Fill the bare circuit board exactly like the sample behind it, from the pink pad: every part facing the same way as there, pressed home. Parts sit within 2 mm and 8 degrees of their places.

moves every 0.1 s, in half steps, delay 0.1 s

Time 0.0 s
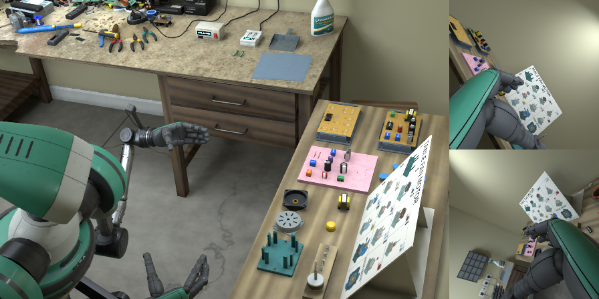C538 R455739467504485599599513498096t515488623i521606624m504606625r487607622l472604602e385817430 L452766607552482417416504446096t515512623i521394624m504394625r487393622l472396602e387832573

hold
R498494500 L500496500
R498484502e490482488 L498486500e483484504
R496470501e480464485 L496472501500500498500e471468504
R494460501498500498500e475450488 L496460501e469454501
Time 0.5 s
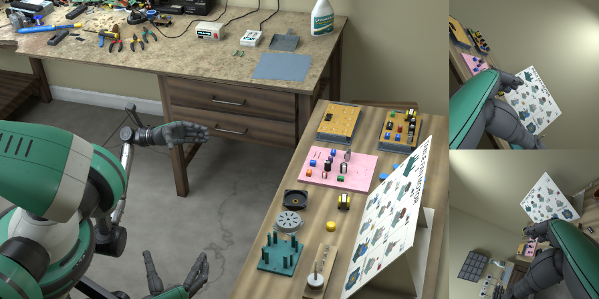C538 R455736468504485599599513498096t515488623i521606624m504606625r487607622l472604602e384815429 L452764607553482417416505446096t515512623i521394624m504394625r487393622l472396602e385831573

R496454501e477444490 L496456501e473450504
R500446500e483438489 L498448500e474448508
R500450498e485440492 L500450500e478450509
R500456500e484448498 L500456500e483452504
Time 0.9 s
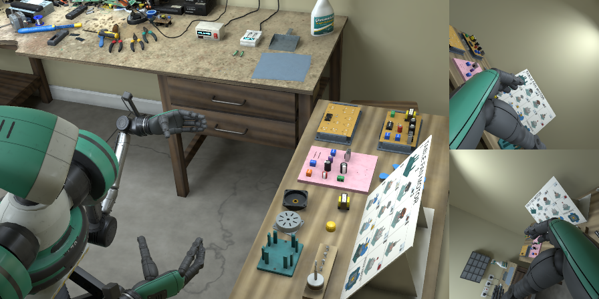C538 R454725468504486599599512498096t515488623i521606624m504606625r487607622l472604602e380803427 L451753607552482417416505446096t515512623i521394624m504394625r487393622l472396602e379820575

R500460500e484450500 L500460500e484454500
R500460500e484450500 L500460500e486454500
R500460500e486450500 L500458500e486454502
R500460498e486450500 L502458500e485454504
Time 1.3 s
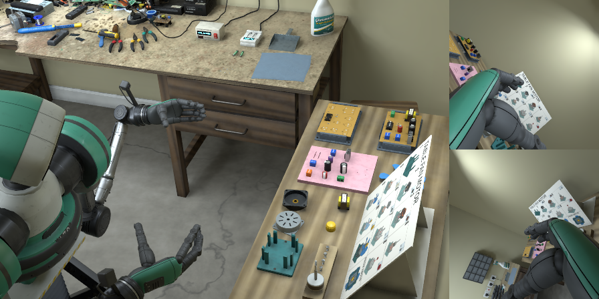C538 R453716468504486599599512498096t515488623i521606624m504606625r487607622l472604602e377791426 L451744607552482417416505446096t515512623i521394624m504394625r487393622l472396602e376810576

R500460498e486450500 L502458500e485454504
R502460500e488452500 L500460500e488454502
R502458500e490450498 L500458500e487456504
R500460500e488452498 L500460500e487456504
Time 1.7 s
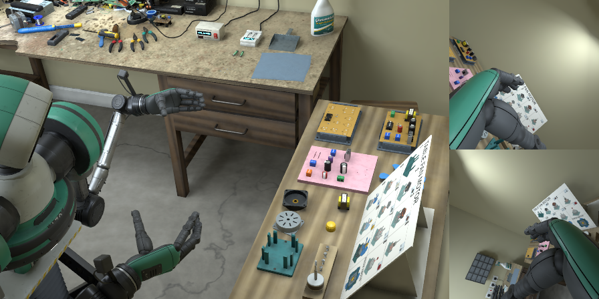C538 R454707468504486599599512498096t515488623i521606624m504606625r487607622l472604602e375780426 L451735607552482417416505446096t515512623i521394624m504394625r487393622l472396602e373800577

R500462498e488454500 L500460500e488456502
R502462498e490454500 L500462500e485456504
R502462500e490454498 L500462498e483456506
R502466500502500502500e488456498 L502464498e483458504
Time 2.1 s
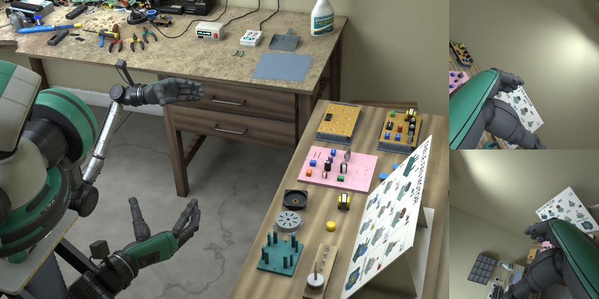C538 R454698468504486599599512498096t515488623i521606624m504606625r487607622l472604602e373770426 L451726607552482417416505446096t515512623i521394624m504394625r487393622l472396602e370790578

R502472498e486460500 L502470500500500502500e484458500
R502484498e486470500 L500482500e484468500
L500494500e486484502
hold
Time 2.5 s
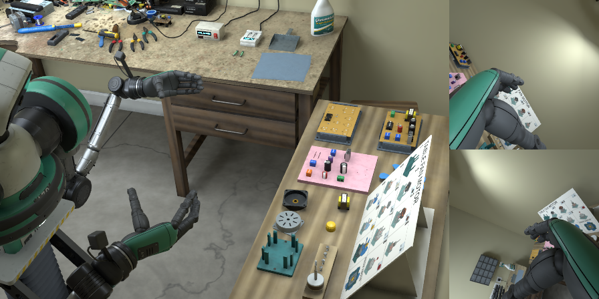C538 R454694467504485599599513498096t515488623i521606624m504606625r487607622l472604602e370761426 L452721607552482417416504446096t515512623i521394624m504394625r487393622l472396602e367781578

hold
hold
hold
B500501499
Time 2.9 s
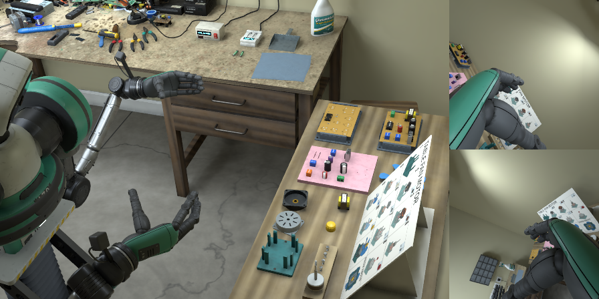C538 R455694467504485599599513498096t515488623i521606624m504606625r487607622l472604602e370761426 L452722607553482417416504446096t515512623i521394624m504394625r487393622l472396602e366781578

B501505494
B502513486
B503522476
B504531467
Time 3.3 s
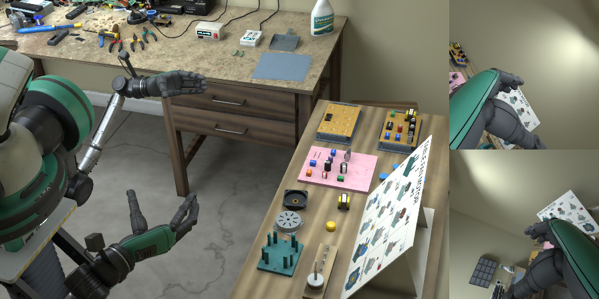C538 R454694466507485599599513495096t515488623i521606624m504606625r487607622l472604602e369761427 L455721607550483415414505449096t515512623i521394624m504394625r487393622l472396602e368781580

B506539459
B508545453
B509550447
B509554442
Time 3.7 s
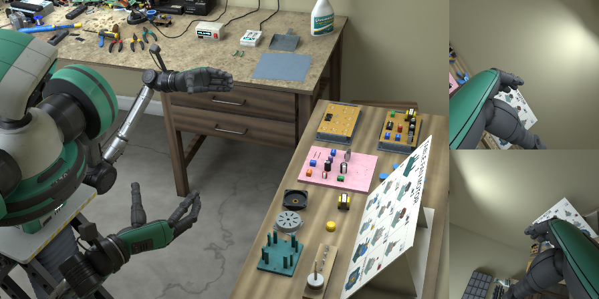C538 R456693470520485597598513482096t515488623i521606624m504606625r487607622l472604602e366761440 L475721609539482410408504460096t515512623i521394624m504394625r487393622l472396602e383781592

B510557438
B511558437
B511558437
B510557438
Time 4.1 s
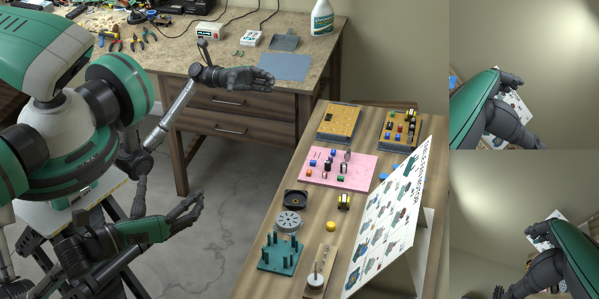C538 R458693473537485592593513464096t515488623i521606624m504606625r487607622l472604602e365761459 L503721605521482404403504478096t515512623i521394624m504394625r487393622l472396602e409781605

B510555441
B509550446
B507545451
B506539458
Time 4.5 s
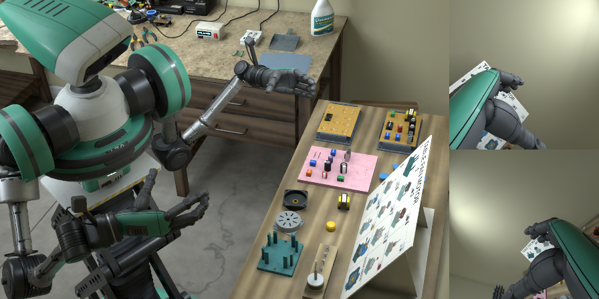C538 R462694475553485584585513449096t515488623i521606624m504606625r487607622l472604602e367761478 L529722598504482402400504495096t515512623i521394624m504394625r487393622l472396602e437781614

B505531466
B504523475
B502515484
hold
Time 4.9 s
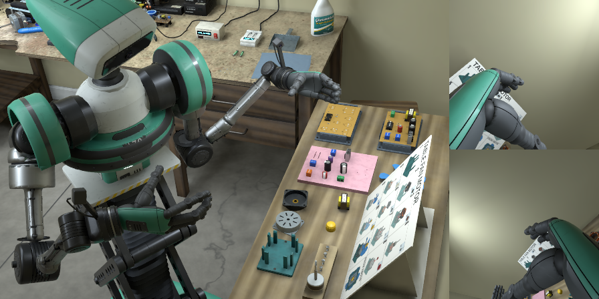C538 R464694475560485578580513441096t515488623i521606624m504606625r487607622l472604602e369761489 L542722591495482402400504505096t515512623i521394624m504394625r487393622l472396602e454781617

hold
hold
hold
hold
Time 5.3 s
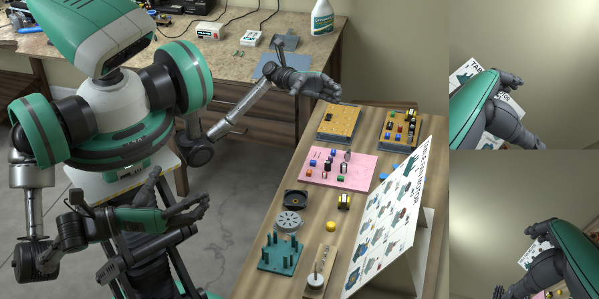C538 R462693475561485578580513441096t515488623i521606624m504606625r487607622l472604602e370761490 L542721590494482402400505505096t515512623i521394624m504394625r487393622l472396602e455781617

hold
Lm500501500
Li498500500m500515500r500508501l500501501
Li496500500m500547485r500538496l502520507
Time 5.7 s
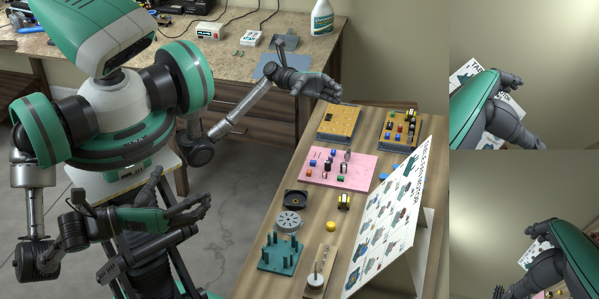C538 R463694475561485578580513441096t515488623i521606624m504606625r487607622l472604602e370761490 L542721591494482402400504505096t515512623i521394624m504395625r487393622l472396602e455781617

Li495500500m501554465r502562471l505552498
Lm502540454r502552451l507562471
Li498500500m502516465r503525452l505540452
hold
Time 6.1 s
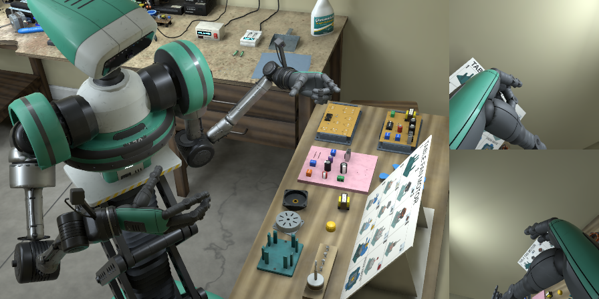C538 R463694475561485578580513441096t515488623i521606624m504606625r487607622l472604602e370761490 L542721591494482402400504505072t515512623i516396624m505454584r490459583l478458588e455781617

Ll500499483
Lm500501499l501500498
L504508499504506499500t500495501i500505501l500499498
L511526496514516500500t500489501i500511501r500499499
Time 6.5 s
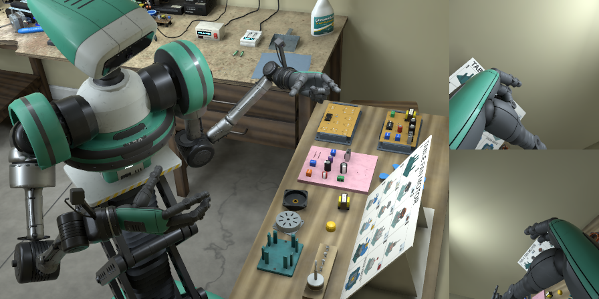C538 R463694475561485578580513441096t515488623i521606624m504606625r487607622l472604602e370761490 L542722591494483402400504506072t515512623i515395624m506456574r490460567l479462562e455781617

L517538494520524499500t500488501i500512501
L521544495523528497500t500487500i500512500
L521542493525528496500t500488500i500513500
L518540491525528494500t500488500i500511500
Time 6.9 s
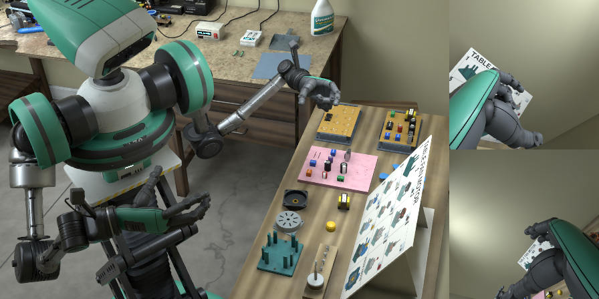C538 R463694475561485578579513441096t515488623i521606624m504606625r487607622l472604602e370761490 L545730589475497403403504524048t515497624i515411625m506457575r490460566l478461560e463780624

L515538492526530492500t500487500i500513500m500500499r500500499l501500499
L517536493524530491500t500499500i500502500m500500499r500501500l501500500
L517536493524528489500t500499500i500503500
L515534492524528487500i500497500m500500501r500500501
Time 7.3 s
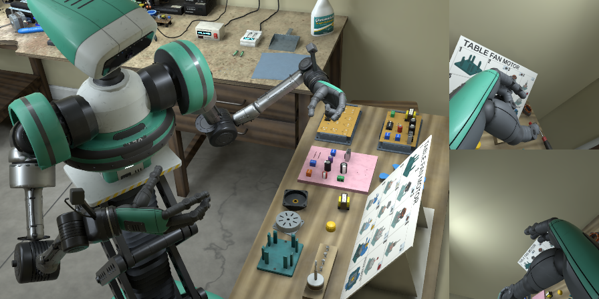C538 R463694475561485578579513441096t515488623i521606624m504606625r487607622l472604602e370761490 L548740588455516412411504546032t515487624i515422625m506457574r490460566l479461559e474775633

L515534492522528487500
L516534490520528487500
L514534490520528485500
L514532490521530483500
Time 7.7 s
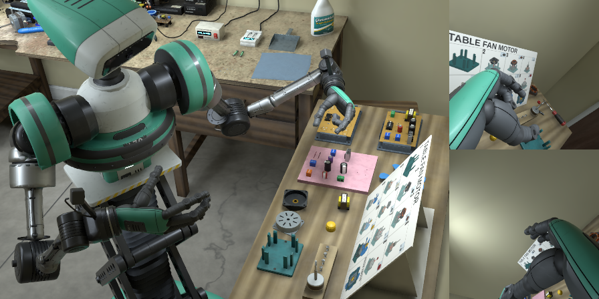C538 R463694475561485578579513441096t515488623i521606624m504606625r487607622l472604602e370761490 L551748586440534428424503565033t515486624i515420625m506457575r490460566l479461560e485769637

L514532490519530483500e542460527
L512532490517528482500e538460528
L511534492517528480500e536466514
L512532490515528478500e536462514
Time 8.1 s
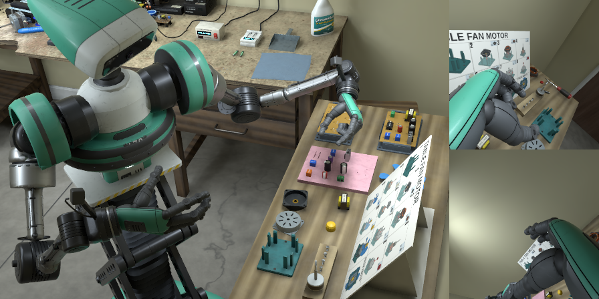C538 R463694475561485578579513441096t515488623i521606624m504606625r487607622l472604602e370761490 L553756585432551448441502580033t515486624i515420625m506457575r490460566l479461560e494762642

L512532490513528478500e536458516
L510534489513528480500e534466505
L512534490512528477500
L512534490510528477500
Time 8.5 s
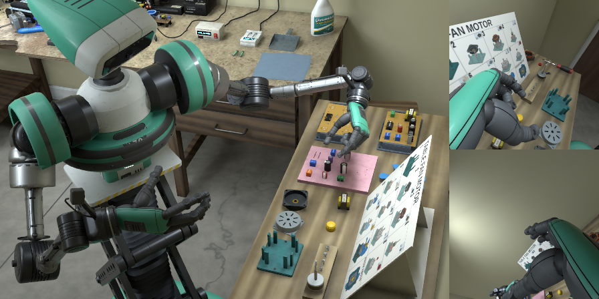C538 R463693475561485578579513441096t515488623i521606624m504606625r487607622l472604602e370761491 L555764584432567469460501592033t515486624i515420625m506457575r490460566l479461560e502754644

L509534491510530477500
L509534491508530475500
L509536491506528475500
L509538491504528474500
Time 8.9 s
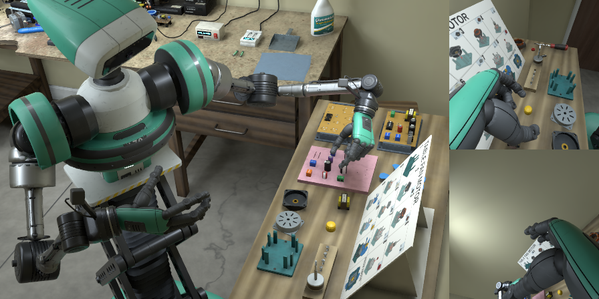C538 R463694475561485578579513441096t515488623i521606624m504606625r487607622l472604602e370761491 L558773582441580488482501598033t515486624i515420625m506457575r490460566l479461560e508749641

L509540491504528474500
L509542491502528476500
L509544493500530476500
L505546495498530475500
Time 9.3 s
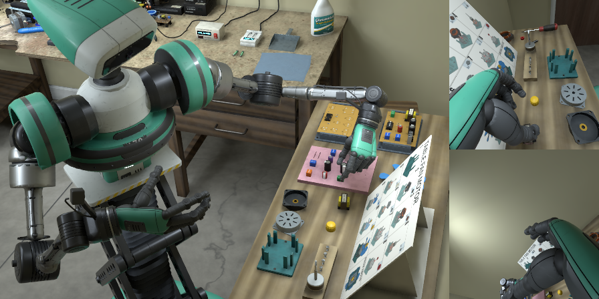C538 R463694475561485578579513441096t515488623i521606624m504606625r487607622l472604602e370761491 L561782581455589501504501600033t515486624i515420625m506457575r490460566l479461560e511748639

L503548496499524478500
L501548496498516484500
L498542498497510491500
L500532500
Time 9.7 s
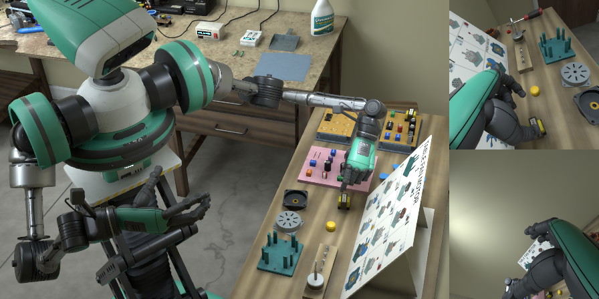C538 R463694475561485578580513441096t515488623i521606624m504606625r487607622l472604602e370761491 L562793580469595506520500598033t515486624i515420625m506457575r490460566l479461560e511749637

L500518502
hold
hold
hold
L500500500
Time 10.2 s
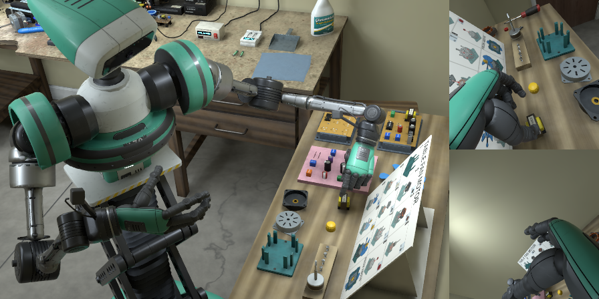C538 R463694475561485578580513441096t515488623i521606624m504606625r487607622l472604602e370761491 L562796580470595506521500598033t515486624i515420625m506457575r490460566l479461560e511750637

hold
L505492505
L508488511
L508510511
L507536507
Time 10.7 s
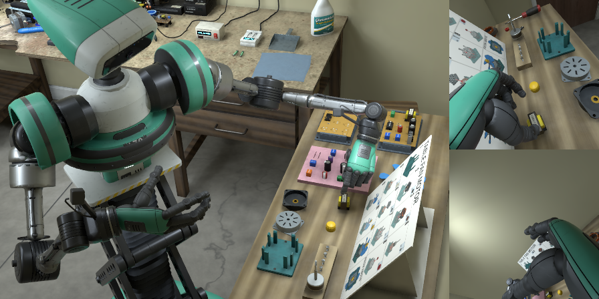C538 R463694475561485578580513441096t515488623i521606624m504606625r487607622l472604602e370761491 L563795582470595506521500598033t515486624i515420625m506457575r490460566l479461560e511749637

L504542503
L502536500
L500526502500500500500
L500516502
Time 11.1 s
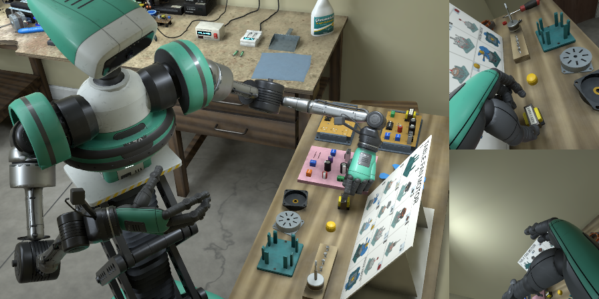C538 R463694475561485578579513441096t515488623i521606624m504606625r487607622l472604602e370761491 L563804582469595506521501598033t515486624i515420625m506457575r490460566l479461560e511751635

L500508500
hold
hold
L500514500
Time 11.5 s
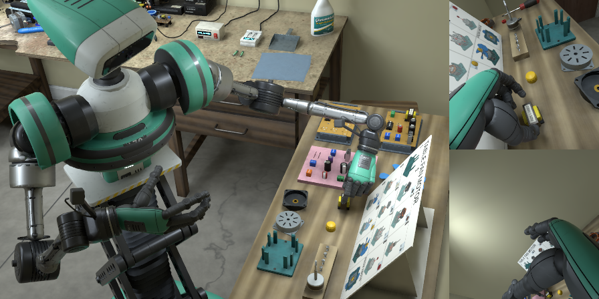C538 R463694475561485578580513441096t515488623i521606624m504606625r487607622l472604602e370761491 L564805582469595506521501598033t515486624i515420625m506457575r490460566l479461560e511752634

L500526500500502500500
L500526500
L500518498
L500510500
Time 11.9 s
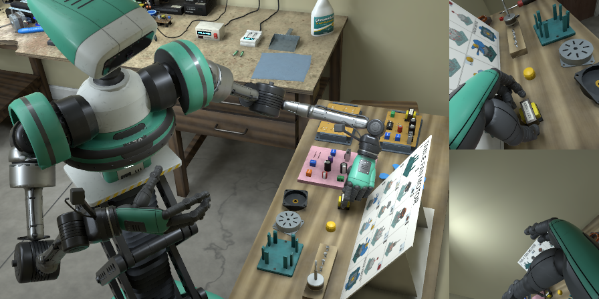C538 R463694475561485578579513441096t515488623i521606624m504606625r487607622l472604602e370761491 L563810582469595506522501598033t515486624i515420625m506457575r490460566l479461560e511752632

hold
L500500500
hold
Lt500497500i500503500
Lt500495500i500505500
Lt500495500
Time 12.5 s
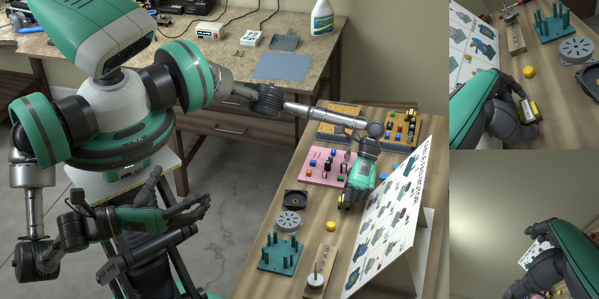C538 R463694475561485578580513441096t515488623i521606624m504606625r487607622l472604602e370761491 L564811582469595506522501598032t515486624i515421625m506457575r490460566l479461560e511753632

Lt500496500i500505500
Lt500496500i500505500
Lt500496500
Lt500495499i500504499m500500499
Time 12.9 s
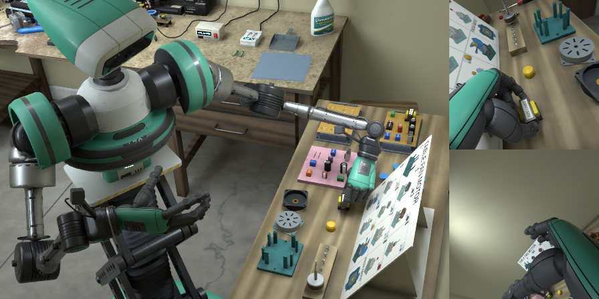C538 R463694475561485578580513441096t515488623i521606624m504606625r487607622l472604602e370761491 L564811582469595506522501598025t515481625i515426625m506457575r490460566l479461560e511753632

Lt501484497i501515497m500500497r500500497l500500498
Lt502475493i503525493
Lt502472492i503527492m500500497r500500497l500500497
Lt502471491i504528491m500500497r500500497
Lm500500497r500500497l501500498
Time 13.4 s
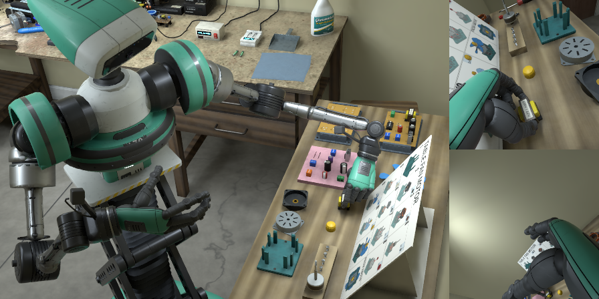C538 R463694475561485578580513441096t515488623i521606624m504606625r487607622l472604602e370761491 L564811582469595506522501598022t515479624i514428625m506457571r490460563l479461557e511753632

L500496500m500500497r500500497l501499498
L500482500m500500497r500500497l500499498
L500466500
L499450504500494500500m500500497r500499497l500500498
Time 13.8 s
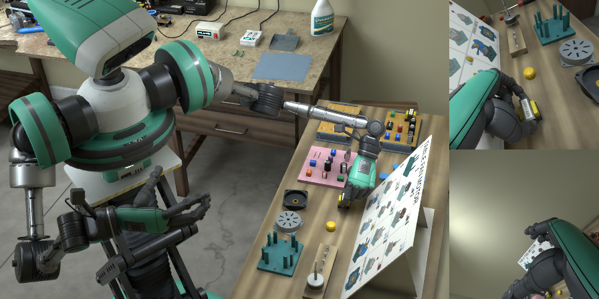C538 R463694475561485578580513441096t515488623i521606624m504606625r487607622l472604602e370761491 L564809582469595506522501598021t515478624i516428625m506456567r491460559l479460554e511753632

L500440510500488502500
L504448529500478502500t503472492m500500497l500499498
L507466548500468500500e473494546
L510482556500464500500m500499498r499499499l500499499
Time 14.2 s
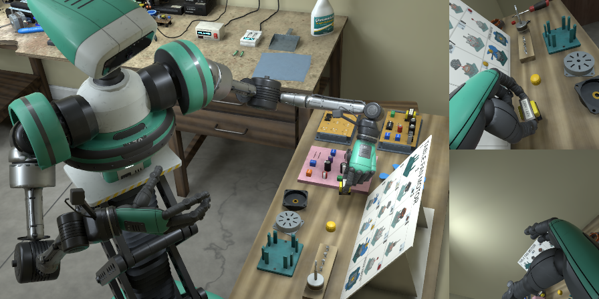C538 R463694475561485578580513441096t515488623i521606624m504606625r487607622l472604602e370761491 L564798587468595502509501600021t515478624i516428625m506456564r491459557l479459552e510751638

L511492558500462500500
L509498558500462500500
L510498556500464500500m500499500r500498499l500500499
L510498554502464500500
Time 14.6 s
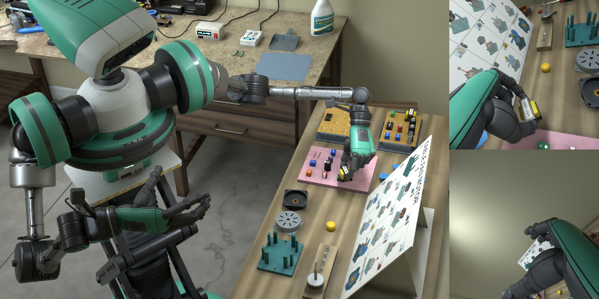C538 R463694475561485578580513441096t515488623i521606624m504606625r487607622l472604602e370761491 L567796599469595493481501598022t515478624i516428625m506455562r490458556l478458552e501752647

L508500552502464502500
L508500552500464500500
L509498550500464500500
L509498550502462500500
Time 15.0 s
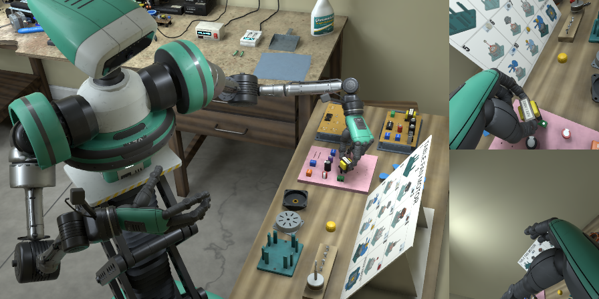C538 R463694475561485578580513441096t515488623i521606624m504606625r487607622l472604602e370761491 L569796610472595485454500589022t515478624i516428625m506455563r490457556l478458551e494754651

L507500548500462500500t504472492
L507500548500464500500
L507500548502464500500
L509498548502462500500
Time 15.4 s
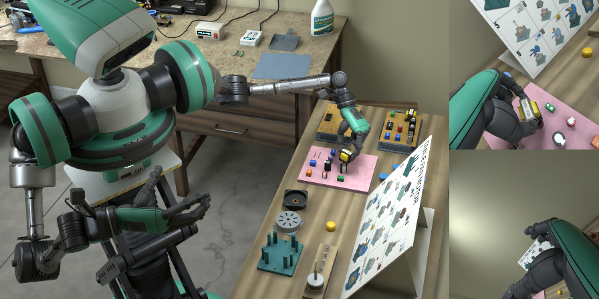C538 R463694475561485578580513441096t515488623i521606624m504606625r487607622l472604602e370761491 L571797621476595478431500573022t516479624i516428625m506455563r490457556l478458551e486756653

L507498548500462500500e470502512
L507498546500464500500
L507500546500464500500
L507498546500464500500
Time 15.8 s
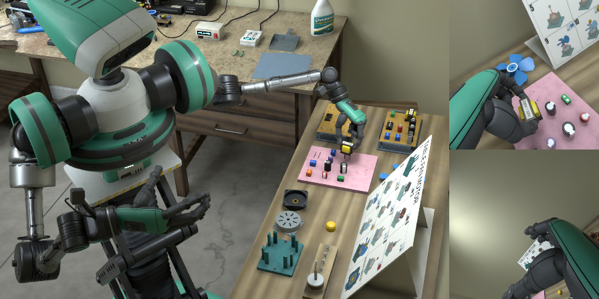C538 R463693475561485578580513441096t515488623i521606624m504606625r487607622l472604602e370761491 L573796631483595473414499550022t516479624i516428625m506455563r490457556l478458551e480757656

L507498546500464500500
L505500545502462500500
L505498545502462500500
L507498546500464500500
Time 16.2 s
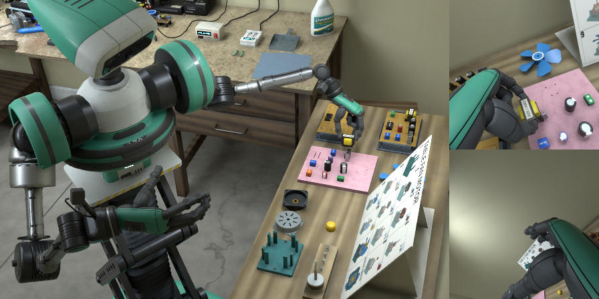C538 R463694475561485578580513441096t515488623i521606624m504606625r487607622l472604602e370761491 L575797641491595469403498524022t516479624i516428625m506455563r490457556l478458551e474759656

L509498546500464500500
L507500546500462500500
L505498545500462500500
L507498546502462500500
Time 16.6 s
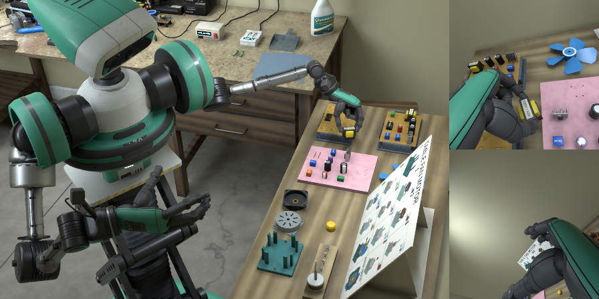C538 R463694475561485578580513441096t515488623i521606624m504606625r487607622l472604602e370761491 L577797651500595468400498496022t516479624i516428625m506455563r490457556l478458551e471760656

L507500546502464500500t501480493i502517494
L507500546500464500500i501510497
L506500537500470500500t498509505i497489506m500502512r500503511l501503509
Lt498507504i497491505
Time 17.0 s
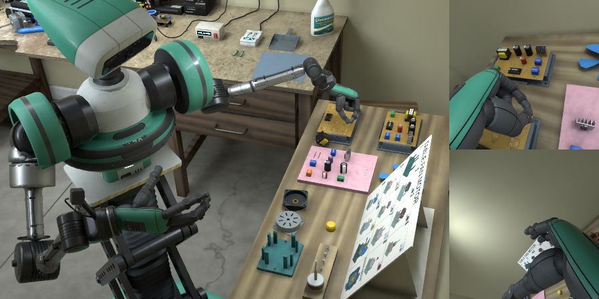C538 R463694475561485578580513441096t515488623i521606624m504606625r487607622l472604602e370761491 L579796661508595469405498469000t517459620i518448621m506455563r490457556l478459551e469761655

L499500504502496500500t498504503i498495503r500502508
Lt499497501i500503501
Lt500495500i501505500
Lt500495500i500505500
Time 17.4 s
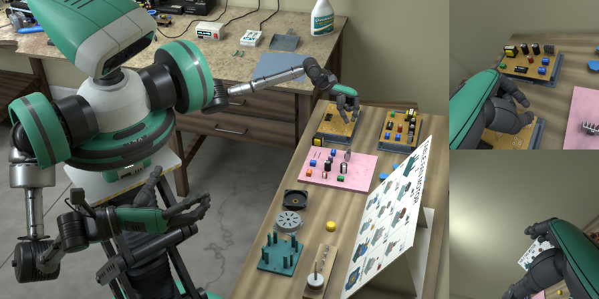C538 R463694475561485578580513441096t515488623i521606624m504606625r487607622l472604602e370761491 L579796662509595470406498466000t515463624i516443626m506457574r490460566l479461560e469761655

L498498500t500504500i499497500
L486490500498506500500t500511500i499490500
L474486500496514497500t500516500i499485500
L468488499494524497500t500516500i499484500
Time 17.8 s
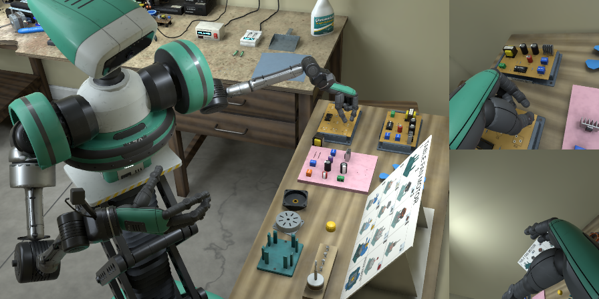C538 R463694475561485578580513441096t515488623i521606624m504606625r487607622l472604602e370761491 L577795662508595469405498469005t515468624i515439626m506457575r490460566l479461560e468761655

L468494499492532497500t500511500
L469500501492534499500
L472500500492534499500
L472500500490534498500
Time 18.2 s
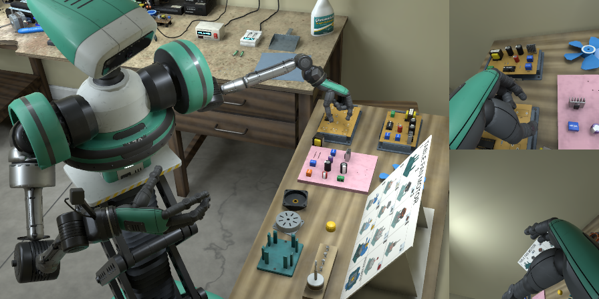C538 R463693475561485578580513441096t515488623i521606624m504606625r487607622l472604602e370761491 L570794662502593463400499491025t515481624i515425626m506457575r490460566l479461560e465759657

L472500500490534498500
L474500500492534501500
L474500500492534501500
L474502500492536501500
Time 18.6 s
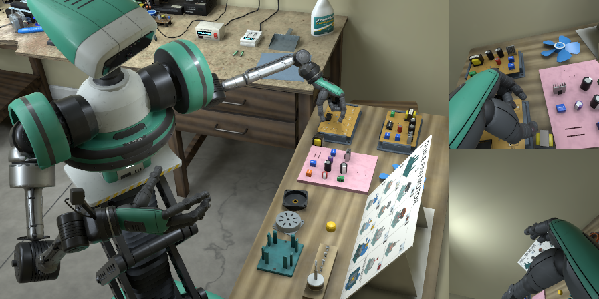C538 R463693475561485578580513441096t515488623i521606624m504606625r487607622l472604602e370761491 L563794661493590457401500517025t515481624i515425626m506457575r490460566l479461560e466758658

L474506500491534503500
L474508498491534503500
L474512498491534503500
L476518498493534503500
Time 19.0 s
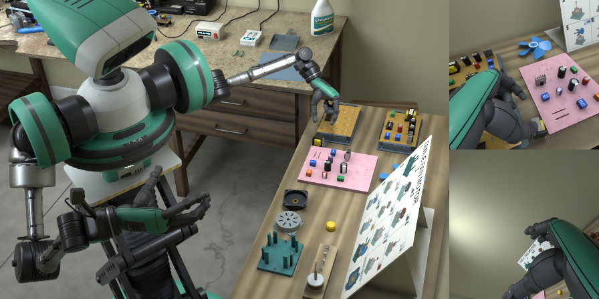C538 R463694475561485578580513441096t515488623i521606624m504606625r487607622l472604602e370761491 L557795661481587455409501542025t515481624i515425626m506457575r490460566l479461560e470755660

L482526499493532503500
L490534498495522503500
L496536499498510502500
L500530502
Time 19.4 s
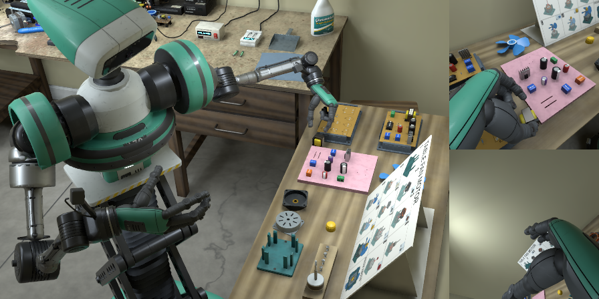C538 R463694475561485578579513441096t515488623i521606624m504606625r487607622l472604602e370761491 L553802661470585456419502558025t515481624i515425626m506457575r490460566l479461560e477753660

L500520500
L500510500
L500504500500500500500
hold
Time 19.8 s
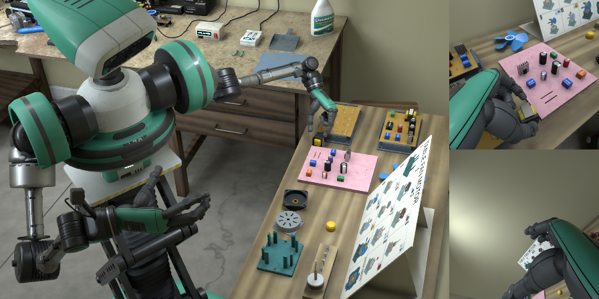C538 R463694475561485578580513441096t515488623i521606624m504606625r487607622l472604602e370761491 L553806661470585456419502559025t515481624i515425626m506457575r490460566l479461560e479754659

hold
hold
L502502498500492502500
L505506497499486504500
L505516497
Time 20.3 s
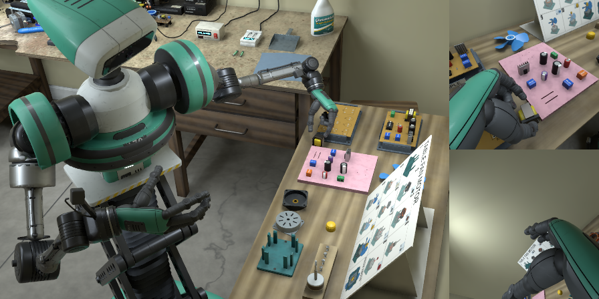C538 R463694475561485578580513441096t515488623i521606624m504606625r487607622l472604602e370761491 L554806661470584455418501557025t515481624i515425626m506457575r490460566l479461560e479754659

L502524498500496500500
L500524500500498500500
L500518500
L500510500
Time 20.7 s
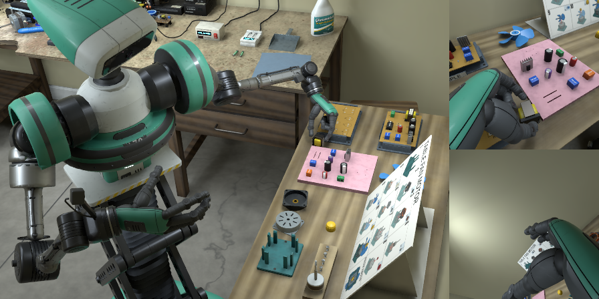C538 R463694475561485578580513441096t515488623i521606624m504606625r487607622l472604602e370761491 L554810660471584453415501553025t515481624i515425626m506457575r490460566l479461560e479755657

hold
hold
hold
Lt500494500i500507500
hold
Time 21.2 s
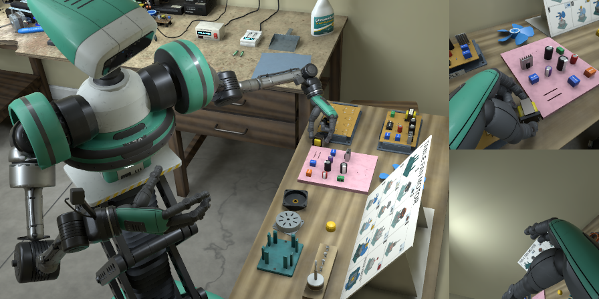C538 R463694475561485578580513441096t515488623i521606624m504606625r487607622l472604602e370761491 L554812660471584454415501553025t515481624i515426626m506457575r490460566l479461560e480755657

Lt500495500i500507500
Lt500495500i500507500
Lt501496499i501507498
Lt502484496i503518495m500500497r500499498l500499498
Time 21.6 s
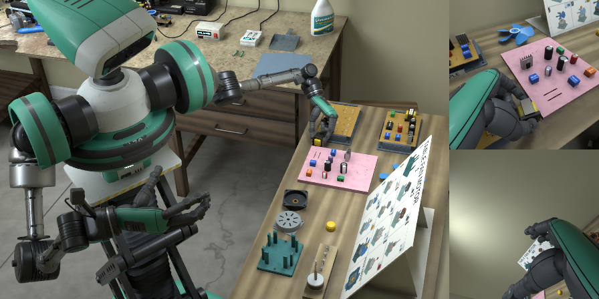C538 R463694475561485578580513441096t515488623i521606624m504606625r487607622l472604602e370761491 L554811660471584454415501553017t515476625i515432626m506457574r490460566l479461560e480755657

Lt503473491i505527489r500500497l501500497
Lt503468489i505529488m500500497r500500497l501500497
L500498500t503468488i504530487m500500497r500500497l501500497
Lm500500497r500500497
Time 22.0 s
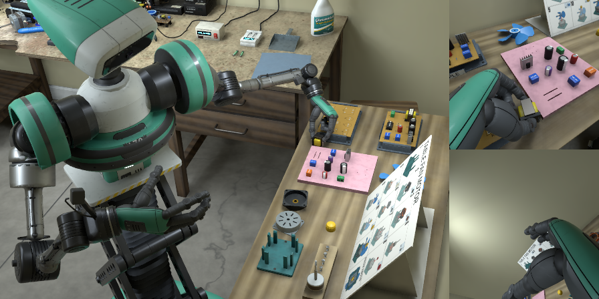C538 R463694475561485578580513441096t515488623i521606624m504606625r487607622l472604602e370761491 L554812660471584454415501553014t515475624i515434625m506457571r490460563l479461557e480755657

L500490500m500500497r500500497l500500498
L500478500502500498500t504469489m500500497r500500497l500500498
L498474498511500494500
L497474493520502487500m500500497r500499497l500499498
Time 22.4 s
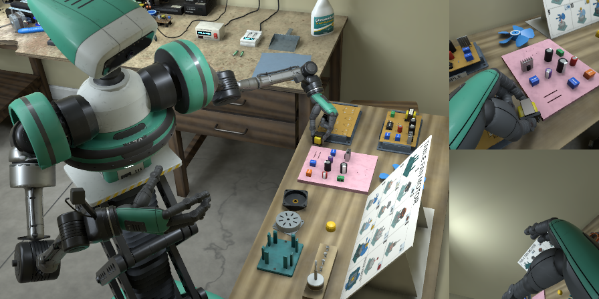C538 R463694475561485578580513441096t515488623i521606624m504606625r487607622l472604602e370761491 L554809660472585455415501553014t515475624i515434625m507456567r490460559l479461554e479755658

L494478489527502482500
L492482485529500480500m500500497
L493486483529500480500m500499498r499499499l500499499
L493490481529500480500
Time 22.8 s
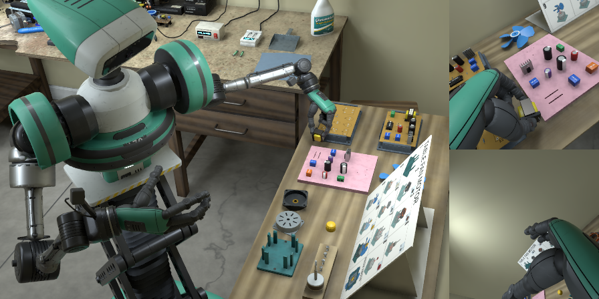C538 R463693475561485578580513441096t515488623i521606624m504606625r487607622l472604602e370761491 L553805658486596477416501554015t515475624i515434625m507456563r490459557l479460552e464758658

L493492481529502480500
L493494481529502480500r500499499l500499499
L491496480529500480500
L491498482529500480500
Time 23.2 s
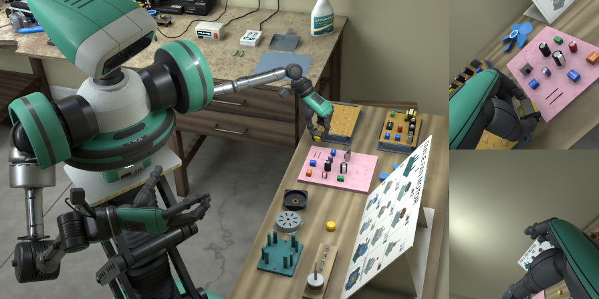C538 R463694475561485578580513441096t515488623i521606624m504606625r487607622l472604602e370761491 L553804655499600497416501555015t515475624i515434625m507456563r490458556l478458551e455760657

L491498480529502480500
L493500481529502480500
L493502481529500480500
L493502483529500480500
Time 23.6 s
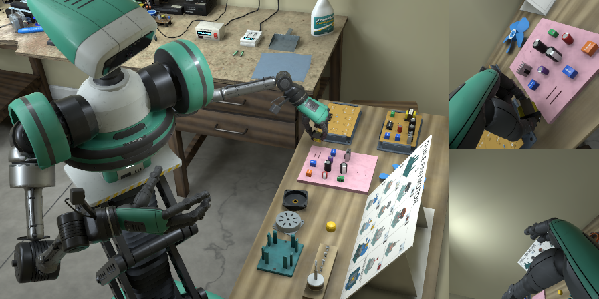C538 R463693475561485578580513441096t515488623i521606624m504606625r487607622l472604602e370761491 L551804652514597519417501556015t515475624i515434625m507456563r490458556l478458551e445762653

L493502483529502480500
L493504483529502480500e461504476
L491506482529500480500e460498482
L493508483530500478500e463498480
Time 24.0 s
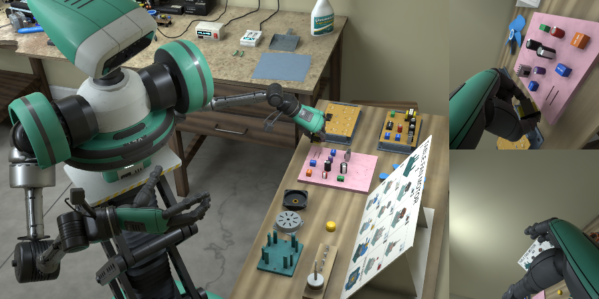C538 R463693475561485578580513441096t515488623i521606624m504606625r487607622l472604602e370761491 L550804649528587540417501556015t516475624i515434625m507456563r490458556l478458551e436763647

L494512485530502478500t502468488r500499500e466502473
L494514487529502480500e471506467
L494516489529500480500e474512460
L495520493530500478500e475516452
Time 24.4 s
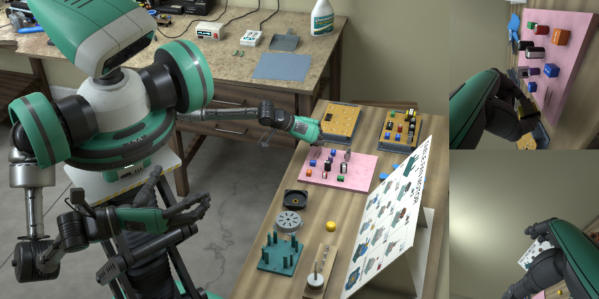C538 R463693475561485578580513441096t515488623i521606624m504606625r487607622l472604602e370761491 L549807647541571557418501557015t515475624i515434625m507456563r490457556l478458551e429764642

L499520496527500482500e481516453
L498518498518502489500e490514462
L498514500511502494500e495508477
Le499504492
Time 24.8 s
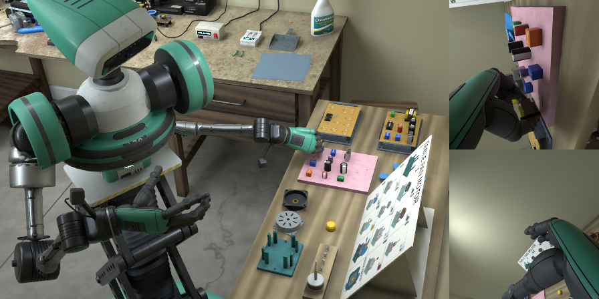C538 R463694475561485578579513441096t515488623i521606624m504606625r487607622l472604602e370761491 L549810646548556567418501558015t515475624i515434625m507456563r490457556l478458551e425767632

L500500500
hold
hold
L500504500e502498502
L500508500e503498505
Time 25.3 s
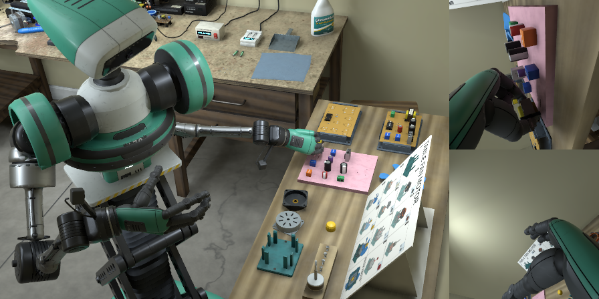C538 R463693475561485578580513441096t515488623i521606624m504606625r487607622l472604602e370761490 L549811646549555568418501558015t515475624i515434625m507456563r490457556l478458551e424767631

L500508500e503498507
L500506500e503498509
Le501498506
L500502500
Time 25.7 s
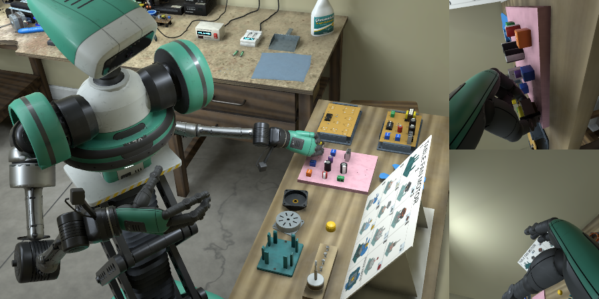C538 R463694475561485578580513441096t515488623i521606624m504606625r487607622l472604602e370761491 L549812646549555568418501558015t515475624i515434625m507456563r490457556l478458551e425767632

hold
hold
Lt503476493i504523492
Lt501492498i501508498
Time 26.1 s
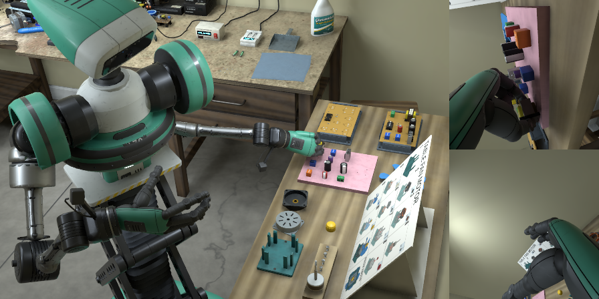C538 R463694475561485578580513441096t515488623i521606624m504606625r487607622l472604602e370761491 L549813646549555568419501558015t514475624i515434625m507456563r490457556l478458551e425767633

Lt500501500i500499500
Lt500501500i500499500
Lt500502500i500499500
Lt501502500i500499500
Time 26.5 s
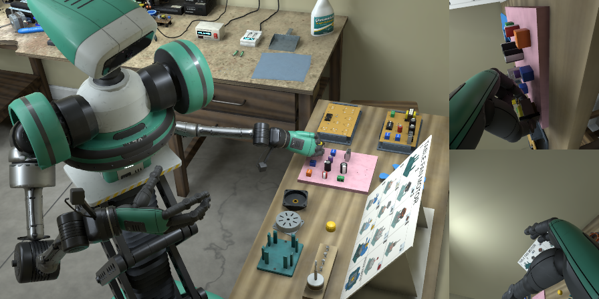C538 R463694475561485578580513441096t515488623i521606624m504606625r487607622l472604602e370761491 L549813646549555568418501558018t513477624i515432626m507456563r490457556l478458551e425767633

Lt501505500i500495500m500500502r500501501l500501501
Lt501509500i500489500m500501506r500500503
Lt501508500m500502507r500501504l500501504
Lm500501507r500503504l501503505
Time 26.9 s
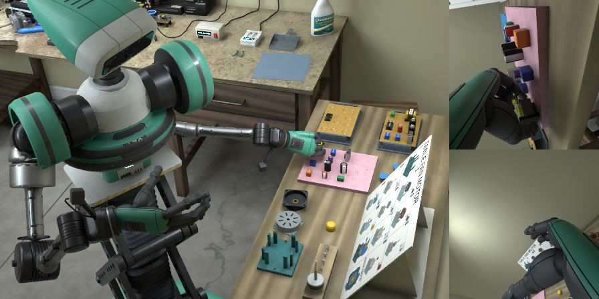C538 R463694475561485578580513441096t515488623i521606624m504606625r487607622l472604602e370761491 L549813646549555568418501558028t514483624i515424626m507456567r490457558l478459552e425767633

Lm500500505r500502506l501501506
Lr500500504
L500496500r500499503l500499503
L500482500m500499501r500500502l500500502e499490518
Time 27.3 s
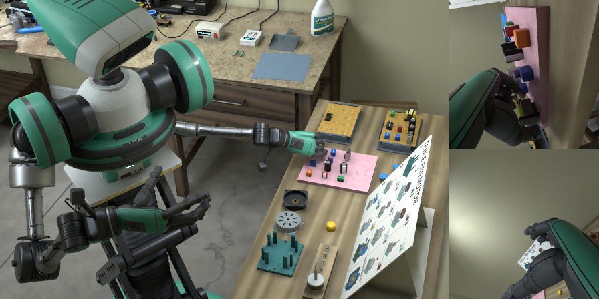C538 R463694475561485578580513441096t515488623i521606624m504606625r487607622l472604602e370761491 L549813646549555568418501558033t515487624i515420626m507457573r490459564l479461558e425767633

L500468500500498500500e499484530
L500468498500488500500e506496515
L502474498498476502500e513512492
L505480497498468502500e522526475
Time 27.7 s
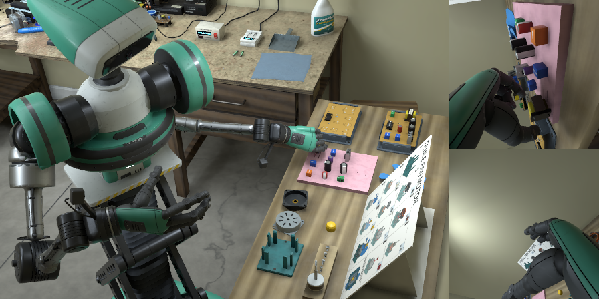C538 R463693475561485578580513441096t515488623i521606624m504606625r487607622l472604602e370761491 L549807646544555571415501553034t515487624i515420626m507456574r490459565l478461560e425765636

L506486499498466502500e531530472
L504490499498464502500e536530475
L504488501498462502500e541526480
L506490501496462501500e547524485
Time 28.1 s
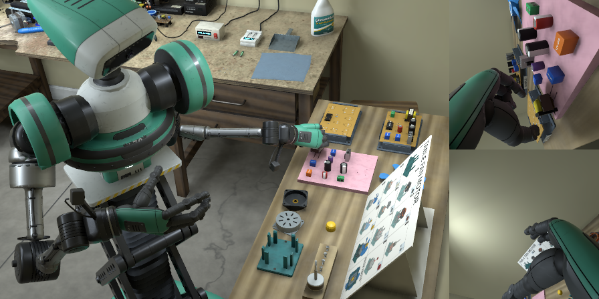C538 R463694475561485578579513441096t515488623i521606624m504606625r487607622l472604602e370761490 L549804646524557579404500529034t515487624i515420626m507456574r490459566l478461560e431771631

L506490499496464501500e550522489
L506490499496464501500e554520494
L506490501498464502500e557516497
L508492501498464502500e561514497
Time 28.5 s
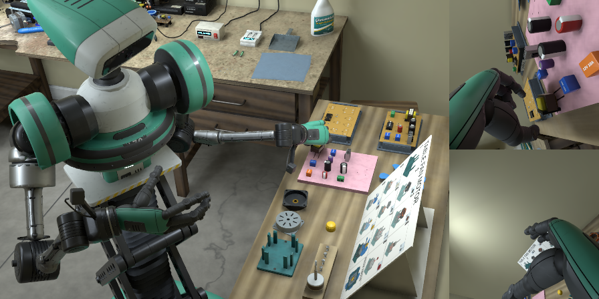C538 R463694475561485578579513441096t515488623i521606624m504606625r487607622l472604602e370761491 L550802646501560580400500502034t515487624i515420626m507456574r490459566l478461560e442776629

L508494503496464501500e563510497
L510494503496464499500e565508500
L512494504496462499500e565504498
L512496504496462499500e563506485
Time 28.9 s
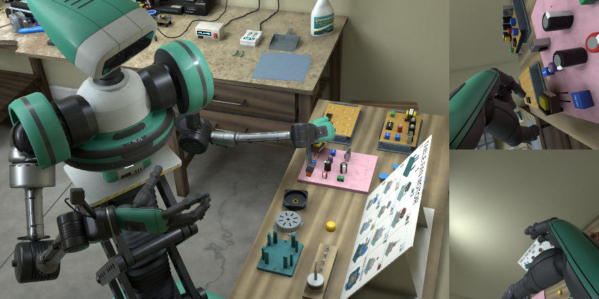C538 R463694475561485578579513441096t515488623i521606624m504606625r487607622l472604602e370761491 L551801647479562576403499475034t515487624i515420626m507456574r490459566l478461560e455778629

L512496504496464499500
L509502505496464499500
L509504505498464500500
L509506505498464498500
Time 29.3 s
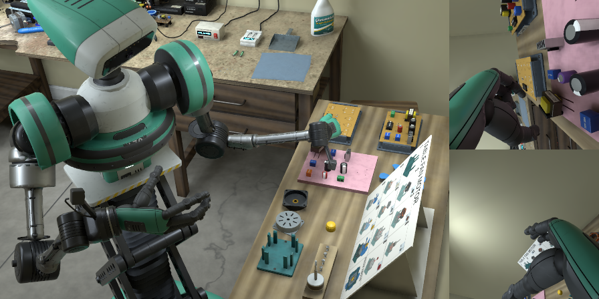C538 R463694475561485578579513441096t515488623i521606624m504606625r487607622l472604602e370761491 L552801647460564566414498449034t515487624i515420626m507456574r490459566l478461560e468779624

L507506505496464497500e547500459
L505506507496464497500e544498448
L503508505498466498500e543496446
L504510503498470498500e536494451
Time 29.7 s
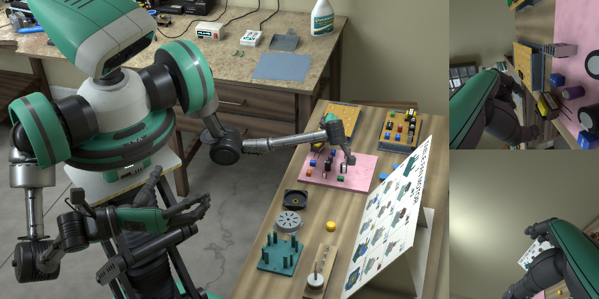C538 R463693475561485578579513441096t515488623i521606624m504606625r487607622l472604602e370761491 L553803648444566551431498427034t515487624i515420626m507456574r490459566l478461560e479779615

L502510502498476498500e528494460
L500506502e516496476
hold
L500500500500500500500
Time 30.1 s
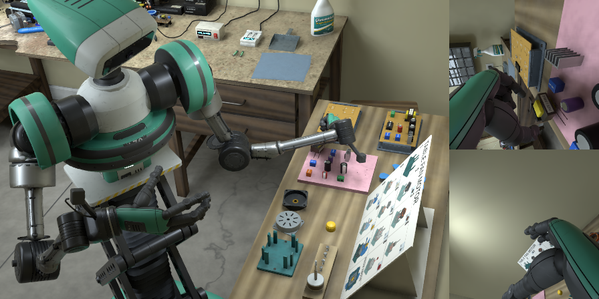C538 R463694475561485578579513441096t515488623i521606624m504606625r487607622l472604602e370761491 L553805648439567542442498418034t515487624i515420626m507456574r490459566l478461560e485778606

hold
L500500500
hold
L500502500
L500512500502502502500
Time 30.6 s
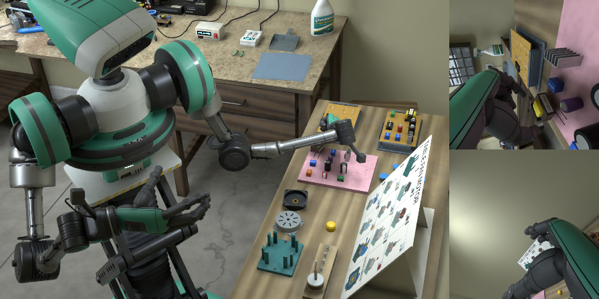C538 R463694475561485578580513441096t515488623i521606624m504606625r487607622l472604602e370761491 L553805648439567542442498418034t515487624i515420626m507456574r490459566l478461560e485778606

L500524498503504507500
L500530498505506507500
L502528498505506507500
L502522498503504505500
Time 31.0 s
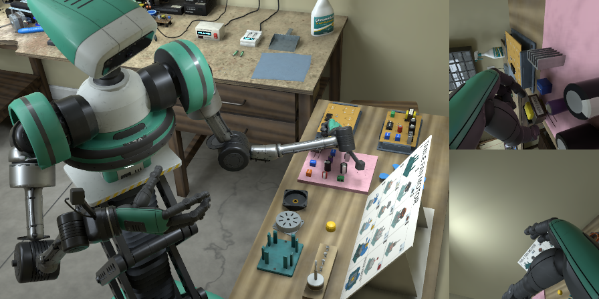C538 R463694475561485578580513441096t515488623i521606624m504606625r487607622l472604602e370761491 L553810647437563546440498420034t515487624i515420626m507456574r490459566l478461560e484778606

L502516498502502502500
hold
hold
hold
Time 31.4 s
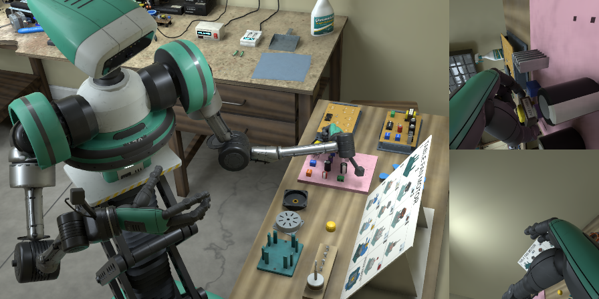C538 R463694475561485578580513441096t515488623i521606624m504606625r487607622l472604602e370761491 L554813647437561548439498421034t515487624i515420626m507456574r490459566l478461560e485778606

Lt500495500i500505500
hold
Lt500495500i500506500
Lt500496500i500506500
Lt500496500i500506500
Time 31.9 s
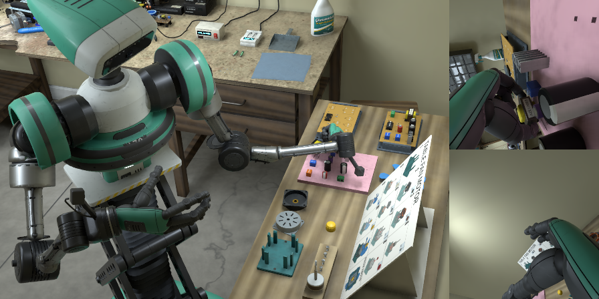C538 R463694475561485578580513441096t515488623i521606624m504606625r487607622l472604602e370761491 L554813647437561547439498421027t515482624i515425626m507456574r490459566l478461560e485778606

Lt500500499i500503500
Lt501489498i502513497m500500499r500500499l501500499
Lt502477495i503524493m500500497r500500497l501500497
Lt502468491i504530489
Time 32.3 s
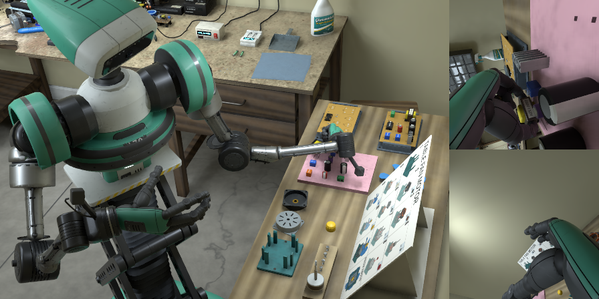C538 R463694475561485578580513441096t515488623i521606624m504606625r487607622l472604602e370761491 L554813647437561547439498421024t515482624i515429626m507456574r490459565l479461559e485778606

Lm500500497r500500497l501500497
Lt503467490i506531489m500500497r500500497
Lm500500497l500500498
L498492500m500500497r500500497l500500498
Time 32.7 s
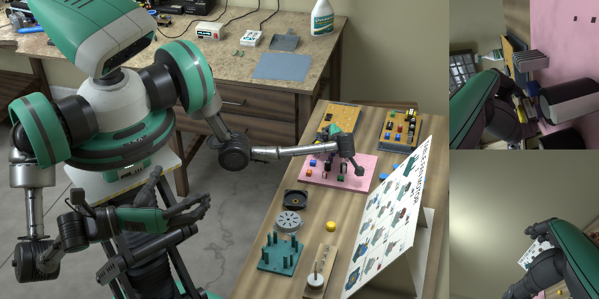C538 R463694475561485578580513441096t515488623i521606624m504606625r487607622l472604602e370761491 L554812647437561548439498421022t515480624i518430626m507456570r490460561l479461556e485778606

L498486498t510470491i492531487m500500497l500500498
L503472507495500495500t514471491i488531487m500500497r500499497l500499498
L509456520486496484500t516470491m500500497l500499498
L515456533482494473500i501531488m500500497
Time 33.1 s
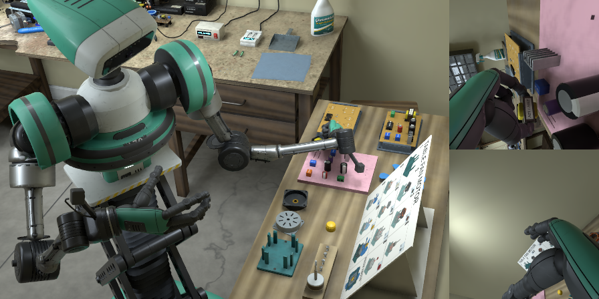C538 R463694475561485578579513441096t515488623i521606624m504606625r487607622l472604602e370761491 L554809648438563547439498421022t512480624i518430626m507456566r491460558l479460553e484778606

L520470539480494471500t505468490m500499498r499499499l500499499
L522484544478494470500t501467489i504529489l500499499
L522490544478492470500t497468490r499499499
L520492543480492469500
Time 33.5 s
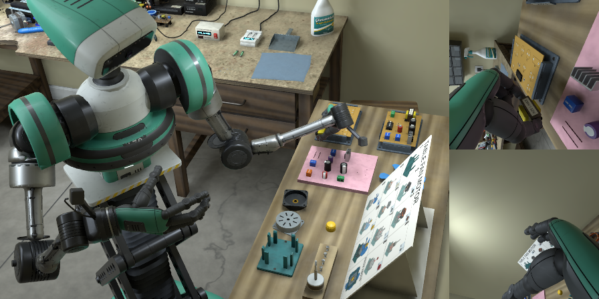C538 R463693475561485578580513441096t515488623i521606624m504606625r487607622l472604602e370761491 L558803655451581533442498418022t523480624i514430625m507455563r490458557l478459552e486777608

L520494541480494469500
L518496539480494469500
L518496539482494469500t499468490i503531488r500499499
L516496541483494467500
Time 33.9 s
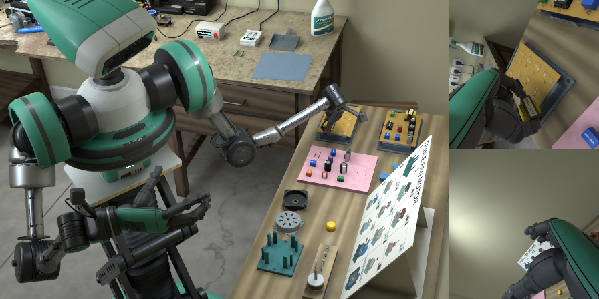C538 R463694475561485578580513441096t515488623i521606624m504606625r487607622l472604602e370761491 L564803664469594516446497416023t520480624i517430626m507455563r490458556l478459551e488777609

L516496541483492467500
L516498539483492467500
L516498539483494467500
L516498539483494467500t499469490
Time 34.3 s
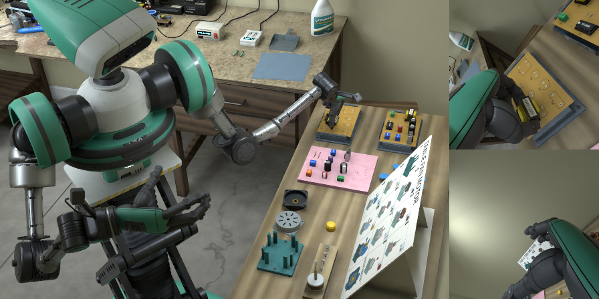C538 R463694475561485578580513441096t515488623i521606624m504606625r487607622l472604602e370761491 L569802672493600502451498413023t519480624i515430625m507455563r490457556l478459551e489776610

L516498539483492467500
L516500539485492467500
L516500539485494467500
L516500539485494467500
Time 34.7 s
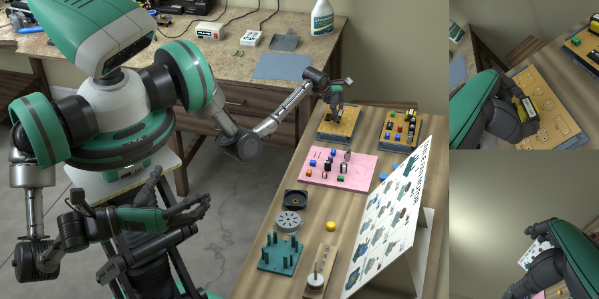C538 R463694475561485578580513441096t515488623i521606624m504606625r487607622l472604602e370761491 L574803680517598489455498411023t518480624i515430625m507455563r490457556l478459551e491775611

L518500541485492467500t499468490
L520500541485492465500
L520502543487494466500
L520502543489494468500
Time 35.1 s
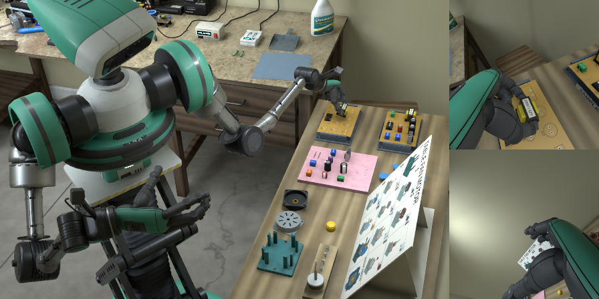C538 R463694475561485578580513441096t515488623i521606624m504606625r487607622l472604602e370761491 L579803688542588479459497409023t515480624i515430625m507455563r490457556l478459551e493774614

L520506541488494470500
L519508535491494476500
L513510522496496489500
L504508511
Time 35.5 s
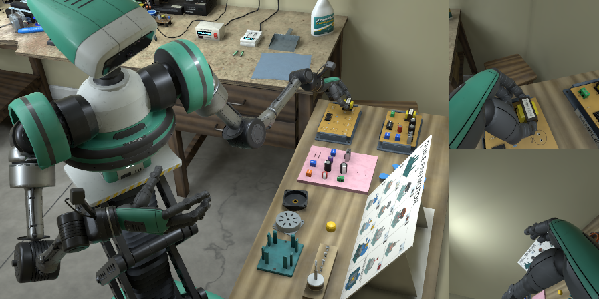C538 R463693475561485578580513441096t515488623i521606624m504606625r487607622l472604602e370761491 L584804697561575474463498407023t514480624i515430625m507455563r490457556l478459551e495772620

hold
hold
hold
L500498500500500498500
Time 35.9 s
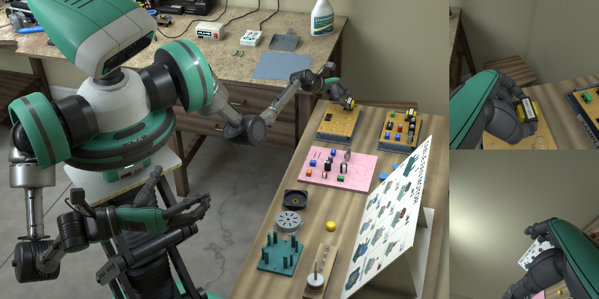C538 R463694475561485578580513441096t515488623i521606624m504606625r487607622l472604602e370761491 L585805698561574474464497407023t514480624i515430625m507455563r490457556l478459551e495771621

hold
L500500500
L500502500t504468490
L502504500498500500500
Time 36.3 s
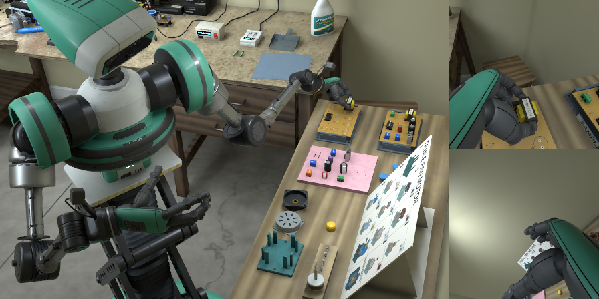C538 R463694475561485578580513441096t515488623i521606624m504606625r487607622l472604602e370761491 L585805698562574474464498407023t514480624i515430625m507455563r490457556l478459551e495771621

L502506500
L500506500
L498506500
L500506500
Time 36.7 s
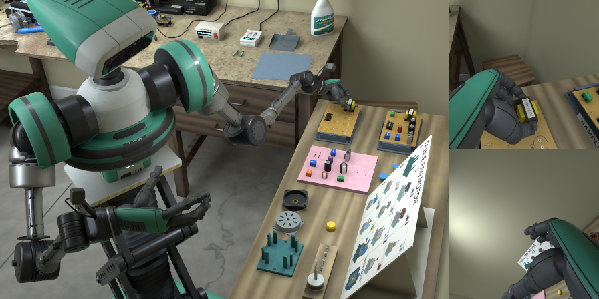C538 R463694475561485578580513441096t515488623i521606624m504606625r487607622l472604602e370761491 L585806698562574473464497407023t514480624i515430625m507455563r490457556l478459551e495771621

L500506498
L500504498
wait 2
L498502498498502500500
L499502496500504500500
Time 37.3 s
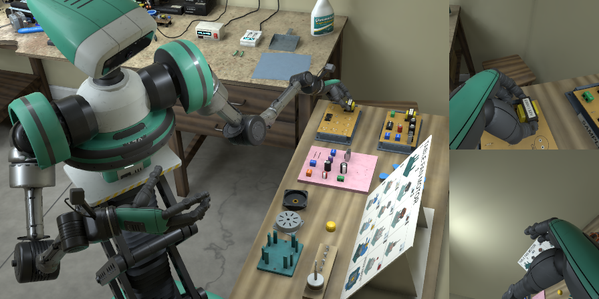C538 R463694475561485578580513441096t515488623i521606624m504606625r487607622l472604602e370761491 L585807698562574474464497407023t515480624i515430625m507455563r490457556l478459551e495771621

L499502496500504502500
hold
L500500498500502500500
hold
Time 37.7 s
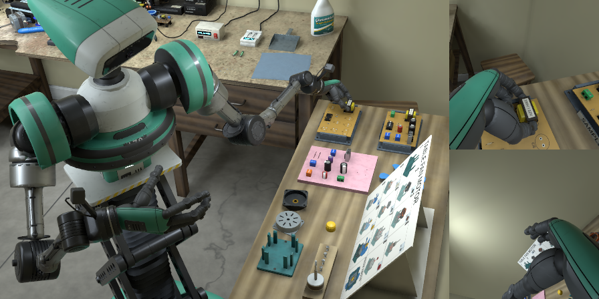C538 R463693475561485578580513441096t515488623i521606624m504606625r487607622l472604602e370761491 L585807698561574472462497408023t514480624i515429625m507455563r490457556l478459551e495771622

L500500500
hold
hold
hold
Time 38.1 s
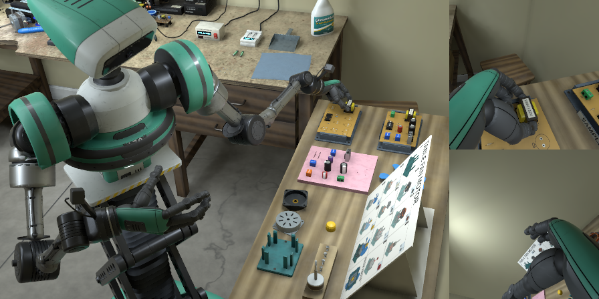C538 R463693475561485578580513441096t515488623i521606624m504606625r487607622l472604602e370761491 L585807698561574472461497408023t514480624i515429625m507455563r490457556l478459551e494771622

L500500498t505459484i507540482
L500506498t506457482i508542480
L500510498
L500514498i508543480
L500518500
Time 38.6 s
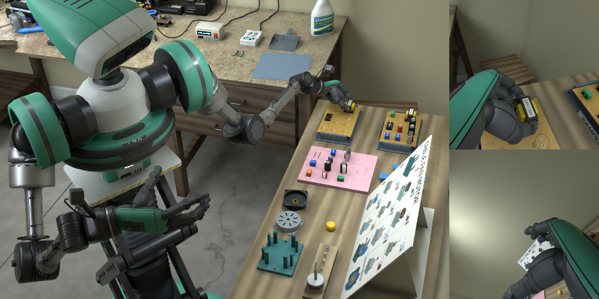C538 R463693475561485578580513441096t515488623i521606624m504606625r487607622l472604602e370761491 L585808698562573472461498408022t516479624i514429625m507455563r490457556l478459551e494771622

L500522500
L502526498
L502530498
L502534498
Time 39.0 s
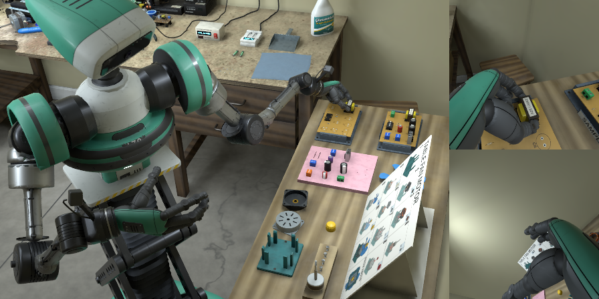C538 R462694475561485578580513441096t515488623i521606624m504606625r487607622l472604602e370761491 L585808698562573472461498408022t518479624i515429625m507455563r490457556l478459551e494771623

L503538496
L505542497
L505546497
L505550497
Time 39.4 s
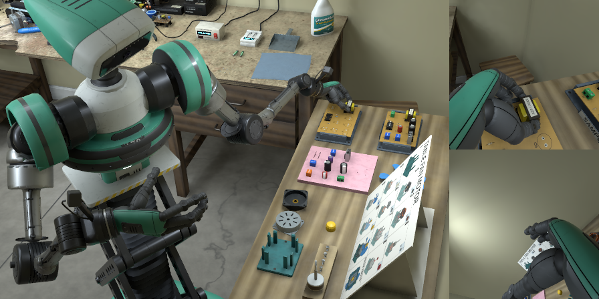C538 R462694474561485578580513441096t515488623i521606624m504606625r487607622l472604602e370761491 L585809698563572473461499408022t520480624i516430625m507455563r490457556l478459551e494771623

L505554495
L507508505500500502500
hold
hold
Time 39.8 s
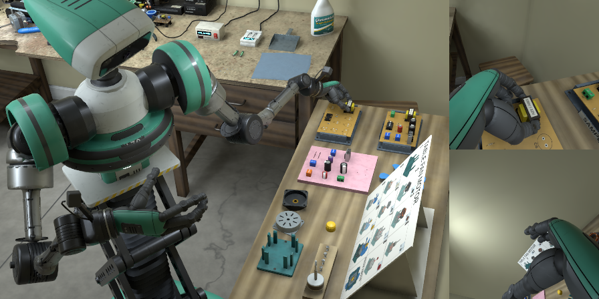C538 R462694474561485578579513441096t515488623i521606624m504606625r487607622l472604602e370761491 L585808699563573473460500408023t518481624i515431625m507455563r490457556l478459551e494771624

hold
hold
hold
Le493502505
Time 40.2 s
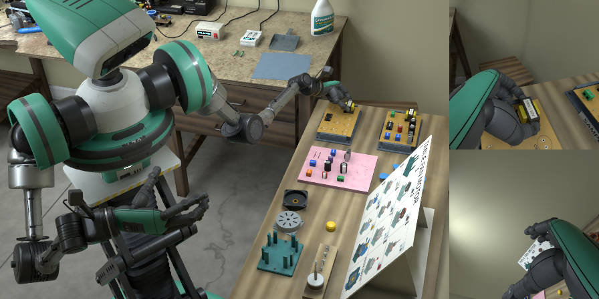C538 R462694475561485578580513441096t515488623i521606624m504606625r487607622l472604602e370761491 L585808699563572473461499408024t518482624i515433625m507455563r490457556l478459551e494771624

L504512501e472506522
L506512501e452508539
L506512501e446504548
Le447498553
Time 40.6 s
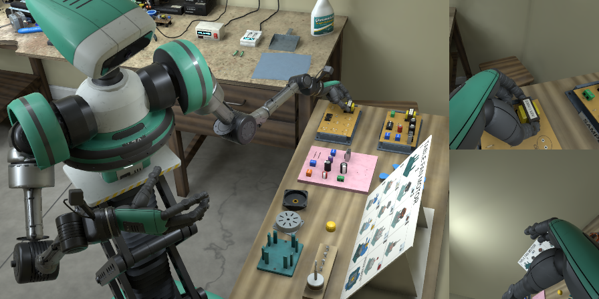C538 R462694475561485578580513441096t515488623i521606624m504606625r487607622l472604602e370761491 L585808699563573473461499408024t518482624i515432625m507455563r490457556l478459551e488772628

L506512499e451492555
R506500503 L506512499498500500500e455484556
L507512497e461478557
Le465470557
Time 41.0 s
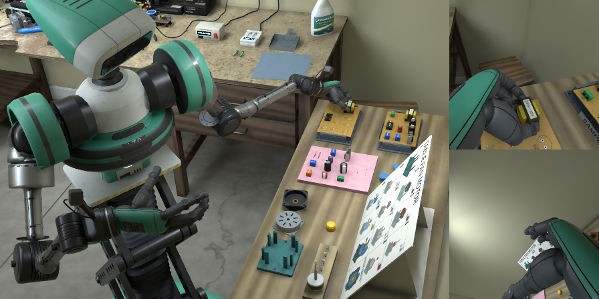C538 R462694475561485578580513441096t515488623i521606624m504606625r487607622l472604602e370761491 L585808699563572473461499408023t517482624i515432625m507455563r490457556l478459551e477771640

L509514497e471466556
Le480462554
L507514495500502502500t502464489i505531487e487460549
Lt501487498i502512497e494472529
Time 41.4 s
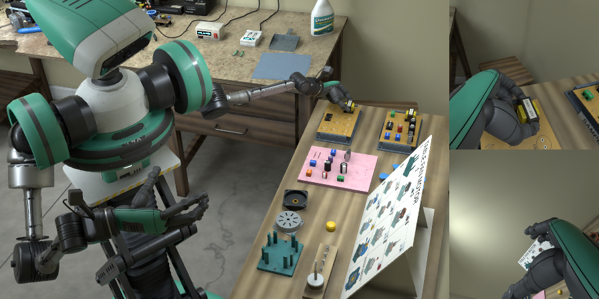C538 R462694475561485578580513441096t515488623i521606624m504606625r487607622l472604602e370761491 L584808700564572473462499408023t517482624i515432625m507455563r490457556l478459551e470763652

L509512495t499501500i498500500
L511508494t498501500i497499500
L509504495t499501500i499498500
L505488497t500502500i500499500
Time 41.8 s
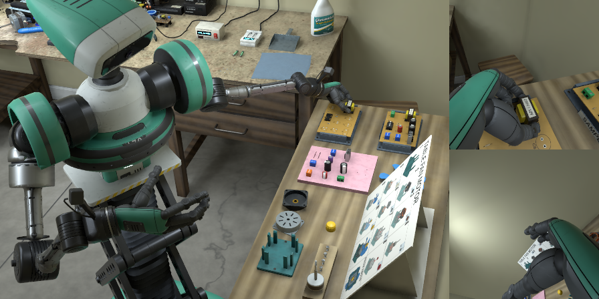C538 R463694475561485578579513441096t515488623i521606624m504606625r487607622l472604602e370761491 L585809699563573473461499408027t517484624i515429625m507455563r490457556l478459551e469760656

L500470498t499504500i500496500m500501502r500501501l500501501
L497450495500502500500i501492500m500501505r500501502l501502503
L494436485502504502500t498501500i500493500m500502507r500500505l501502505
L489442454501506504500i500496500m500501507r500501504
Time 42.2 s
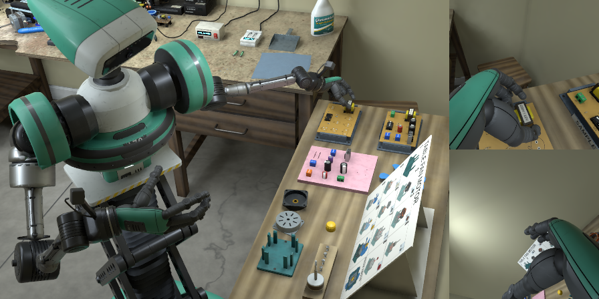C538 R463693475561485578579513441096t515488623i521606624m504606625r487607622l472604602e370761491 L585801698562573472460499408033t517488624i515423625m507456567r490458557l478460553e468759657

L482458420503508507500t499499500m499500506r500501506
L479476402503510507500r500501505l500500502
L478490393503512507500t500499500r500501504e462516484
L476498391503514507500m500500501r500500502l500500502e464514484
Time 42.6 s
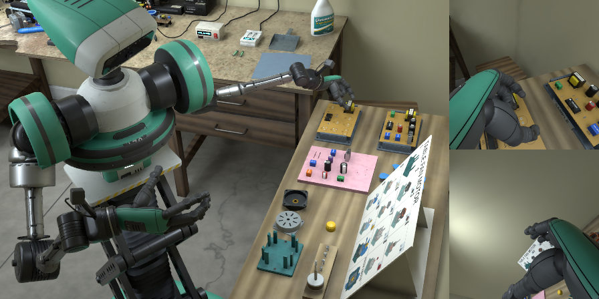C538 R463694475561485578580513441096t515488623i521606624m504606625r487607622l472604602e370761491 L581794681557576470455499411033t515487624i515421625m506457574r490459564l478461557e460761656

L474500391503514507500r500500501e467506491
L476502391503514507500l501500502e473504492
L476502393505514507500e479508489
L476500391505514507500e486512486
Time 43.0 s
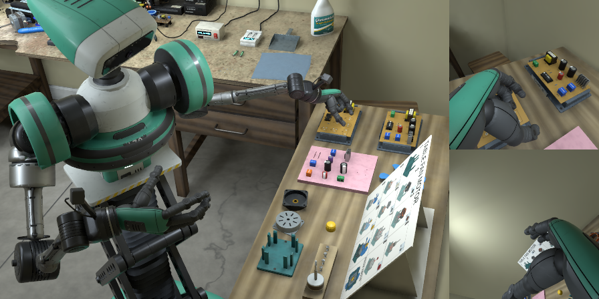C538 R463693475561485578580513441096t515488623i521606624m504606625r487607622l472604602e370761491 L575793658551580468447500415033t516486624i515421625m506457574r490460566l479461559e453763653

L476500391505514509500e492512485
L476498391505514509500e498508490
L478498393505514507500e506488513
L476500393505514507500e514482524
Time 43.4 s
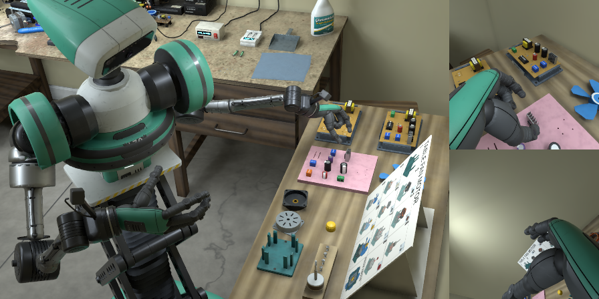C538 R463694475561485578580513441096t515488623i521606624m504606625r487607622l472604602e370761491 L570793634543584467439500421033t516486624i515421625m506457574r490460566l479461560e451766650

L476500393505516507500e521494511
L476500393505516507500e525510494
L476498393505514507500e533516485
L476498393507514507500e537516481
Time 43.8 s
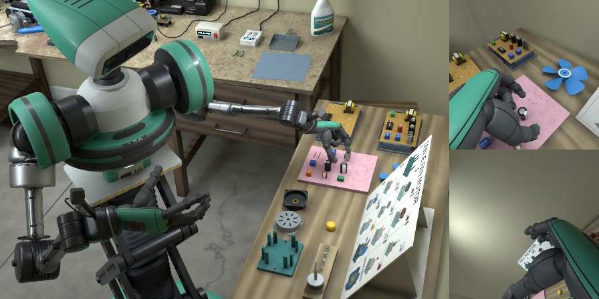C538 R463694475561485578580513441096t515488623i521606624m504606625r487607622l472604602e370761491 L564793611536587466430501428033t516486624i515421625m506457574r490460566l479461560e455765651

L473500395507514507500e542516476
L471500397507516507500e542518474
L465500398507516507500e543518470
L459498399507514507500e541518468
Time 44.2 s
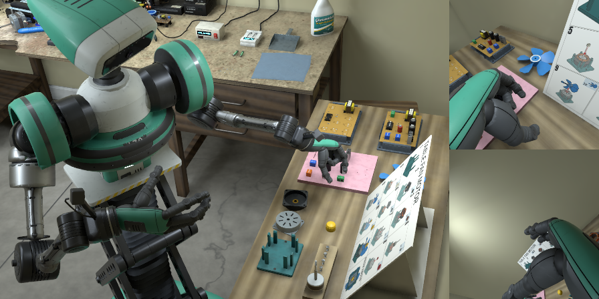C538 R463694475561485578579513441096t515488623i521606624m504606625r487607622l472604602e370761491 L558793588528591468423501436033t516486624i515421625m506457574r490460566l479461560e464769646

L456498400507514505500e540518464
L452498404507514505500e537518457
L448498405507514505500e536520451
L448500403505514505500e535520445
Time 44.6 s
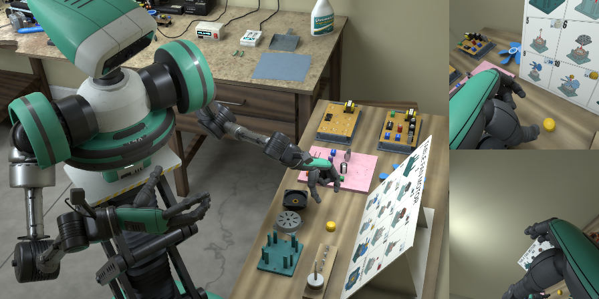C538 R463694475561485578579513441096t515488623i521606624m504606625r487607622l472604602e370761491 L547793566521593471417502444033t516486624i515421625m506457574r490460566l479461560e472773638

L448500405507514505500e532520436
L448498405507514505500e527516429
L448500403507514505500e526512425
L448500403505512505500e530508424
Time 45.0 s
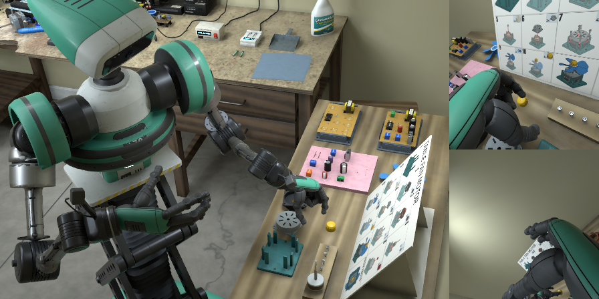C538 R463694475561485578579513441096t515488623i521606624m504606625r487607622l472604602e370761491 L535793545515596475412502453033t516486624i515421625m506457574r490460566l479461560e479777624

L448500405505512505500e523508418
L450500405507512505500e509506414
L448498403507512505500
L448498403506512503500
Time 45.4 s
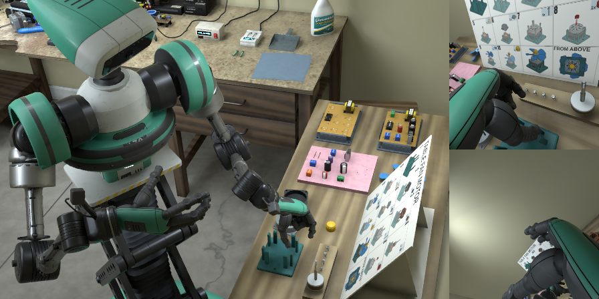C538 R463693475561485578579513441096t515488623i521606624m504606625r487607622l472604602e370761491 L524793525511597479408502462033t516486624i515421625m506457574r490460566l479461560e484778606

L450502403506512503500
L458504401504510503500
L473510399504508503500
L502522405502506502500e502474423
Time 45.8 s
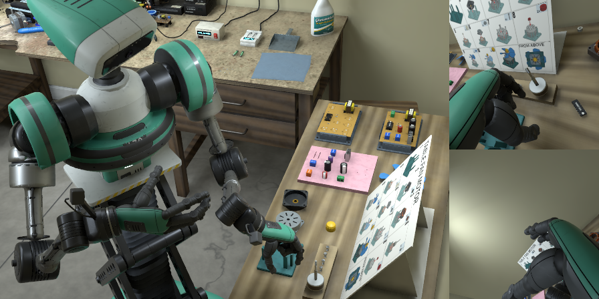C538 R463694475561485578579513441096t515488623i521606624m504606625r487607622l472604602e370761491 L513793503508598483405502469033t516486624i515421625m506457574r490460566l479461560e481777586

L529534415
L538548439
L532558462
L519558483
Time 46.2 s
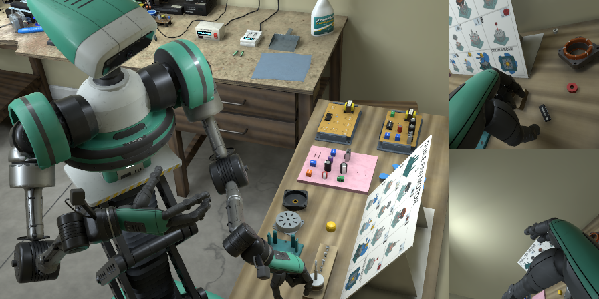C538 R463694475561485578579513441096t515488623i521606624m504606625r487607622l472604602e370761491 L518802487507599484404502471033t516486624i515421625m506457574r490460566l479461560e481771572

L507552495
L502540500
L502526500
L502512502
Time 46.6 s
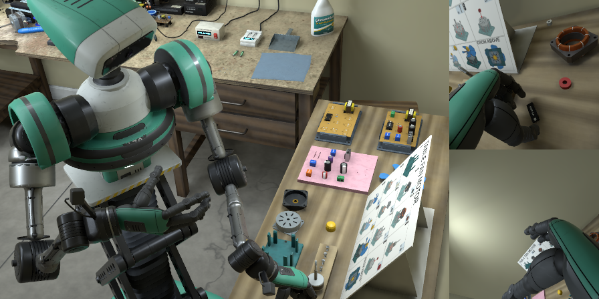C538 R463694475561485578579513441096t515488623i521606624m504606625r487607622l472604602e370761491 L519812485507598484404501471033t516486624i515421625m506457574r490460566l479461560e480771571

hold
L500500500
hold
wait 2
L502510500t499497500i500503500
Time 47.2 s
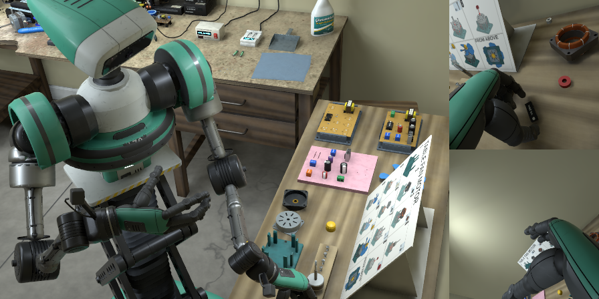C538 R463694475561485578580513441096t515488623i521606624m504606625r487607622l472604602e370761491 L519813485507598483404501471033t516486624i515421625m506457574r490460566l479461560e480771571

L502520500t500487499i501513499m500500498r500500498l500500499
L502520500500500502500t500496500i501504500m500499500r500501500l499500500
L502514498t500501500i500498500m500500501r500500501l500500501
L502508500t500505501m500500501r500500501l500500501
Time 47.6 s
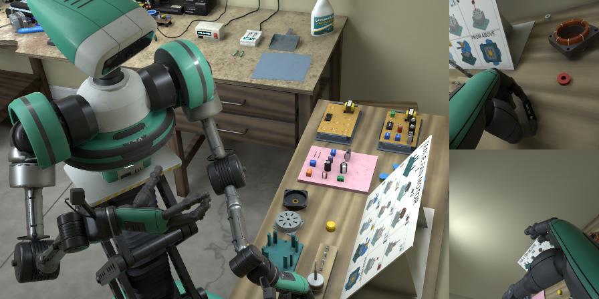C538 R463694475561485578580513441096t515488623i521606624m504606625r487607622l472604602e370761491 L520816485506598483404501471022t515479624i516427625m506456573r490460565l478461559e480771571

Lt500505501
Lt501506501
L498508500
Lt500500501i500502500
Lt500497500i500504500
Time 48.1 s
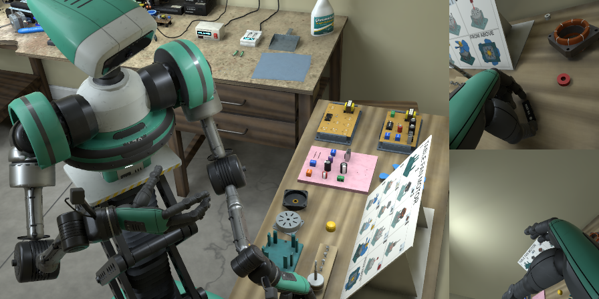C538 R463694475561485578580513441096t515488623i521606624m504606625r487607622l472604602e370761491 L520816485506598483404500471025t515480624i515423625m506457574r490460566l478461560e480771571

Lt500496500i500504500
Lt501496500i500504500
Lt501497500i500504500
Lt501497500i500504500
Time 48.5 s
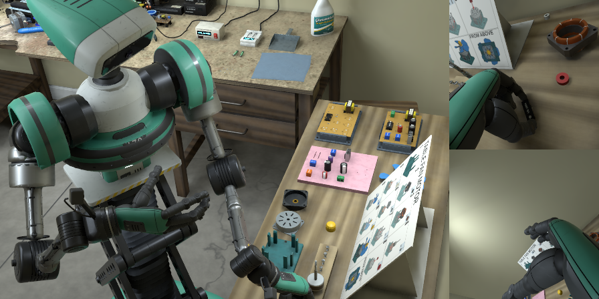C538 R463694475561485578580513441096t515488623i521606624m504606625r487607622l472604602e370761491 L520816484505598482404500471020t514477624i515427625m506457574r490460566l478461560e480771571

Lt501499500i500501500
Lt501495499i500504499m500500498r500500497l501500498
Lm500500497
Lt501494499i500505499m500500497r500500497l501500497
L502506502m500500497r500500497
L502492502m500500497r500500497l500500497
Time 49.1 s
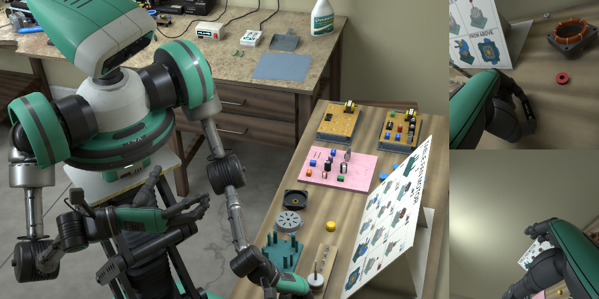C538 R463694475561485578580513441096t515488623i521606624m504606625r487607622l472604602e370761491 L519816484505598482404500471019t514477624i515429625m506457571r490460563l479461557e480771571

L502476502500502498500m500500497
L497454506500510498500i500503500r500499498l500499498
L490444511500518500500t500496500e518506525
L481444519500528500500
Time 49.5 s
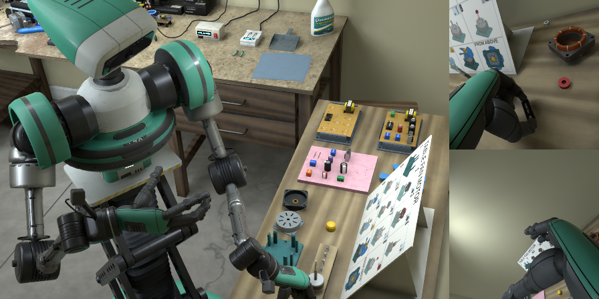C538 R463694475561485578580513441096t515488623i521606624m504606625r487607622l472604602e370761491 L519809485505598482403501476019t515476624i515428625m506457568r490460560l479460554e480772572

L476452527502534500500i501504499r500499500
L471460528502536500500e525510550
L471466530502534500500e528506553
L475470535502534500500t500495499
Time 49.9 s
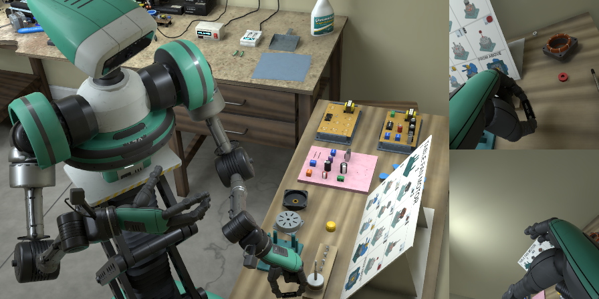C538 R463694475561485578580513441096t515488623i521606624m504606625r487607622l472604602e370761491 L514799491501598482400501501019t515476625i515429625m506457567r490459560l479460554e485774582

L480472537500536500500t500494499i501505500
L488476541500536500500m500499499
L493478544502536500500i500506499
L501482545502536500500t500496499i500505499
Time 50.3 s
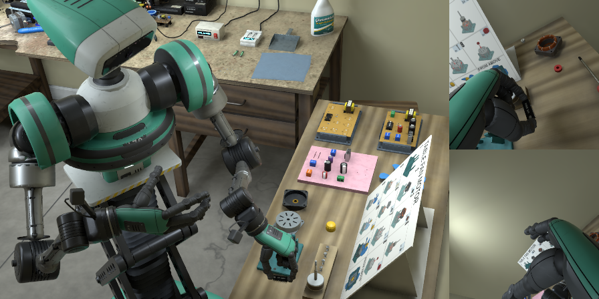C538 R463694475561485578580513441096t515488623i521606624m504606625r487607622l472604602e370761491 L510794499497599483404501527019t514476624i516429626m506456567r490459560l479460554e490775594

L510484544500536500500m500500501
L513488545500536502500
L517490545500536502500
L519492545502536500500
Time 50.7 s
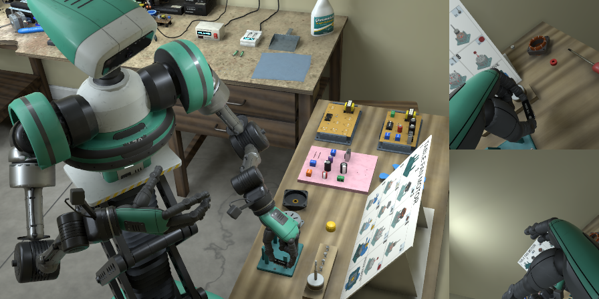C538 R463694475561485578580513441096t515488623i521606624m504606625r487607622l472604602e370761491 L512791509492599485415501552019t514476624i515429625m506456567r490459560l479460554e496772609

L519492545502536500500
L519492545500534500500e532456570
L521490546500534500500
L521490548500536500500
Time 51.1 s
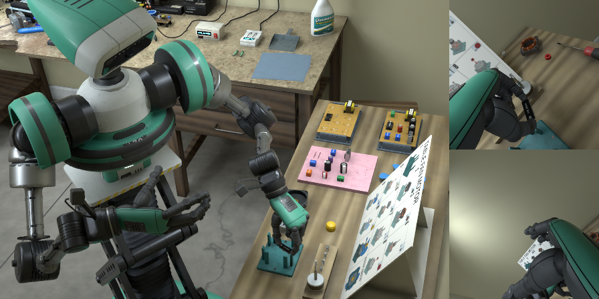C538 R463694475561485578580513441096t515488623i521606624m504606625r487607622l472604602e370761491 L516789519489599488431501573019t514476624i515429625m506456568r490459560l479460554e503764625

L521490550500536500500
L519492547502532500500
L518492543502528500500
L515494535500522502500
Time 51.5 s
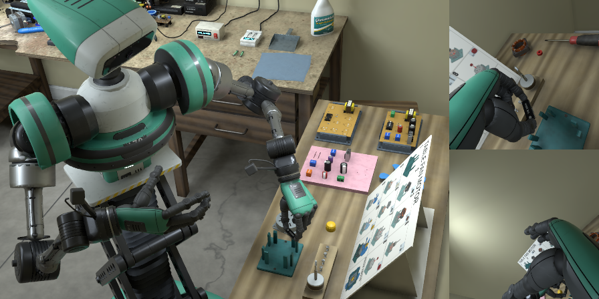C538 R463694475561485578580513441096t515488623i521606624m504606625r487607622l472604602e370761491 L521787530487599492452501588019t514476624i515429625m506456568r490459560l479460554e508753638

L511494524500514502500
L506496513
hold
hold
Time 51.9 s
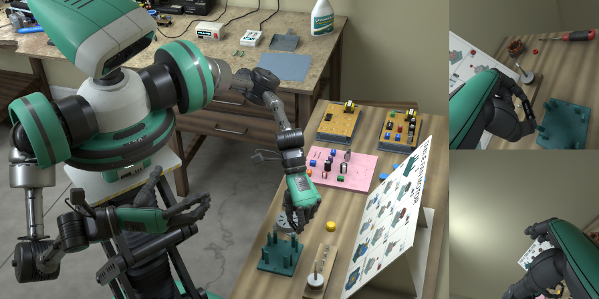C538 R463694475561485578580513441096t515488623i521606624m504606625r487607622l472604602e370761491 L523786535485599492460501592019t514476624i515429625m506456568r490459560l479460554e508748644

hold
B499501501
B497505503
L500500500500502500500 B494510505
B490516508
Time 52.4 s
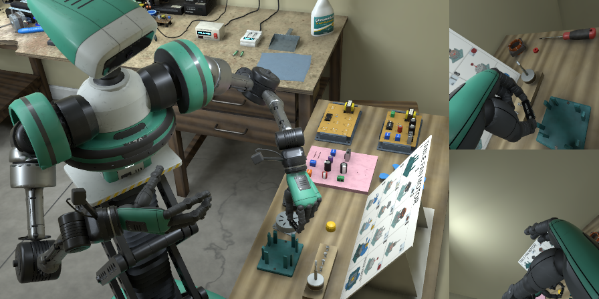C538 R464694476560485578580513441096t515488623i521606624m504606625r487607622l472604602e370761491 L523786536485599493459501591019t514476624i515429625m506456568r490459560l479460554e508748645

B487521511
B484526514
B482530516
B480533518
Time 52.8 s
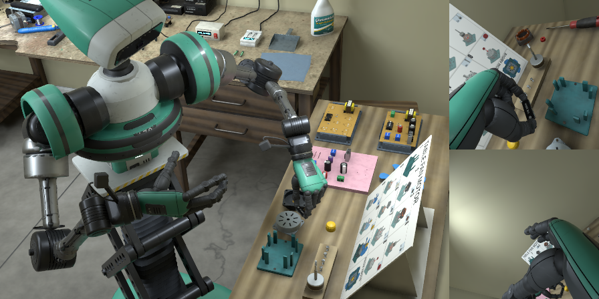C538 R473694489557485581582513444096t515488623i521606624m504606625r487607622l472604602e377761499 L530786551485599492457501590019t514476624i515429625m506456568r490459560l479460554e510747657

L500500502 B478536520
B476538521
B474540522
B474541522
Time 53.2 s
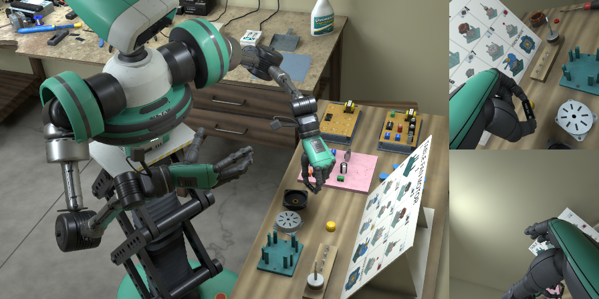C538 R486694510552485584585513449096t515488623i521606624m504606625r487607622l472604602e390761514 L539786575486599491451501587019t514476624i515429625m506456568r490459560l479460554e513747680

B474542522
B474541522
B475540522
B477538521
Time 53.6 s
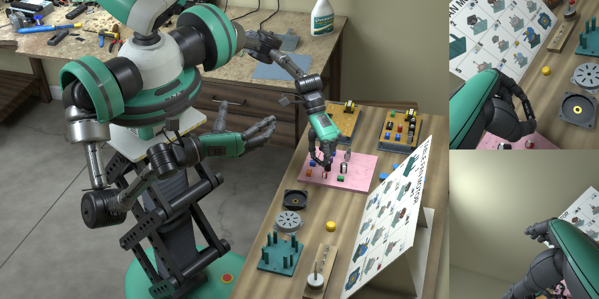C538 R499694536546485587588513455096t515488623i521606624m504606625r487607622l472604602e402761533 L547786604486599490445501584019t514476624i515429625m506456568r490459560l479460554e514747706

B478535519
B480532517
B482529516
B485524513
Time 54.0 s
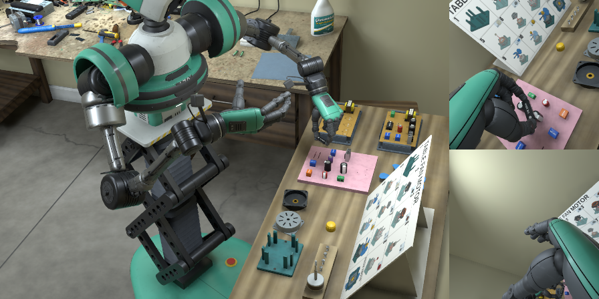C538 R508693557541485590591513460096t515488623i521606624m504606625r487607622l472604602e412761549 L553786628487599489441501581019t514476624i515429625m506456568r490459560l479460554e513747729

B488519510
B492514508
B495509505
hold
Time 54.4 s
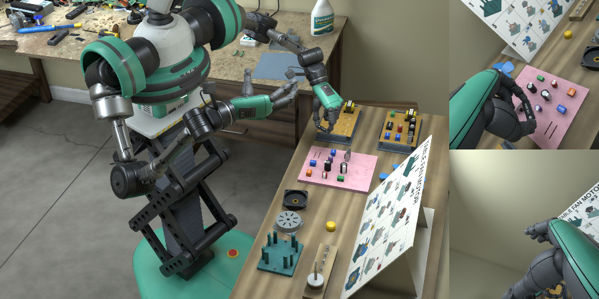C538 R512693569539485591592513463096t515488623i521606624m504606625r487607622l472604602e418761559 L555786641487599489438501579019t514476624i515429625m506456568r490459560l479460554e513747742

hold
hold
hold
hold
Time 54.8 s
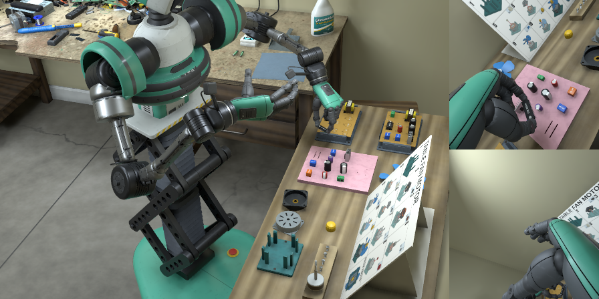C538 R512694568539485591592513463096t515488623i521606624m504606625r487607622l472604602e418761559 L555786640487599489438501579019t514476624i515429625m506456568r490459560l479460554e513748743

hold
L505504519500510500500
L508508538500520500500
L512510552500526500500
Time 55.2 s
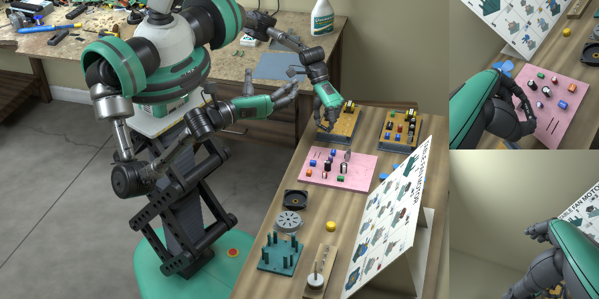C538 R512694568539485591592513463096t515488623i521606624m504606625r487607622l472604602e418761559 L556787644487599490442501582019t514476624i515429625m506456568r490459560l479460554e512747744

L515512559500532500500
L515512559502536500500
L516512557502536500500
L514512557502536500500
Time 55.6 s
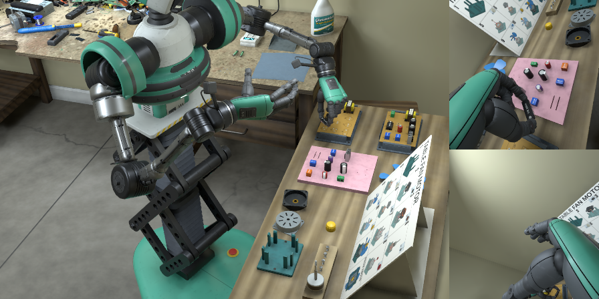C538 R512694568539485591592513463096t515488623i521606624m504606625r487607622l472604602e418761559 L559790656485599494463500593019t514476624i515429625m506456568r490459560l479460554e508744748

L514512555502536500500
L514512555502536500500
L514510555502536500500
L514510555502536500500
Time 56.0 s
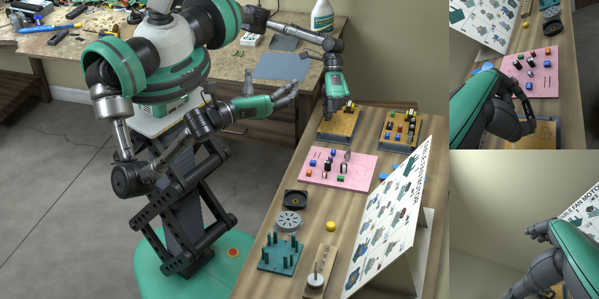C538 R512694568539485591592513463096t515488623i521606624m504606625r487607622l472604602e418761559 L562792668484599498489500599019t514476624i515429625m506456568r490459560l479460554e508743749

L514512555502536500500
L514514557502536500500
L514518557502536500500
L514528553502534500500
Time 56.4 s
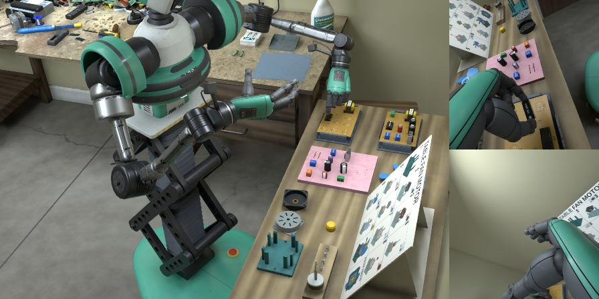C538 R512694568539485591592513463096t515488623i521606624m504606625r487607622l472604602e418761559 L565795681484599503516500599019t514476624i515429625m506456568r490459560l479460554e511741748

L511538544500532500500
L506544527500522500500
L502542510502510500500
L500532502
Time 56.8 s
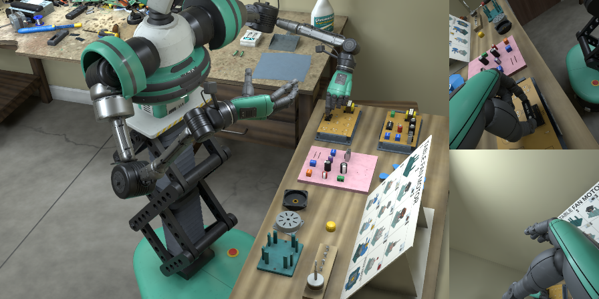C538 R512694568539485591592513463096t515488623i521606624m504606625r487607622l472604602e418761559 L567804689485599506535500594019t514476624i515429625m506456568r490459560l479460554e515740746

L500522500
L500512500
hold
hold
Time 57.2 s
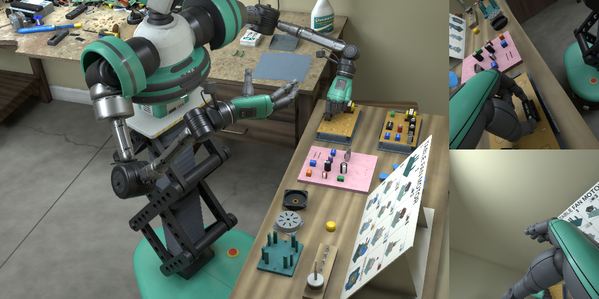C538 R512694568539485591592513463096t515488623i521606624m504606625r487607622l472604602e418761559 L567808689485599507536499593019t514476624i515429625m506456568r490459560l479460554e516742745

hold
L498500500498500500500
L498500502494500499500
L498500502492500501500
hold
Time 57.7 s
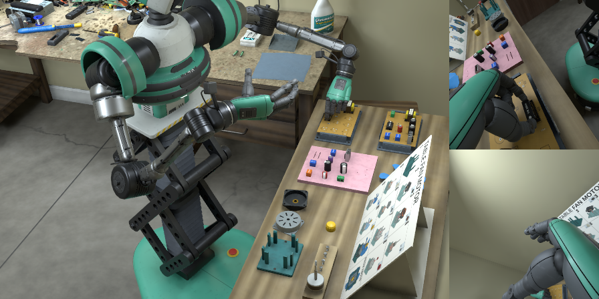C538 R512694568539485591592513463096t515488623i521606624m504606625r487607622l472604602e418761559 L567808689485599504536502593019t514476624i515429625m506456568r490459560l479460554e515742745

L498502500
L500504500
L500504500
hold
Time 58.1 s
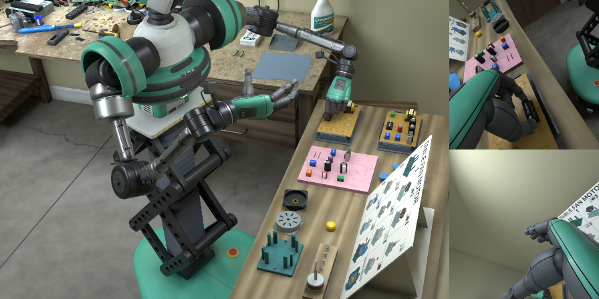C538 R512694568539485591592513463096t515488623i521606624m504606625r487607622l472604602e418761559 L566809689484599503536503593019t514477624i515429625m506456568r490459560l479460554e514743745

hold
Lt500497500i500502500
Lt501500500i500500501
Lt500501500i500499500
Lt500502500i500499500
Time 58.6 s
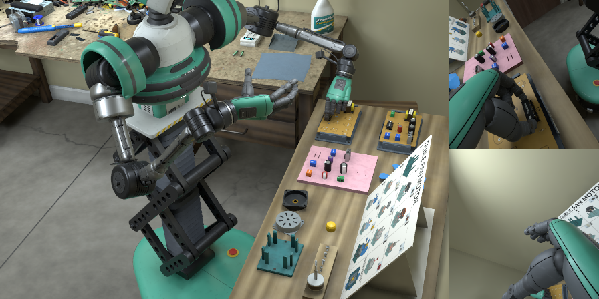C538 R512694568539485591592513463096t515488623i521606624m504606625r487607622l472604602e418761559 L566809689484599503536503593020t514477624i515428626m506456568r490459560l479460554e514743745

Lt500502500i500498499
hold
Lt500502500i500499500
hold
Lt500501500
L500496500
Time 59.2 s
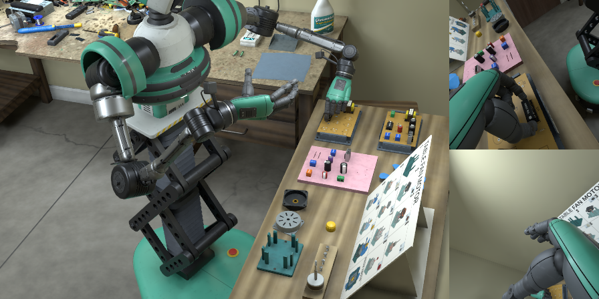C538 R512694568539485591592513463096t515488623i521606624m504606625r487607622l472604602e418761559 L566809689484599503536503593024t514480624i515426625m506456568r490459560l479460554e514743745

L500494500m500500503r500500502l500500502
L500494500m500501505r500500503l500500503
L498494500t501500500r499500503
Lm500500503l500500502
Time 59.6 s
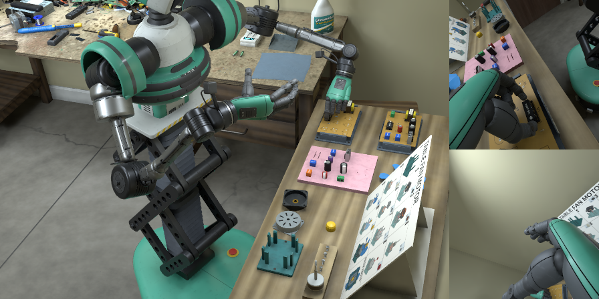C538 R512694568539485591592513463096t515488623i521606624m504606625r487607622l472604602e418761559 L566808689484599503536503593024t514480624i515426626m506457571r490459562l478460556e514743745

Lm500500502r500500502l500500502
hold
Lr500500502
Lt500495500i500505500r500501502l501501501
hold
Lt500495500i500505500
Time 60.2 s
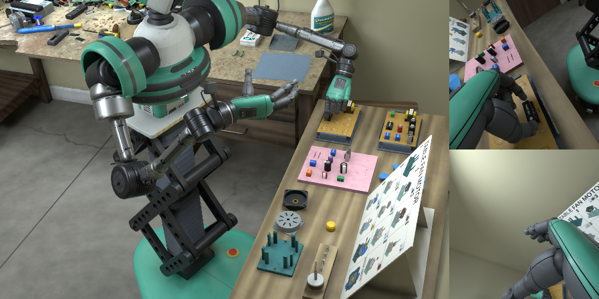C538 R512694568539485591592513463096t515488623i521606624m504606625r487607622l472604602e418761559 L566808689484599503536503593022t515479624i515427626m506457574r490459565l478460559e514743745

Lt500500499i500501500
Lt501488497i502513497m500500499r500500499l500500499
Lt502475492i503526491m500500497r500500497l500500497
L500500500t503466488i505533486
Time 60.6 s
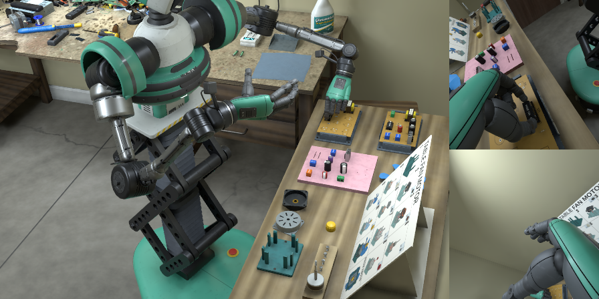C538 R512694568539485591592513463096t515488623i521606624m504606625r487607622l472604602e418761559 L566808689484599503536503593016t515475624i516432625m506457574r490460566l479461559e514742745

Li505530487m500500497r500500497l501499497
Lt504466486m500500497r500500497
Lt504465485m500500497r500500497l501499498
L502506502i505527488m500500497r500500497l500500498
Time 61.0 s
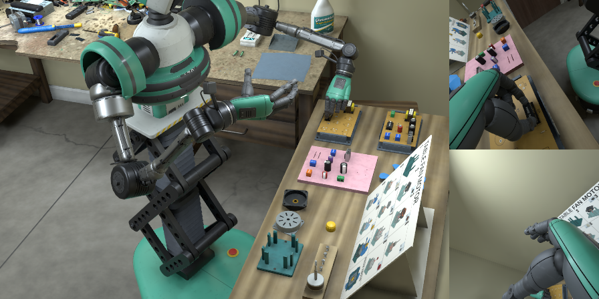C538 R512694568539485591592513463096t515488623i521606624m504606625r487607622l472604602e418761559 L566807689484599503536503593012t515474624i515437624m506457569r490460562l479460556e514742745

L502510502
L502514502m500500497r500499497l500500498
L502518502
L500522502
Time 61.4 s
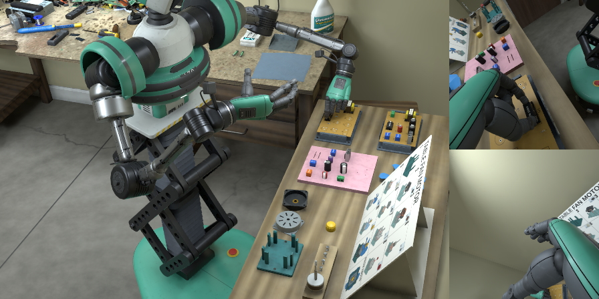C538 R512693568539485591592513463096t515488623i521606624m504606625r487607622l472604602e418761559 L566808689485599503536503593011t516473624i517437624m506457566r490459559l479460553e514743745

L500526502t503467486m500499498r499499498l500499499
L499530504i504530487l500499499
L499534504
L499540504e499508496
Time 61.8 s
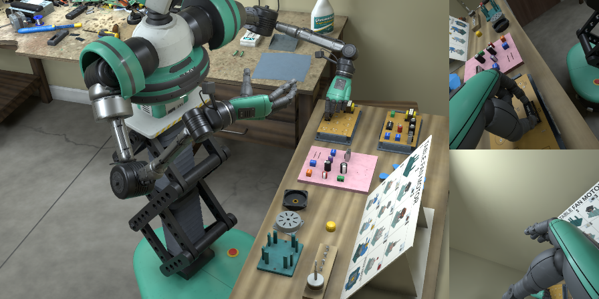C538 R511693568539485591592513463096t515488623i521606624m504606625r487607622l472604602e418761559 L567808688486599504536502593012t517472624i517435625m506456563r490458556l478459552e515743744

L504502501500500502500
hold
hold
hold
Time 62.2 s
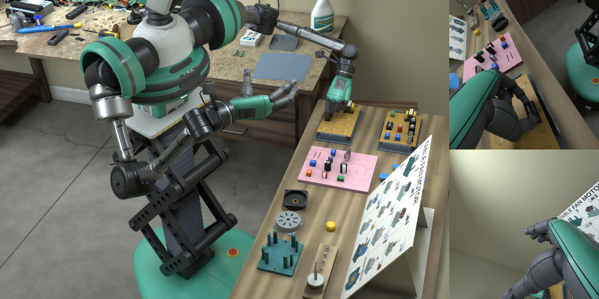C538 R512694568539485591592513463096t515488623i521606624m504606625r487607622l472604602e418761559 L567808688485599505536501593012t518472624i517435625m506456563r490458556l478459551e515742745

L502504502
hold
L504506501
L504510501
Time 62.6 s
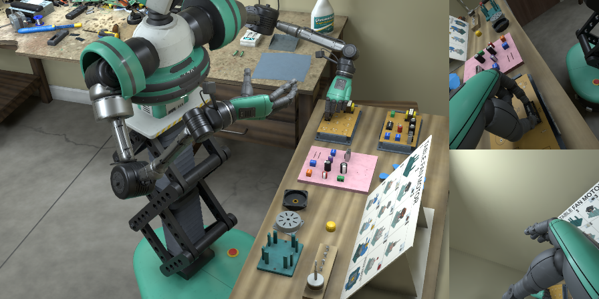C538 R512693568539485591592513463096t515488623i521606624m504606625r487607622l472604602e418761559 L567808688485599504536502593012t517472624i517435625m506456563r490458556l478459551e515742745

L504516503
L504520503
L504524503
L504528503
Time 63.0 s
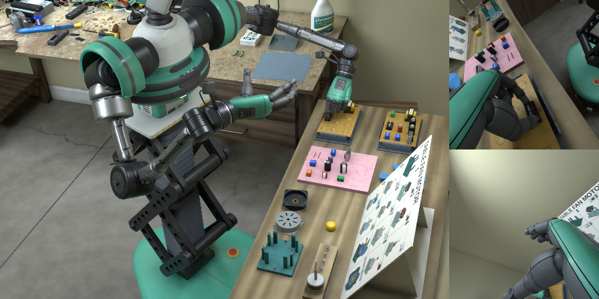C538 R512693568539485591592513463096t515488623i521606624m504606625r487607622l472604602e418761559 L567808688485599504536501593012t518472624i517435625m506456563r490458556l478459551e516742744

L501532504
L501538504
L501542504
L501546504
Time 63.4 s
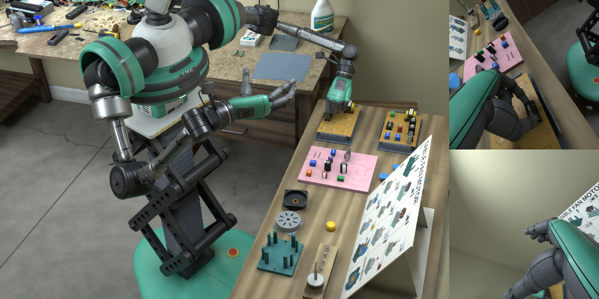C538 R511693568539485591592513463096t515488623i521606624m504606625r487607622l472604602e418761559 L567808688486599505536501593012t519472623i517435625m506456563r490458556l478459551e516742744

L506504501500500502500
L508506501
hold
hold
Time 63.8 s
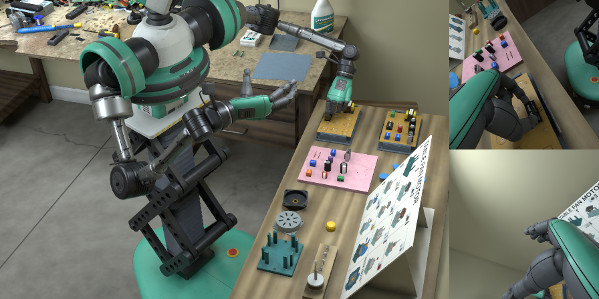C538 R512694568539485591592513463096t515488623i521606624m504606625r487607622l472604602e418761559 L567808688485599506536499593012t520472623i517435625m506456563r490458556l478459551e516742744

hold
hold
L504508503t500483495i501516494
L499504504500500502500t501500500i500501500
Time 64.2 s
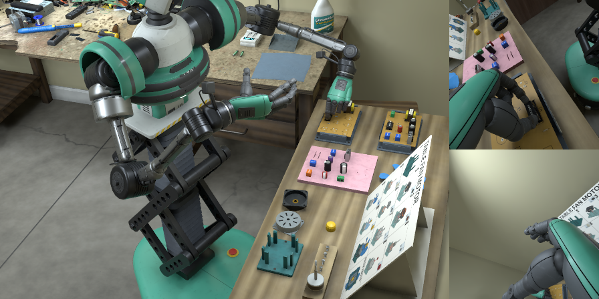C538 R512693568539485591592513463096t515488623i521606624m504606625r487607622l472604602e418761559 L567808688485599506536500593012t519472623i517435625m506456563r490458556l478459551e516742744

L497502508499500504500t500501500i500499500
L495502507499500506500t500502500i500499500
L493502505t500503500i500499500
Lt501505501i501499500
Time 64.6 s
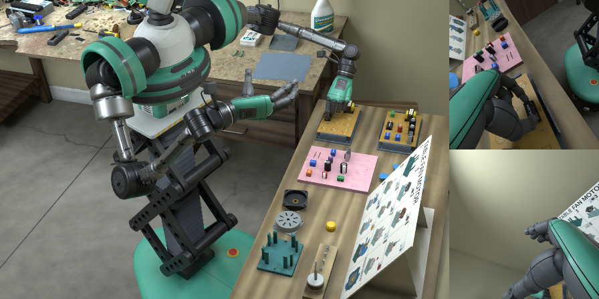C538 R512694568539485591592513463096t515488623i521606624m504606625r487607622l472604602e418761559 L567808689483598506536501593014t518472623i517432625m506456563r490458556l478459551e516741744

Lt500513501i500492500m500501504r500501504l500501502
Lt498514501i499490500m500501507l500502505
Lt496510501i498492500m500500508r501502504
Lt497501500i498499500m500500506r500501505
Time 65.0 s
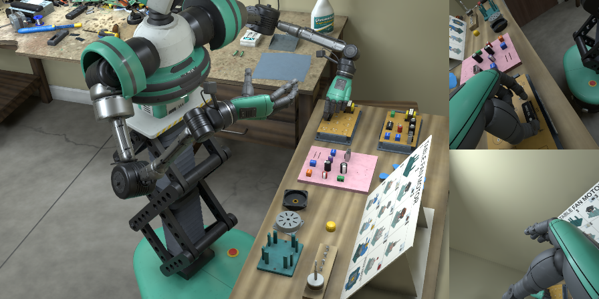C538 R512694568539485591592513463096t515488623i521606624m504606625r487607622l472604602e418761559 L566808689482598506536501593027t518483624i517425625m506457567r490459559l478460554e516742745

Lt498494500i499503500m500500505r500500506l501500504
L502498502t499496500i499501500
Lt501489499i501509499m500499500r500499501l501500501
L502498500t500498500i500502500m500499500r500500501l500500501
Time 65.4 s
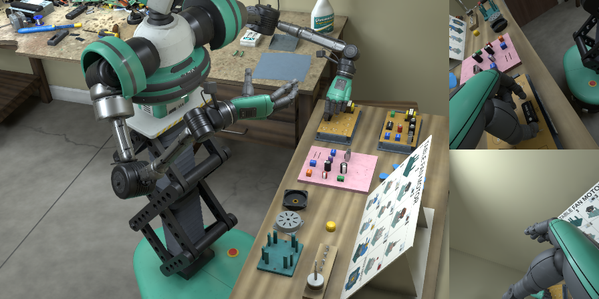C538 R512694568539485591592513463096t515488623i521606624m504606625r487607622l472604602e418761559 L566808689482598506536501593027t515482624i515424625m506457574r490460566l479461559e516742745

Lt501491499i501509499m500500499r500500499l500500499
Lt499502500i499498500m500500501r500500501l500500501
hold
Lt499504501
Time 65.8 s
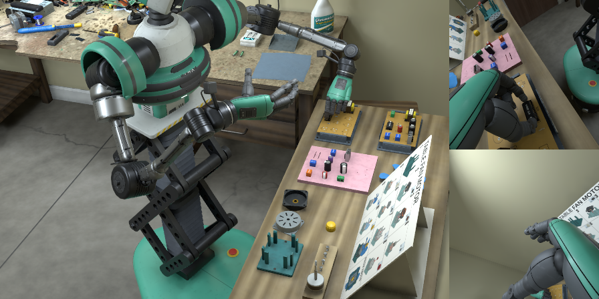C538 R512694568539485591592513463096t515488623i521606624m504606625r487607622l472604602e418761559 L566808689482598506536501593018t516476624i516430625m506456574r490460566l478461559e516741745

hold
Lt500498500i500502500
Lt500493500i500504501
hold
Lt500495500i500505500
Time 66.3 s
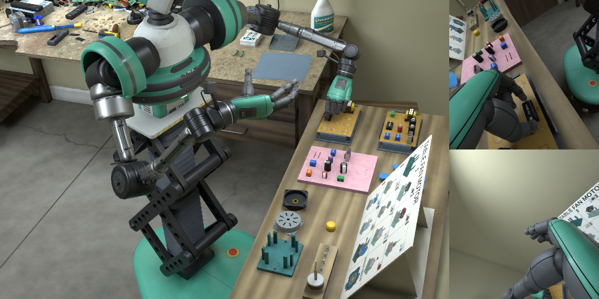C538 R512694568539485591592513463096t515488623i521606624m504606625r487607622l472604602e418761559 L566808689482598506536501593020t515477625i515428625m506456574r490460567l478461560e516741745

Lt501494498i501508498r500500499
Lt501492498i501509498m500500498r500500498l501500498
Lt501491498i501509498m500500497r500500497
hold
Ll500499499
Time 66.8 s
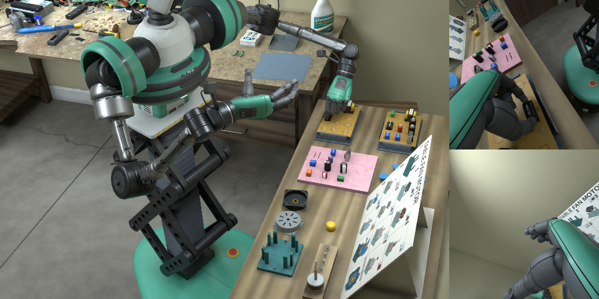C538 R512694568539485591592513463096t515488623i521606624m504606625r487607622l472604602e418761559 L566808689482598506536501593015t515474624i515432625m506456573r490460565l479461558e516741745

L500506502i501507499m500500499r500500499
L500512502t500494499i501506499m500500499l500500499
L500518502t500493498i501507498m500500498r500499498l500500499
L498522502t500492498i501508498
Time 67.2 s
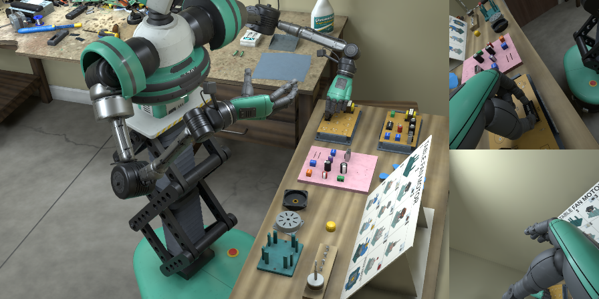C538 R512694568539485591592513463096t515488623i521606624m504606625r487607622l472604602e418761559 L567807689483598505536501593009t516470624i516436625m507456571r490460563l479460557e516741744

L497526504t500490498i501509498l500500499
L499530504t500489497i501510497m500500499r500500499
L497534504
L497540506t500487496i501512496m500500499r500500499l501499499
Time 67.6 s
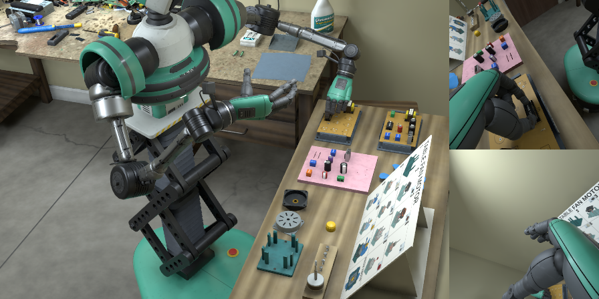C538 R512693568539485591592513463096t515488623i521606624m504606625r487607622l472604602e418761559 L567808689483598505536501593010t517471624i516436624m507456569r490459562l478460556e516742744

L506504501500500500500t500485496i501513496m500500499
hold
Lt500483495i502515495m500500499r500500499l500500499
Lt500482495i502516495m500500499
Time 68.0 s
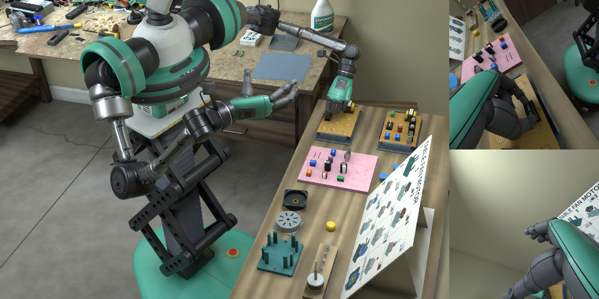C538 R512694568539485591592513463096t515488623i521606624m504606625r487607622l472604602e418761559 L567808689483598506537501593009t518471623i516436624m507456568r490459561l479459555e516742744

Lt500482494i502518494m500500499r500499499l500500499
Lt500480493i502519493m500500499r500499499
Li502520493l500500499
Lt499483494i501516494
L504502501t498495498i500504498m500500503r500501503l500500502
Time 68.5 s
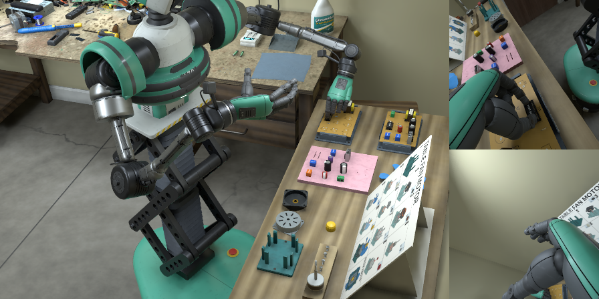C538 R512693568539485591592513463096t515488623i521606624m504606625r487607622l472604602e418761559 L567808689483598505537501593009t518470624i516436625m507456567r490458559l478460554e516742744

Lt498508500i499491500m500500502r500502504l500500503
L504500499t498513501i499488501m499500507r500501503l500501503
L502494498t498515501i499486501r500500502l500500503
R500500500 L500488500t499509501i500493501m500500504r500500502
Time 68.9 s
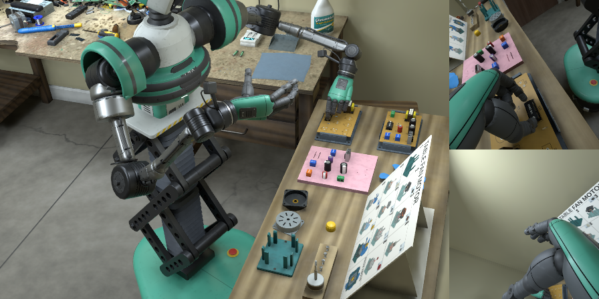C538 R512694568539485591592513463096t515488623i521606624m504606625r487607622l472604602e418761559 L567808689483598505536501593022t516479624i515427625m506457572r490460563l478460557e516742744

L498480500t500502500i500499500l500500502
L498476500t500499500r500500502
L500480500l501501501
hold
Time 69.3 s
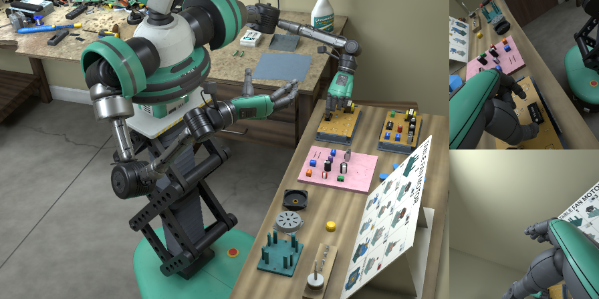C538 R512694568539485591592513463096t515488623i521606624m504606625r487607622l472604602e418761559 L567803689483598505536501593029t515483624i515423625m506456574r490460565l478460559e516741745

L500498500
hold
hold
L500494490500496502500t500494500i500506500
L500486476501488504500t500496500i500505500
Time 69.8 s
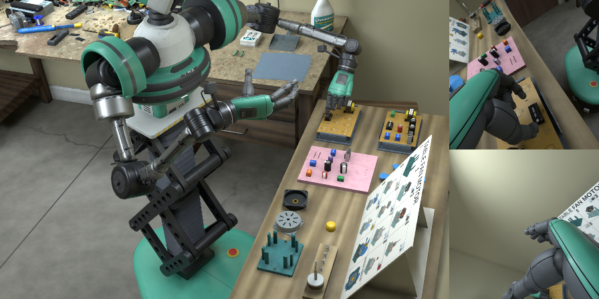C538 R512694568539485591592513463096t515488623i521606624m504606625r487607622l472604602e418761559 L567803689483598505536501593028t515483624i515423625m506456574r490459566l479461560e516740745

L499486465503478507500t501490499i501510499m500500499r500500499l500500499
L498492461503470509500t500499500i500502500m500500501r499500500l500501500
L498496459501466508500t500497500i500504500m500500501l500500501
L498498461500464510500t499498500r500500501l500500501e494504501
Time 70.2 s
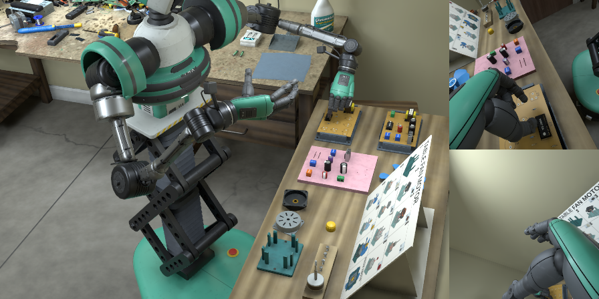C538 R512694568539485591592513463096t515488623i521606624m504606625r487607622l472604602e418761559 L567800682478597504522501598016t516475624i516432625m506457574r490460565l479461559e516741745

L499500464500462510500t500494499i500507499m500500499l500500499
L499500465500462510500t501480495i502519494m500500497r500500497l500500497
L497502465500464510500t500498500i500502500m499500500r500501500l501500500
L497500465498464510500t500491498i501508498m500500499r500500499l500500499
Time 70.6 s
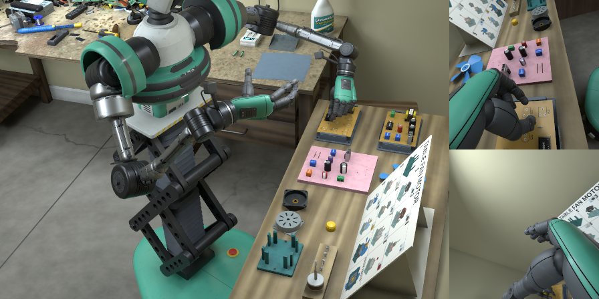C538 R512694568539485591592513463096t515488623i521606624m504606625r487607622l472604602e418761559 L566800674470595498494500600005t516468623i516440623m507457573r490460565l478461559e515742745

L499500467497462510500t499510503i498489503m500500502r500500502l500500502
L499500469497462510500m500500501l500500501
L497502469497464510500i499491502r500500501
L497500469497464508500
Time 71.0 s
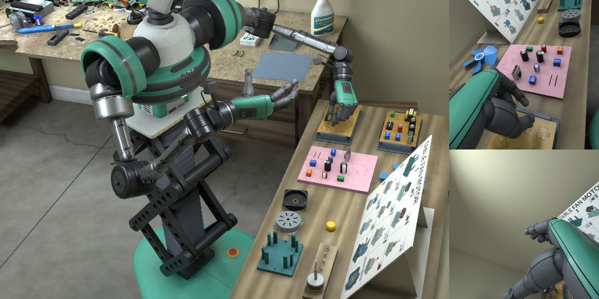C538 R512694568539485591592513463096t515488623i521606624m504606625r487607622l472604602e418761559 L566800666464593487467500594008t515470624i515437625m506457574r490460566l478461559e512745745

L497500467497464508500
L497500467495464509500e487504506
L497500467493464509500e487504506
L497502469493462507500
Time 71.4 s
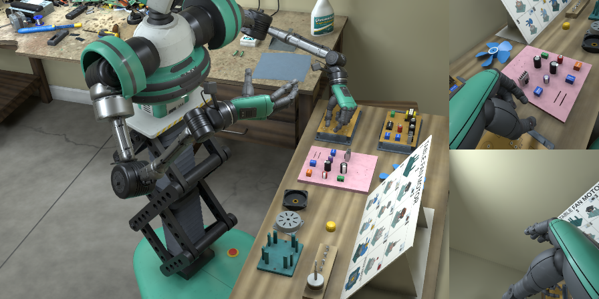C538 R512694568539485591592513463096t515488623i521606624m504606625r487607622l472604602e418761559 L565800659463589475443499582013t515473625i515434625m506457574r490460566l479461560e508746746

L497502469493462507500
L495502467493464507500
L495506465493464507500
L495510465491462505500
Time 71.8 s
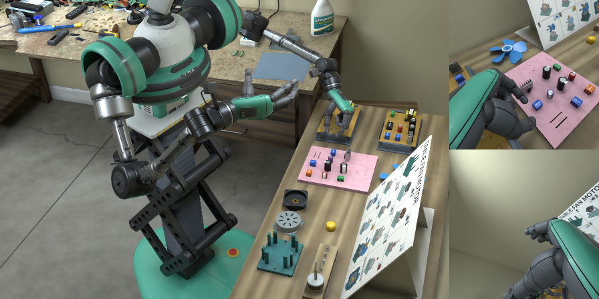C538 R512694568539485591592513463096t515488623i521606624m504606625r487607622l472604602e418761559 L565801651467586461422499563013t515473625i515434625m506457574r490460566l479461560e505748747

L497518469491462505500
L496528475491466505500
L498530486493476503500
L499526494498488500500
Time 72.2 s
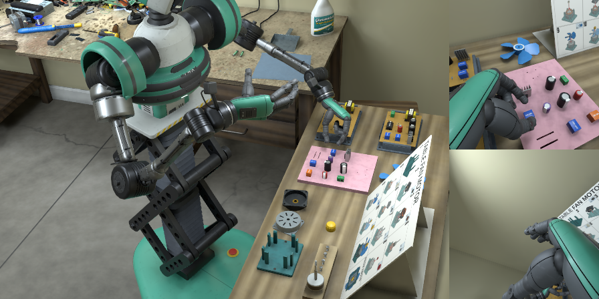C538 R512694568539485591592513463096t515488623i521606624m504606625r487607622l472604602e418761559 L564805644476582448408498540013t515473625i515434625m506457574r490460566l479461560e499756743

L500518500
L500508500
hold
hold
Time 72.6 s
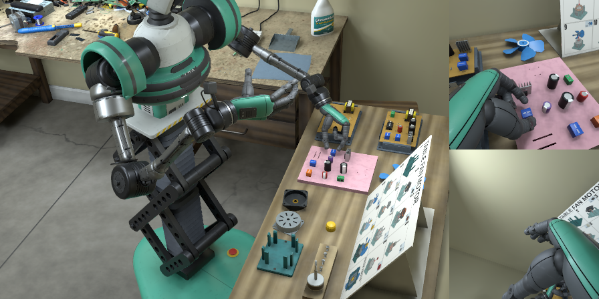C538 R512694568539485591592513463096t515488623i521606624m504606625r487607622l472604602e418761559 L564809643479581446406499535013t515473625i515434625m506457574r490460566l479461560e496760741

L500500500
L502510500498502500500
L502518502498504498500
L502520502498504498500
L502514502
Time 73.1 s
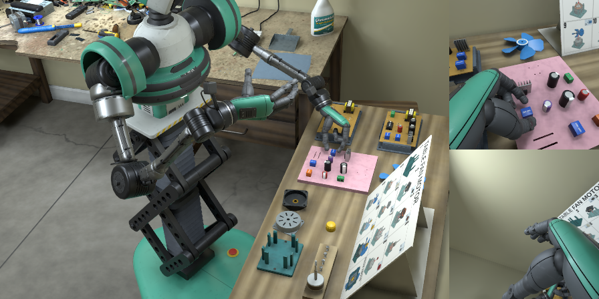C538 R512694568539485591592513463096t515488623i521606624m504606625r487607622l472604602e418761559 L564811643478581446407500537013t515473625i515434625m506457574r490460566l479461560e496759741

L502506502500502500500
L500502500
hold
hold
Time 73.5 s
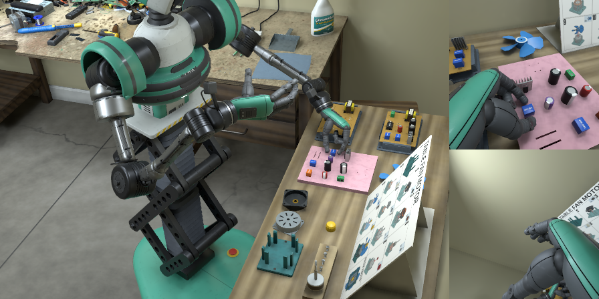C538 R512694568539485591592513463096t515488623i521606624m504606625r487607622l472604602e418761559 L564813643478581446408500538013t515473625i515434625m506457574r490460566l479461560e497759741

Lt500495500i500502500
Lt500493500i500504500
Lt500493500i500504500
Lt500494500i500505500
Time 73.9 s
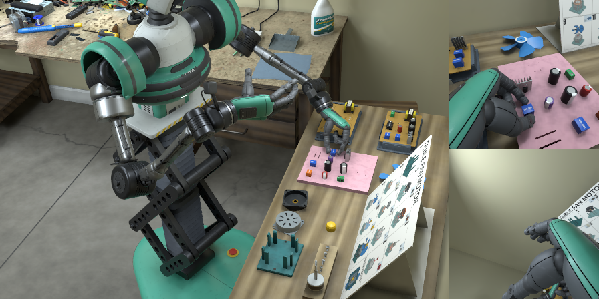C538 R512694568539485591592513463096t515488623i521606624m504606625r487607622l472604602e418761559 L564813643478581446408500538007t515468625i515437625m506457574r490460566l479461560e497759741

Lt500494499i500505500
Lt500498499i500501500
Lt501489496i501509496m500500499r500500498l500500499
Lt502481493i503518493m500500497r500500497l501500497
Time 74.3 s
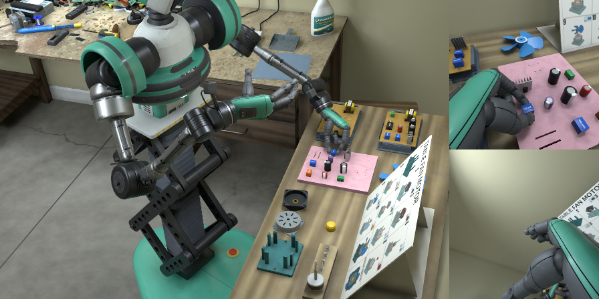C538 R512694568539485591592513463096t515488623i521606624m504606625r487607622l472604602e418761559 L564813643478581446408500538003t515466625i515438626m506457574r490460566l479461560e497759741

Lt503476490i504523490r500500497
Lm500500497r500500497l501499497
L500496500m500500497r500500497
L500484500m500500497r500500497l500500498
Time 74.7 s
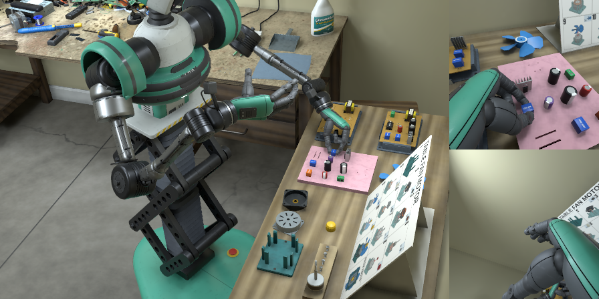C538 R512694568539485591592513463096t515488623i521606624m504606625r487607622l472604602e418761559 L564813643478581446408500538001t515464624i515440625m506456571r490460562l479461556e497759741

L501472504m500500497r500500497l500500498
L505464523
L506464543m500500497r500499497l500499498
L510476564498498500500
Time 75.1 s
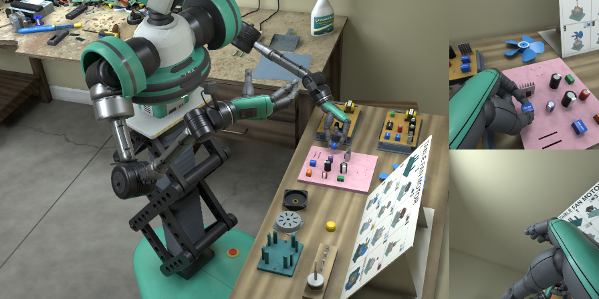C538 R512694568539485591592513463096t515488623i521606624m504606625r487607622l472604602e418761559 L565807647478581446407500538001t515464624i516439625m506456568r490460559l479460554e497757744

L512488579m500500497l500499498
L514498579m500500497r499499499
L512500569
L510502556500498500500
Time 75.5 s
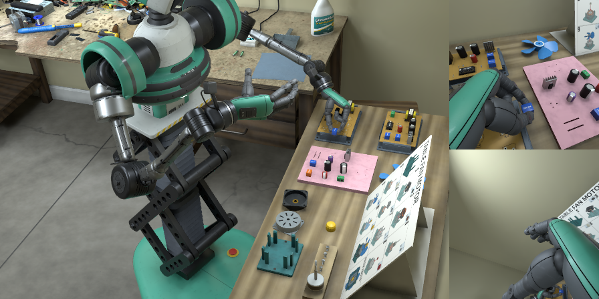C538 R512694568539485591592513463096t515488623i521606624m504606625r487607622l472604602e418761559 L568804663479581445407501537001t515464624i516439625m506456564r490459557l478459551e493748751

L508506544t502478491m500499499r500499499l500499499
L506510529
L504510517
L501506506
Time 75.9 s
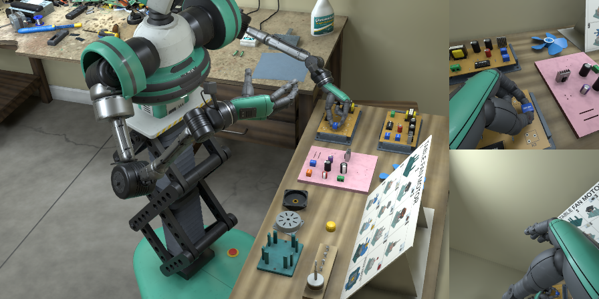C538 R512694568539485591592513463096t515488623i521606624m504606625r487607622l472604602e418761559 L569806671479580444407501536002t515464624i516439625m507455563r490458556l478458551e490747753

hold
hold
hold
L498500500506498499500
L494504501513492494500
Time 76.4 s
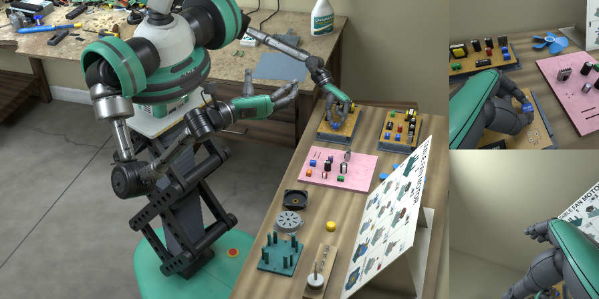C538 R512694568539485591592513463096t515488623i521606624m504606625r487607622l472604602e418761559 L570806672479580444407501536002t515464624i516439625m507455563r490458556l478458551e489747753

L494504501513492494500
L496504501507496497500e499494504
L500504500
L500506500
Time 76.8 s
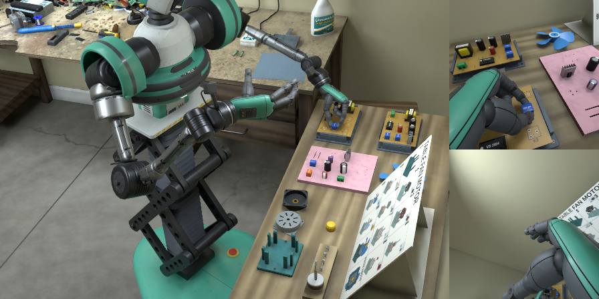C538 R512694568539485591592513463096t515488623i521606624m504606625r487607622l472604602e418761559 L569807672484585450405501532002t515464624i516439625m507455563r490458556l478458551e489746754

L500506500
hold
hold
hold
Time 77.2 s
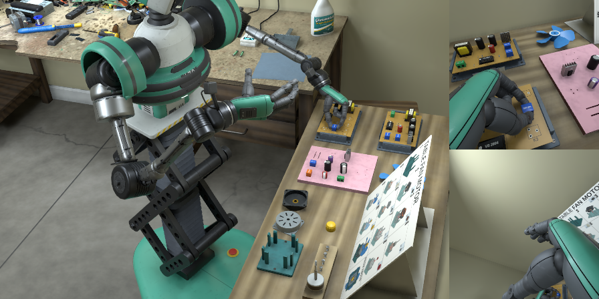C538 R512694568539485591592513463096t515488623i521606624m504606625r487607622l472604602e418761559 L569809672484585450405501532002t515464624i516439625m507455563r490458556l478458551e489746754

L500502500t505467484i506533483r500499500l500500501
L500506500t506461478i508538477
L500510502t506460477i508539476
L500514502l501500500
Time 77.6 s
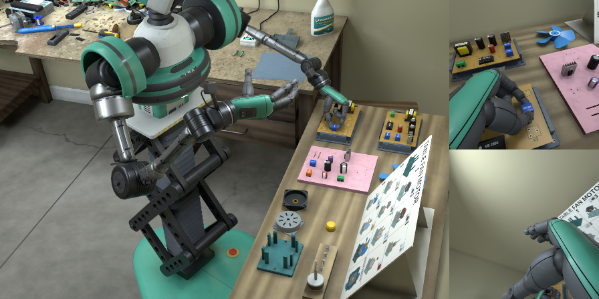C538 R512694568539485591592513463096t515488623i521606624m504606625r487607622l472604602e418761559 L569809672484585450405501532001t515463624i516440625m507455563r490457556l478458551e489746754

L500518500502500500500
L500522500
L500526502
L500532502
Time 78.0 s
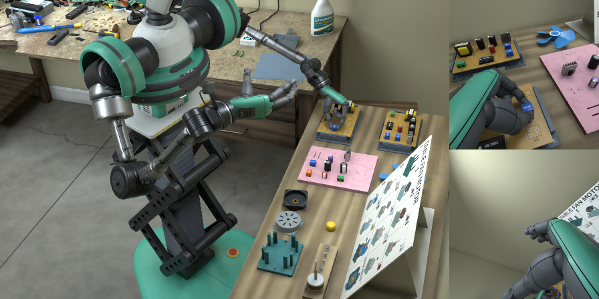C538 R512693568539485591592513463096t515488623i521606624m504606625r487607622l472604602e418761559 L569809672485585450405503532001t516463624i516440625m507455563r490457556l478458551e489746754

L498534500
L504502499500500500500
hold
hold
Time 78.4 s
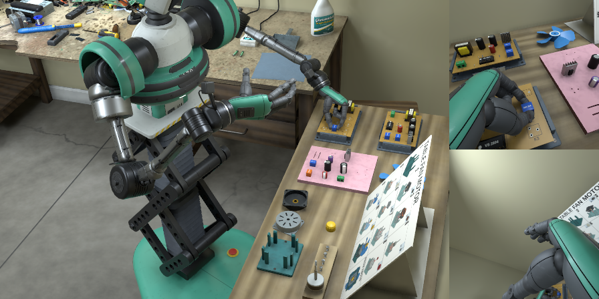C538 R511694568539485591592513463096t515488623i521606624m504606625r487607622l472604602e418761559 L569809672486585449405503532001t516463624i516440625m507455563r490457556l478458551e489746754

Lt506459476i508537478
hold
hold
Lt504470486i505528487
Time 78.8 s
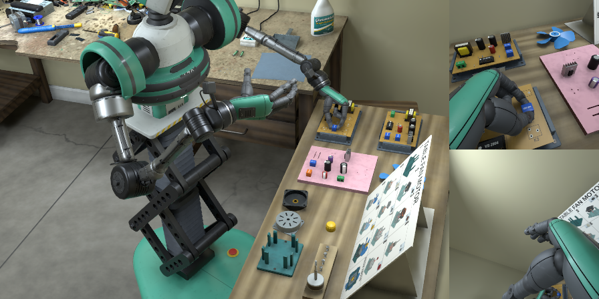C538 R512693568539485591592513463096t515488623i521606624m504606625r487607622l472604602e418761559 L569809672486585449405503532001t516464624i516441624m507455562r490457556l478458551e489746754

L504502501t501490497i502509497
L504500501t500501500i500499500
L502498498i499499500
L501488496t499501500i499498500
L496478489t500501499i500497500
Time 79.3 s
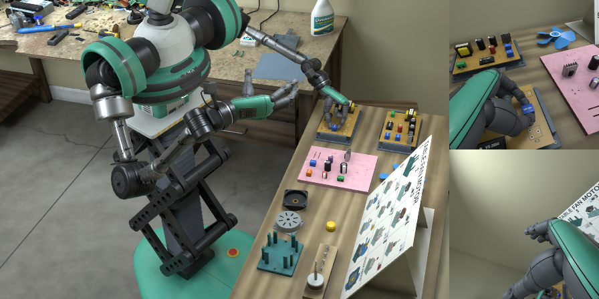C538 R512694568539485591592513463096t515488623i521606624m504606625r487607622l472604602e418761559 L569809672485585449405503532006t515468624i516439625m507455562r490457556l478458551e489746754

L483472467500500502500t501506499i500493500m500500502r500501502l500501501
L468476445500502502500t500508499m500501505r500503503l500502503
L457486425498502502500t500506501m500500506r500502506l501502506
L451494412498502502500i499499501m500500506r500501505
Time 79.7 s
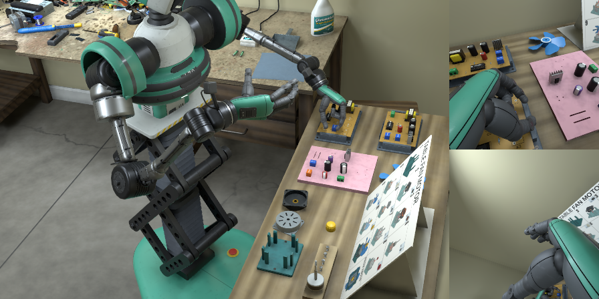C538 R512694568539485591592513463096t515488623i521606624m504606625r487607622l472604602e418761559 L565804663484585449406502533015t515474623i516432625m507456566r490459559l478460553e489748753

L449498407498502502500m500500506r500501504l500500503
L449500409496502501500m500501504r500500502l500500502
L452500418m500501503r500500502l500500502
L459502427498502502500r500500502
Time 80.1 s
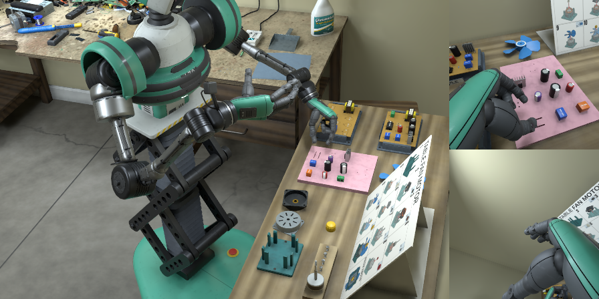C538 R512694568539485591592513463096t515488623i521606624m504606625r487607622l472604602e418761559 L553804643483583447406502534016t515475625i515432626m507456573r490460564l478460558e487758745

L468512443r500500502
L476518458l501501501
L485522478500502502500
L493520493m500500501
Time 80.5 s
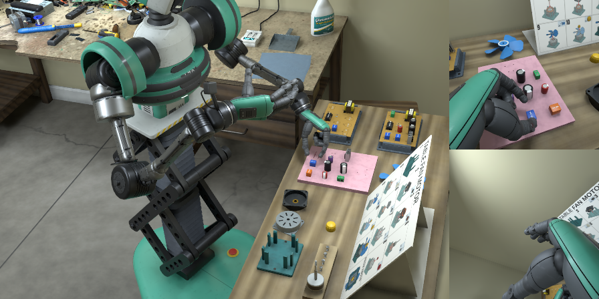C538 R512694568539485591592513463096t515488623i521606624m504606625r487607622l472604602e418761559 L547806632481583447406501535016t515475625i515432626m507457573r490460566l479461560e485767737

L498512500
L500504502
hold
hold
hold
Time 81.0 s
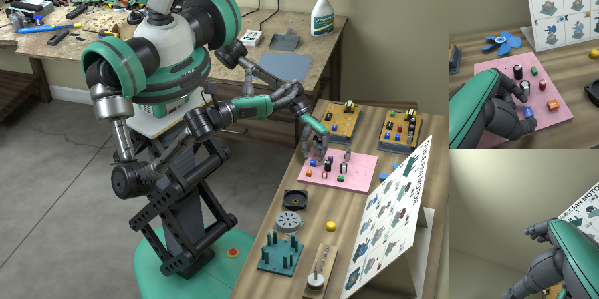C538 R512694568539485591592513463096t515488623i521606624m504606625r487607622l472604602e418761559 L546809632480583447407501536016t515475625i515432626m507457574r490460566l479461560e484767736

L500508500
L502518498500502500500
L502520498
L500514498
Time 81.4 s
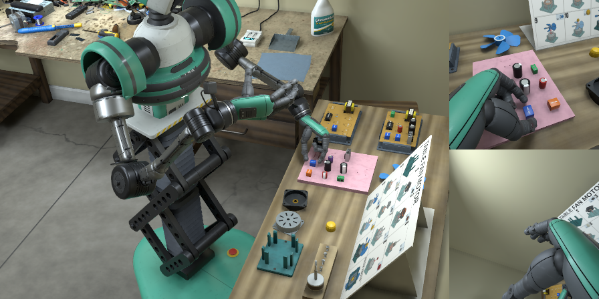C538 R512694568539485591592513463096t515488623i521606624m504606625r487607622l472604602e418761559 L547811631480583447407501536016t515475625i515432626m507457574r490460566l479461560e485767736

R500500500
L500502500
hold
hold
Lt500496500i500504500
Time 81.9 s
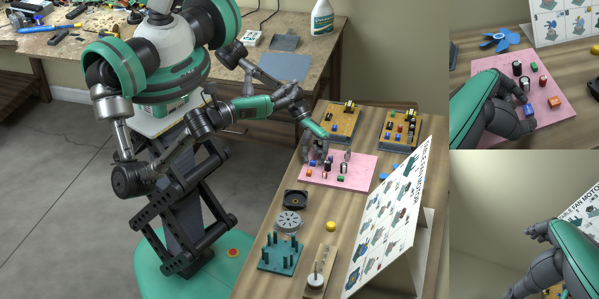C538 R512694568539485591592513463096t515488623i521606624m504606625r487607622l472604602e418761559 L547813631480583447407501536016t515475625i515432626m507457574r490460566l479461560e485768735

Lt500494500i501506500
Lt500494500i501507500
Lt500495500i501507500
Lt499495500i500507500
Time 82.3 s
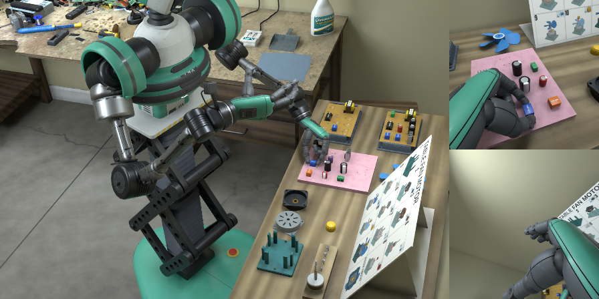C538 R512694568539485591592513463096t515488623i521606624m504606625r487607622l472604602e418761559 L547813631480583447407501536008t515470625i516438626m507457574r490460566l479461560e485768735

Lt500494498i500506498
Lt501485495i502514494m500500497r500500498l500500498
Lt502476491i504522490r500500497
Lt503475491i505523490m500500497r500500497l501500497
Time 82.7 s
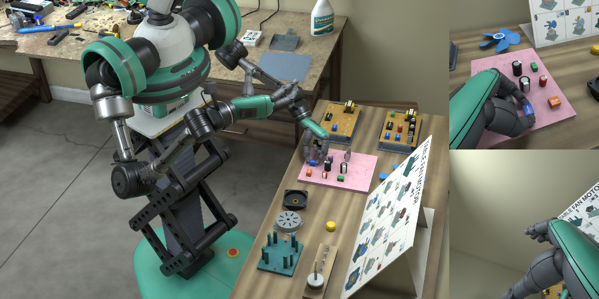C538 R512694568539485591592513463096t515488623i521606624m504606625r487607622l472604602e418761559 L547813631480583447407501536005t515468624i516440625m507457573r490460565l479461559e485768735

Li505524490m500500497r500500497
L500496500t503475491m500500497r500500497l501499497
L500484500500504500500m500500497r500500497
L501470504500508500500m500500497r500500497l500500498
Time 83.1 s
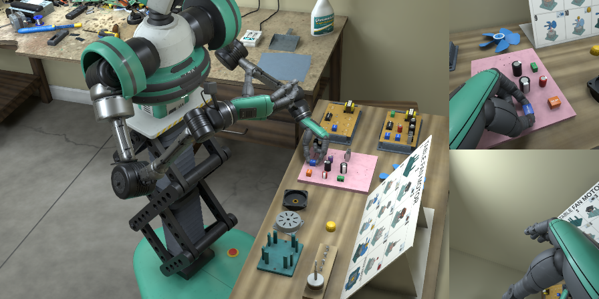C538 R512694568539485591592513463096t515488623i521606624m504606625r487607622l472604602e418761559 L547812631480583448407500537005t515468625i515440625m507457569r490460561l479461555e485768735

L506466513500520500500m500500497r500500497l500500498
L511470524500532500500
L514480530500536500500m500500497r500499498l500499498
L515488533500538500500
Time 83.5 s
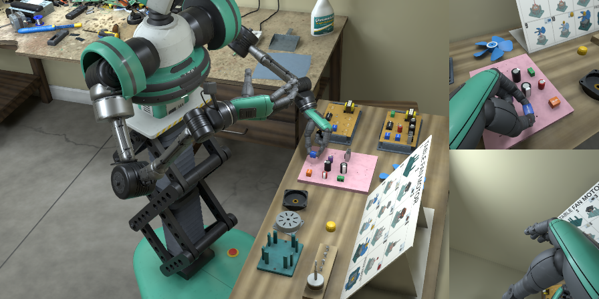C538 R512694568539485591592513463096t515488623i521606624m504606625r487607622l472604602e418761559 L548805635471583452415501552005t515468625i515440625m507456566r491460558l479460553e495759742

L515492533500538500500
L515494533500536502500m500499498r499499499l500499499
L515498533498536502500
L516498531498538500500
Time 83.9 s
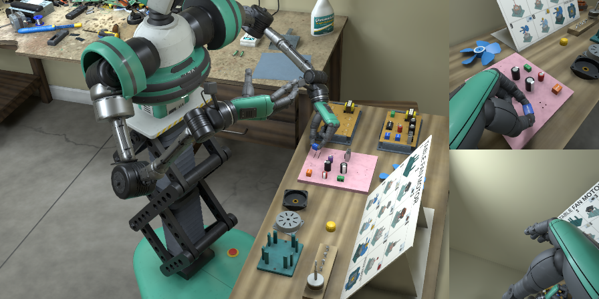C538 R512694568539485591592513463096t515488623i521606624m504606625r487607622l472604602e418761559 L551804643459583462432501574005t515468625i515440625m507456563r490459557l479459552e509744748

L514498530500538500500r500498499l500499499
L512498528500538500500
L512498528500538500500
L512498530500538500500
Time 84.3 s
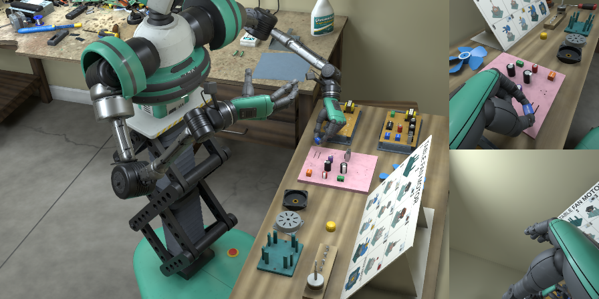C538 R512694568539485591592513463096t515488623i521606624m504606625r487607622l472604602e418761559 L554804650450583474456502590005t515468625i515440625m507455563r490457556l478458551e513745745

L514500530500536500500
L514500530500536500500
L512500530500538498500
L512500530500538498500
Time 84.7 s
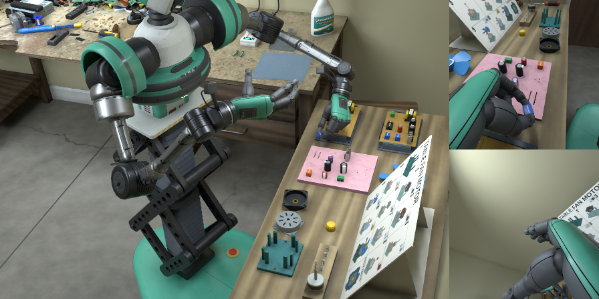C538 R512694568539485591592513463096t515488623i521606624m504606625r487607622l472604602e418761559 L556804657446583488482502598005t515468625i516440625m507455563r490457556l478458551e518747739

L514498530502536500500
L513498532502536500500
L513500534500538500500
L513502536500538500500
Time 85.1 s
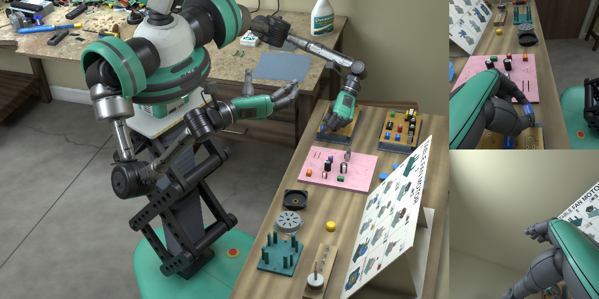C538 R512694568539485591592513463096t515488623i521606624m504606625r487607622l472604602e418761559 L559804664445583504510502599005t515468625i516440625m507455563r490457556l478458551e524747733

L513502536502536498500
L513504534502532498500
L508506526500520500500
L504508517500508500500
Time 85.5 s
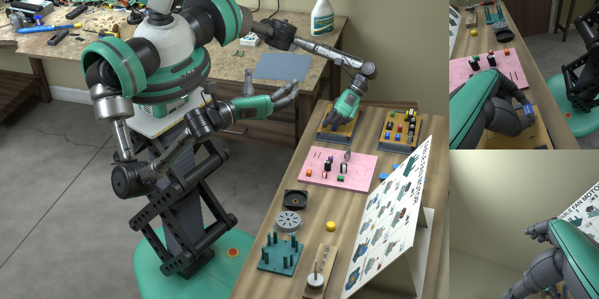C538 R512694568539485591592513463096t515488623i521606624m504606625r487607622l472604602e418761559 L562805672448584517535502594005t515468625i516440625m507455563r490457556l478458551e528748726

L501506508
L502502502
hold
hold
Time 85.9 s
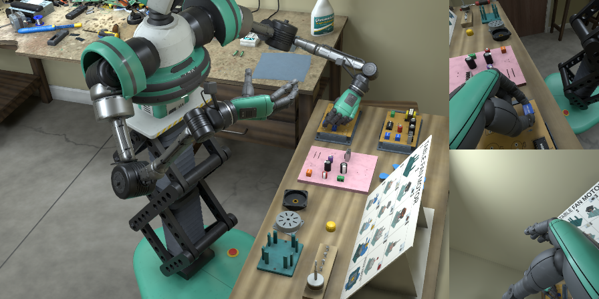C538 R512694568539485591592513463096t515488623i521606624m504606625r487607622l472604602e418761559 L562806674448584518536502593005t515468625i516440625m507455563r490457556l478458551e529748725

hold
L498500500498498498500
L496502497497496493500
L496504497497494493500
L498504498
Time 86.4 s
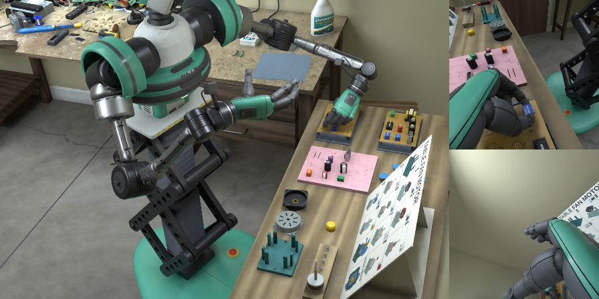C538 R513694568539485591592513463096t515488623i521606624m504606625r487607622l472604602e418761559 L562807673450585517535502594005t515468625i516440625m507455563r490457556l478458551e528748727

L498506498
L500506498
L500506500
hold
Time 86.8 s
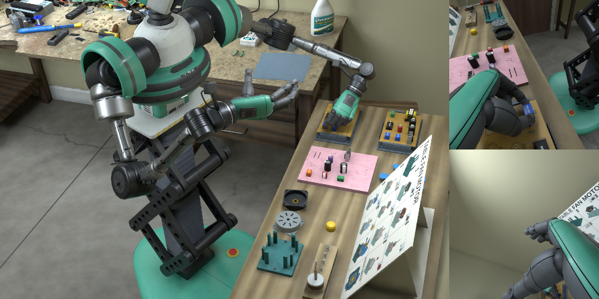C538 R512694568539485591592513463096t515488623i521606624m504606625r487607622l472604602e418761559 L562807673451586515533503594005t515468625i516440625m507455563r490457556l478458551e528748728

hold
L498504502
L495500503500502500500
hold
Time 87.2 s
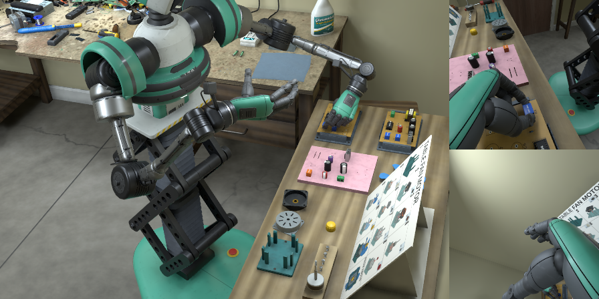C538 R512694568539485591592513463096t515488623i521606624m504606625r487607622l472604602e418761559 L562808673451586515533503594005t516468625i516440625m507455563r490457556l478458551e528748727

hold
hold
L500502500
L500504498
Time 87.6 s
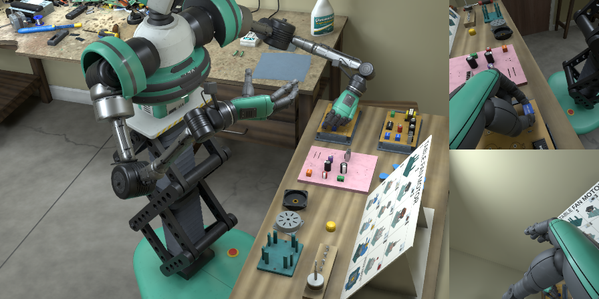C538 R512694568539485591592513463096t515488623i521606624m504606625r487607622l472604602e418761559 L561808673451586515534503594005t515468625i516440625m507455563r490457556l478458551e527748728

hold
hold
hold
L500502500t505465483i507533483m499500501l500500501
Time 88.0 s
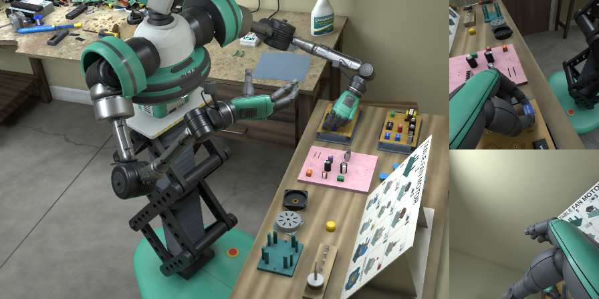C538 R512694568539485591592513463096t515488623i521606624m504606625r487607622l472604602e418761559 L562808673451586515534503594005t515468624i516440625m507455563r490457556l478458551e527748727

L500506500t506458477i508539477
L500510500t506458477i509540476
L500514502t506458477
L500518502i509541475m500500499l501500500
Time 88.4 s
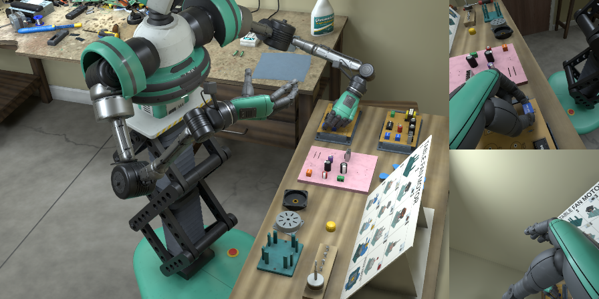C538 R512694568539485591592513463096t515488623i521606624m504606625r487607622l472604602e418761559 L562809673451586515534503594004t516466624i516440625m506455563r490457556l478458551e527748727

L498522500
L498526500
L498528502
L496532501
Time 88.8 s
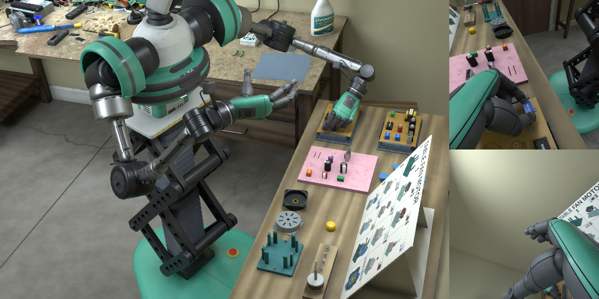C538 R512694568539485591592513463096t515488623i521606624m504606625r487607622l472604602e418761559 L562809673451586515534503594004t518466624i516440625m506455562r490457556l478458551e528749726

L502502500500500500500
hold
hold
L502504498
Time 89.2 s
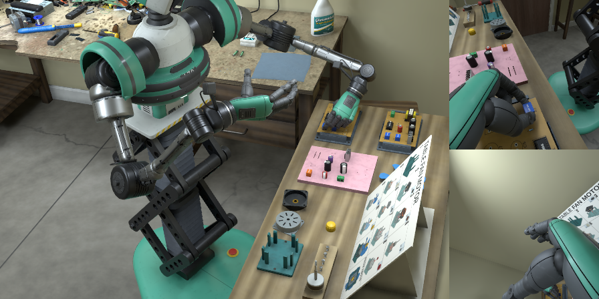C538 R512694568539485591592513463096t515488623i521606624m504606625r487607622l472604602e418761559 L562809673451586515535504594004t518466624i516439625m506455562r490457556l478458551e528749726

hold
hold
Lt502472488i505529487
L502502498t500493498i501507498
L502500498t500501500i500499500
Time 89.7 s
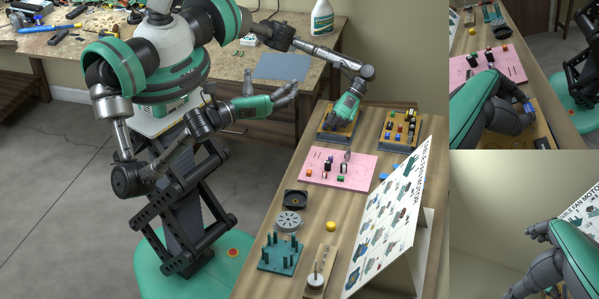C538 R512694568539485591592513463096t515488623i521606624m504606625r487607622l472604602e418761559 L562809673451586515534503594004t518467624i516439625m506455562r490457556l478458551e528749726

L502498498t500501500i500499500
L502492500t500501500i500498500
L502484500t499501499i499498499
L500476500t499506499i499494499m500500502r500501502l500501501
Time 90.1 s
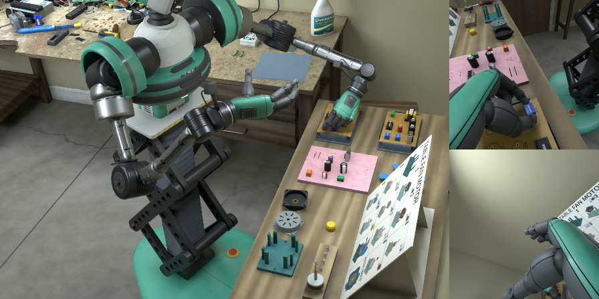C538 R513694568539485591592513463096t515488623i521606624m504606625r487607622l472604602e418761559 L563808673451586515534503594009t518470625i516437626m506455562r490457556l478458551e528749726

L498474500t498506500i499494500m500501507r500503503l501502505
L498482500t498504500i499497500m500501505r500502506l500501503
Lm500502505r500501504l501503503
Lt499499500i500501500m500502504l501502503
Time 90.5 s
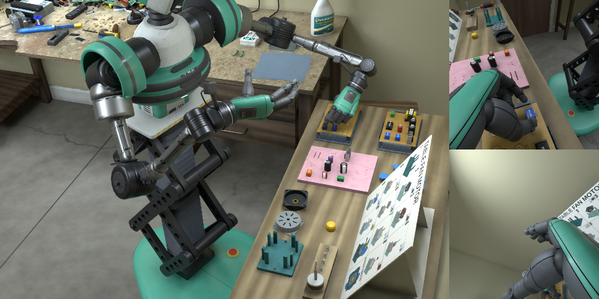C538 R512694568539485591592513463096t515488623i521606624m504606625r487607622l472604602e418761559 L562804673451586515534503594016t516475624i515431625m506457568r490460561l478460555e528747728

Lr500500502
L500498498t499502500i500499500m500500502r500500502l500500502
L501484492t500502500m500499502r500500502
L503472480500502498500r500500502l500500501
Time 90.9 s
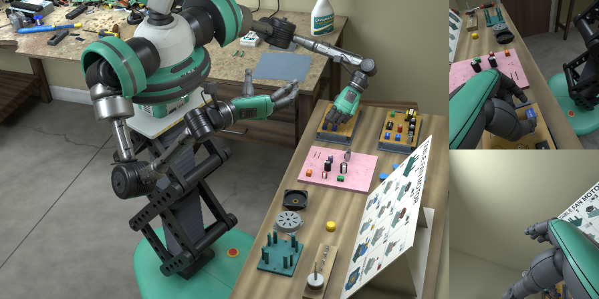C538 R512694568539485591592513463096t515488623i521606624m504606625r487607622l472604602e418761559 L562803672451586515534503594016t515475624i515431625m506459571r490460563l479462558e528747728

L505474454499504496500r500500502l500500501
L507484430497506493500m500499501r500500502
L509492412497508491500m500499501l500499501
L513496403496510489500m500499501
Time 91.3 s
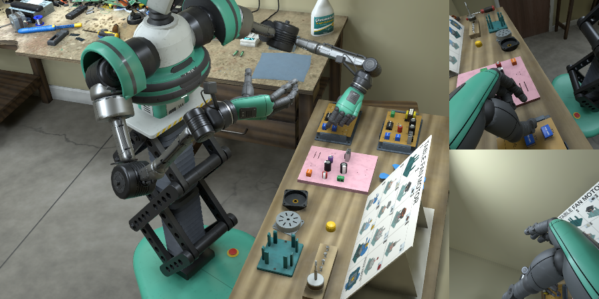C538 R512694568539485591592513463096t515488623i521606624m504606625r487607622l472604602e418761559 L564799661455588516538503593018t515476624i515430625m506458573r490460566l478461559e530748723

L511498399496510489500m500499501
L511498399496510489500m500499501
L511498403494510489500
L510498408494510489500
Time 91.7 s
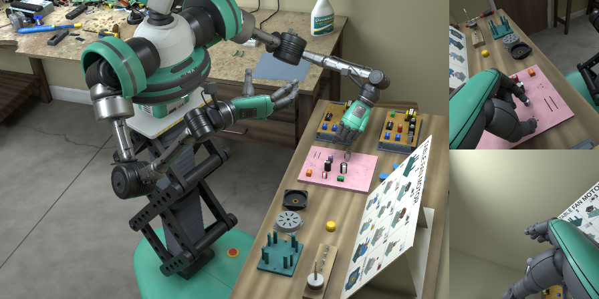C538 R512694568539485591592513463096t515488623i521606624m504606625r487607622l472604602e418761559 L567798639463591516545503589018t515476624i515430625m506457574r490460566l478461559e535751706

L508502418496508489500
L509508430497506491500
L506516448497504493500
L503522464497504495500
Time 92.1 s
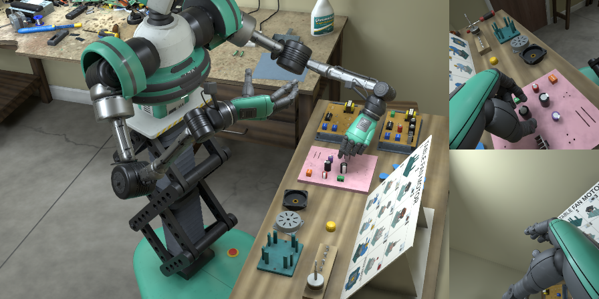C538 R512694568539485591592513463096t515488623i521606624m504606625r487607622l472604602e418761559 L569800622469594516551502586018t515476624i515430625m506457574r490460566l478461559e537750690

L501524482
L499520494498502498500
hold
L500502502
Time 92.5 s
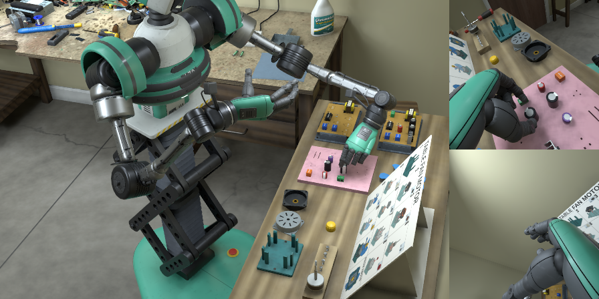C538 R512694568539485591592513463096t515488623i521606624m504606625r487607622l472604602e418761559 L569804618472595515552502585018t515476624i515430625m506457574r490460566l478461559e537750685

hold
hold
hold
L500512500
L500522502
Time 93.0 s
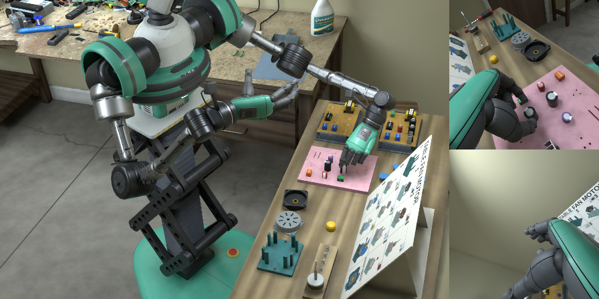C538 R512694568539485591592513463096t515488623i521606624m504606625r487607622l472604602e418761559 L569804619472595515552502585018t515476624i515430625m506457574r490460566l478461559e537750685

L500522502502502498500
L500516500
L500508498
hold
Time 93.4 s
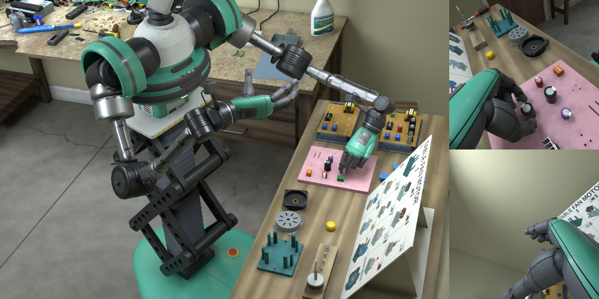C538 R512694568539485591592513463096t515488623i521606624m504606625r487607622l472604602e418761559 L569809619472595516553501585018t515476624i515430625m506457574r490460566l478461559e536751683

hold
Lt500498500i500502500
Lt500496500i500504500
Li500504500
Lt500497500i500504500
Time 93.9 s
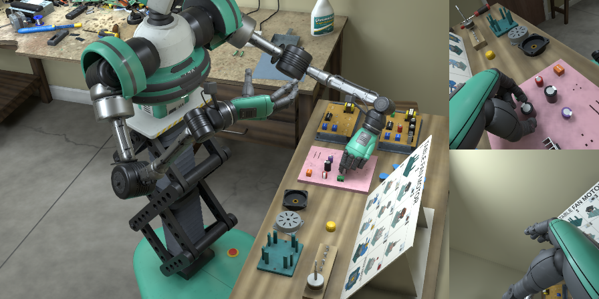C538 R512694568539485591592513463096t515488623i521606624m504606625r487607622l472604602e418761559 L569809619473595516553501585016t515475624i515431625m506457574r490460566l478461559e536751683

Lt500497500i500504500
Lt499497500i500504500
Lt500497500i501505500
Lt500501500i500501500
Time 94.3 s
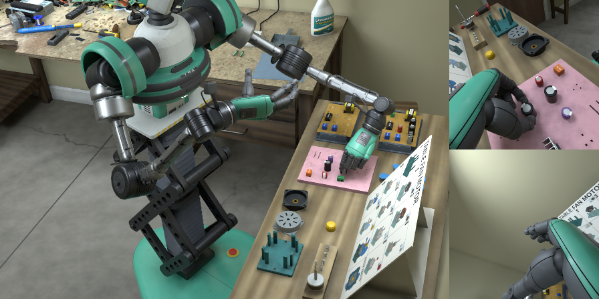C538 R512694568539485591592513463096t515488623i521606624m504606625r487607622l472604602e418761559 L569809619473595516553501585010t515471624i515436625m506456574r490460566l478461559e536751683

Lt501495499i501506498m500500499r500500499l501500499
Lt501489497i501511496m500500497r500500497l501500497
Lt501486496i502513496
Lm500500497r500500497l500500497
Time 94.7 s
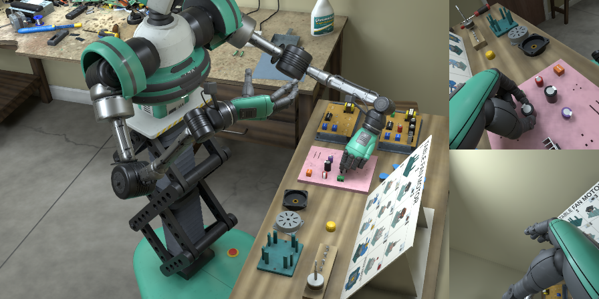C538 R512694568539485591592513463096t515488623i521606624m504606625r487607622l472604602e418761559 L569809619473595516553501585009t515471624i515438625m506456573r490460565l479461558e536751683

L500496500t501486496m500500497r500500497
L498484500m500500497r500500497l500500498
L500468502500498500500i502513496m500500497r500500497l501499498
L501456506500490500500
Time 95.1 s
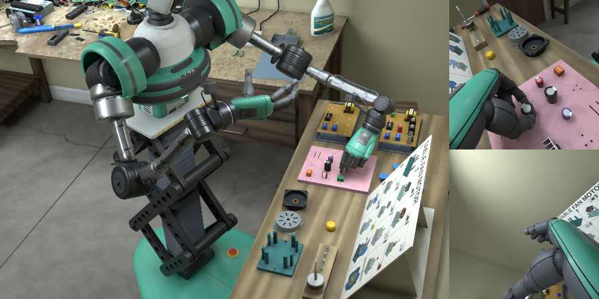C538 R512694568539485591592513463096t515488623i521606624m504606625r487607622l472604602e418761559 L569808619473595516553501585008t515470624i516438625m507456569r490460561l479461555e536751683

L500452510500482502500m500500497r500499497l500499498
L503464521500472502500e499504561
L507476531500464500500m500500497l500500498
L508484538500462500500m500500497r499499498l500499498
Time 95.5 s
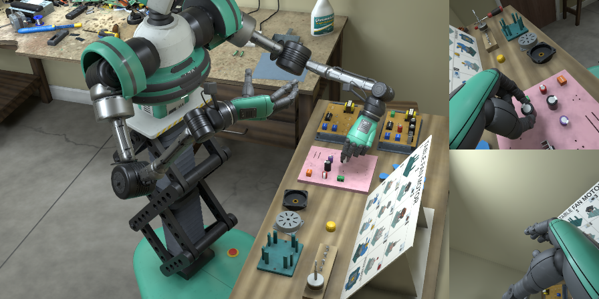C538 R512694568539485591592513463096t515488623i521606624m504606625r487607622l472604602e418761559 L569799621470595512541501591008t515470624i516438625m507456566r491459558l479459553e537751693

L508490538500464500500
L507496535500464500500
L507498533500462502500t502487496m500499499r500498499
L507498533500462502500
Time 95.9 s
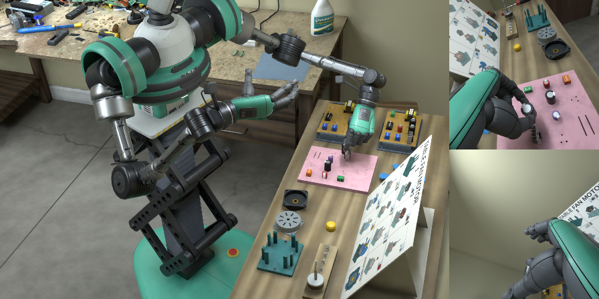C538 R512694568539485591592513463096t515488623i521606624m504606625r487607622l472604602e418761559 L571797629468595504514501599008t515470624i516438625m507456563r490458556l478458551e533753708

L507498533500462500500
L505500533500464500500
L505500533500464500500
L505500533500462500500
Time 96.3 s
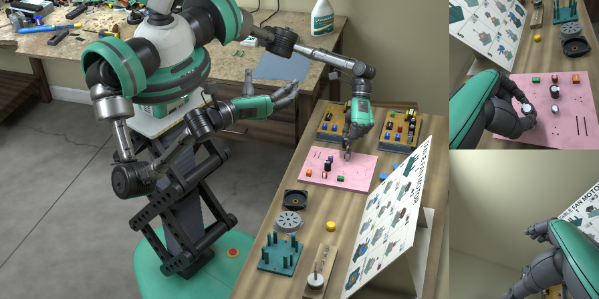C538 R512694568539485591592513463096t515488623i521606624m504606625r487607622l472604602e418761559 L573796636468595495486501599008t516469624i516438625m507455562r490457555l478458551e528752721

L505500531500462500500
L505500531500464500500
L505500531502464500500
L504498529502464500500
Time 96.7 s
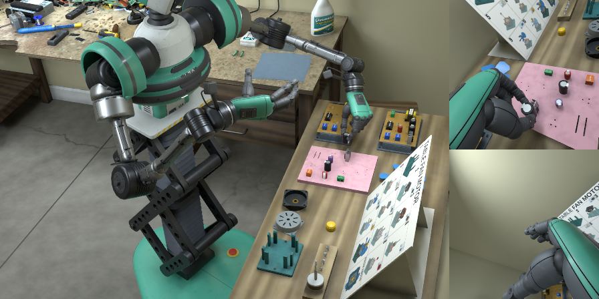C538 R512694568539485591592513463096t515488623i521606624m504606625r487607622l472604602e418761559 L574797642471595486458501591008t516469624i516438625m507455562r490457555l478458551e523748733

L506498529500462500500
L505500531500462500500
L504500529500464500500
L504500529500464500500
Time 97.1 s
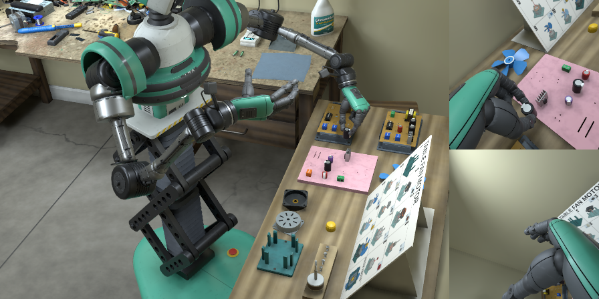C538 R512694568539485591592513463096t515488623i521606624m504606625r487607622l472604602e418761559 L576797649475595479434500575008t516469624i516438625m507455562r490457555l478458551e518744742

L504500529500462500500
L504500529500462500500
L506500529502462500500t500487496
L506500529502462502500
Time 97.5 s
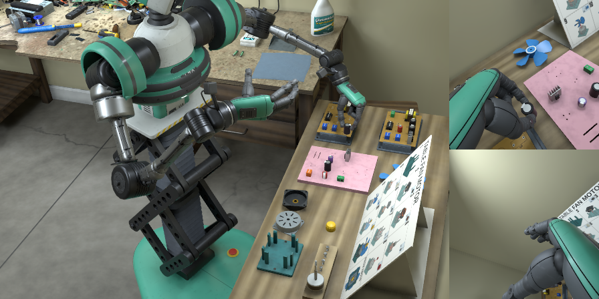C538 R512694568539485591592513463096t515488623i521606624m504606625r487607622l472604602e418761559 L577797655482595472416500554008t516469624i516438625m507455562r490457555l478458551e510745746

L504500529500464500500
L503500531500464500500
L505498531502462500500
L506498529502462500500
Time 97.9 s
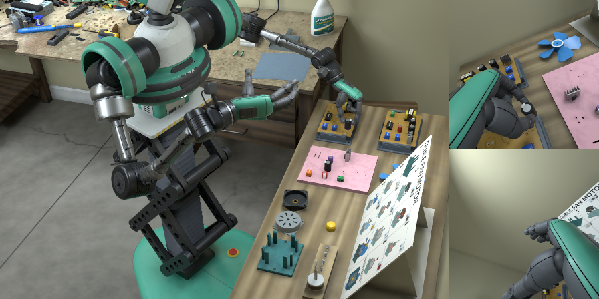C538 R512694568539485591592513463096t515488623i521606624m504606625r487607622l472604602e418761559 L579797662490595469404499528008t516469624i516438625m507455562r490457555l478458551e502750747

L506500529500462500500
L505500531500462500500
L505500531502464500500
L505500531502464500500
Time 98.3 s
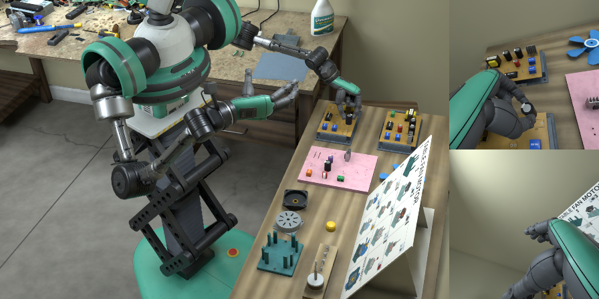C538 R512694568539485591592513463096t515488623i521606624m504606625r487607622l472604602e418761559 L580797669499595468400499500008t516469624i516438625m507455562r490457555l478458551e496756745

L505500533502462500500
L505500533500462500500e486516488
L505500533500462500500
L507504533502462500500
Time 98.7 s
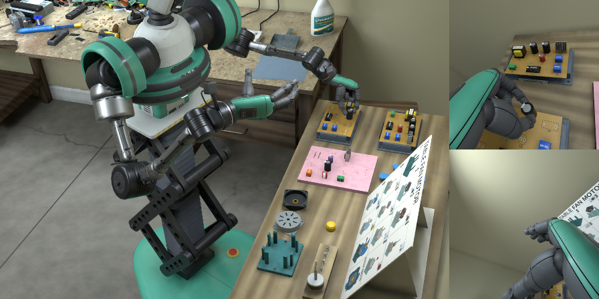C538 R512694568539485591592513463096t515488623i521606624m504606625r487607622l472604602e418761559 L582797676508595469404498472008t516469624i516438625m507455562r490457555l478458551e492761742

L507508533502464500500
L505514531502464500500
L504522529502466500500
L504522517500478500500
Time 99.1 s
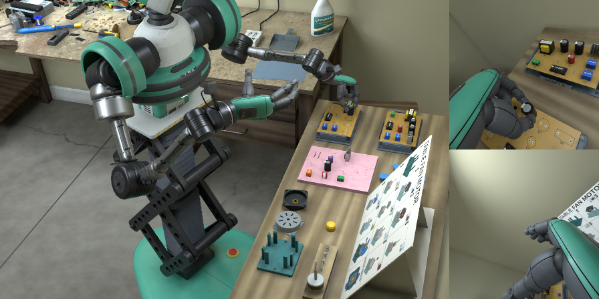C538 R512694568539485591592513463096t515488623i521606624m504606625r487607622l472604602e418761559 L584799684516595474418499443008t516469624i516438625m507455562r490457555l478458551e490766737

L501520506
L500512500500498500500
hold
hold
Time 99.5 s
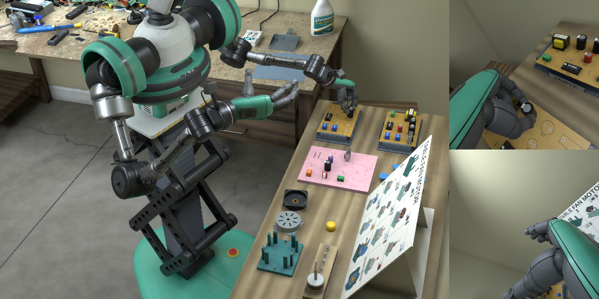C538 R512694568539485591592513463096t515488623i521606624m504606625r487607622l472604602e418761559 L584803685518595475422498438008t516469624i516438625m507455562r490457555l478458551e489767735

hold
L499502504500506498500
L499506506501510496500e491488517
L499508508500510498500
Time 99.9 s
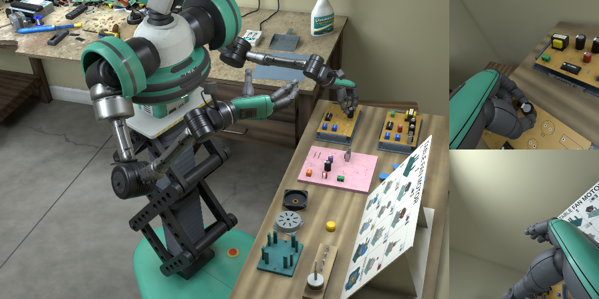C538 R512694568539485591592513463096t515488623i521606624m504606625r487607622l472604602e418761559 L584803686518595475420499440008t516469624i516438625m507455562r490457555l478458551e488767736

L499506504
L500506502500502500500
L500508500
L500508500t499487497
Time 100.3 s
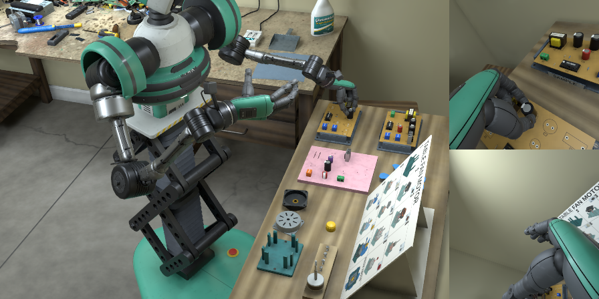C538 R512694568539485591592513463096t515488623i521606624m504606625r487607622l472604602e418761559 L584805687518595474418500443008t516469624i516438625m507455562r490457555l478458551e487765738

hold
hold
hold
hold
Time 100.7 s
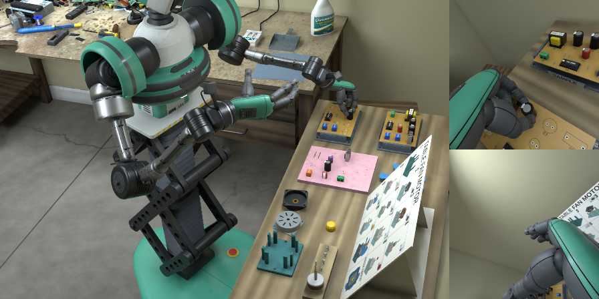C538 R512694568539485591592513463096t515488623i521606624m504606625r487607622l472604602e418761559 L584805687518595474418500443008t515469624i516438625m507455562r490457555l478458551e487765738

L500504500t501479492i503521492m500500501r500500501l500500501
L500508500t502474490i505525489
L500512500t502473489i505527488
L500516500
L500520502r500500499l500500499
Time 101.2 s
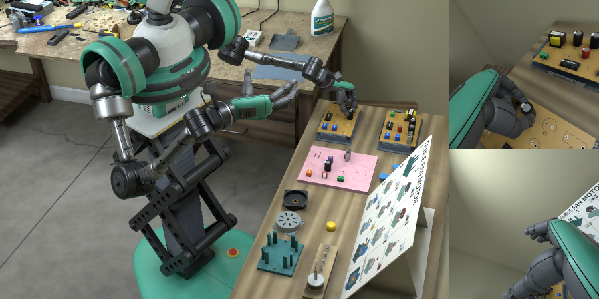C538 R512694568539485591592513463096t515488623i521606624m504606625r487607622l472604602e418761559 L584806686518595474418500443007t516468624i515438625m507455563r490457556l478458551e487765738

L500522502
L500526500
L502532500
L502536500
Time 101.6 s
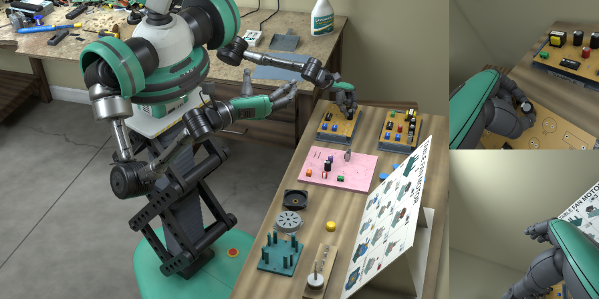C538 R512694568539485591592513463096t515488623i521606624m504606625r487607622l472604602e418761559 L584806687519595474418501443007t517468623i516438625m507455563r490457556l478458551e486766738

L502502500500500502500
hold
hold
hold
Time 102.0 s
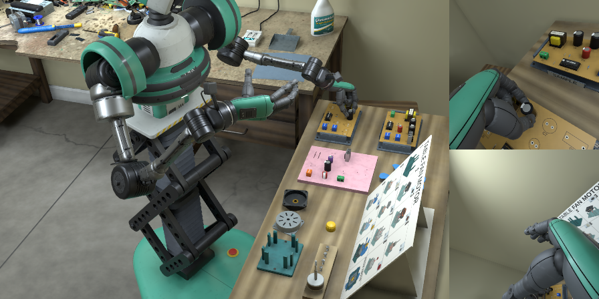C538 R513694568539485591592513463096t515488623i521606624m504606625r487607622l472604602e418761559 L584806687519595473418500443007t516469624i516439625m507455563r490457556l478458551e486766738

hold
hold
L502504500502500502500t501485495i502515495
L500502500t500498500i500501500
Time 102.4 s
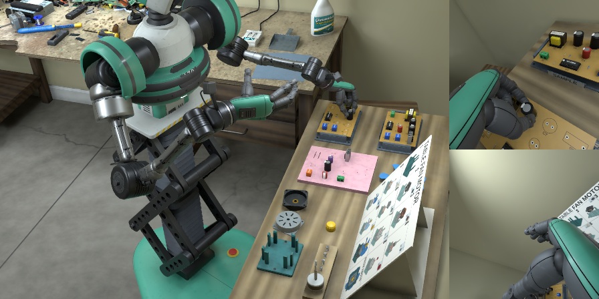C538 R512694568539485591592513463096t515488623i521606624m504606625r487607622l472604602e418761559 L584806687519595474418500443007t516469624i516439625m507455563r490457556l478458551e486766737

Lt500501500i500499500
L500498498t500501500i500499500
L501490496t500502500i500499500
L499480492498496500500t500502500i500498500
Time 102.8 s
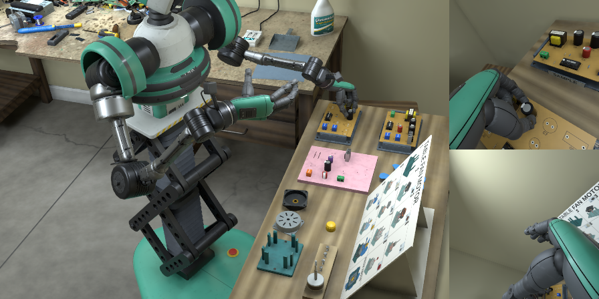C538 R512694568539485591592513463096t515488623i521606624m504606625r487607622l472604602e418761559 L584806686518595474418500443011t516471624i516436625m507455563r490457556l478458551e487766737

L494474471496490497500t500508500i500492500m500501504r500501502l500501501
L488476448496484497500t499508500i499489499m500500506r500502506l501502505
L483484425497476495500m500500506r500501505l501501504e526530447
L481494412495470495500i499497500m499500506r500501503l500500504
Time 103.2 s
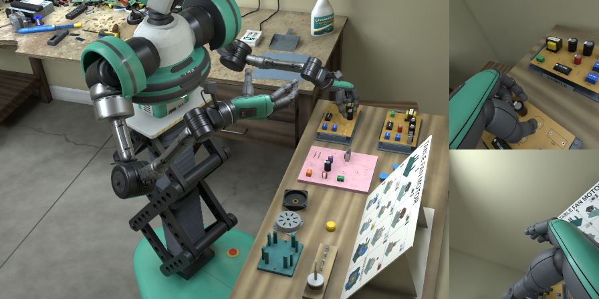C538 R512694568539485591592513463096t515488623i521606624m504606625r487607622l472604602e418761559 L582801678522594474424500436022t516478624i516427625m507456568r490459560l478460554e489769733

L480498404493468495500i500501501m499501505r500502504l500501504
L481502402493468493500
L480500404493468493500i500501500r500501503l501501503
L480500408495468493500m500500501r500500502e517520401
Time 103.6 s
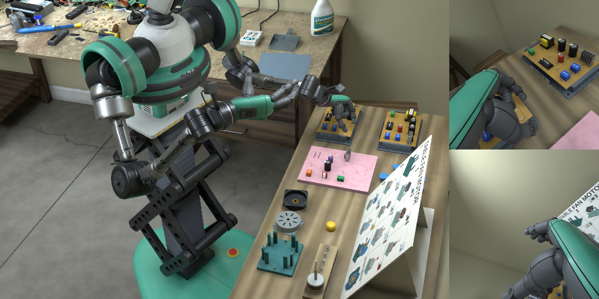C538 R512694568539485591592513463096t515488623i521606624m504606625r487607622l472604602e418761559 L578801655534591476444500417024t515480624i515426626m506457573r490461564l478461558e494778709

L482502416497472493500e515510411
L485506427497478495500r500499501e510506423
L489512442496484497500
L492516458496488497500
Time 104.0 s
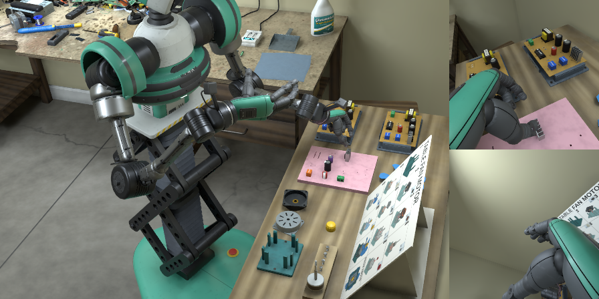C538 R512694568539485591592513463096t515488623i521606624m504606625r487607622l472604602e418761559 L575801640541589481458500409024t515480624i515426625m506457574r490460566l479461559e496780695

L495518477498492498500
L497518491
L500510500
hold
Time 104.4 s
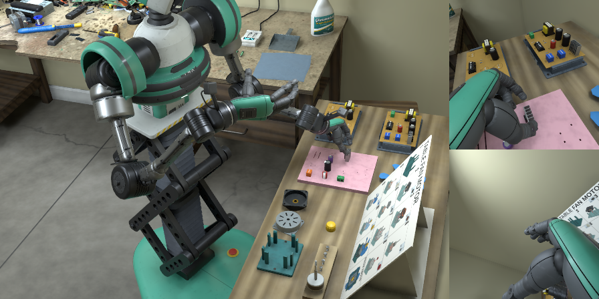C538 R512694568539485591592513463096t515488623i521606624m504606625r487607622l472604602e418761559 L574805636543589482463500407024t515480624i515426625m506457574r490460566l479461559e496780689

hold
hold
L500510500500498500500
L500520500
L500520498
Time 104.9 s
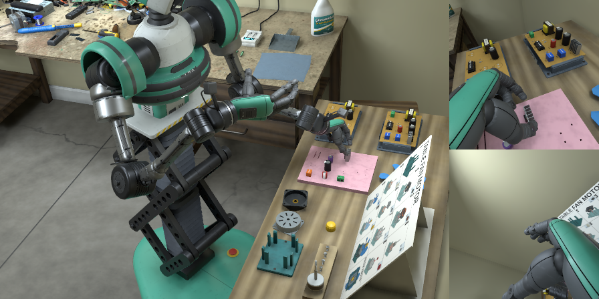C538 R512694568539485591592513463096t515488623i521606624m504606625r487607622l472604602e418761559 L574806636543589482463499407024t515480624i515426625m506457574r490460566l479461559e496780689

L500516498
hold
L500502500
hold
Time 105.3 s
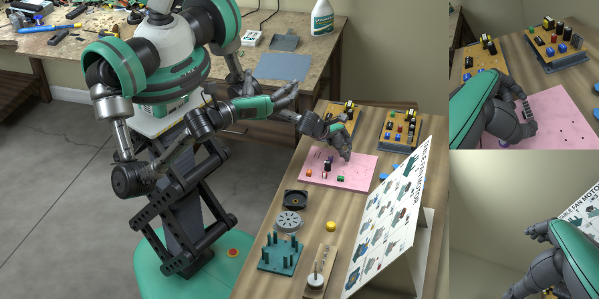C538 R512694568539485591592513463096t515488623i521606624m504606625r487607622l472604602e418761559 L574809635543589483463500407024t515480624i515426625m506457574r490460566l479461559e495780688

hold
Lt500496500i500504500
hold
Li500504500
Lt500497500i500504500
Li500504500
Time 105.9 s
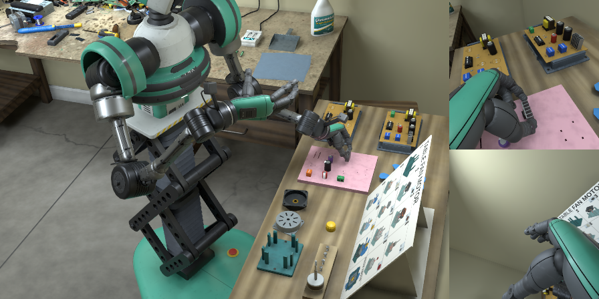C538 R512694568539485591592513463096t515488623i521606624m504606625r487607622l472604602e418761559 L574809635543589483463499407019t515476624i515429625m506457574r490460566l479461559e495780689

Lt500497500i500505500
Lt500500501i500505500
Lt500497500i500504499
Lt501486496i502513496m500500498r500500498l500499498
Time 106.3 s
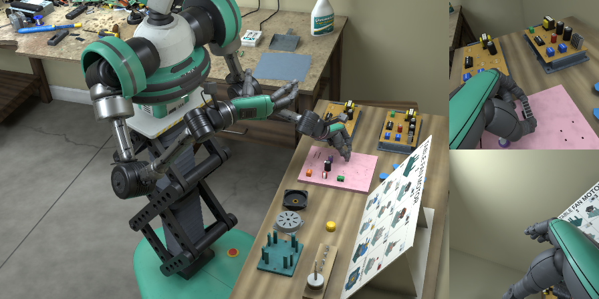C538 R512694568539485591592513463096t515488623i521606624m504606625r487607622l472604602e418761559 L574809635543589483463499407016t515475624i515433626m506457574r490460566l479461559e495780689

Lt502476492i503521492m500500497r500500497l501500497
Lt502475492i503522492m500500497l501500497
Lt502475492i503524492m500500497r500500497l501500498
L500490500m500500497r500500497l500500498
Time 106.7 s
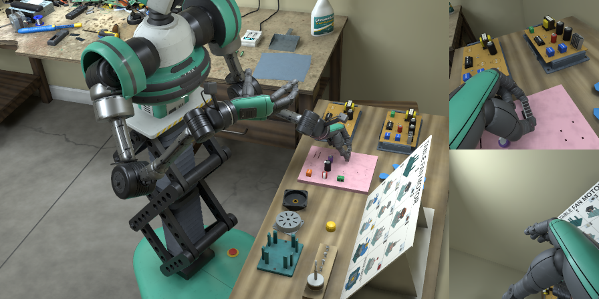C538 R512694568539485591592513463096t515488623i521606624m504606625r487607622l472604602e418761559 L574809635543589483463499407013t515473624i516434625m506456571r490460563l479461557e495780689

L500476500m500500497l500500498
L500468502500506500500i504523491m500500497r500500497l500500498
L501472504502520500500
L501478508502532500500m500500497r500499497l500499498e507498550
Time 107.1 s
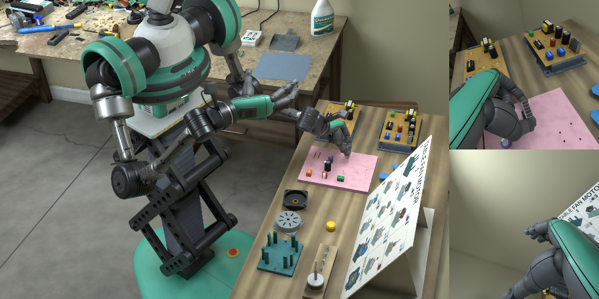C538 R512694568539485591592513463096t515488623i521606624m504606625r487607622l472604602e418761559 L574805635542589482462499408013t515473624i515435625m506456568r491460560l479461554e495780689

L500482510500538500500e505496561
L502486512500538500500m500500497r499499498l500499498e501494563
L502488514500538500500e499492562
L502492514500538500500e500488565
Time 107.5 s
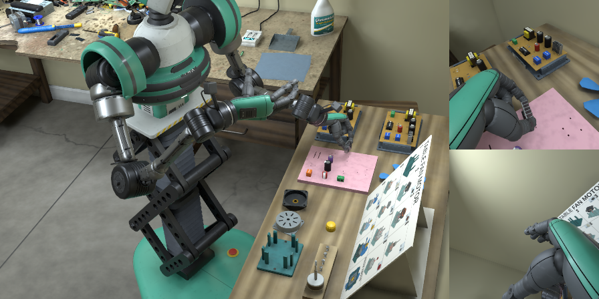C538 R512694568539485591592513463096t515488623i521606624m504606625r487607622l472604602e418761559 L574801637536589472439500421013t515474624i515435625m506456564r490459557l479460552e496779701

L504494515500538500500m500499499r500498499l500499499
L504494515500538500500
L504494515500538500500
L504494515500538500500
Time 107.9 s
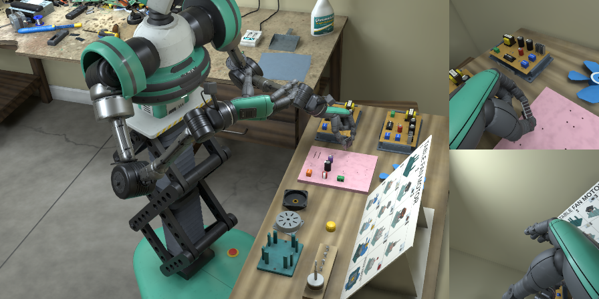C538 R512694568539485591592513463096t515488623i521606624m504606625r487607622l472604602e418761559 L575800640527589463419500441013t515474624i515435625m506456563r490458556l478458551e497776714

L504496515500538500500
L502498514500538500500e509466560
L502498514500536500500e514462557
L504498513500536500500
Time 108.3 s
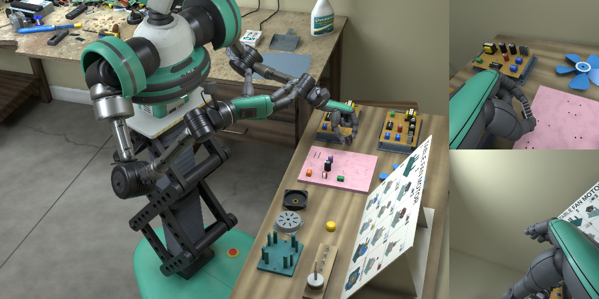C538 R512694568539485591592513463096t515488623i521606624m504606625r487607622l472604602e418761559 L575799643515589457406500467014t515474624i515435625m506455562r490457556l478458551e498770727

L504498513500538500500
L504498513500538500500
L504498513500538500500
L504500513500538500500
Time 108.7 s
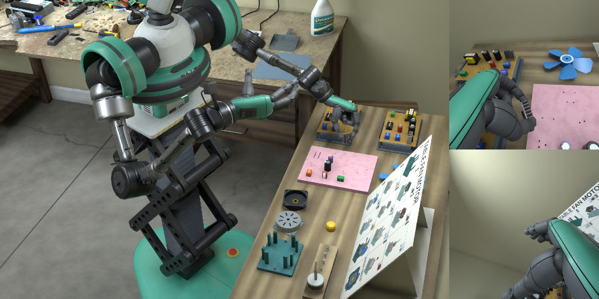C538 R512694568539485591592513463096t515488623i521606624m504606625r487607622l472604602e418761559 L575799646503589455400500494014t515474624i515435625m506455562r490457556l478458551e501761738

L504500513500538500500
L504500513500538502500
L502498510500538502500
L502498510500538500500e544426519
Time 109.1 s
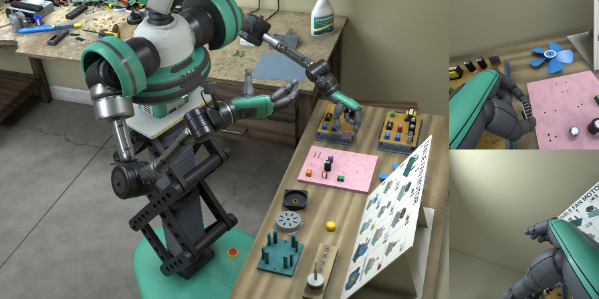C538 R512694568539485591592513463096t515488623i521606624m504606625r487607622l472604602e418761559 L576799649490589456403500523014t515474624i515435625m506455562r490457556l478458551e508749745

L502500510500538500500
L502500510500538500500
L502500510502536500500
L504500513502536502500e520486491
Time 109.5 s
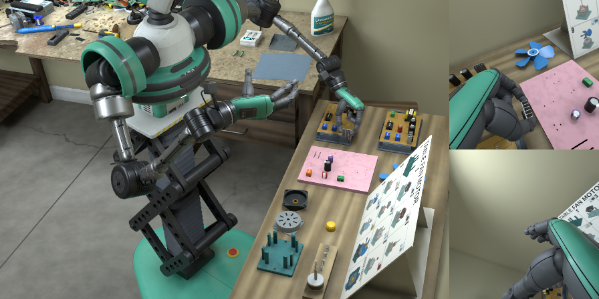C538 R512694568539485591592513463096t515488623i521606624m504606625r487607622l472604602e418761559 L576799651478589461413501549014t515474624i515435625m506455562r490457556l478458551e517733748

L504498513500538502500
L502498510500538500500
L502498510500538500500
L502498510500540500500
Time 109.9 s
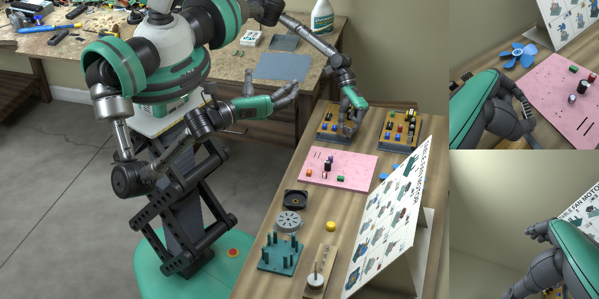C538 R512694568539485591592513463096t515488623i521606624m504606625r487607622l472604602e418761559 L577799654468589469430500571014t515474624i515435625m506455562r490457556l478458551e520733745

L502500510500540500500
L502500512500538500500
L504500513500536500500
L502500512502538500500
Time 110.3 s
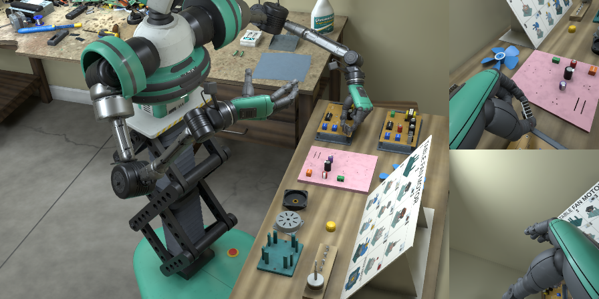C538 R512694568539485591592513463096t515488623i521606624m504606625r487607622l472604602e418761559 L577799657460589479454500589014t515474624i515435625m506455562r490457556l478458551e523739740

L502498512502538500500
L502500512500538500500
L502502512500536500500
L502502512502536500500
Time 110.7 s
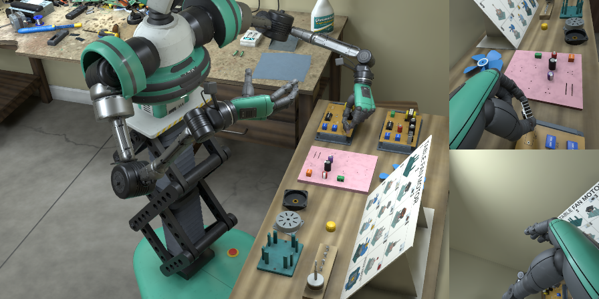C538 R512694568539485591592513463096t515488623i521606624m504606625r487607622l472604602e418761559 L577799660456589491481500598014t515474624i515435625m506455562r490457556l478458551e527743732

L502500512502538500500
L502500512500538500500
L502502512500538500500
L502506512502538498500
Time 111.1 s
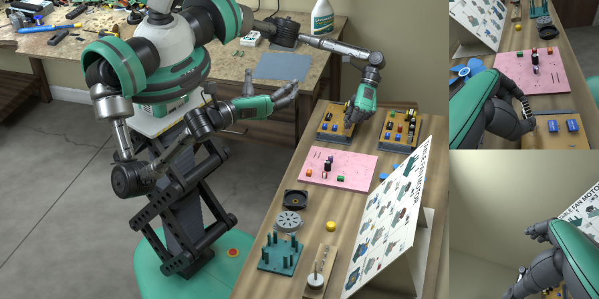C538 R512694568539485591592513463096t515488623i521606624m504606625r487607622l472604602e418761559 L578800663455589504509500600014t515474624i515435625m506455562r490457556l478458551e532745723

L502506512502538498500
L500510510502530500500
L499514506
L499512504500504500500
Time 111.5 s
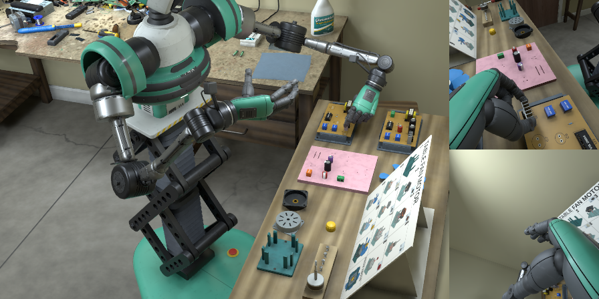C538 R512694568539485591592513463096t515488623i521606624m504606625r487607622l472604602e418761559 L578801666459590516535499594014t515474624i515435625m506455562r490457556l478458551e536745714

L500506502
hold
hold
L500500500
L500502500503500505500
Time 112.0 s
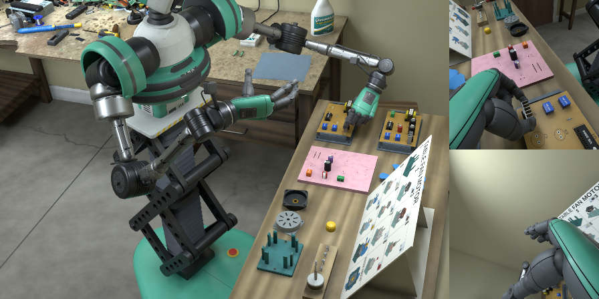C538 R512694568539485591592513463096t515488623i521606624m504606625r487607622l472604602e418761559 L578803666459590517537499593014t515474624i515435625m506455562r490457556l478458551e536745713

L500504498505500507500
L500504498505500505500
L500504498
L498506500
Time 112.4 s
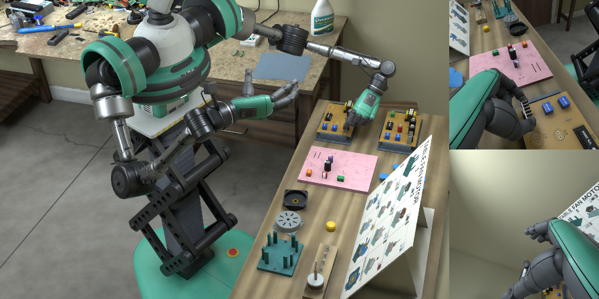C538 R513694568539485591592513463096t515488623i521606624m504606625r487607622l472604602e418761559 L578804666456588520537498593014t515474624i515435625m506455562r490457556l478458551e537745710

L498506500t502474491i504522492
hold
L500506500
hold
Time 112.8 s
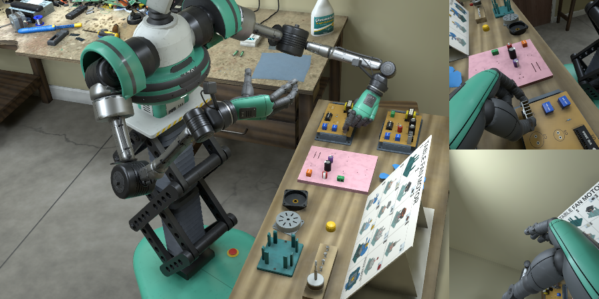C538 R512694568539485591592513463096t515488623i521606624m504606625r487607622l472604602e418761559 L578804666456588520537497593013t515473624i516435625m506455562r490457556l478458551e537746710

hold
Lt503471489i504527489
L500504502t504464484i505534484
L500510502t505463484i506535484
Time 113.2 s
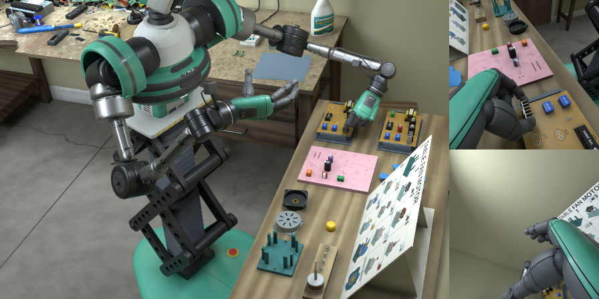C538 R512694568539485591592513463096t515488623i521606624m504606625r487607622l472604602e418761559 L578805666456588520537497593013t514473624i516435625m506455562r490457556l478458551e537746709

L500514500i506535483
L500516500
L500520502500500500500
L500526502
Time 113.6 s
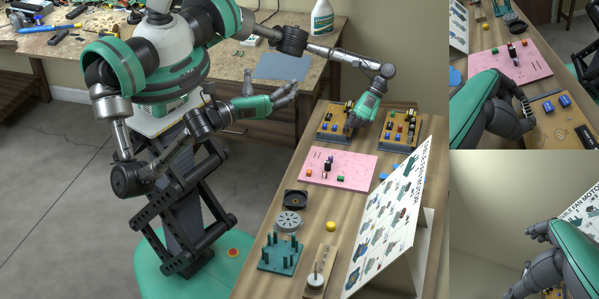C538 R512694568539485591592513463096t515488623i521606624m504606625r487607622l472604602e418761559 L578805666456588520537498593013t516473624i516435625m506455562r490457556l478458551e538746708

L500528502
L504502501500500500500
L500502502
hold
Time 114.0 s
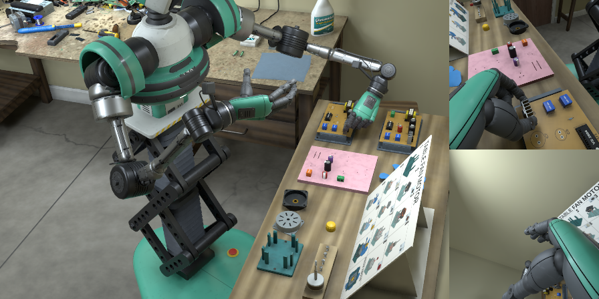C538 R512694568539485591592513463096t515488623i521606624m504606625r487607622l472604602e418761560 L578806666456588519537498593013t517473624i516435625m506455562r490457556l478458551e538746708

hold
hold
hold
L500504502502500500500t504466486i506532486
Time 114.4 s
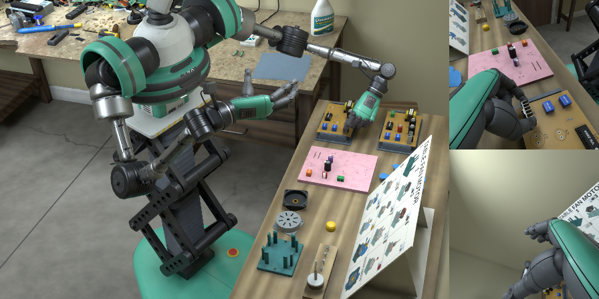C538 R512694568539485591592513463096t515488623i521606624m504606625r487607622l472604602e418761559 L578806666456588519537498593013t516473624i515435625m506455562r490457556l478458551e537746709

L500502502t501484496i502515496
L500500502t500501500i501500500
L500498502i500499500
L500490502500496500500t500501500i500499500
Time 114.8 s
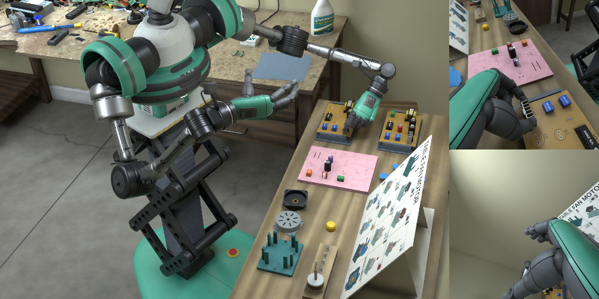C538 R512694568539485591592513463096t515488623i521606624m504606625r487607622l472604602e418761559 L578805666456588519537498593016t516475624i515433625m506455562r490457556l478458551e537746709

L498480500500492500500t500502500i500499500
L497472493500480500500t500503500i500497500
L492472487500468500500t500505500i500494500m500501505r500500503l500501504
L491480482500464500500i500495500m500501506r500501504l500501503
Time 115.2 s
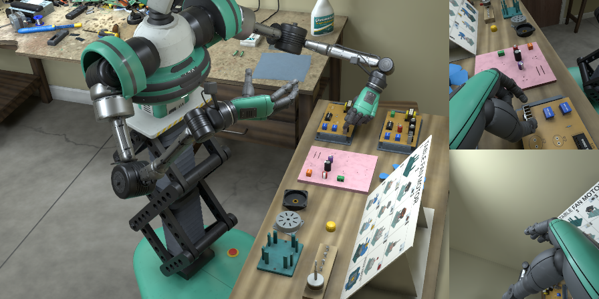C538 R513694568539485591592513463096t515488623i521606624m504606625r487607622l472604602e418761559 L578801665454587515526498596020t516477624i515430625m506455563r490457556l478458551e536746713

L489486480500462500500t500502500i500498500m500499507r500502507l501502505
L489490478500462500500m500500506r500501504l500500503
L487494478498462500500m500500505r500499503l500500503
L487496478498462500500m500500502r500500502l500500502
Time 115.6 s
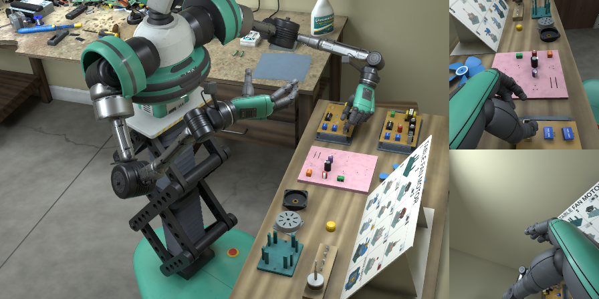C538 R512694568539485591592513463096t515488623i521606624m504606625r487607622l472604602e418761559 L575798660452587502498497600024t515480624i515427625m506456571r490459563l478460556e531746724

L487498480500462500500m500500502
L487498480500464500500l500500501e478484541
L487498480498464500500r500501502l500500501e478480541
L487500480498462500500
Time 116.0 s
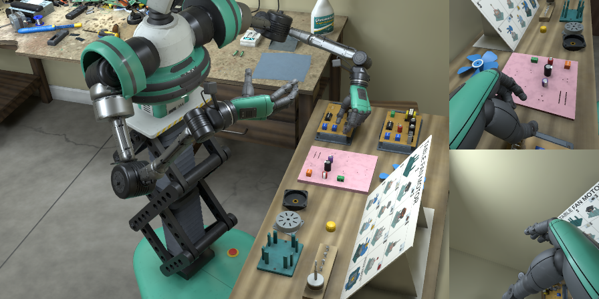C538 R512694568539485591592513463096t515488623i521606624m504606625r487607622l472604602e418761559 L572798655453588488470497595024t515480624i515427625m506456574r490459564l478460558e526743734

L487500480500462500500
L487500480500464500500l501501501
L487500480500464500500
L489500480500462498500
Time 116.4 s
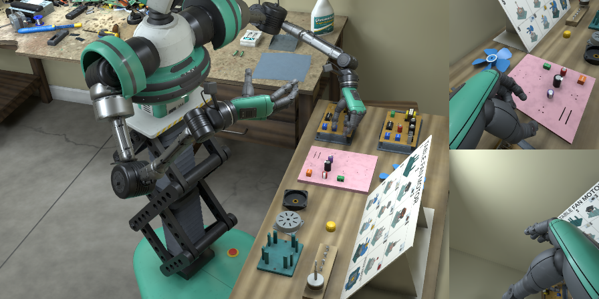C538 R512694568539485591592513463096t515488623i521606624m504606625r487607622l472604602e418761559 L570798650458587475445497583024t515480624i515427625m506456574r490460566l479461559e521739741

L487500480500462498500
L487500480500462500500
L487498480500462500500
L485498480500462500500
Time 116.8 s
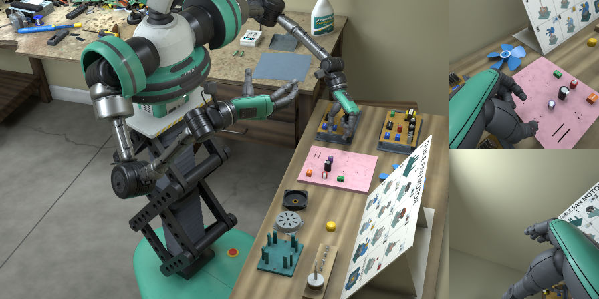C538 R512694568539485591592513463096t515488623i521606624m504606625r487607622l472604602e418761560 L568798646467588465424497564024t515480624i515427625m506456574r490460566l479461559e520733746

L485500481500464500500
L489500482500462500500
L489498480500460500500
L489498480500462498500
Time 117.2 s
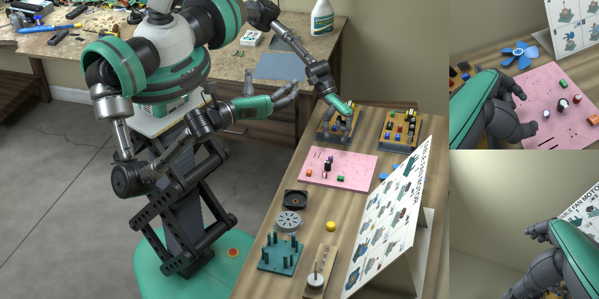C538 R512694568539485591592513463096t515488623i521606624m504606625r487607622l472604602e418761559 L565798641478588458409497541024t515480624i515427625m506456574r490460566l479461559e515738747

L489498480500462498500
L489500480500462500500
L487500480502462500500
L487500478502462498500
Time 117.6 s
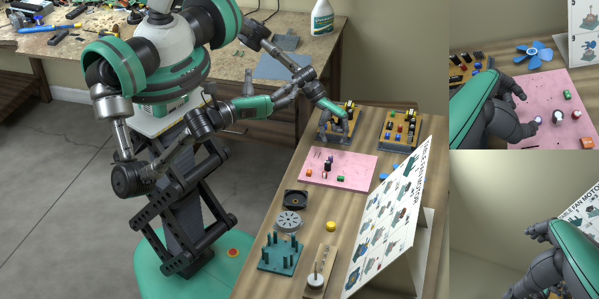C538 R512694568539485591592513463096t515488623i521606624m504606625r487607622l472604602e418761559 L563798637491588454401497513024t515480624i515427625m506456574r490460566l479461559e507754741

L487500478500462498500
L485500478500462500500
L485502478502462500500
L486502476502464498500
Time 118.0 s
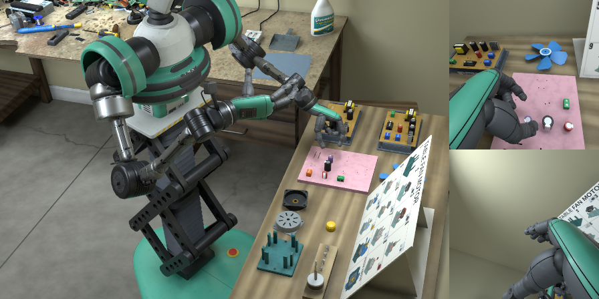C538 R512694568539485591592513463096t515488623i521606624m504606625r487607622l472604602e418761559 L560798632505588453401497484024t515480624i515427625m506456574r490460566l479461559e500767730

L486504476502464498500e488536435
L487508476502462500500e488532433
L487510476500462500500e486530431
L487516478500464500500e484524435
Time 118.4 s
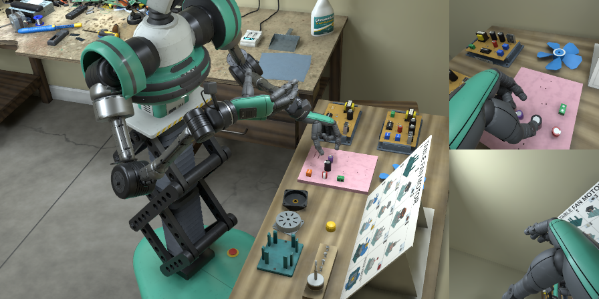C538 R512694568539485591592513463096t515488623i521606624m504606625r487607622l472604602e418761559 L558799626517589458410498458024t515480624i515427625m506456574r490460566l479461559e497775716

L489522482502466500500
L494522489502474500500
L497522495500486500500
L500512500500494500500
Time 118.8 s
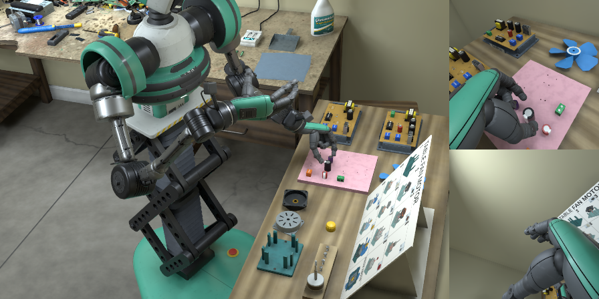C538 R512694568539485591592513463096t515488623i521606624m504606625r487607622l472604602e418761559 L556803623526589463421498439024t515480624i515427625m506456574r490460566l479461559e493779704

L500504502
hold
hold
hold
L500512502500502498500t500499500
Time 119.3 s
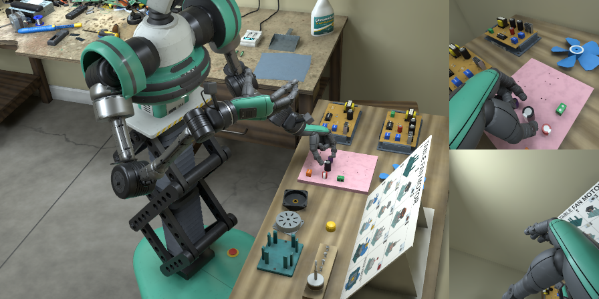C538 R512694568539485591592513463096t515488623i521606624m504606625r487607622l472604602e418761559 L556804623527589464422498438024t515480624i515427625m506456574r490460566l479461559e492780703

L502524502501502496500t500490498i501509498m500500499r500500499l500500499
L502524502t500498500i500502500m500500501r499500500l500500501
L500516502500502498500t500494499i500505499m500500501l500499500
L500510502t501483496i502517496m500500498r500499498l500499498
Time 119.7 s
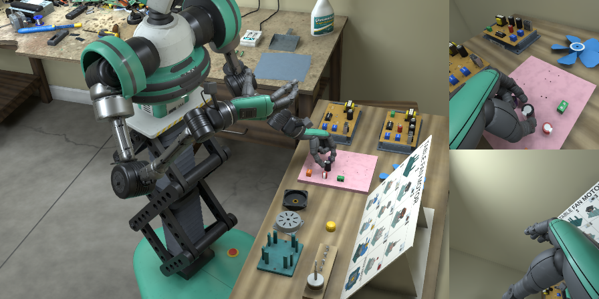C538 R512694568539485591592513463096t515488623i521606624m504606625r487607622l472604602e418761559 L556809624528589464421500438017t515475624i516431625m506457574r490460566l479461559e492780704

Lt500498500i500502500m500500499r501500500l501500500
Lt499506502i499494502m500500501r500500501l500501501
Lt499508502i498492502
Li499495501m500500501
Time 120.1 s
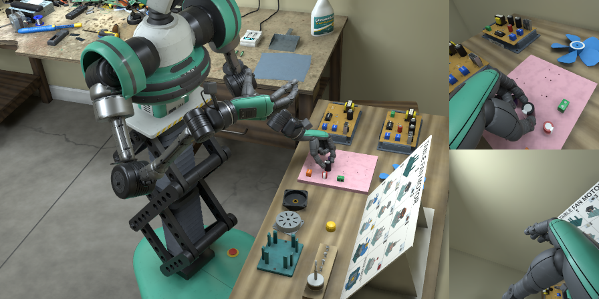C538 R512694568539485591592513463096t515488623i521606624m504606625r487607622l472604602e418761559 L556809624528589464421500439015t515474624i515432625m506457574r490460566l479461559e491780705

Lt500497500i500503500
Lt500492500i500507500
hold
Lt500494500i500507500
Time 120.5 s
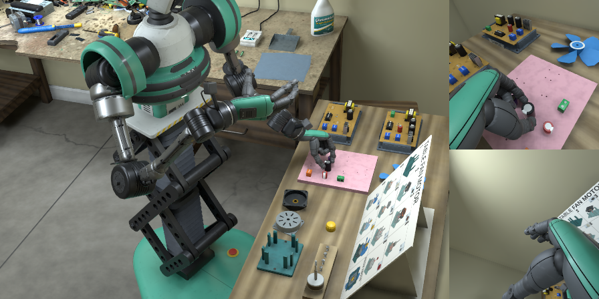C538 R512694568539485591592513463096t515488623i521606624m504606625r487607622l472604602e418761559 L556809624528589464421500439011t515472625i515434626m506457574r490460566l478461560e491780705

Lt500497500i501507500
Lt501496498i501506498r500500499
Lt501490496i502510496m500500497r500500497l501499498
Lt502484495i502514495
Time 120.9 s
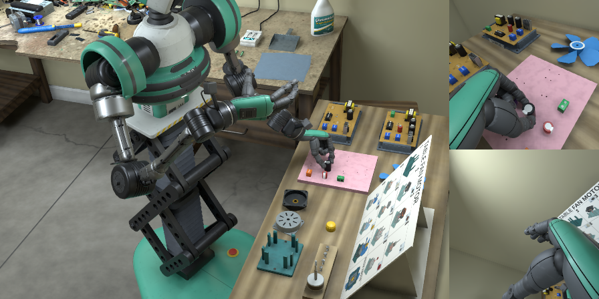C538 R512694568539485591592513463096t515488623i521606624m504606625r487607622l472604602e418761559 L556809624528589464421500439009t515471625i515438626m506457574r490460566l478461560e491780705

Lm500500497r500500497l501499497
Lm500500497r500500497
L498496500m500500497r500500497l501500498
L498484500m500500497r500500497l500500498
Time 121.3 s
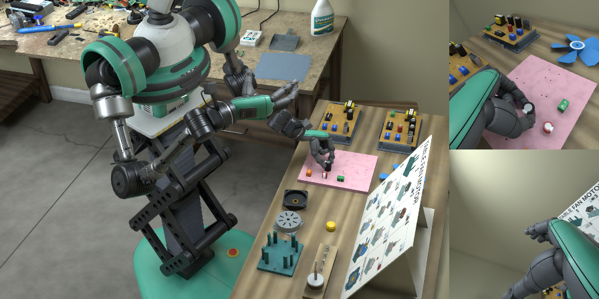C538 R512694568539485591592513463096t515488623i521606624m504606625r487607622l472604602e418761559 L556809624528589464421500439007t515469624i515438626m507456570r490460562l479460556e491780705

L500468500
L502450500m500500497r500499497l500500498e515498496
L502438502500504500500
L509444518500516500500m500500497r500499497l500499498
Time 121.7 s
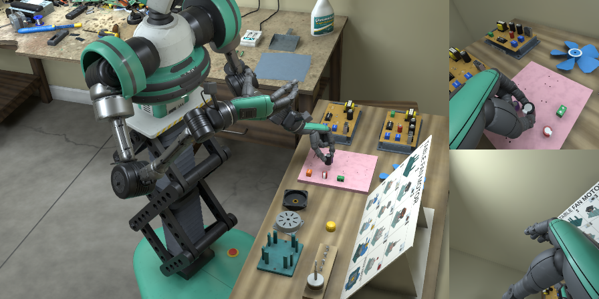C538 R512694568539485591592513463096t515488623i521606624m504606625r487607622l472604602e418761559 L556801624528589463421500439007t515469624i515438626m507456567r490459559l478460554e493779704

L517458535500530500500
L521474546500536500500m500499497r500499498l500499498
L523486548500536500500
L523494546500536500500e513456589
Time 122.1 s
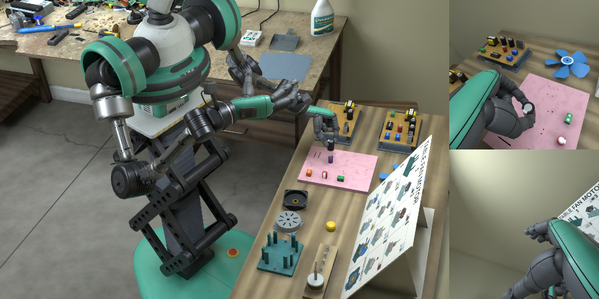C538 R512694568539485591592513463096t515488623i521606624m504606625r487607622l472604602e418761559 L560793631519589458409500458007t515469624i515438626m507456564r490458556l478459552e496776715

L524498544500536498500e513448587
L522498544500536498500
L522500544500536500500
L522498542500536500500
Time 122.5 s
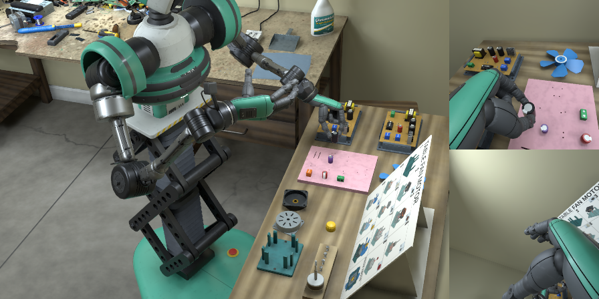C538 R512694568539485591592513463096t515488623i521606624m504606625r487607622l472604602e418761559 L564793641508589455401501484008t515469624i515438626m507455563r490458556l478459551e498765734

L522498542500536500500
L520500541502536500500
L520500539500536500500
L520500539500536500500
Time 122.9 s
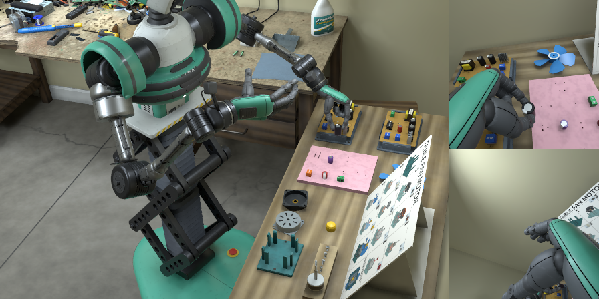C538 R512694568539485591592513463096t515488623i521606624m504606625r487607622l472604602e418761559 L569793650496589455401501511008t515469624i515438626m507455563r490458556l478459551e501751747

L520500539500536500500
L520500539500536502500
L522500540500536502500
L524500540500536500500e514474504
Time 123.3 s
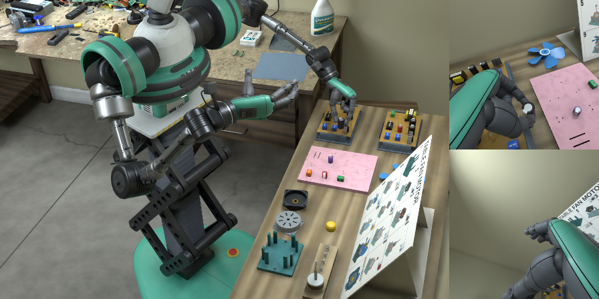C538 R512694568539485591592513463096t515488623i521606624m504606625r487607622l472604602e418761559 L573793659483589457407500537008t515469624i515438626m507455563r490458556l478459551e505736754

L524500542500536500500
L524500544500536500500
L523502546500536500500
L522510544500538500500
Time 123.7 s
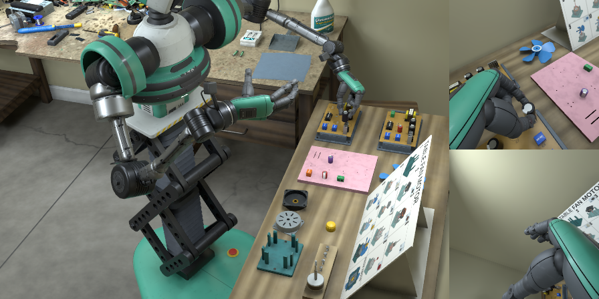C538 R512694568539485591592513463096t515488623i521606624m504606625r487607622l472604602e418761560 L578793669473589463420501560008t515469624i515438626m507455563r490458556l478459551e508733753

L520520541500536500500
L516530529500526500500
L508536515500516498500e522504485
L501532506500508498500
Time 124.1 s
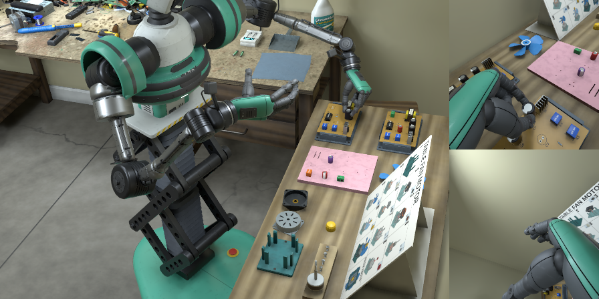C538 R513694568539485591592513463096t515488623i521606624m504606625r487607622l472604602e418761560 L582799677465589470436501577008t515469624i515438626m507455563r490458556l478459551e513736750

L500522502
L500512500
hold
hold
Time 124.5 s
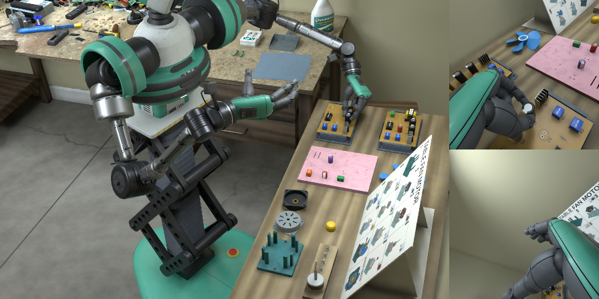C538 R512694568539485591592513463096t515488623i521606624m504606625r487607622l472604602e418761559 L582803677465589470437501578008t515469624i515438626m507455563r490458556l478459551e515737748

hold
L500500500
L501504504
L503506507500500502500
L501506504
L502506500
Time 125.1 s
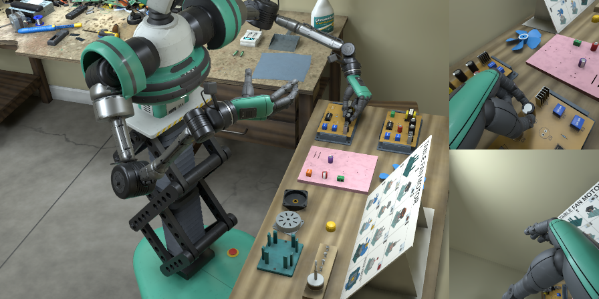C538 R512694568539485591592513463096t515488623i521606624m504606625r487607622l472604602e418761559 L582804678465589470437501578008t515469624i515438626m507455563r490458556l478459551e515737748

L500508500
L500506500
hold
hold
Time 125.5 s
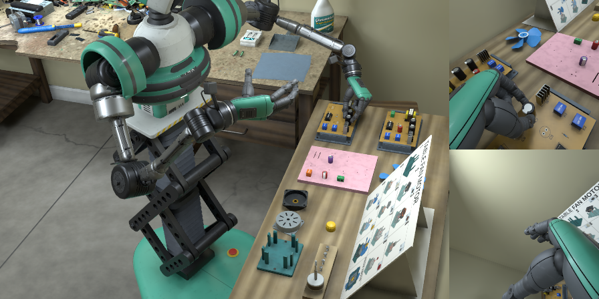C538 R512694568539485591592513463096t515488623i521606624m504606625r487607622l472604602e418761559 L582805678464589470437501578008t515469624i515438626m507455563r490458556l478459551e515738747

hold
L500502500t502478492i504522491r500499500
L500508500t502473490i505527488
L500512500t502472489i505528488
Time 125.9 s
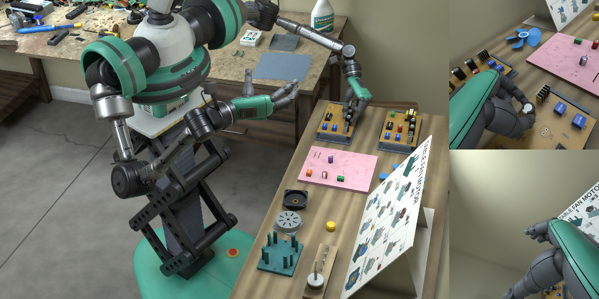C538 R512694568539485591592513463096t515488623i521606624m504606625r487607622l472604602e418761559 L582806678464589470437501578007t515469624i515438626m507455563r490458556l478459551e515738747

L498514502i505527488
L498518502
L498522502
L498526502
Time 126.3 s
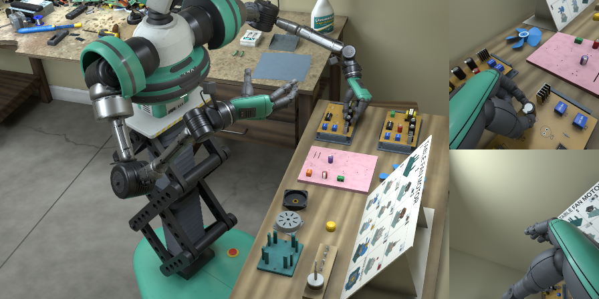C538 R512694568539485591592513463096t515488623i521606624m504606625r487607622l472604602e418761559 L583806678465589470437502578007t515469624i516439625m507455563r490457556l478459551e515739746

L498530502
L504502501500500500500
hold
hold
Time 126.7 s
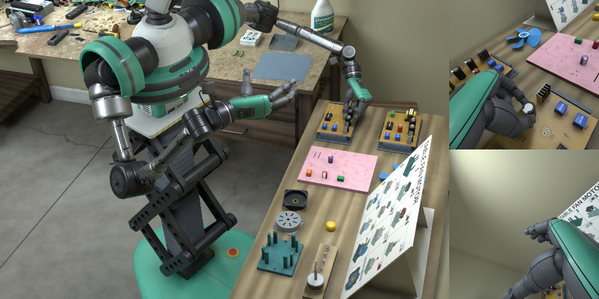C538 R512694568539485591592513463096t515488623i521606624m504606625r487607622l472604602e418761560 L583806678465589470438502578007t515469624i515439625m507455563r490457556l478459551e515739746

hold
hold
Lt503471489l500499500
L502504500t502483495i503515495
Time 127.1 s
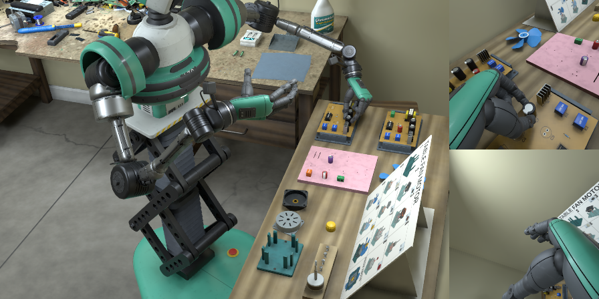C538 R512694568539485591592513463096t515488623i521606624m504606625r487607622l472604602e418761559 L583806678465588470438502578007t515470624i516440625m507455563r490457556l478459551e515739746

L502502500t500498500i500501500l500501500
Lt500501500i500499500l500501500
L502500500t499501500i499499500
L500494500t499501499i499498499
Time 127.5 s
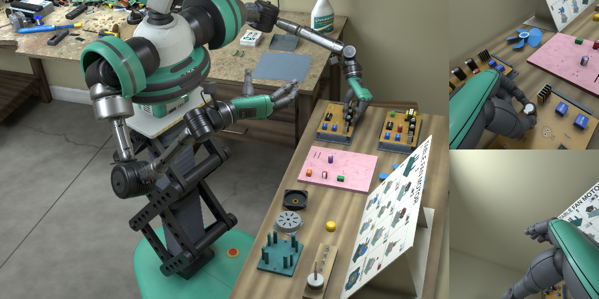C538 R512694568539485591592513463096t515488623i521606624m504606625r487607622l472604602e418761559 L583806678465588470437502578010t516472625i516438625m507455563r490457556l478459551e515739746

L498482498t500502500i500498500
L496470489500506500500t500505500i500494500m500500502r500502502l501501502
L488460472500518500500m500501507r500503504l501501505
L479462450500528500500t500502500i500496500m500500507r500502506
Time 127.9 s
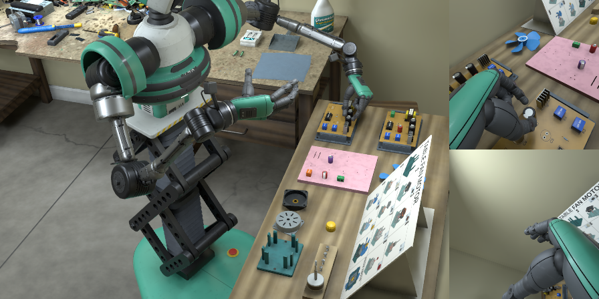C538 R512694568539485591592513463096t515488623i521606624m504606625r487607622l472604602e418761559 L582802676464589471440502580016t515475625i515434625m507455564r490459557l478460552e515738747

L473478437500534500500i500498500m499500506
L470492431500536500500t500499500m499500505r500501503l500500502
L472496431500538500500m500501504r500500502
L472498433500538500500m500500502r500500502l500500502
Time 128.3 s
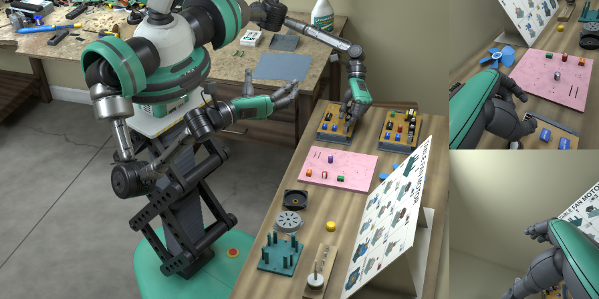C538 R512694568539485591592513463096t515488623i521606624m504606625r487607622l472604602e418761559 L576797663458589481463502593018t515476625i515431625m506456572r490461563l478460557e522737742

L473498435500536500500m500500501r500500502
L473498435500536500500m500500501r500500502
L473498437500536500500l501501502
L473498437498536498500
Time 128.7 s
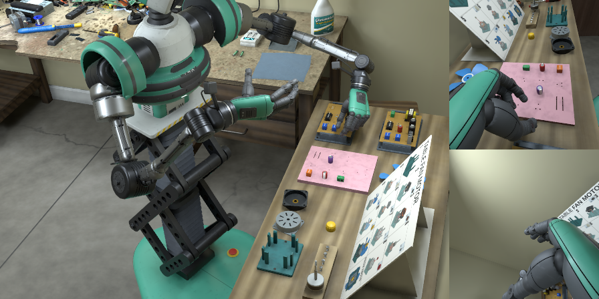C538 R512694568539485591592513463096t515488623i521606624m504606625r487607622l472604602e418761559 L570797649454589494491502600017t515476625i515431625m506457574r490460565l478460558e528744730

L473500437498536498500
L471500435500538500500
L472498433500538500500
L470498433500536500500
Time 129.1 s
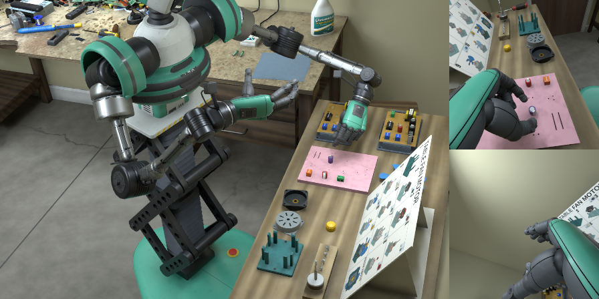C538 R512694568539485591592513463096t515488623i521606624m504606625r487607622l472604602e418761559 L564797635455589507519502598017t515476625i515431625m506457574r490460566l479461560e533750715

L468500430500536500500
L468504430500536498500
L470514431500534498500
L474526443500530500500
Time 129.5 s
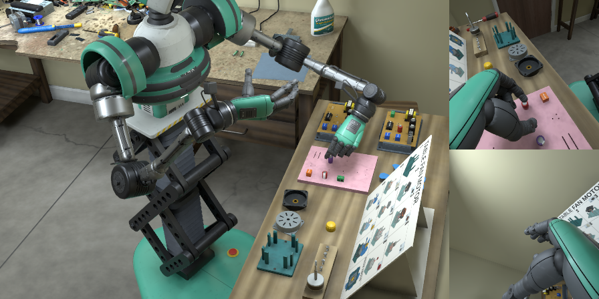C538 R512694568539485591592513463096t515488623i521606624m504606625r487607622l472604602e418761559 L557798621459589519545502589017t515476625i515431625m506457574r490460566l479461560e536751697

L485536467500520500500
L494538487500510500500
L498532498
L498520500
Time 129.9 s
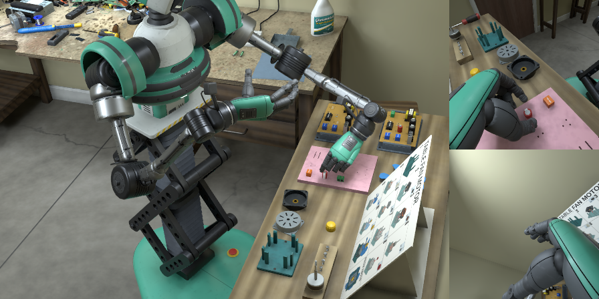C538 R512694568539485591592513463096t515488623i521606624m504606625r487607622l472604602e418761559 L554805614461589525557502582017t515476625i515431625m506457574r490460566l479461560e535751683

hold
hold
hold
hold
L501502496500506500500t500497500i500501500
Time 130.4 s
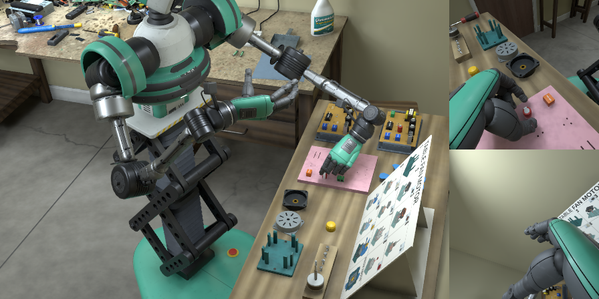C538 R512694568539485591592513463096t515488623i521606624m504606625r487607622l472604602e418761559 L554807614462589524556502582017t515476625i515431625m506457574r490460566l479461560e535752682

L499506492500510500500t500495499i500503499
L499510494500508500500t501487497i501512497m500500498r500499498l500500498
L498516500t500499500i499500500m500499500r500499500l500500499
L500514500t500492498i500506499m500500499r500499499l500500499
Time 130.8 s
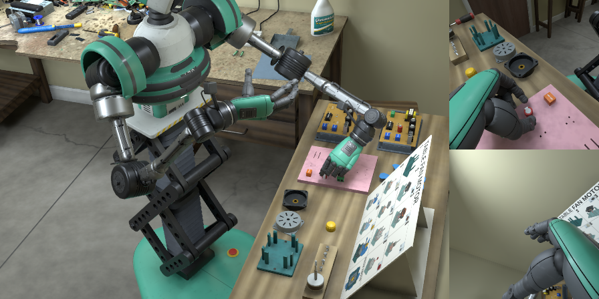C538 R512694568539485591592513463096t515488623i521606624m504606625r487607622l472604602e418761559 L554809613463589526560502580009t516470624i516435624m506457574r490460565l479461559e535751678

L500512500t499506502i499496502m500500501r500500501l500500501
Lt499505501
Lt499507501
Lt500503500
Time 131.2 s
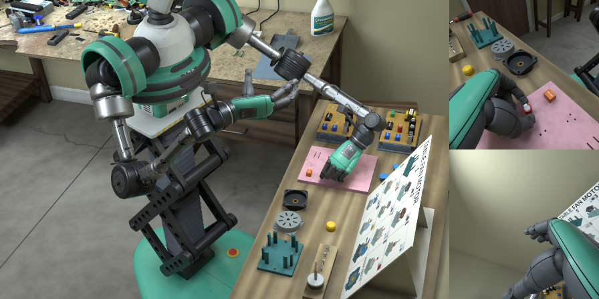C538 R512694568539485591592513463096t515488623i521606624m504606625r487607622l472604602e418761559 L554811613463589526561502579010t515471624i515435625m506457574r490460565l479461559e534751677

hold
Lt500496500i500504500
Lt500495500i500506500
Lt500495500i500506500
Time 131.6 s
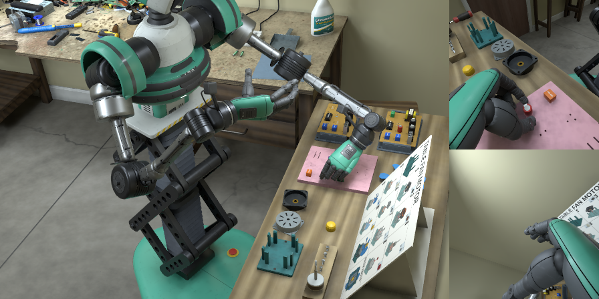C538 R512694568539485591592513463096t515488623i521606624m504606625r487607622l472604602e418761559 L554811613463589526561502579010t515472624i515436626m506457574r490460566l479461560e534751677

Lt500496500i501506500
Lt500496500i501506500
Lt500499500i500503499
Lt501495498i501507497m500500499l500500499
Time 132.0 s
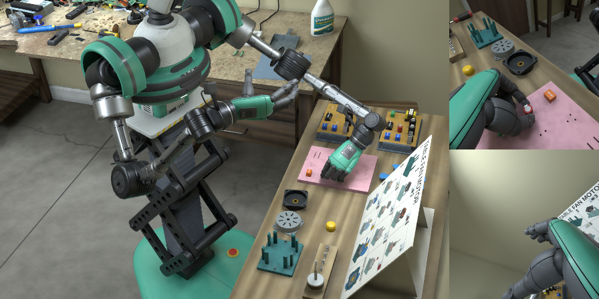C538 R512694568539485591592513463096t515488623i521606624m504606625r487607622l472604602e418761559 L554811613463589526561502579004t515468625i516440627m506457574r490460566l479461560e534751677

Lt501490497i502511496m500500497r500500497l501500497
Lt501487496i502513496
Li502512496m500500497r500500497l501499497
L500498500t502487496m500500497r500500497l501500497
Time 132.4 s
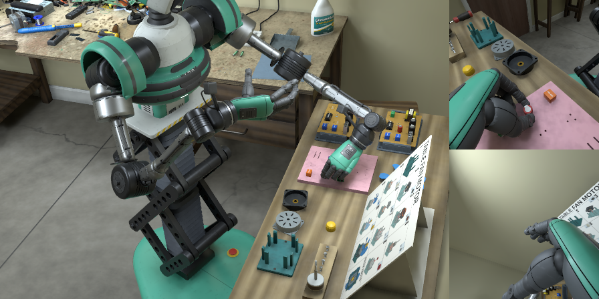C538 R512694568539485591592513463096t515488623i521606624m504606625r487607622l472604602e418761559 L554811613463589526561502579003t515468624i516442626m507456571r491460563l479461557e534751677

L500484500m500500497l500500498
L500466502500498500500i502512496m500500497r499500497l500500498
L501456506502490500500e511494536
L504456511502480500500m500500497r500499497l500499498
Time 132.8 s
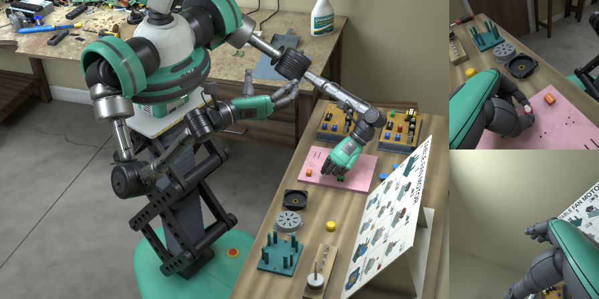C538 R512694568539485591592513463096t515488623i521606624m504606625r487607622l472604602e418761559 L554806613463589526559502580003t515467624i516442626m507456568r490460560l479461554e535751679

L505464521500470500500
L508476529500464502500m500500497r500499498l500499498
L509484534500462502500
L509490536500462500500
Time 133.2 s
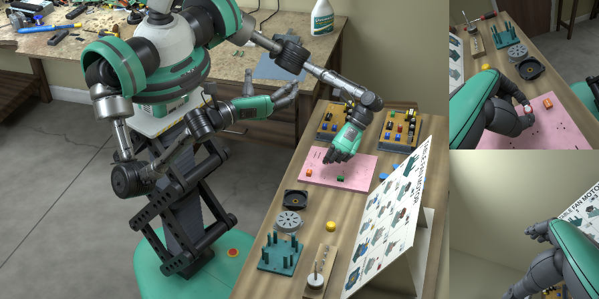C538 R512694568539485591592513463096t515488623i521606624m504606625r487607622l472604602e418761559 L555800618457589517539501592003t515467624i516442626m507456565r490459557l479459552e536752693

L509496536500462500500m500499498r499499499l500499499
L509498534500462502500
L509498534500462502500
L507498533500462500500
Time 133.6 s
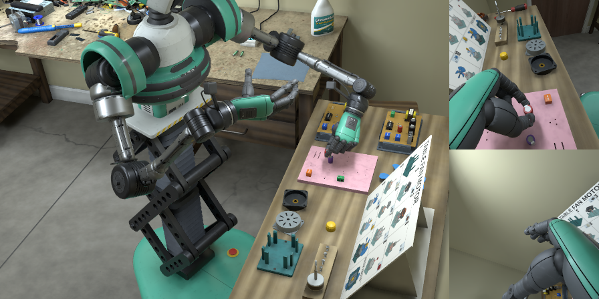C538 R512694568539485591592513463096t515488623i521606624m504606625r487607622l472604602e418761559 L557799625454588504511501599004t515467624i516442626m507455563r490458556l478458551e533753709

L507500531500462500500
L507500531500462500500
L505500531500462500500
L506500529500462500500
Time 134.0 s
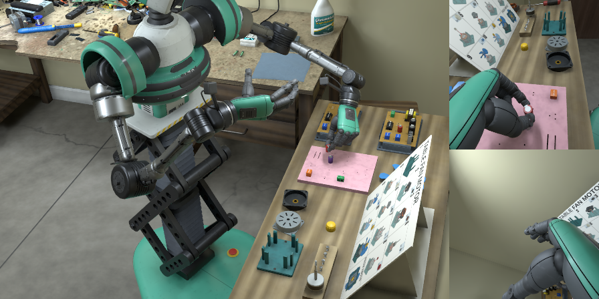C538 R512694568539485591592513463096t515488623i521606624m504606625r487607622l472604602e418761559 L559799631454589491482501598004t515467624i516442626m507455562r490458556l478458551e528750724

L506500529502462500500
L505500531502462500500
L506500529500462500500e489450549
L506500529500462502500
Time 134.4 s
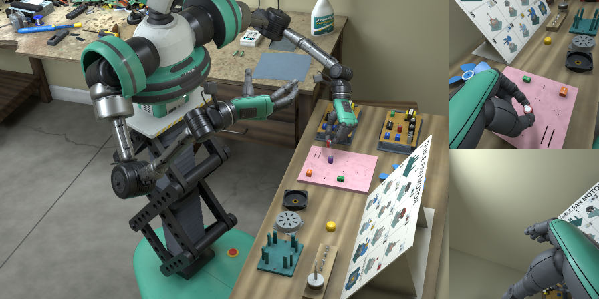C538 R512694568539485591592513463096t515488623i521606624m504606625r487607622l472604602e418761560 L561799638459589479454500589004t515467624i516442626m507455562r490458556l478458551e524743736

L506500529500464502500
L506500529500464500500
L504500527500462500500
L500500524500462500500e487464522
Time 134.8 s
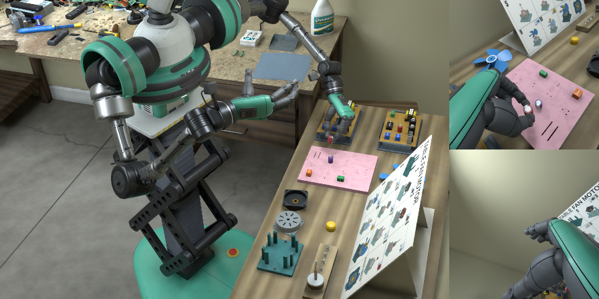C538 R512694568539485591592513463096t515488623i521606624m504606625r487607622l472604602e418761559 L563799644466588468431500572004t515467624i516442626m507455562r490458556l478458551e523729745

L500500524502464502500
L504500529502462502500
L506500529500460500500
L506500529500460500500
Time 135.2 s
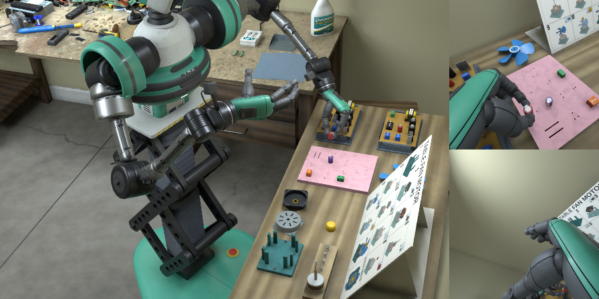C538 R512694568539485591592513463096t515488623i521606624m504606625r487607622l472604602e418761560 L564799649475588460414499550004t515467624i516442626m507455562r490458556l478458551e516729750

L506500529502460500500
L506500529502462500500
L506500527502462500500
L506500527500462500500
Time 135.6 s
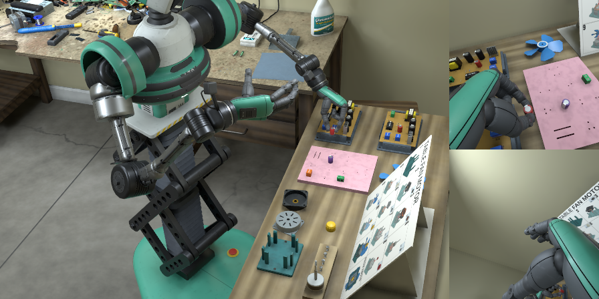C538 R512694568539485591592513463096t515488623i521606624m504606625r487607622l472604602e418761560 L565799656488589455403498523004t515467624i516442626m507455562r490458556l478458551e501742752

L506500527500462500500
L504500527502462500500e456538485
L504500527502462500500e462536482
L506500527502462500500e465536480
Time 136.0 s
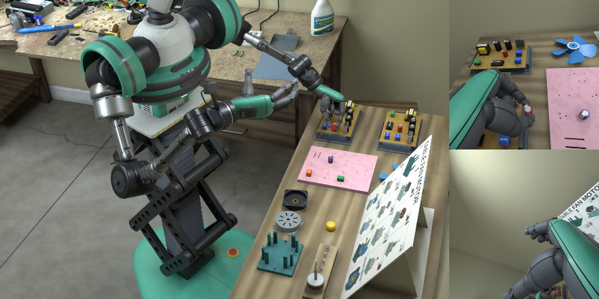C538 R512694568539485591592513463096t515488623i521606624m504606625r487607622l472604602e418761560 L567799662503589454400498490004t515467624i516442626m507455562r490458556l478458551e487754749

L506500529502462500500e467534477
L506498529500462500500e471530475
L506500529500462500500e478528474
L506500529502462500500e482528473
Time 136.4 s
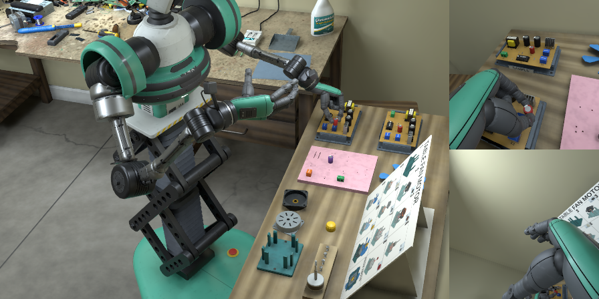C538 R512694568539485591592513463096t515488623i521606624m504606625r487607622l472604602e418761560 L569799668514589456406497466004t515467624i516442626m507455562r490458556l478458551e482759745

L506500529502462500500e486528472
L508502529502462500500e490526472
L507504531502462500500e492526471
L507508531500462500500e494524471
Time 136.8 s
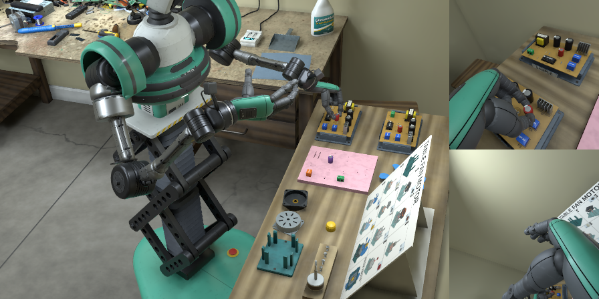C538 R512694568539485591592513463096t515488623i521606624m504606625r487607622l472604602e418761560 L571799675525589463420498440004t515467624i516442626m507455562r490458556l478458551e479765739

L508516529500462500500e497524469
L506520525502464500500e499522467
L504522515502476500500e500514476
L501520506
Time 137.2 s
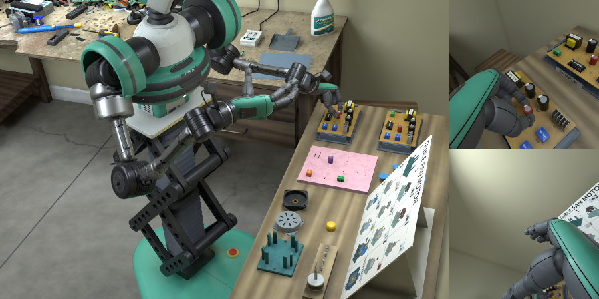C538 R512694568539485591592513463096t515488623i521606624m504606625r487607622l472604602e418761559 L572803681534590471439498421004t515467624i516442626m507455562r490458556l478458551e478770732

L500512500500498500500
hold
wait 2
L500500502500498500500
L497504506498494498500
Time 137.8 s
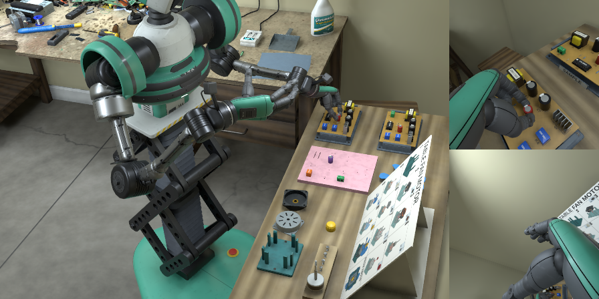C538 R512694568539485591592513463096t515488623i521606624m504606625r487607622l472604602e418761560 L573805681534590472440498420004t515467624i516442626m507455562r490458556l478458551e477771731

L497508508497492495500
L497508506496494497500t503487496r500499500
L499506504
L500506502
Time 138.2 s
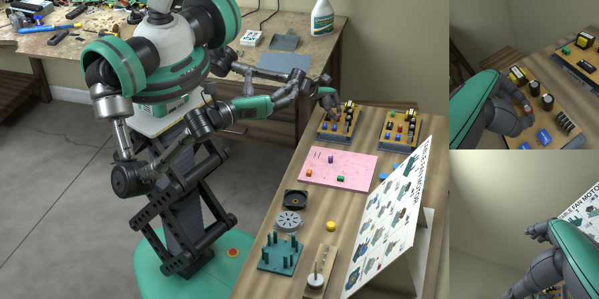C538 R512694568539485591592513463096t515488623i521606624m504606625r487607622l472604602e418761560 L572806682537588472444497417004t516467624i516442626m507455562r490458556l478458551e475771730

L500506500
L500504498
L500502498
hold
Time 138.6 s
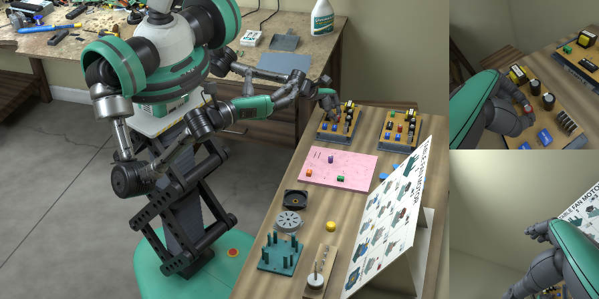C538 R512694568539485591592513463096t515488623i521606624m504606625r487607622l472604602e418761560 L572807682537588472444497417004t516467624i516442626m507455562r490457556l478458551e475771730

hold
L500500500t502484495i503516494m500500501
L500504500t502477491i504523489l500500501
L500510500t502476491i504525489
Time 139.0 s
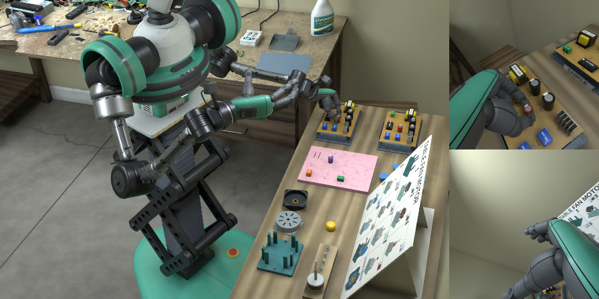C538 R512694568539485591592513463096t515488623i521606624m504606625r487607622l472604602e418761560 L572808682537588472444497417003t516467624i517442626m507455563r490457556l478458551e475772730

L500512500t503475490
L500516500l501500500
L500520500
L500522500
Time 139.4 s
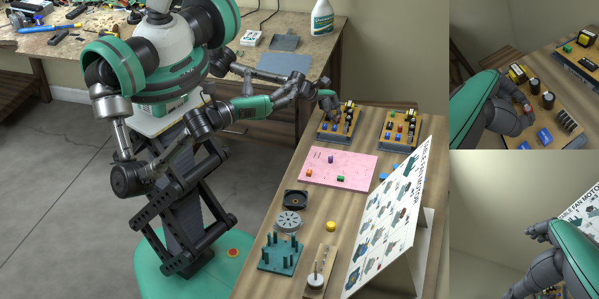C538 R512694568539485591592513463096t515488623i521606624m504606625r487607622l472604602e418761560 L572809682538588472444498417003t516466624i516442626m507455563r490457556l478458551e474772730

L500528500
L500532500t501476490i504526488m500500499
L504502501500500502500
hold
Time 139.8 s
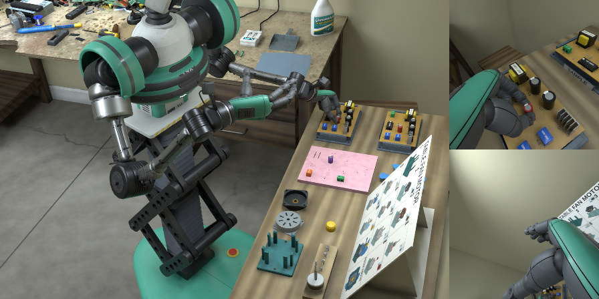C538 R511694568539485591592513463096t515488623i521606624m504606625r487607622l472604602e418761560 L572809682539588472444498417002t517466624i517442626m507455563r490457556l478458551e474772730

L504504499
hold
hold
hold
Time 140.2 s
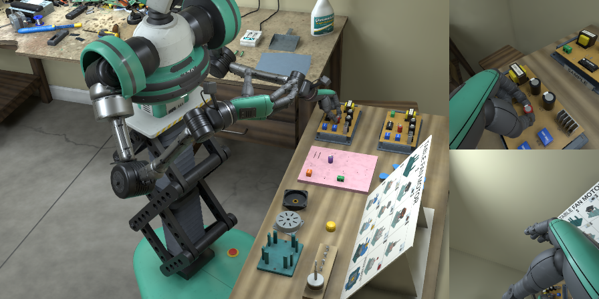C538 R512694568539485591592513463096t515488623i521606624m504606625r487607622l472604602e418761560 L572808682539588472444498417003t516467624i517443626m507455562r490457556l478458551e474772730

L500504500502500502500t502482494i502518493
L500502500t500495499i500505499
L502500498t500501500i500499500
L500498498t500501500i500499500
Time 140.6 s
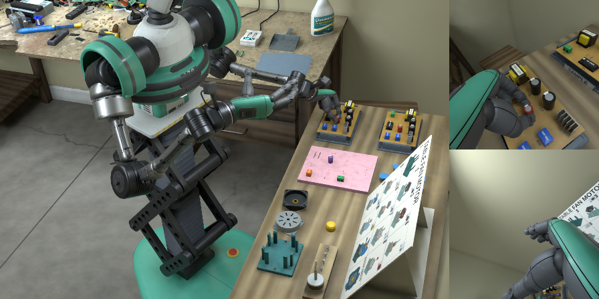C538 R512694568539485591592513463096t515488623i521606624m504606625r487607622l472604602e418761560 L572808682538588472444498417004t516468624i517442626m507455562r490457556l478458551e474772729

L500488498t500502500i500499500
L497476495t500502500i500498500
L483468479t500505500i500494499m500500502r500501502l500501501
L468466457t500504500i499493499m500501505l501502503e504508486
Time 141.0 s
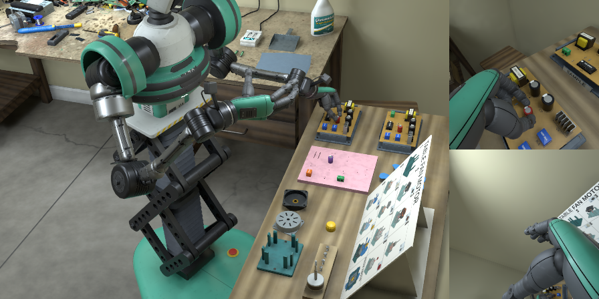C538 R513694568539485591592513463096t515488623i521606624m504606625r487607622l472604602e418761560 L572805681538588472444498417008t516470624i517439626m507455562r490457556l478458551e474772729

L455478435t499502500i498495499m500501506r500502506l501503504e506514475
L450492418m500500506r500501504l500501505e504520460
L456500404i499500500m499500506e510524445
L465500400500498502500m499500505r500500502l500500503e519528430
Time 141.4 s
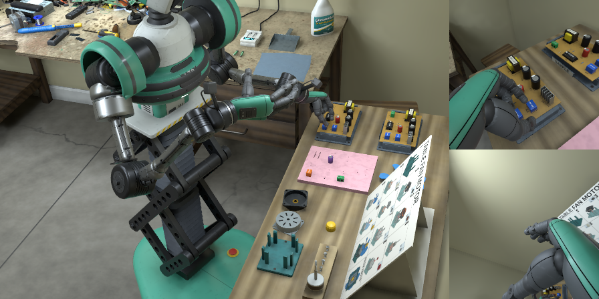C538 R512694568539485591592513463096t515488623i521606624m504606625r487607622l472604602e418761560 L562801666538588473444498417014t515473624i515433625m507456569r490459562l478461556e475775724

L477502395501492504500m500501503r500500502e530530409
L488502391503490507500i500501500m500500502r500500502l501500502e539526391
L500500391505488509500r500500502e543516379
L510498392507486509500r500500502e546502373
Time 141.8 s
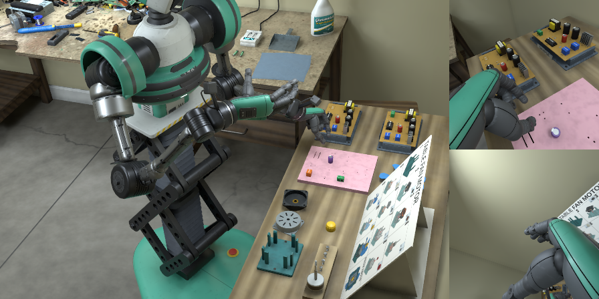C538 R512694568539485591592513463096t515488623i521606624m504606625r487607622l472604602e418761560 L557801643536590477449498414013t515473624i515433625m506457574r490459564l479461559e481781704

L518498394507486509500e545490375
L522500398505486509500e542478381
L522504408503488509500e543470401
L522510422503490509500e550466427
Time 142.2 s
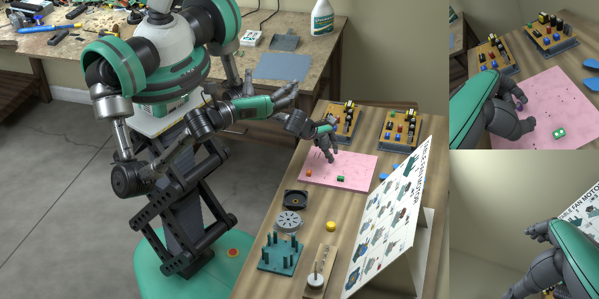C538 R512694568539485591592513463096t515488623i521606624m504606625r487607622l472604602e418761560 L561801620532593485459500409013t515473624i515433625m506456574r490459566l479461559e490779677

L516524448501494506500e545474458
L511534469501496504500e531484480
L506532487500498502500e513492494
L502522498
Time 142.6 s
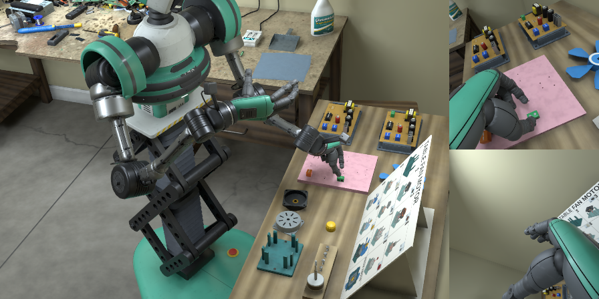C538 R513694568539485591592513463096t515488623i521606624m504606625r487607622l472604602e418761560 L564807610530595489463500407013t515473624i515433625m506456574r490459566l479461559e500773666

L500512502
hold
hold
hold
L498508498500498500500
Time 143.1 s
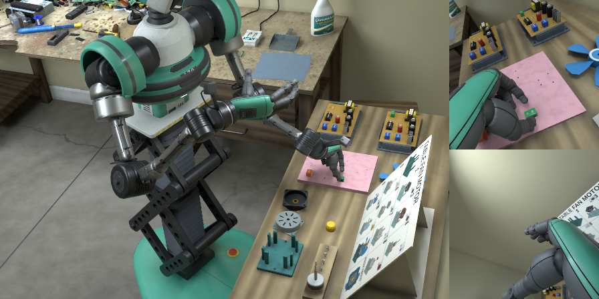C538 R512694568539485591592513463096t515488623i521606624m504606625r487607622l472604602e418761560 L564809610529595488463499407013t515473624i515433625m506456574r490459566l479461559e500773666

L498516498
L498516498500498500500
L498512498e510498502
L500506498
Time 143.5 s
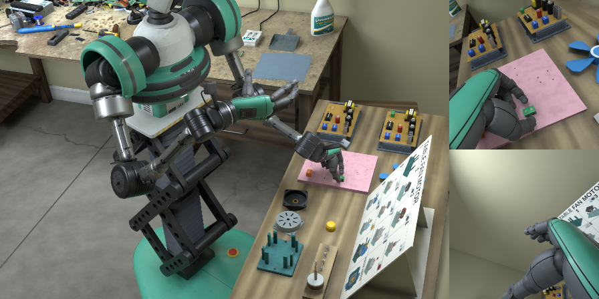C538 R512694568539485591592513463096t515488623i521606624m504606625r487607622l472604602e418761560 L564812609530595488465500406013t515473624i515433625m506456574r490459566l479461559e499773665

hold
hold
hold
Lt500496500i500504500
hold
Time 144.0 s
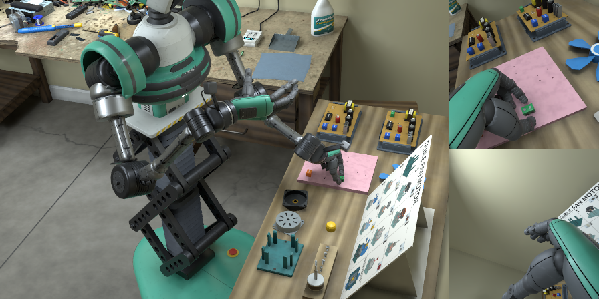C538 R512694568539485591592513463096t515488623i521606624m504606625r487607622l472604602e418761560 L564812609530595488465500406013t515473624i515433625m506456574r490459566l479461559e500773666

Lt500496500i500505500
Lt500497500i500505500
Lt500497500i500505500
Lt500497500i501505500
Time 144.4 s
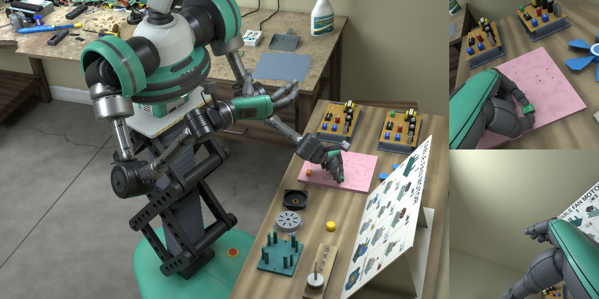C538 R512694568539485591592513463096t515488623i521606624m504606625r487607622l472604602e418761560 L564812609530595488465500406005t515468624i515439625m506456574r490459566l479461559e501773666

Lt500497500i501505500
Lt500496500i500501500
Lt500497499i500505498
Lt501490497i502512496m500500497r500500498l500500498
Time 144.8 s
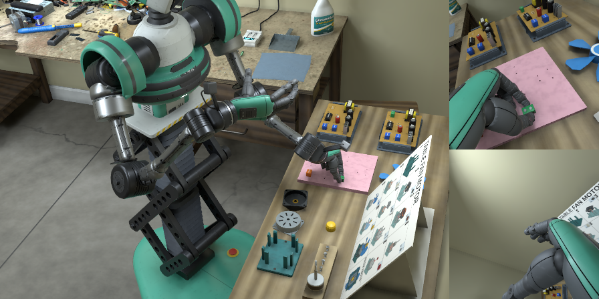C538 R512694568539485591592513463096t515488623i521606624m504606625r487607622l472604602e418761560 L564812609530595488465500406002t515466624i516441626m506456574r490459566l479461559e501773666

Lt502484494i504518493r500500497
Lt502483494i503518493m500500497l501500497
Lt502482494i502519492m500500497r500500497
Lt502483494m500500497r500500497l501499498
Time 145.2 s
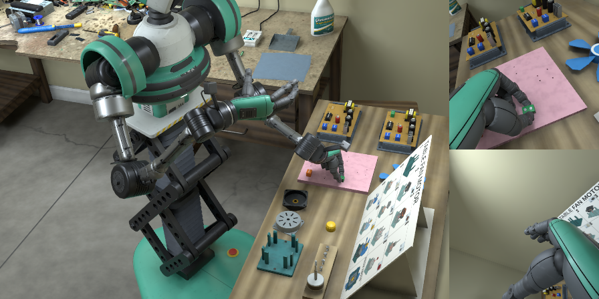C538 R512694568539485591592513463096t515488623i521606624m504606625r487607622l472604602e418761560 L564813609530595488465500406000t515465624i517443625m506456571r490459563l479461557e500773666

L500490500m500500497l500500498
L500476500m500500497r500500497l500500498
L500458502500502500500
L499442506502508500500m500500497r500499497l500499498
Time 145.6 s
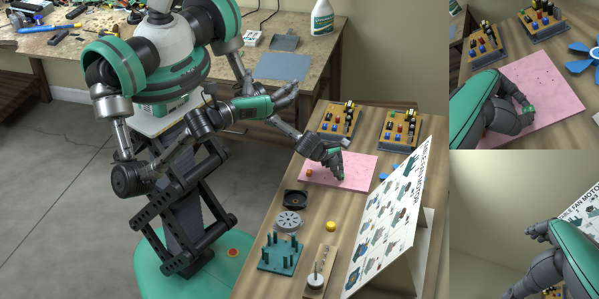C538 R512694568539485591592513463096t515488623i521606624m504606625r487607622l472604602e418761560 L564809609530595488465499406000t515465624i516444625m506456567r490460559l479460554e501773666

L501446518502518500500
L503462537500530500500m500500497l500499498
L505478549500536500500
L504488551500538498500m500499498r500499499l500499499
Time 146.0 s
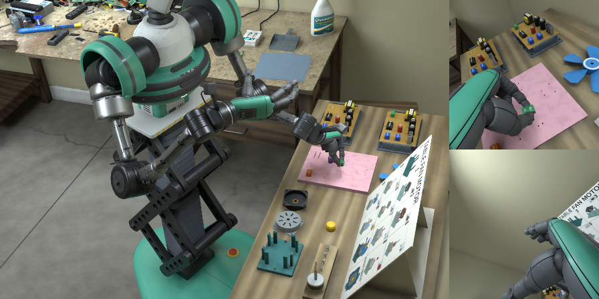C538 R512694568539485591592513463096t515488623i521606624m504606625r487607622l472604602e418761560 L564799615527595484449500414000t515465624i516444625m506456564r490459557l478459552e502775673

L505494549500538498500
L505498547500538500500
L505500545500538500500
L503500545500538498500
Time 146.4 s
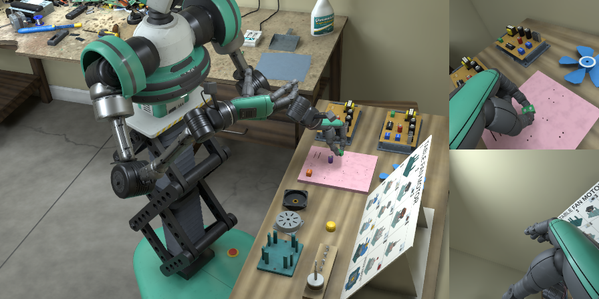C538 R512694568539485591592513463096t515488623i521606624m504606625r487607622l472604602e418761560 L565798625522595477427500432001t515465624i516444625m506455563r490458556l478458551e502777691

L503500545500538498500e502486593
L503498545500538500500
L506498543500538500500
L506500543500538500500
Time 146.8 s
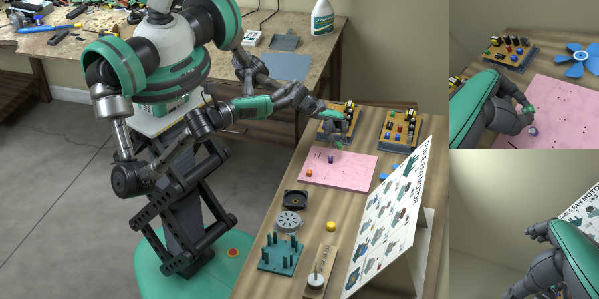C538 R512694568539485591592513463096t515488623i521606624m504606625r487607622l472604602e418761560 L566798635515595471410501455001t515465624i516444625m506455563r490458556l478458551e502775711

L506500543500538500500
L504498543500538500500
L504498543500538500500
L505500545500538500500e498438579
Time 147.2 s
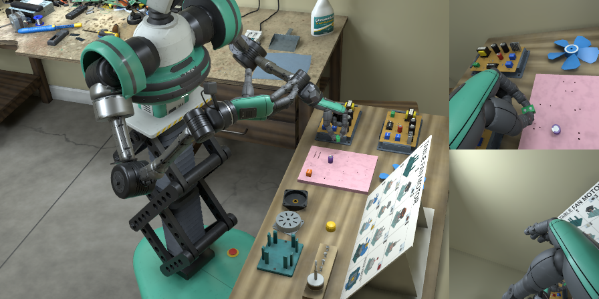C538 R512694568539485591592513463096t515488623i521606624m504606625r487607622l472604602e418761560 L567798644506595468401501483001t515465624i516444625m506455563r490458556l478458551e501767729

L505500545498538500500
L505500545498538500500
L505500547500538500500
L507500550500540500500
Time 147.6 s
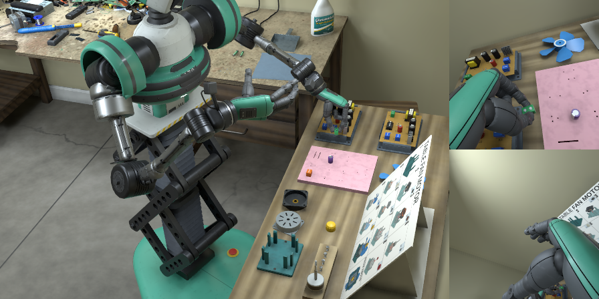C538 R512694568539485591592513463096t515488623i521606624m504606625r487607622l472604602e418761560 L568798654497594467401501512001t515465624i516444625m506455563r490458556l478458551e500753745

L505500557500536500500
L506500568500528500500
L508498582500518500500e456476526
L509498599500508500500e427514513
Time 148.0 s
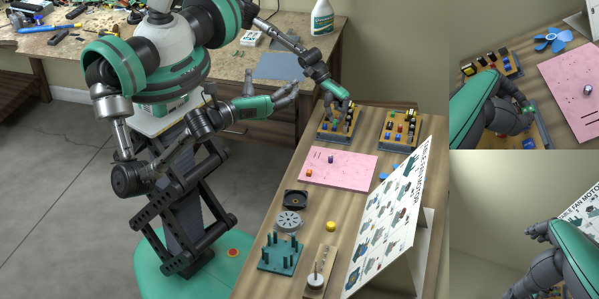C538 R513694568539485591592513463096t515488623i521606624m504606625r487607622l472604602e418761560 L569798668490594469406501535001t515465624i516444625m506455563r490458556l478458551e498739755

L510500607e419536500
L508502608e427540489
L507502600t503483494i503518493r499499499e444534485
L507508588e462528484
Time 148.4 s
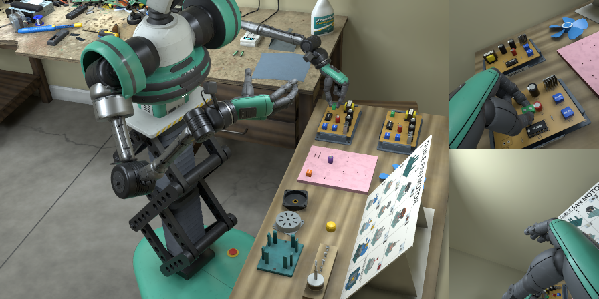C538 R512694568539485591592513463096t515488623i521606624m504606625r487607622l472604602e418761560 L571798691489594468407502536001t515465624i516444625m506455563r490458556l478458551e482744756

L506520568e479518489
L503530545e493510493
L502532525
L500528510
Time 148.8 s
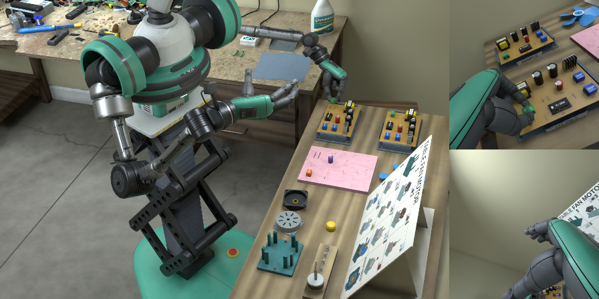C538 R512694568539485591592513463096t515488623i521606624m504606625r487607622l472604602e418761560 L572803704489594468407502537001t515465624i516444626m506455563r489457556l478458551e476749754

L500518502
hold
hold
hold
L502502502498498502500
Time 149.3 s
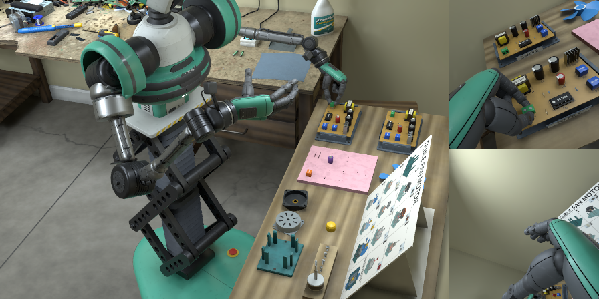C538 R512694568539485591592513463096t515488623i521606624m504606625r487607622l472604602e418761560 L572806705489594468407501537001t515465624i516444626m506455563r489457556l478458551e476750753

L503504507493496505500
L503506509491494505500
L501506506
L500506502
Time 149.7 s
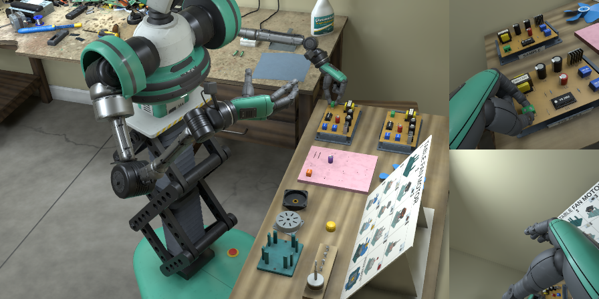C538 R512694568539485591592513463096t515488623i521606624m504606625r487607622l472604602e418761560 L573807706488592464406501534001t515465624i516444626m506455563r489457556l478458551e476750752

L500506500
L500506500
hold
hold
L500504502500498502500
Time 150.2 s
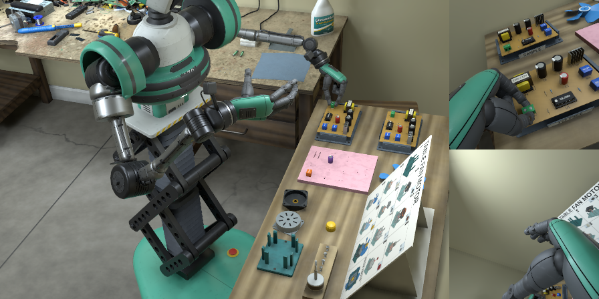C538 R512694568539485591592513463096t515488623i521606624m504606625r487607622l472604602e418761560 L573808706488592464406501534001t516465624i516444626m506455563r489457556l478458551e476751752

L499502504
L499502506502498500500
hold
L500498502500498500500
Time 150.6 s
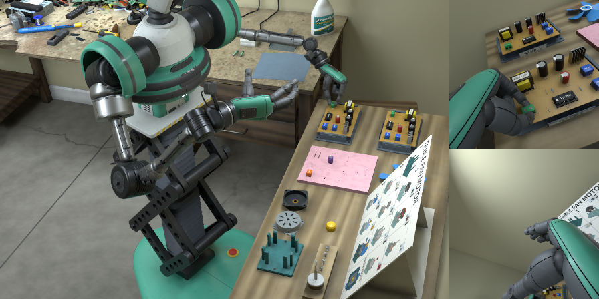C538 R512694568539485591592513463096t515488623i521606624m504606625r487607622l472604602e418761560 L573808706488592464405500533001t516465624i516444626m506455563r489457556l478458551e476751752

L500500500
L500502498
hold
hold
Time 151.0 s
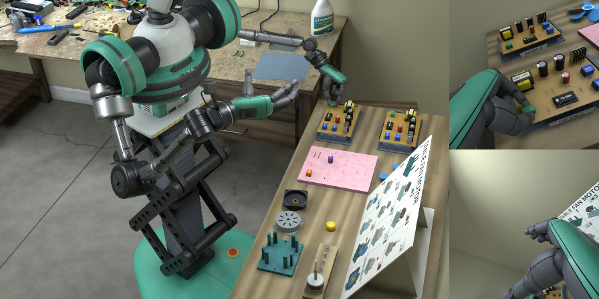C538 R512694568539485591592513463096t515488623i521606624m504606625r487607622l472604602e418761560 L573809706488592464405500532001t516465624i516444626m506455563r489457556l478458551e476751752

hold
L500500500t503477491i504523489
L500504500t505466483i508534480m500500501r500500501
L500510500t506462480i508537477
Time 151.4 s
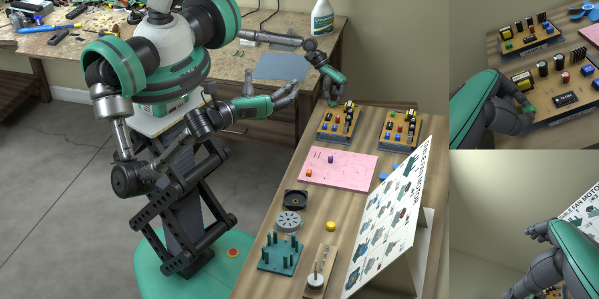C538 R512694568539485591592513463096t515488623i521606624m504606625r487607622l472604602e418761560 L573809706488592464405500532000t516465624i517444625m506455563r489457556l478458551e476751752

L500512500t505462479i507537476
L498516500r500500499
L498520500m500500499
L500524500
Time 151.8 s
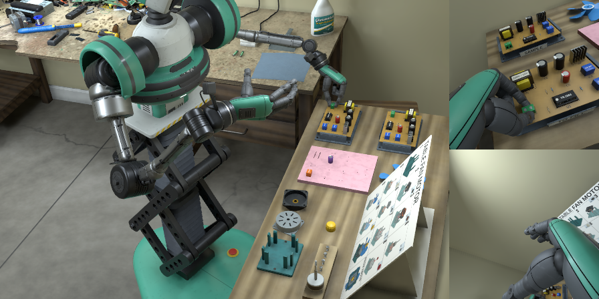C538 R512694568539485591592513463096t515488623i521606624m504606625r487607622l472604602e418761560 L573809706489592463405501532000t516464624i517444625m506455563r490457556l478458551e476751752

L500528500
L504502501500500500500
L500502500500500502500
hold
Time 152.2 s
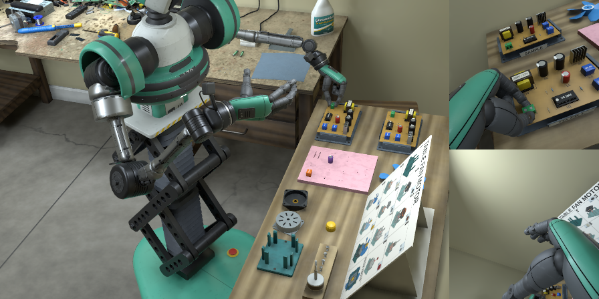C538 R512694568539485591592513463096t515488623i521606624m504606625r487607622l472604602e418761560 L573809706489592463405501532000t516465624i517445625m506455563r490457556l478458551e476752751

L500504500
hold
hold
L498502500502500500500t503466484i506533482
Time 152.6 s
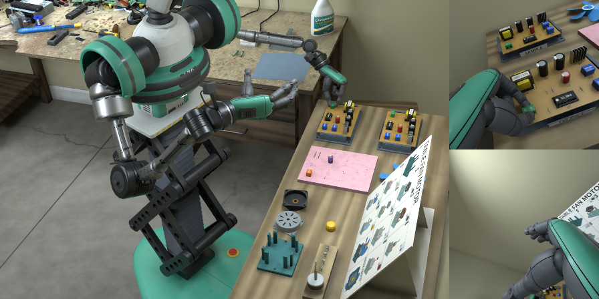C538 R512694568539485591592513463096t515488623i521606624m504606625r487607622l472604602e418761560 L573809706489592463405501532000t516465624i517445625m506455563r490457556l478458551e476752751

Lt501485495i502515494
L500500500t500501500i500500499
L500498500t500501500i500499500
L500488500t501501500i501499500
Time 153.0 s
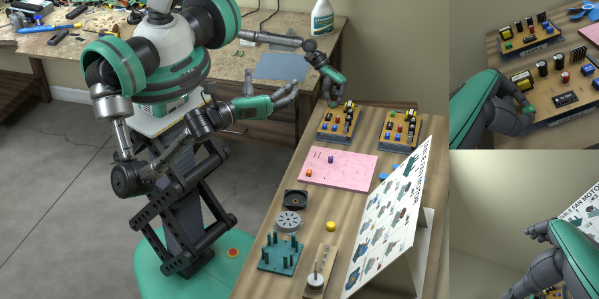C538 R512694568539485591592513463096t515488623i521606624m504606625r487607622l472604602e418761560 L573809706489593464405501532003t516466624i516443625m506455562r490457556l478458551e476751752

L498474500t500502500i500499500
L495456505498500502500t501504499i500496499m500500501r500500501
L490440515495500503500t500504500i499494500m500500502r500503503l500500503
L481430532491500503500t499502500m500501507r500502506l501502505
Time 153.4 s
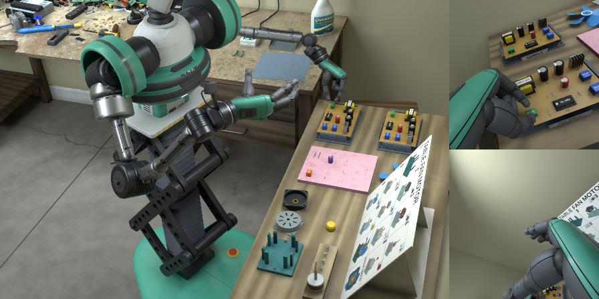C538 R512694568539485591592513463096t515488623i521606624m504606625r487607622l472604602e418761560 L572802707488592463405500531007t516469624i516440625m506455563r490458556l478458551e475750753

L473428546489500504500t499501501m500501504r500501504l500501503e466504495
L468434554487500504500i499499500m500501507r500500503l501502504e467508491
L468442552487500504500m500500505r500500502e472500496
L471452544491502505500m500500505r500500502l501501503e481504493
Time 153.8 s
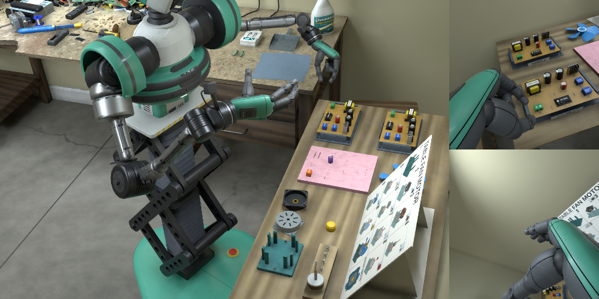C538 R512694568539485591592513463096t515488623i521606624m504606625r487607622l472604602e418761560 L566787717486589456405501531010t515471624i515436625m507457570r490460562l478461557e468749753

L476462537493502503500r500500502e490514488
L484470528495500503500r500500502l500500502e493510493
L489480521r500500502
L494488511498500502500r500500502
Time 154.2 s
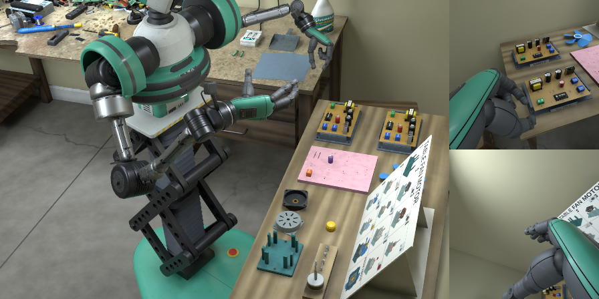C538 R512694568539485591592513463096t515488623i521606624m504606625r487607622l472604602e418761560 L561779724484586452405500531010t515471625i515436625m507456574r490460565l479461559e465751751

Lm500500501
hold
hold
hold
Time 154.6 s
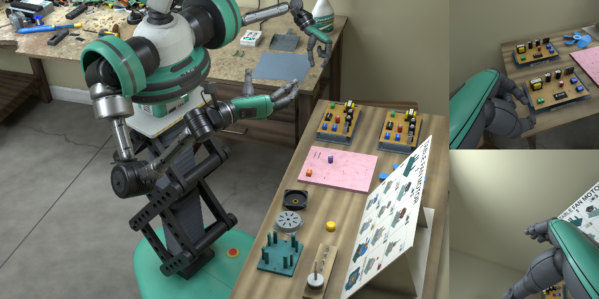C538 R512694568539485591592513463096t515488623i521606624m504606625r487607622l472604602e418761560 L561778725484586451405500531010t515471625i515436625m507456574r490460566l478461560e464751751

hold
hold
hold
hold
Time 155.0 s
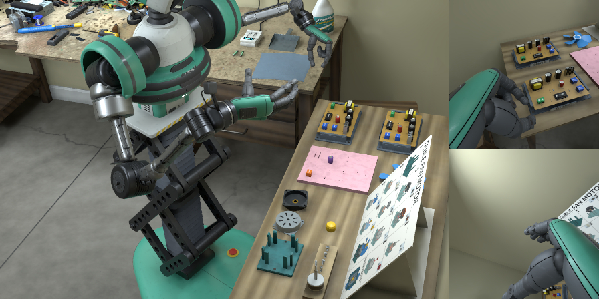C538 R512694568539485591592513463096t515488623i521606624m504606625r487607622l472604602e418761560 L561778725484586451405500531010t515471625i515436625m507456574r490460566l478461560e464750751

hold
hold
hold
hold
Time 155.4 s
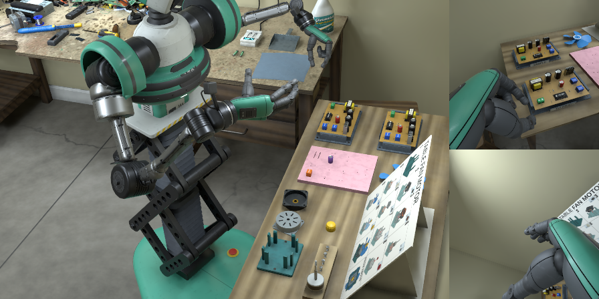C538 R512694568539485591592513463096t515488623i521606624m504606625r487607622l472604602e418761560 L561778725484586451405500531010t515471625i515436625m507456574r490460566l478461560e465750751

done
